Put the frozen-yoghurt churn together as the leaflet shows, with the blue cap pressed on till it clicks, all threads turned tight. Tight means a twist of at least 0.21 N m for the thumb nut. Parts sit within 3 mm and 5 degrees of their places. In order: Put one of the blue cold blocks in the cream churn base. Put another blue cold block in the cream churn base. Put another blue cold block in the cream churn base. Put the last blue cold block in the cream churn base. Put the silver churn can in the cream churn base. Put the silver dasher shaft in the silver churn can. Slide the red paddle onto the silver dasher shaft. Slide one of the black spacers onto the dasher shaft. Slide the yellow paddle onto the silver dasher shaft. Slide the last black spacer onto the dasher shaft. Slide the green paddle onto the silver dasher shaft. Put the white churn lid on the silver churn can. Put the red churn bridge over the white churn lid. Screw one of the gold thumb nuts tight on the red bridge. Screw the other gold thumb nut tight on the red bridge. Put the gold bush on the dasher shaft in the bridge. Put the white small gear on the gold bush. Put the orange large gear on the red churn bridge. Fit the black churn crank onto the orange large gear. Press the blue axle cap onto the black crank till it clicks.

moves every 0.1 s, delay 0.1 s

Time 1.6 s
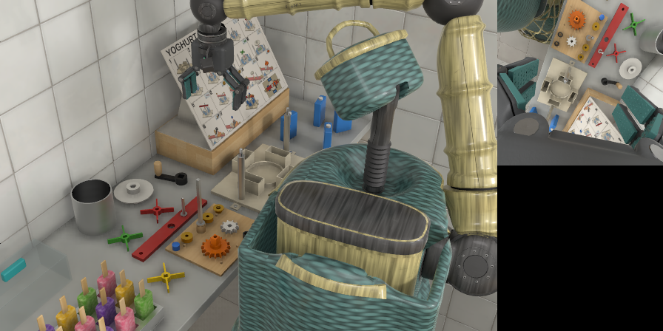C536 R478696579500600500408500539112e595625558

hold
B500500505
B500500517
B500500533
B500500547
R499500499 B500500558
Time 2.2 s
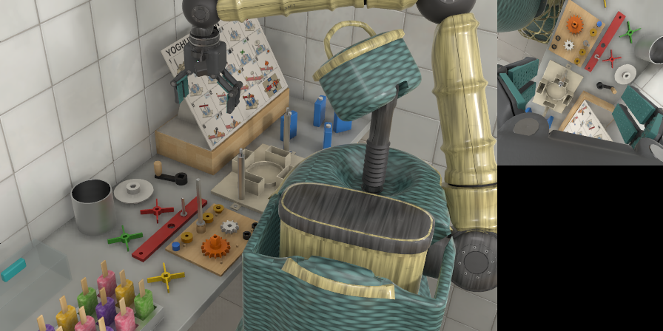C536 R471696572500600500405500531112e590625562

R499500499 B500500565
B500500568
B500500566
B500500560
B500500550
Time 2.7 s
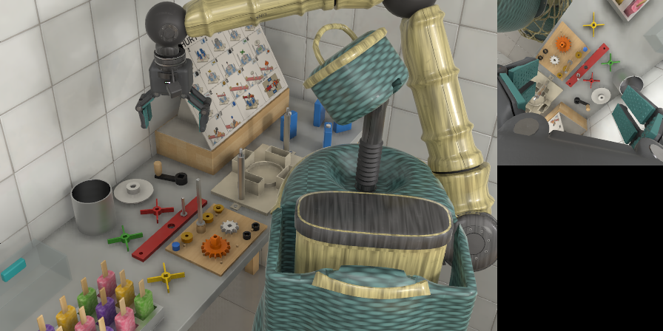C536 R456696551500600500400500509112e576625567

B500500536
B500500521
B498500510
R501500501 B493500511
B484500523
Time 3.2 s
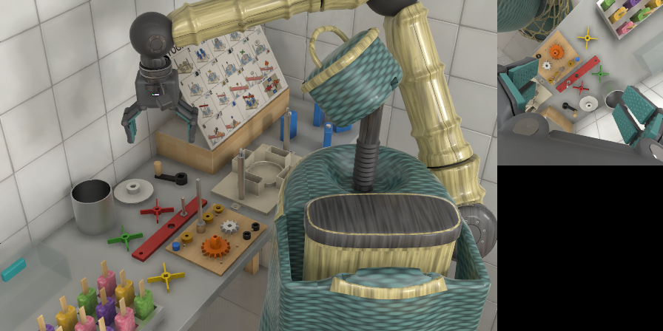C536 R452696540500600500400500498112e568625569

B476499538
R499499496 B468499551
B462498559
B458497567
B455497570
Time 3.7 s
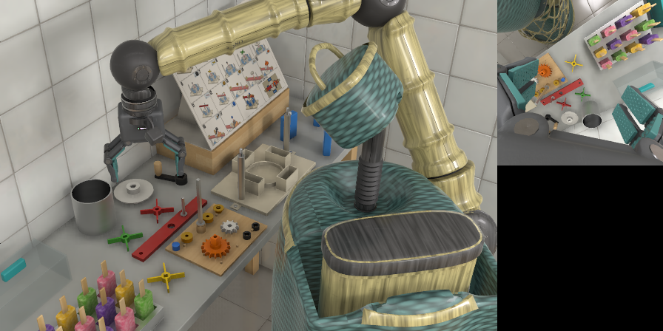C536 R448695505500600500402500481112e558625556

R500500499 B453497571
R501500499 B454497571
B457497567
B461498560
B466498550
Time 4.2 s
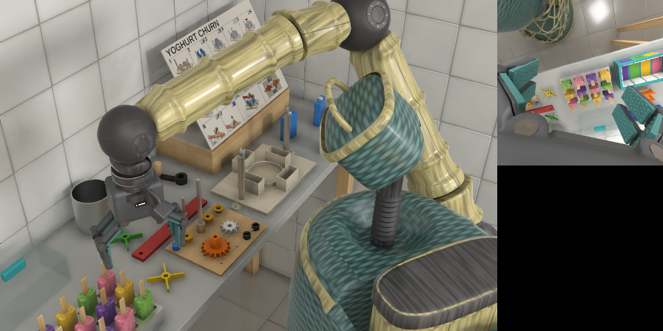C536 R453696452500600501411500455112e546625530

B474499540
R500500502 B482499527
B491499514
R499500503
hold
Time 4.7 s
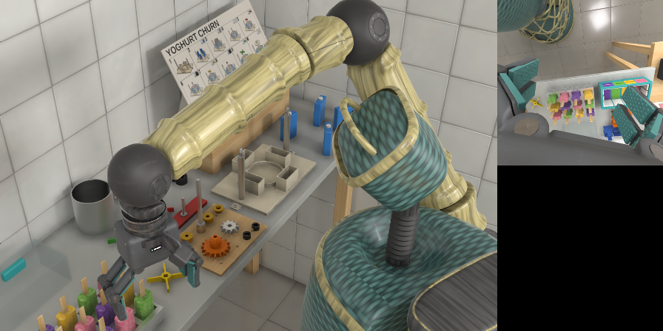C536 R460696431500600501416500446112e543625517

hold
hold
R505502512500500500460e495507522 B500500500
R511505526500501500460e491517545
R516508541500502500460e498518554
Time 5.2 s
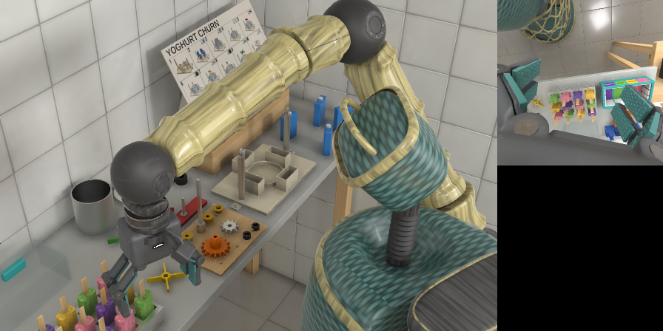C536 R462696434500600501416500446100e542626521

R519510547500502500460e513510550
R521509548500503500472e524504544
R521510548500504500500e529503541
R521510550500504499500e530504539
R520510550500504499500e531505537
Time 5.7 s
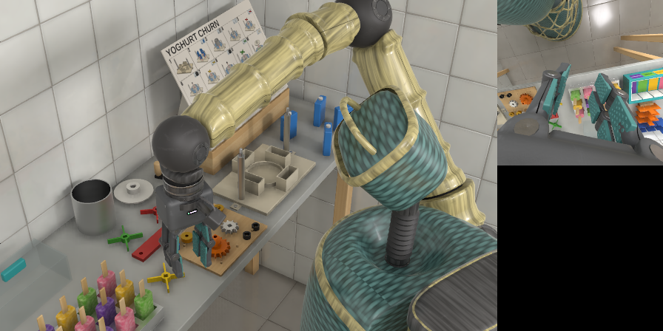C536 R472702461499600500413499451040e550632548

R520510549501505500500
R521510549501505500500
R521510550501505499500
R520510550501505499500
R520510549500505499500e537511530
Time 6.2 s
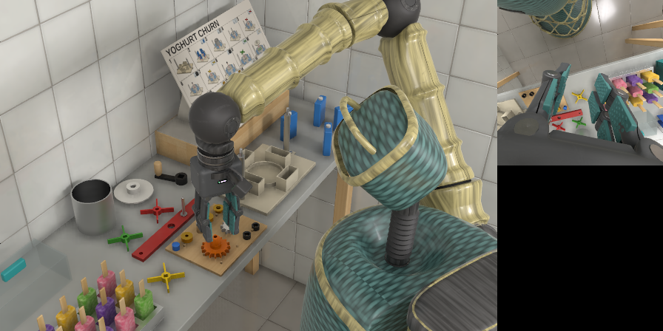C536 R484708488499600500409500459040e569636568

R520510549500504500500
R520510550501504500500
R520510550501505499500
R520510549501505499500
R521510549501505500500
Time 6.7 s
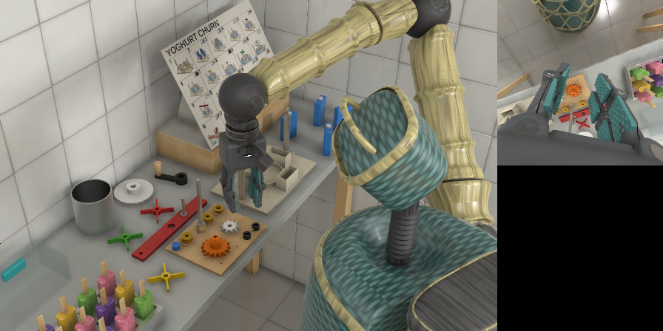C536 R495714516500600500405500467040e589645585

R521510549501505500500
R520510550500505500500
R519509550500505500500
R520510549501505499500e540513507
R520510549501505499500e539510503
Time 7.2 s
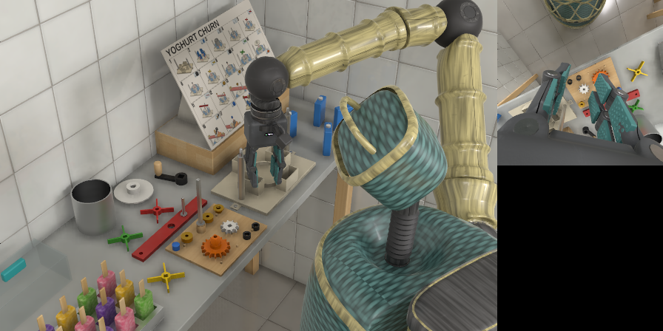C536 R507720543499600499403499477040e612657597

R520509549501504500500
R520509550501504500500
R520510550501505499500
R520510550501505499500
R519509550501505500500
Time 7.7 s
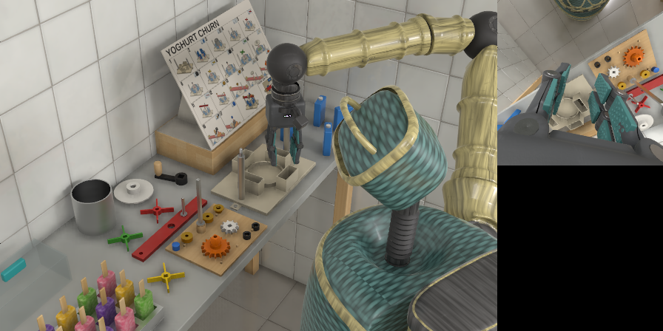C536 R518726571500600499401500485040e632667601

R520509550501505500500
R520510550501505500500
R520510550501505500500
R520509550501505500500
R520509550501505499500
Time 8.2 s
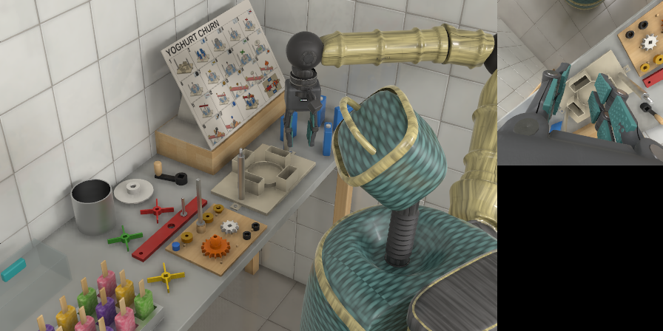C536 R530732598500600499400499494040e649680603

R519509550501504499500
R519510550501504500500
R519509550501505500500
R520509550501505500500
R519510550501504500500
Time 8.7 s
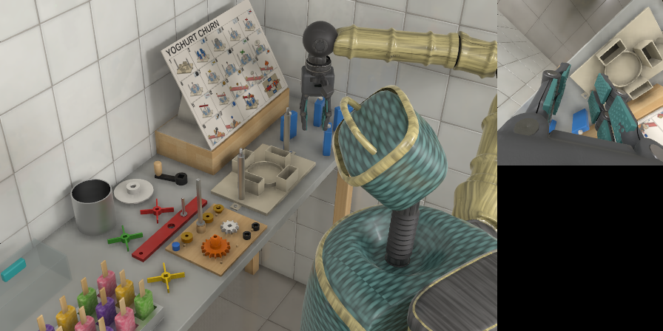C536 R542738628500600499400500504040e659690604

R520511550501504500500e507515503
R519511548501503499500
R517511543502502499500
R513512535502501500500
R507511521
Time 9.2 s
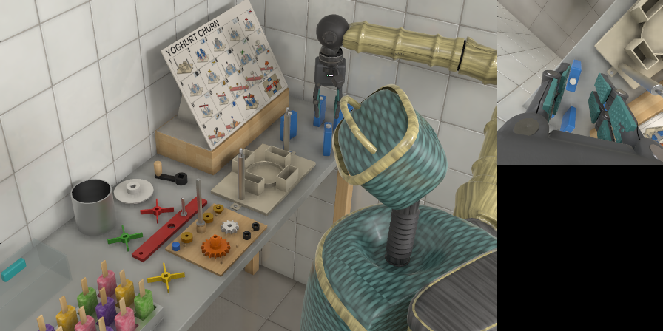C536 R552745651500600499400500509040e662696605

R502511510
R499507503
R499501500
hold
hold
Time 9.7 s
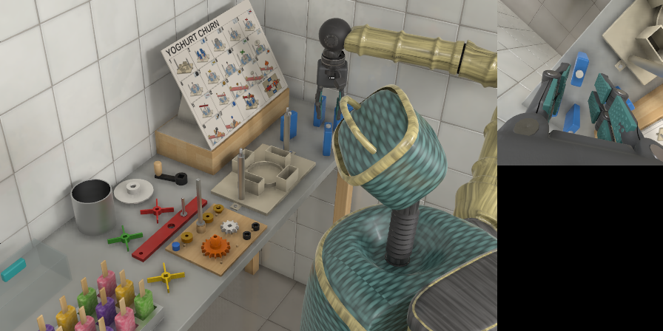C536 R554749655500600500400500509040e662698605

hold
hold
R499499499
hold
R499499499
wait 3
R501510499
R502522498500499500500
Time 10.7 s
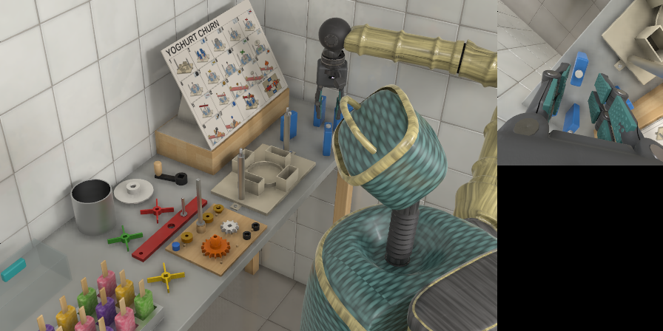C536 R553749655500600500400500509040e662698605

R502527498
R500526499
R500521499
R500514499
R500506499
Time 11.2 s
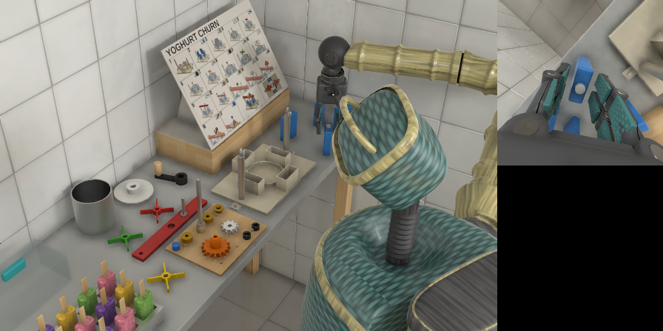C536 R554762654500600500400500508040e664702606

hold
hold
R499499500500500500473
hold
hold
hold
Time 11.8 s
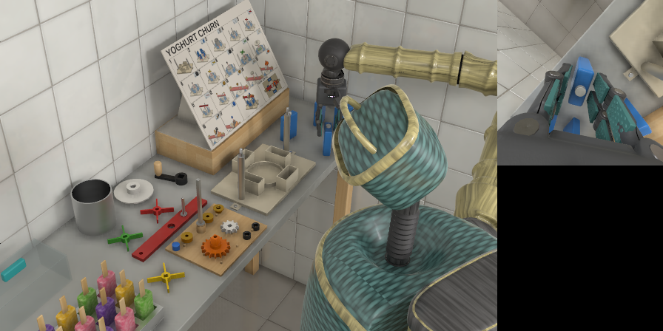C536 R554763655500600500400500508026e664703606

R500498499
R500487499
R499474496
R494467483500502500500
R490468469500504500500
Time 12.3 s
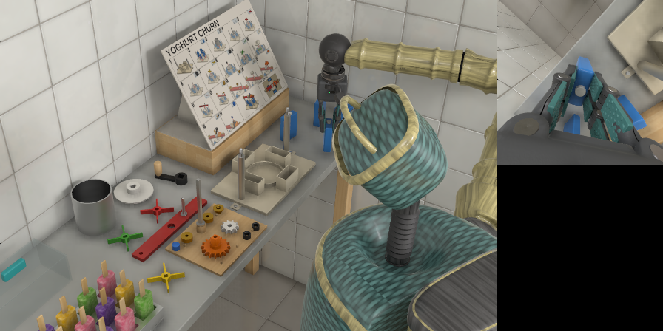C536 R554758654500600500400500508021e664701606

R486479458500507499500e499491497
R481489452500509499500
R471494456499510500500
R461495465499511500500
R452496477499511500500
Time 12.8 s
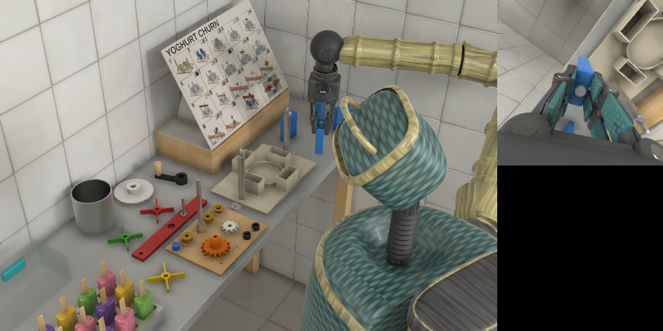C536 R544748633500600501402500522021e661694605

R447496488500511500500
R445496497500511501500
R445496502500511501500
R445496505500511501500e447490509
R446497506500510501500
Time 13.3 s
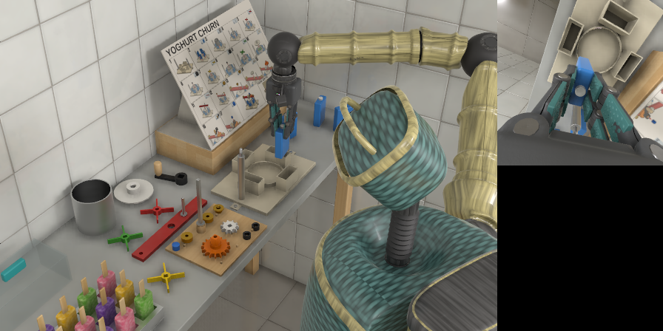C536 R517745627501600500409501542021e635683610

R452499505500508501500
R460502504501506501500
R475506503
R488509502
R496507501
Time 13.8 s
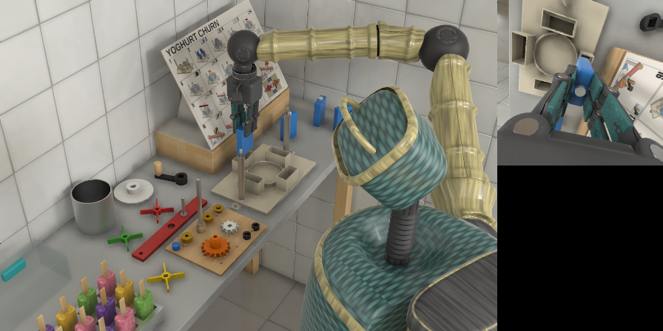C536 R494746629501600500416500553021e612681612

R499502501500500500500
hold
hold
hold
hold
R501500499
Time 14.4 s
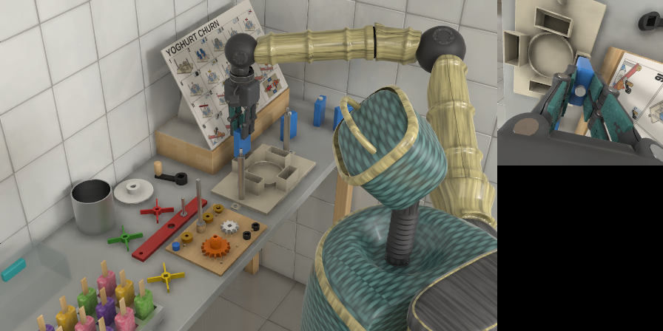C536 R493748630500600500415500553021e611681612

R501500500
hold
hold
hold
R500505500
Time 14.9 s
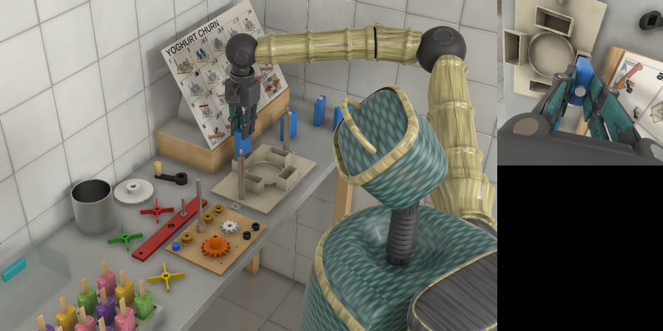C536 R493748630500600500415500553021e611681613

R501511500
R501516501
R500518500
R500517500
R500515500
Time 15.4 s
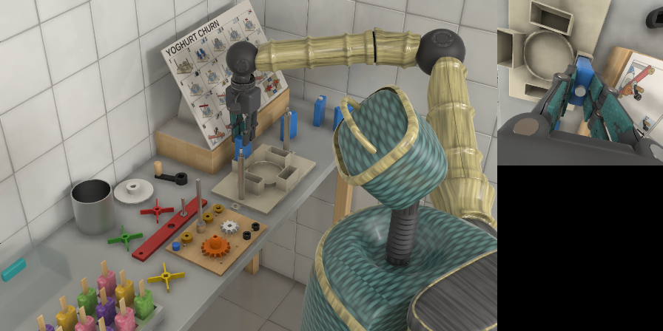C536 R493755630500600500415500553021e611684614

R500511499
R500507499
R500503500
hold
hold
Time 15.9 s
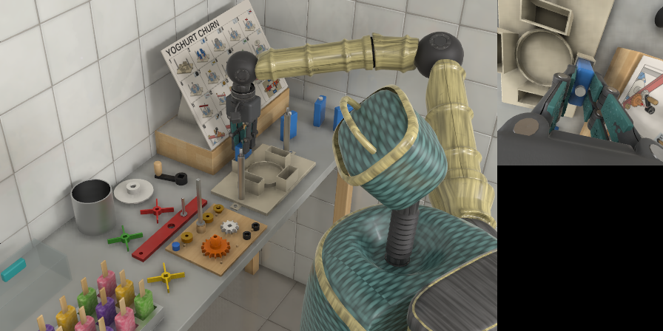C536 R493760630500600500415500553021e611686615

R500500499500500500518
hold
hold
hold
R499498500
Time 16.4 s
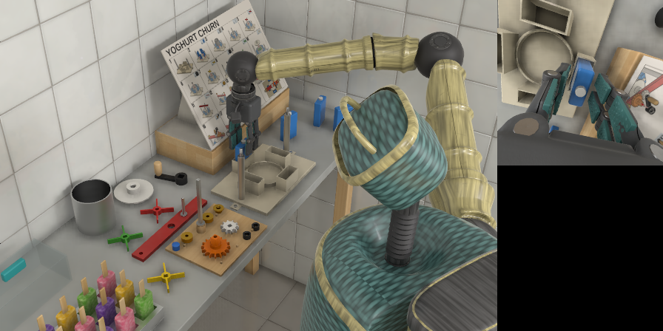C536 R493760630500600500415500553039e611686615

R499487500
R500473500
R502458501
R504450503
R510451511
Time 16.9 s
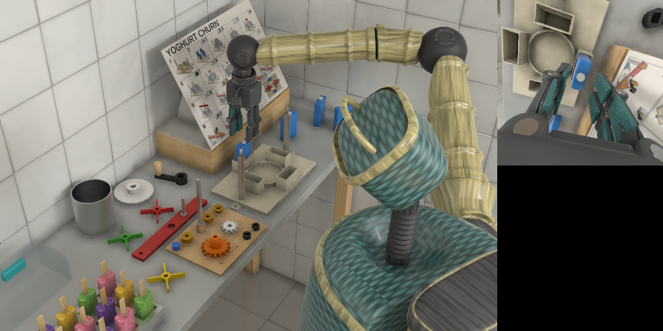C536 R494746631500600500415500553039e612682613

R518458520500499500500
R527471529500498500500
R533484536500497500500
R535496539500497499500
R536505539500497499500
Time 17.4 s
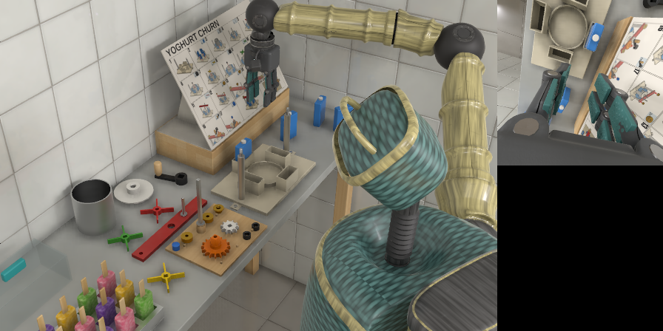C536 R507730645499600500414499550039e621678610

R535511539500497500500
R535513539501497500500
R535513538501497499500
R535513538501497499500
R534513537500497500500
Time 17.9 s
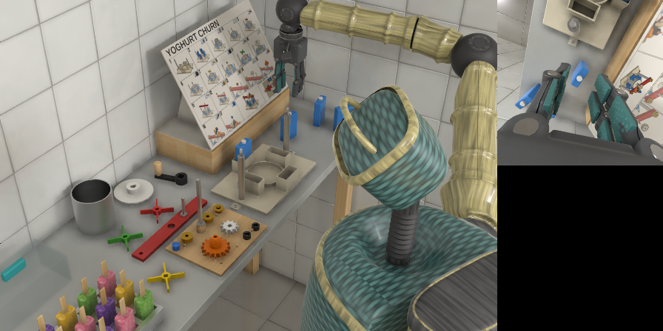C536 R527736667500600500411500545039e632686611

R535513538500497500500
R535514538501497500500
R533515536501497500500
R529515532501498499500
R523515526501499499500
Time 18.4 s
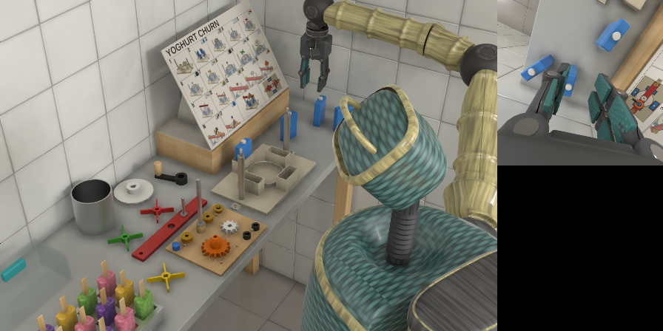C536 R548745689500600500408500540039e640694613

R513514515
R506512506
R501507501
hold
hold
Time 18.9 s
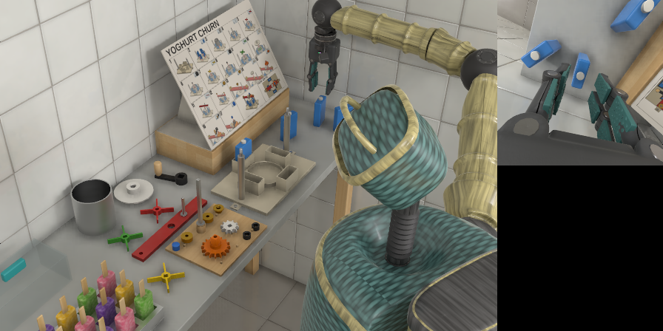C536 R552750694500600500408500540039e641697614

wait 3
R499499499
hold
R499499499
R499499499
hold
R499501499
R500509499500499500500
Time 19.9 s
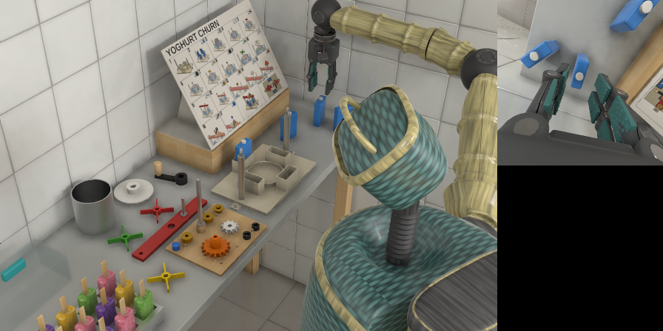C536 R551750694500600500408500540039e641697614

R501519500
R501524500e503513503
R500524499
R499518499
R499512499
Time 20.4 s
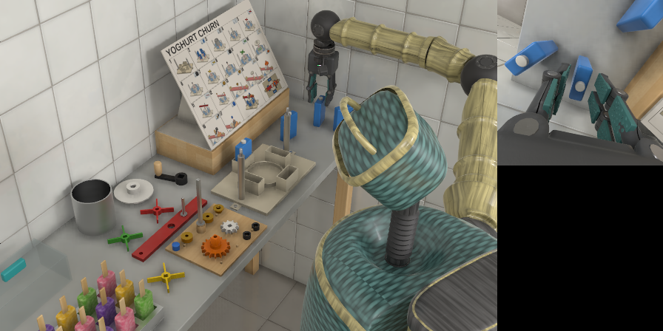C536 R552761694500600500408500539039e642701615

hold
R500501500
hold
hold
R500499499500500500473
hold
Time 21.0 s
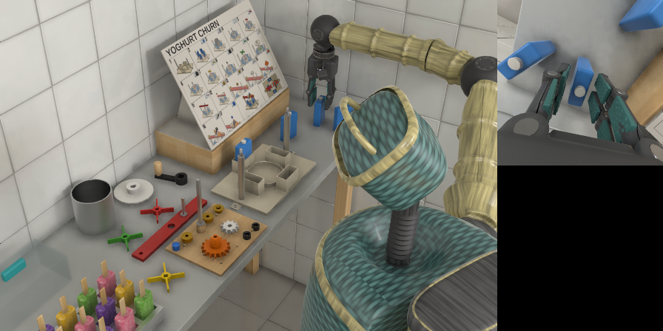C536 R552763694500600500408500539039e642702615

hold
hold
R499498499
R499489498
R500480494
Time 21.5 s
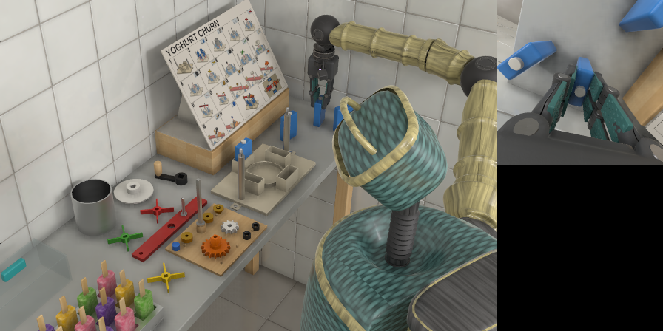C536 R552763694500600500408500539021e642702615

R501477478
R502481461500501500500
R501486452500503500500
R498490448499503500500
R492492447499503500500
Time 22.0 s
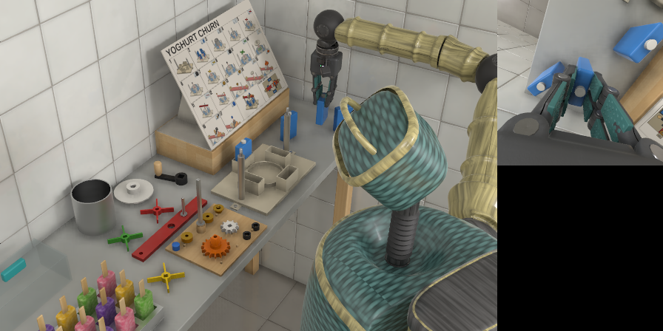C536 R552754679500600501409499541021e651698610

R488492448499503500500
R483492449499503500500
R479493450499503500500
R476493451499503500500
R475493452499504500500e490491501
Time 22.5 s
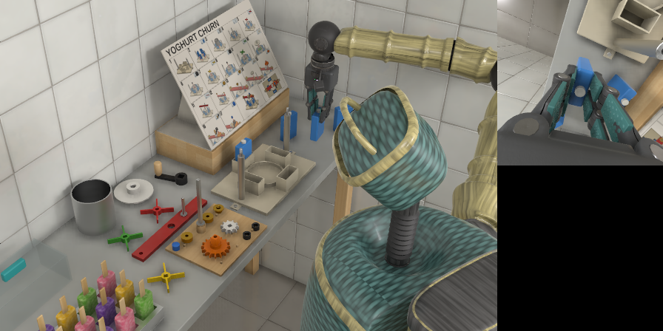C536 R545750651500600501411499546021e657694607

R474492453499504500500e487490502
R474493453499503500500
R473493453499503500500
R473494454499503500500
R476497459
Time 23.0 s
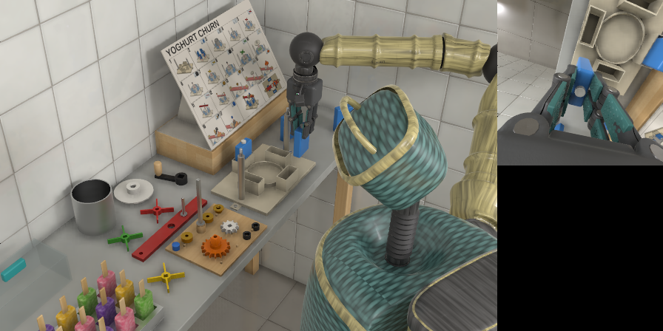C536 R531746626500600501414500552021e650688607

R481500466499501500500
R488504479
R494508490
R497506497
R499502499
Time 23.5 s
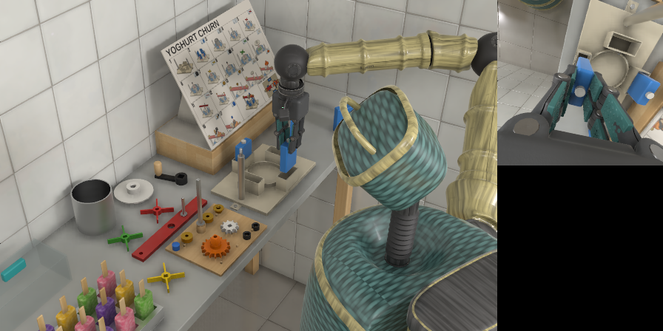C536 R523747611501600500415500553021e643683607

hold
hold
R499505499
R499512499500501500500
R500516499
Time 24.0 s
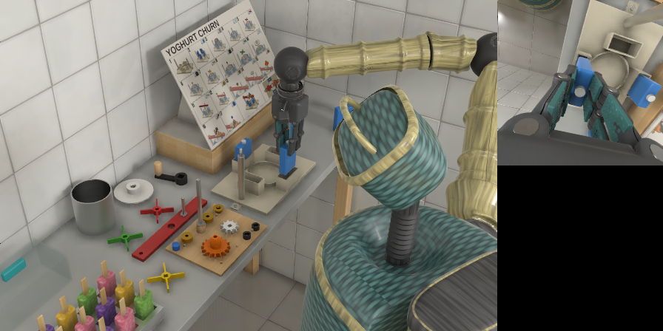C536 R523749610500600500415500553021e642684608

R500518499
R500518499
R500515500
R500511500
R500507500
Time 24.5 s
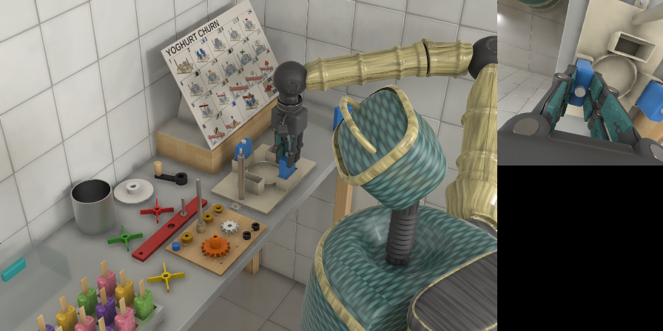C536 R523758610500600500416500554021e642687609

R499503499
hold
hold
R500500500500500500518
Re500504501
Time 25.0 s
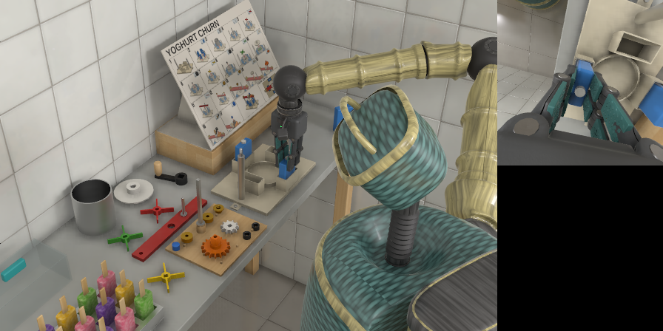C536 R523760610500600500416500554021e641687610

hold
hold
R500497500
R501487501
R503477504
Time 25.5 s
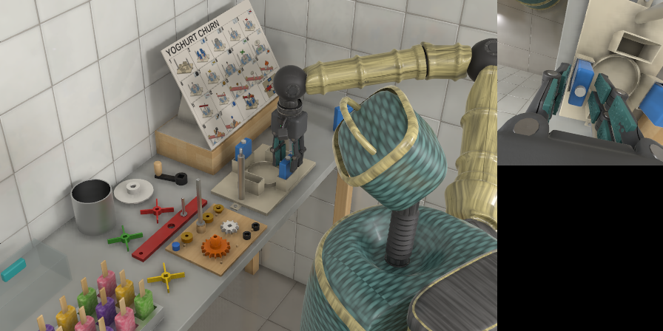C536 R523759611500600500416500554039e642687609

R511473516500502500500
R518474529500505500500
R524480538500508500500
R526488541500510499500
R526493542500511499500
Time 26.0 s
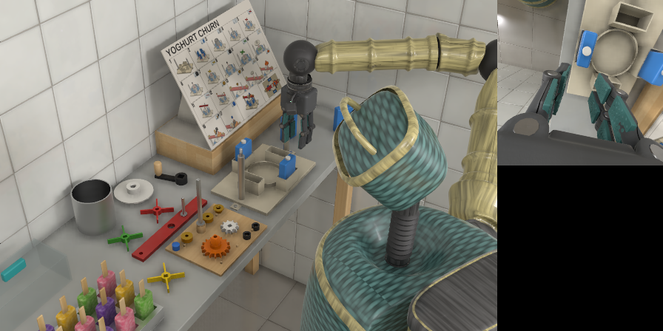C536 R532747625500600500421500561039e651687606

R526496542501511500500
R527498542501511500500
R527499543501511500500e512510499
R527500543501511499500e510510500
R527500542501511499500
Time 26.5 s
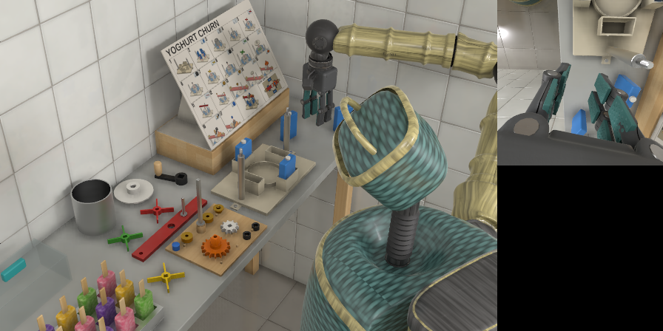C536 R545745646500600500434500575039e658691605

R527499543501511500500
R527500542501511500500
R526501542501511500500
R525502541501510499500
R522504536501507499500
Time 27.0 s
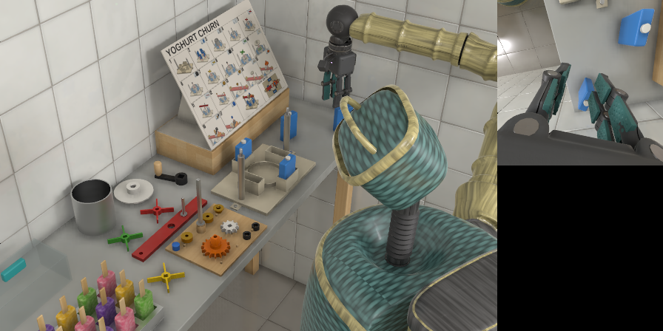C536 R562745672500600500453500588039e661695605

R517506528501504500500
R510509517501502500500
R504510507
R500506501
hold
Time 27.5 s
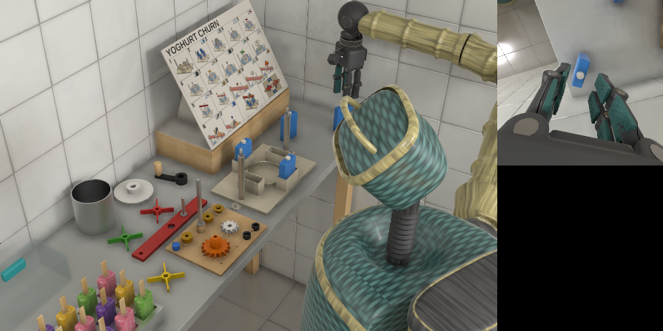C536 R569749683500600500458500591039e661697606

hold
R499500499
hold
hold
R499509499
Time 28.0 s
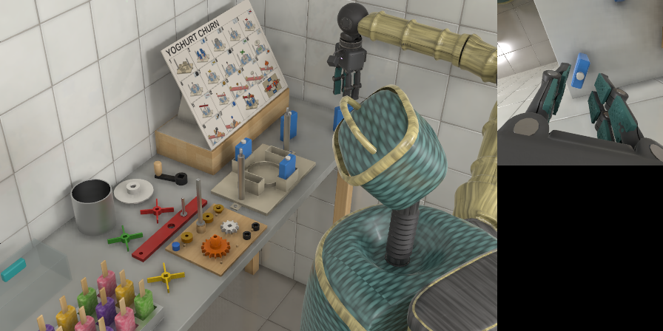C536 R569750683500600500458500591039e661697606

R499520499
R500525500
R500524500
R499518499
R499512498
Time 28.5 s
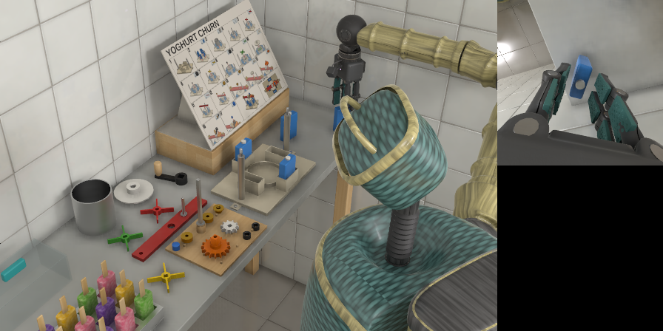C536 R569760683500600500458500591039e661700607

R499505499
hold
hold
hold
R500499499500500500473
hold
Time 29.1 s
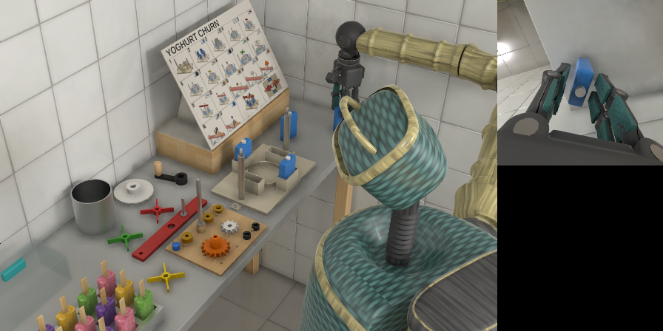C536 R569763683500600500458500591039e662701607

hold
R499500500
hold
hold
R499493498
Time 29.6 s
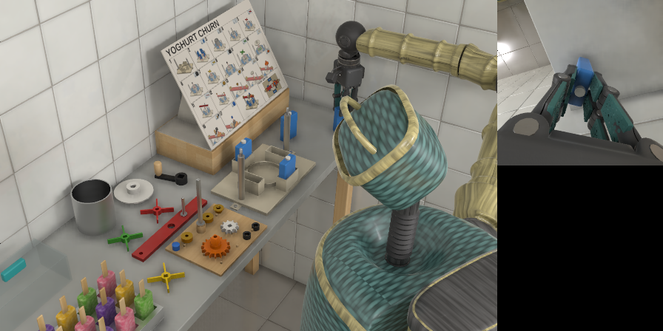C536 R569763683500600500458500591021e662701607

R497480497
R492467492500502500500
R484459484500507499500e493486498
R477459479500513500500
R475464477500516500500
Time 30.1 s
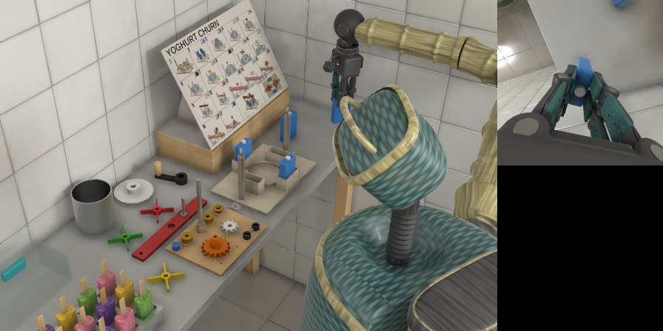C536 R565751679500600501463500593021e660697606

R474467476500518500500
R472470474499519500500
R471472473499518500500
R471474472500518500500
R471473472500519500500
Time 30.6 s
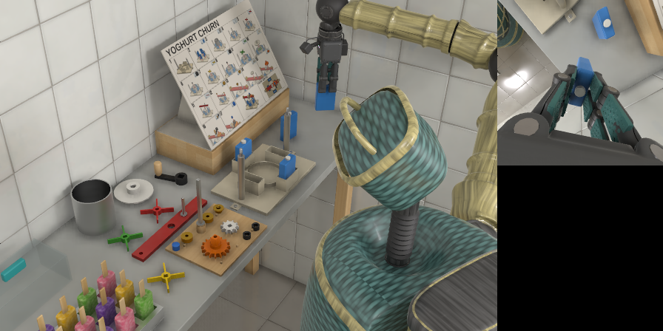C536 R550734666501600500496500600021e653686605

R470473472500519500500
R470474473500518500500
R470476472500518500500
R469479471500519501500
R467485469500518501500
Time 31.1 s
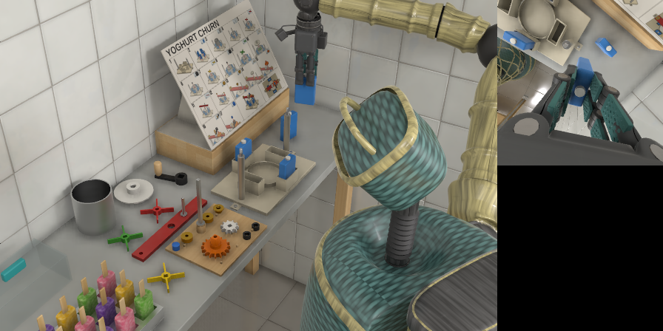C536 R532718649501600501535499594021e641671601

R468498470499515500500
R471517473499510500500e483497503
R478535481500506501500
R489547490
R497550496
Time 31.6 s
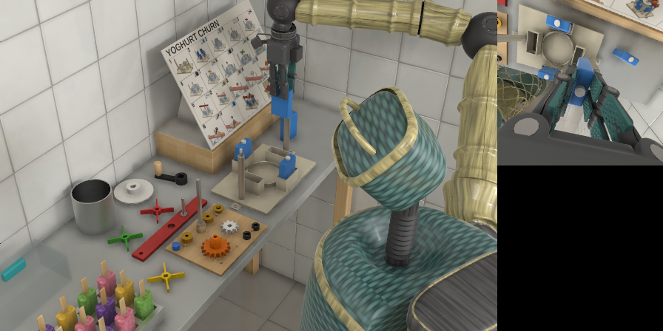C536 R518724636501600501553499585021e633668602

R500548499
R500539500
R500526500
R500514499
hold
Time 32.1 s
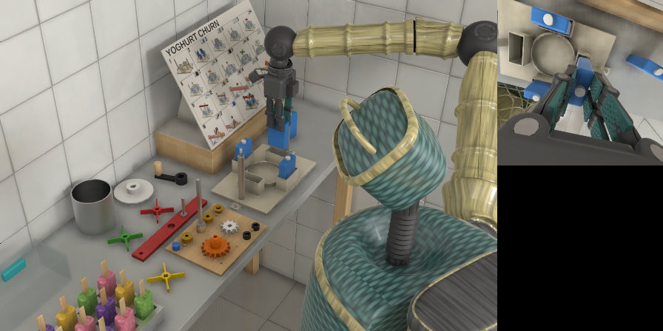C536 R517746635500600500553500585021e633675606

hold
R500499500
hold
hold
hold
R500500500
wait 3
R500505499
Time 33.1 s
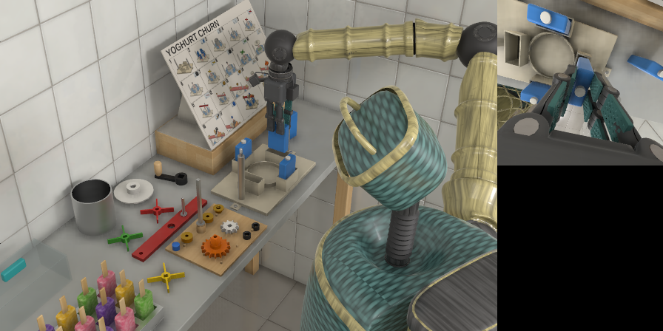C536 R517748635500600500553500585021e633676606

R501511500499500500500
R501516500
R500518500
R499517499
R499514499
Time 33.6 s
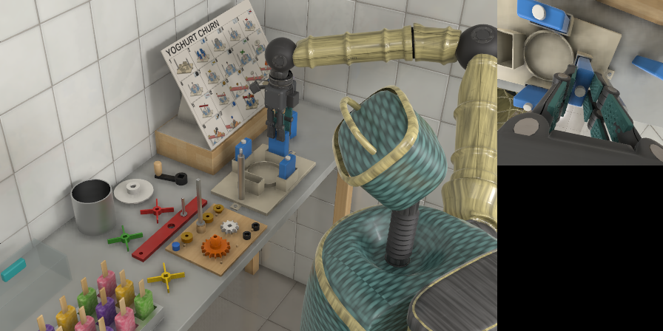C536 R518755635500600499553501585021e633678608

R500511499
R500507500
R500503500
hold
hold
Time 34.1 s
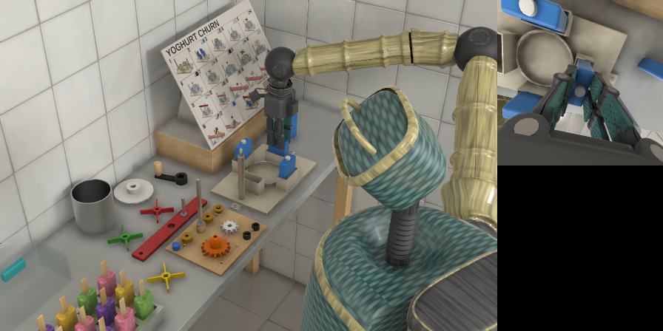C536 R518760635500600499553501585021e633680609

R500500499500500500510
R500500499500500500507
hold
hold
R499493500
R499480500
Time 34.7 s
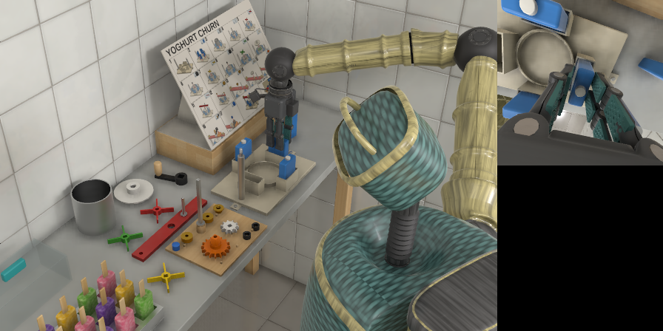C536 R518760635500600499553501585028e633680609

R500465499
R500453499e503487493
R500447500
R500448503
R501458509500494500500
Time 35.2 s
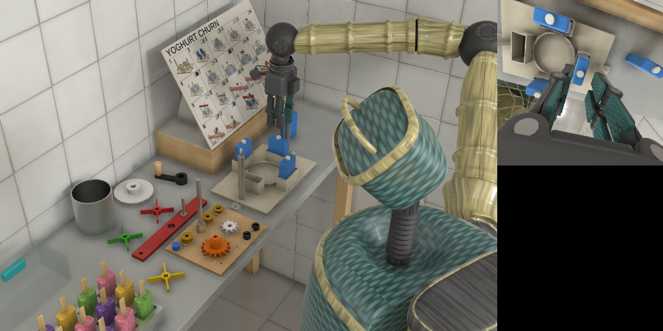C536 R518738635499600499553501585028e634672604

R504475519500485500500
R507493527500475499500
R508506531500467499500
R507512531500462500500
R507515530501461500500
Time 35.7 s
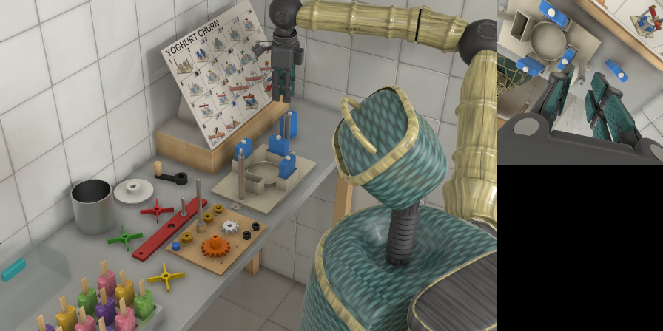C536 R521730648500600499513501599028e633677607

R507516531501462500500
R507516530501462500500
R507516529501462500500
R507516527501464500500
R506517523501472500500
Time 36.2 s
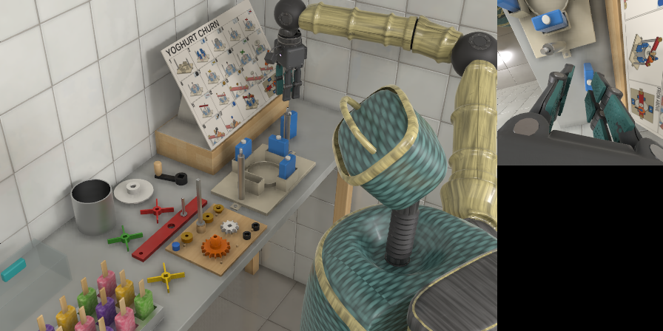C536 R525738663500600500449501586028e632685611

R504520517501484500500
R502521510500493500500
R501518504
R500513500
R500505499501500500500
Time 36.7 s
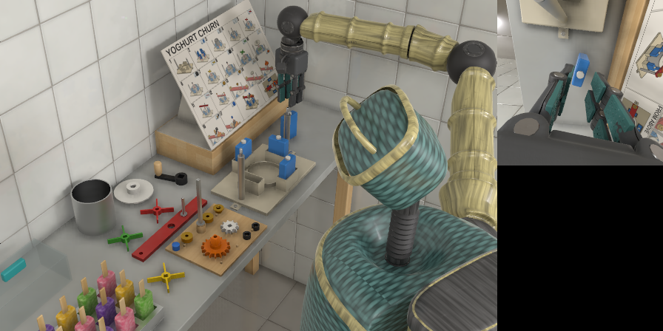C536 R527749672500600500427501568028e632692614

R499500499
hold
hold
R500499500500500500511
hold
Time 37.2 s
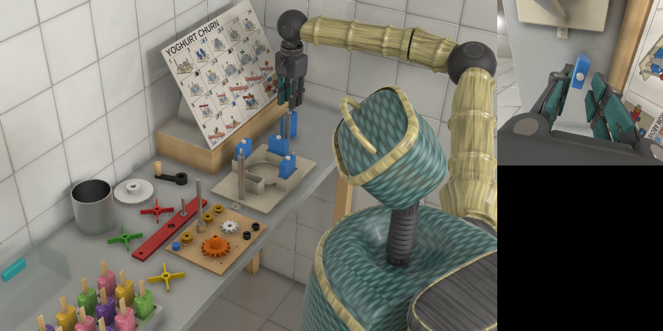C536 R527750672500600500427500568028e632692614

hold
R500500499
R500505499
R500515500
R500523500
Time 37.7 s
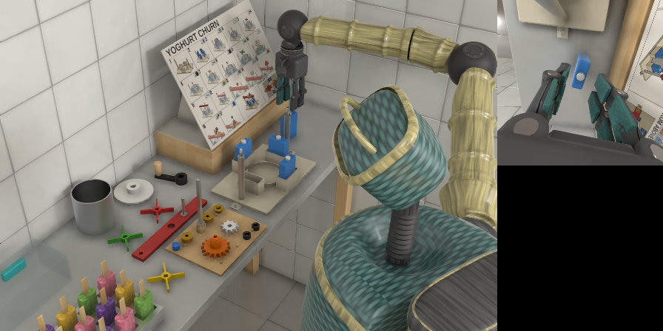C536 R527751671500600500427500568039e632693614

R500525500
R500521500
R499515499
R499509499
hold
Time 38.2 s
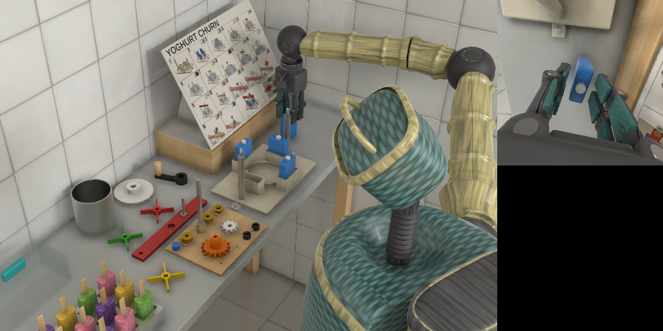C536 R527762672500600500427500568039e633697616

hold
hold
R500499499500500500473
hold
hold
R499500500
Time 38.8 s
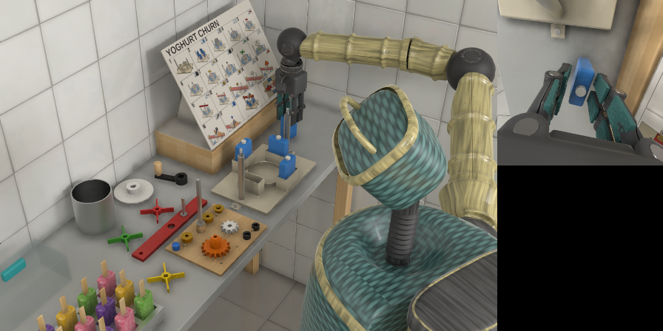C536 R527763672500600500427500568021e633697616

hold
hold
R500493499
R500480499e502497498
R500464499
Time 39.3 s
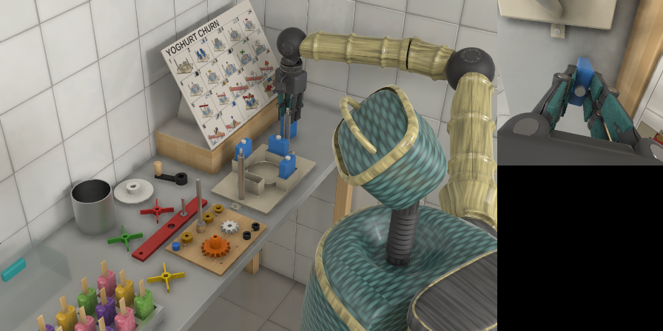C536 R527762672500600500427500568021e633697616

R500452499
R498445497
R497445494
R494448487500504500500
R490451478500511500500
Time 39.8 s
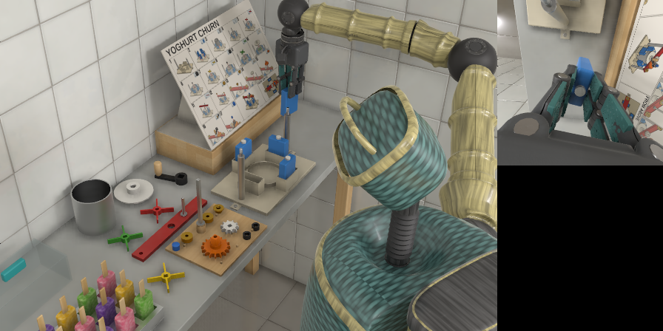C536 R527737671500600500427500568021e631688613

R486459468500519500500
R483468459500526500500
R481479454500530499500
R479487451499531500500
R478492450499531500500
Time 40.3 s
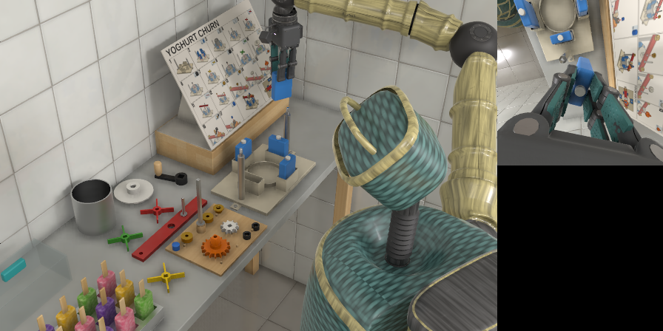C536 R519717652500600501459499591021e629675607

R478496449499532500500
R478501449500532500500
R478505449500531500500
R479512452499531501500
R480521455499531501500
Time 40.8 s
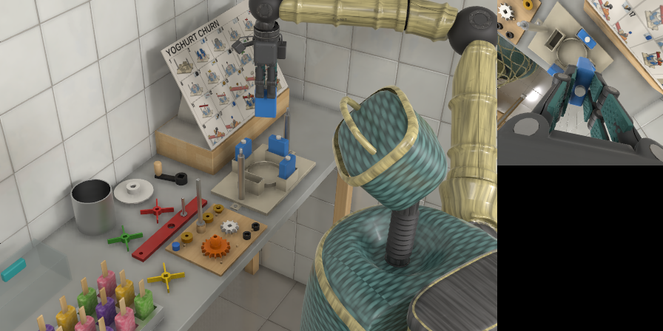C536 R507716625501600501518499598021e624663600

R484531462499525500500e488493497
R487542470499515500500e488502503
R492547481500507500500e491508507
R496547491e493512510
R498538496e496512509
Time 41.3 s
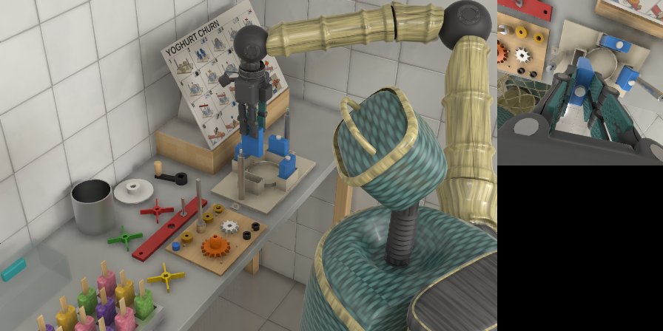C536 R499737606501600501553499585021e616662600

R499527498499500501500e498509506
R500515500
hold
hold
hold
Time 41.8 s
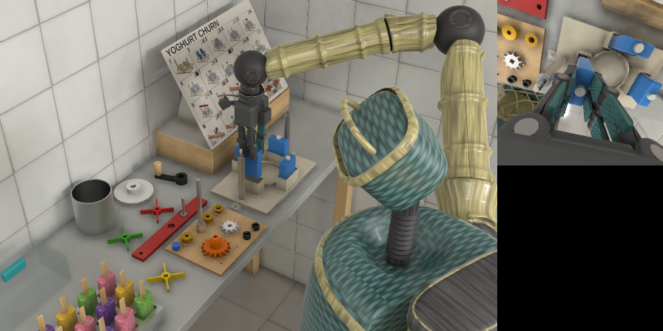C536 R499748605500600500553500584021e616664602

R500506500
R500512500
R500517500499500500500
R500518500
R500517500
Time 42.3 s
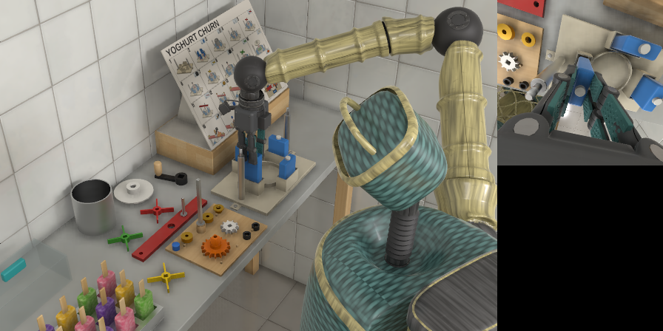C536 R499752605500600499553500585021e615666603

R500515500
R500512499
R500508499
R500504500
hold
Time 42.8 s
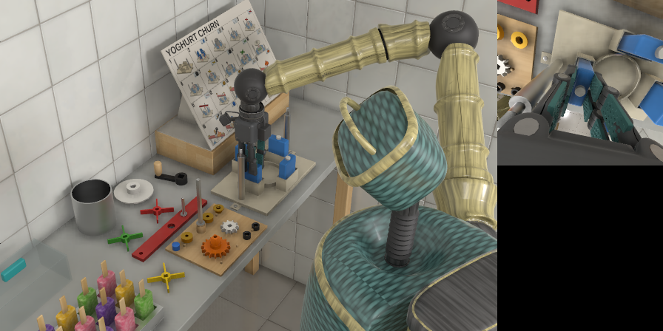C536 R499760605500600499553501585021e614669605

hold
R500500500
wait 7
R500500500500500500510
R500500500500500500507
hold
hold
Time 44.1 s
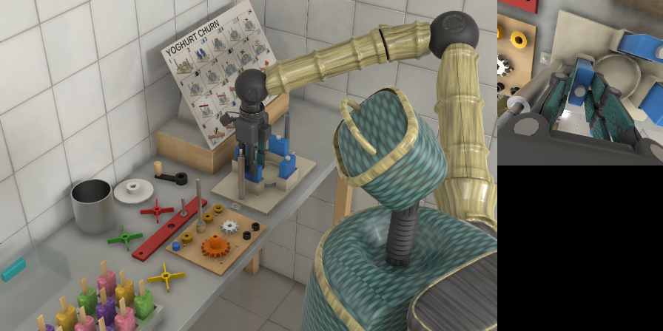C536 R499760605500600499553501585029e614669605

R499497499
R500486499
R500473500
R500459499
R499450499
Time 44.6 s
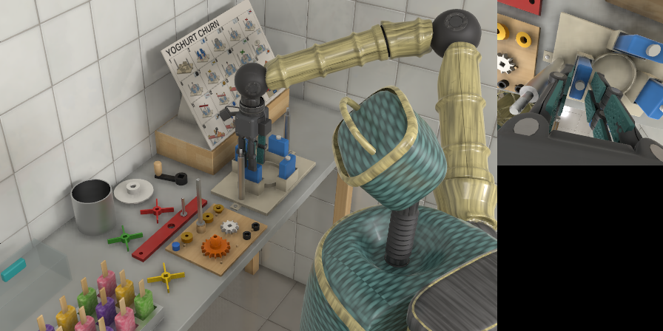C536 R499752605500600499553501585028e616665603

R497447499
R493451497500498500500
R479463493500491500500
R465477489500482500500
R457494487500472499500
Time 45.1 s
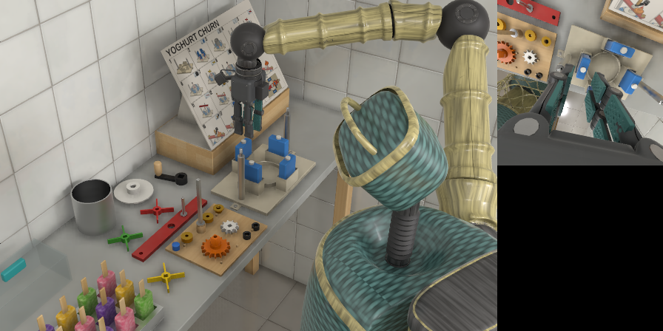C536 R493727603499600499545501589028e610658598

R456505486500465500500
R458510486500462501500
R459510486500462501500
R458510486500462500500
R457510486500462500500
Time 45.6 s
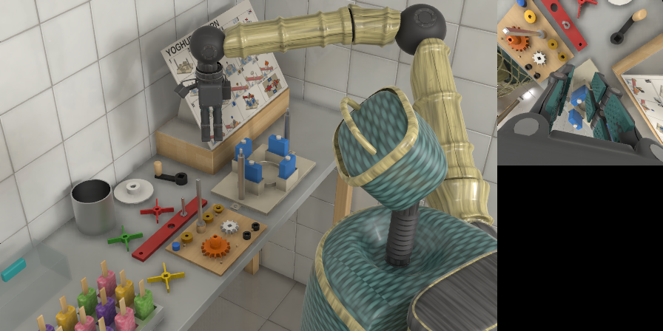C536 R469729596501600499479501598028e586666602

R458509486500462501500
R459509486500462501500
R459509486500463501500
R458509486500463501500
R458509486500462501500
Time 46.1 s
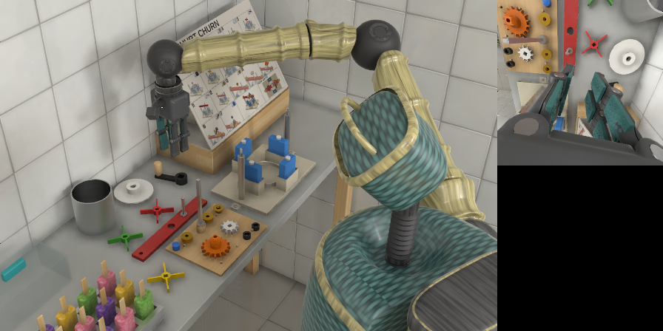C536 R449734589501600499424502565028e567674602

R459509486500462501500
R459509486500463501500
R458509486501462501500
R458509486501462501500
R458509486500463501500
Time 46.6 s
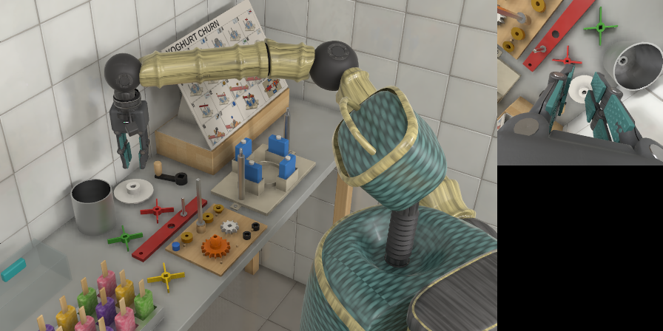C536 R425739581501600499400501498028e543685597

R458509486500465501500
R459510487501468501500
R465511488501478501500
R474511491501489501500
R487513496
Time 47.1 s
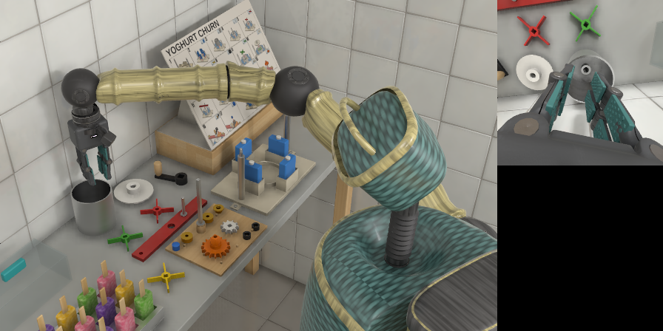C536 R403744574501600500419501441028e522695585

R496513500
R500508501500500501500
hold
hold
hold
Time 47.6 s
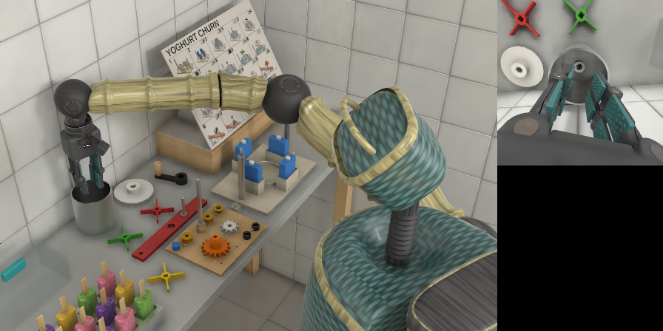C536 R399749573500600500421500439028e519698584

R500500500500500500540
R500500500500500500540
R501500499500500500540
R501499499500500500540
R500499500500500500540
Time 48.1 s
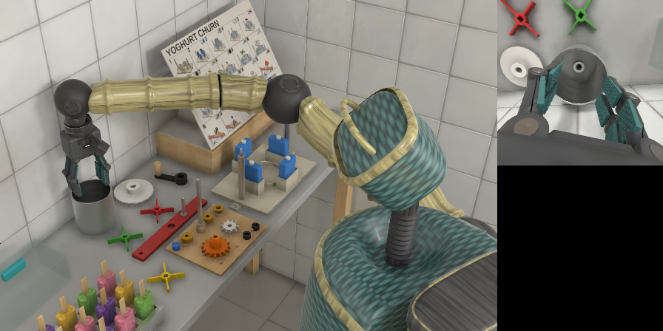C536 R400749573500600500421500439072e519698584

R500500500500500500532
R500500500
hold
R500502500
R500509501
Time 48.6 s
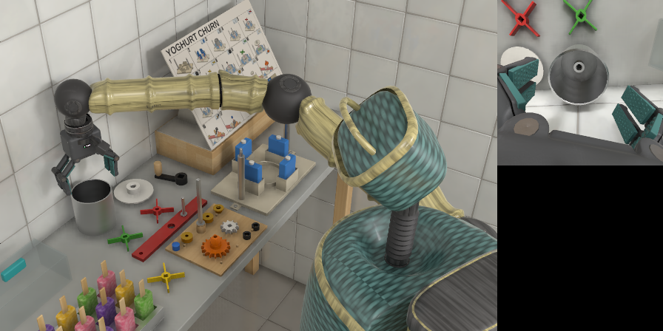C536 R399749573500600500421500439112e519698584

R500516502
R500520501
R500519500
R500514500
R501510500
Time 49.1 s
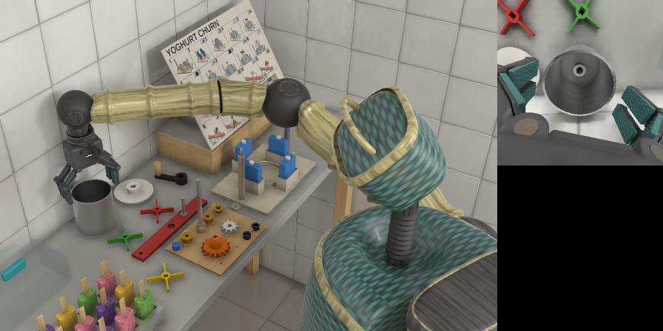C536 R399757574500600500421500439112e519702585

R501505500
hold
hold
R500499500501500500476
R500500500
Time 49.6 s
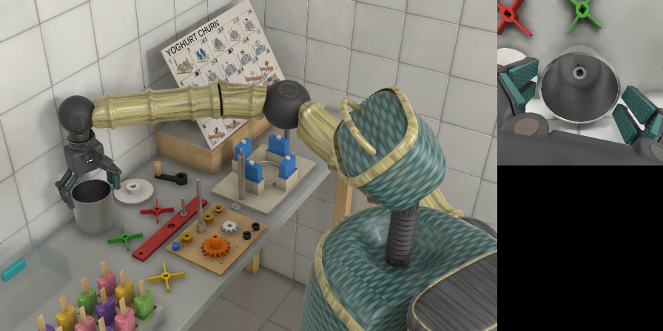C536 R400760574500600500421500439112e519703586

hold
hold
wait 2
R500497500
R500487500
R502473501
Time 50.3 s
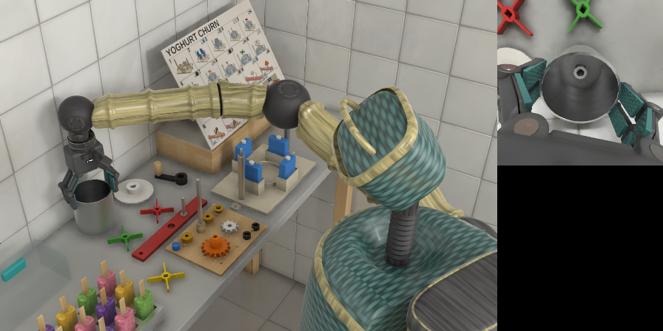C536 R400759574500600501421501438098e519703586

R508459503
R515451506500501501500
R523453509499502501500
R530459512500503500500
R537467516500504499500
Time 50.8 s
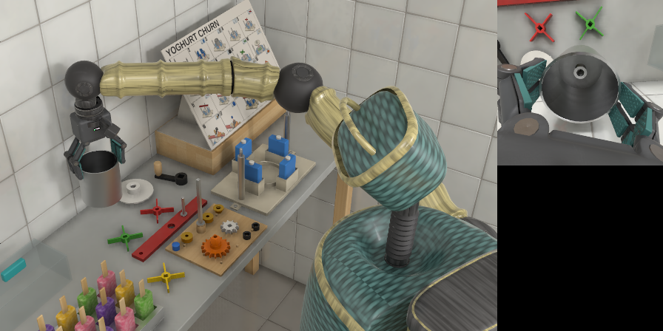C536 R407737577499600501420500440098e525693587

R541473517500504500500
R544479519500504500500
R546483520499505499500
R547487520499505499500
R547488520500505499500
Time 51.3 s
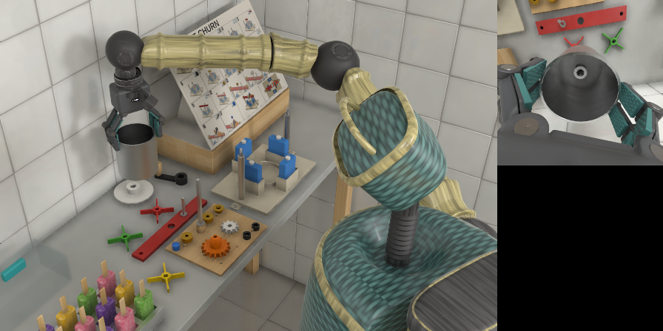C536 R431725587500600501415500447098e547684598

R548488520500505500500
R548489520500505500500
R548489520500504499500
R547489520499504499500
R547489520499505499500
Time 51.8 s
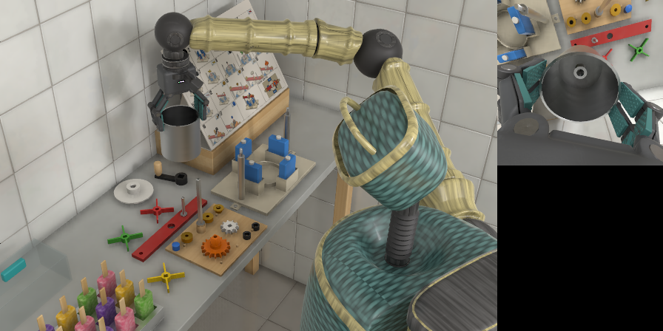C536 R460719599499600501410500456098e578681609

R547489520500505499500
R547489520500505500500
R547489520500505500500
R548493521500505499500
R548498521500504499500
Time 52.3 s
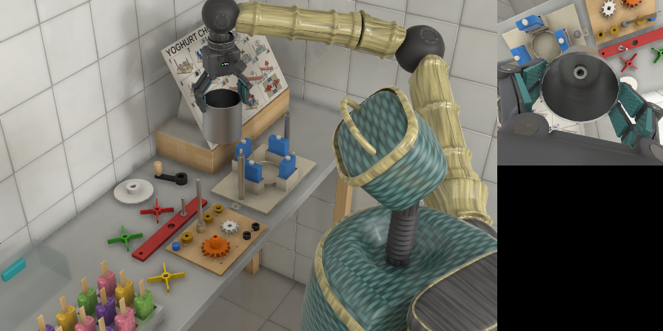C536 R483714609499600501407500464098e598681612

R546507520500504500500
R543517518500504500500
R534530514
R524540510500501499500
R513547506
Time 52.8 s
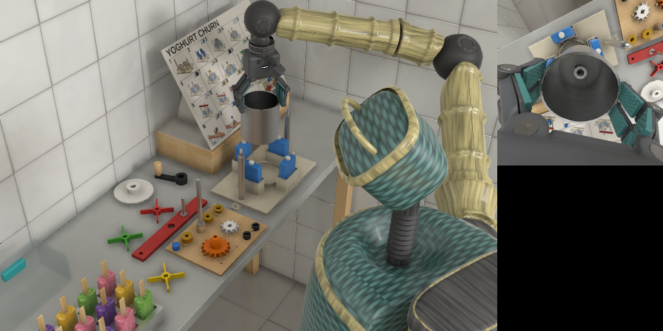C536 R506727619500600501405500469098e625689614

R506548502
R502544500
R500538500
R500527499
R500516499
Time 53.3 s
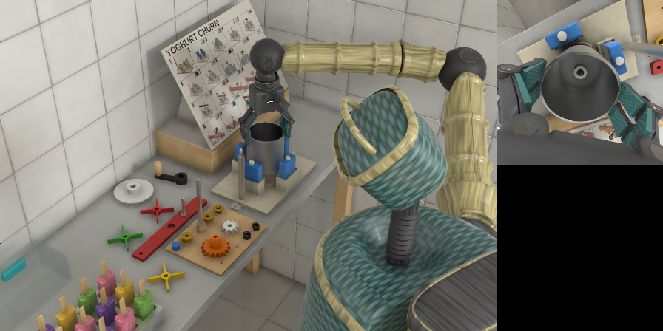C536 R508749620500600501405500470098e628697617

R499506499
hold
hold
hold
R500499499
R500501500
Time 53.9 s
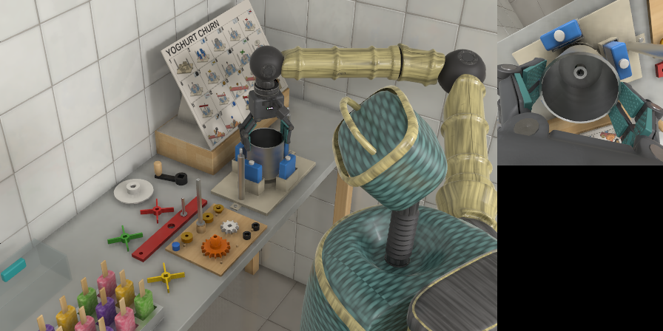C536 R508752620500600501405500470098e628699617

R500503500
R500503500
R500504499
R499504499
R499504500e499506502
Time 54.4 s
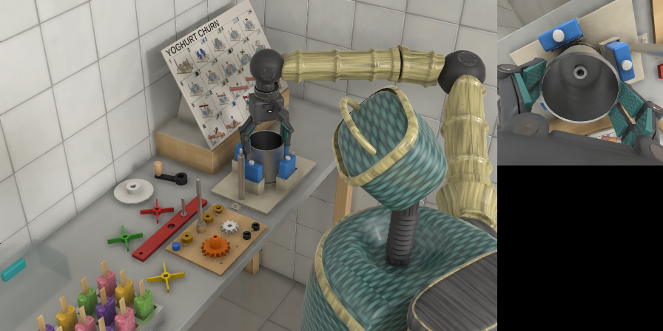C536 R508754620500600501405500469098e628700618

R500504500
R500504500
R500503499
R499503499
R500502499
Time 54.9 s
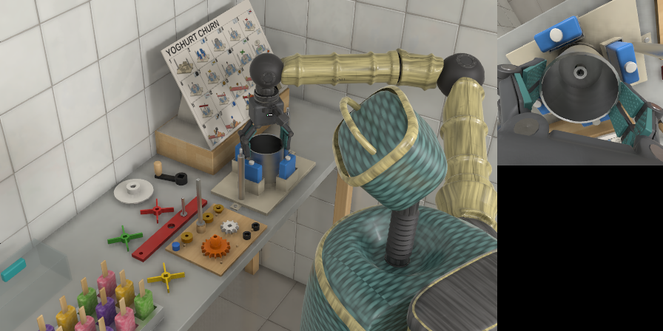C536 R508757620500600501405500469098e628702618

hold
R500499500
hold
hold
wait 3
R500499499500500500514
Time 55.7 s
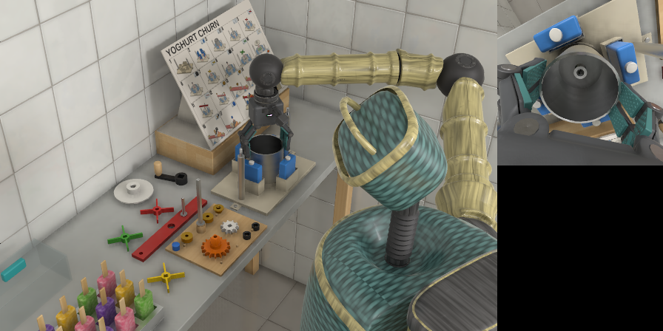C536 R508757620500600501405500470098e628702618

R500500499
hold
hold
hold
R499491499
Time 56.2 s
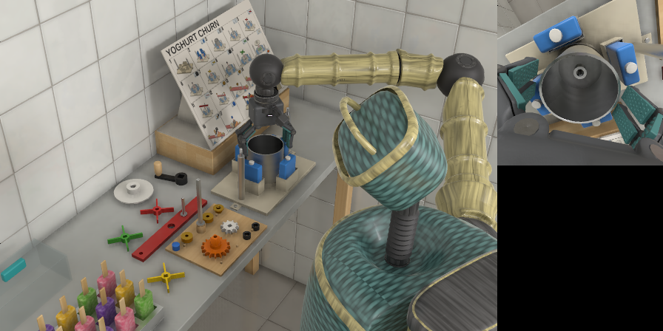C536 R508757620500600501405500470112e628702618

R497479497
R491469488500503500500
R484466477500508500500
R479469470500513500500
R476476468500517500500
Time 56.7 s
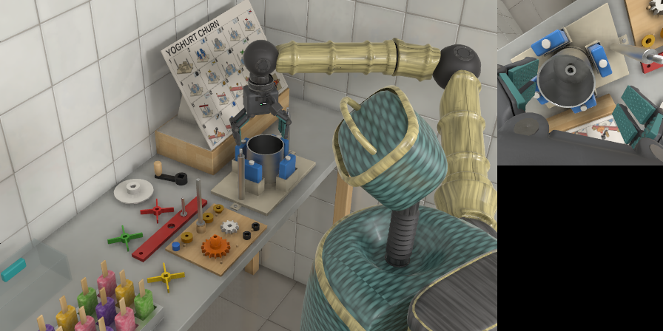C536 R503744613500600501403500478112e624695617

R476481467500518500500
R475484466500519500500e472482495
R475486466500519500500
R475488465499518500500
R474488465499518500500
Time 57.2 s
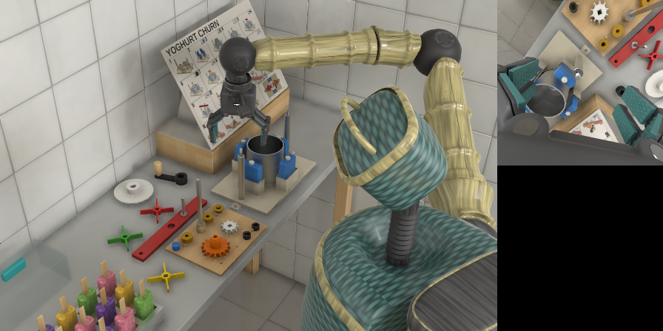C536 R490734595500600501401500513112e609684614

R474488465500519500500
R474490465500519500500
R475490465500518501500
R476492466500515501500
R477494469500511501500
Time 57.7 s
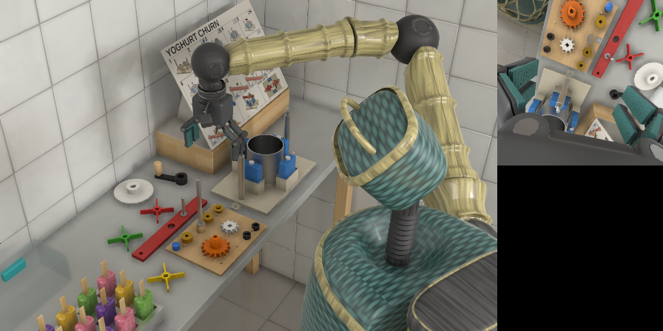C536 R475728576501600501412500547112e592672607

R483500477499507500500
R491507488
R497508496
hold
hold
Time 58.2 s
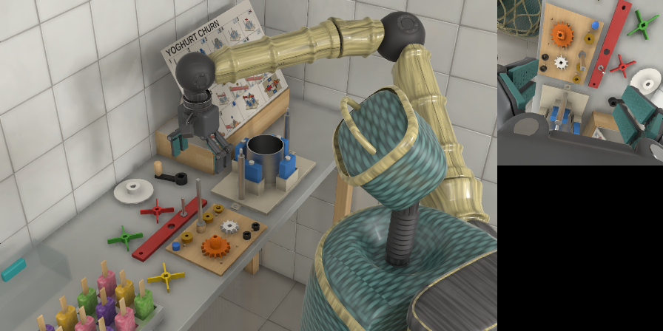C536 R469730567501600501416500555112e583668603

R500502500500500500460
R500511500500500500460
R500521501500500501460
R500526501500500501460
R500525500500500500460
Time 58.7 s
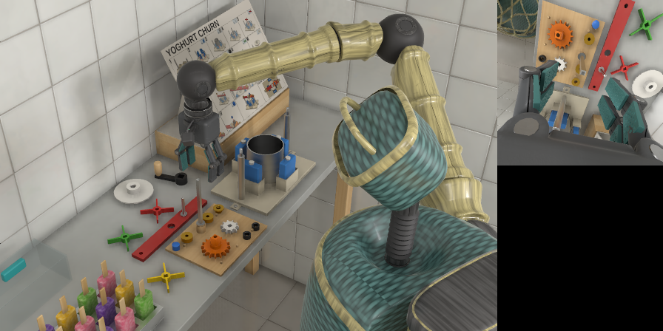C536 R469736567500600501416500554063e583670604

R500519500500500500468
R500513499
R501507500
R500502500
hold
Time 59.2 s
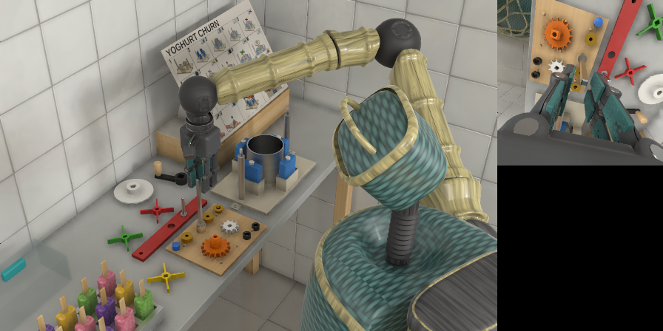C536 R469744567500600500416500554026e582674606

hold
R500499500500500500474
hold
hold
hold
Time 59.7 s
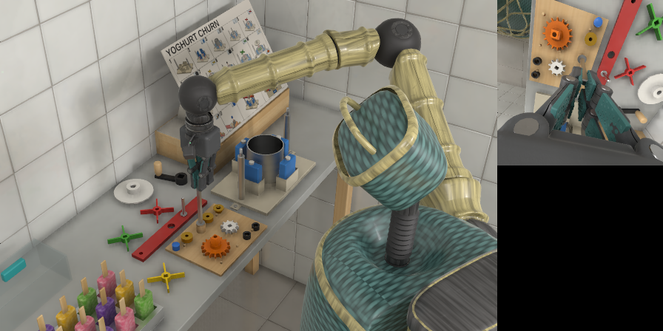C536 R469744567500600500416500554007e582674606

R500498499
R500488499
R500475500
R500461500e504489494
R501453500
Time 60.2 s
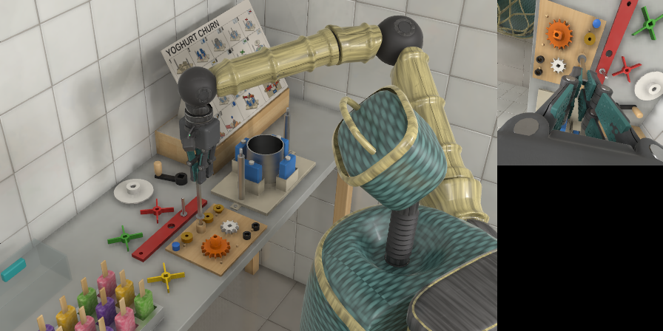C536 R469736567500600500416500554007e583672605

R503450504
R507450509
R512454516
R517459523
R521466529
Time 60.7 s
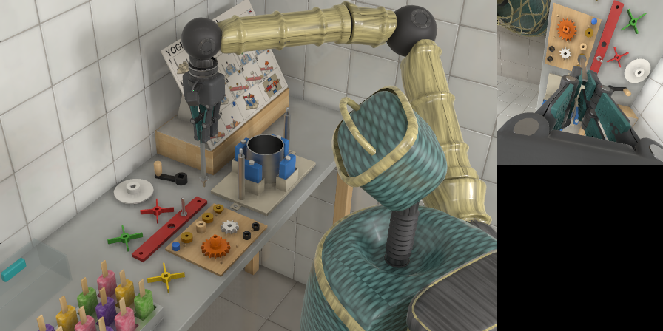C536 R473710573500600500416500555007e589664601

R525472534
R527478537
R528484539
R529489540501499499500
R529492540
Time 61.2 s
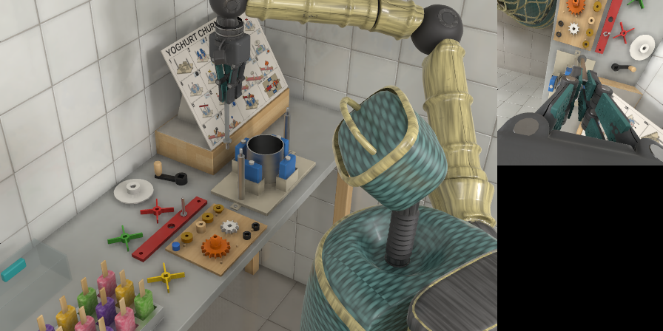C536 R488697593500600500416500554007e603664602

R529495541
R530500541500500500500
R529510539
R526520536e524521510
R521531529
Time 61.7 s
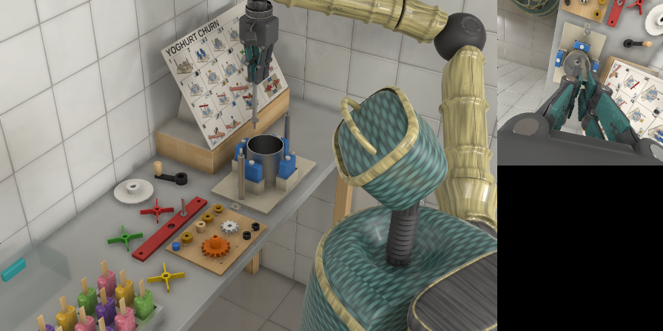C536 R504699615500600500416500554007e619670606

R515541521
R508547511
R503548504
R500545501
R500539500
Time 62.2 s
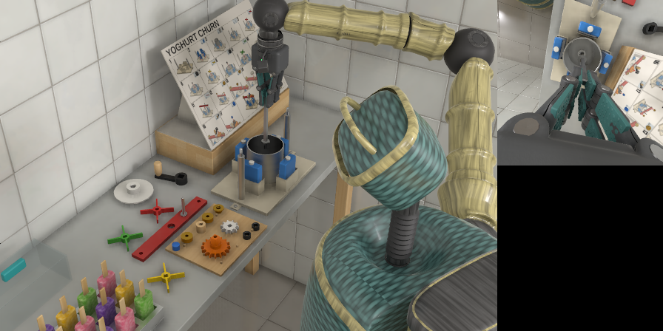C536 R510723623500600501416500554007e627682611

R500528499
R500518499
R499508499
hold
hold
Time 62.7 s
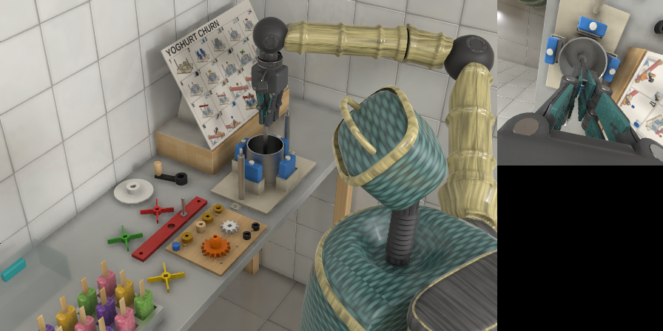C536 R510734623500600500416500554007e629687613

hold
R500499500
R500500500
R500502500
R500504500
R499505500
R499505500
R500505499
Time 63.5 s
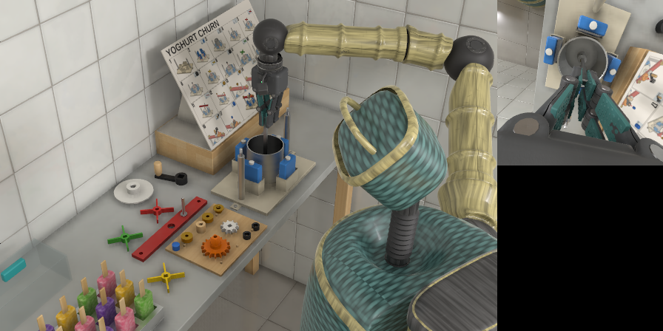C536 R510736623500600500416500554007e629688613

R500505499e500506502
R500505500
R500505500
R500504499
R499504499
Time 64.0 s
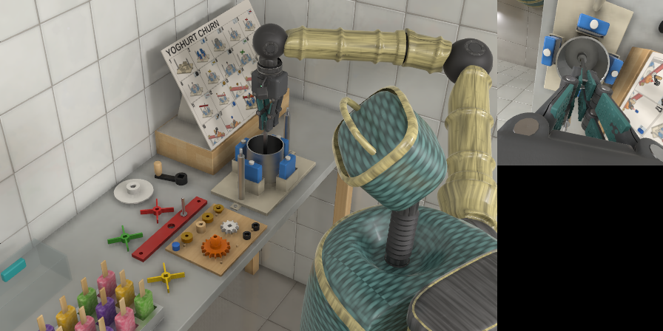C536 R510739623500600500416500554007e629690614

R499504500
R500505500
R500505499
R500503499
R499501500
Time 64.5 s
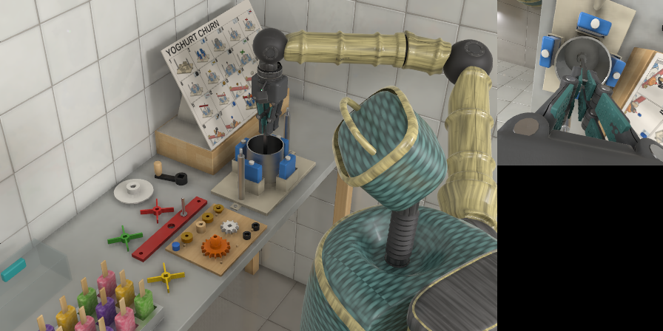C536 R510742623500600500416500554007e629691614

hold
hold
hold
R500501499500500500525
hold
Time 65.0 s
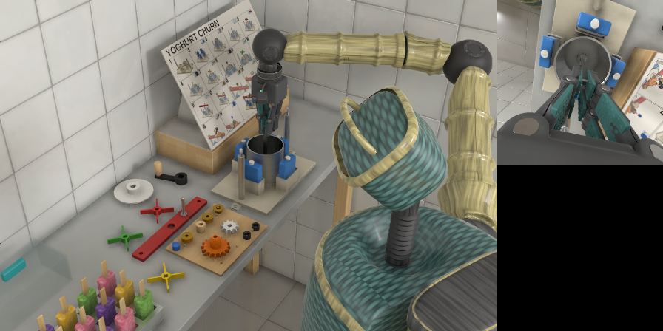C536 R510742623500600500416500554007e629691614

hold
hold
hold
hold
R500493500
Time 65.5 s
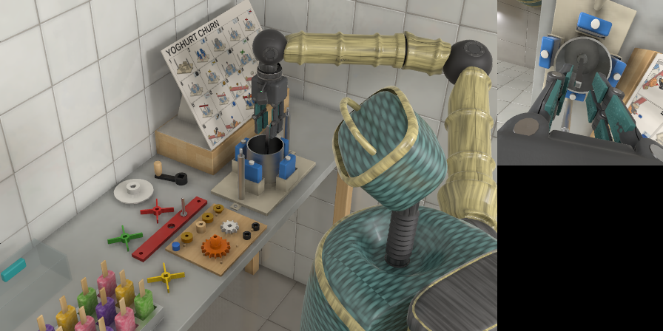C536 R510742623500600500416500554032e629691614

R500482500
R499470499
R498462498
R491468494500499500500
R479483489500498500500
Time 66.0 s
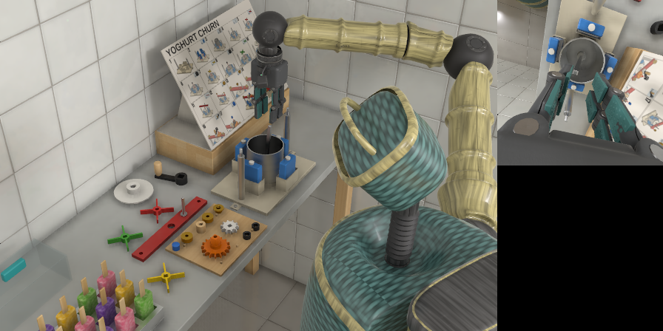C536 R509729623500600500416500553032e628686612

R468501483500495499500
R462514480500491500500
R460521478500488500500e463506506
R460522478500487500500e462508506
R460523478500487500500
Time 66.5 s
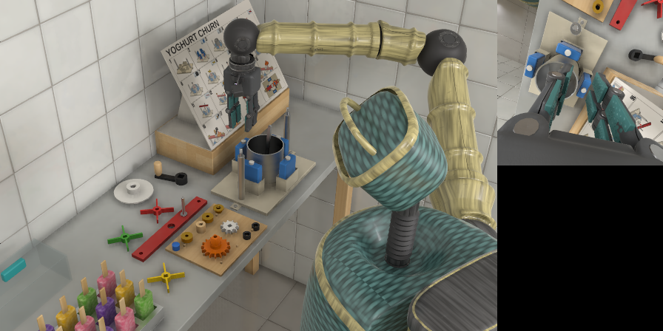C536 R491733613501600500408501540032e612684613

R460523477500487501500
R460524477500488501500
R460524478500488501500
R459523478500487501500
R460522478500487501500
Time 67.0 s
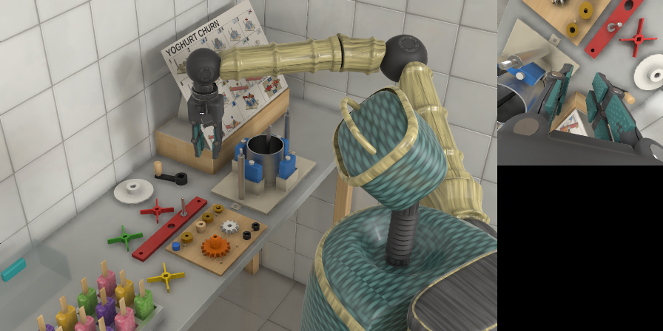C536 R469746601501600500401501516032e590688614

R461523478500488501500
R461523479500488500500
R460523479501488501500
R461523479501489501500
R468521481500492501500
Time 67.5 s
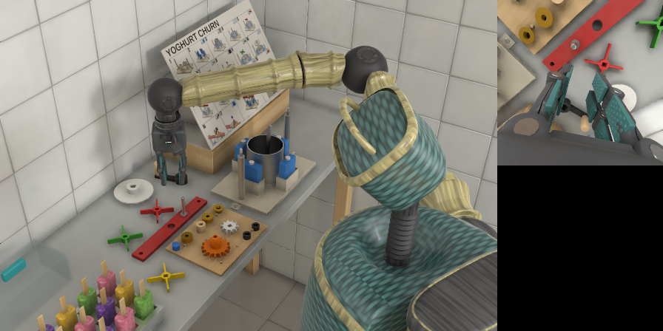C536 R446759589500600501400500493032e566694611

R476518486500495501500e475514495
R485516492
R494515497
R499512499
hold
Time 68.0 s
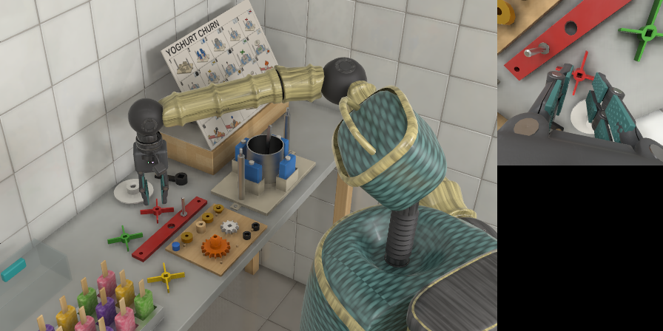C536 R437768584500600501401500486032e554700609

hold
hold
hold
R500507500
R500514500
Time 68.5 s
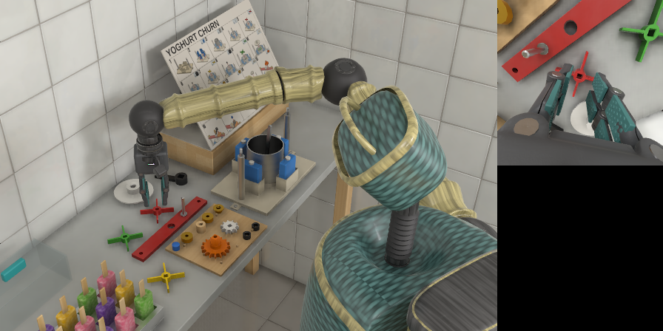C536 R437769584500600501401500486032e554701609

R500518500
R501517500
R501513499
R500508499
R499504500
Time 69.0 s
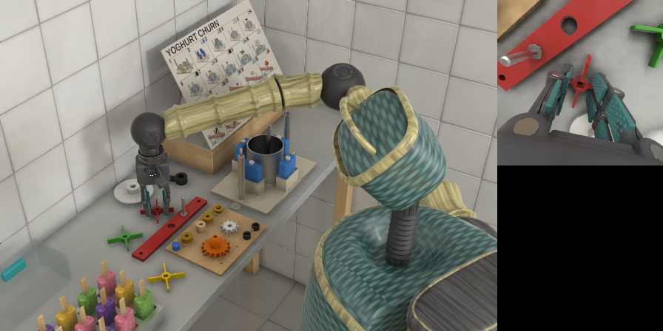C536 R437778584500600501401500486032e554705610

hold
R500499500
hold
hold
hold
R500500500500500500478
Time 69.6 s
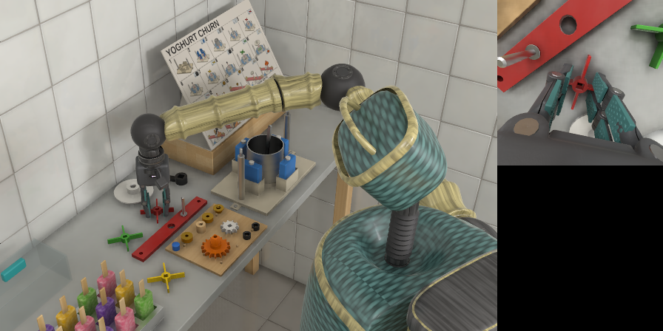C536 R437778584500600501401500486032e553705610

hold
hold
hold
R501494501
R504484503500500500493
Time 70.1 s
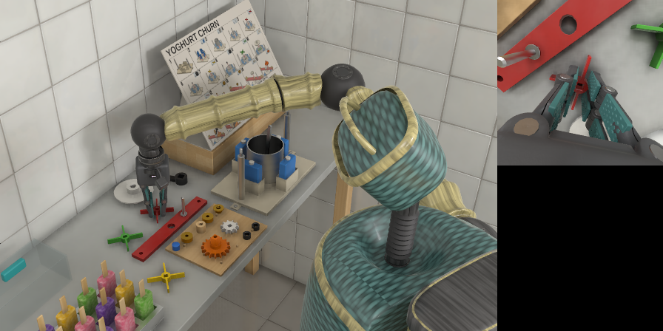C536 R437777584500600501401500486017e554705610

R511474508500503500500
R521468514500507500500
R528467520500510499500
R530468523500513499500
R531470524500514499500
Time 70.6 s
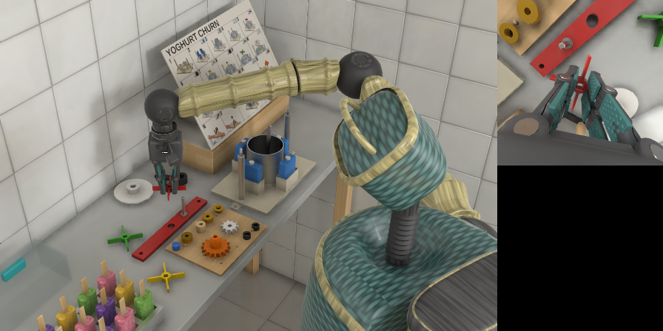C536 R449761593500600501400500501017e567696612

R532471524500514500500
R533472524499515500500
R533473525499515499500
R532472525500514499500
R533472524500514499500
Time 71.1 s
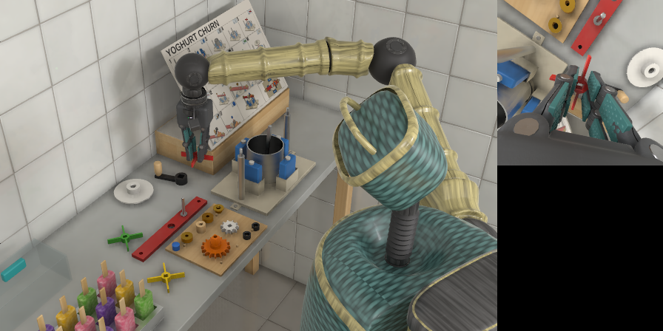C536 R465747605500600500403500526017e583689614

R533472525500515500500
R533473525500515500504e532493500
R531476523500512499500
R528480521500509499500
R522485517501506499500
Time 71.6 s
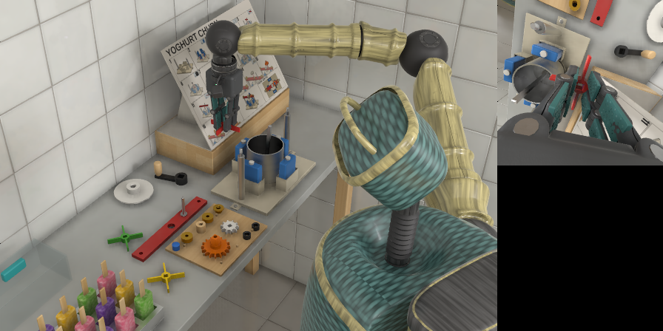C536 R483733618500600500413500550017e601684614

R515492512
R509498507500501500500
hold
hold
hold
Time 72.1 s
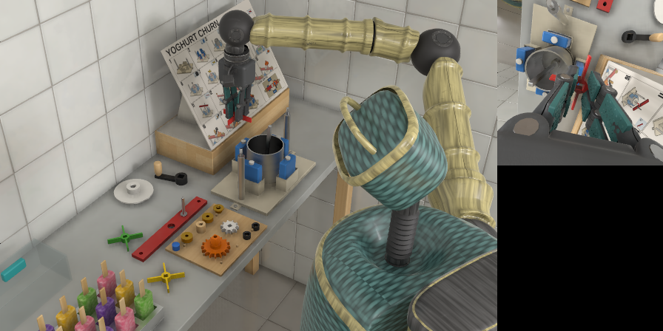C536 R489730623500600500415500553017e608684613

hold
R504500499
R510500499
R517500498
R522501497
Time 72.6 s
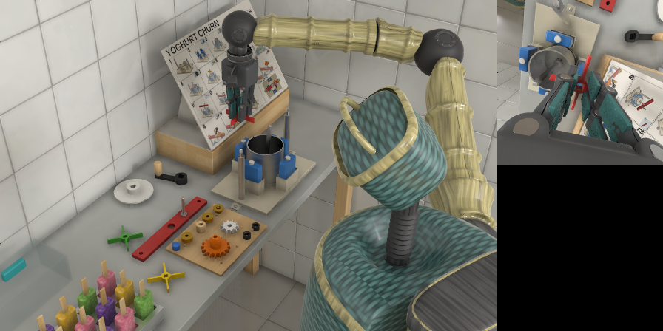C536 R494730623500600500415500553017e613684613

R526502496
R528502496
R527502496
R524502496499499499500
R517502497
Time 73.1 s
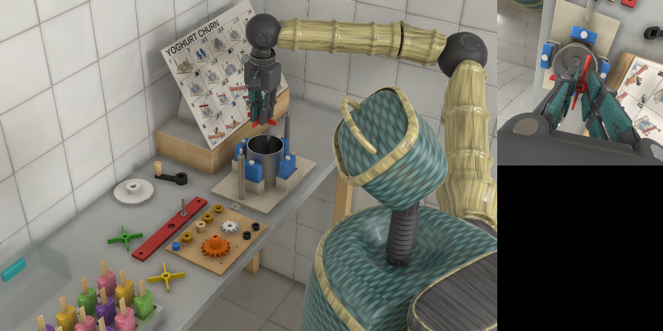C536 R507731621500600500415500553017e625685613

R511502498
R505504499
R501505499
R500506500
R499507500
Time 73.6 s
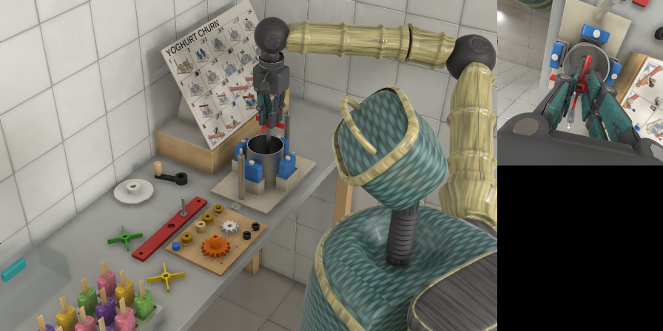C536 R511734620501600500415501553017e630687613

R498511500
R496518500
R493525500e495513506
R492529500
R494530500
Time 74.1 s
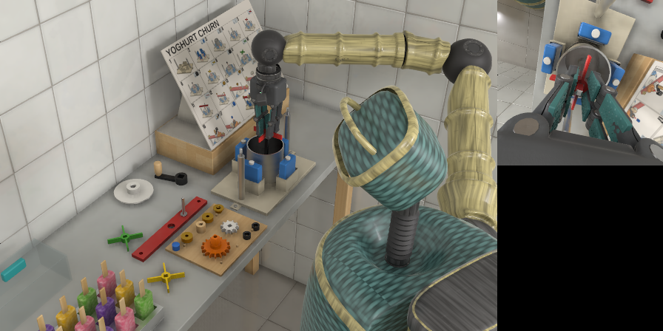C536 R509745620501600500415501553017e628692615

R498528499
R500524499501501500500
R500520500
R500514500
R500509500
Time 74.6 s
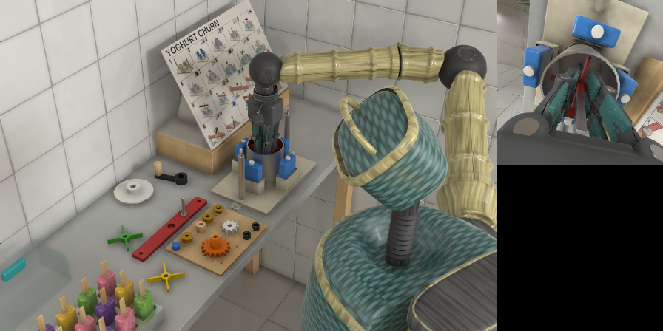C536 R508757620501600500415501553017e627696616

hold
hold
hold
R500500499500500500511
hold
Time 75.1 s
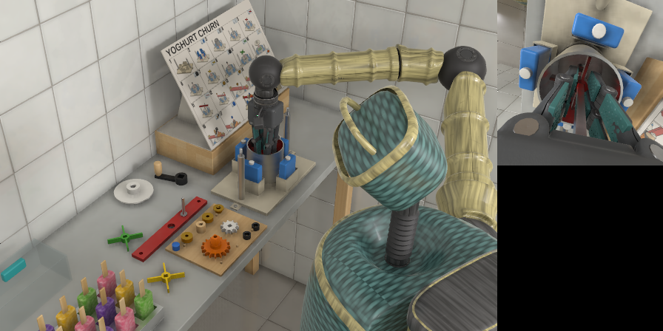C536 R508759620501600500415501553017e627697617

hold
hold
R500493500
R500481500
R499468499
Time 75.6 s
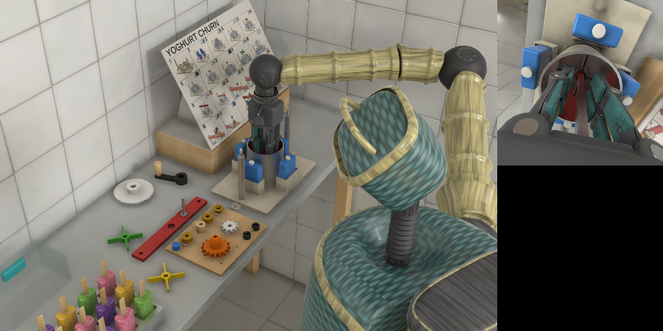C536 R508757620501600500415501553028e628696616

R499456499
R500450499
R500449498e498484494
R499458491e497486495
R497472480
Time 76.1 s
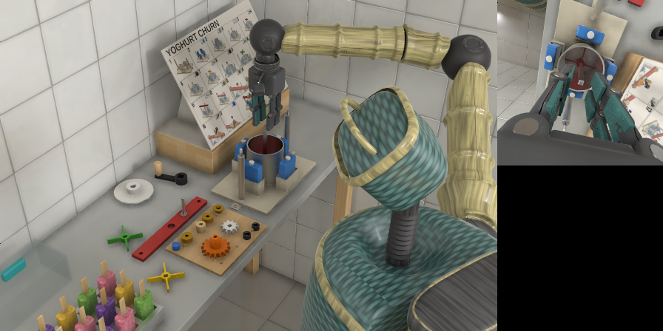C536 R508732620500600500415500553028e627687613

R495489468
R494507458
R494518455
R494522454
R494523453
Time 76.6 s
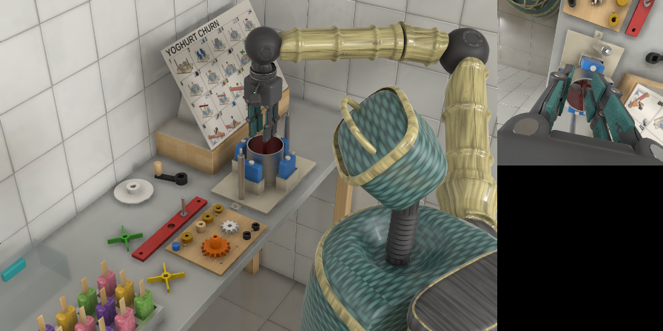C536 R506732600501600501415500553028e625682611

R494524453
R494524454
R494525455499500501500
R495528458e482504503
R496535464e480508505
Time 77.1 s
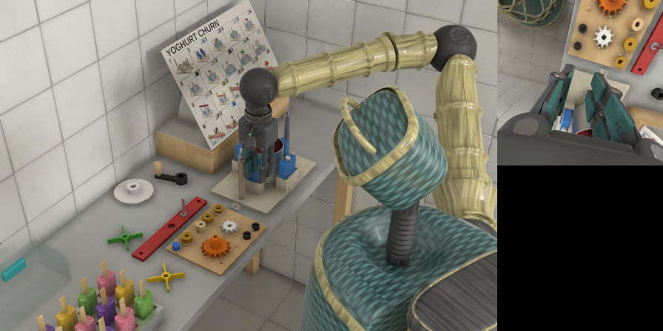C536 R503746575500600501415500553028e617680611

R496539476e482511506
R498539489e488515507
R500535497
R500524501
R500514500
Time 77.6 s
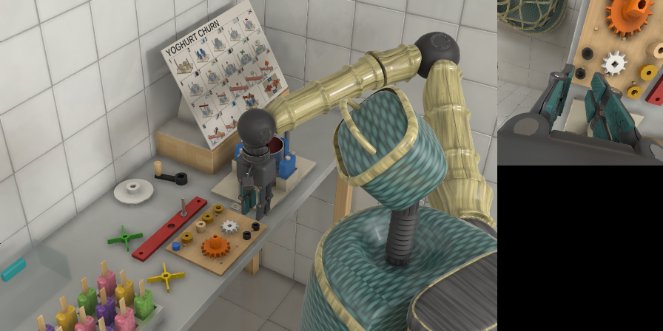C536 R501765566500600500415500553028e609686615

hold
hold
hold
R500507500500500500504
R500514501
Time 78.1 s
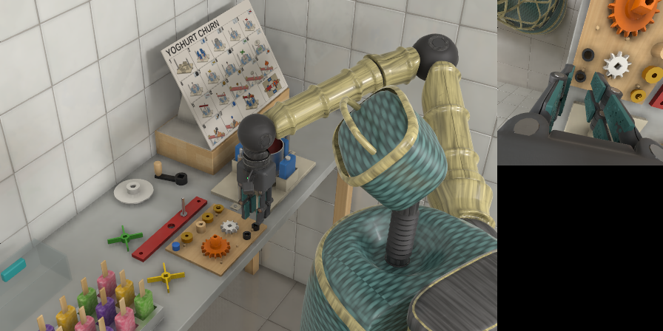C536 R501768566500600500415500553028e608688615

R500517501
R500516500
R500512499
R499508500
R499504500
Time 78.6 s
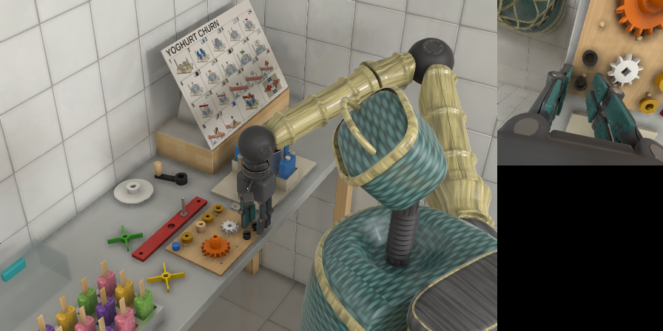C536 R502776566500600500415500553032e607691617

hold
hold
R500500500500500500477
hold
hold
R500499499
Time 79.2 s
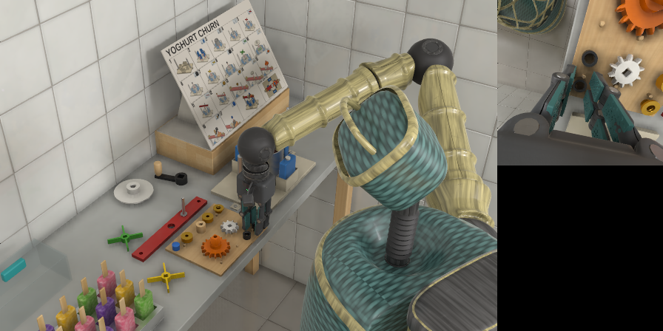C536 R501777566500600500415500553016e607692617

R500498499
R500488500500500500493
R500476501
R501464504e511488495
R501456509e513487494
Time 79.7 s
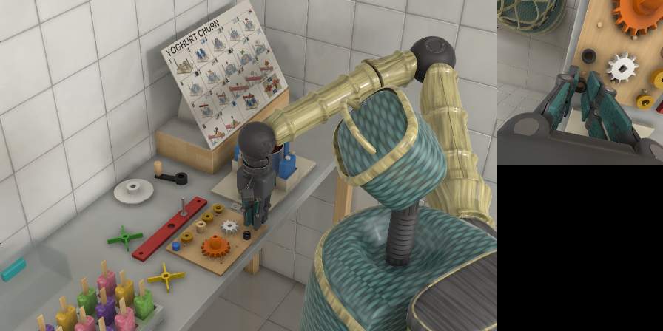C536 R501771566500600500415500553015e608689616

R502454516
R502456522
R503460528
R504465534
R505470539
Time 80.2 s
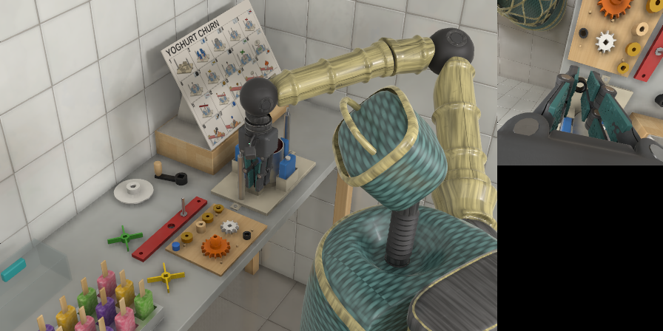C536 R503747577500600500415500553015e617682612

R505475542
R505478543501499499500
R505479544
R505481545501500500500e508505501
R505484545
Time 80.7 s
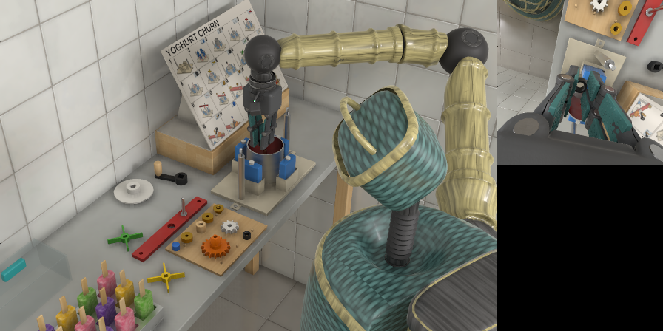C536 R506732602500600499415501553015e625683611

R504490541
R503496533
R502504520
R501510509
R500508503
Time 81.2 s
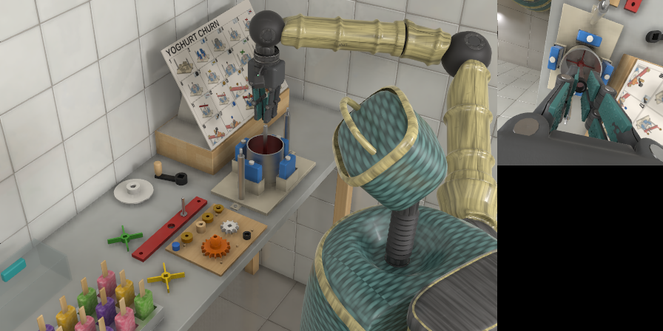C536 R508730620500600500415500553015e627685612

hold
hold
hold
hold
R499503500501500500500
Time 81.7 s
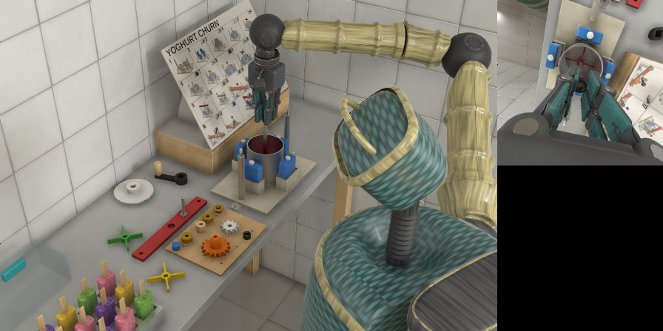C536 R508731620500600500415500553015e627686612

R499505500
R499506500501500501500
R500506499
R500506499
R500507499
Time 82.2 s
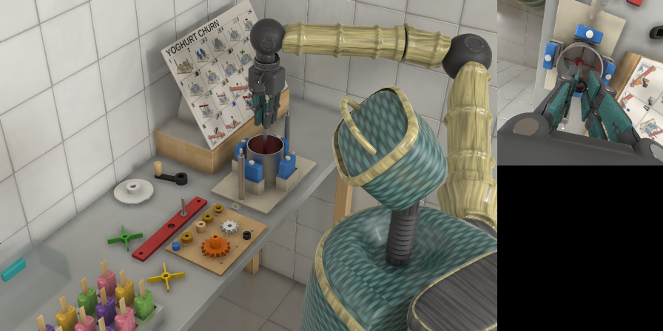C536 R508734620499600502415499553015e627686613

R500511500
R500516500
R500524500
R500529500
R500530500
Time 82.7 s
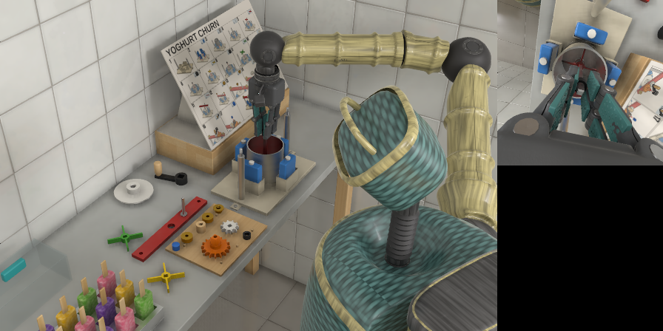C536 R508744620500600502415499553015e628689614

R500528500
R500524499e500513505
R500519499
R500514500
R499509500
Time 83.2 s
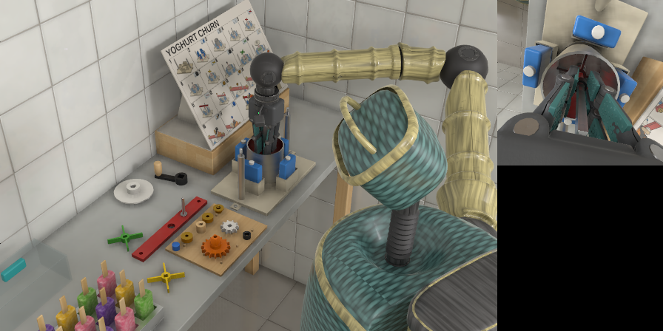C536 R508757620500600501415499553015e628696616

hold
R500501499
hold
hold
R500499500500500500510
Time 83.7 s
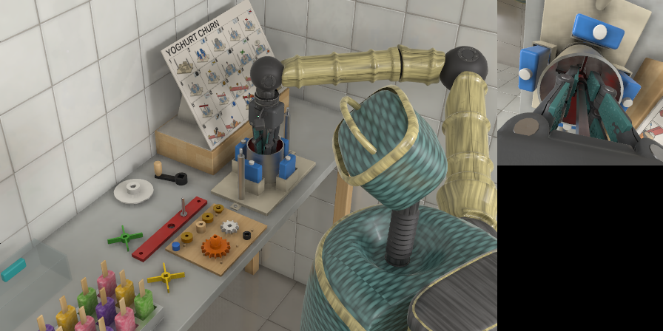C536 R508759620499600502415499553015e628697617

hold
hold
hold
R499498500
R499487500
R500474499
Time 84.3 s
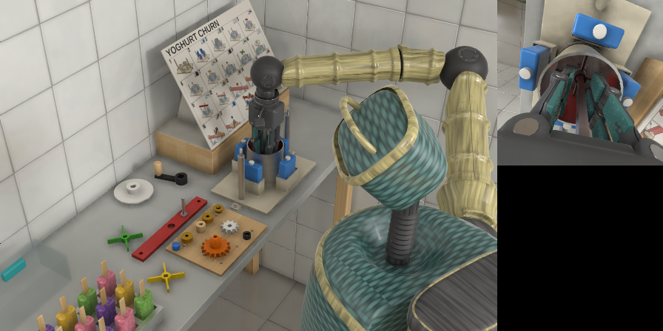C536 R508758620499600501415499553025e628696616

R500460499
R499452499
R498448497
R496449493e492481493
R490455483500501499500
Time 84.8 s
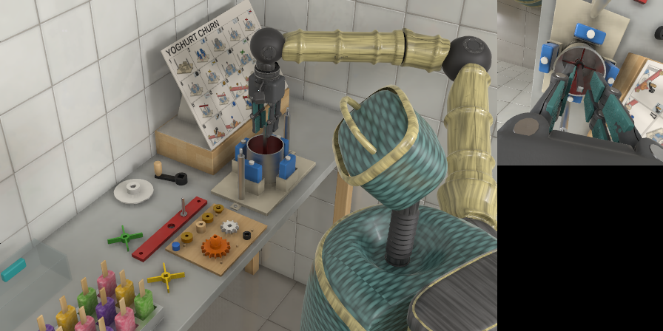C536 R508737620499600501415498553025e628687613

R483465472500503499500
R477482463500506500500
R474497457500509500500
R473511457499510500500
R473517458499510500500
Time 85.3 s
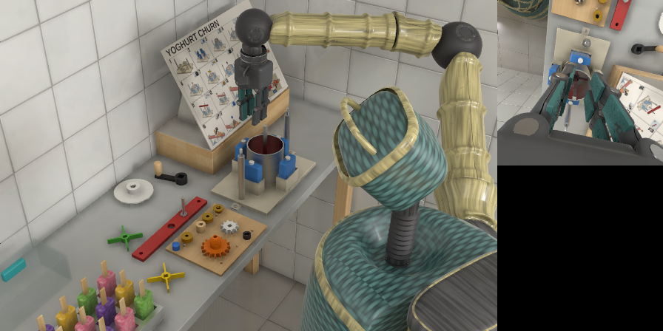C536 R498722604500600502420499560025e617676609

R475520458500511500500
R476522458500511500500
R475523459499511501500e469497498
R475523460499511501500e467498497
R475522459499511500500
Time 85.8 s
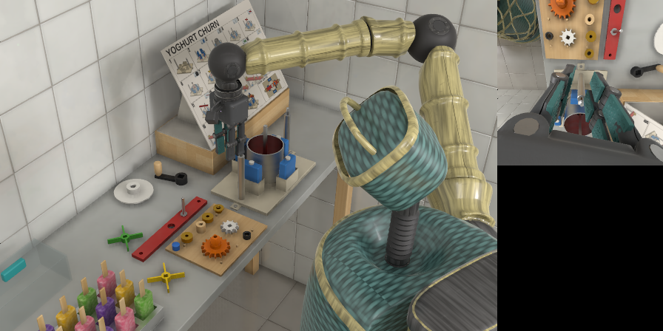C536 R484733581500600501434499575025e601672607

R475522458499511500500
R475522459500511501500
R475522459500511501500
R476522459499510501500
R475522459499510500500
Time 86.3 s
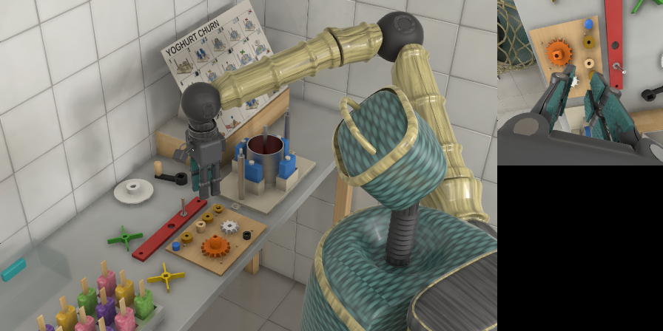C536 R469746556500600501453499588025e575667600

R475522460499511500500
R475523459500511501500
R476523459500510501500
R477523461499509500500
R480523466499507500500
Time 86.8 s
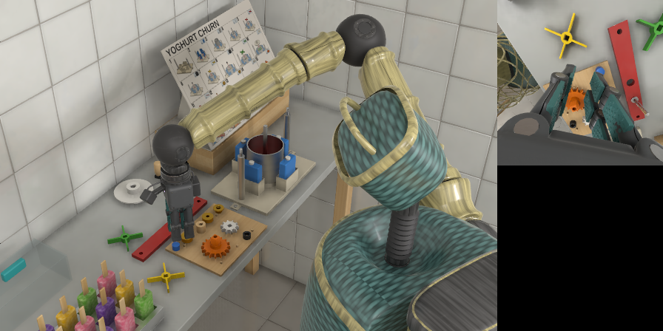C536 R457758536501600501470499595025e556666592

R483521473500504501500
R490517484
R496514494
R500508499
hold
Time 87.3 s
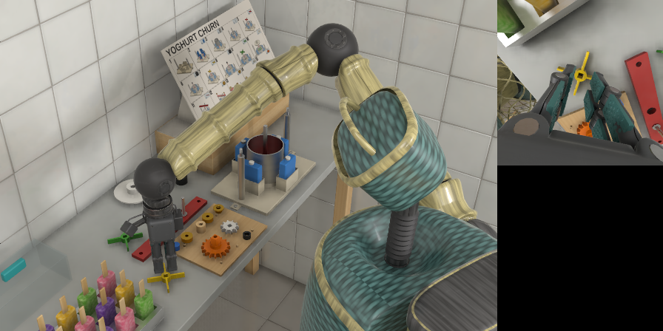C536 R449768524501600501477499597025e542668585

hold
hold
R500500500499500500506
R500500500
hold
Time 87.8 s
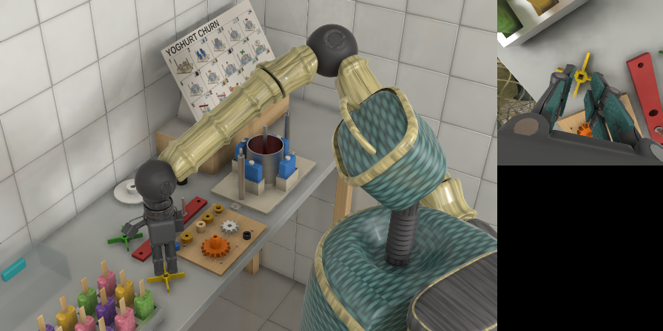C536 R449769523500600500477500597029e542668586

hold
R500501500
R500507501
R499514501
R499517500
R500516500
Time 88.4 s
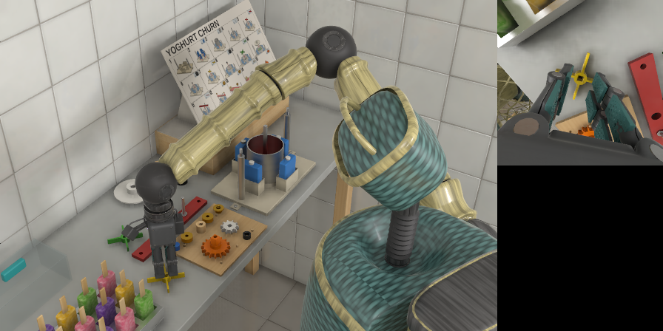C536 R449773524500600500477500597031e541671586

R501513500501500500500
R500509500
R500504499
hold
hold
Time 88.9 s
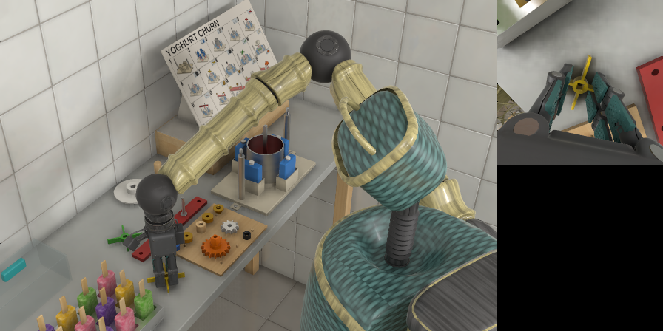C536 R449778524501600500477500597031e539672586

hold
R500500500500500500479
hold
hold
hold
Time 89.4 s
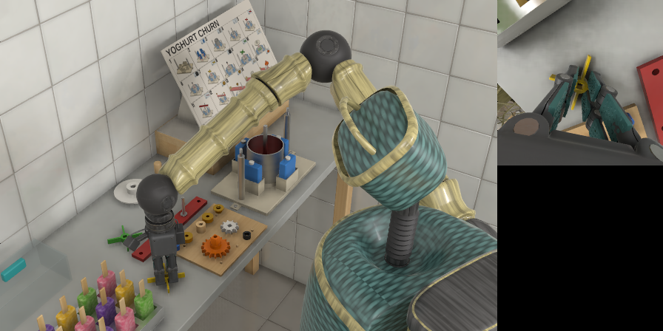C536 R449778524500600500477500597017e539672586

R500497500
R501487502500500500493
R503475506
R509466515500498500500
R516462525500496500500
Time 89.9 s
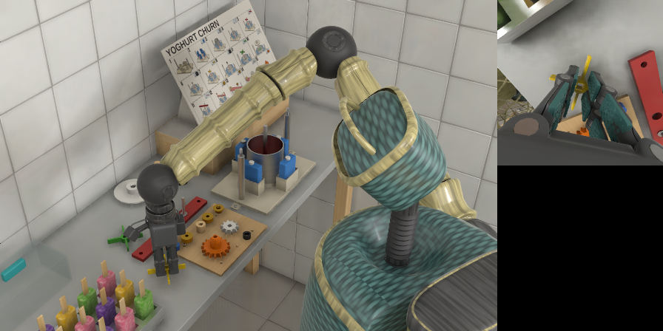C536 R450771526500600500476500597017e542670587

R520464533499493500500
R523469537500491499500
R524474540500489499500
R524476540500489499500
R525477541500489499500
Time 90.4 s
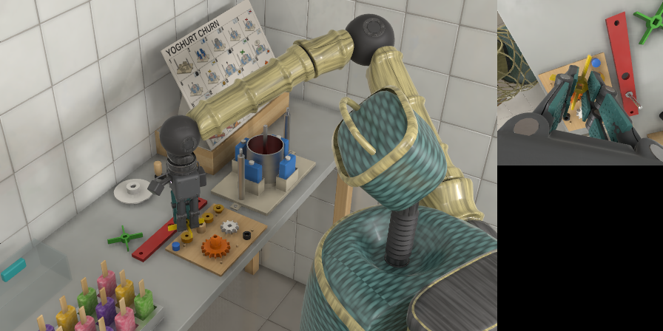C536 R462753545500600500461500592017e564667596

R525478542501489499500
R525479542501489500500
R525479541500489500500
R525478541500489499500
R525478542501489499500
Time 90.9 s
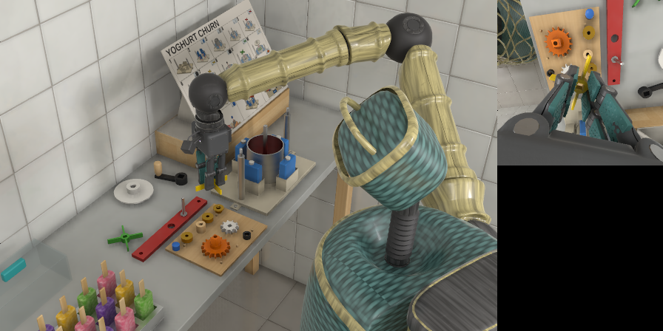C536 R476741568500600500443500582017e588670605

R525478541501489499500
R525478541500489499500
R525478542500489500500
R524479542501489500500
R525479542501489499500e527510504
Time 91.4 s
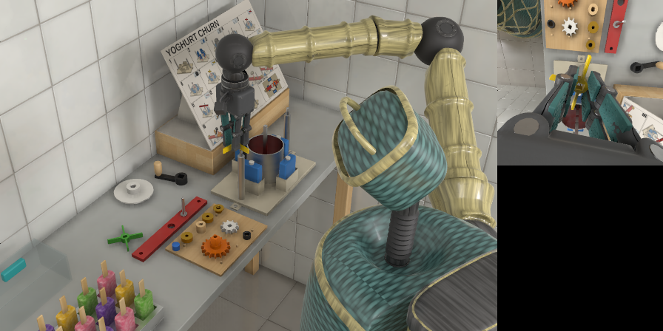C536 R492727594500600500425500566017e611675609

R525481542501489499500
R525487544500490500500
R525494543500492500500
R521508535
R515521526501498499500
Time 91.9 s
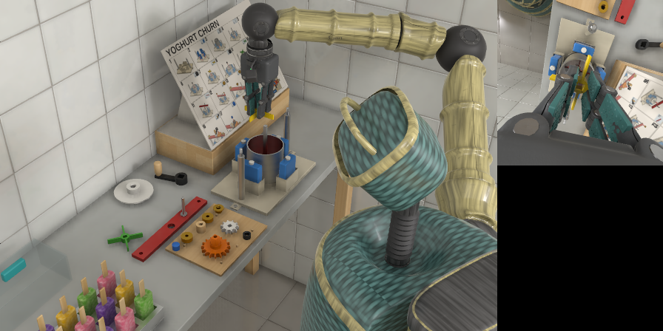C536 R505722615500600499416500554017e622680611

R508523514
R502517504
R500509499
hold
hold
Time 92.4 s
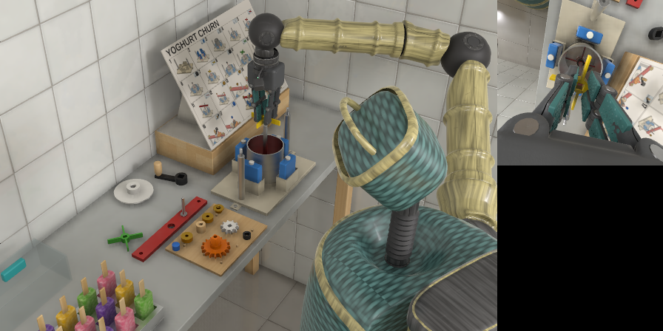C536 R508731620501600500415501553017e626685612

hold
R499502500500501500500
R499505500
R500507500
R500506500
R500505500
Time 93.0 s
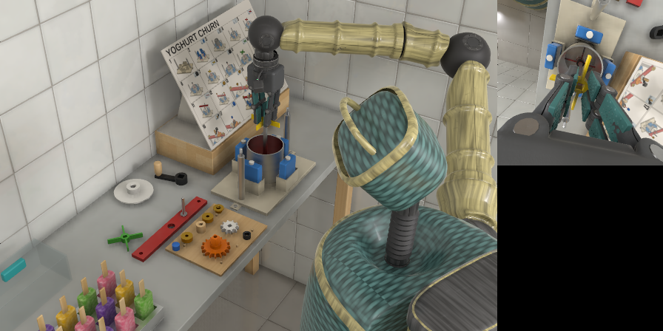C536 R508733620501600500416501554017e627686612

R500507499
R500512499
R500517500
R500524500
R500529499e502515506
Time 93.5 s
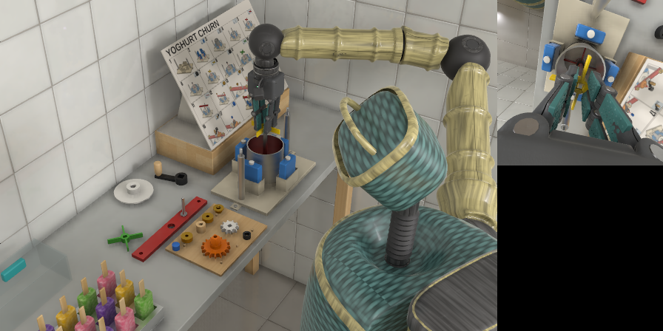C536 R508739620501600500416501554017e627688613

R500530500
R500529500
R500524500
R500519499
R500514499
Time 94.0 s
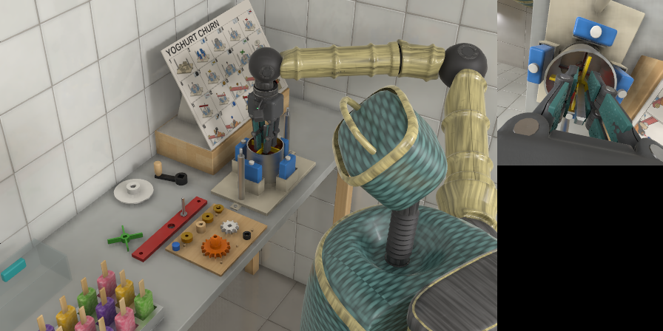C536 R508754620501600500416501554017e627695616

R500509500
R499504500
hold
hold
hold
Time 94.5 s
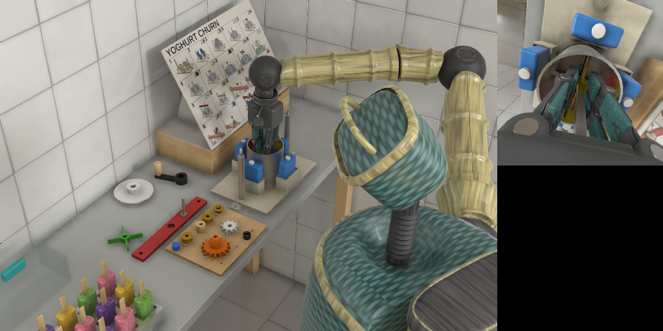C536 R508759620501600500416501554017e627696617

R500499499500500500510
hold
hold
R500500500
R500493500
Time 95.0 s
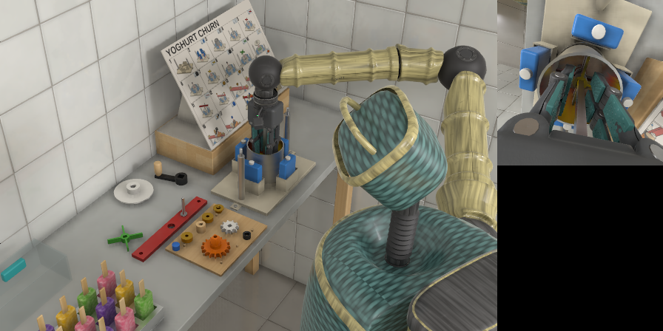C536 R508759620501600500416501554027e627696617

R500480500
R500465499
R500453499
R499447498
R499447496e496482493
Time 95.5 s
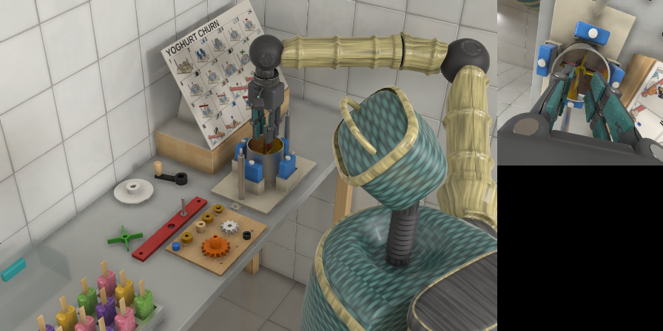C536 R508742620501600500416500554027e627690614

R497458486
R494477472
R491496460
R490511453
R490519450
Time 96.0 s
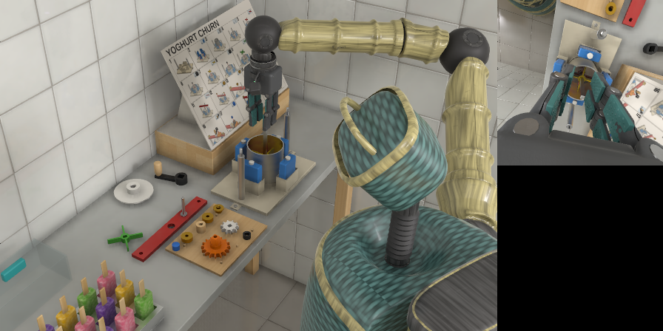C536 R505728606501600501416500554027e625682611

R491522450
R490522450
R490522450
R490522451e480499502
R490523451
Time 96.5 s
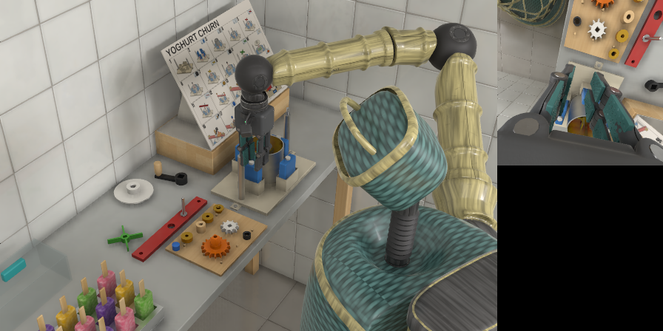C536 R500740579501600501416500554027e616679611

R490527453
R491533458
R494538470
R497542486499500501500
R499537496
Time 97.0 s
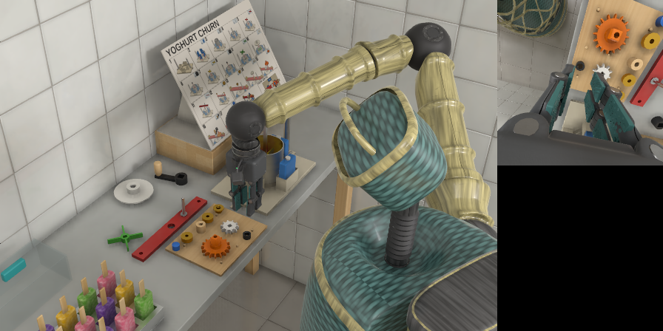C536 R496757558501600501416500554027e602679611

R500527499
R500515499
R500506499
R500501500
hold
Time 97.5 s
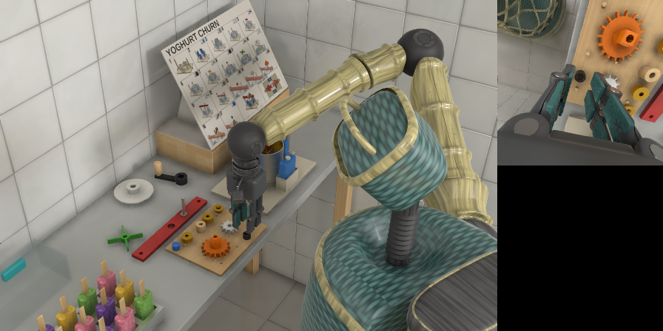C536 R496768558500600500416500554027e599683613

hold
R500507500
R500514500e497510504
R500517500
R500515500
R500512499
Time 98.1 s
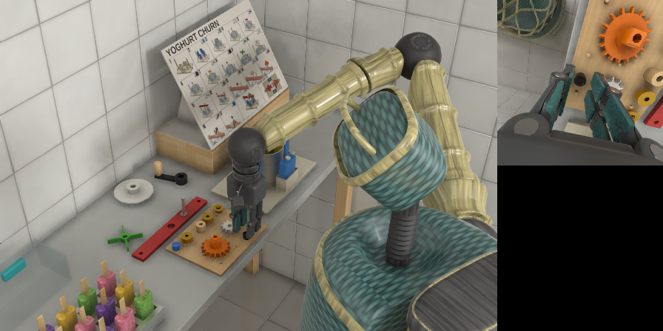C536 R496773558500600500416500554027e598687615

R500509499
hold
hold
hold
R499500500500500500482
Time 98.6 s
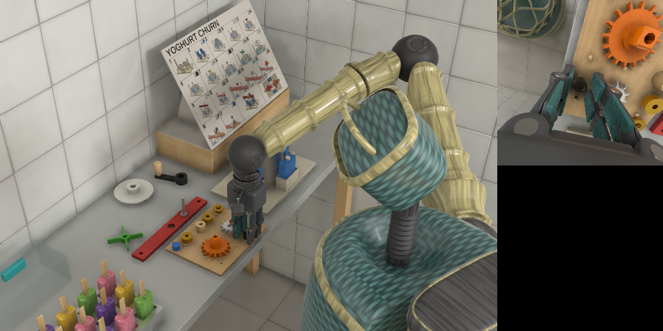C536 R496776558500600500416500554027e597688615

hold
R500500500
hold
R500492500
R500479500500500500493
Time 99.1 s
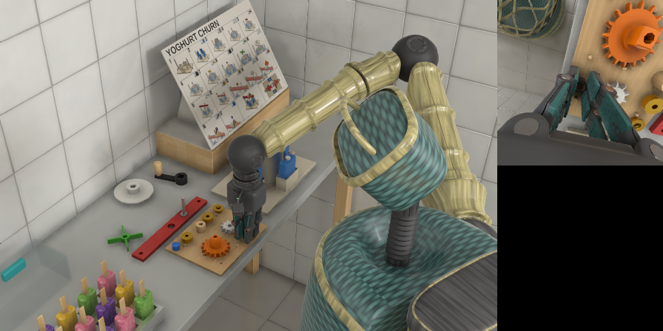C536 R496777558500600500416500554015e597688615

R500465501
R501454502
R502449508
R503449517e520487494
R505454527
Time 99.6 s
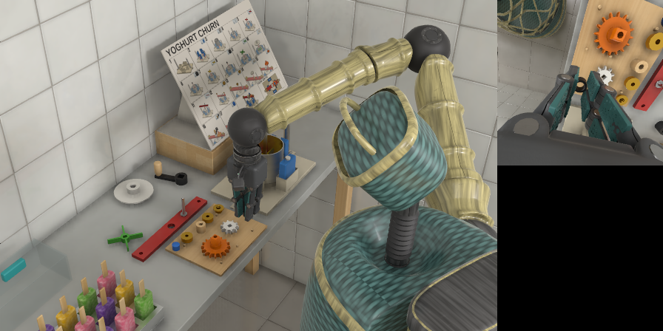C536 R496757560500600500416500554015e603679611

R507461536
R508468543
R509475547
R509482550
R510487552
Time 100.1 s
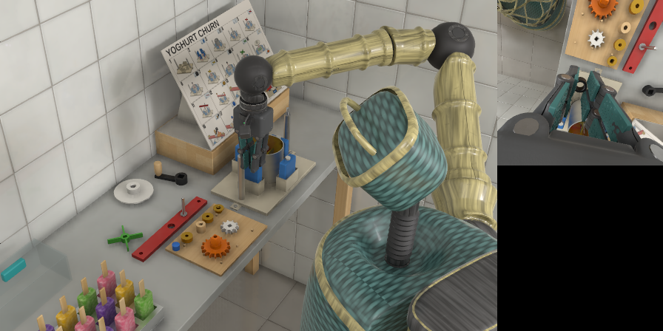C536 R500736580500600499416500554015e616678610

R510490553
R510491554
R509492551
R508495547e508509503
R506500536e505509504
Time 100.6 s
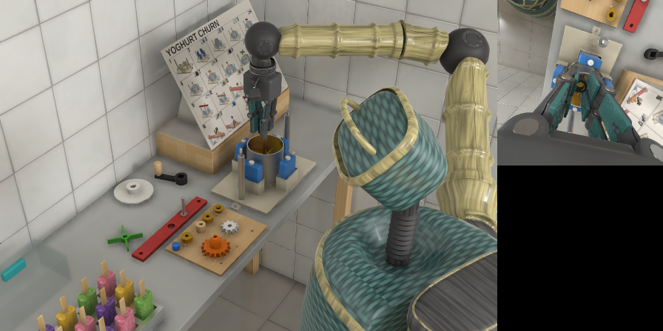C536 R506730609500600499416501554015e625682611

R504505523
R502507511
hold
R499501500501500500500
hold
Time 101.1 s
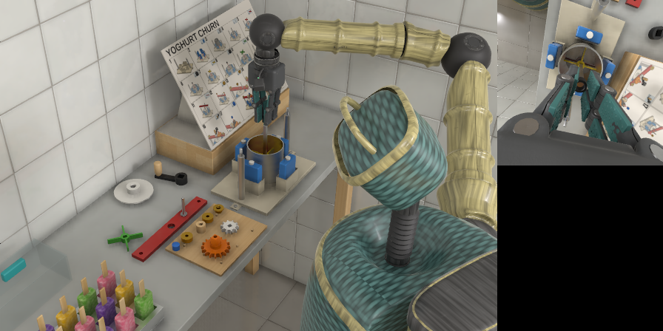C536 R508731620500600500416500554015e627686613

hold
R500502500
R500504499500500501500
R499505499
R499505500
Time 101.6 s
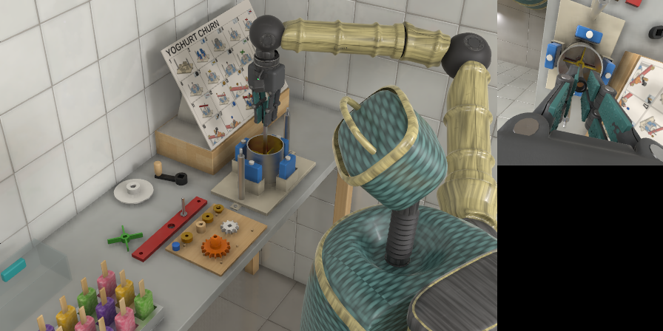C536 R508732620500600500416500554015e627686613

R500506500
R500507499
R500511499
R500517499
R500524500
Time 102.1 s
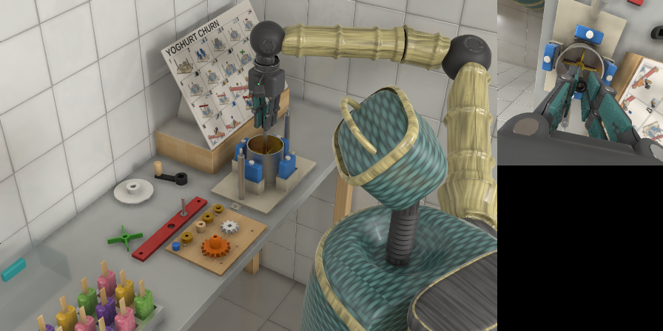C536 R508736620500600501416499554015e628688613

R500529500
R500530500
R500528499
R500524500
R500519500
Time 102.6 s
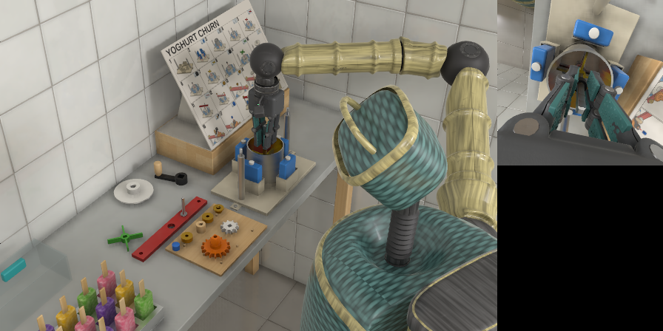C536 R508751620500600500416499554015e628693615

R500514499e500509503
R499509499501500500500
R500504500
hold
hold
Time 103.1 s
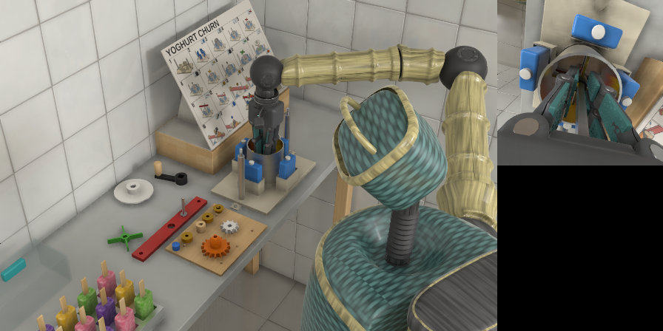C536 R508758620500600501416499554015e628696616

hold
R499501500500500500510
hold
hold
hold
R500492499
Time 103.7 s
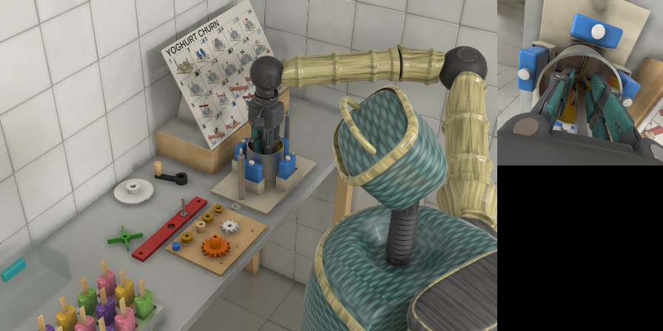C536 R508759620499600501416499554026e628697617

R500479499
R500464499
R500452499
R498447499
R496447498
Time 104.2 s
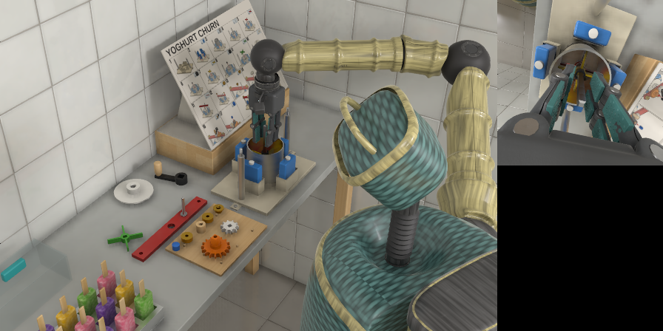C536 R508741620499600501416499554025e628688613

R488459491500501499500e486483495
R476476482500503500500
R465496475500506500500
R459510471500508500500
R458518470500510500500
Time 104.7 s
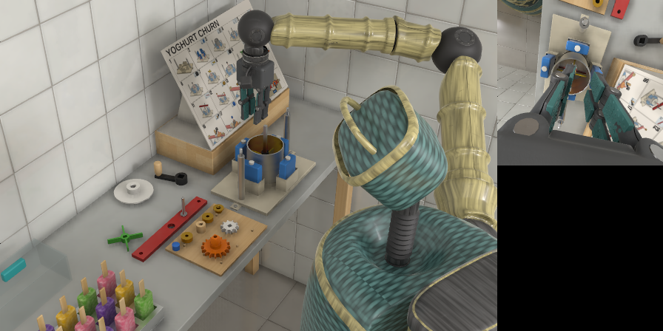C536 R498727613499600501418499558026e618681612

R458521470500511500500
R458521470500510500500
R458521469499510500500
R458521469499511501500e456501496
R458520470500511501500e456502494
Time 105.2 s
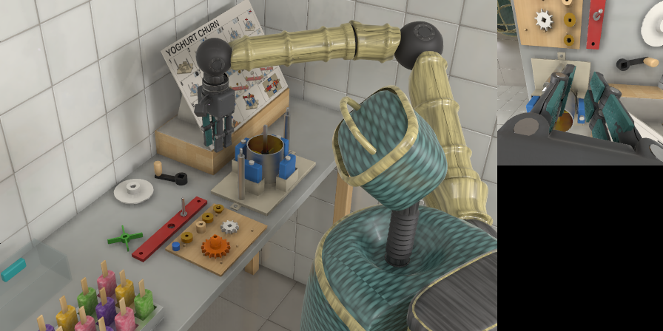C536 R475737597501600501431500572025e594677610

R459520470500511501500
R458520470500511501500
R458521470500511500500
R458521470500510500500
R459521469500510501500
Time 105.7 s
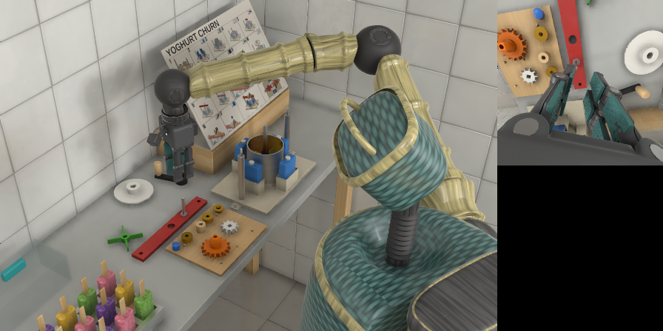C536 R452749580501600501448500585025e568678604

R459520470500511501500
R459520471500511501500
R458520471500510501500
R463520474500507501500
R471518479500504501500
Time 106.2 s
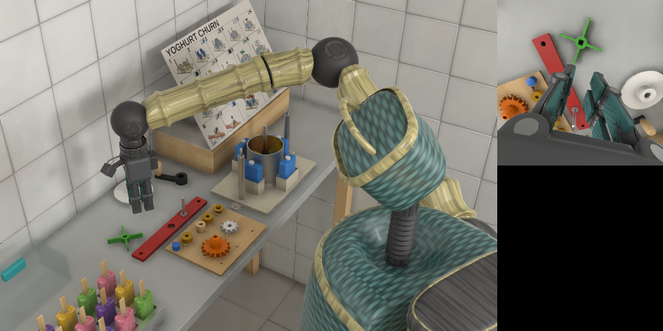C536 R429760564501600501466500594025e543681594

R482516487500502501500
R493516495
R499513499
hold
hold
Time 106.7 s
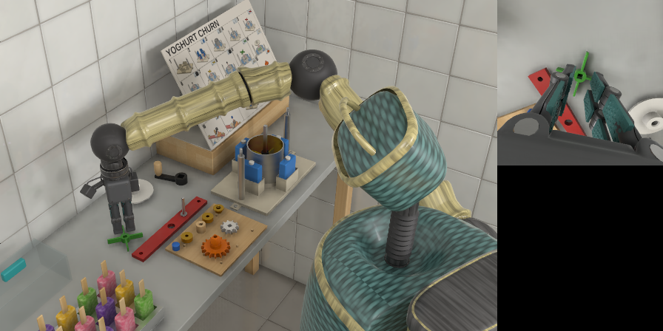C536 R420769558500600501470500595025e533686590

hold
R500500500500500500506
hold
hold
hold
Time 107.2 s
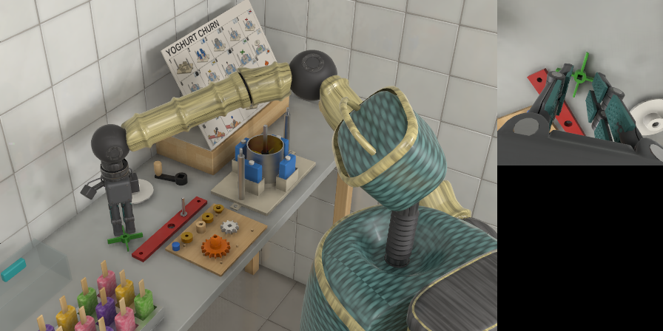C536 R420769557500600501470500595031e533686590

R500504500
R500511500
R501515500
R501516500
R500514500
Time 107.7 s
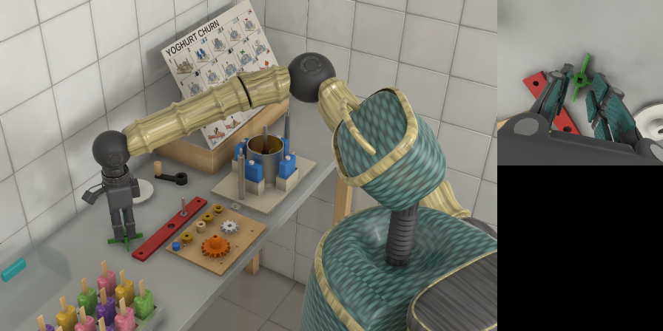C536 R421774558500600500470500595031e532688590

R499511500
R500507500
hold
hold
hold
hold
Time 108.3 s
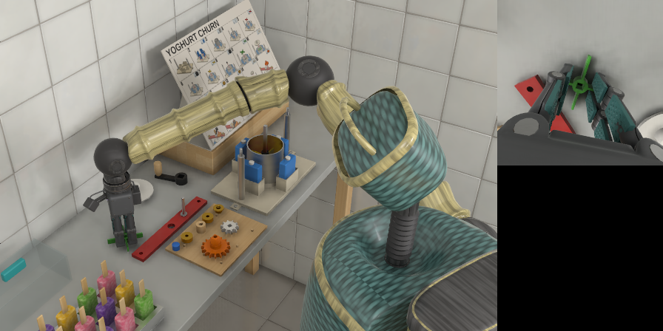C536 R421778558500600501469500595031e532690591

R500500500500500500479
hold
hold
hold
R500493500
R501482500500500500493
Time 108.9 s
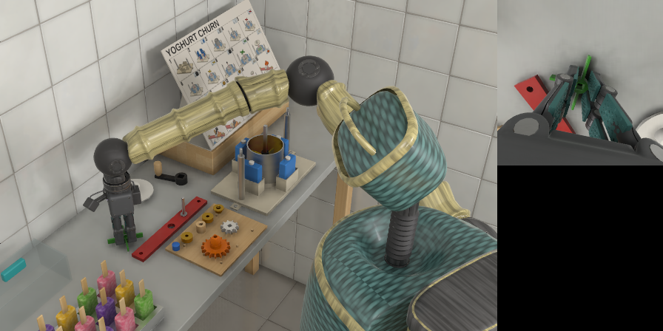C536 R421778558500600500469500595017e532690591

R506470504
R513461509500499500500
R520458515500496500500
R527462519500493500500
R532468522500492499500
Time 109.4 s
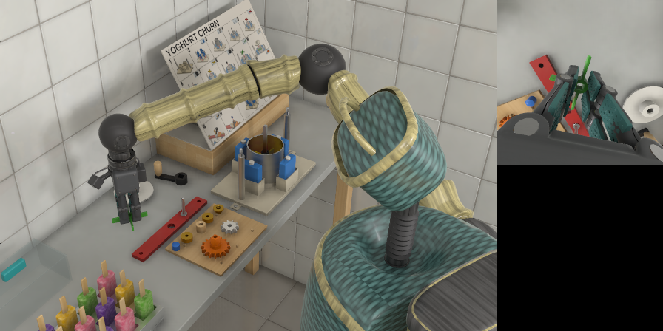C536 R426762562500600501467499594017e540682593

R535473525500491499500
R536477527500490499500
R538480528500490499500
R539483528500490499500
R539484528500490499500
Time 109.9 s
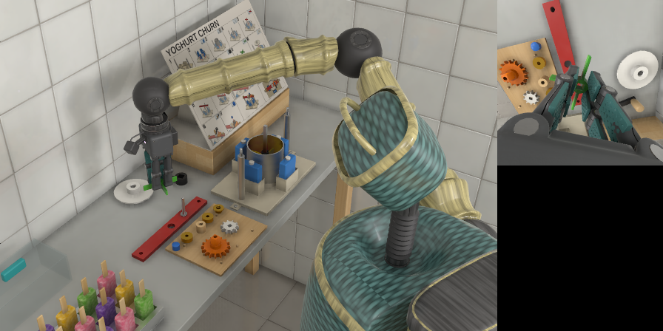C536 R445747575500600501451499587017e562677601

R539483529500490499500
R538483529500490499500
R539483528500490499500
R539483528500490500500
R539483528500490500500
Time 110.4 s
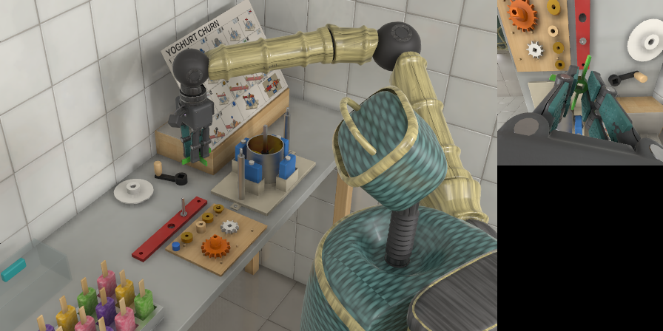C536 R467737591500600501435499576017e585677608

R538483529500490499504
R538484528500490499500
R539484528500490499500
R540486528500490499500
R540488529500491499500
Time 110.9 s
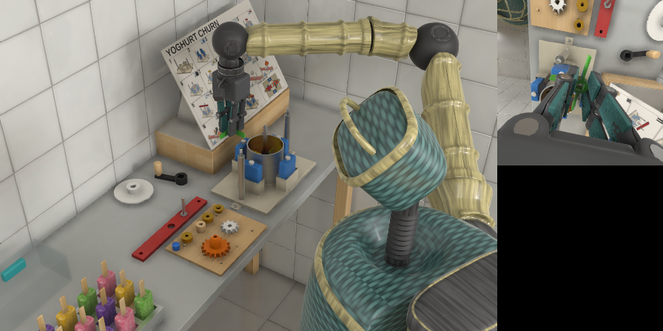C536 R491727608500600500421500561017e613680611

R537495527500493499500e534512503
R532503523
R522511517500499499500
R511514508
R502511502
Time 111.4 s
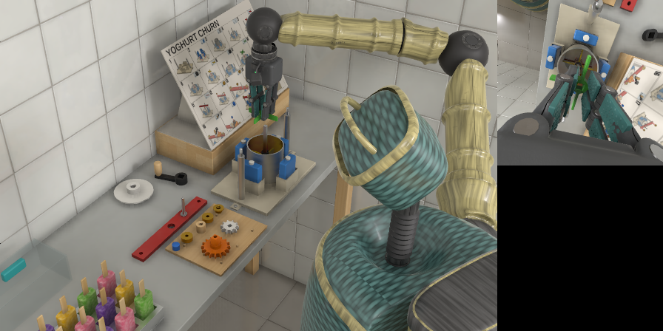C536 R507728620500600500416500554017e625685612

R500505500501500500500
hold
hold
hold
R499502499
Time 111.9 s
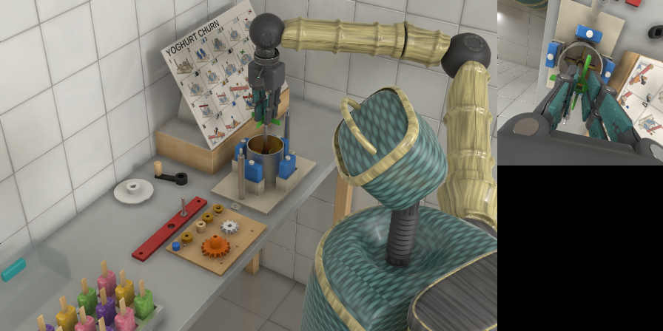C536 R508731621500600501416500554017e627686613

R500505499
R500506500
R499506500
R499507499
R500509499
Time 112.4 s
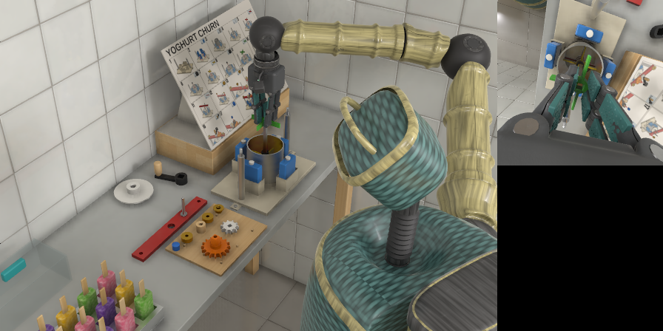C536 R508733621500600501416500554017e627687613

R500515499
R500522500
R500528500
R500530500
R500528499
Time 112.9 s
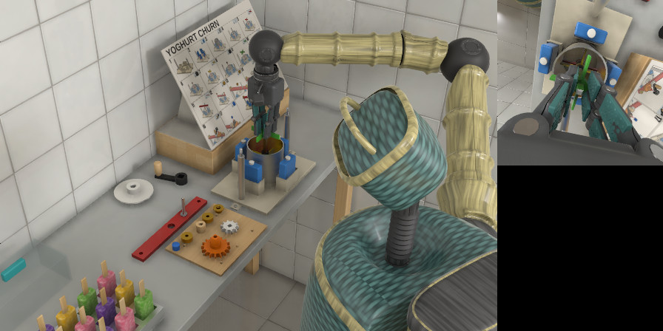C536 R508743621501600501416500554017e627690614

R500523499
R500516500
R500511500e500509503
Re500506502
hold
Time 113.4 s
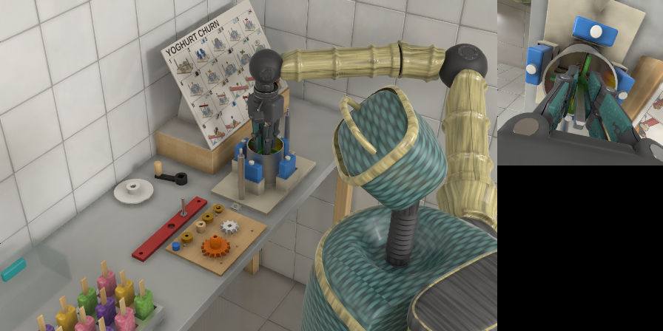C536 R508755620500600501416500554017e628695616

hold
R500500499500500500511
hold
hold
hold
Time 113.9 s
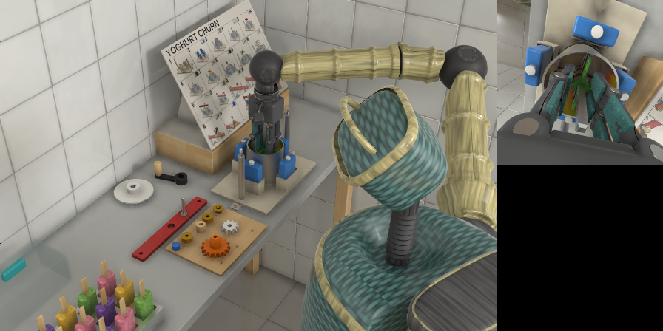C536 R508755620500600500416500554028e628696616

R499497500
R499487500
R500473499
R500459499
R499450499
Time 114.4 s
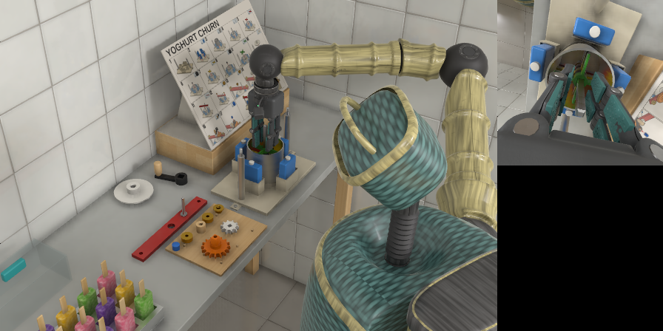C536 R508749620500600500416500554028e628693615

R497448499
R494452498
R482467496e478486497
R468485494
R456505493
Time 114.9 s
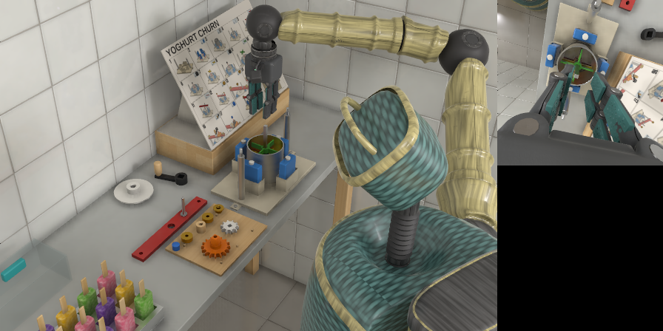C536 R505724620500600500416500554028e623683612

R452517491
R451522490
R451524491
R451525491
R451524491
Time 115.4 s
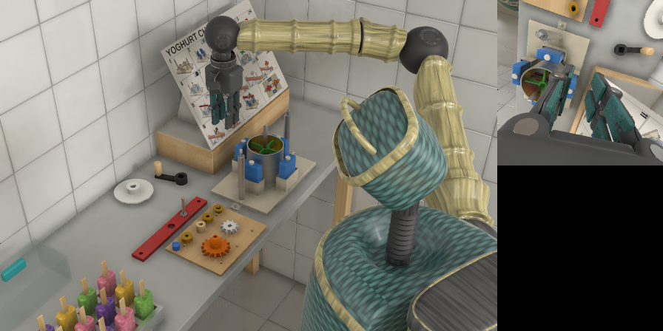C536 R479732615501600500416501554028e598682612

R452524491
R452524491
R452525491
R451524491
R451524491
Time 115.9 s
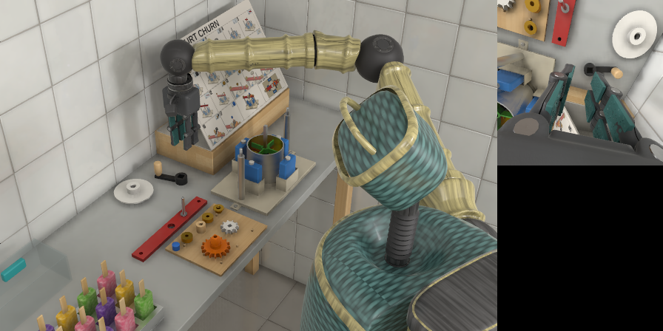C536 R453744610501600500416501554028e572687610

R452524491
R453524491
R455523491
R462522492
R472520495
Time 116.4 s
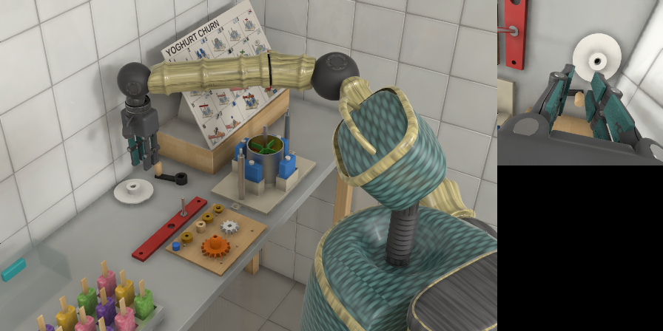C536 R427757606501600500416501554028e546695603

R486518498
R496516500
R501510500
R501503500
hold
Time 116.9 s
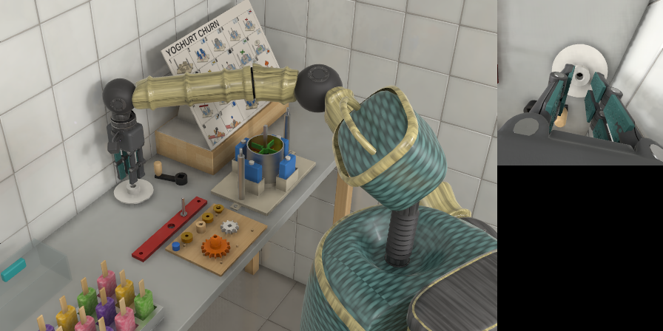C536 R419766604501600501416500554028e538700600

hold
R500500500500500500522
hold
hold
hold
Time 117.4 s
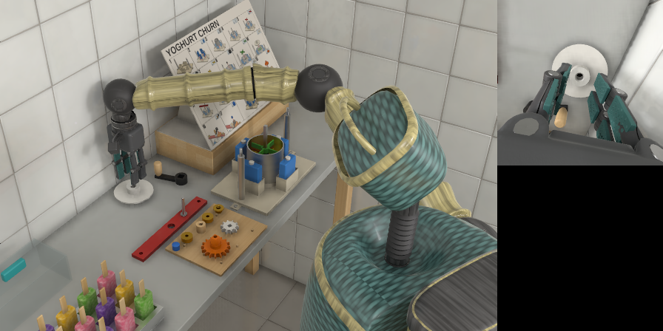C536 R419766604500600501416500554048e538700600

R500501500
R500508500
R500515500
R500518500
R500517500
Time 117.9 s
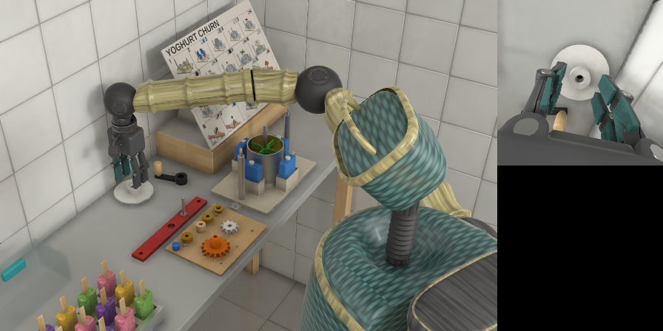C536 R419769604501600501416500553050e538702601

R500514500
R500510500
R500505500
hold
hold
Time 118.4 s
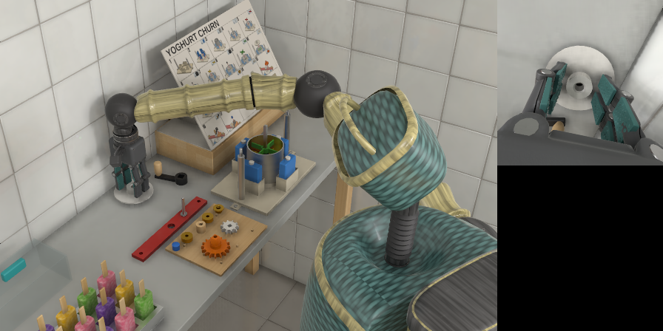C536 R419776604501600501416500554050e538705602

R501499500500500500476
hold
R500500500
hold
R500498499
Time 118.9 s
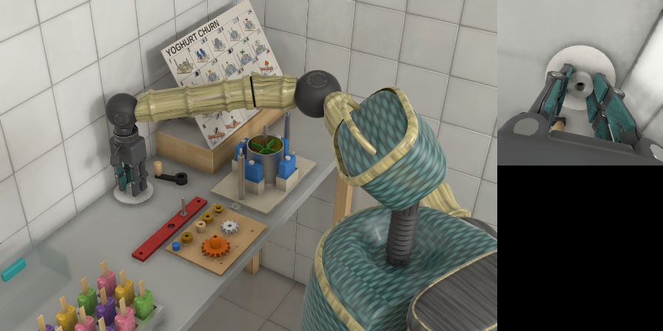C536 R419776604501600501416500554032e538705602

R500488499500500500492
R500475500
R502461500
R504452500
R511449502
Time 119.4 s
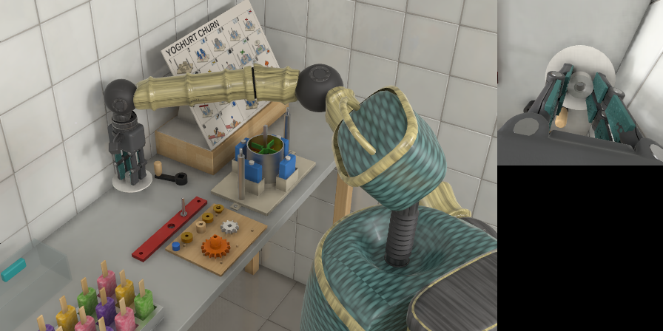C536 R420763604500600501416500554032e539700601

R519453503500501500500
R527458505500503500500
R534463506500505500500
R540470507499506500500
R545476508499507499500
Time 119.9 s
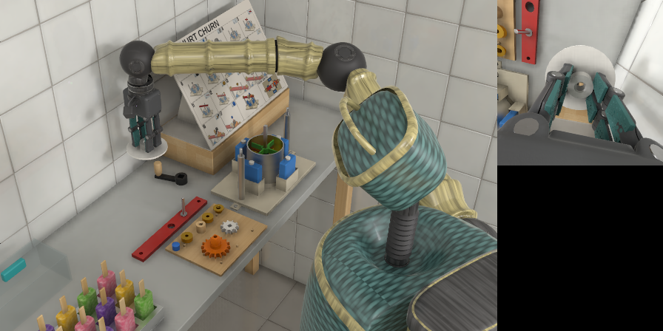C536 R433740607499600501419499558032e551687602

R547482509499507499500
R548486509500506499500
R550489509500506499500
R551490509499506499500
R550490509499506500500
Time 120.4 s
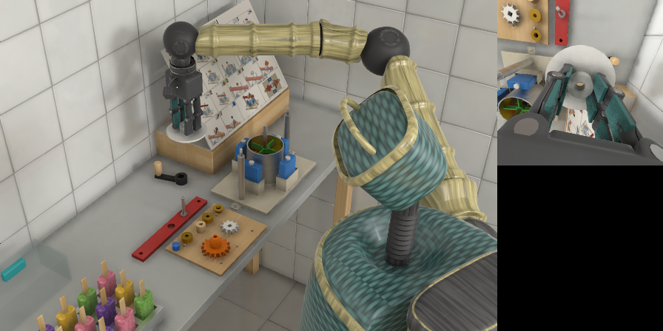C536 R460731612500600501426499568032e577680608

R550490509500506500500
R550490509500506499500e548501505
R550491509499507499500e547502503
R550494510499507499500e547502501
R550495509500506499500
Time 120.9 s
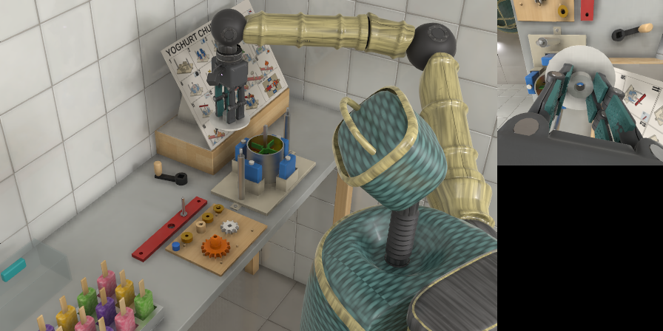C536 R488726617499600501435499576032e605679611

R546499508500504499500
R539503507499502499500
R524509505499501499500
R511512502
R502508501
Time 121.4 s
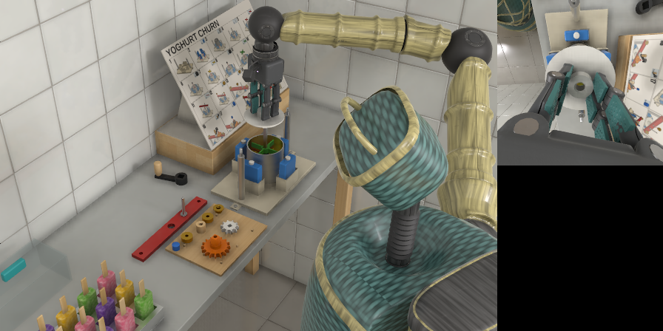C536 R507727620500600500439500579032e626682611

R500503500
hold
hold
R500501500
R500504499
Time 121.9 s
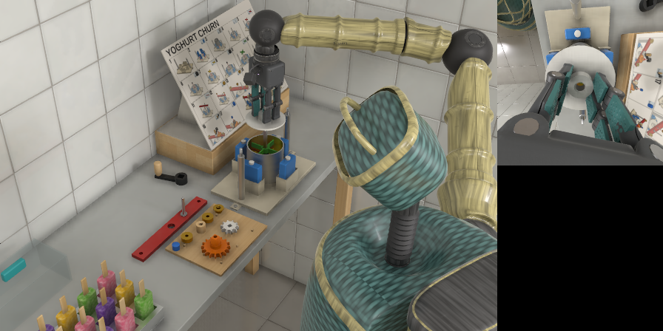C536 R508729620500600500439500579032e627682611

R500505499
R500506500
R500507500
R500509500
R500515499499500499500
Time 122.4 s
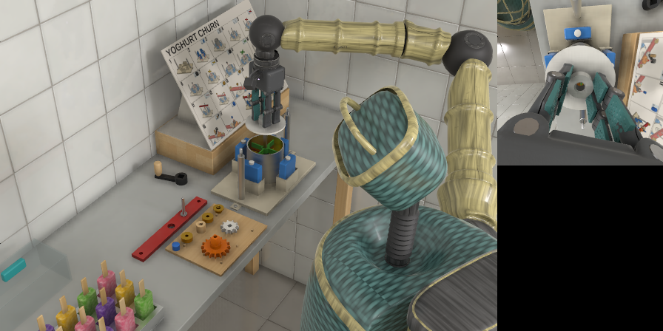C536 R508733620500600500439500579032e627684612

R500522499498500498500
R499524500498500498500
R499523500498500498500
R500517499
R500511499
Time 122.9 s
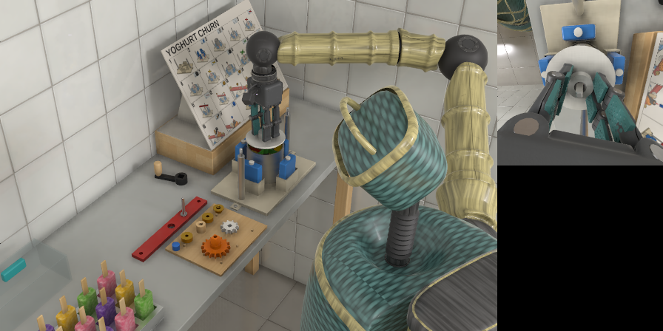C536 R508745620504600497439505579032e625688614

R500506500
R500504500
R499502501
R498501501
R499501500501500501500
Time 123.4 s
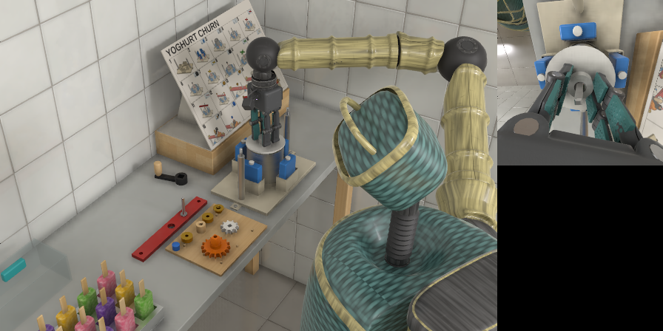C536 R508747621504600497439505579032e625689614

R500502499502500502500
R502503498502500502500
R502505498502500502500
R500504498
R500503499500500500500
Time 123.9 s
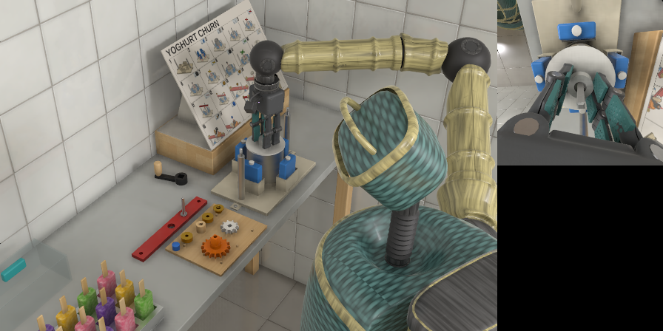C536 R508748620500600500439500579032e628689614

hold
hold
R500500500
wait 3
R499500500500500500510
hold
hold
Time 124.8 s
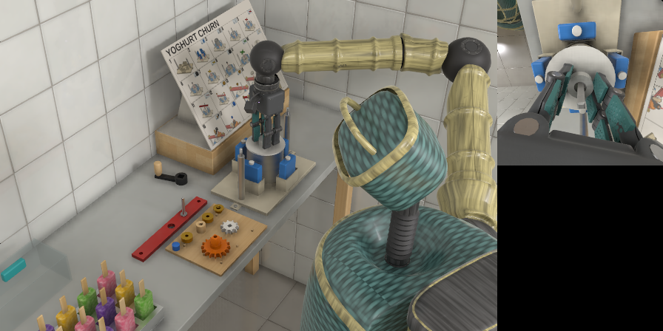C536 R508748620500600500439500579037e628689614

hold
R500495499
R499485498
R494474494
R485466486500499500500
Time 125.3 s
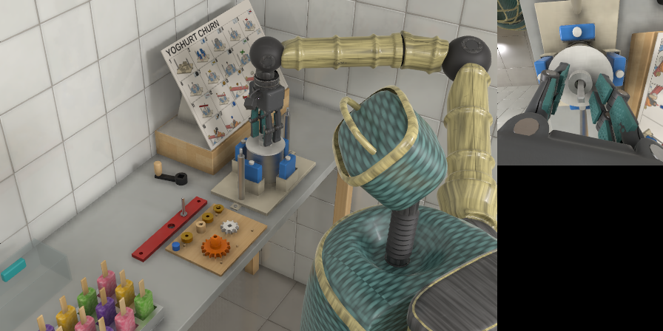C536 R507742619500600500439500579042e627687613

R475465478500497499500
R466474471501495499500
R461485467500494500500
R460493465500493500500
R460498465500492500500e459494498
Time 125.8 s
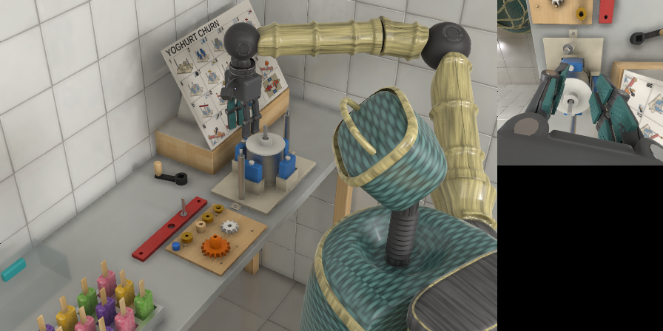C536 R491730606501600500433500574042e613678611

R459501465500492501500
R460503465500493501500
R460504465500493500500
R460506465499493500500
R461512466499492501500
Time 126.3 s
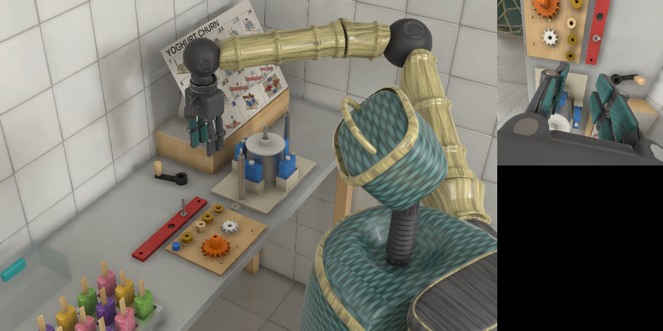C536 R469732586501600501423500564042e589674608

R463518468500493501500
R467526471500493501500
R471535475500494501500
R479544482
R487548488500499500500
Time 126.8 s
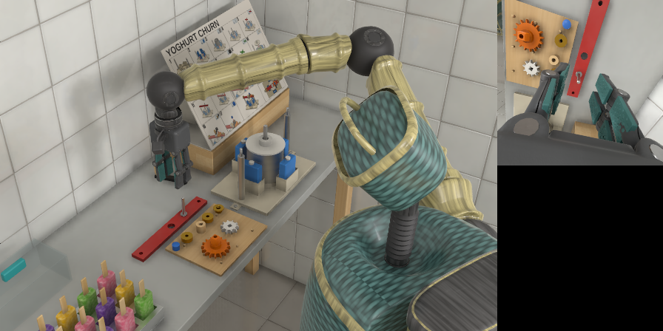C536 R451746570500600501416500554042e567678604

R493545494
R498539498
R500528500
R500517500
hold
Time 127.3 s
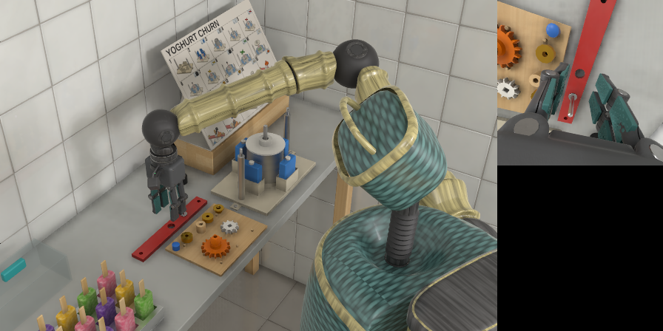C536 R448767568501600501415500553042e559688606

R501501500
hold
R500500500
R499503500
R500511499e498509503
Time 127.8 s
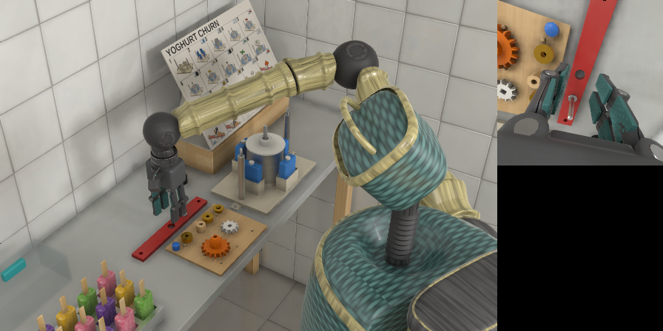C536 R448768568500600501415500553042e559688606

R500518499
R500522500
R500519500
R500514500
R500509500
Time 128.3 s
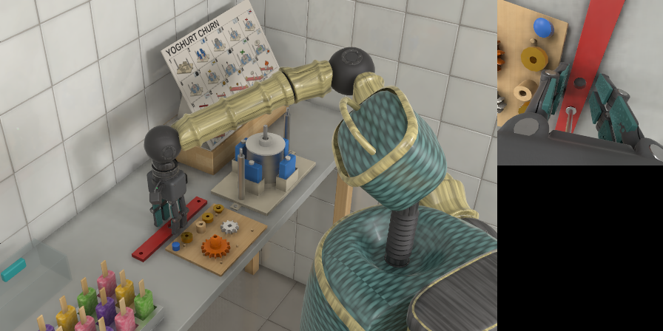C536 R448778568501600501415500553042e558693608

R500504500
hold
hold
R500500500500500501485
hold
hold
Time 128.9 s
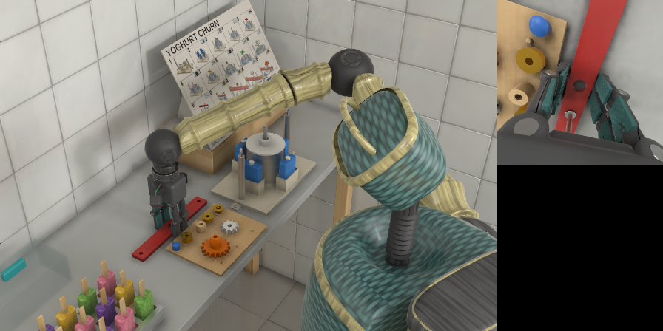C536 R448779568500600501415500553040e558694608

hold
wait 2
R500494500
R500482500
R500467500
R500453499
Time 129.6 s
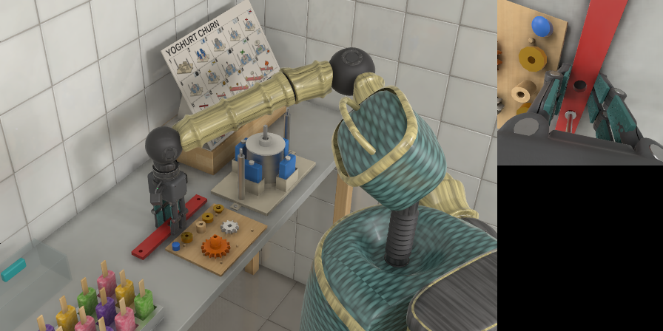C536 R448776568500600500415500553036e558692608

R501445500
R504444503
R509447507
R516451514
R524456520
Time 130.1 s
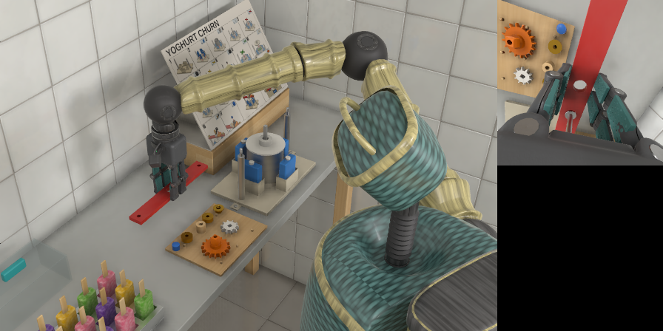C536 R451745571499600501415499553036e568678604

R531465526
R535474531
R538482534
R540488535500500499500
R541492536
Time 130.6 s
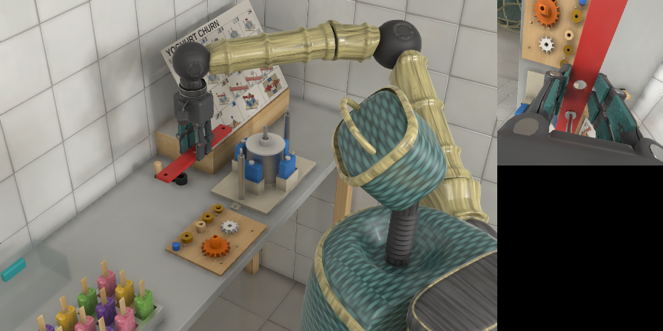C536 R467730585499600500415499553036e585675607

R541494536
R541494536e543510507
R541495536e542512506
R541498536
R540500535
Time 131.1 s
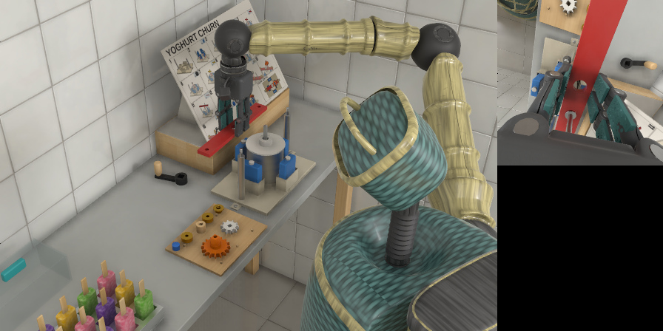C536 R492727607499600500415499553036e614681612

R537503531
R529508525
R517512515
R506511506
R501505501
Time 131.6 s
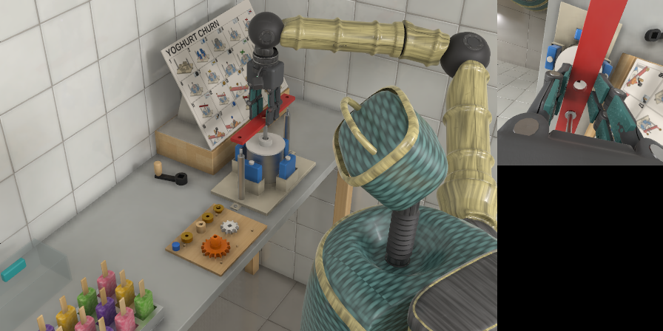C536 R508730620500600500415500553036e626686612

hold
hold
hold
R499500500
R500502500501500502500
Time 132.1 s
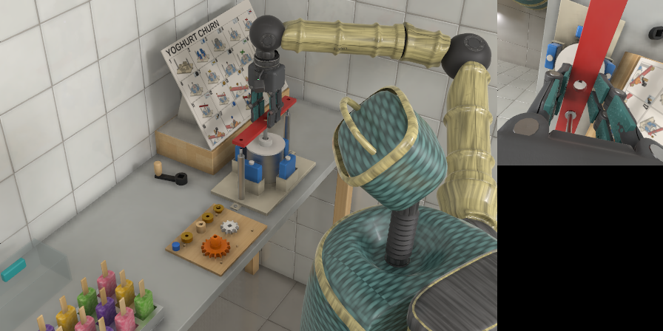C536 R508732620500600500415500553036e627686613

R500503500
R501503499501500501500
R500504499
R499504499
R500504500
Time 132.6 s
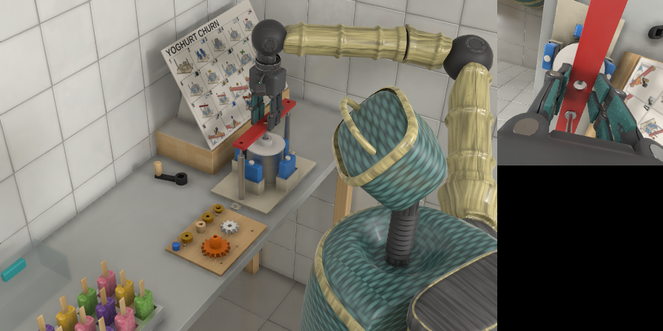C536 R508734620498600502415497553036e628687613

R500504500
R500504500
R500504499
R500504499
R500504500
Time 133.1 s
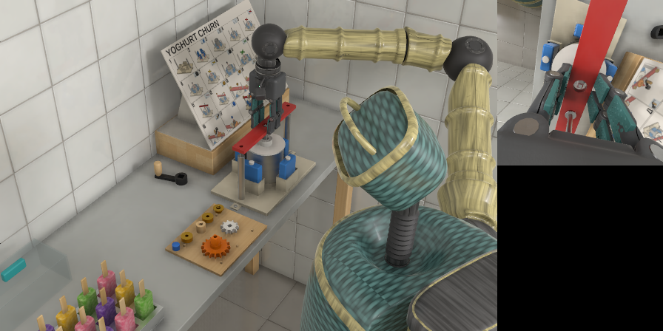C536 R508737620498600502415497553036e629688613

R500503500
R499503499
R499504499
R500504500
R500504500
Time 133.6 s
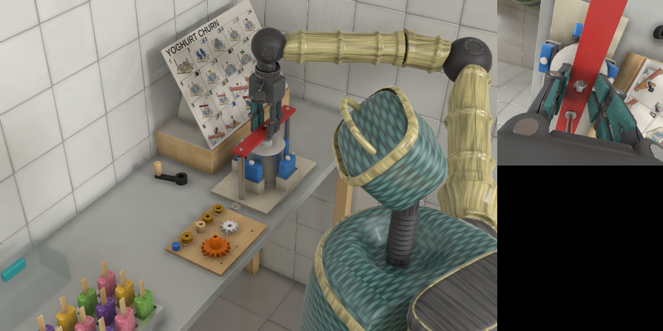C536 R508740620498600502415497553036e629689614

R499504500
R499503500
R499501500
hold
hold
R500501500500500501510
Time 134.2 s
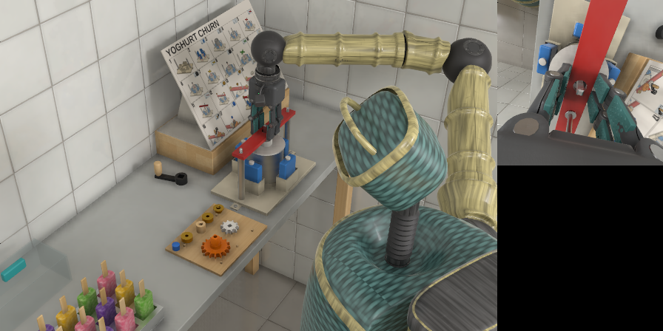C536 R508742620498600502415498553036e628690614

hold
hold
hold
R499494499
R497483497
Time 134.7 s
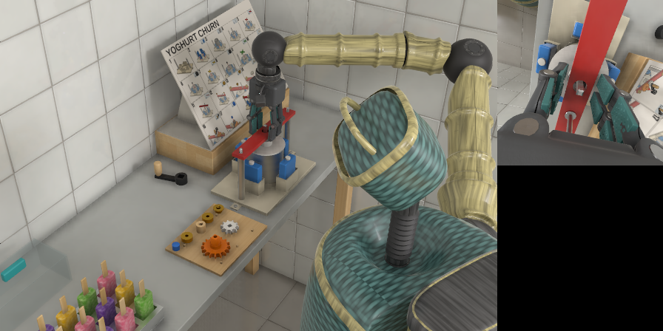C536 R508742620497600502415497553046e629690614

R492475489e491490498
R481476474e481487498
R472484463500500499500e471484497
R468493457e466485497
R467500456
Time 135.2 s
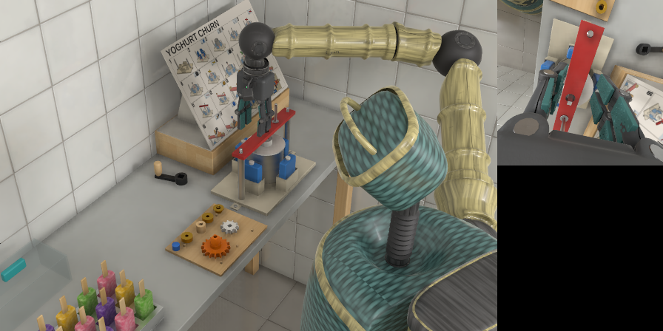C536 R499731608498600502416497554046e621684613

R468505456499500500500
R467508456
R467509456499500499500
R468509456
R468510457
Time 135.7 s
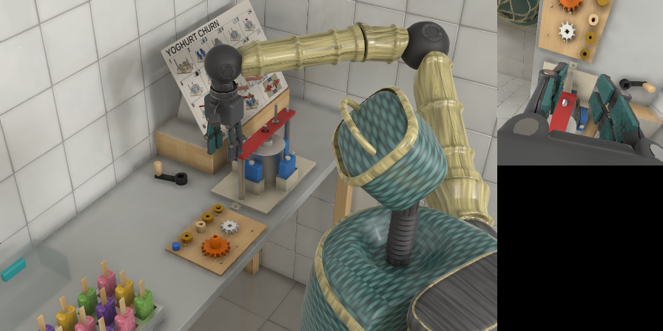C536 R481735584500600501416499554046e600677610

R468514458e458498494
R469519459e458502494
R472526462499500500500
R476535467
R481540474
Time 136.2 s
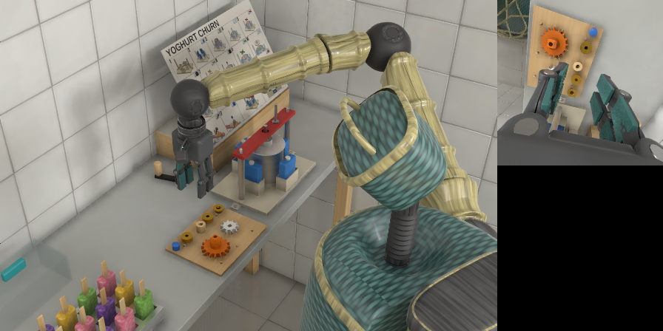C536 R464746562500600501416500554046e577676606

R488543483
R494539491
R497529497
R499518500500500500500
R500507500
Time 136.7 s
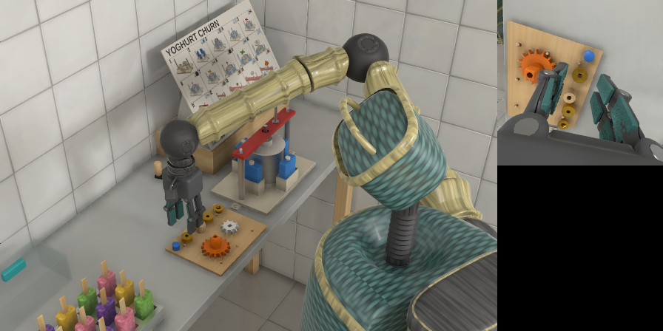C536 R459766555500600500416500554046e565683606

R501501500
hold
hold
R500507500500500500496
R500515500
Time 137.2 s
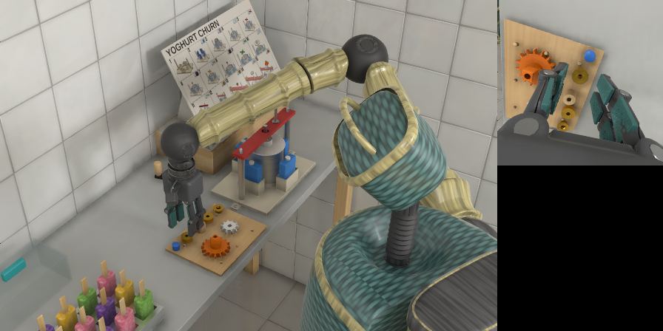C536 R459767555500600500416500554046e565684606

R500519500
R499517500
R500513500
R500509500
hold
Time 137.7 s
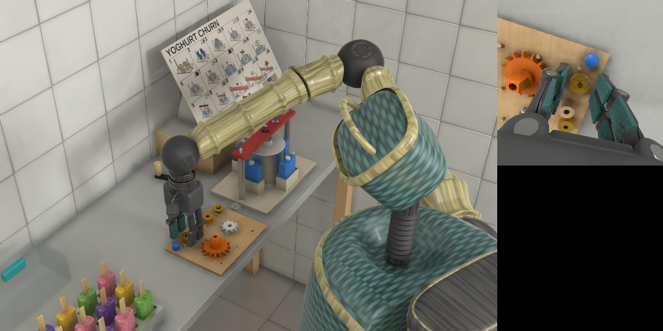C536 R459775555500600500416500554042e563688607

hold
R500500499
hold
hold
hold
R500500500500500500477
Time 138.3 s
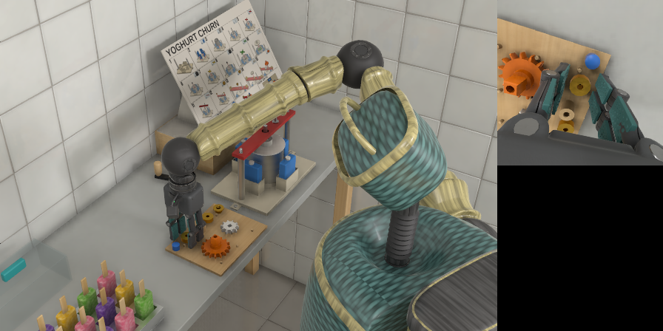C536 R459776555500600500416500554042e562688608

hold
hold
hold
R500493500
R501481502500500500493
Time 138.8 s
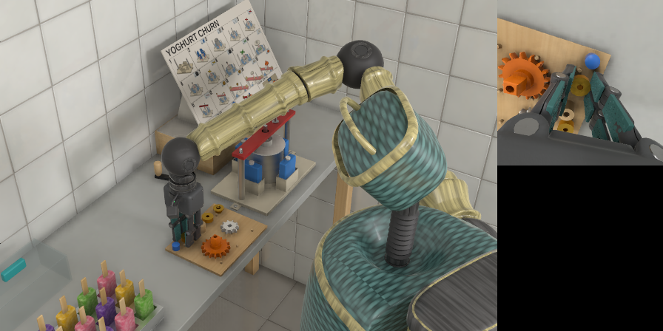C536 R459776555500600500416500554025e562688608

R506468507500495500504
R512459514500486500500
R517458521500478500500
R521461526500471499500e533502510
R524464529500466499500
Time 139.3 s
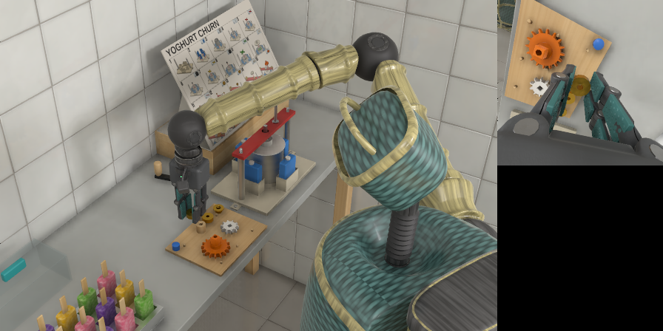C536 R464759561500600500407499536025e573683609

R526467532500465499500
R527469533500465500500
R527470533500465500500
R527471533500465499500
R527472533501466499500
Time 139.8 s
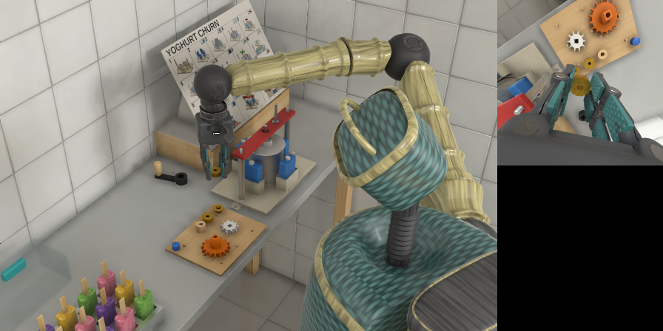C536 R478741578499600500404499471025e593687614

R525477532501471499500
R523483529500481499500
R517494521500490499500
R508505511501496500500
R503508504
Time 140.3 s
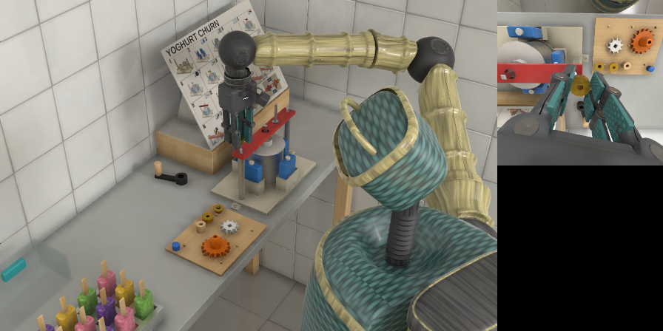C536 R491730594500600499426500433025e607690616

R500505500
hold
hold
hold
R500505500
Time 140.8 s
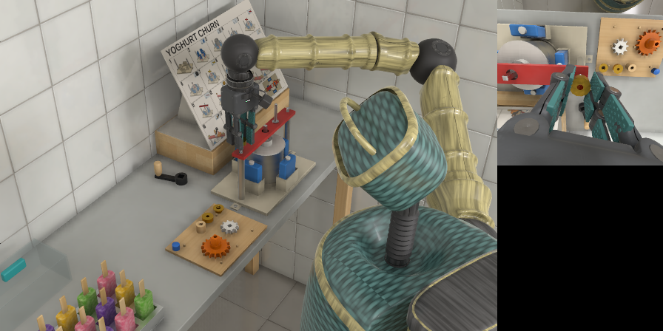C536 R492733595500600500427500432025e609691617

R500510500501500501500
R500511500
R500508499
R500506500
hold
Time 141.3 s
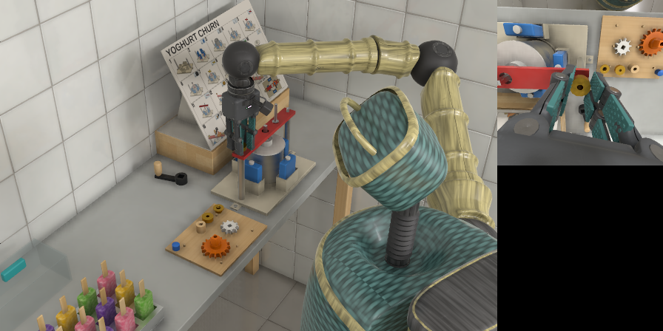C536 R492737595499600501427500432025e609693617

hold
R499501500500522500490e500499500
R499501500500544501500
R499501500500551501500
R499501500499552501500
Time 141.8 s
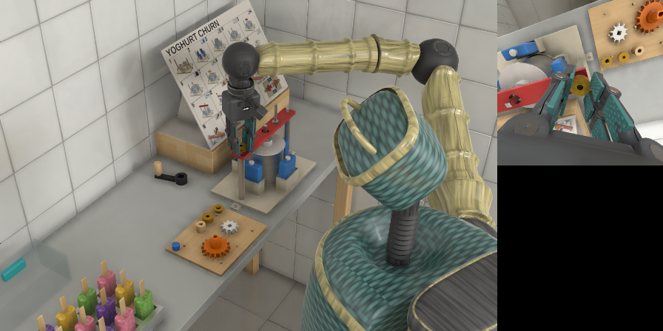C536 R492737595500600502403500477025e610690616

R499501500499552501500
R499501500500551501500
R499501500500551501500e503486494
R499501500500551501500
R499501500500551501500
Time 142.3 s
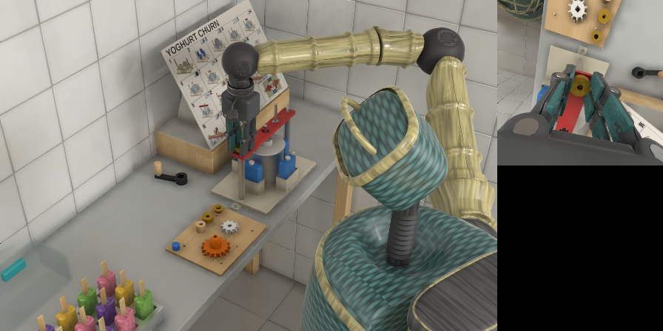C536 R492737595500600501421499561025e611683613

R499501500500552502500
R499501500500552502500e503485492
R499501500500551501500
R499501500500551501500
R499501500500551501500
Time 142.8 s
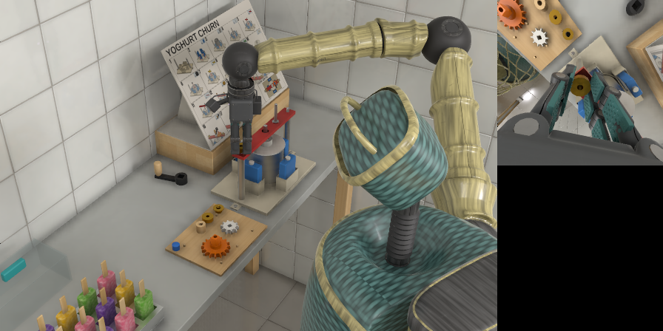C536 R492737595499600501507499600025e611673608

R499501500500551501500
R499501500500552501500e499482488
R499501500500552501500
R499501500500551501500
R499501500500551501500
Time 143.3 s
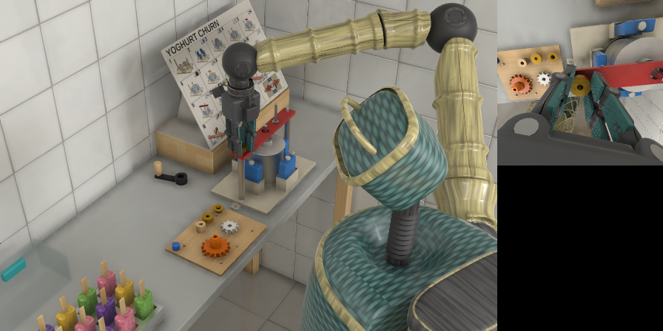C536 R492737595500600502587500549025e611663601

R499501500500551501500
R499501500500551501500
R499501500500551501500e496480482
R499501500500551501500
R499501500500552501500
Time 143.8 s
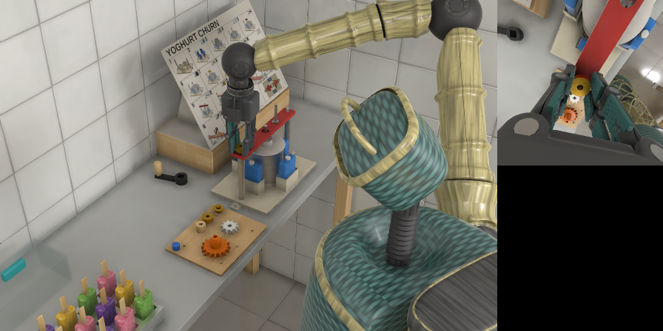C536 R492737595500600501589500455025e608650592

R499501500500552501500
R499501500500547501500
R499501500501529501500
hold
hold
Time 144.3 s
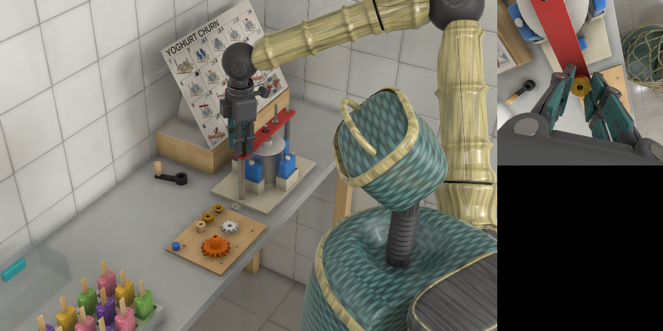C536 R492737595500600501534501406025e604639580

R499501500501500500500
hold
hold
R500500500500500500500
hold
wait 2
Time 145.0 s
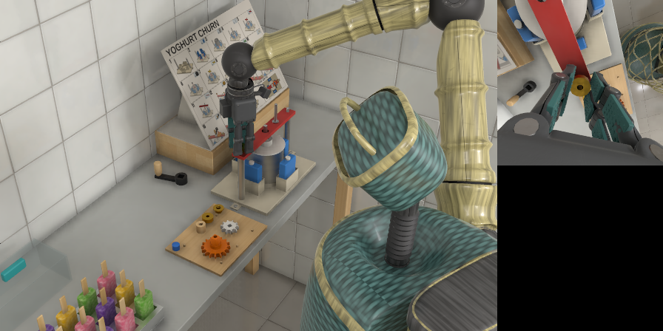C536 R492737595500600501533501406025e604639579

R500500500500500500500
hold
hold
hold
R500500500500500500511
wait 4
R499500500501485500500
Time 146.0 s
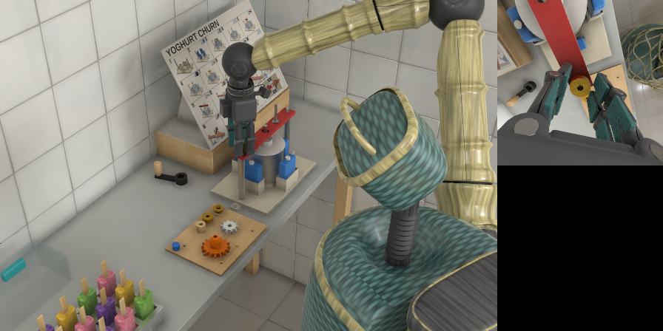C536 R492737595500600501533501406036e604639579

R499500500501464500500
R500501500500453500500
R500502500500450499500
R499501499500449499500
R499500499500449499500
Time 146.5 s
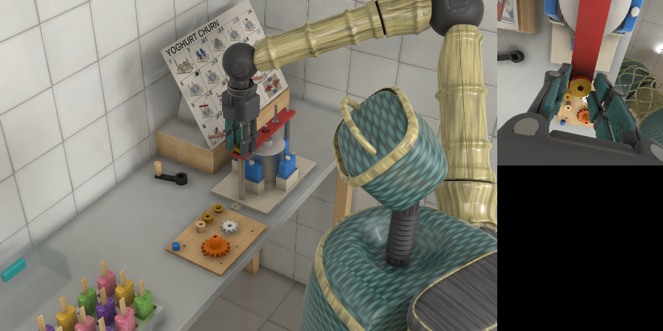C536 R492738596500600502583501444036e608647589

R500500500500449500500
R500500500500449500500
R500500500501450499500
R500501500501450499500
R500501499500449499500e503524517
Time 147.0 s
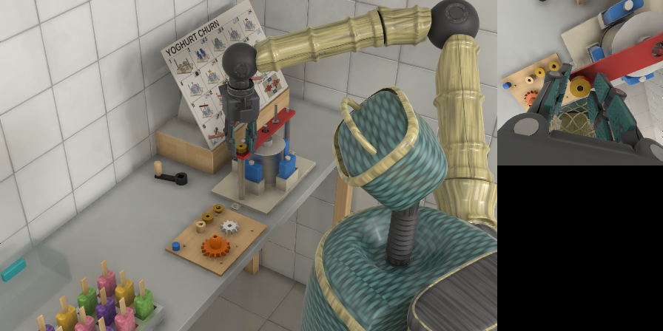C536 R492738596499600502593500538036e610659599

R500500500500449499500
R500500500500449499500
R500500499500450500500
R500501499500450500500
R500501500500449499500
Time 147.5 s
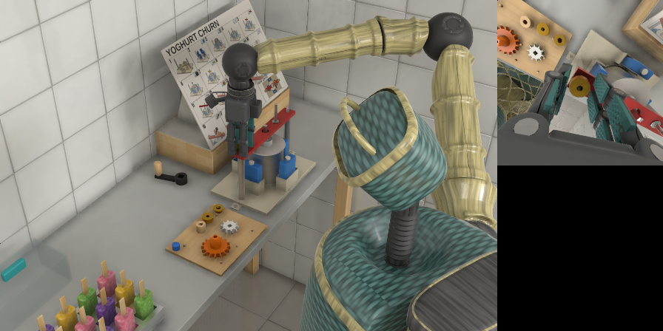C536 R492738595499600502521499598036e612671607

R499500500501449499500e498520511
R499500500501449499500
R500501500500449499500
R500500500500449499500
R500500499500449499500
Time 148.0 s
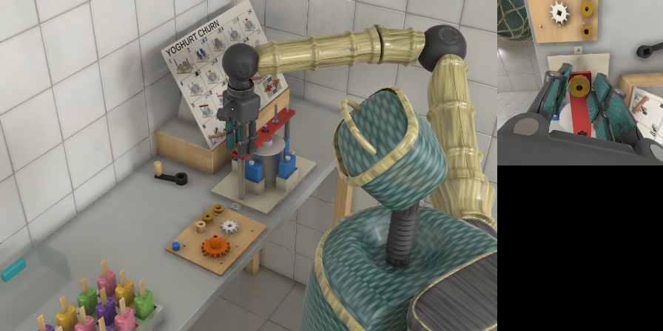C536 R492738596499600502431498572036e611681612

R500500499500450500500
R500500500500450500500e498517507
R500501500501449499500
R499501499501449499500
R499500499500449499500
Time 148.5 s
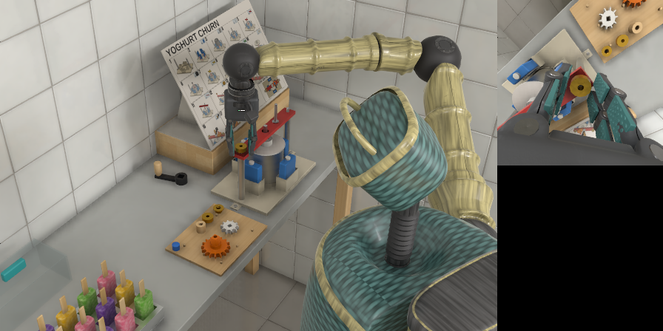C536 R492738596499600501404500474036e610691617

R500500500500449499500e497516506
R500501500501449500500
R500500500501463500500
R500499499500484499500
hold
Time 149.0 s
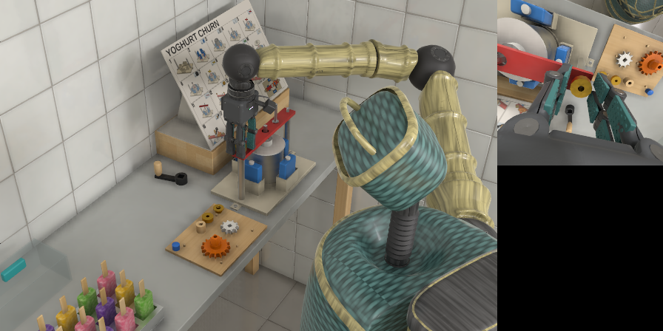C536 R492738596499600502451501413036e609697619

R499501500500500500500
R500500500500500500486
hold
hold
hold
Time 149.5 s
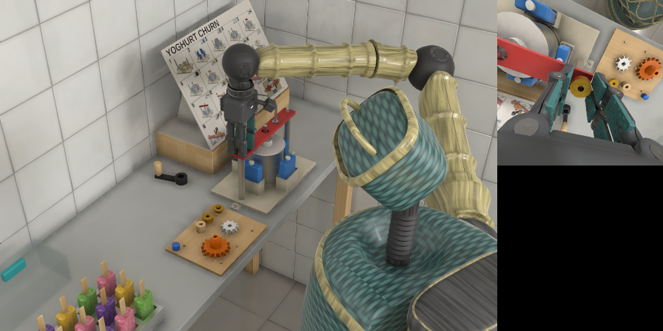C536 R492738595500600501454501411025e609697619

hold
R500500500500514500500
R500500500500535501500
R500500500500547501500e503489496
R500500500500550500500
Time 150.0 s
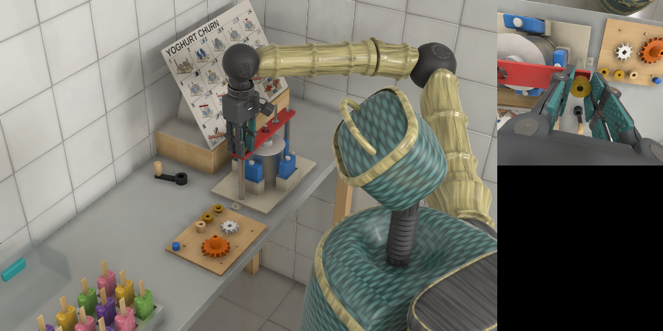C536 R492738595499600501427500432025e609695618

R500500500500551500500
R499500500500551501500e502487495
R499500500500551501500
R499500500500551501500
R499500500500551501500
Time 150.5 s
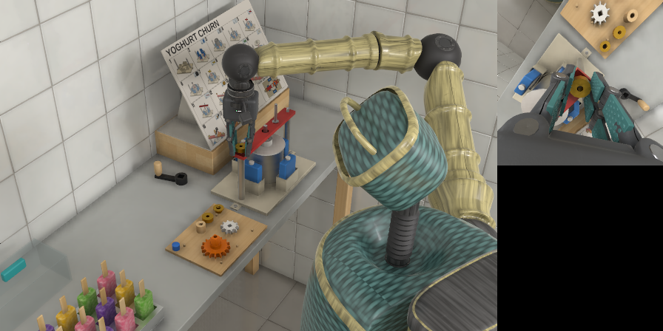C536 R492738595500600501402499522025e610687615

R499500500500551501500e503486493
R499500500500551501500
R499500500500551501500
R499500500500551501500
R499500500500551501500e502484492
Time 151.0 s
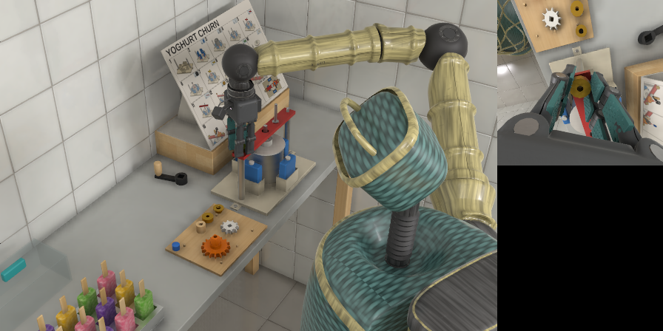C536 R492738595500600501464499593025e611679611

R499500500500551501500
R499500500500551501500
R499500500500551501500
R499500500500551501500
R499500500500542500500e499485490
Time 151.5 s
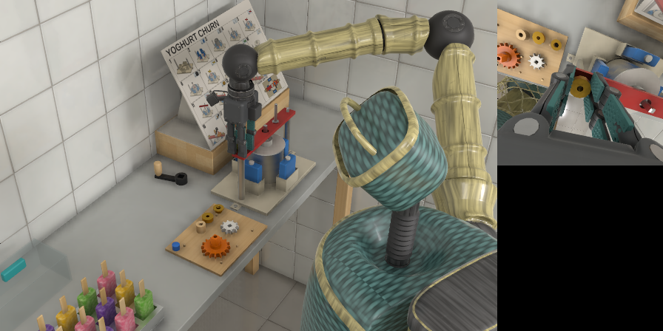C536 R492739595499600501557499582025e611668605

R499500500500528500500
R499500500500519500500
R499500500500517500500
R499500500500517501500
R499500500500516501500
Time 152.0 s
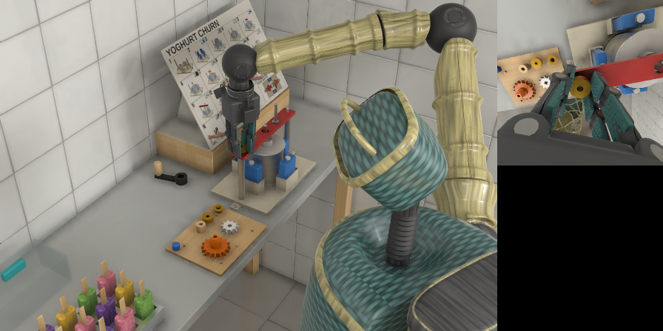C536 R492739595500600501589500546025e610662601

R499500500500525500500
R499500500500540500500
R499500500500548501500e497480485
R499500500500550501500
R499500500500551501500
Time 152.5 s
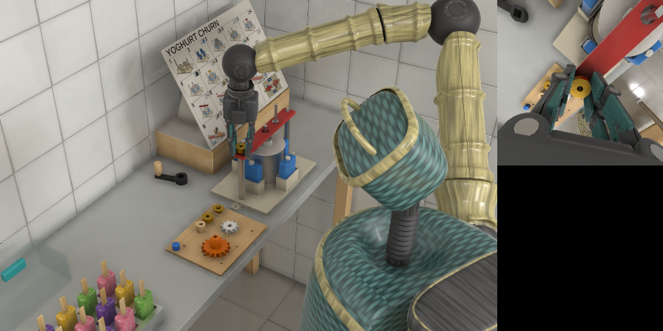C536 R492739595500600501596501471025e609652593

R499500500500551501500
R499500500500551500500
R499500500500551500500e490477475
R499500500501537500500
R499500500501516500500
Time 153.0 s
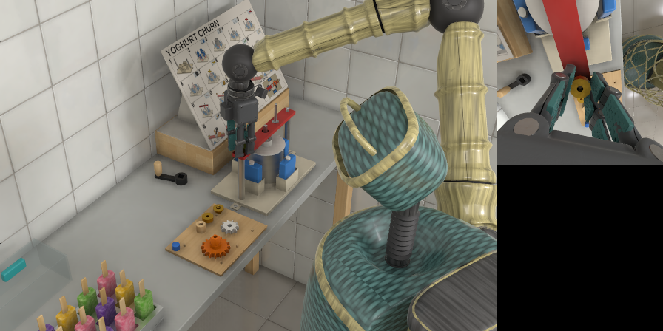C536 R492739595500600501541501409025e605642583

hold
hold
R499500500500500500511
hold
hold
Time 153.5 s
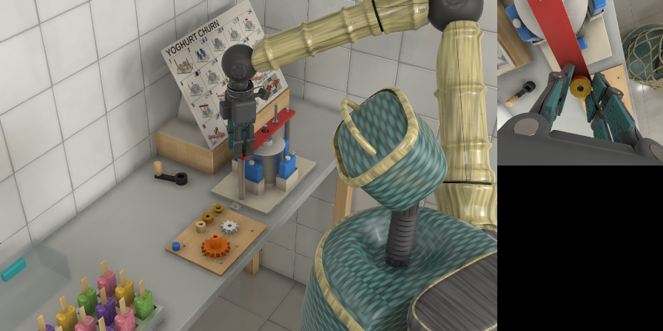C536 R492739596500600501533501406036e604640581

hold
R500500500500495500500
R500500500500476500500
R500500500501457500500
R500500500501450500500
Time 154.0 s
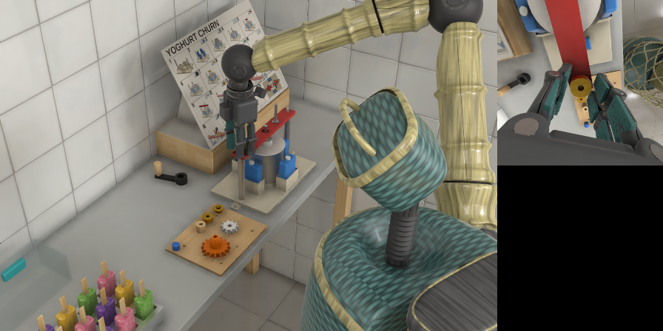C536 R492739595500600501556501417036e605642583

R500500499500450499500
R500500499500450499500
R500500500500449499500
R500500501500449499500
R499500500500449500500e505525520
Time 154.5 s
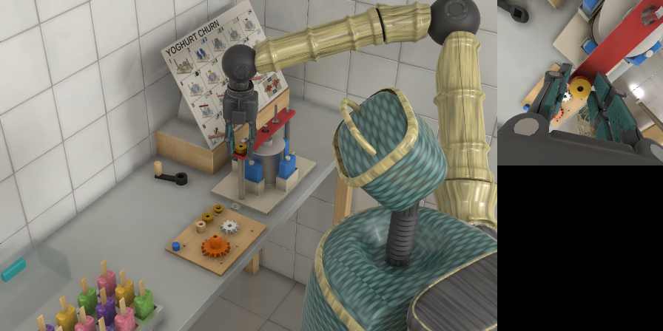C536 R492739595500600501600500500036e609655595

R499500499500449500500
R501500500501450499500
R500500500501450499500
R499500499500449499500
R500500500500449499500
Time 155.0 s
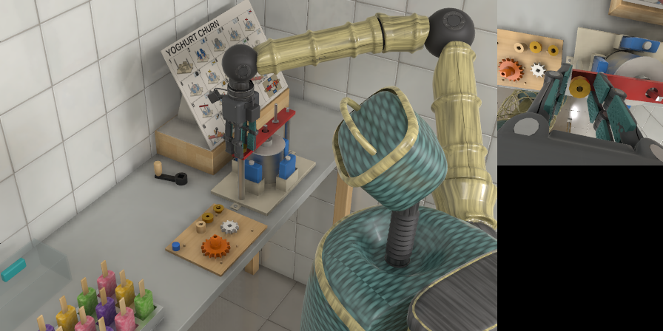C536 R492738595499600502557499582036e611666604

R500500500500449500500e501522513
R500500499500449500500
R500500499500449499500
R500500500501449499500
R500500500500449499500
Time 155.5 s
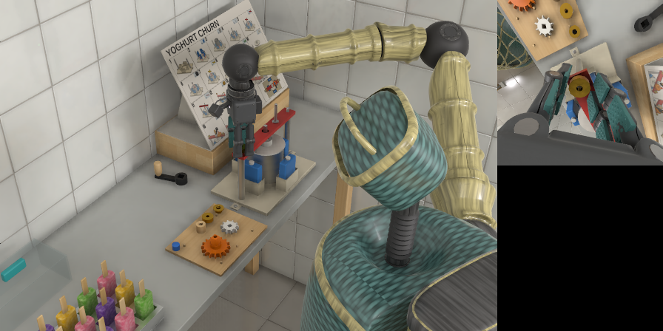C536 R492738595499600502454498589036e611679611

R500500500500450499500e498518509
R499500500500450499500
R499500499500449500500
R500499499501449500500
R500500499501449499500
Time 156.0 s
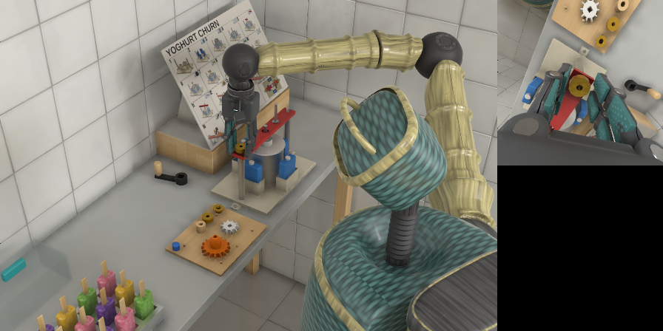C536 R492738596499600501401499512036e611688615

R500500500501449499500e496516506
R499500500500449499500
R500500500500450499500
R500500499500449499500
R500500499501454499500
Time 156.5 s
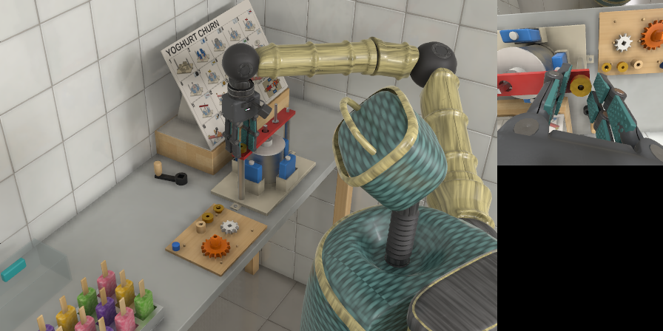C536 R492738596499600501427500432036e609694618

R500500500501473500500e498510503
hold
hold
R499499499500500500500
hold
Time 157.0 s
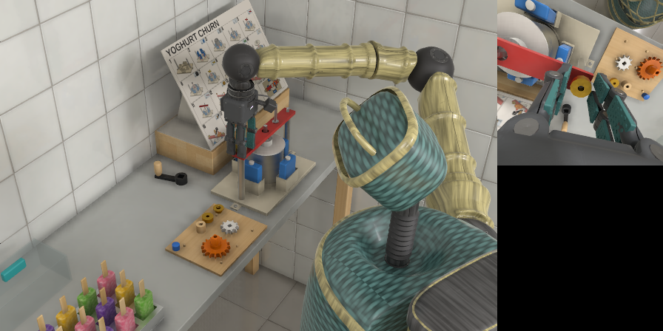C536 R492738596499600502454501411036e609698619

R500500500500500500486
hold
hold
hold
R500500500500505500500
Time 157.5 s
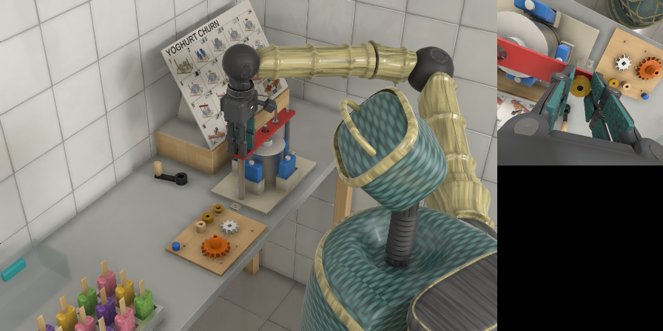C536 R492738595499600502454501411025e608698619

R500500500500524500496
R500500500499542500500
R500500500499550501500
R500500500500551501500
R500500500500551500500e502488496
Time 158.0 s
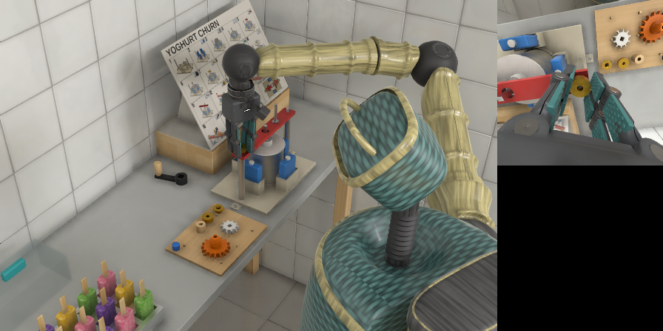C536 R492738595499600501410500456025e610693617

R500500500500551500500
R499500500500551501500
R499500500500548501500
R499500500500535501500
R499500500500522501500
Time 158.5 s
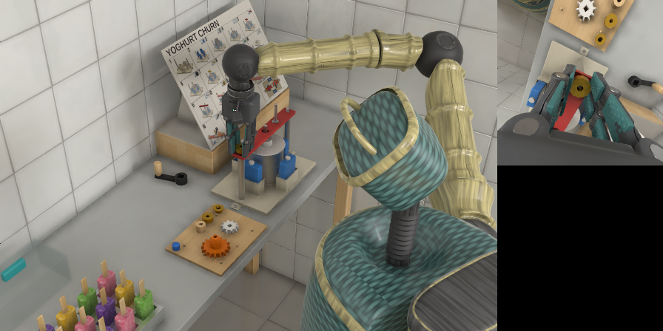C536 R492738595500600501411499545025e610685614

R499500500500517501500
R499500500500517500500
R499500500500517500500e500498499
R499500500500520501500
R499500500500532501500
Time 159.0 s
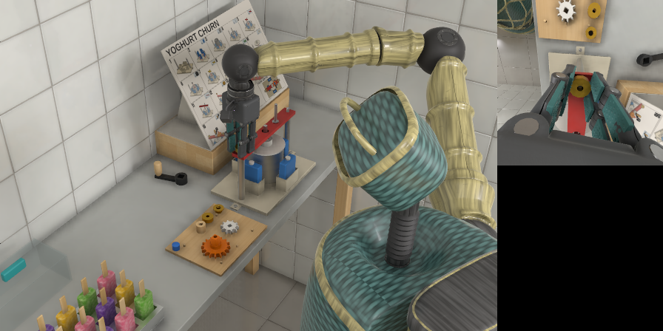C536 R492738595500600501432499573025e611682613

R499500500500545501500
R499500500500550501500
R499500500500551501500
R499500500500551501500e500484491
R499500500500551501500
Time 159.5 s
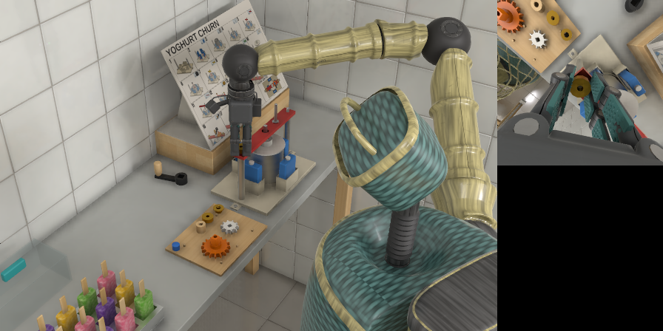C536 R492739595499600501512499599025e611674608

R499500500500551501500
R499500500500551501500
R499500500500551501500
R499499500500550500500e497481487
R499499500500550500500
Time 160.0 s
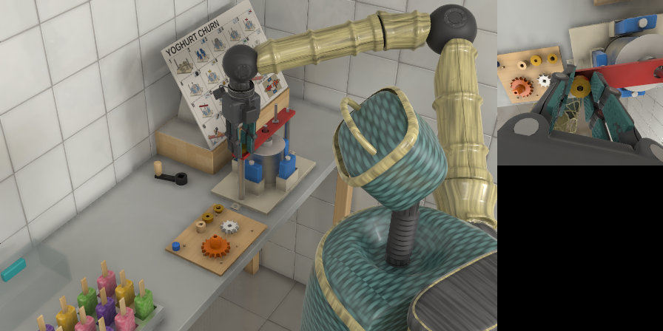C536 R492739595499600501589500546025e611663602

R499499500500551501500
R499500500500551501500
R499499500500548501500
R499499500500535501500
R499499500501522500500
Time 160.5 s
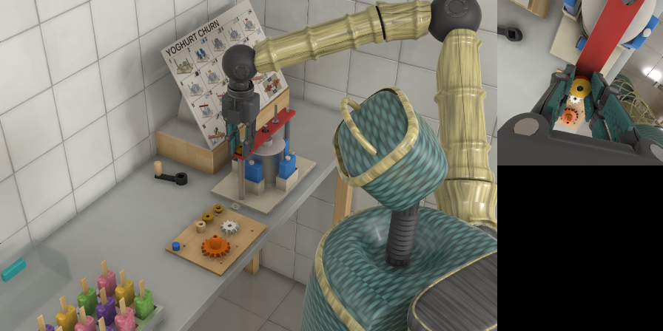C536 R492739595500600501590501457025e609652593

R499499500501518500500
R499499500500517501500
R499499500500516501500e499495495
R499499500500520501500
R499499500500532501500
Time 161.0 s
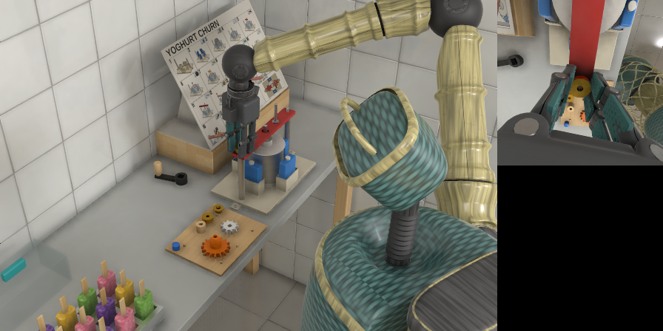C536 R492739595500600501570501429025e607647588

R499499500501539500500
R499499500501526500500
hold
hold
R500500500500500500500
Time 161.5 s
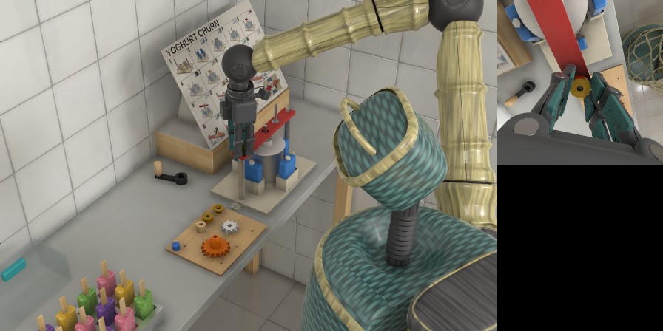C536 R492739595500600501533501406025e604640581

hold
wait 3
R500500500500500500511
hold
hold
hold
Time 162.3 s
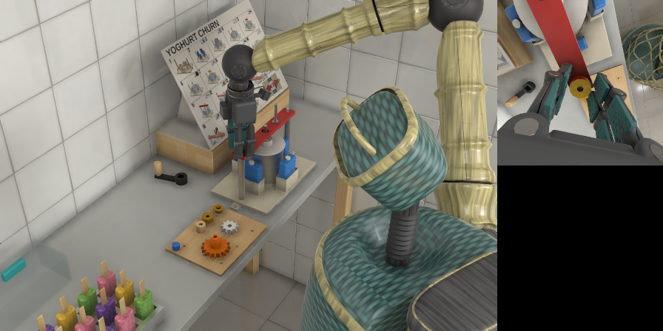C536 R492739596500600501533501406036e604640581

R499500499500490500500
R499499500501469500500
R499499501501454500500
R500500500500450499500
R500500499500449499500
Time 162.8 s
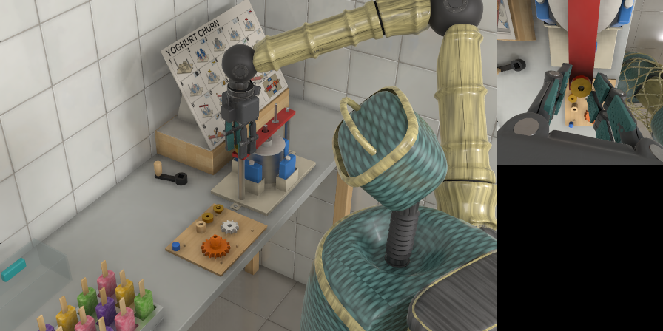C536 R492739596499600502575502434036e607646587

R499500499500449499500
R500500500500450500500
R500500500500450500500
R500500500500449499500e504524518
R500500500501449499500
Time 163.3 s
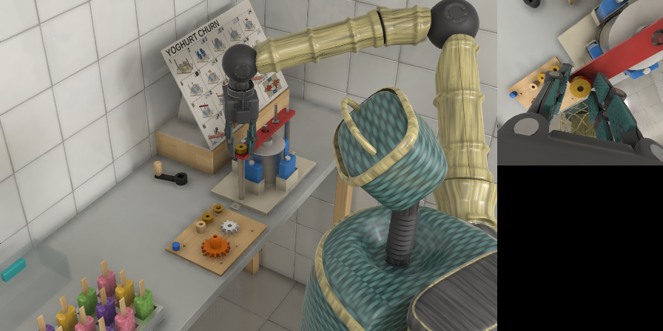C536 R492738595499600501594500534036e610661600

R500500500501449499500
R500500499500449499500
R500500499500449499500
R500500500500450500500
R500500500500450500500e501522513
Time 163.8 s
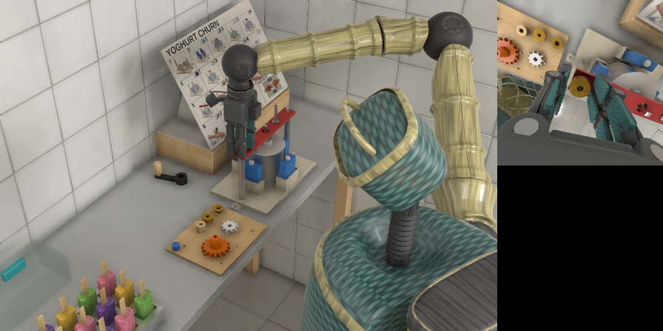C536 R492738596499600502525499597036e612672607

R500500500500449499500
R499501500501449499500
R499500499501449499500
R500499499500449499500
R500500500500449499500
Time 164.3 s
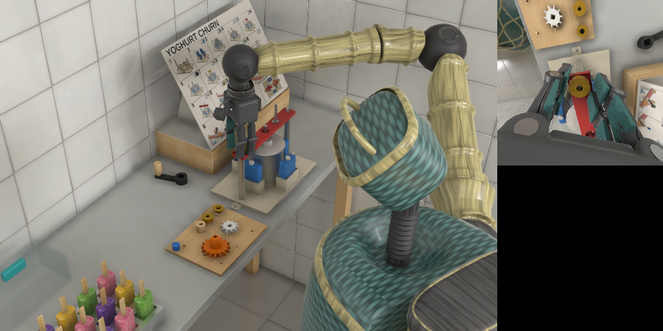C536 R492738595499600502433498575036e611681612

R500501500500449499500e498520509
R500500499500449499500
R500500500500450499500
R500499500501450500500
R499500499501449500500
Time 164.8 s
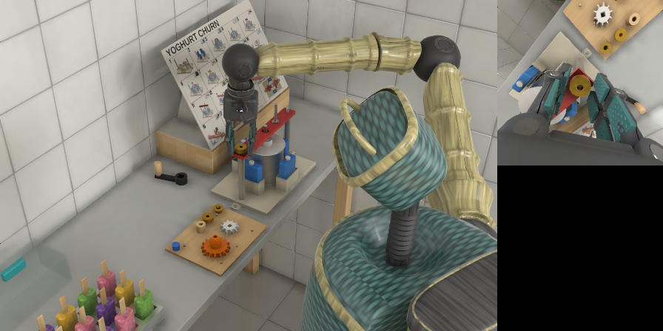C536 R492738596499600501401499487036e610690616

R500500499500449499500
R500500500500449499500e496516506
R499500500501449499500
R500500500501459499500
R500500499500479500500
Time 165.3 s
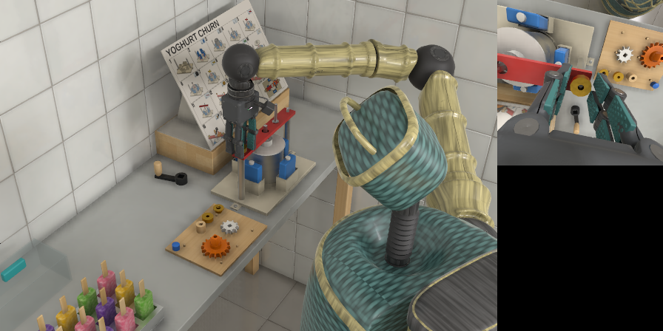C536 R492738596499600502445501416036e609697619

hold
hold
hold
R499499500500500500486
hold
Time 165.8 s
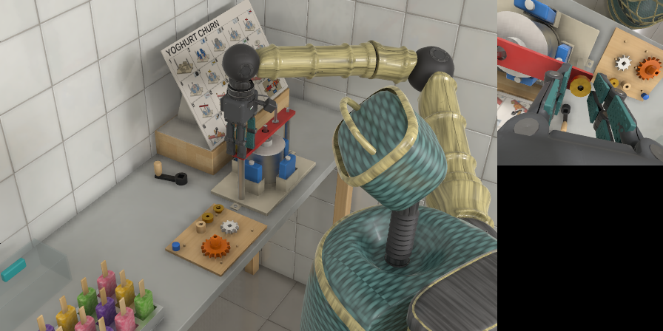C536 R492738595499600501454501411036e609698619

hold
R500500500
R500500500500510500500
R500500500500531500496
R500500500500546500500e502489496
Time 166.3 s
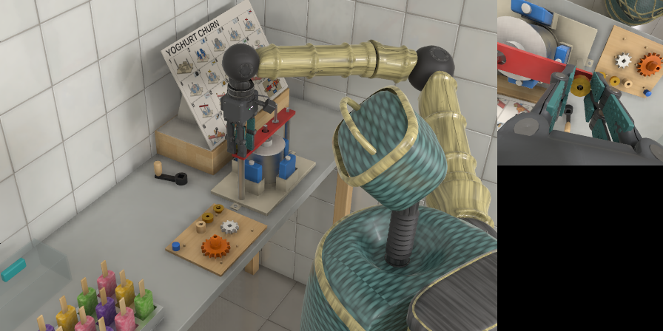C536 R492738595499600501444500417025e609697619

R500500500500550500500
R500500500500551501500
R499500500500551501500
R499500500499551501500e502488495
R499500500499551501500
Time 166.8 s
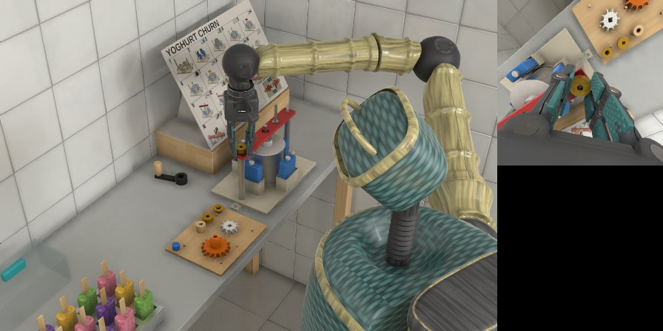C536 R492738595500600501400500499025e610690616

R499500500500551501500
R499500500500551501500
R499500500500544501500e502489495
R499500500500531501500
R499500500500521501500
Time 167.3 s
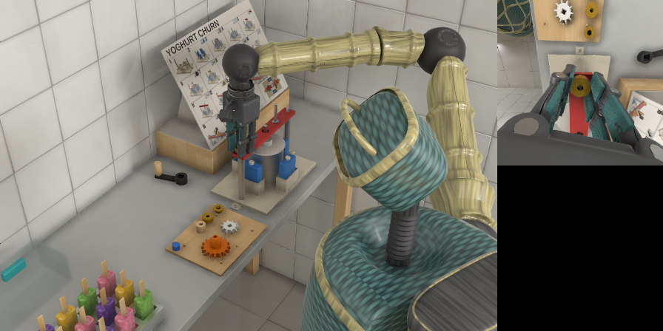C536 R492738595500600501436499577025e611682613

R499500500500517500500
R499500500500516500500
R499500500500516500500
R499500500500523501500
R499500500500537501500
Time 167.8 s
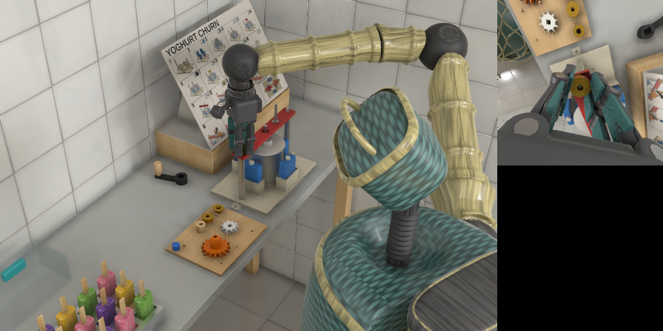C536 R492738595500600501467499594025e611679611

R499500500500547501500e500485492
R499500500500551501500
R499500500500551501500
R499500500500551500500
R499500500500551500500e498482488
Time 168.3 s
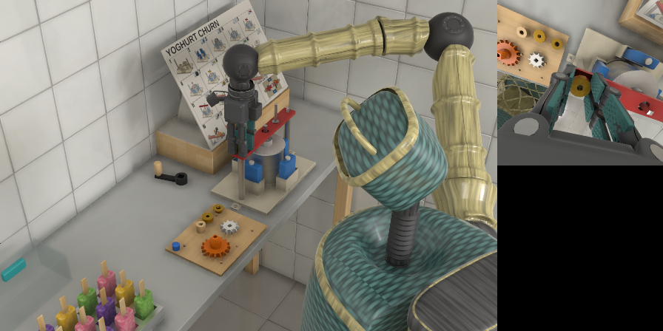C536 R492739595499600501554500584025e612670606

R499500500500551501500
R499500500500550501500
R499500500500551501500
R499500500500551501500
R499500500500551501500
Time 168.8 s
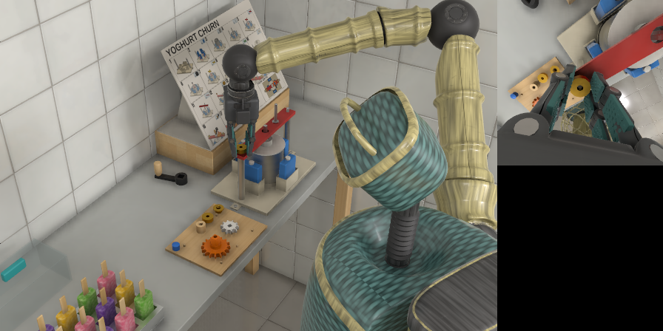C536 R492739595499600501600501503025e610659598

R499500500500544500500e495481485
R499500500500531500500
R499500500500520500500
R499500500500517500500
R499500500500517500500
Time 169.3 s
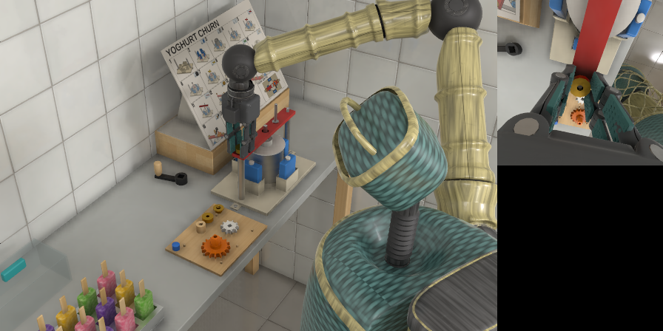C536 R492739595500600501582501443025e608650591

R499500500500516501500
R499500500500523501500
R499500500500537501500
R499500500501537500500
R499500500501520500500
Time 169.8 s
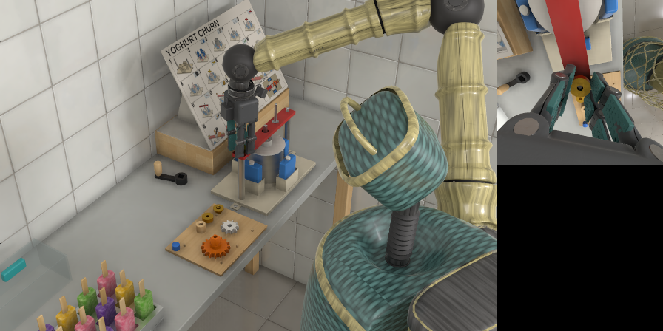C536 R492739595499600501543501410025e606643585

hold
hold
R499500500500499500511
hold
hold
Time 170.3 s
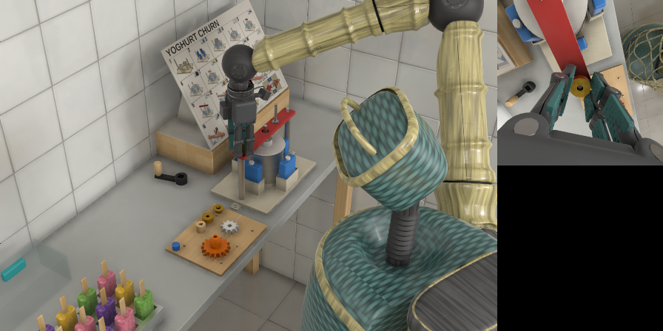C536 R492739595500600501534501406037e604640582

hold
R500499500500497500500
R500500500500479500500e506513513
R499500500501458500500
R500500500501448499500
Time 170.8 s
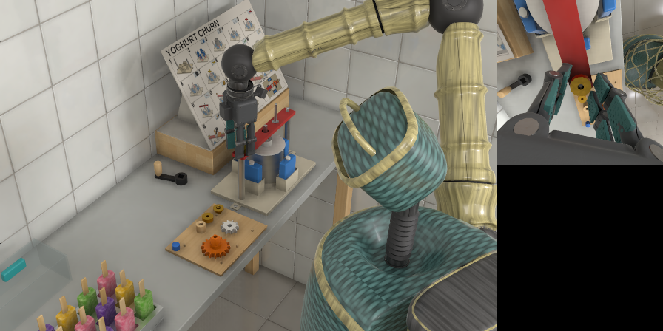C536 R492739595499600501554501416036e605643584

R500500499500446499500
R500500499500446499500
R500500500500446499500
R500500500500446499500e505526521
R500500500500446500500
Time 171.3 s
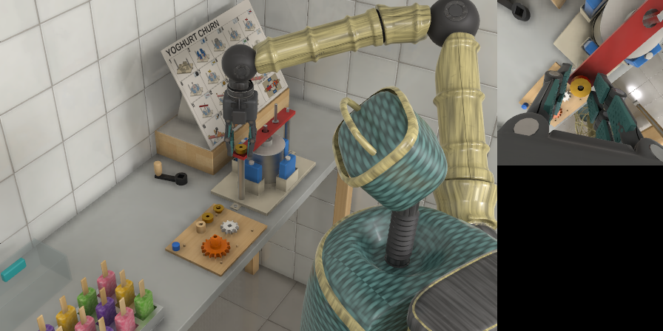C536 R492738595500600502599500514036e610659599

R500500500500446500500
R500500500501446499500
R499500499501446499500
R499500499500446499500
R500500500500447499500e501522513
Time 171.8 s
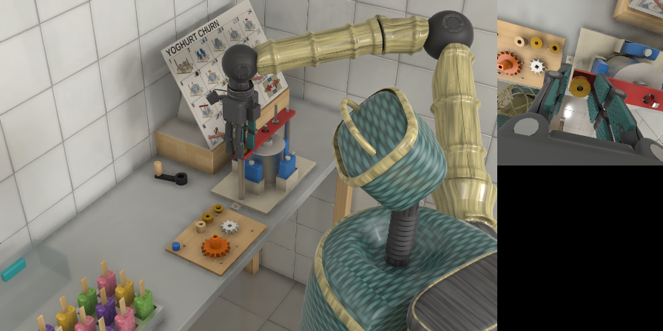C536 R492738595499600502548499588036e611669605

R500500500500448499500
R500500499500449499500
R500500499500449500500
R500500500500449500500
R500500501501448499500e498518509
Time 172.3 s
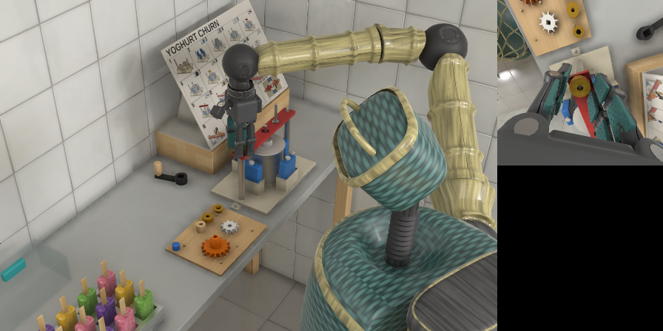C536 R492738595499600501444498583036e611681612

R500500500501448499500
R499500499500449499500
R500500499500449499500
R499501499500448499500
R500500500501448499500e497517507
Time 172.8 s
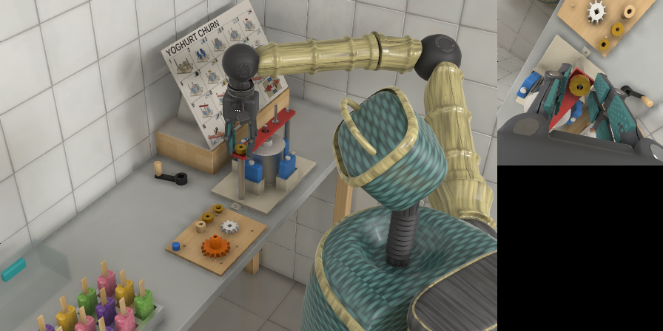C536 R492738595499600501400499509036e610688615

R500500500501449500500
R500500499500449500500
R500499499500449499500
R500500500501455499500
R499500500500474500500
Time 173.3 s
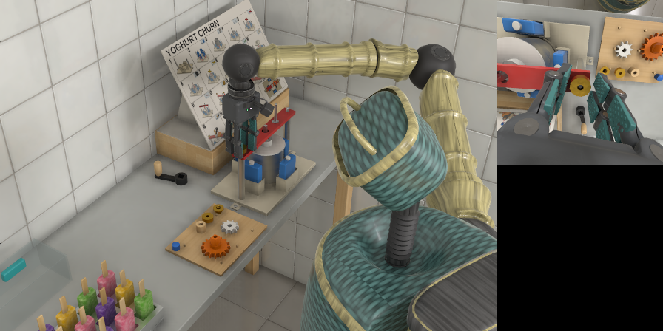C536 R492738595499600501437501423036e609696618

hold
hold
R500500499501500500481
hold
hold
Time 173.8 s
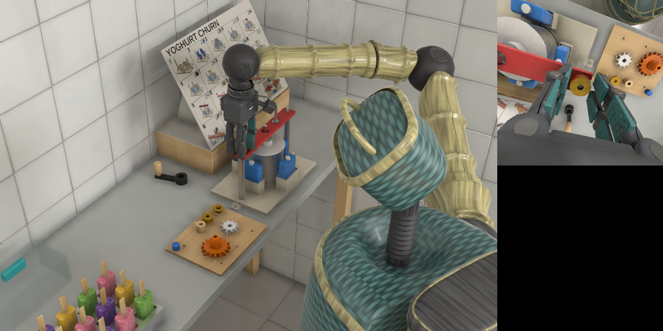C536 R492738595499600502449501414027e609697619

hold
R499499500500501500500
R499499500500516500500e499500500
R499500500499537500490
R499500500499549500500
R499500500500552501500
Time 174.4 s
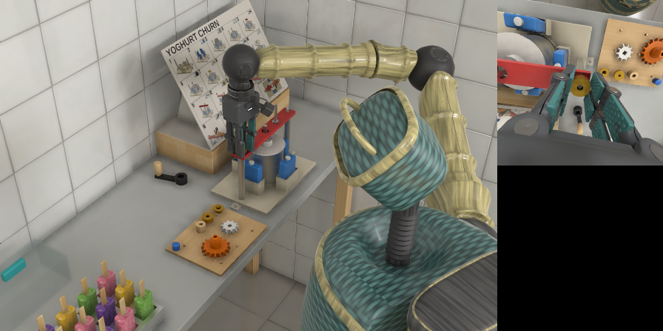C536 R492738595500600501421500438025e609695618

R500500500500552501500
R499500500500551501500
R499500500500551501500e503488495
R499500500500552501500
R499500500500552502500
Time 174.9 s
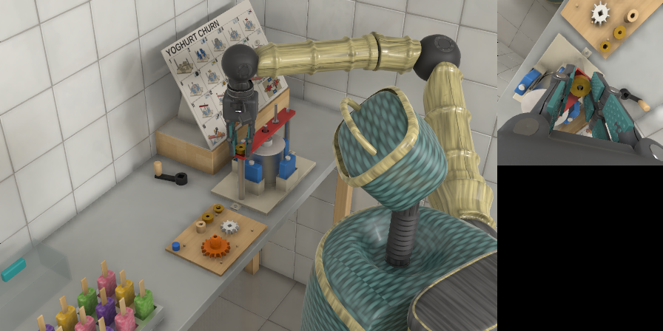C536 R492738595500600501402500522025e610688615

R499500500500551502500
R499500500500551501500
R499500500500551501500e502486493
R499500500500552501500
R499500500500552501500
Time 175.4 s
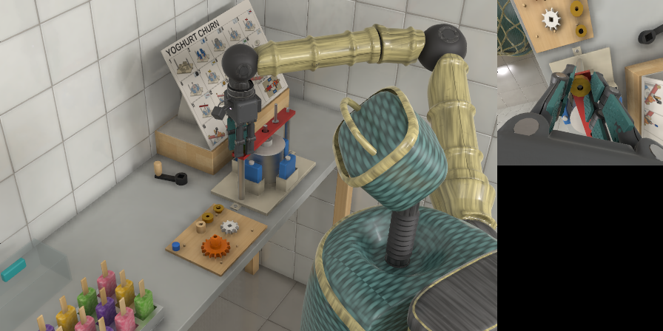C536 R492739595500600501465499594025e611679611

R499500500500551501500
R499500500500551501500e501483490
R499500500500551501500
R499500500500551501500
R499500500500541501500
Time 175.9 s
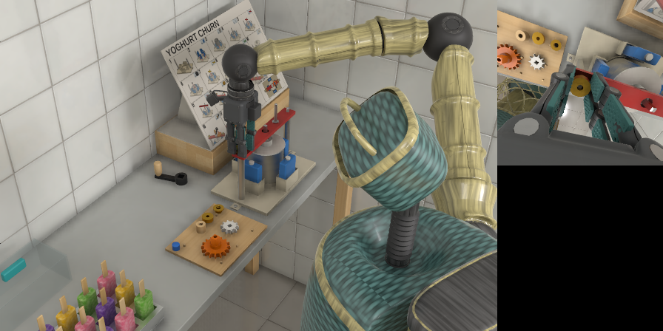C536 R492739595500600501558500581025e611669605

R499500500500526501500
R499499500500517501500
R499499500501515501500e500496498
R499499500501512501500
R499499500500509500500
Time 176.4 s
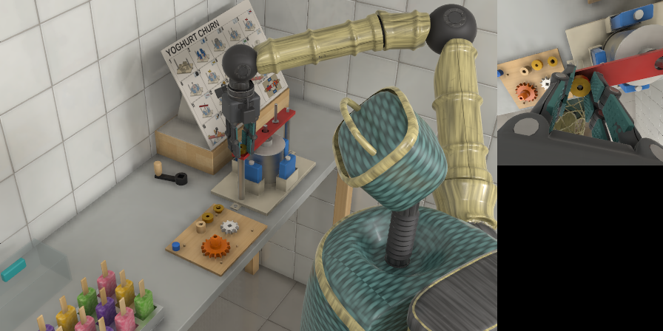C536 R492739595499600501591500542025e611663602

R500500500500498500500
hold
hold
hold
hold
R499500500500499500513
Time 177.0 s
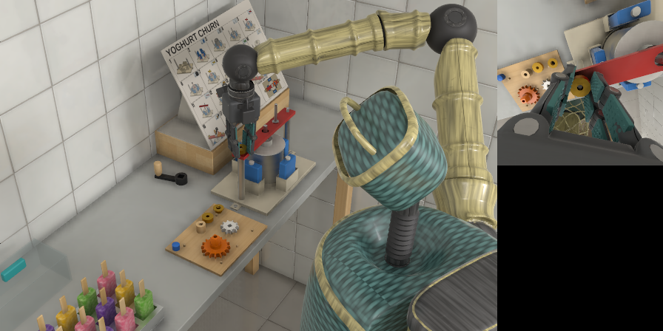C536 R492739595499600501592500540025e611663602

hold
hold
hold
R500497499
R500487498
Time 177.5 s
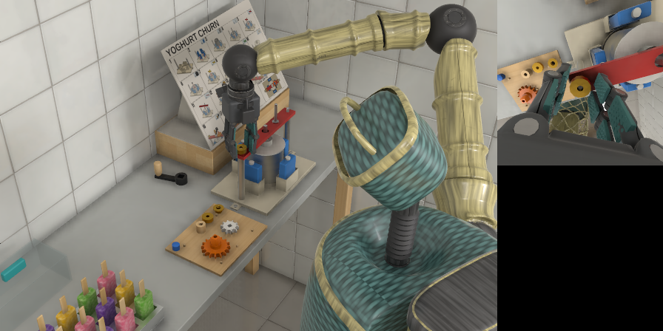C536 R492739595499600501591500541038e611663602

R498478497500499500500
R493477492500493500500
R488483488500485500500
R485493486500475499500
R485501485501468500500
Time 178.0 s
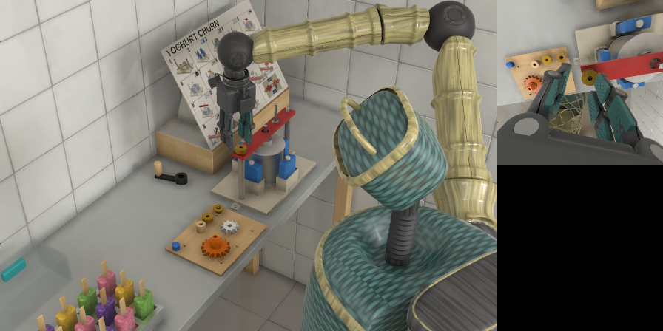C536 R488729591499600501580500560038e607661600

R486506486501465500500
R487508486500465500500
R487510487500465500500
R487511487500464500500e484518511
R488511487500464499500e484519511
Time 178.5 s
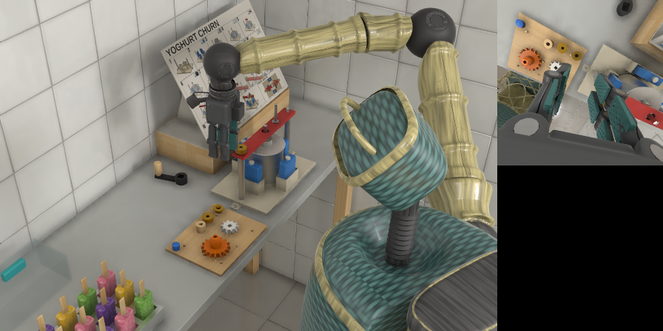C536 R481733584499600502531499595038e600666604

R489512487500464499500
R489514489500465500500
R490515490500465500500
R491517491500464499500
R492518492500464499500
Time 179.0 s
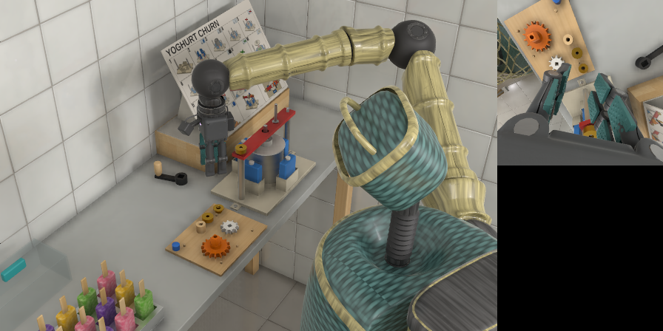C536 R475740578499600501463499593038e592676609

R494518493500465500500
R495519494500467500500
R495524495500473500500
R495529495500481499500e490522508
R497533496500490499500
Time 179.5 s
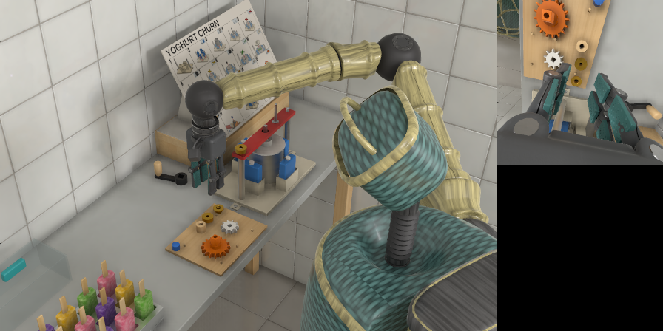C536 R472752574500600501417499556038e585686613

R498534497
R499527499
R499517500
R500508500
hold
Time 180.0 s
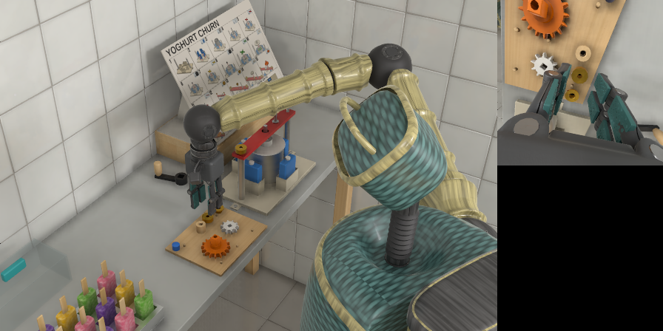C536 R471766574501600501414500552038e582694616

hold
R500501499500500500504
R500507499
R500514500
R500517500
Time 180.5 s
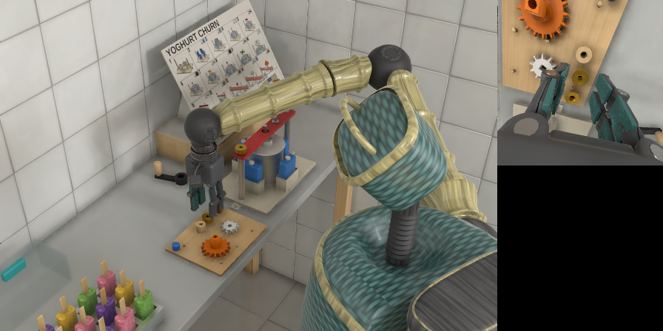C536 R471769573501600501414500552042e582695616

R500517500500500501500
R500513499
R500509500
R499505500
hold
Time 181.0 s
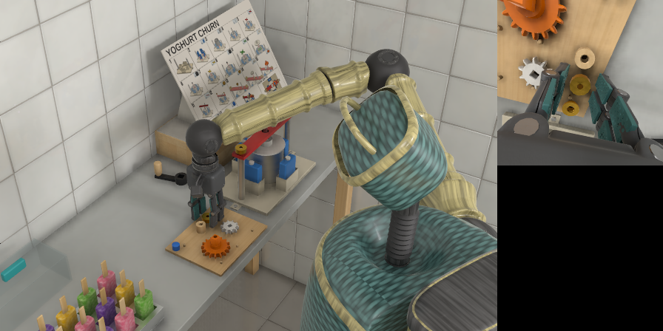C536 R471776573500600501414500552042e581699617

hold
hold
R500499500500500500477
hold
hold
hold
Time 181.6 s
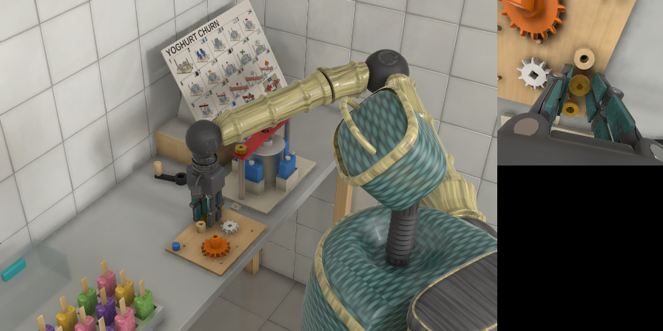C536 R471776573500600501414500552025e581699617

hold
hold
R500493500500500500493
R500481500
R500467499500500500504
R500455499e505483495
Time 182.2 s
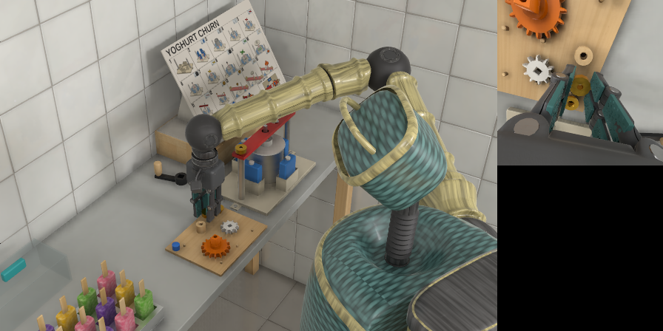C536 R471771574500600501414499552025e581697616

R500448500
R501447499
R501447500
R502448503
R508454512500497499500
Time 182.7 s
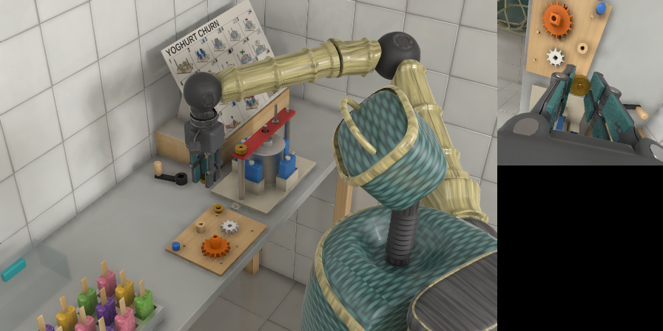C536 R471742574500600501415499552025e585685612

R518463524500493500500
R525474534500489500500e530505506
R529483539500486500500
R530490542500484499500
R530492542500484499500
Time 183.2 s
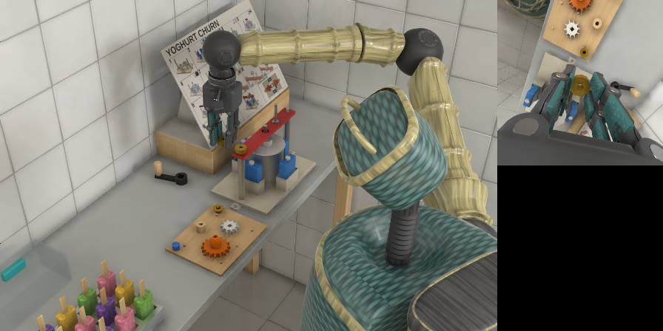C536 R483726590499600500406499535025e598683613

R531492542500484500500
R531492542501484500500
R530492542501484499500
R530492541501484499500
R530492541500485500500e528499496
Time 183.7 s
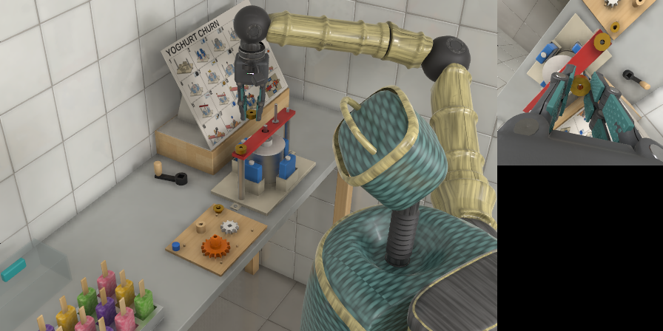C536 R500722613500600500400500504025e616689615

R531492542500485500500e527498495
R530491541501484500500e524496494
R530493541501484499500e523494493
R528498538501487499500e520500496
R525506534501492500500
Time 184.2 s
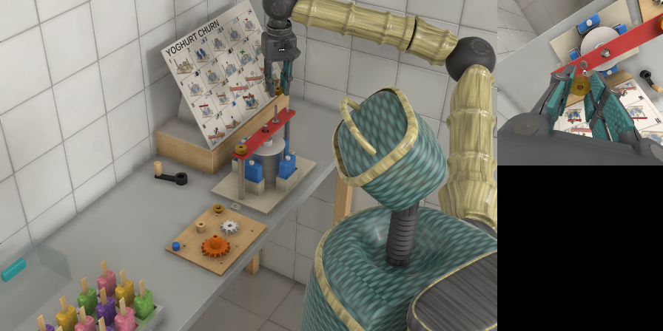C536 R517718636500600500403500475025e630689613

R517519525501496500500
R508530512
R501531502
R499524499
R499514498
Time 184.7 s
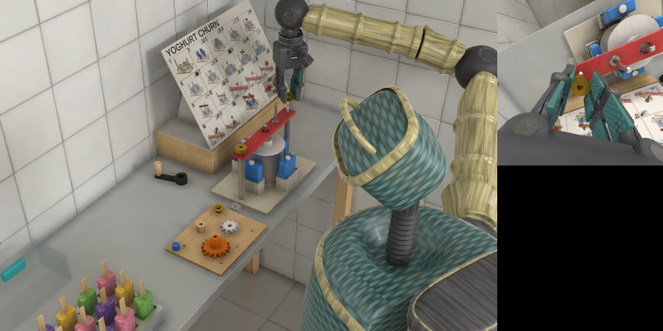C536 R524731645500600500405500470025e637695614

hold
R500500499
hold
hold
R499504500
R499509500
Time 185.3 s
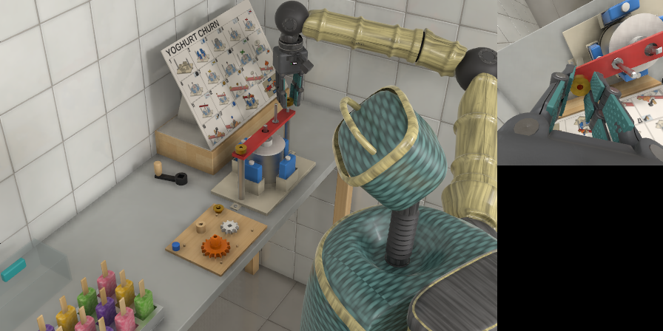C536 R524733645500600500405500470025e638696614

R500510500
R500508499
R500504499
hold
hold
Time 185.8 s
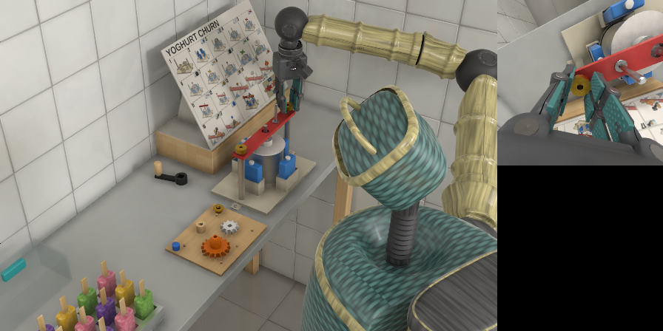C536 R524737645500600501405500470025e638698614

R500501500500521500490
R500501500500543500500
R500501500500551500500e501495498
R500501500500552500500
R500501500499552501500
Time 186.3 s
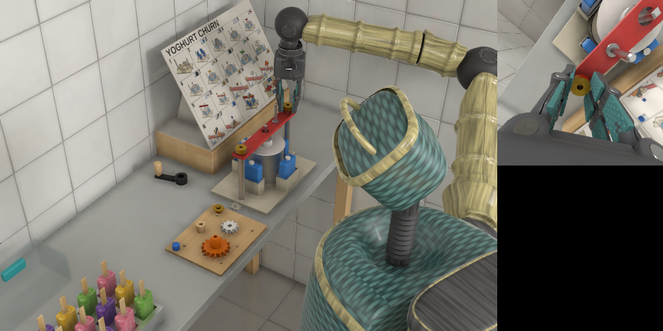C536 R524737645500600501402500520025e639695614

R500501500500552501500
R500501500500551500500
R500501500500551500500e500493497
R500501500500551500500
R500501500499551500500
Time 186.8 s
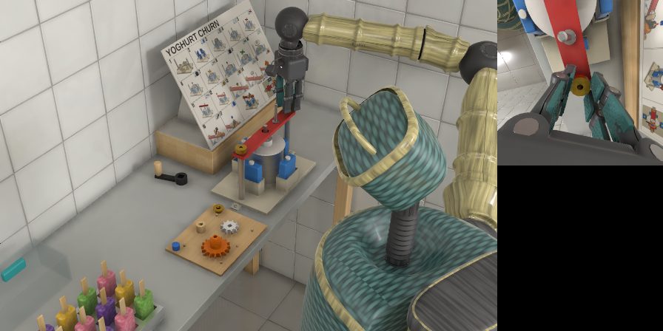C536 R524737645499600501472499596025e639690611

R500501500500551500500
R500500500500552500500
R500500500500552500500e499492497
R500500500500551500500
R500500500499551501500
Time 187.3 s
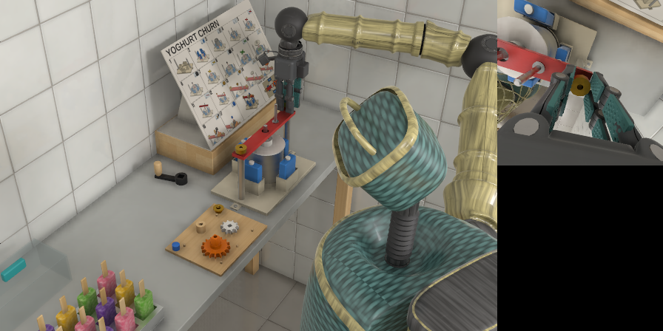C536 R524737645500600501564500577025e638684609

R500500500500551500500
R500500500500551500500
R500500500500551500500
R500500500500551500500e498489495
R500500500500552500500
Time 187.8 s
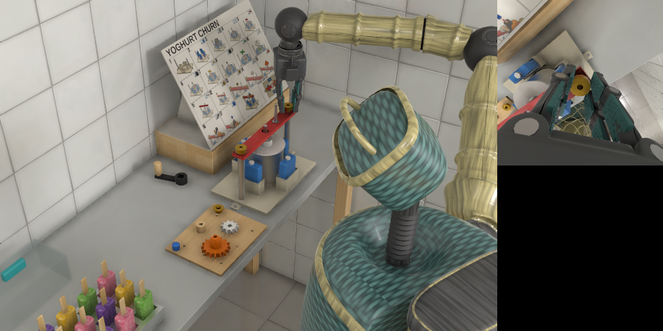C536 R524737645500600501600500499025e638678606

R500500500499552500500
R500500500500551500500
R500500500500551500500
R500500500500552500500e496487493
R500500500500551500500
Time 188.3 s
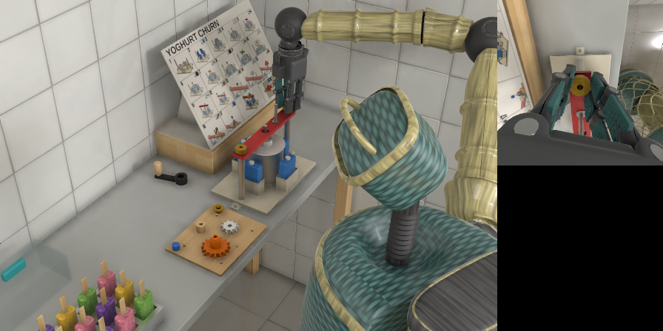C536 R524737645500600500555500416025e636671603

R500500500500533500500
R500500500500512500500
hold
hold
hold
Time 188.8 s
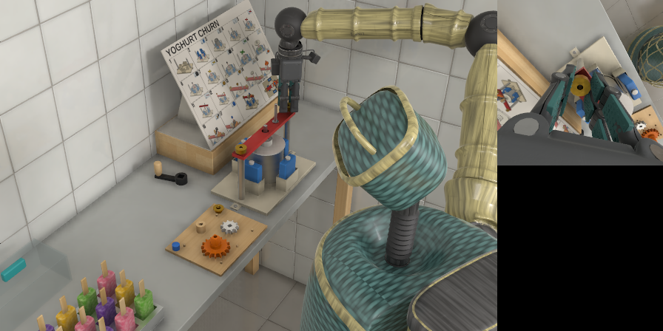C536 R524737645500600500508500400025e635667600

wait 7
R500500500500500500511
hold
hold
hold
R499499499500496500500
R499500499500478500500
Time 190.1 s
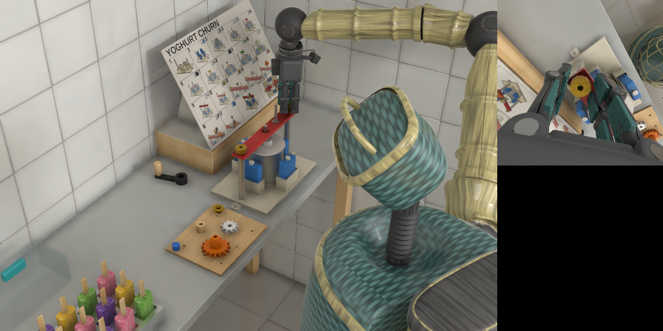C536 R524737645500600500508500400036e635667600

R500501500500459500500
R500501500500450500500
R500500500501449500500
R499500499501449500500e504517509
R499500499500448499500
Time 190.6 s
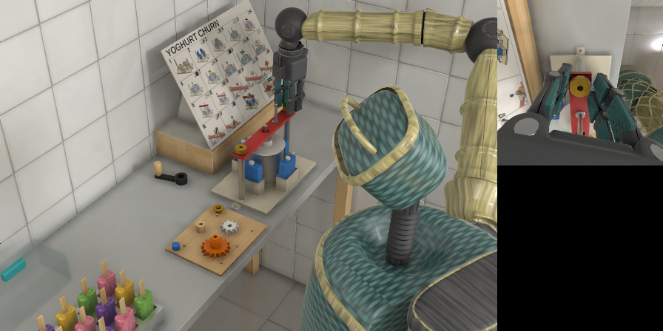C536 R524738645499600500572501431036e636673604

R500501500500448499500
R500500500500449500500
R500500499500448500500
R500500500500448500500
R499501500500449500500
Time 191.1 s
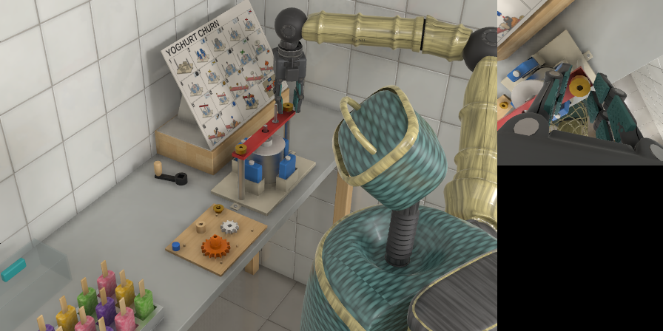C536 R524738645500600500597500522036e638680607

R499500499500449500500e502514506
R500500499501448500500
R500500500501448500500
R500500499500449500500
R499500499500449500500
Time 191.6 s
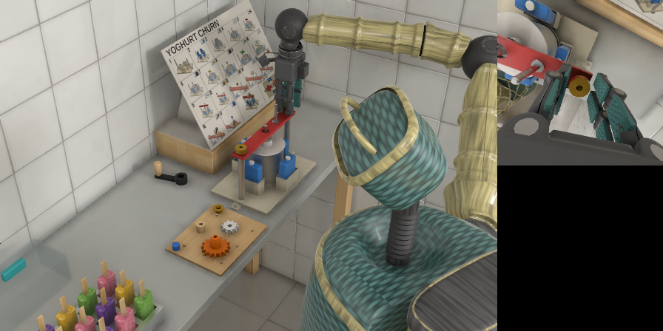C536 R524738645500600501535499594036e639687610

R500500500500448500500e500512505
R500500500500449500500
R500501500500449500500
R499500499501448499500
R499500499501448500500
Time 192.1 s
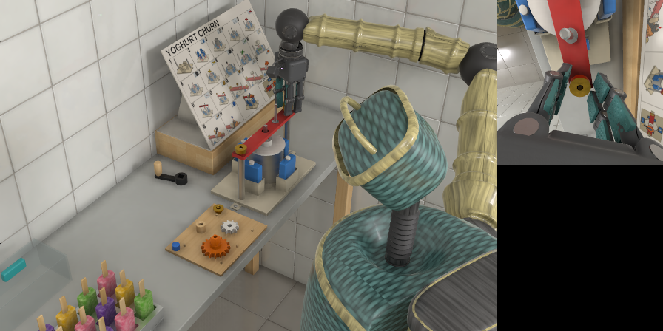C536 R524738645499600500434499575036e639693613

R499500499500449500500e500511504
R500500500500449500500
R500501500501448499500
R500500499501448500500
R499500499500449500500
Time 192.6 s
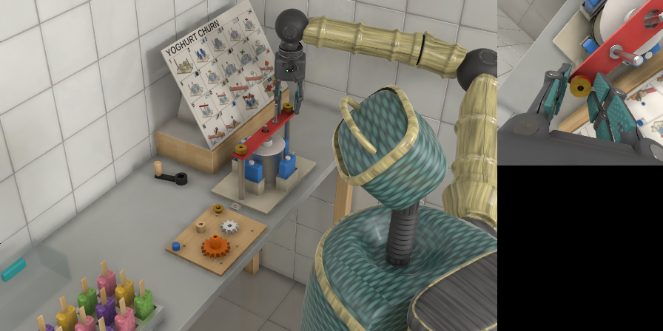C536 R524738645500600501401500485036e639698614

R500500500500449500500e498511504
R500500500500464500500
R500500500500486500500
hold
R499499499
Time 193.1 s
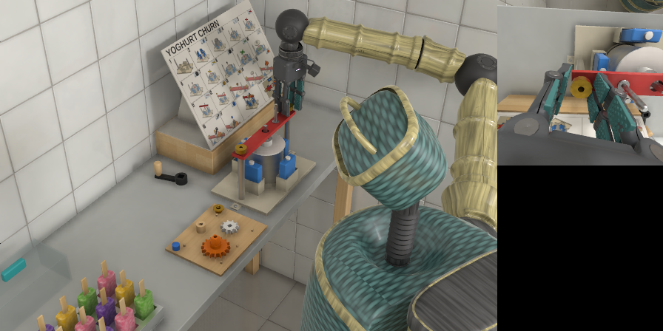C536 R524739645499600500428499431036e639701615

R499499499500500500486
hold
hold
R500500500
hold
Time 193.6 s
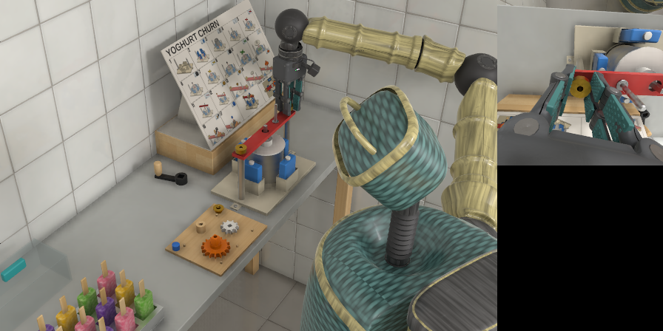C536 R524738645499600500428499431026e639701615

R500500500500515500496
R500500500500537500500
R500500500500548500500
R500500500500551500500
R500500500500551500500
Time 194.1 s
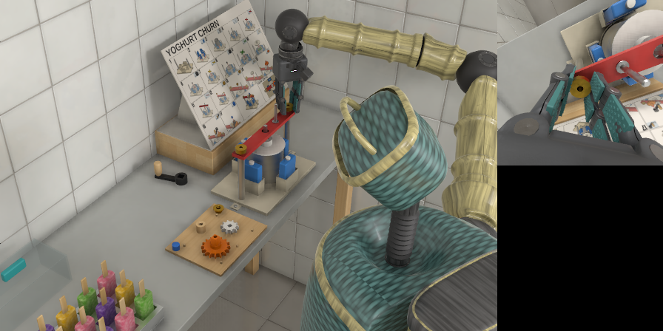C536 R524738645499600500401499489025e639697614

R500500500499551500500e500494498
R500500500499551500500
R500500500500551500500
R500500500500551500500
R500500500500551500500e499493498
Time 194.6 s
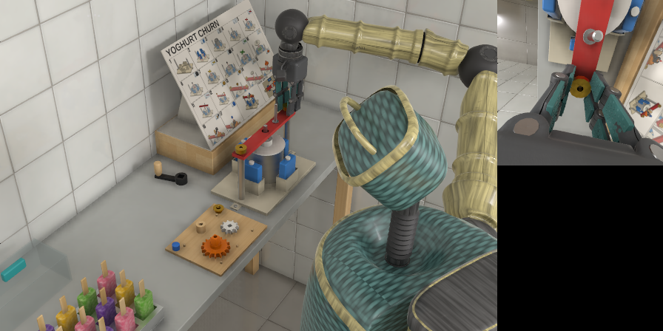C536 R524739645499600500428499569025e639694613

R500500500500551500500
R500500500499551500500
R500500500499551500500
R500500500500551500500
R500500500500551500500e498491496
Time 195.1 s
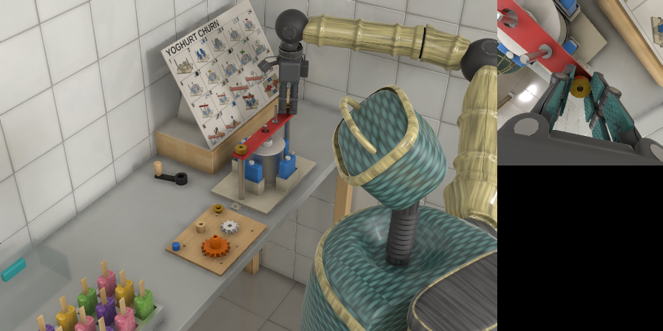C536 R524739645499600500517500599025e639689611

R500500500500551500500
R500500500500551500500
R500500500499551500500
R500500500499550500500e497491497
R499500500500550500500
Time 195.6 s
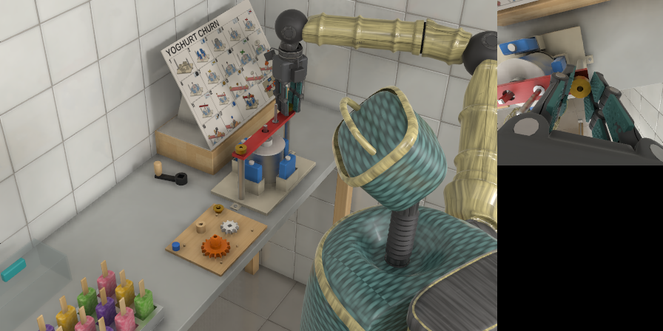C536 R524739645500600500591500541025e638683608

R499500500500551500500
R500500500500552500500
R500500500500551500500
R500500500500550500500e497489495
R500500500500551500500
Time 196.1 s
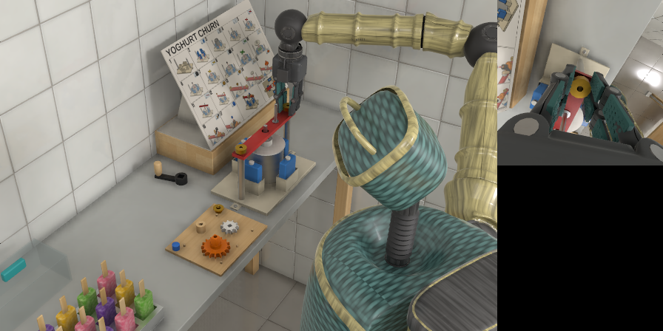C536 R524739645500600500580500440025e637675605

R499500500500551500500
R499500500500551500500
R500500500500550500500
R500500500500535500500
R500500500500515500500
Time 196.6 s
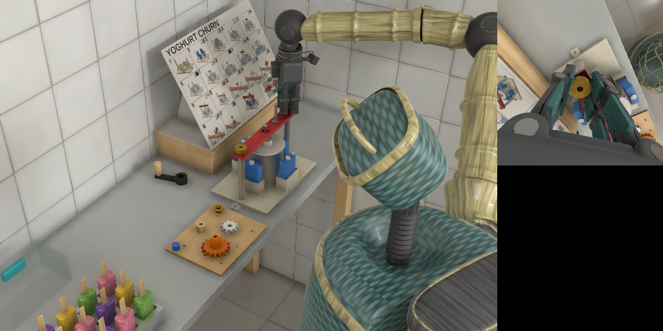C536 R524739645500600500509501400025e635668601

Re501503501
hold
hold
R500500500500500500510
hold
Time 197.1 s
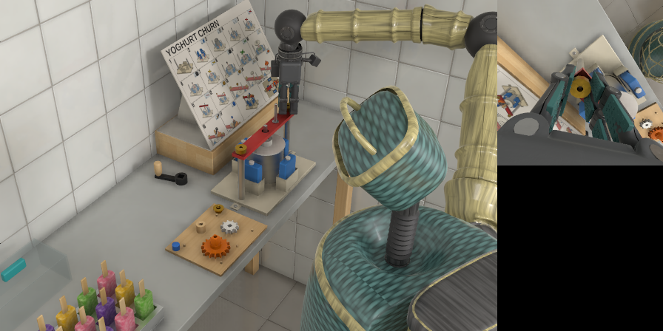C536 R524739645500600500502500400030e635667601

hold
hold
R499499499500499500500
R499499500500484500500
R499500500500464500500
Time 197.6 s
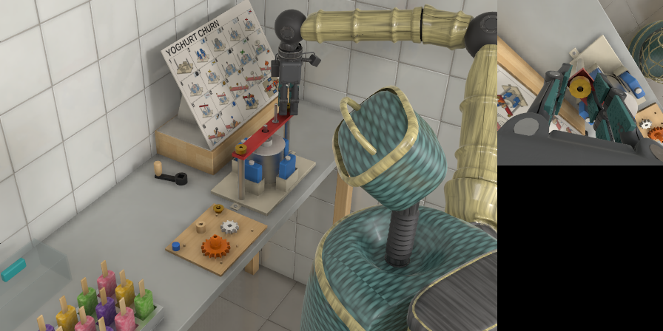C536 R524739645500600500506500400035e635667601

R500501500500453500500
R500500500501449500500
R500499499501449500500
R500499499500449500500e504516508
R500500499500449500500
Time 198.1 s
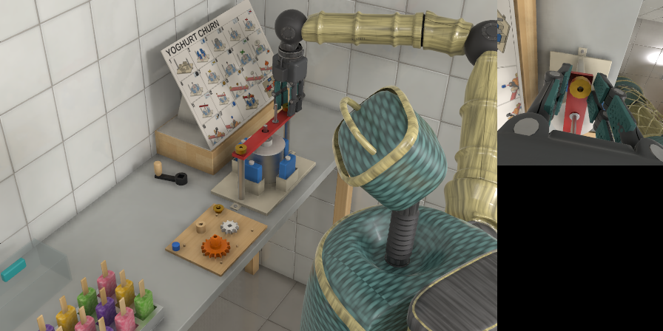C536 R524739645500600501582501443035e637674604

R499500500500449500500
R500500500500449499500
R499499499501449500500
R500500499501449500500e503515507
R500500500500450500500
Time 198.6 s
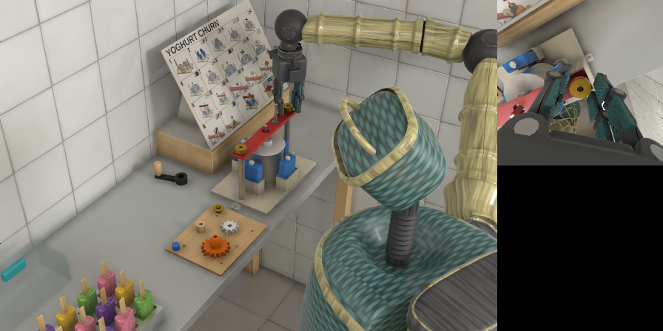C536 R524739645500600501593500537035e638681608

R499500500500450500500
R499500499500449500500
R500499499500449500500
R500500500501449500500
R500500500501449500500
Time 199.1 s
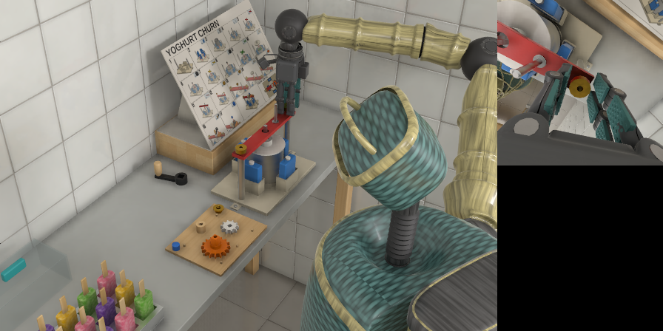C536 R524738645499600500522500597035e639688611

R500500499500449499500e500512505
R499499499500449499500
R499500500500450500500
R500499500500450500500
R500500499501449500500
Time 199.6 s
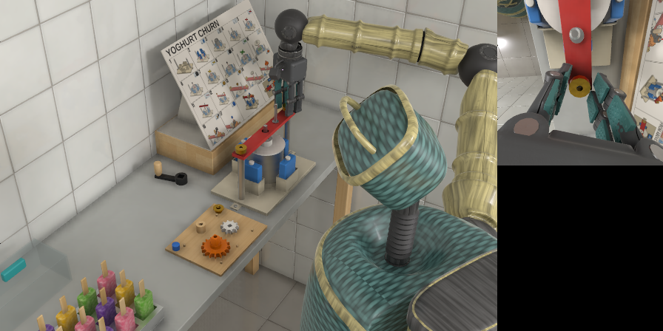C536 R524739645500600500432500573035e639693613

R499500499501449500500
R500499500500449500500e499511504
R500500500500449499500
R500500500500449500500
R499500499500449500500
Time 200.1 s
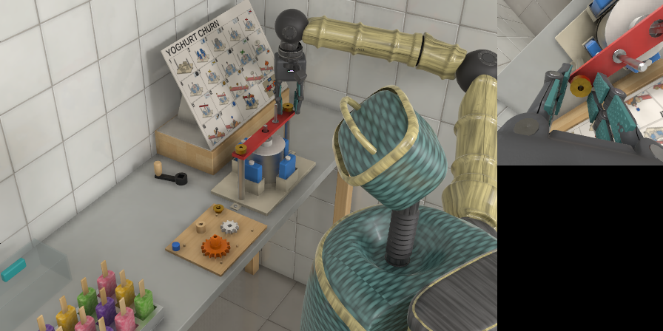C536 R524739645500600500401500485035e639698614

R500499499501450500500
R500499499501465500500
R500500500500486500500
R499500500500497500500
hold
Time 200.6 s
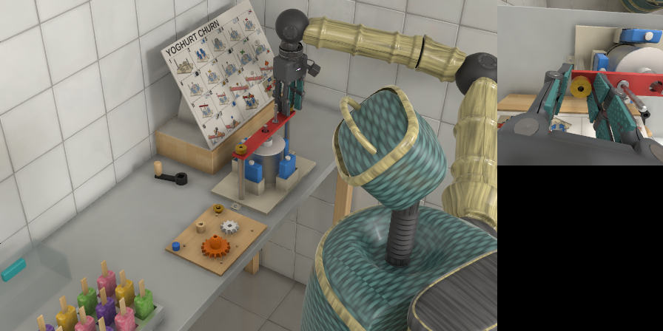C536 R524738645499600500428500431035e639700615

R500500499500500500486
R500500499
hold
hold
R500500500500501500500
R500500500500516500500
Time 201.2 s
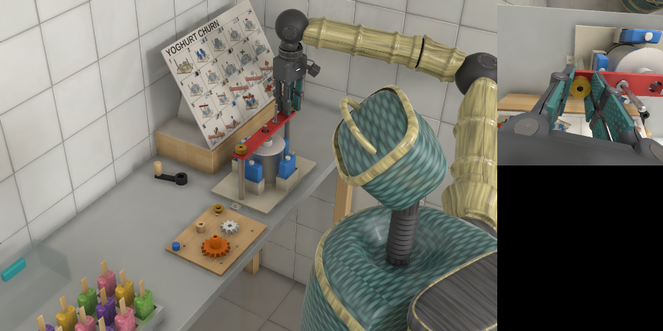C536 R524739645499600500428500430026e639700615

R500500500500536500500e499496499
R500500500500548500500
R500500500499551500500
R500500500499551500500e499494498
R500500500500551500500
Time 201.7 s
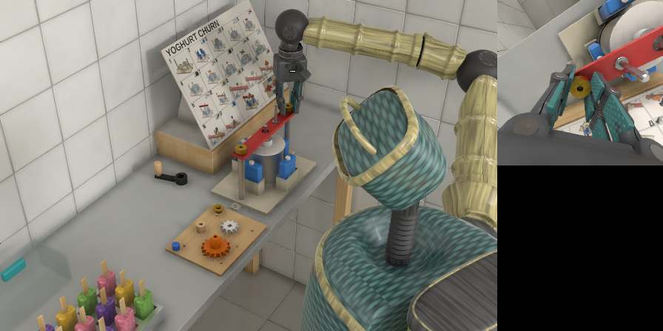C536 R524739645499600500401499488026e639697614

R500500500500551500500
R500500500500551500500
R500500500500541500500
R500500500500527500500e500499500
R500499500500519500500
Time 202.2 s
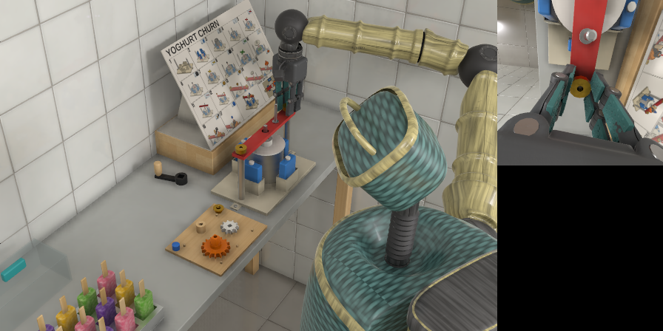C536 R524739645500600501430499572025e639693613

R500499500499517500500
R500499500500517500500
R500499500500517500500
R500500500500527500500
R500500500500541500500
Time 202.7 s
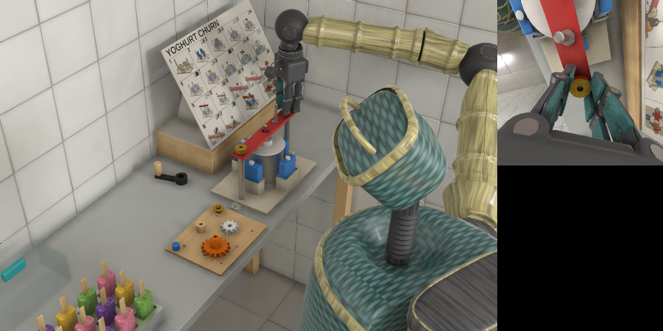C536 R524739645499600500459500591025e639692612

R500500500500548500500
R500500500500550500500
R500500500500551500500e499490496
R500500500499551500500
R500500500499551500500
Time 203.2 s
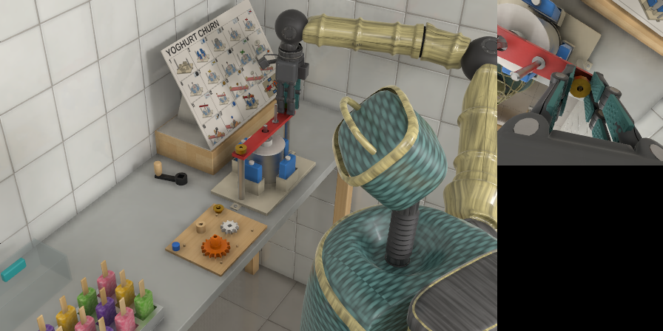C536 R524739645499600501553500585025e639686610

R500499500500551500500e499491496
R500499500500551500500
R500499500500551500500
R500499500500551500500
R500499500500551500500
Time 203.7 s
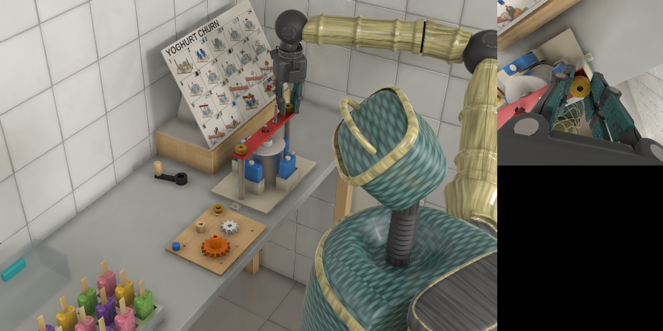C536 R524739645500600501600500504025e638679607

R500499500499551500500
R500499500499551500500e498489495
R499499500500551500500
R499499500500551500500
R499499500500551500500
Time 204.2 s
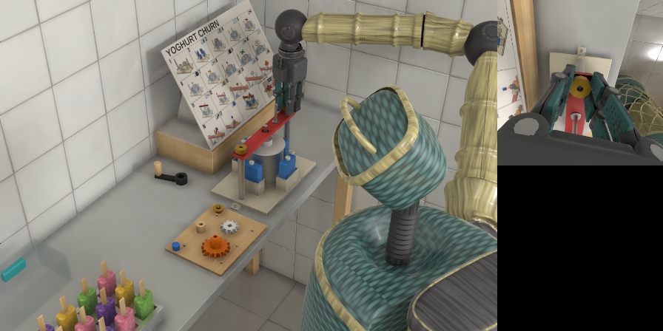C536 R524739645499600500567500425025e637674604

R500499500500550500500e496486492
R500499500500535500500
R500499500500514500500
R499499500500503500500
hold
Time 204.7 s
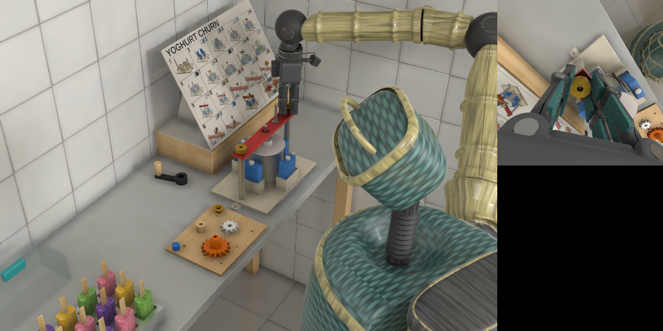C536 R524739645499600500502500400025e635668601

R500500500
hold
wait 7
R500500500500500500510
hold
hold
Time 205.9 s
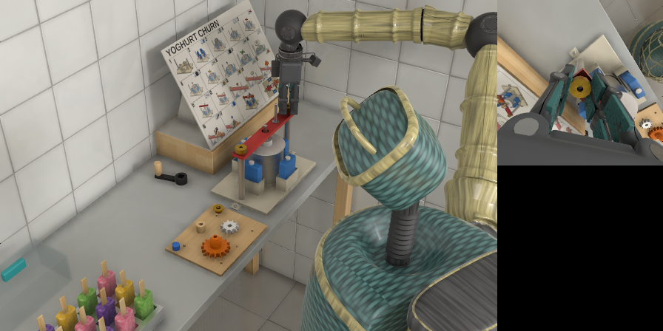C536 R524739645499600500502500400034e635668601

hold
R499499499500492500500
R499499499500472500500
R500499500500456500500
R500500500501450500500
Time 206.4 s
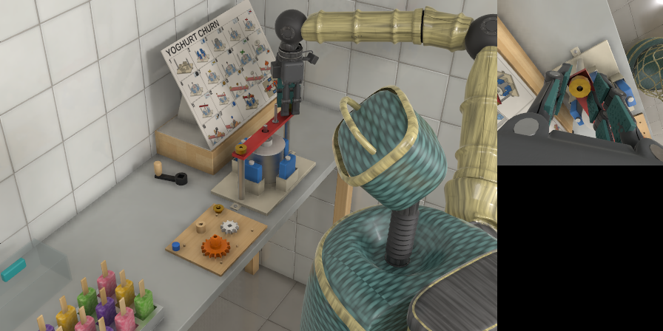C536 R524739645499600500539500408035e636671603

R499500500501449500500
R499499499501449500500e503517509
R500499499500449499500
R500500500500449499500
R499500500500449500500
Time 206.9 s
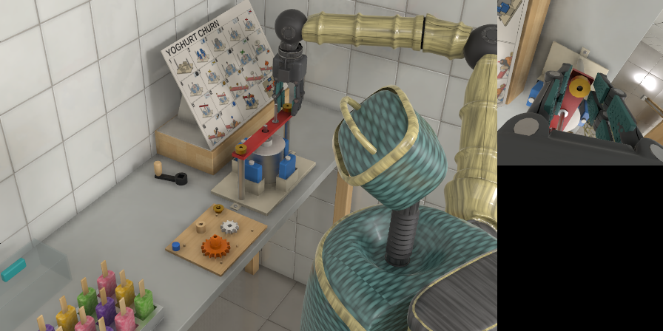C536 R524739645500600500596500472035e637677606

R499499499500449501500
R500500500501449500500
R500500500501450500500
R499500499500450500500e501514506
R500500499500449500500
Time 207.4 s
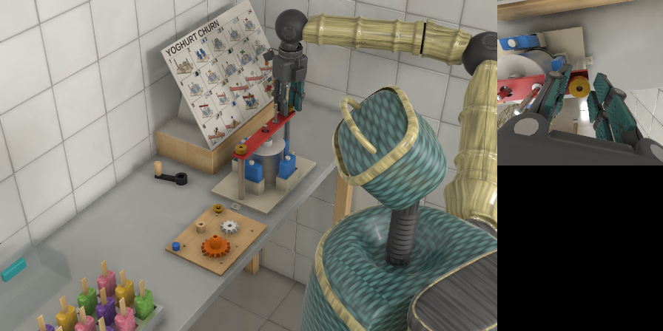C536 R524739645499600500578500563035e638683609

R500500500500449500500
R500499500501449500500
R500499499501449500500
R500500499500449499500
R499500500500449499500e499511505
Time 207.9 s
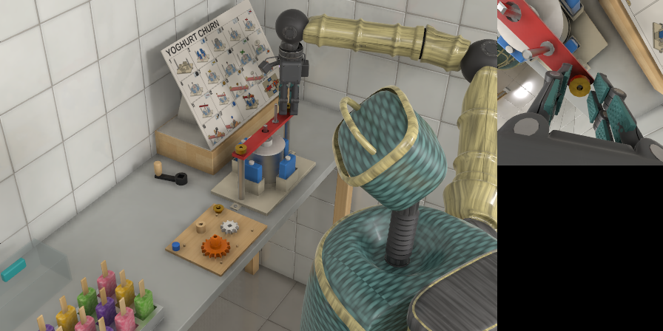C536 R524739645499600500491500600035e639689611

R499500500500450500500
R500500499500450500500
R500500499501449500500
R499500499501449500500
R499499499500449500500e499510504
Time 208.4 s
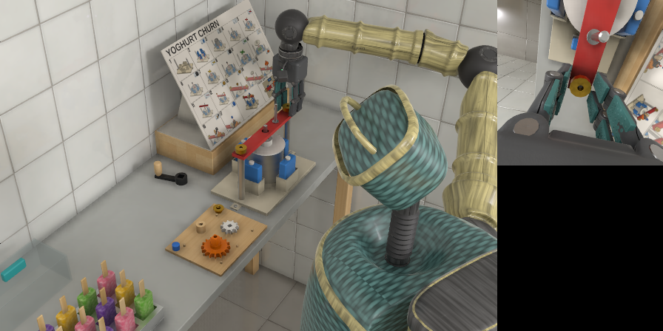C536 R524739645499600501412499548035e639694613

R500500500500449500500
R500500501500450500500
R500499499501450500500
R500499499501449500500
R500499499500457499500
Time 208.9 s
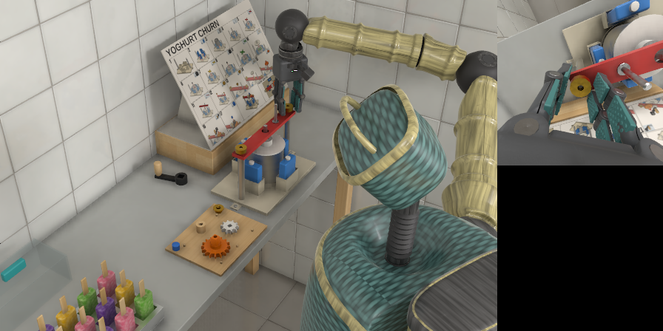C536 R524738645499600500411499455035e639699615

R499500500500477499500e498506502
hold
hold
hold
hold
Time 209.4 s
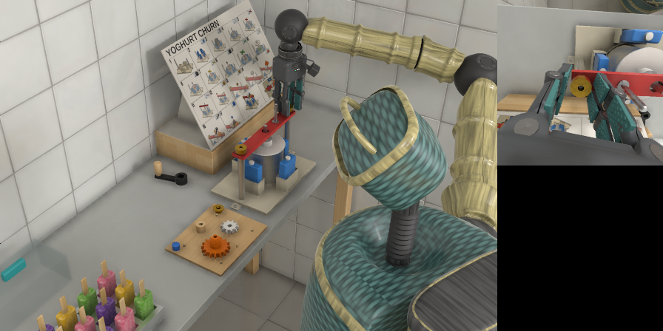C536 R524739645500600500428500430036e638701616

R500500499500500500486
hold
hold
R500499500
R500499500500501500500
R500499500500517500500
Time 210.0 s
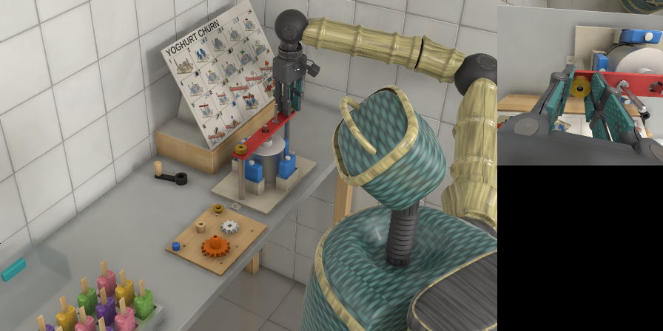C536 R524739645500600500428500431026e638701616

R500499500500538500500
R500499500500549500500
R500499500500552500500
R500499500500552500500e501494498
R500499500500551500500
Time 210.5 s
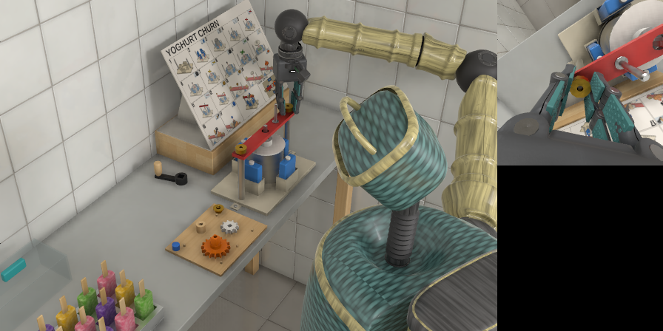C536 R524739645500600500400500490026e639697614

R500499500500551500500
R500499500500552500500
R500499500500552500500
R500499500500551500500e500493497
R500499500500551500500
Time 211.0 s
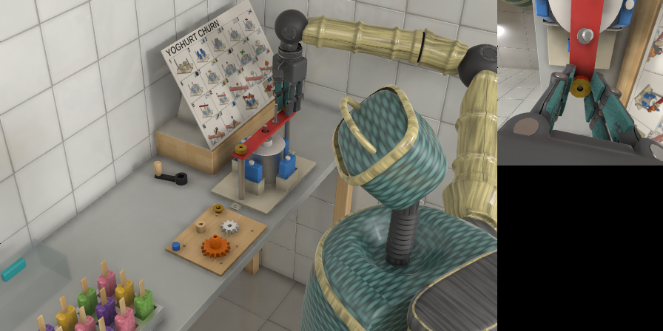C536 R524739645500600500444500583026e639692613

R500499500500551500500
R500499500500551500500
R500499500500552500500
R500499500500552500500e499492497
R500499500499551500500
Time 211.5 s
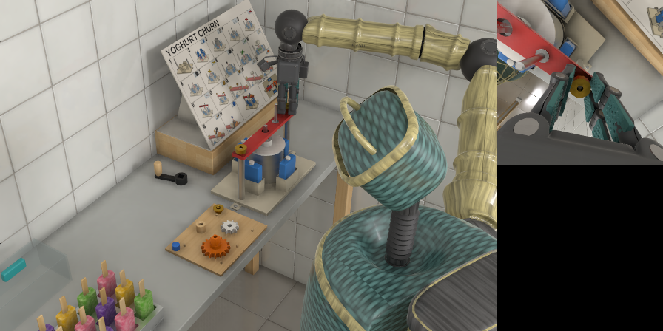C536 R524739645500600501528500596026e639688611

R500499500499551500500
R500499500500551500500
R500499500500551500500
R500499500500551500500
R500499500500551500500e499490495
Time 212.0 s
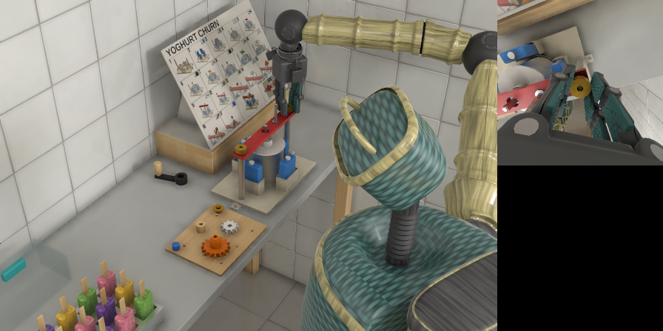C536 R524739645500600500595500531026e638682608

R500499500500551500500
R500499500500551500500
R500499500500551500500
R500499500500551500500
R500499500500551500500e497487494
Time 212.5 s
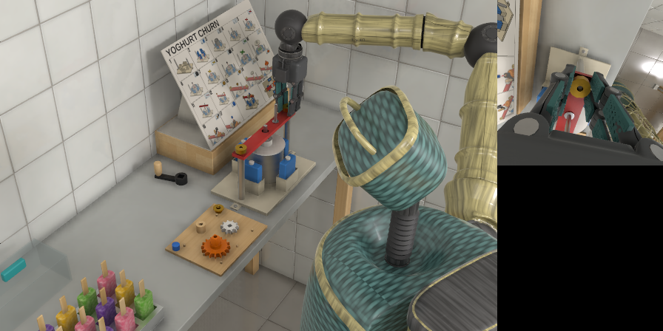C536 R524739645500600500579501438026e637675605

R499499500500550500500
R499499500500549500500
R499499500500534500500
R500499500500513500500
hold
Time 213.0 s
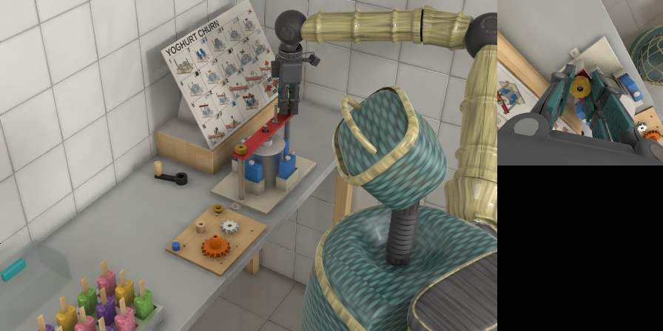C536 R524739645500600501504501400026e635668601

R500499500500500500500
R499499500500500500510
hold
hold
hold
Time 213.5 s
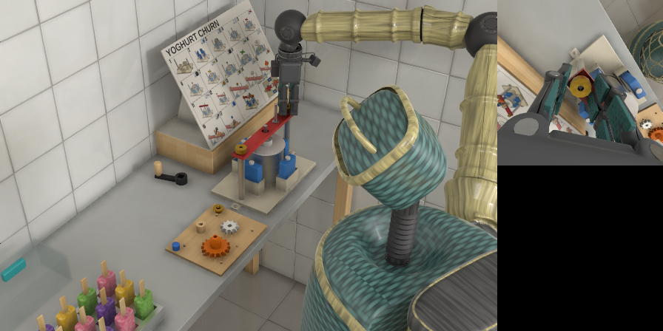C536 R524739645500600501502501400036e635668601

R500500499500499500500
R500500499500482500500
R500500500500462500500
R500500500500452500500e505517509
R500499500500449500500
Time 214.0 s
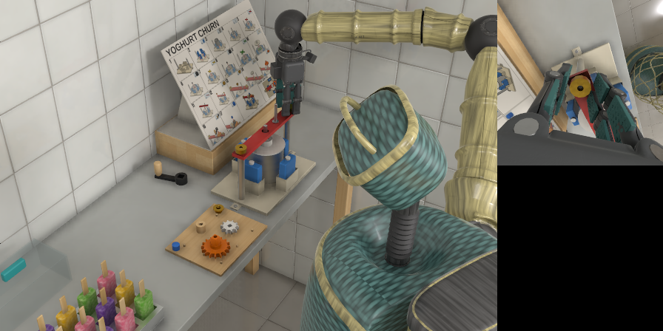C536 R524739645500600500539501408036e636670602

R500499500500449500500
R500499499501449500500
R499500499501449500500
R499500500500449500500e502515507
R500500500500449499500
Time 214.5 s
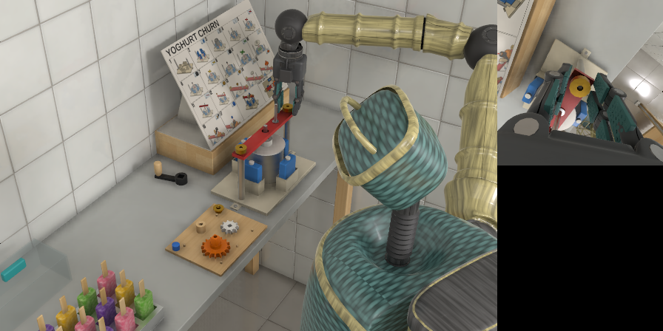C536 R524739645499600500598501481036e638678606

R500500500501449500500
R500499499500449500500
R499499499500450500500
R499500500500450500500e501513506
R500500499500449500500
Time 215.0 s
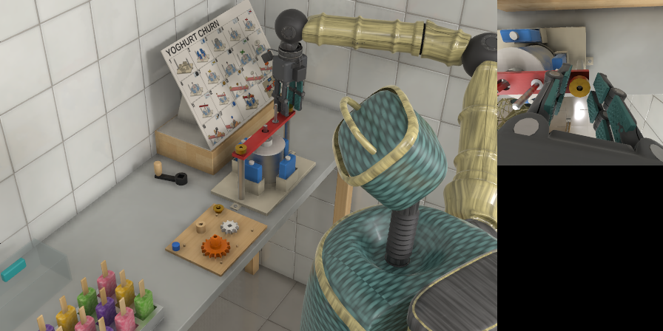C536 R524739645499600500571500570036e638684609

R500500499500449500500
R500500499501449500500
R500500500501449500500
R499499500500449500500e500513505
R499500500500449500500
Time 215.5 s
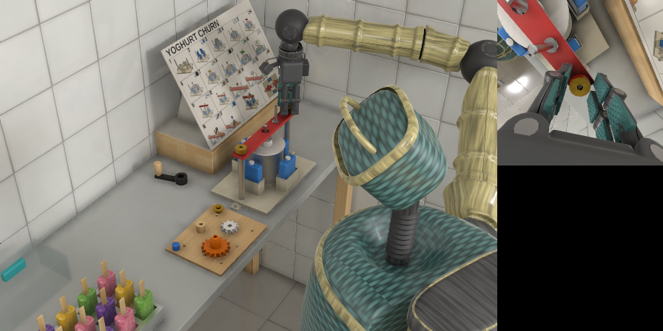C536 R524738645499600500481499598036e639690612

R500500500501449500500
R500499499501450500500
R500499498500450499500
R499500499500449499500
R499501500500449500500
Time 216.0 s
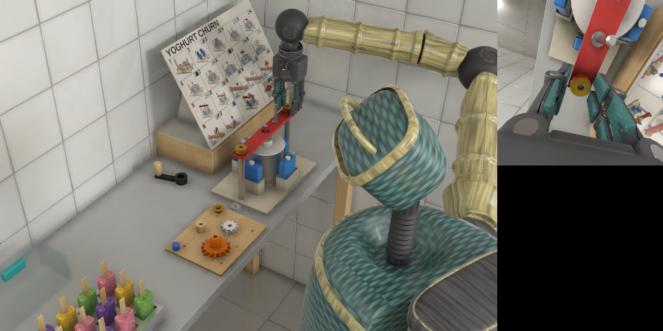C536 R524739645500600500405500530036e639696614

R500499500500449500500e500512504
R500499500501449500500
R500500500501449500500
R500500499500451500500
R500500499500467500500
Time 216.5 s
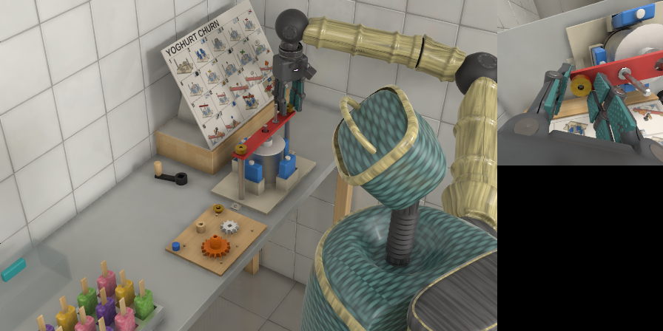C536 R524738645499600500421500439036e639701615

R499500500500487500500
hold
hold
R500499499500500500481
hold
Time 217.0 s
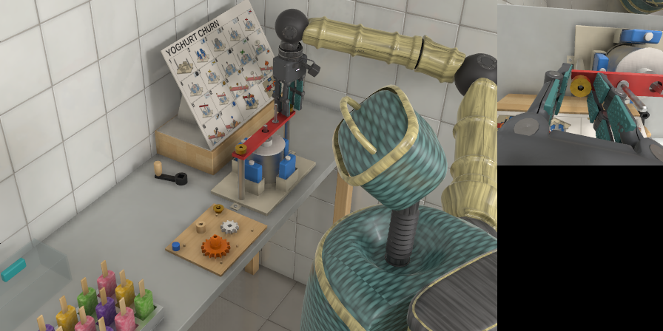C536 R524739645499600500428500430036e639701616

hold
hold
R500499500501502500500
R500499500500518500500
R500500500500538500500
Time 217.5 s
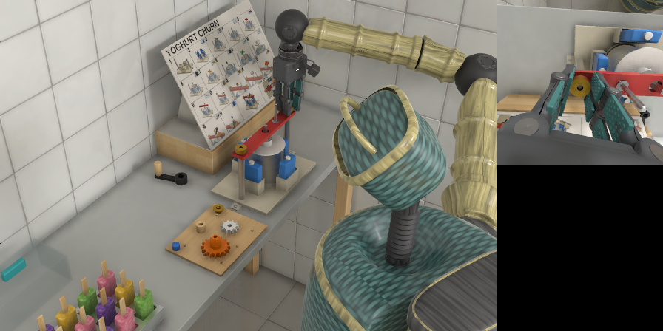C536 R524739645499600500425500433026e639701616

R500500500500549500500
R500500500500552500500e499493498
R500500500499552500500
R500500500499551500500
R500500500500551500500e500494498
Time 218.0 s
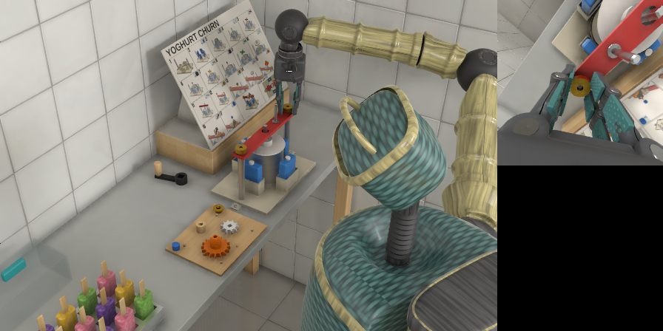C536 R524739645499600500402499520026e639697614

R500500500500552500500
R500500500500552500500
R500500500499551500500
R500500500499551500500
R500499500500551500500e499492497
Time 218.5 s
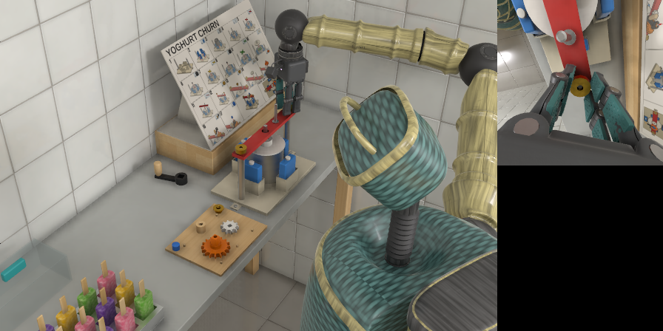C536 R524739645499600500462500593026e639692613

R500499500500551499500
R500499500499552500500
R500499500499552500500
R500499500500551500500
R500499500500551500500e500491496
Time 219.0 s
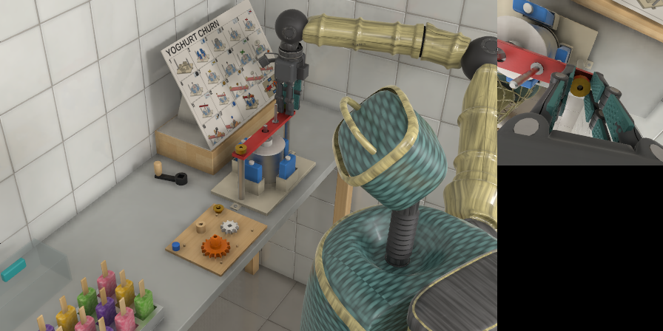C536 R524739645499600500556500583025e639687610

R500499500500551500500
R500499500499550500500
R500499500499538500500
R500499500500523500500
R500499500500516500500
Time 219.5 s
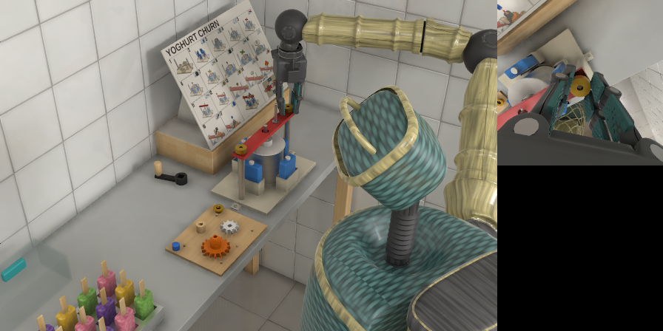C536 R524739645499600500599501514025e638681608

R500499500500516500500
R500499500500516500500
R500499500500515500500e499499500
R500499500500512500500
R500500500500497500500
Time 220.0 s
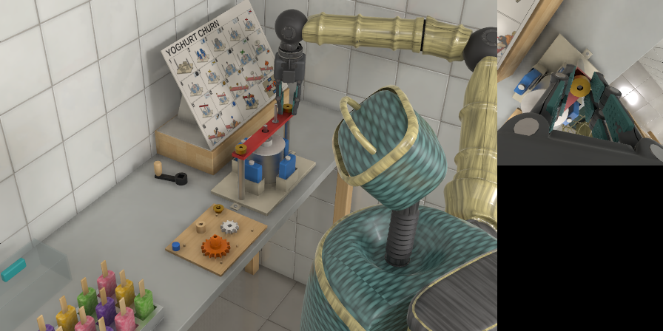C536 R524739645499600500599501488025e638680607

hold
hold
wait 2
R500500500500500500513
hold
hold
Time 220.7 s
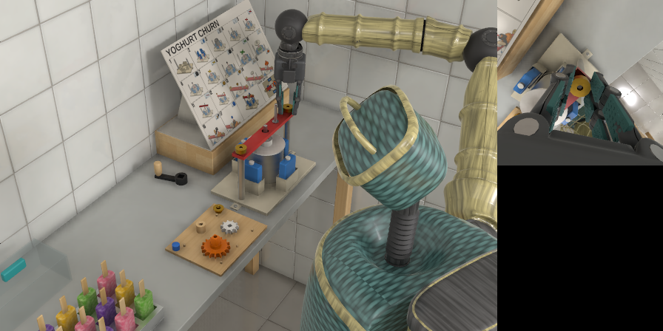C536 R524739645499600500600501492027e638680607

hold
R499496499
R499485499
R499473498
R498463496
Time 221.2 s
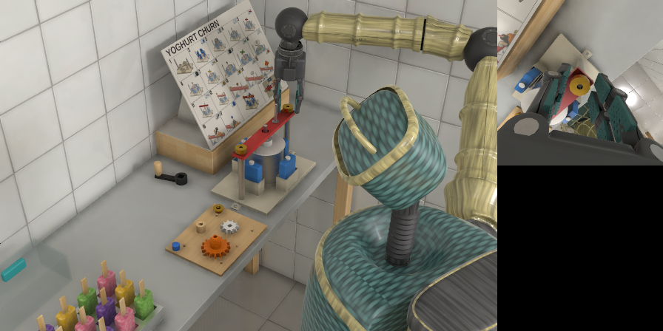C536 R524736645499600500600501492038e638679607

R494459492
R485469480
R475482467500501499500
R470493460
R468500457500502500500
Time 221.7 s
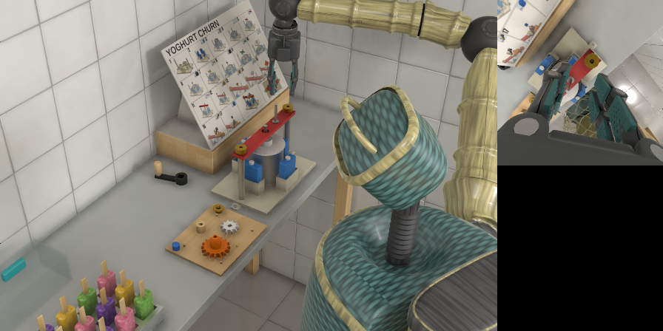C536 R518720637500600500600500491038e633670603

R469503457500502500500
R469503458500502500500e476490497
R468503458500502500500
R468503458499502500500
R469503457
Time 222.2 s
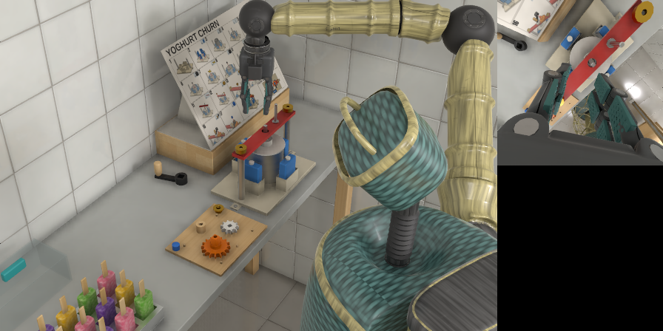C536 R500721614500600501599500487038e619663601

R468503458500502501500
R469505458500502500500
R470509459499502500500e468493495
R474521465e471500499
R480533474e475504502
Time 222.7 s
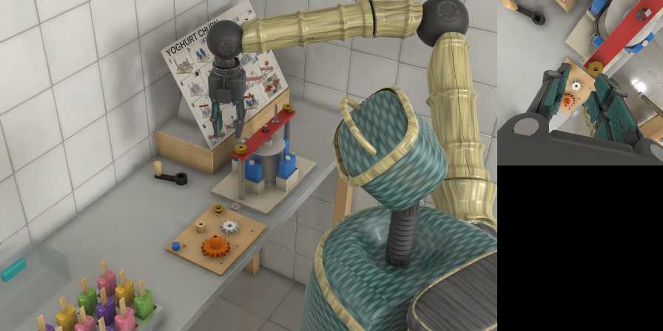C536 R481724588501600500599499484038e599656596

R489544486e483510507
R496550495e489515511
R500553500e492518512
R500551501e491518511
R500546500e491517510
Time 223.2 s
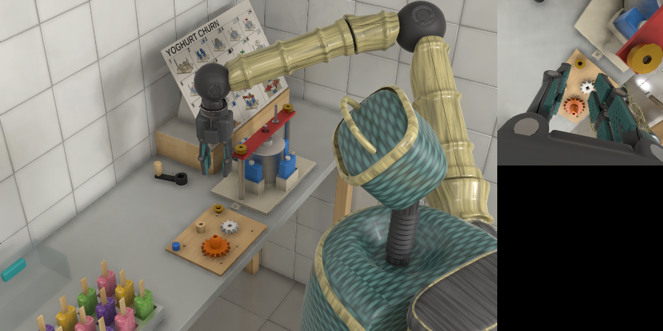C536 R477747583501600500599499483038e592662600

R500540499e492515509
R500529500e494511506
R500518500e496507504
R500508499
hold
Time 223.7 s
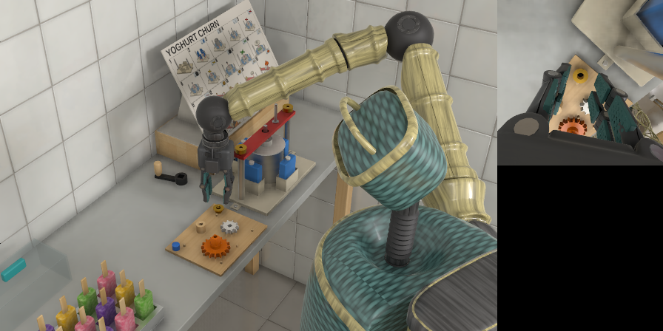C536 R477767583500600500599500484038e588669604

R500500500
hold
R500501500
R501507499
R501513499
R500515500
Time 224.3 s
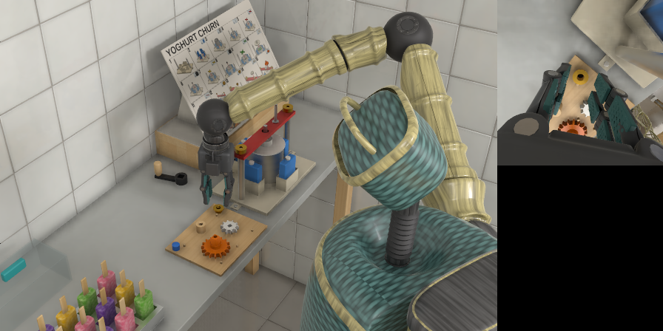C536 R478769583500600500599500484038e587670605

R499513500
R500510500
R500507500
R500504500
hold
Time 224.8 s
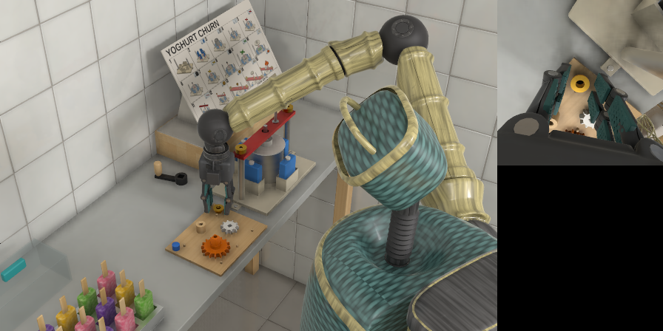C536 R477775583500600500599500484038e586672606

hold
R500499500500501500479
hold
hold
R500500499
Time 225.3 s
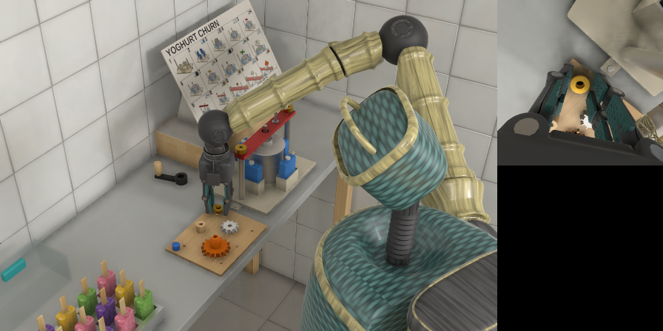C536 R478775583500600500599500483025e586672606

hold
R500492500
R500480500
R500466499
R500454499
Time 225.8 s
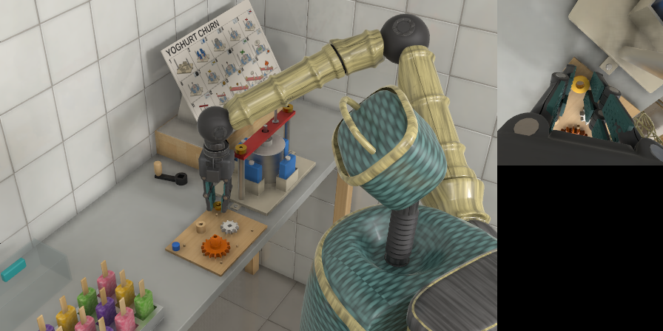C536 R478769583500600500598500483025e588668604

R500448499e512484491
R500447500
R501448502
R503449503
R510454512
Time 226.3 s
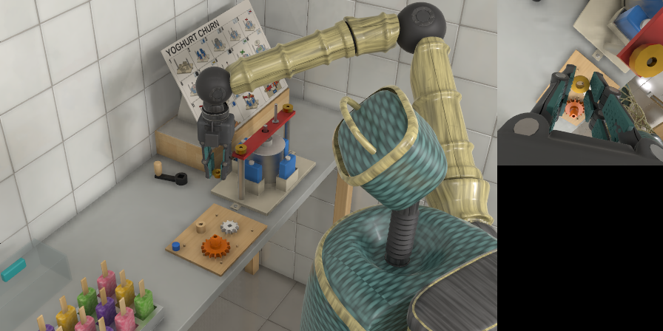C536 R478741583500600500598500483025e595659598

R519464524
R527476534500501500500e531503504
R531487538500502499500e533508506
R532492540500502499500e533509505
R532493540501502499500e532509504
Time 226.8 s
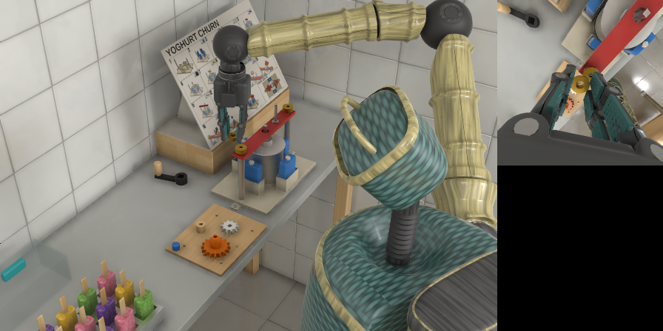C536 R489727597500600499598500481025e608659599

R532494539501502500500
R530496537
R524501530
R517507521501501499500
R509512511
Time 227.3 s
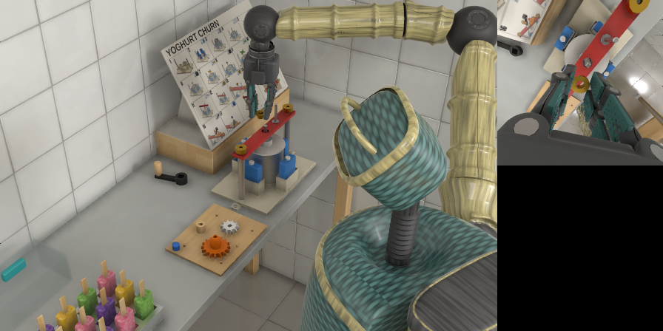C536 R507725618500600500598500479025e626665601

R503515503
R500512500
hold
R499500499
hold
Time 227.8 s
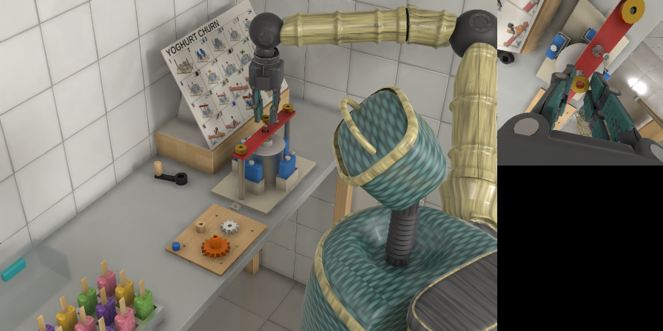C536 R508730620501600500598499478025e626667602

hold
R499501500
R499502500
R499504500
R500505499
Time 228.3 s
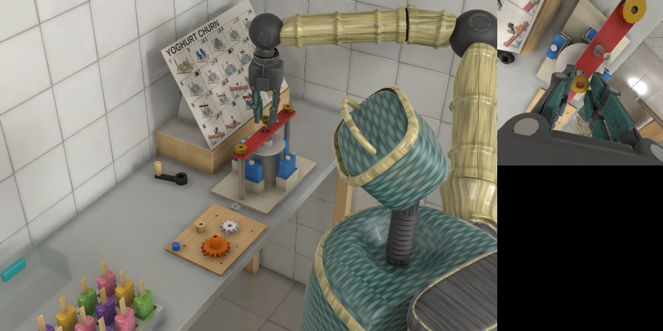C536 R508731620501600500598499478025e626667602

R500505499
R500505500
R500505500
R500506500
R499506500
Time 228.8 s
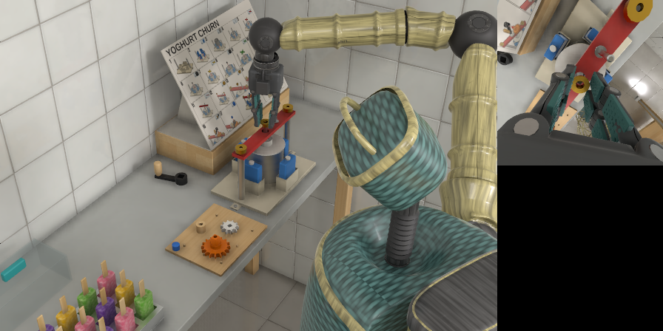C536 R508734620501600500598500478025e626668603

R499505500
R500505499
R500505499
R500505500
R499506500
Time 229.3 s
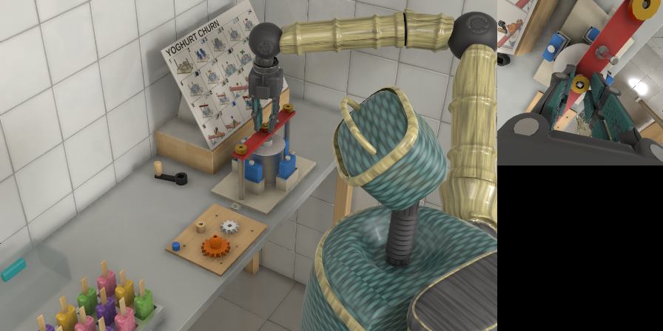C536 R508737620501600500598500478025e626669604

R500506500
R500505500
R500503499e501505503
Re501504503
R500500500
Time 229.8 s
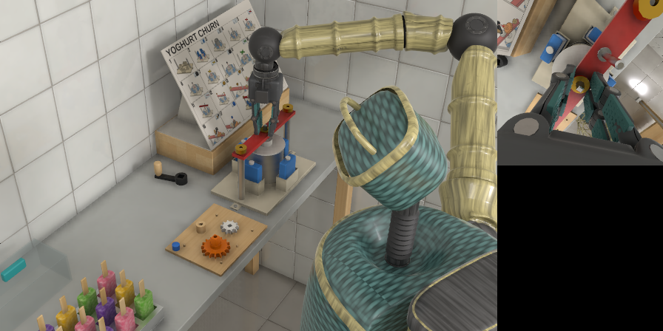C536 R508740620501600500598500478025e626670605

hold
R499500500500500500510
hold
hold
hold
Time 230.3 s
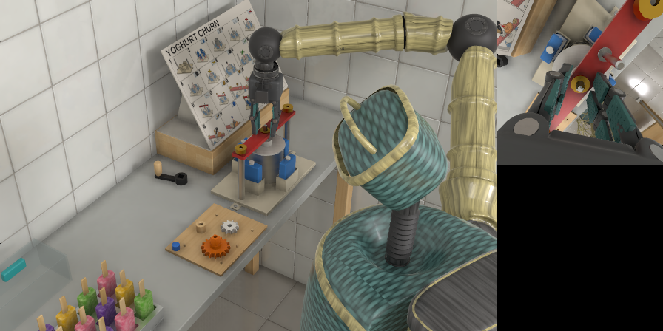C536 R508740620500600500598500478035e626671605

hold
R499492498
R498480495
R494474484500501500500
R487475468
R482484457500502500500
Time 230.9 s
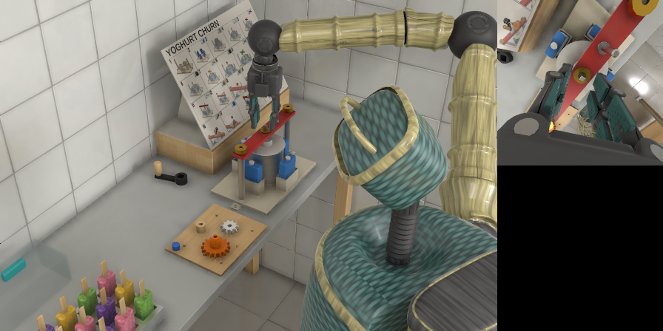C536 R507733617500600500597500477035e625667603

R479493452500504500500
R479501450499504500500
R479505450499503500500e477488493
R480511451500504500500e475490494
R481517452500504500500
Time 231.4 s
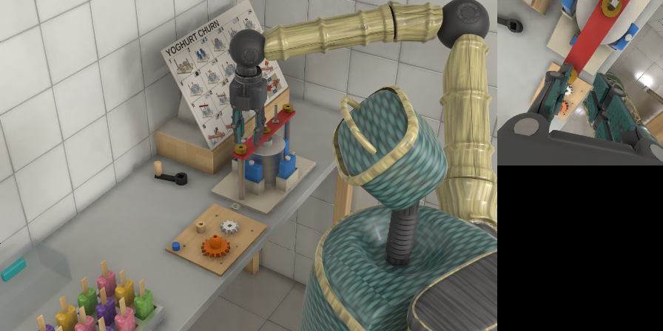C536 R496729592500600500596500472035e614658598

R482524456499504500500
R483532461499504500500
R486541469
R490547478499501501500
R495548487e480513509
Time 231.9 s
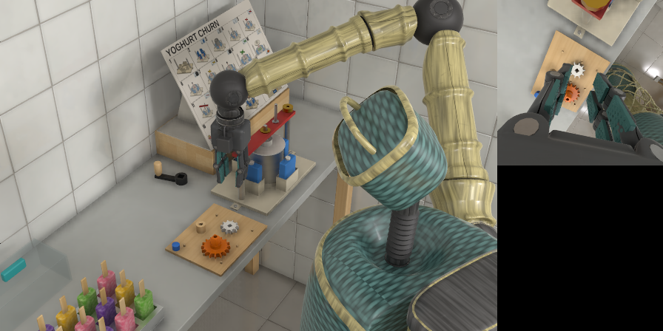C536 R487745569501600500594499466035e598654595

R498546494e483516510
R499537498500500500500e487513508
R500525500
R500514500
hold
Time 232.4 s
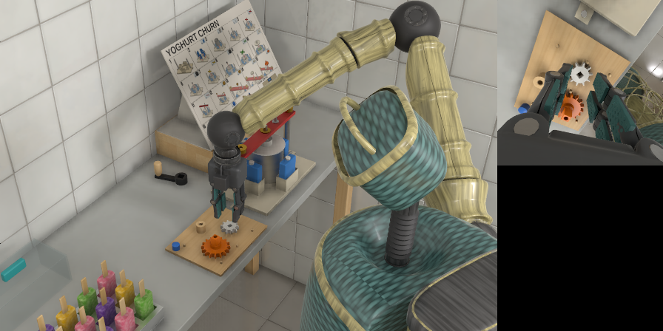C536 R485766565501600500594499465035e589660599

hold
hold
R500500500500500500521
R500500500
hold
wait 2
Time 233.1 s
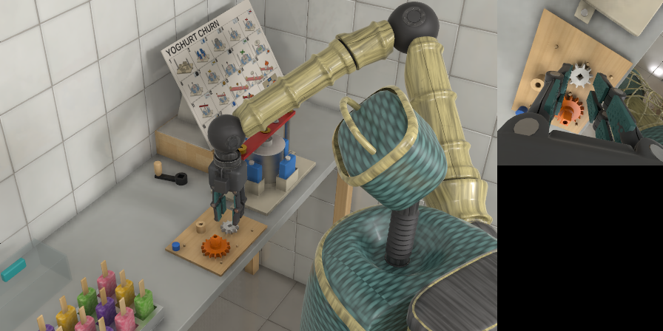C536 R485768565501600500594499465035e589661599

hold
hold
hold
hold
R500504499
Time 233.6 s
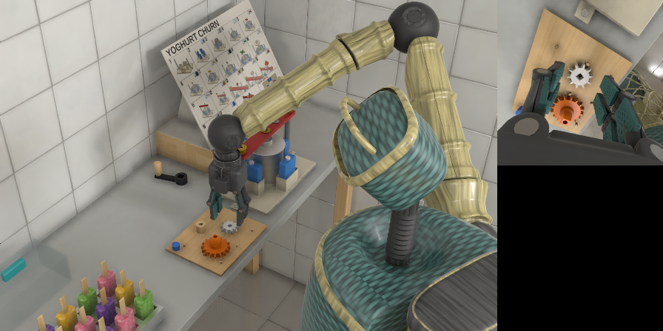C536 R485768565501600500594499465056e589661599

R500511499500500501500
R500516500
R500517500
R500514500
R499510500
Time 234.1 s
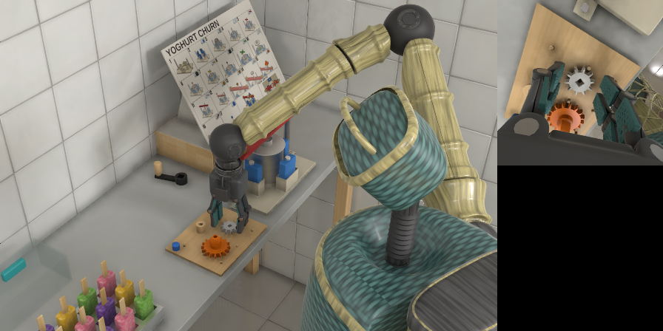C536 R485775565500600500594500465056e587663600

R500505500
R500502500
hold
hold
R500500499500500500480
hold
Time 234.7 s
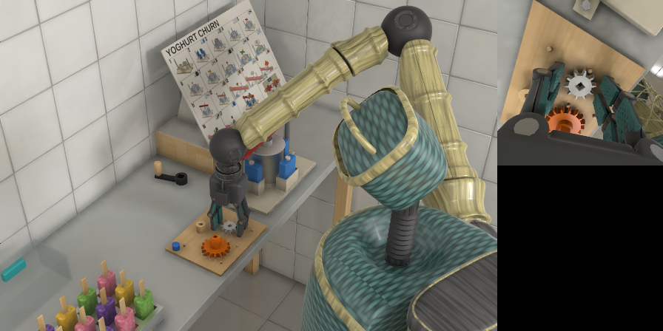C536 R485777565500600500594500465056e586664601

hold
hold
R500497500
R500486500
R500474500
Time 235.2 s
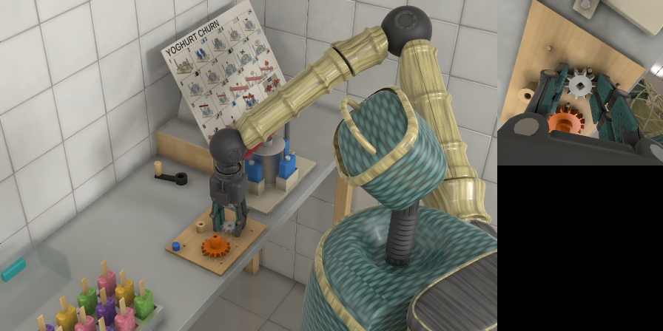C536 R485776565500600500594500465044e586664600

R500461500
R500453500e516486492
R501450502e518487492
R502450505e518488492
R505452512500498500500e521491494
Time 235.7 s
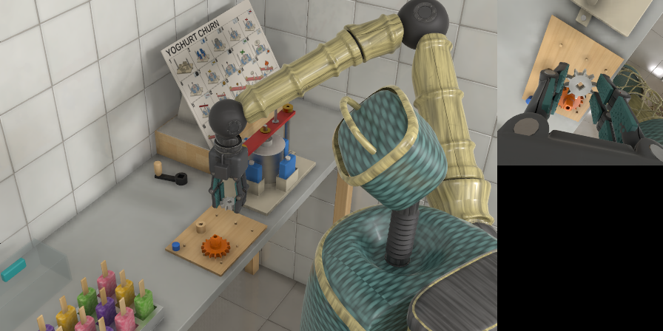C536 R485752566500600500594500465044e596655596

R508456520500496499500e523495497
R512463528500493499500e525502502
R515471536500490500500
R517480542500489500500
R518487545500490500500
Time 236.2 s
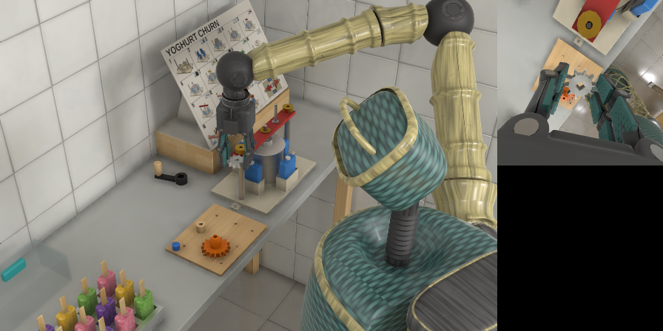C536 R491733579500600500597500475044e608656596

R518493546501490499500
R519497547501489499500
R520499547501489500500
R519501546501490500500e520519511
R517502541501492500500
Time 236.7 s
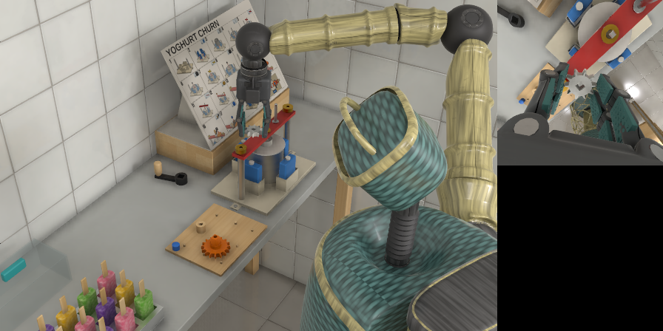C536 R502728607500600499600500497044e623667603

R513504534500494500500
R509506522
R504508511501499499500
R501505504
hold
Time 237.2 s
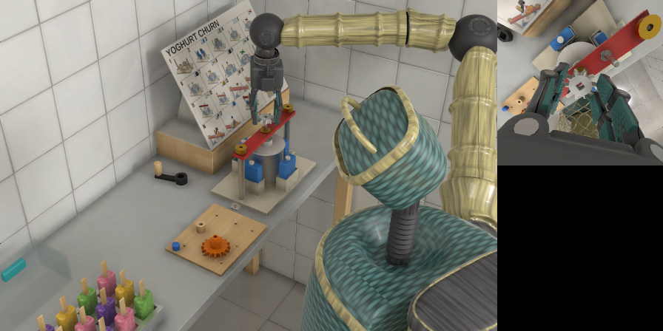C536 R508731620500600499600500505044e627671605

R500500499
hold
hold
hold
R499500499
R499502499
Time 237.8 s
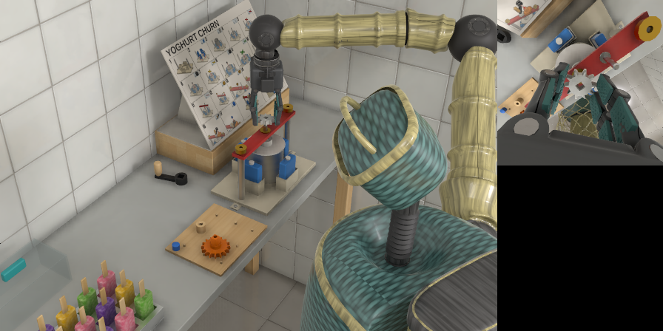C536 R508732620501600500600499505044e627671605

R500505499
R500505499
R500505500
R500505500
R500505499
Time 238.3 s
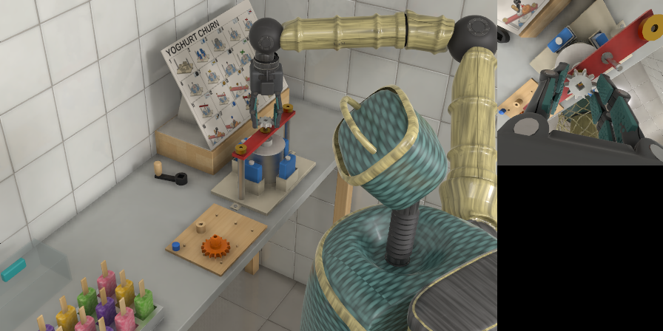C536 R508734620500600500600500505044e627672605

R500505499
R500505500
R500506500500499501500
R500506500
R500505500
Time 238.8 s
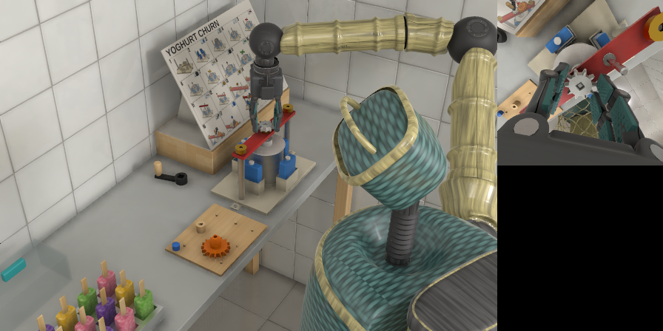C536 R508737620500600500600500506044e627673606

R499503500
hold
hold
R500500500
hold
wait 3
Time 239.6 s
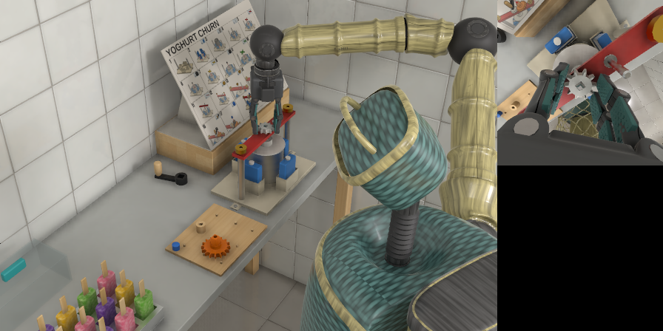C536 R508738620500600500600500506044e627673606

R499500500500500500510
R499500500500500500509
hold
hold
R500495498
R499485496
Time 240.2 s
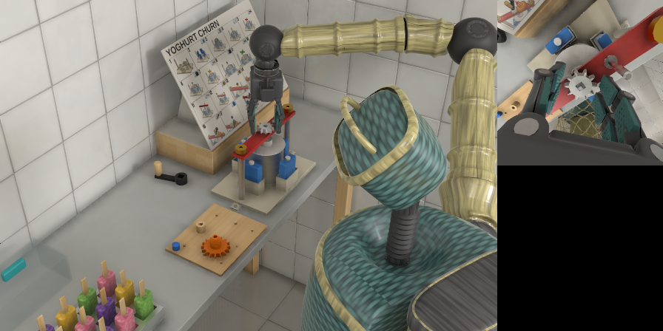C536 R508738620500600500600500506053e627673606

R495477488500498499500
R489476474500495499500
R484482463500491500500
R482490458500486500500
R482497456500483500500
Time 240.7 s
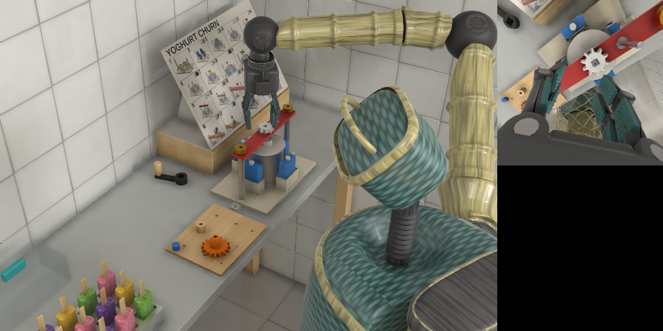C536 R503728608500600500599500516053e621666603

R481502456500483500500e480497500
R481504456500483500500e479498501
R481506457499483500500e477497501
R481507457499482500500e476497500
R482507457500482500500e475498499
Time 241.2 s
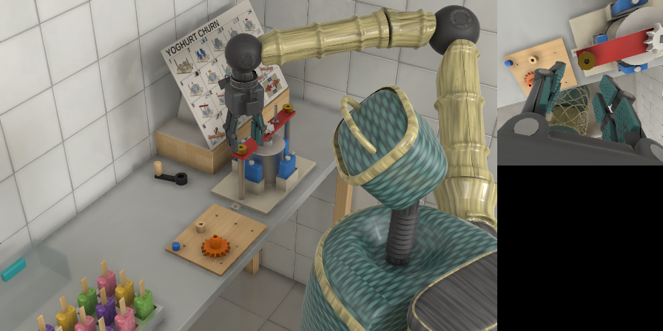C536 R494729586500600500590499544053e612664603

R482508457500483500500
R482511458499483501500
R483516459499483500500
R484520461499483500500
R484526464499484500500
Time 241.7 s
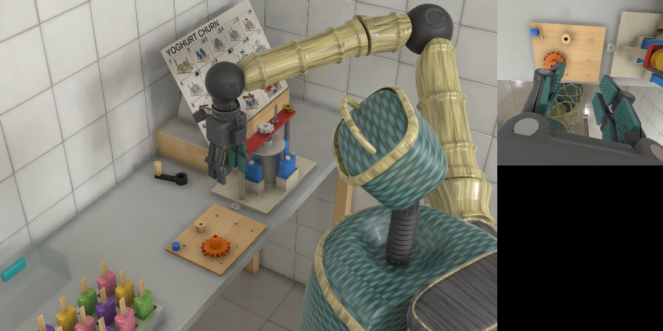C536 R484735563501600501570499572053e596663602

R486534469500488500500e469512504
R490539476500492501500
R494539486
R498533493
R500524498
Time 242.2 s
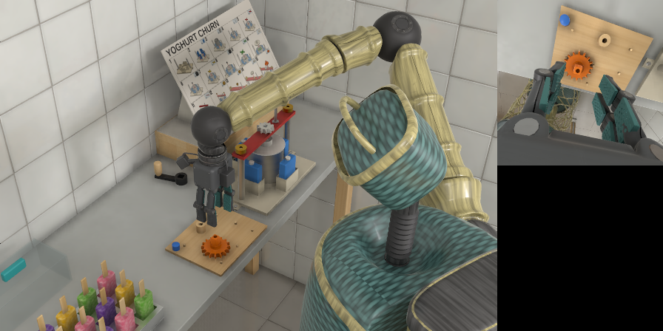C536 R477755547500600501554499584053e579670603

R500515500
hold
hold
hold
hold
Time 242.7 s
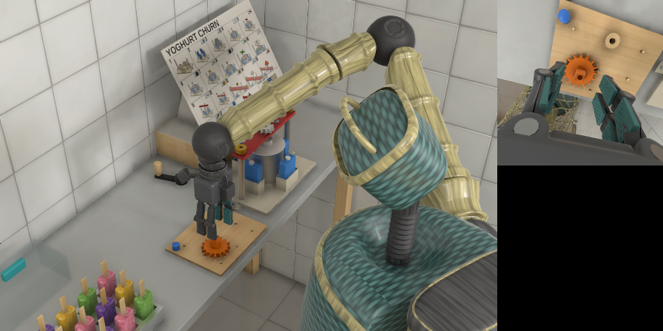C536 R477761547500600500554500584053e578671604

R499509499500500500479
R499517499500501499500
R500520500
R500518500
R501514500
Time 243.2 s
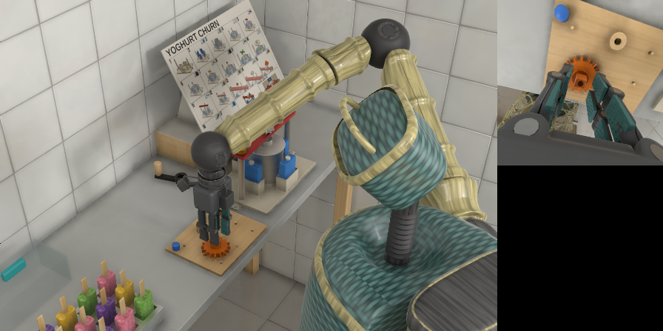C536 R477768547501600500555499584032e575673604

R500510500
R500505500
hold
hold
R500500499500500500477
hold
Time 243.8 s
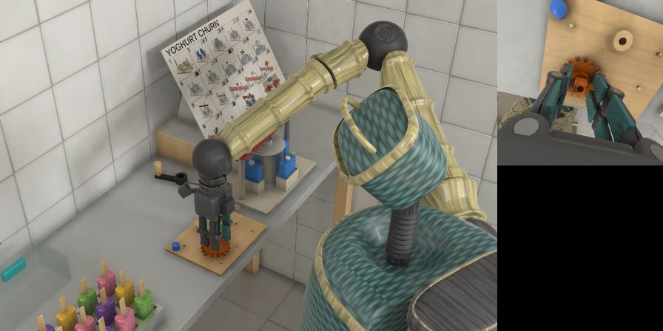C536 R477772547501600500555499583032e574675605

hold
hold
R499497500
R499487500
R500474500e509492498
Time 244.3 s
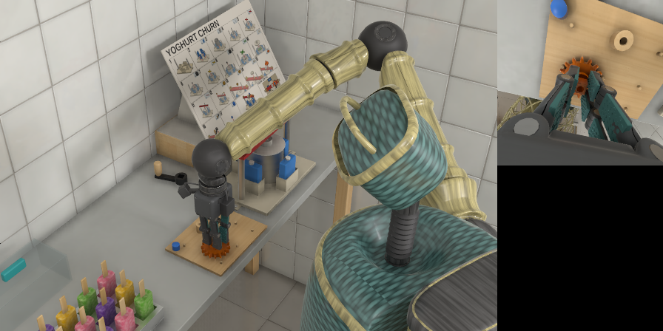C536 R477771547501600500555499583015e574675605

R502460502e515488497
R502451505
R505449510
R507451517500500500500
R511456525
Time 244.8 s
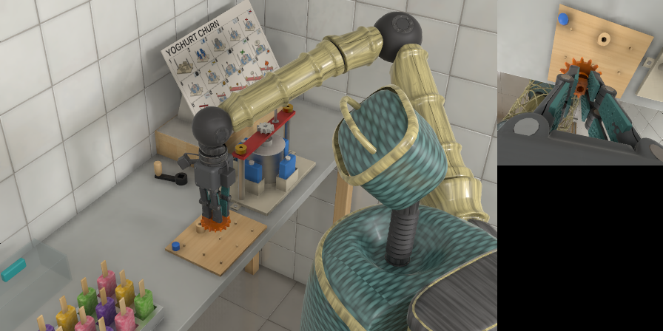C536 R478749550500600500555499583015e583667603

R514462532
R517469538e533503505
R519474542500499500500
R520480544
R520483546
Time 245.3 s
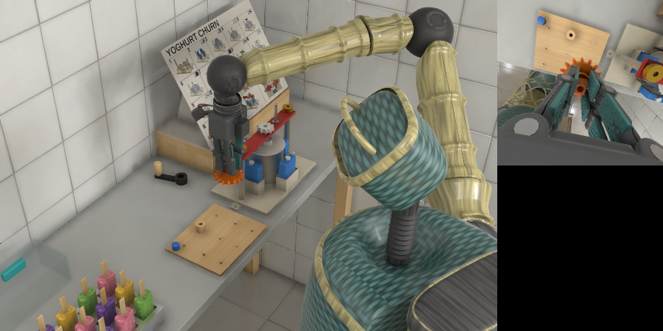C536 R488728571500600499554501584015e605667605

R520485546
R520486547
R521486547e524510505
R521486547
R520487547501499499500
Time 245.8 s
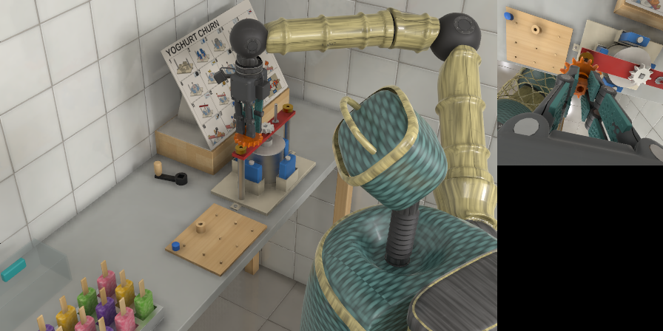C536 R499720596500600499554501584015e620672607

R520488546
R520488547
R520490547
R519495544
R516501537e510512504
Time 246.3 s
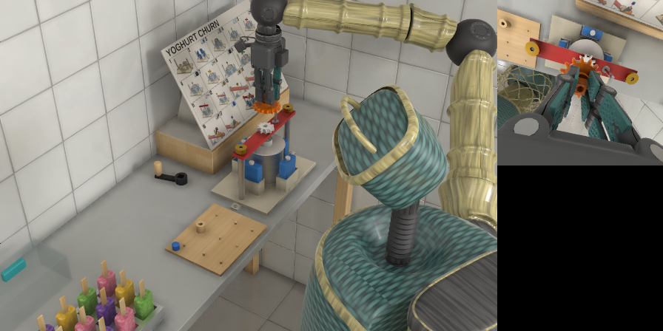C536 R511714622500600499554500584015e629676608

R510507524e507512504
R504511512e504508503
R500507503e502503501
R499502499500499500500e501500500
hold
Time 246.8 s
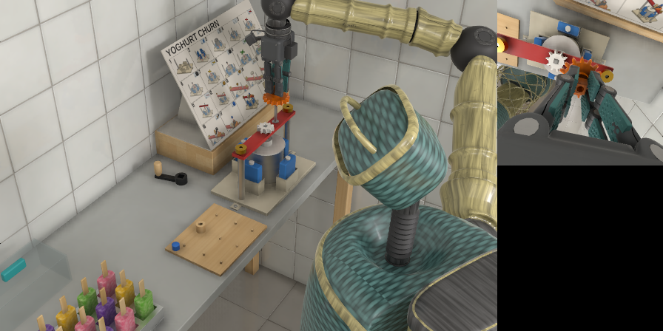C536 R515717632501600500554500584015e631680609

hold
hold
R500501499
R500503499501500500500
R500505499
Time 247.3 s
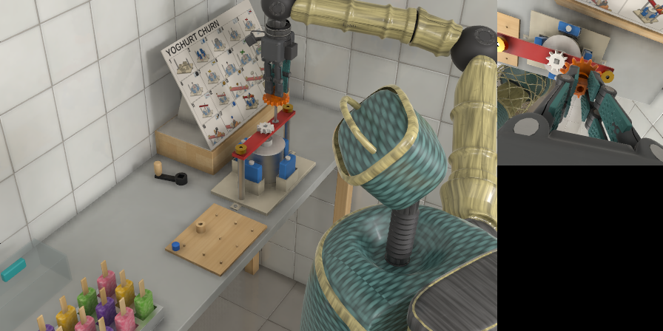C536 R515717631500600500553500585015e631680609

R500505499
R500505500
R499505500
R499505500
R500505500
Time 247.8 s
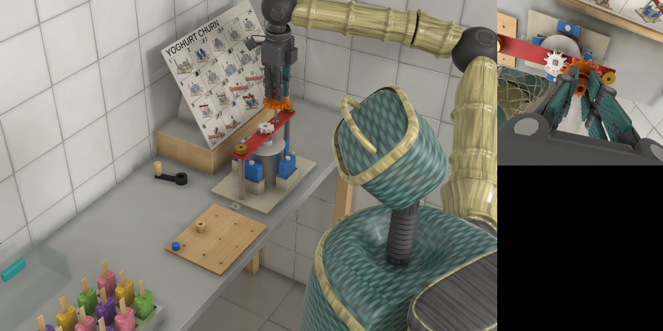C536 R515720631500600501553499585015e631681609

R500505499
R500505499
R500505500
R500505500
R500505499
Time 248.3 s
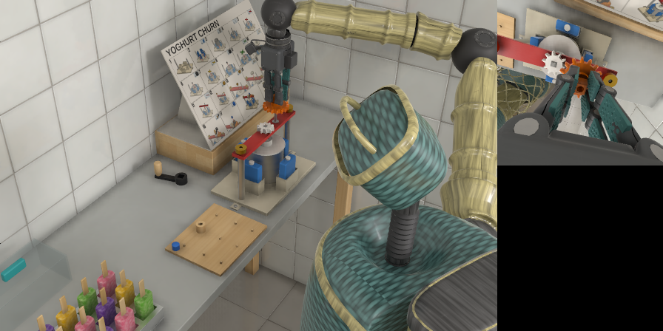C536 R515723631500600501553499585015e632682610

R499505499
R499504499
R500504499
R500505500
R500505500
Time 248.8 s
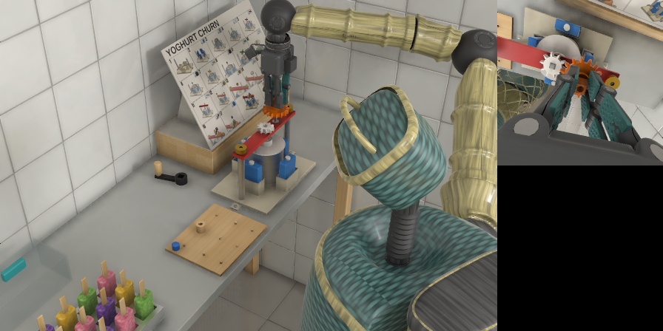C536 R515726631500600501553499585015e632683610

R500505500
R500505499
R499505499
R499505500
R500505500
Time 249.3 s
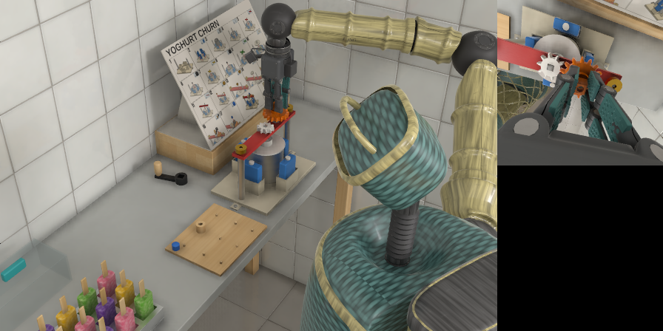C536 R515729631500600501553499585015e632684611

R500505499
R500505499
R500505499
R500505500
R500504500
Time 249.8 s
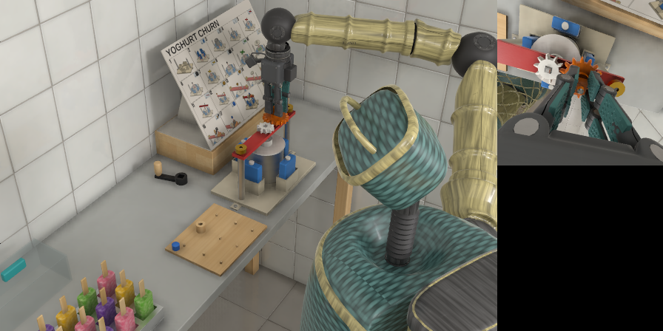C536 R515732631500600501553499585015e633685611

hold
R499501499
hold
hold
R500500500
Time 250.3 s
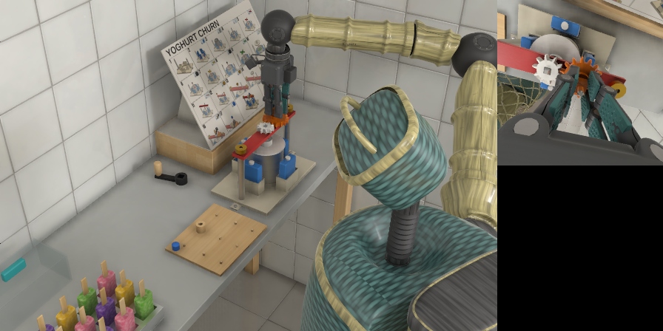C536 R515733631501600501553499585015e633685611

hold
hold
hold
R499500499500500500527
hold
hold
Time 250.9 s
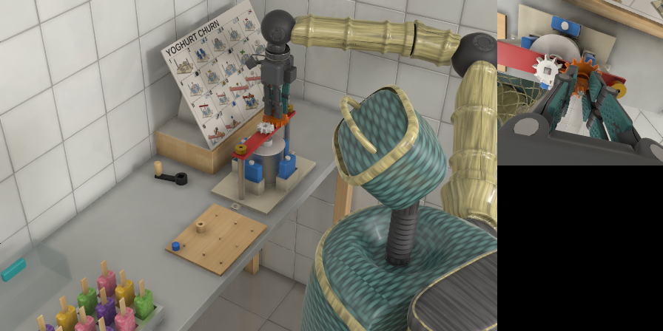C536 R515733631500600500553500585027e633685611

hold
R500499500
R499490500
R498478499
R488467496500501500500
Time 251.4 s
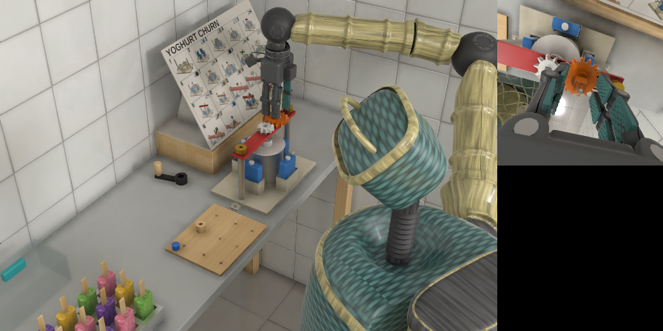C536 R515729631500600500553500585042e632683610

R476462493
R465466492500502500500
R457476490500504500500
R452485489500504500500e453487498
R449491488500504500500e451490497
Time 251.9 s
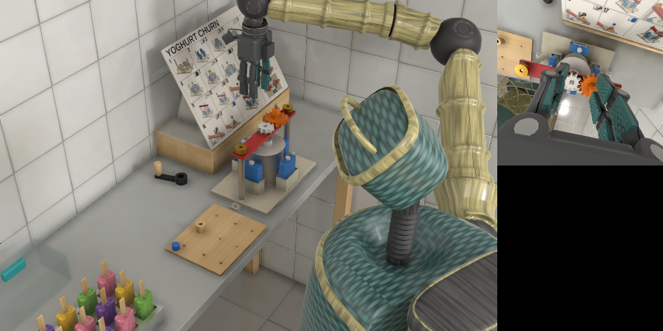C536 R498714628500600500557500582042e618674608

R449495488501504500500e451492496
R449498488501504500500
R449504489500504501500
R450510489500504501500
R454518490500504500500
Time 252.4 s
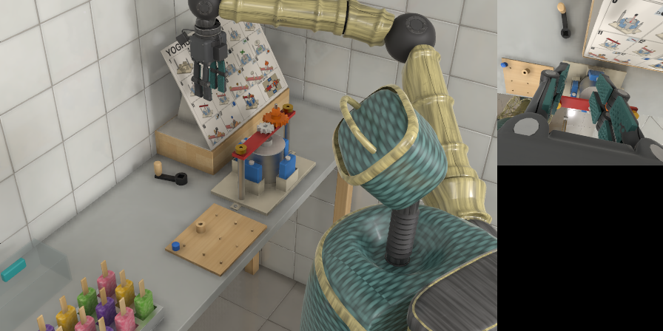C536 R470713621501600500563500578042e590670606

R458526490500504500500
R466537492500503501500
R476545495
R487550498
R495552499
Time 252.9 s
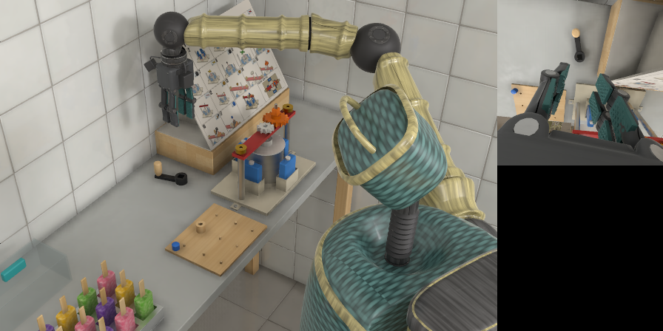C536 R451734617501600500567500574042e570678605

R499552500
R501552500e501523511
R501549500e500523510
R500543500e499519508
R500531499e498515506
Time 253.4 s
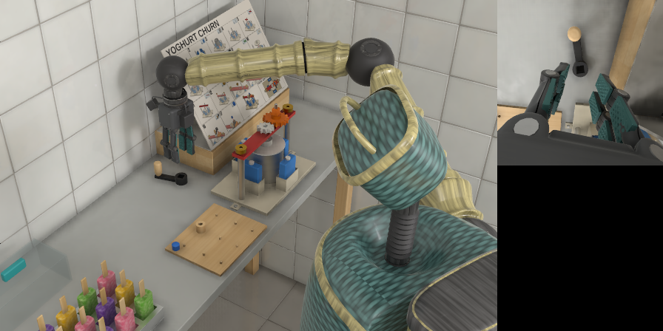C536 R450760617500600500567500575043e569688610

R500521499
R500511500
hold
hold
R500507499501501500500
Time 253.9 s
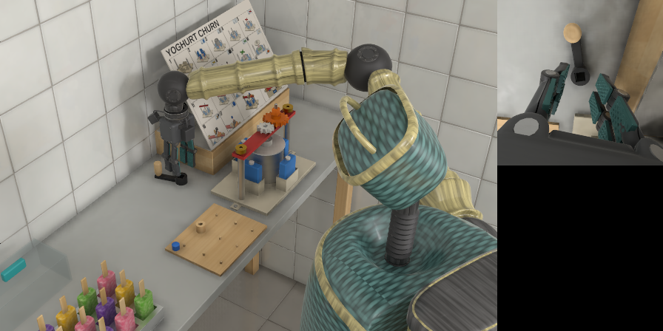C536 R450768617500600500567500575043e569693612

R500514500
R500517500
R500516500
R500512500
R500508500
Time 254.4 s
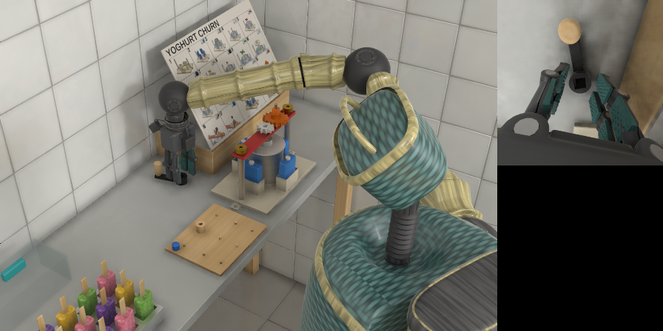C536 R450775617500600500567499574043e568695613

R500504499
hold
hold
R500499500500500500481
hold
R500500500
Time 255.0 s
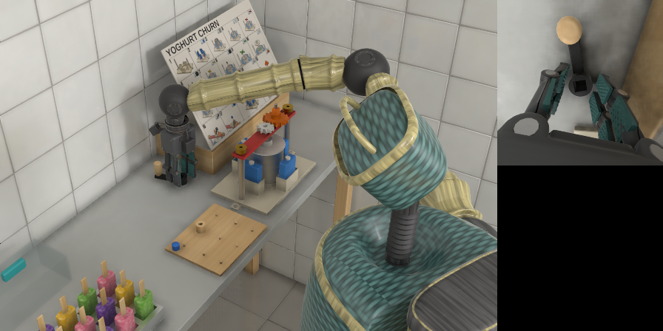C536 R450777617500600500567499574041e568696613

hold
R500498500
R500487500500500500492
R500474500
R500460499
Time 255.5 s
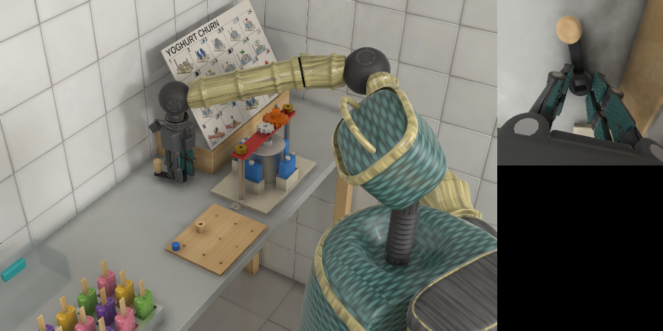C536 R450773617500600500567500574030e568695613

R500451499
R499446499
R500446500
R500447499
R500447500
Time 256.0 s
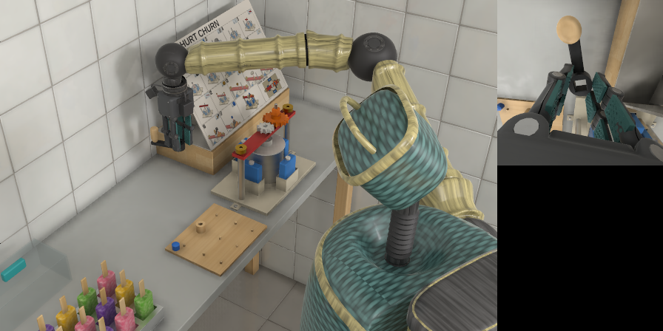C536 R451745617500600500567500574030e570684608

R501447500
R503448500500499500500
R510452502500496500500
R517457504500491499500
R522468505500479500500
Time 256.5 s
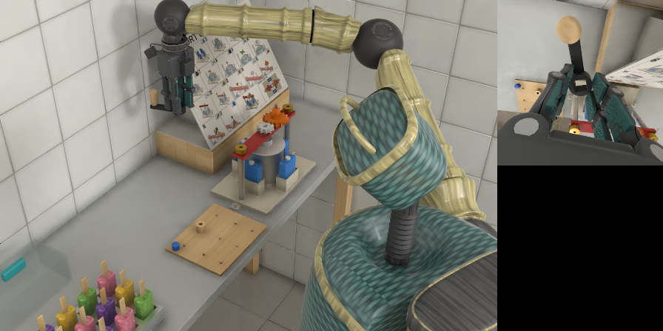C536 R454717618500600500564500577030e571672603

R523479505500468500500
R524488506500464499500e520508510
R524492506500463499500
R525496506499463500500
R526497506499463500500
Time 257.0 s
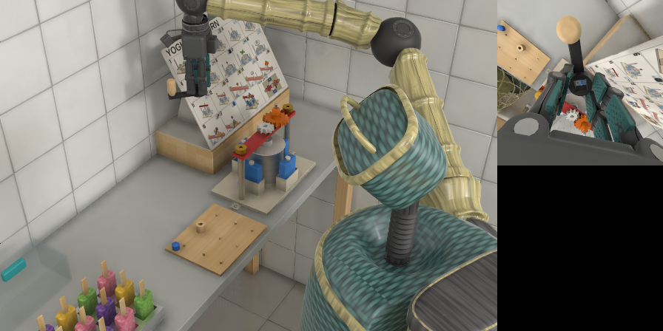C536 R467708621500600501507499600030e582673606

R527500506500463500500
R526502505500463500500
R526503505500462499500
R525504506500462499500e524503503
R525505506500463500500e525501502
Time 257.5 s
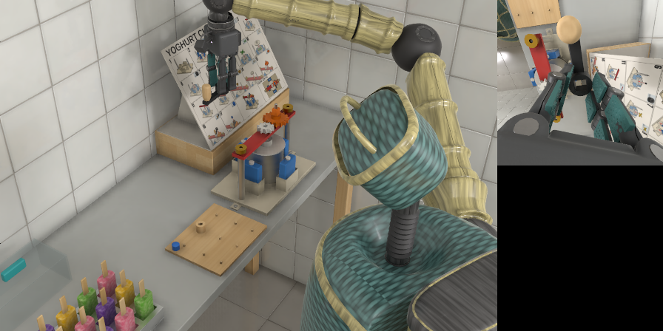C536 R481709624500600501439500579030e596679611

R525504505500463500500
R526505505500463500500e524508504
R525506506499463499500e525501500
R525505506500462499500e524503500
R525505505500462500500
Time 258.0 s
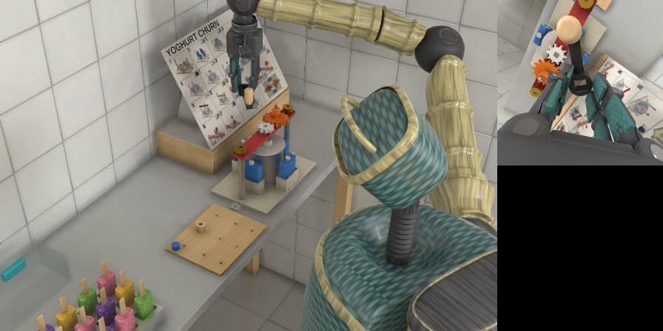C536 R497712628500600501401500513030e613682613

R525507506500463500500e524510502
R526507506500464500500e525501498
R527507505500467499500e526503498
R527508505500472499500
R520511505500483500500
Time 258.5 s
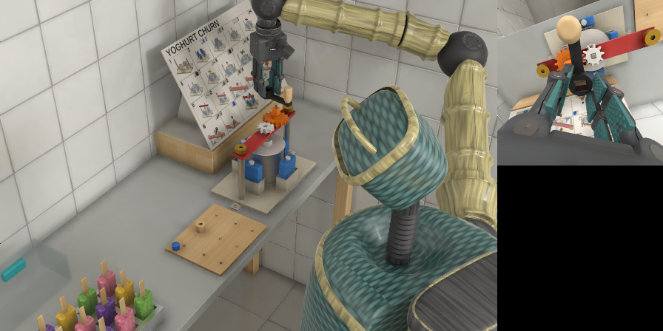C536 R510716631500600501411500455030e625685613

R511511503499494500500
R504506500
hold
hold
R500500500
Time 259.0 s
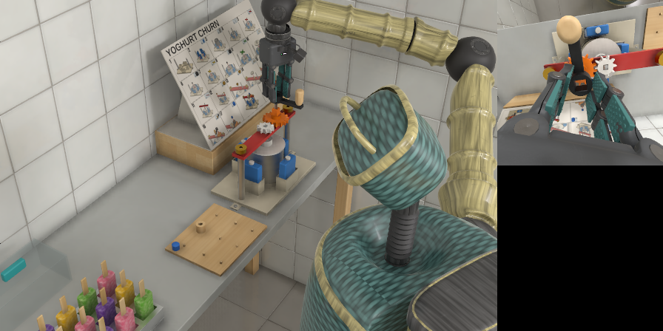C536 R515720632500600500416500446030e630689613

hold
hold
R499500499
R499502500499499501500
R499504500
R500504500
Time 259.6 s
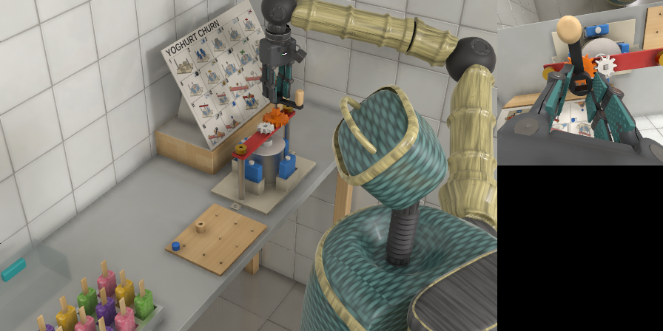C536 R515721632499600499416499445030e631689613

R500504500
R500505499
R500505499
R500505500
R499504500
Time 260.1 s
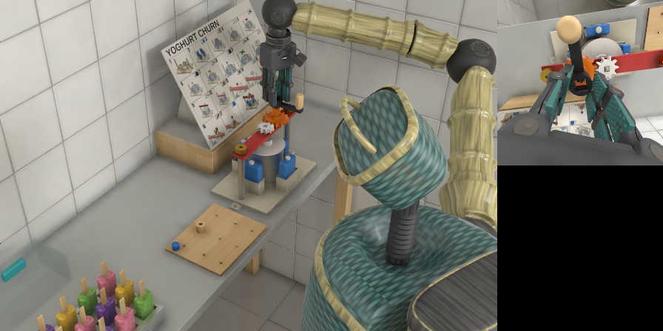C536 R515724632499600499416499445030e631691614

R499504499
R499505499
R500505500
R500505500
R500504499
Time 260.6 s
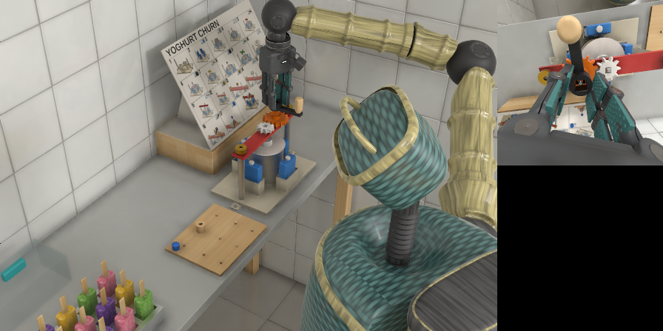C536 R515726632499600499416499445030e632691614

R500504499
R500504500
R500505500500501500500
R500505500
R500504499
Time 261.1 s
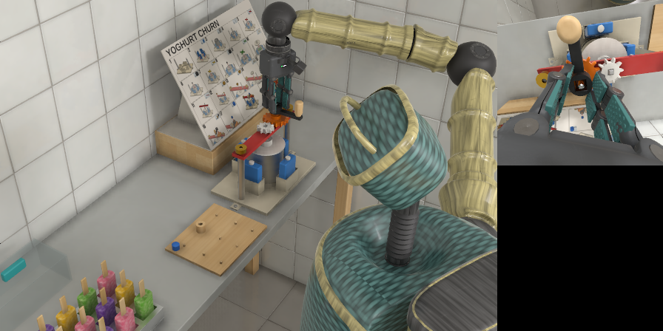C536 R515729632499600499416499446030e632693614

R499504499
R499503500
hold
R500501500
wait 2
R500501500500500500510
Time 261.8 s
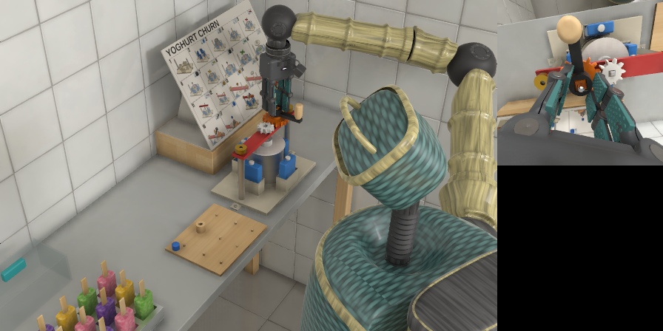C536 R515731632499600499416499446030e632693615

hold
hold
R499500499
R499493498
R499482498
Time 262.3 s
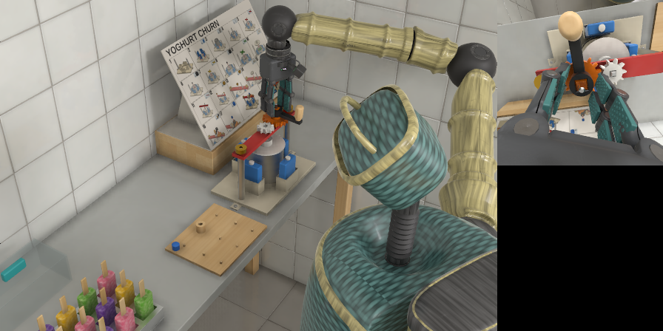C536 R515731632499600499416499446041e632693615

R494472492500501500500
R486468481500503500500
R478476470500508499500
R472489463500515499500e477486498
R470502460500520500500
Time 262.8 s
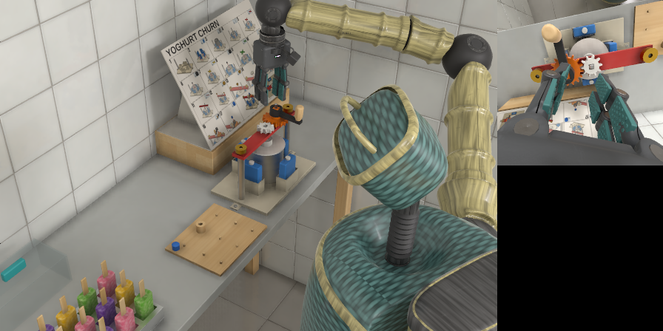C536 R509718625499600499413499451041e626685613

R471510460500523500500
R471514460499525500500
R471516460499525500500
R471518461500525500500
R471518461500525500500
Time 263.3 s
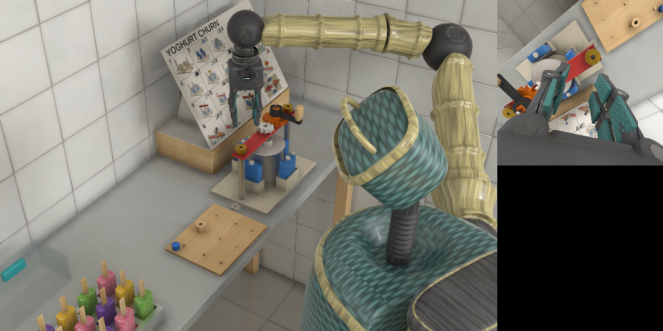C536 R492724601500600499400500498041e609677610

R471517461499525500500
R471517461499525500500
R472517461500524501500
R472518461500524501500
R471518461500525500500
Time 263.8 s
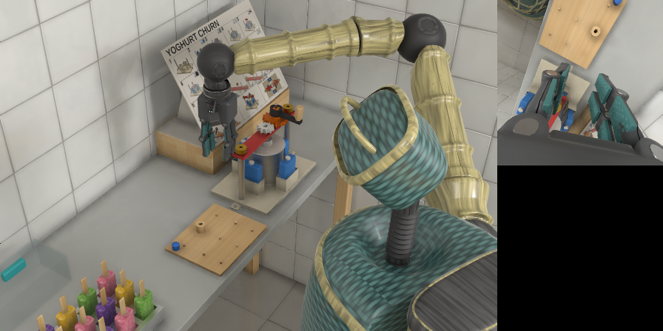C536 R477733581500600500408500540041e595670606

R471518462500525500500
R472520462500525500500
R473523463500525500500
R475528466500522500500
R477532468500519500500
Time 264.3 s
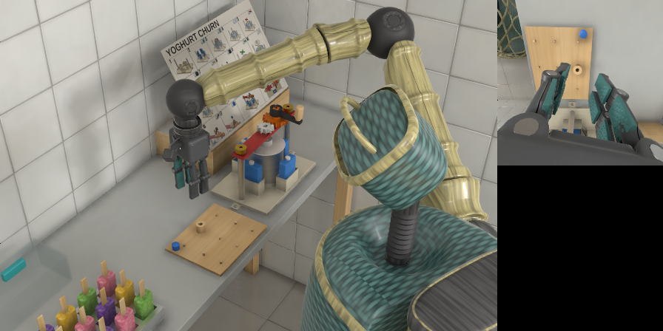C536 R460746558501600501440500580041e569663595

R482535475500513501500
R487536483500506501500
R493532491
R497523497
R500513499
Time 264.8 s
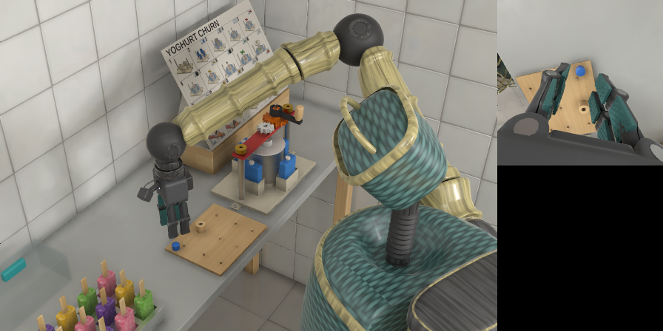C536 R453763548501600501454500589041e557665592

R501505500
hold
hold
hold
R500508500500500500489
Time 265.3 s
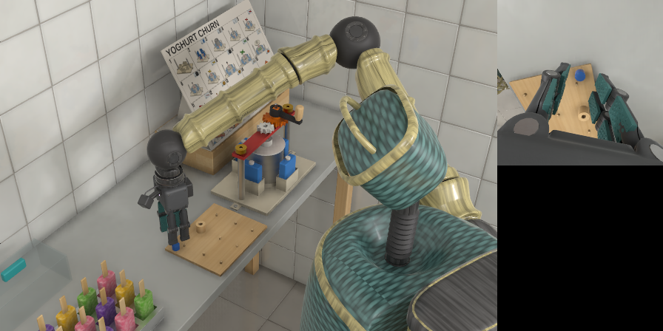C536 R453766548500600501454500589041e556667593

R500516500
R500519500
R500517500
R500514500
R500510500
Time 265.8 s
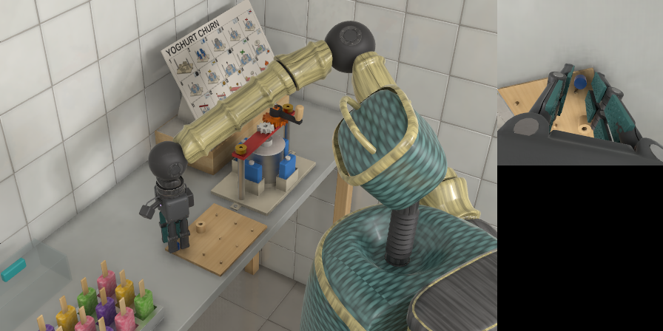C536 R453775548501600501454500589030e553671594

R500505500
hold
hold
R499500500500500500479
hold
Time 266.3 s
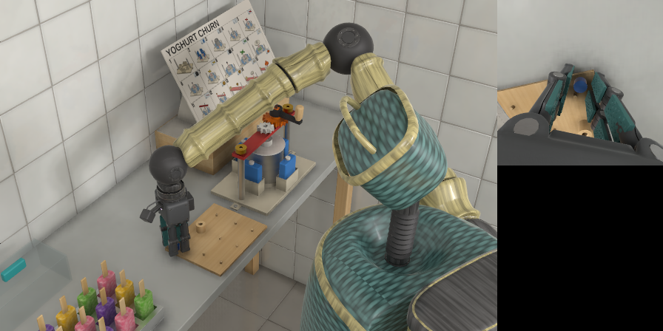C536 R453777548500600501454500589029e553671594

hold
hold
R500497500
R500487500
R501474500
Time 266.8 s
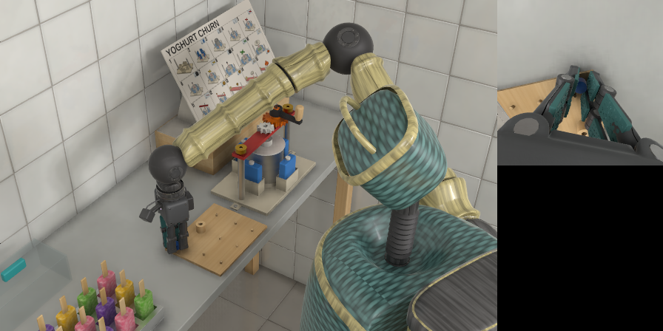C536 R453774548500600500454500589015e553670594

R502461501
R503452503
R507450509
R511453515
R517458523
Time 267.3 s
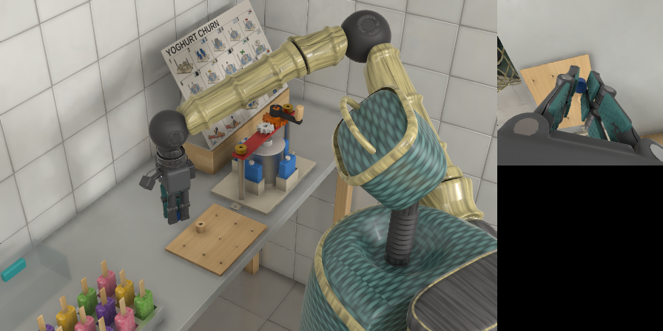C536 R455752551500600501454499589015e561663593

R521463529
R525470533
R527477537
R529482539
R530486540
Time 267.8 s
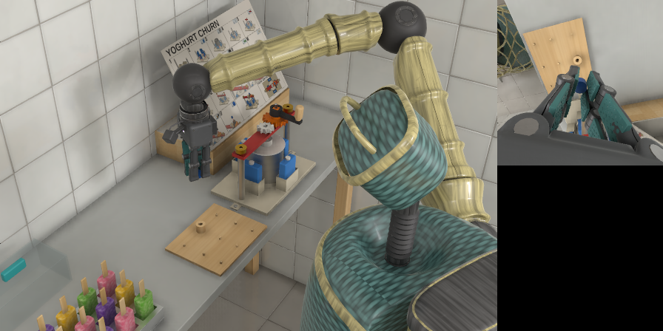C536 R468735569500600500454500589015e581660597

R530489541
R530489541
R530489541
R530489541
R530489541
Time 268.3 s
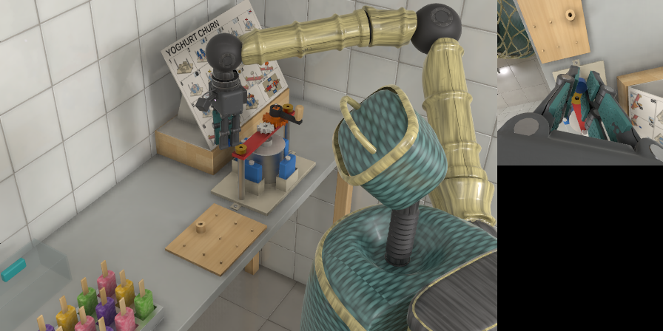C536 R485729591500600500454500589015e602663602

R530489540
R530489540
R530489541
R530490541
R530491540
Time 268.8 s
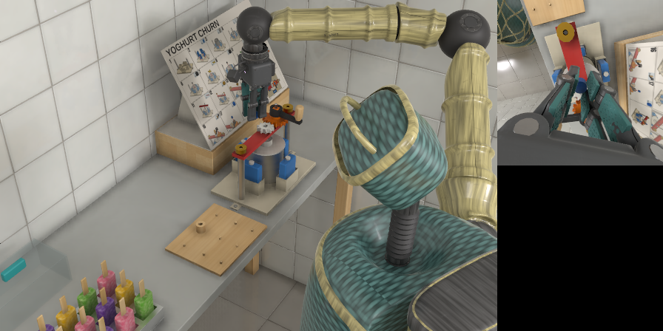C536 R502723614500600500454500589015e620668604

R527493537
R523496532
R515502522
R508506511
R503505504
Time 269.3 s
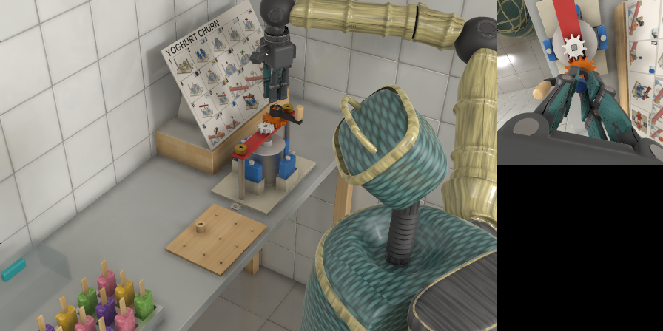C536 R515721631500600500454500589015e631672605

R500501500
hold
hold
hold
R499502500
R499504500500499501500
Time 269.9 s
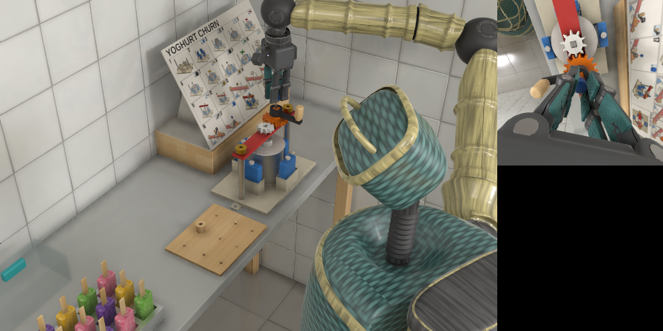C536 R515722632501600500454500589015e632673605

R500505499
R500504499
R500504499
R499504499
R500505500
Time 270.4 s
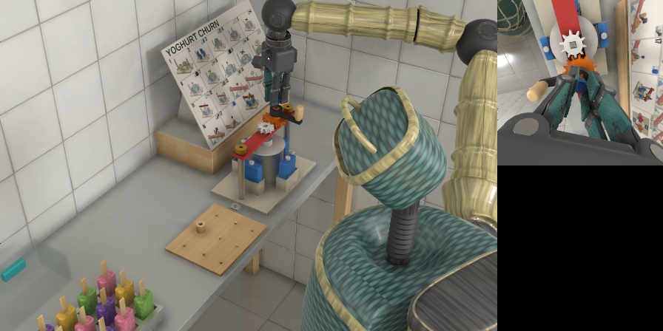C536 R515724632500600500453500588015e632674606

R500505500
R500505500
R500504500
R500504500
R500505500
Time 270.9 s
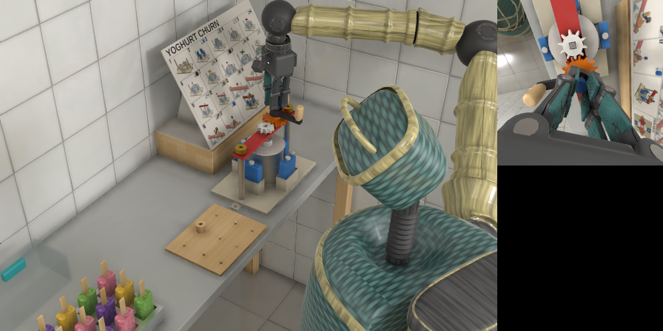C536 R515727632500600500453500588015e632675606

R500507500
R500509500
R500511500
R500513500
R500515500
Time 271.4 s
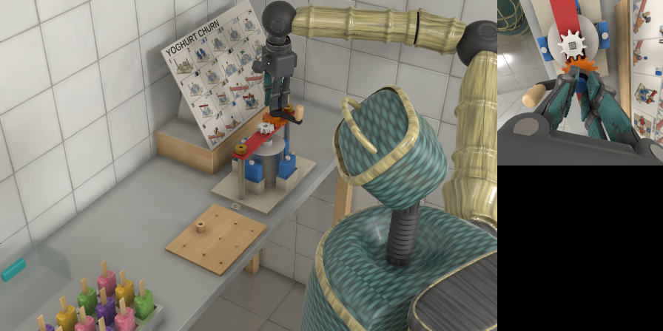C536 R515727631499600501453499588014e633675606

R499500501500500500500
R500500500499500499500
hold
hold
hold
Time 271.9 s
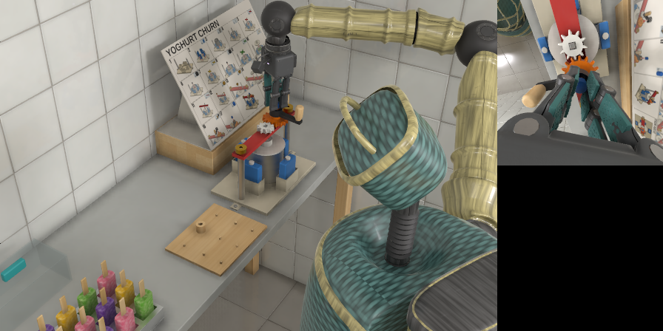C536 R515728632500600500453499588014e632675606

hold
hold
R500499500
hold
R500498500
hold
hold
R500500500
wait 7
R500500500500500500533
hold
hold
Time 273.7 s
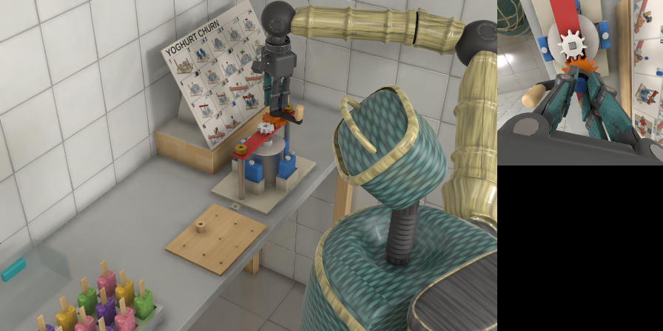C536 R515728632500600500453500588035e632675606

hold
R499496499
R499484499
R500471497
R503460490
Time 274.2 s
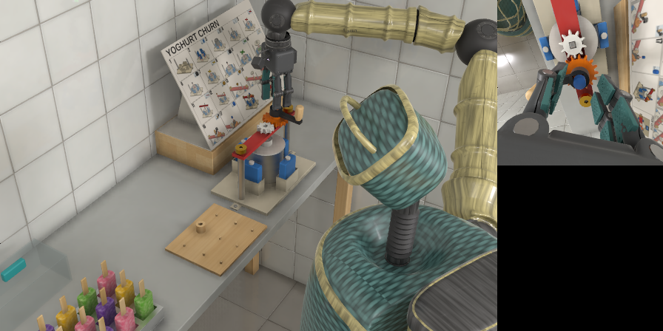C536 R515721631500600500453500588048e632672605

R505455482
R508455473
R509461467
R509467467
R508473470
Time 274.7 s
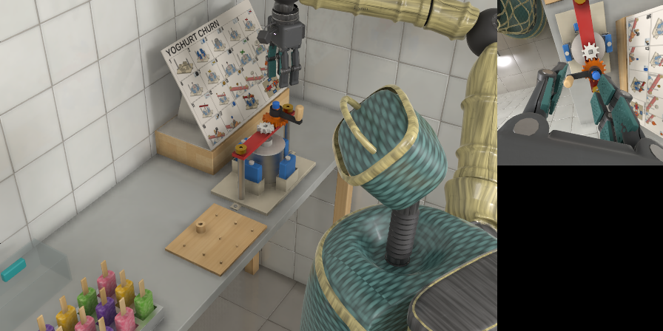C536 R519700619499600501453499588048e635665599

R506484478
R504495486
R502500493
hold
hold
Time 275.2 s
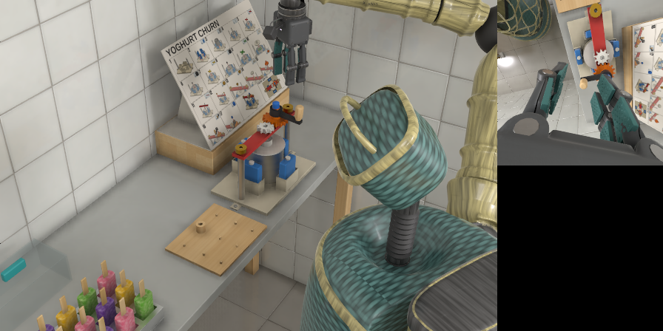C536 R521695610500600500453499588048e638661595

hold
hold
hold
hold
hold
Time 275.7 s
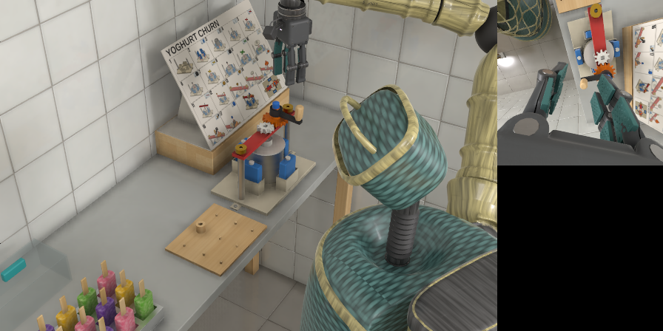C536 R521695610500600500453500588048e638661595

hold
hold
hold
hold
hold
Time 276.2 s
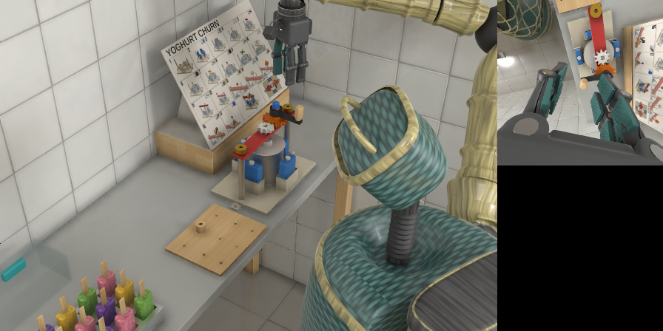C536 R521695610500600500453500588048e638661595

done
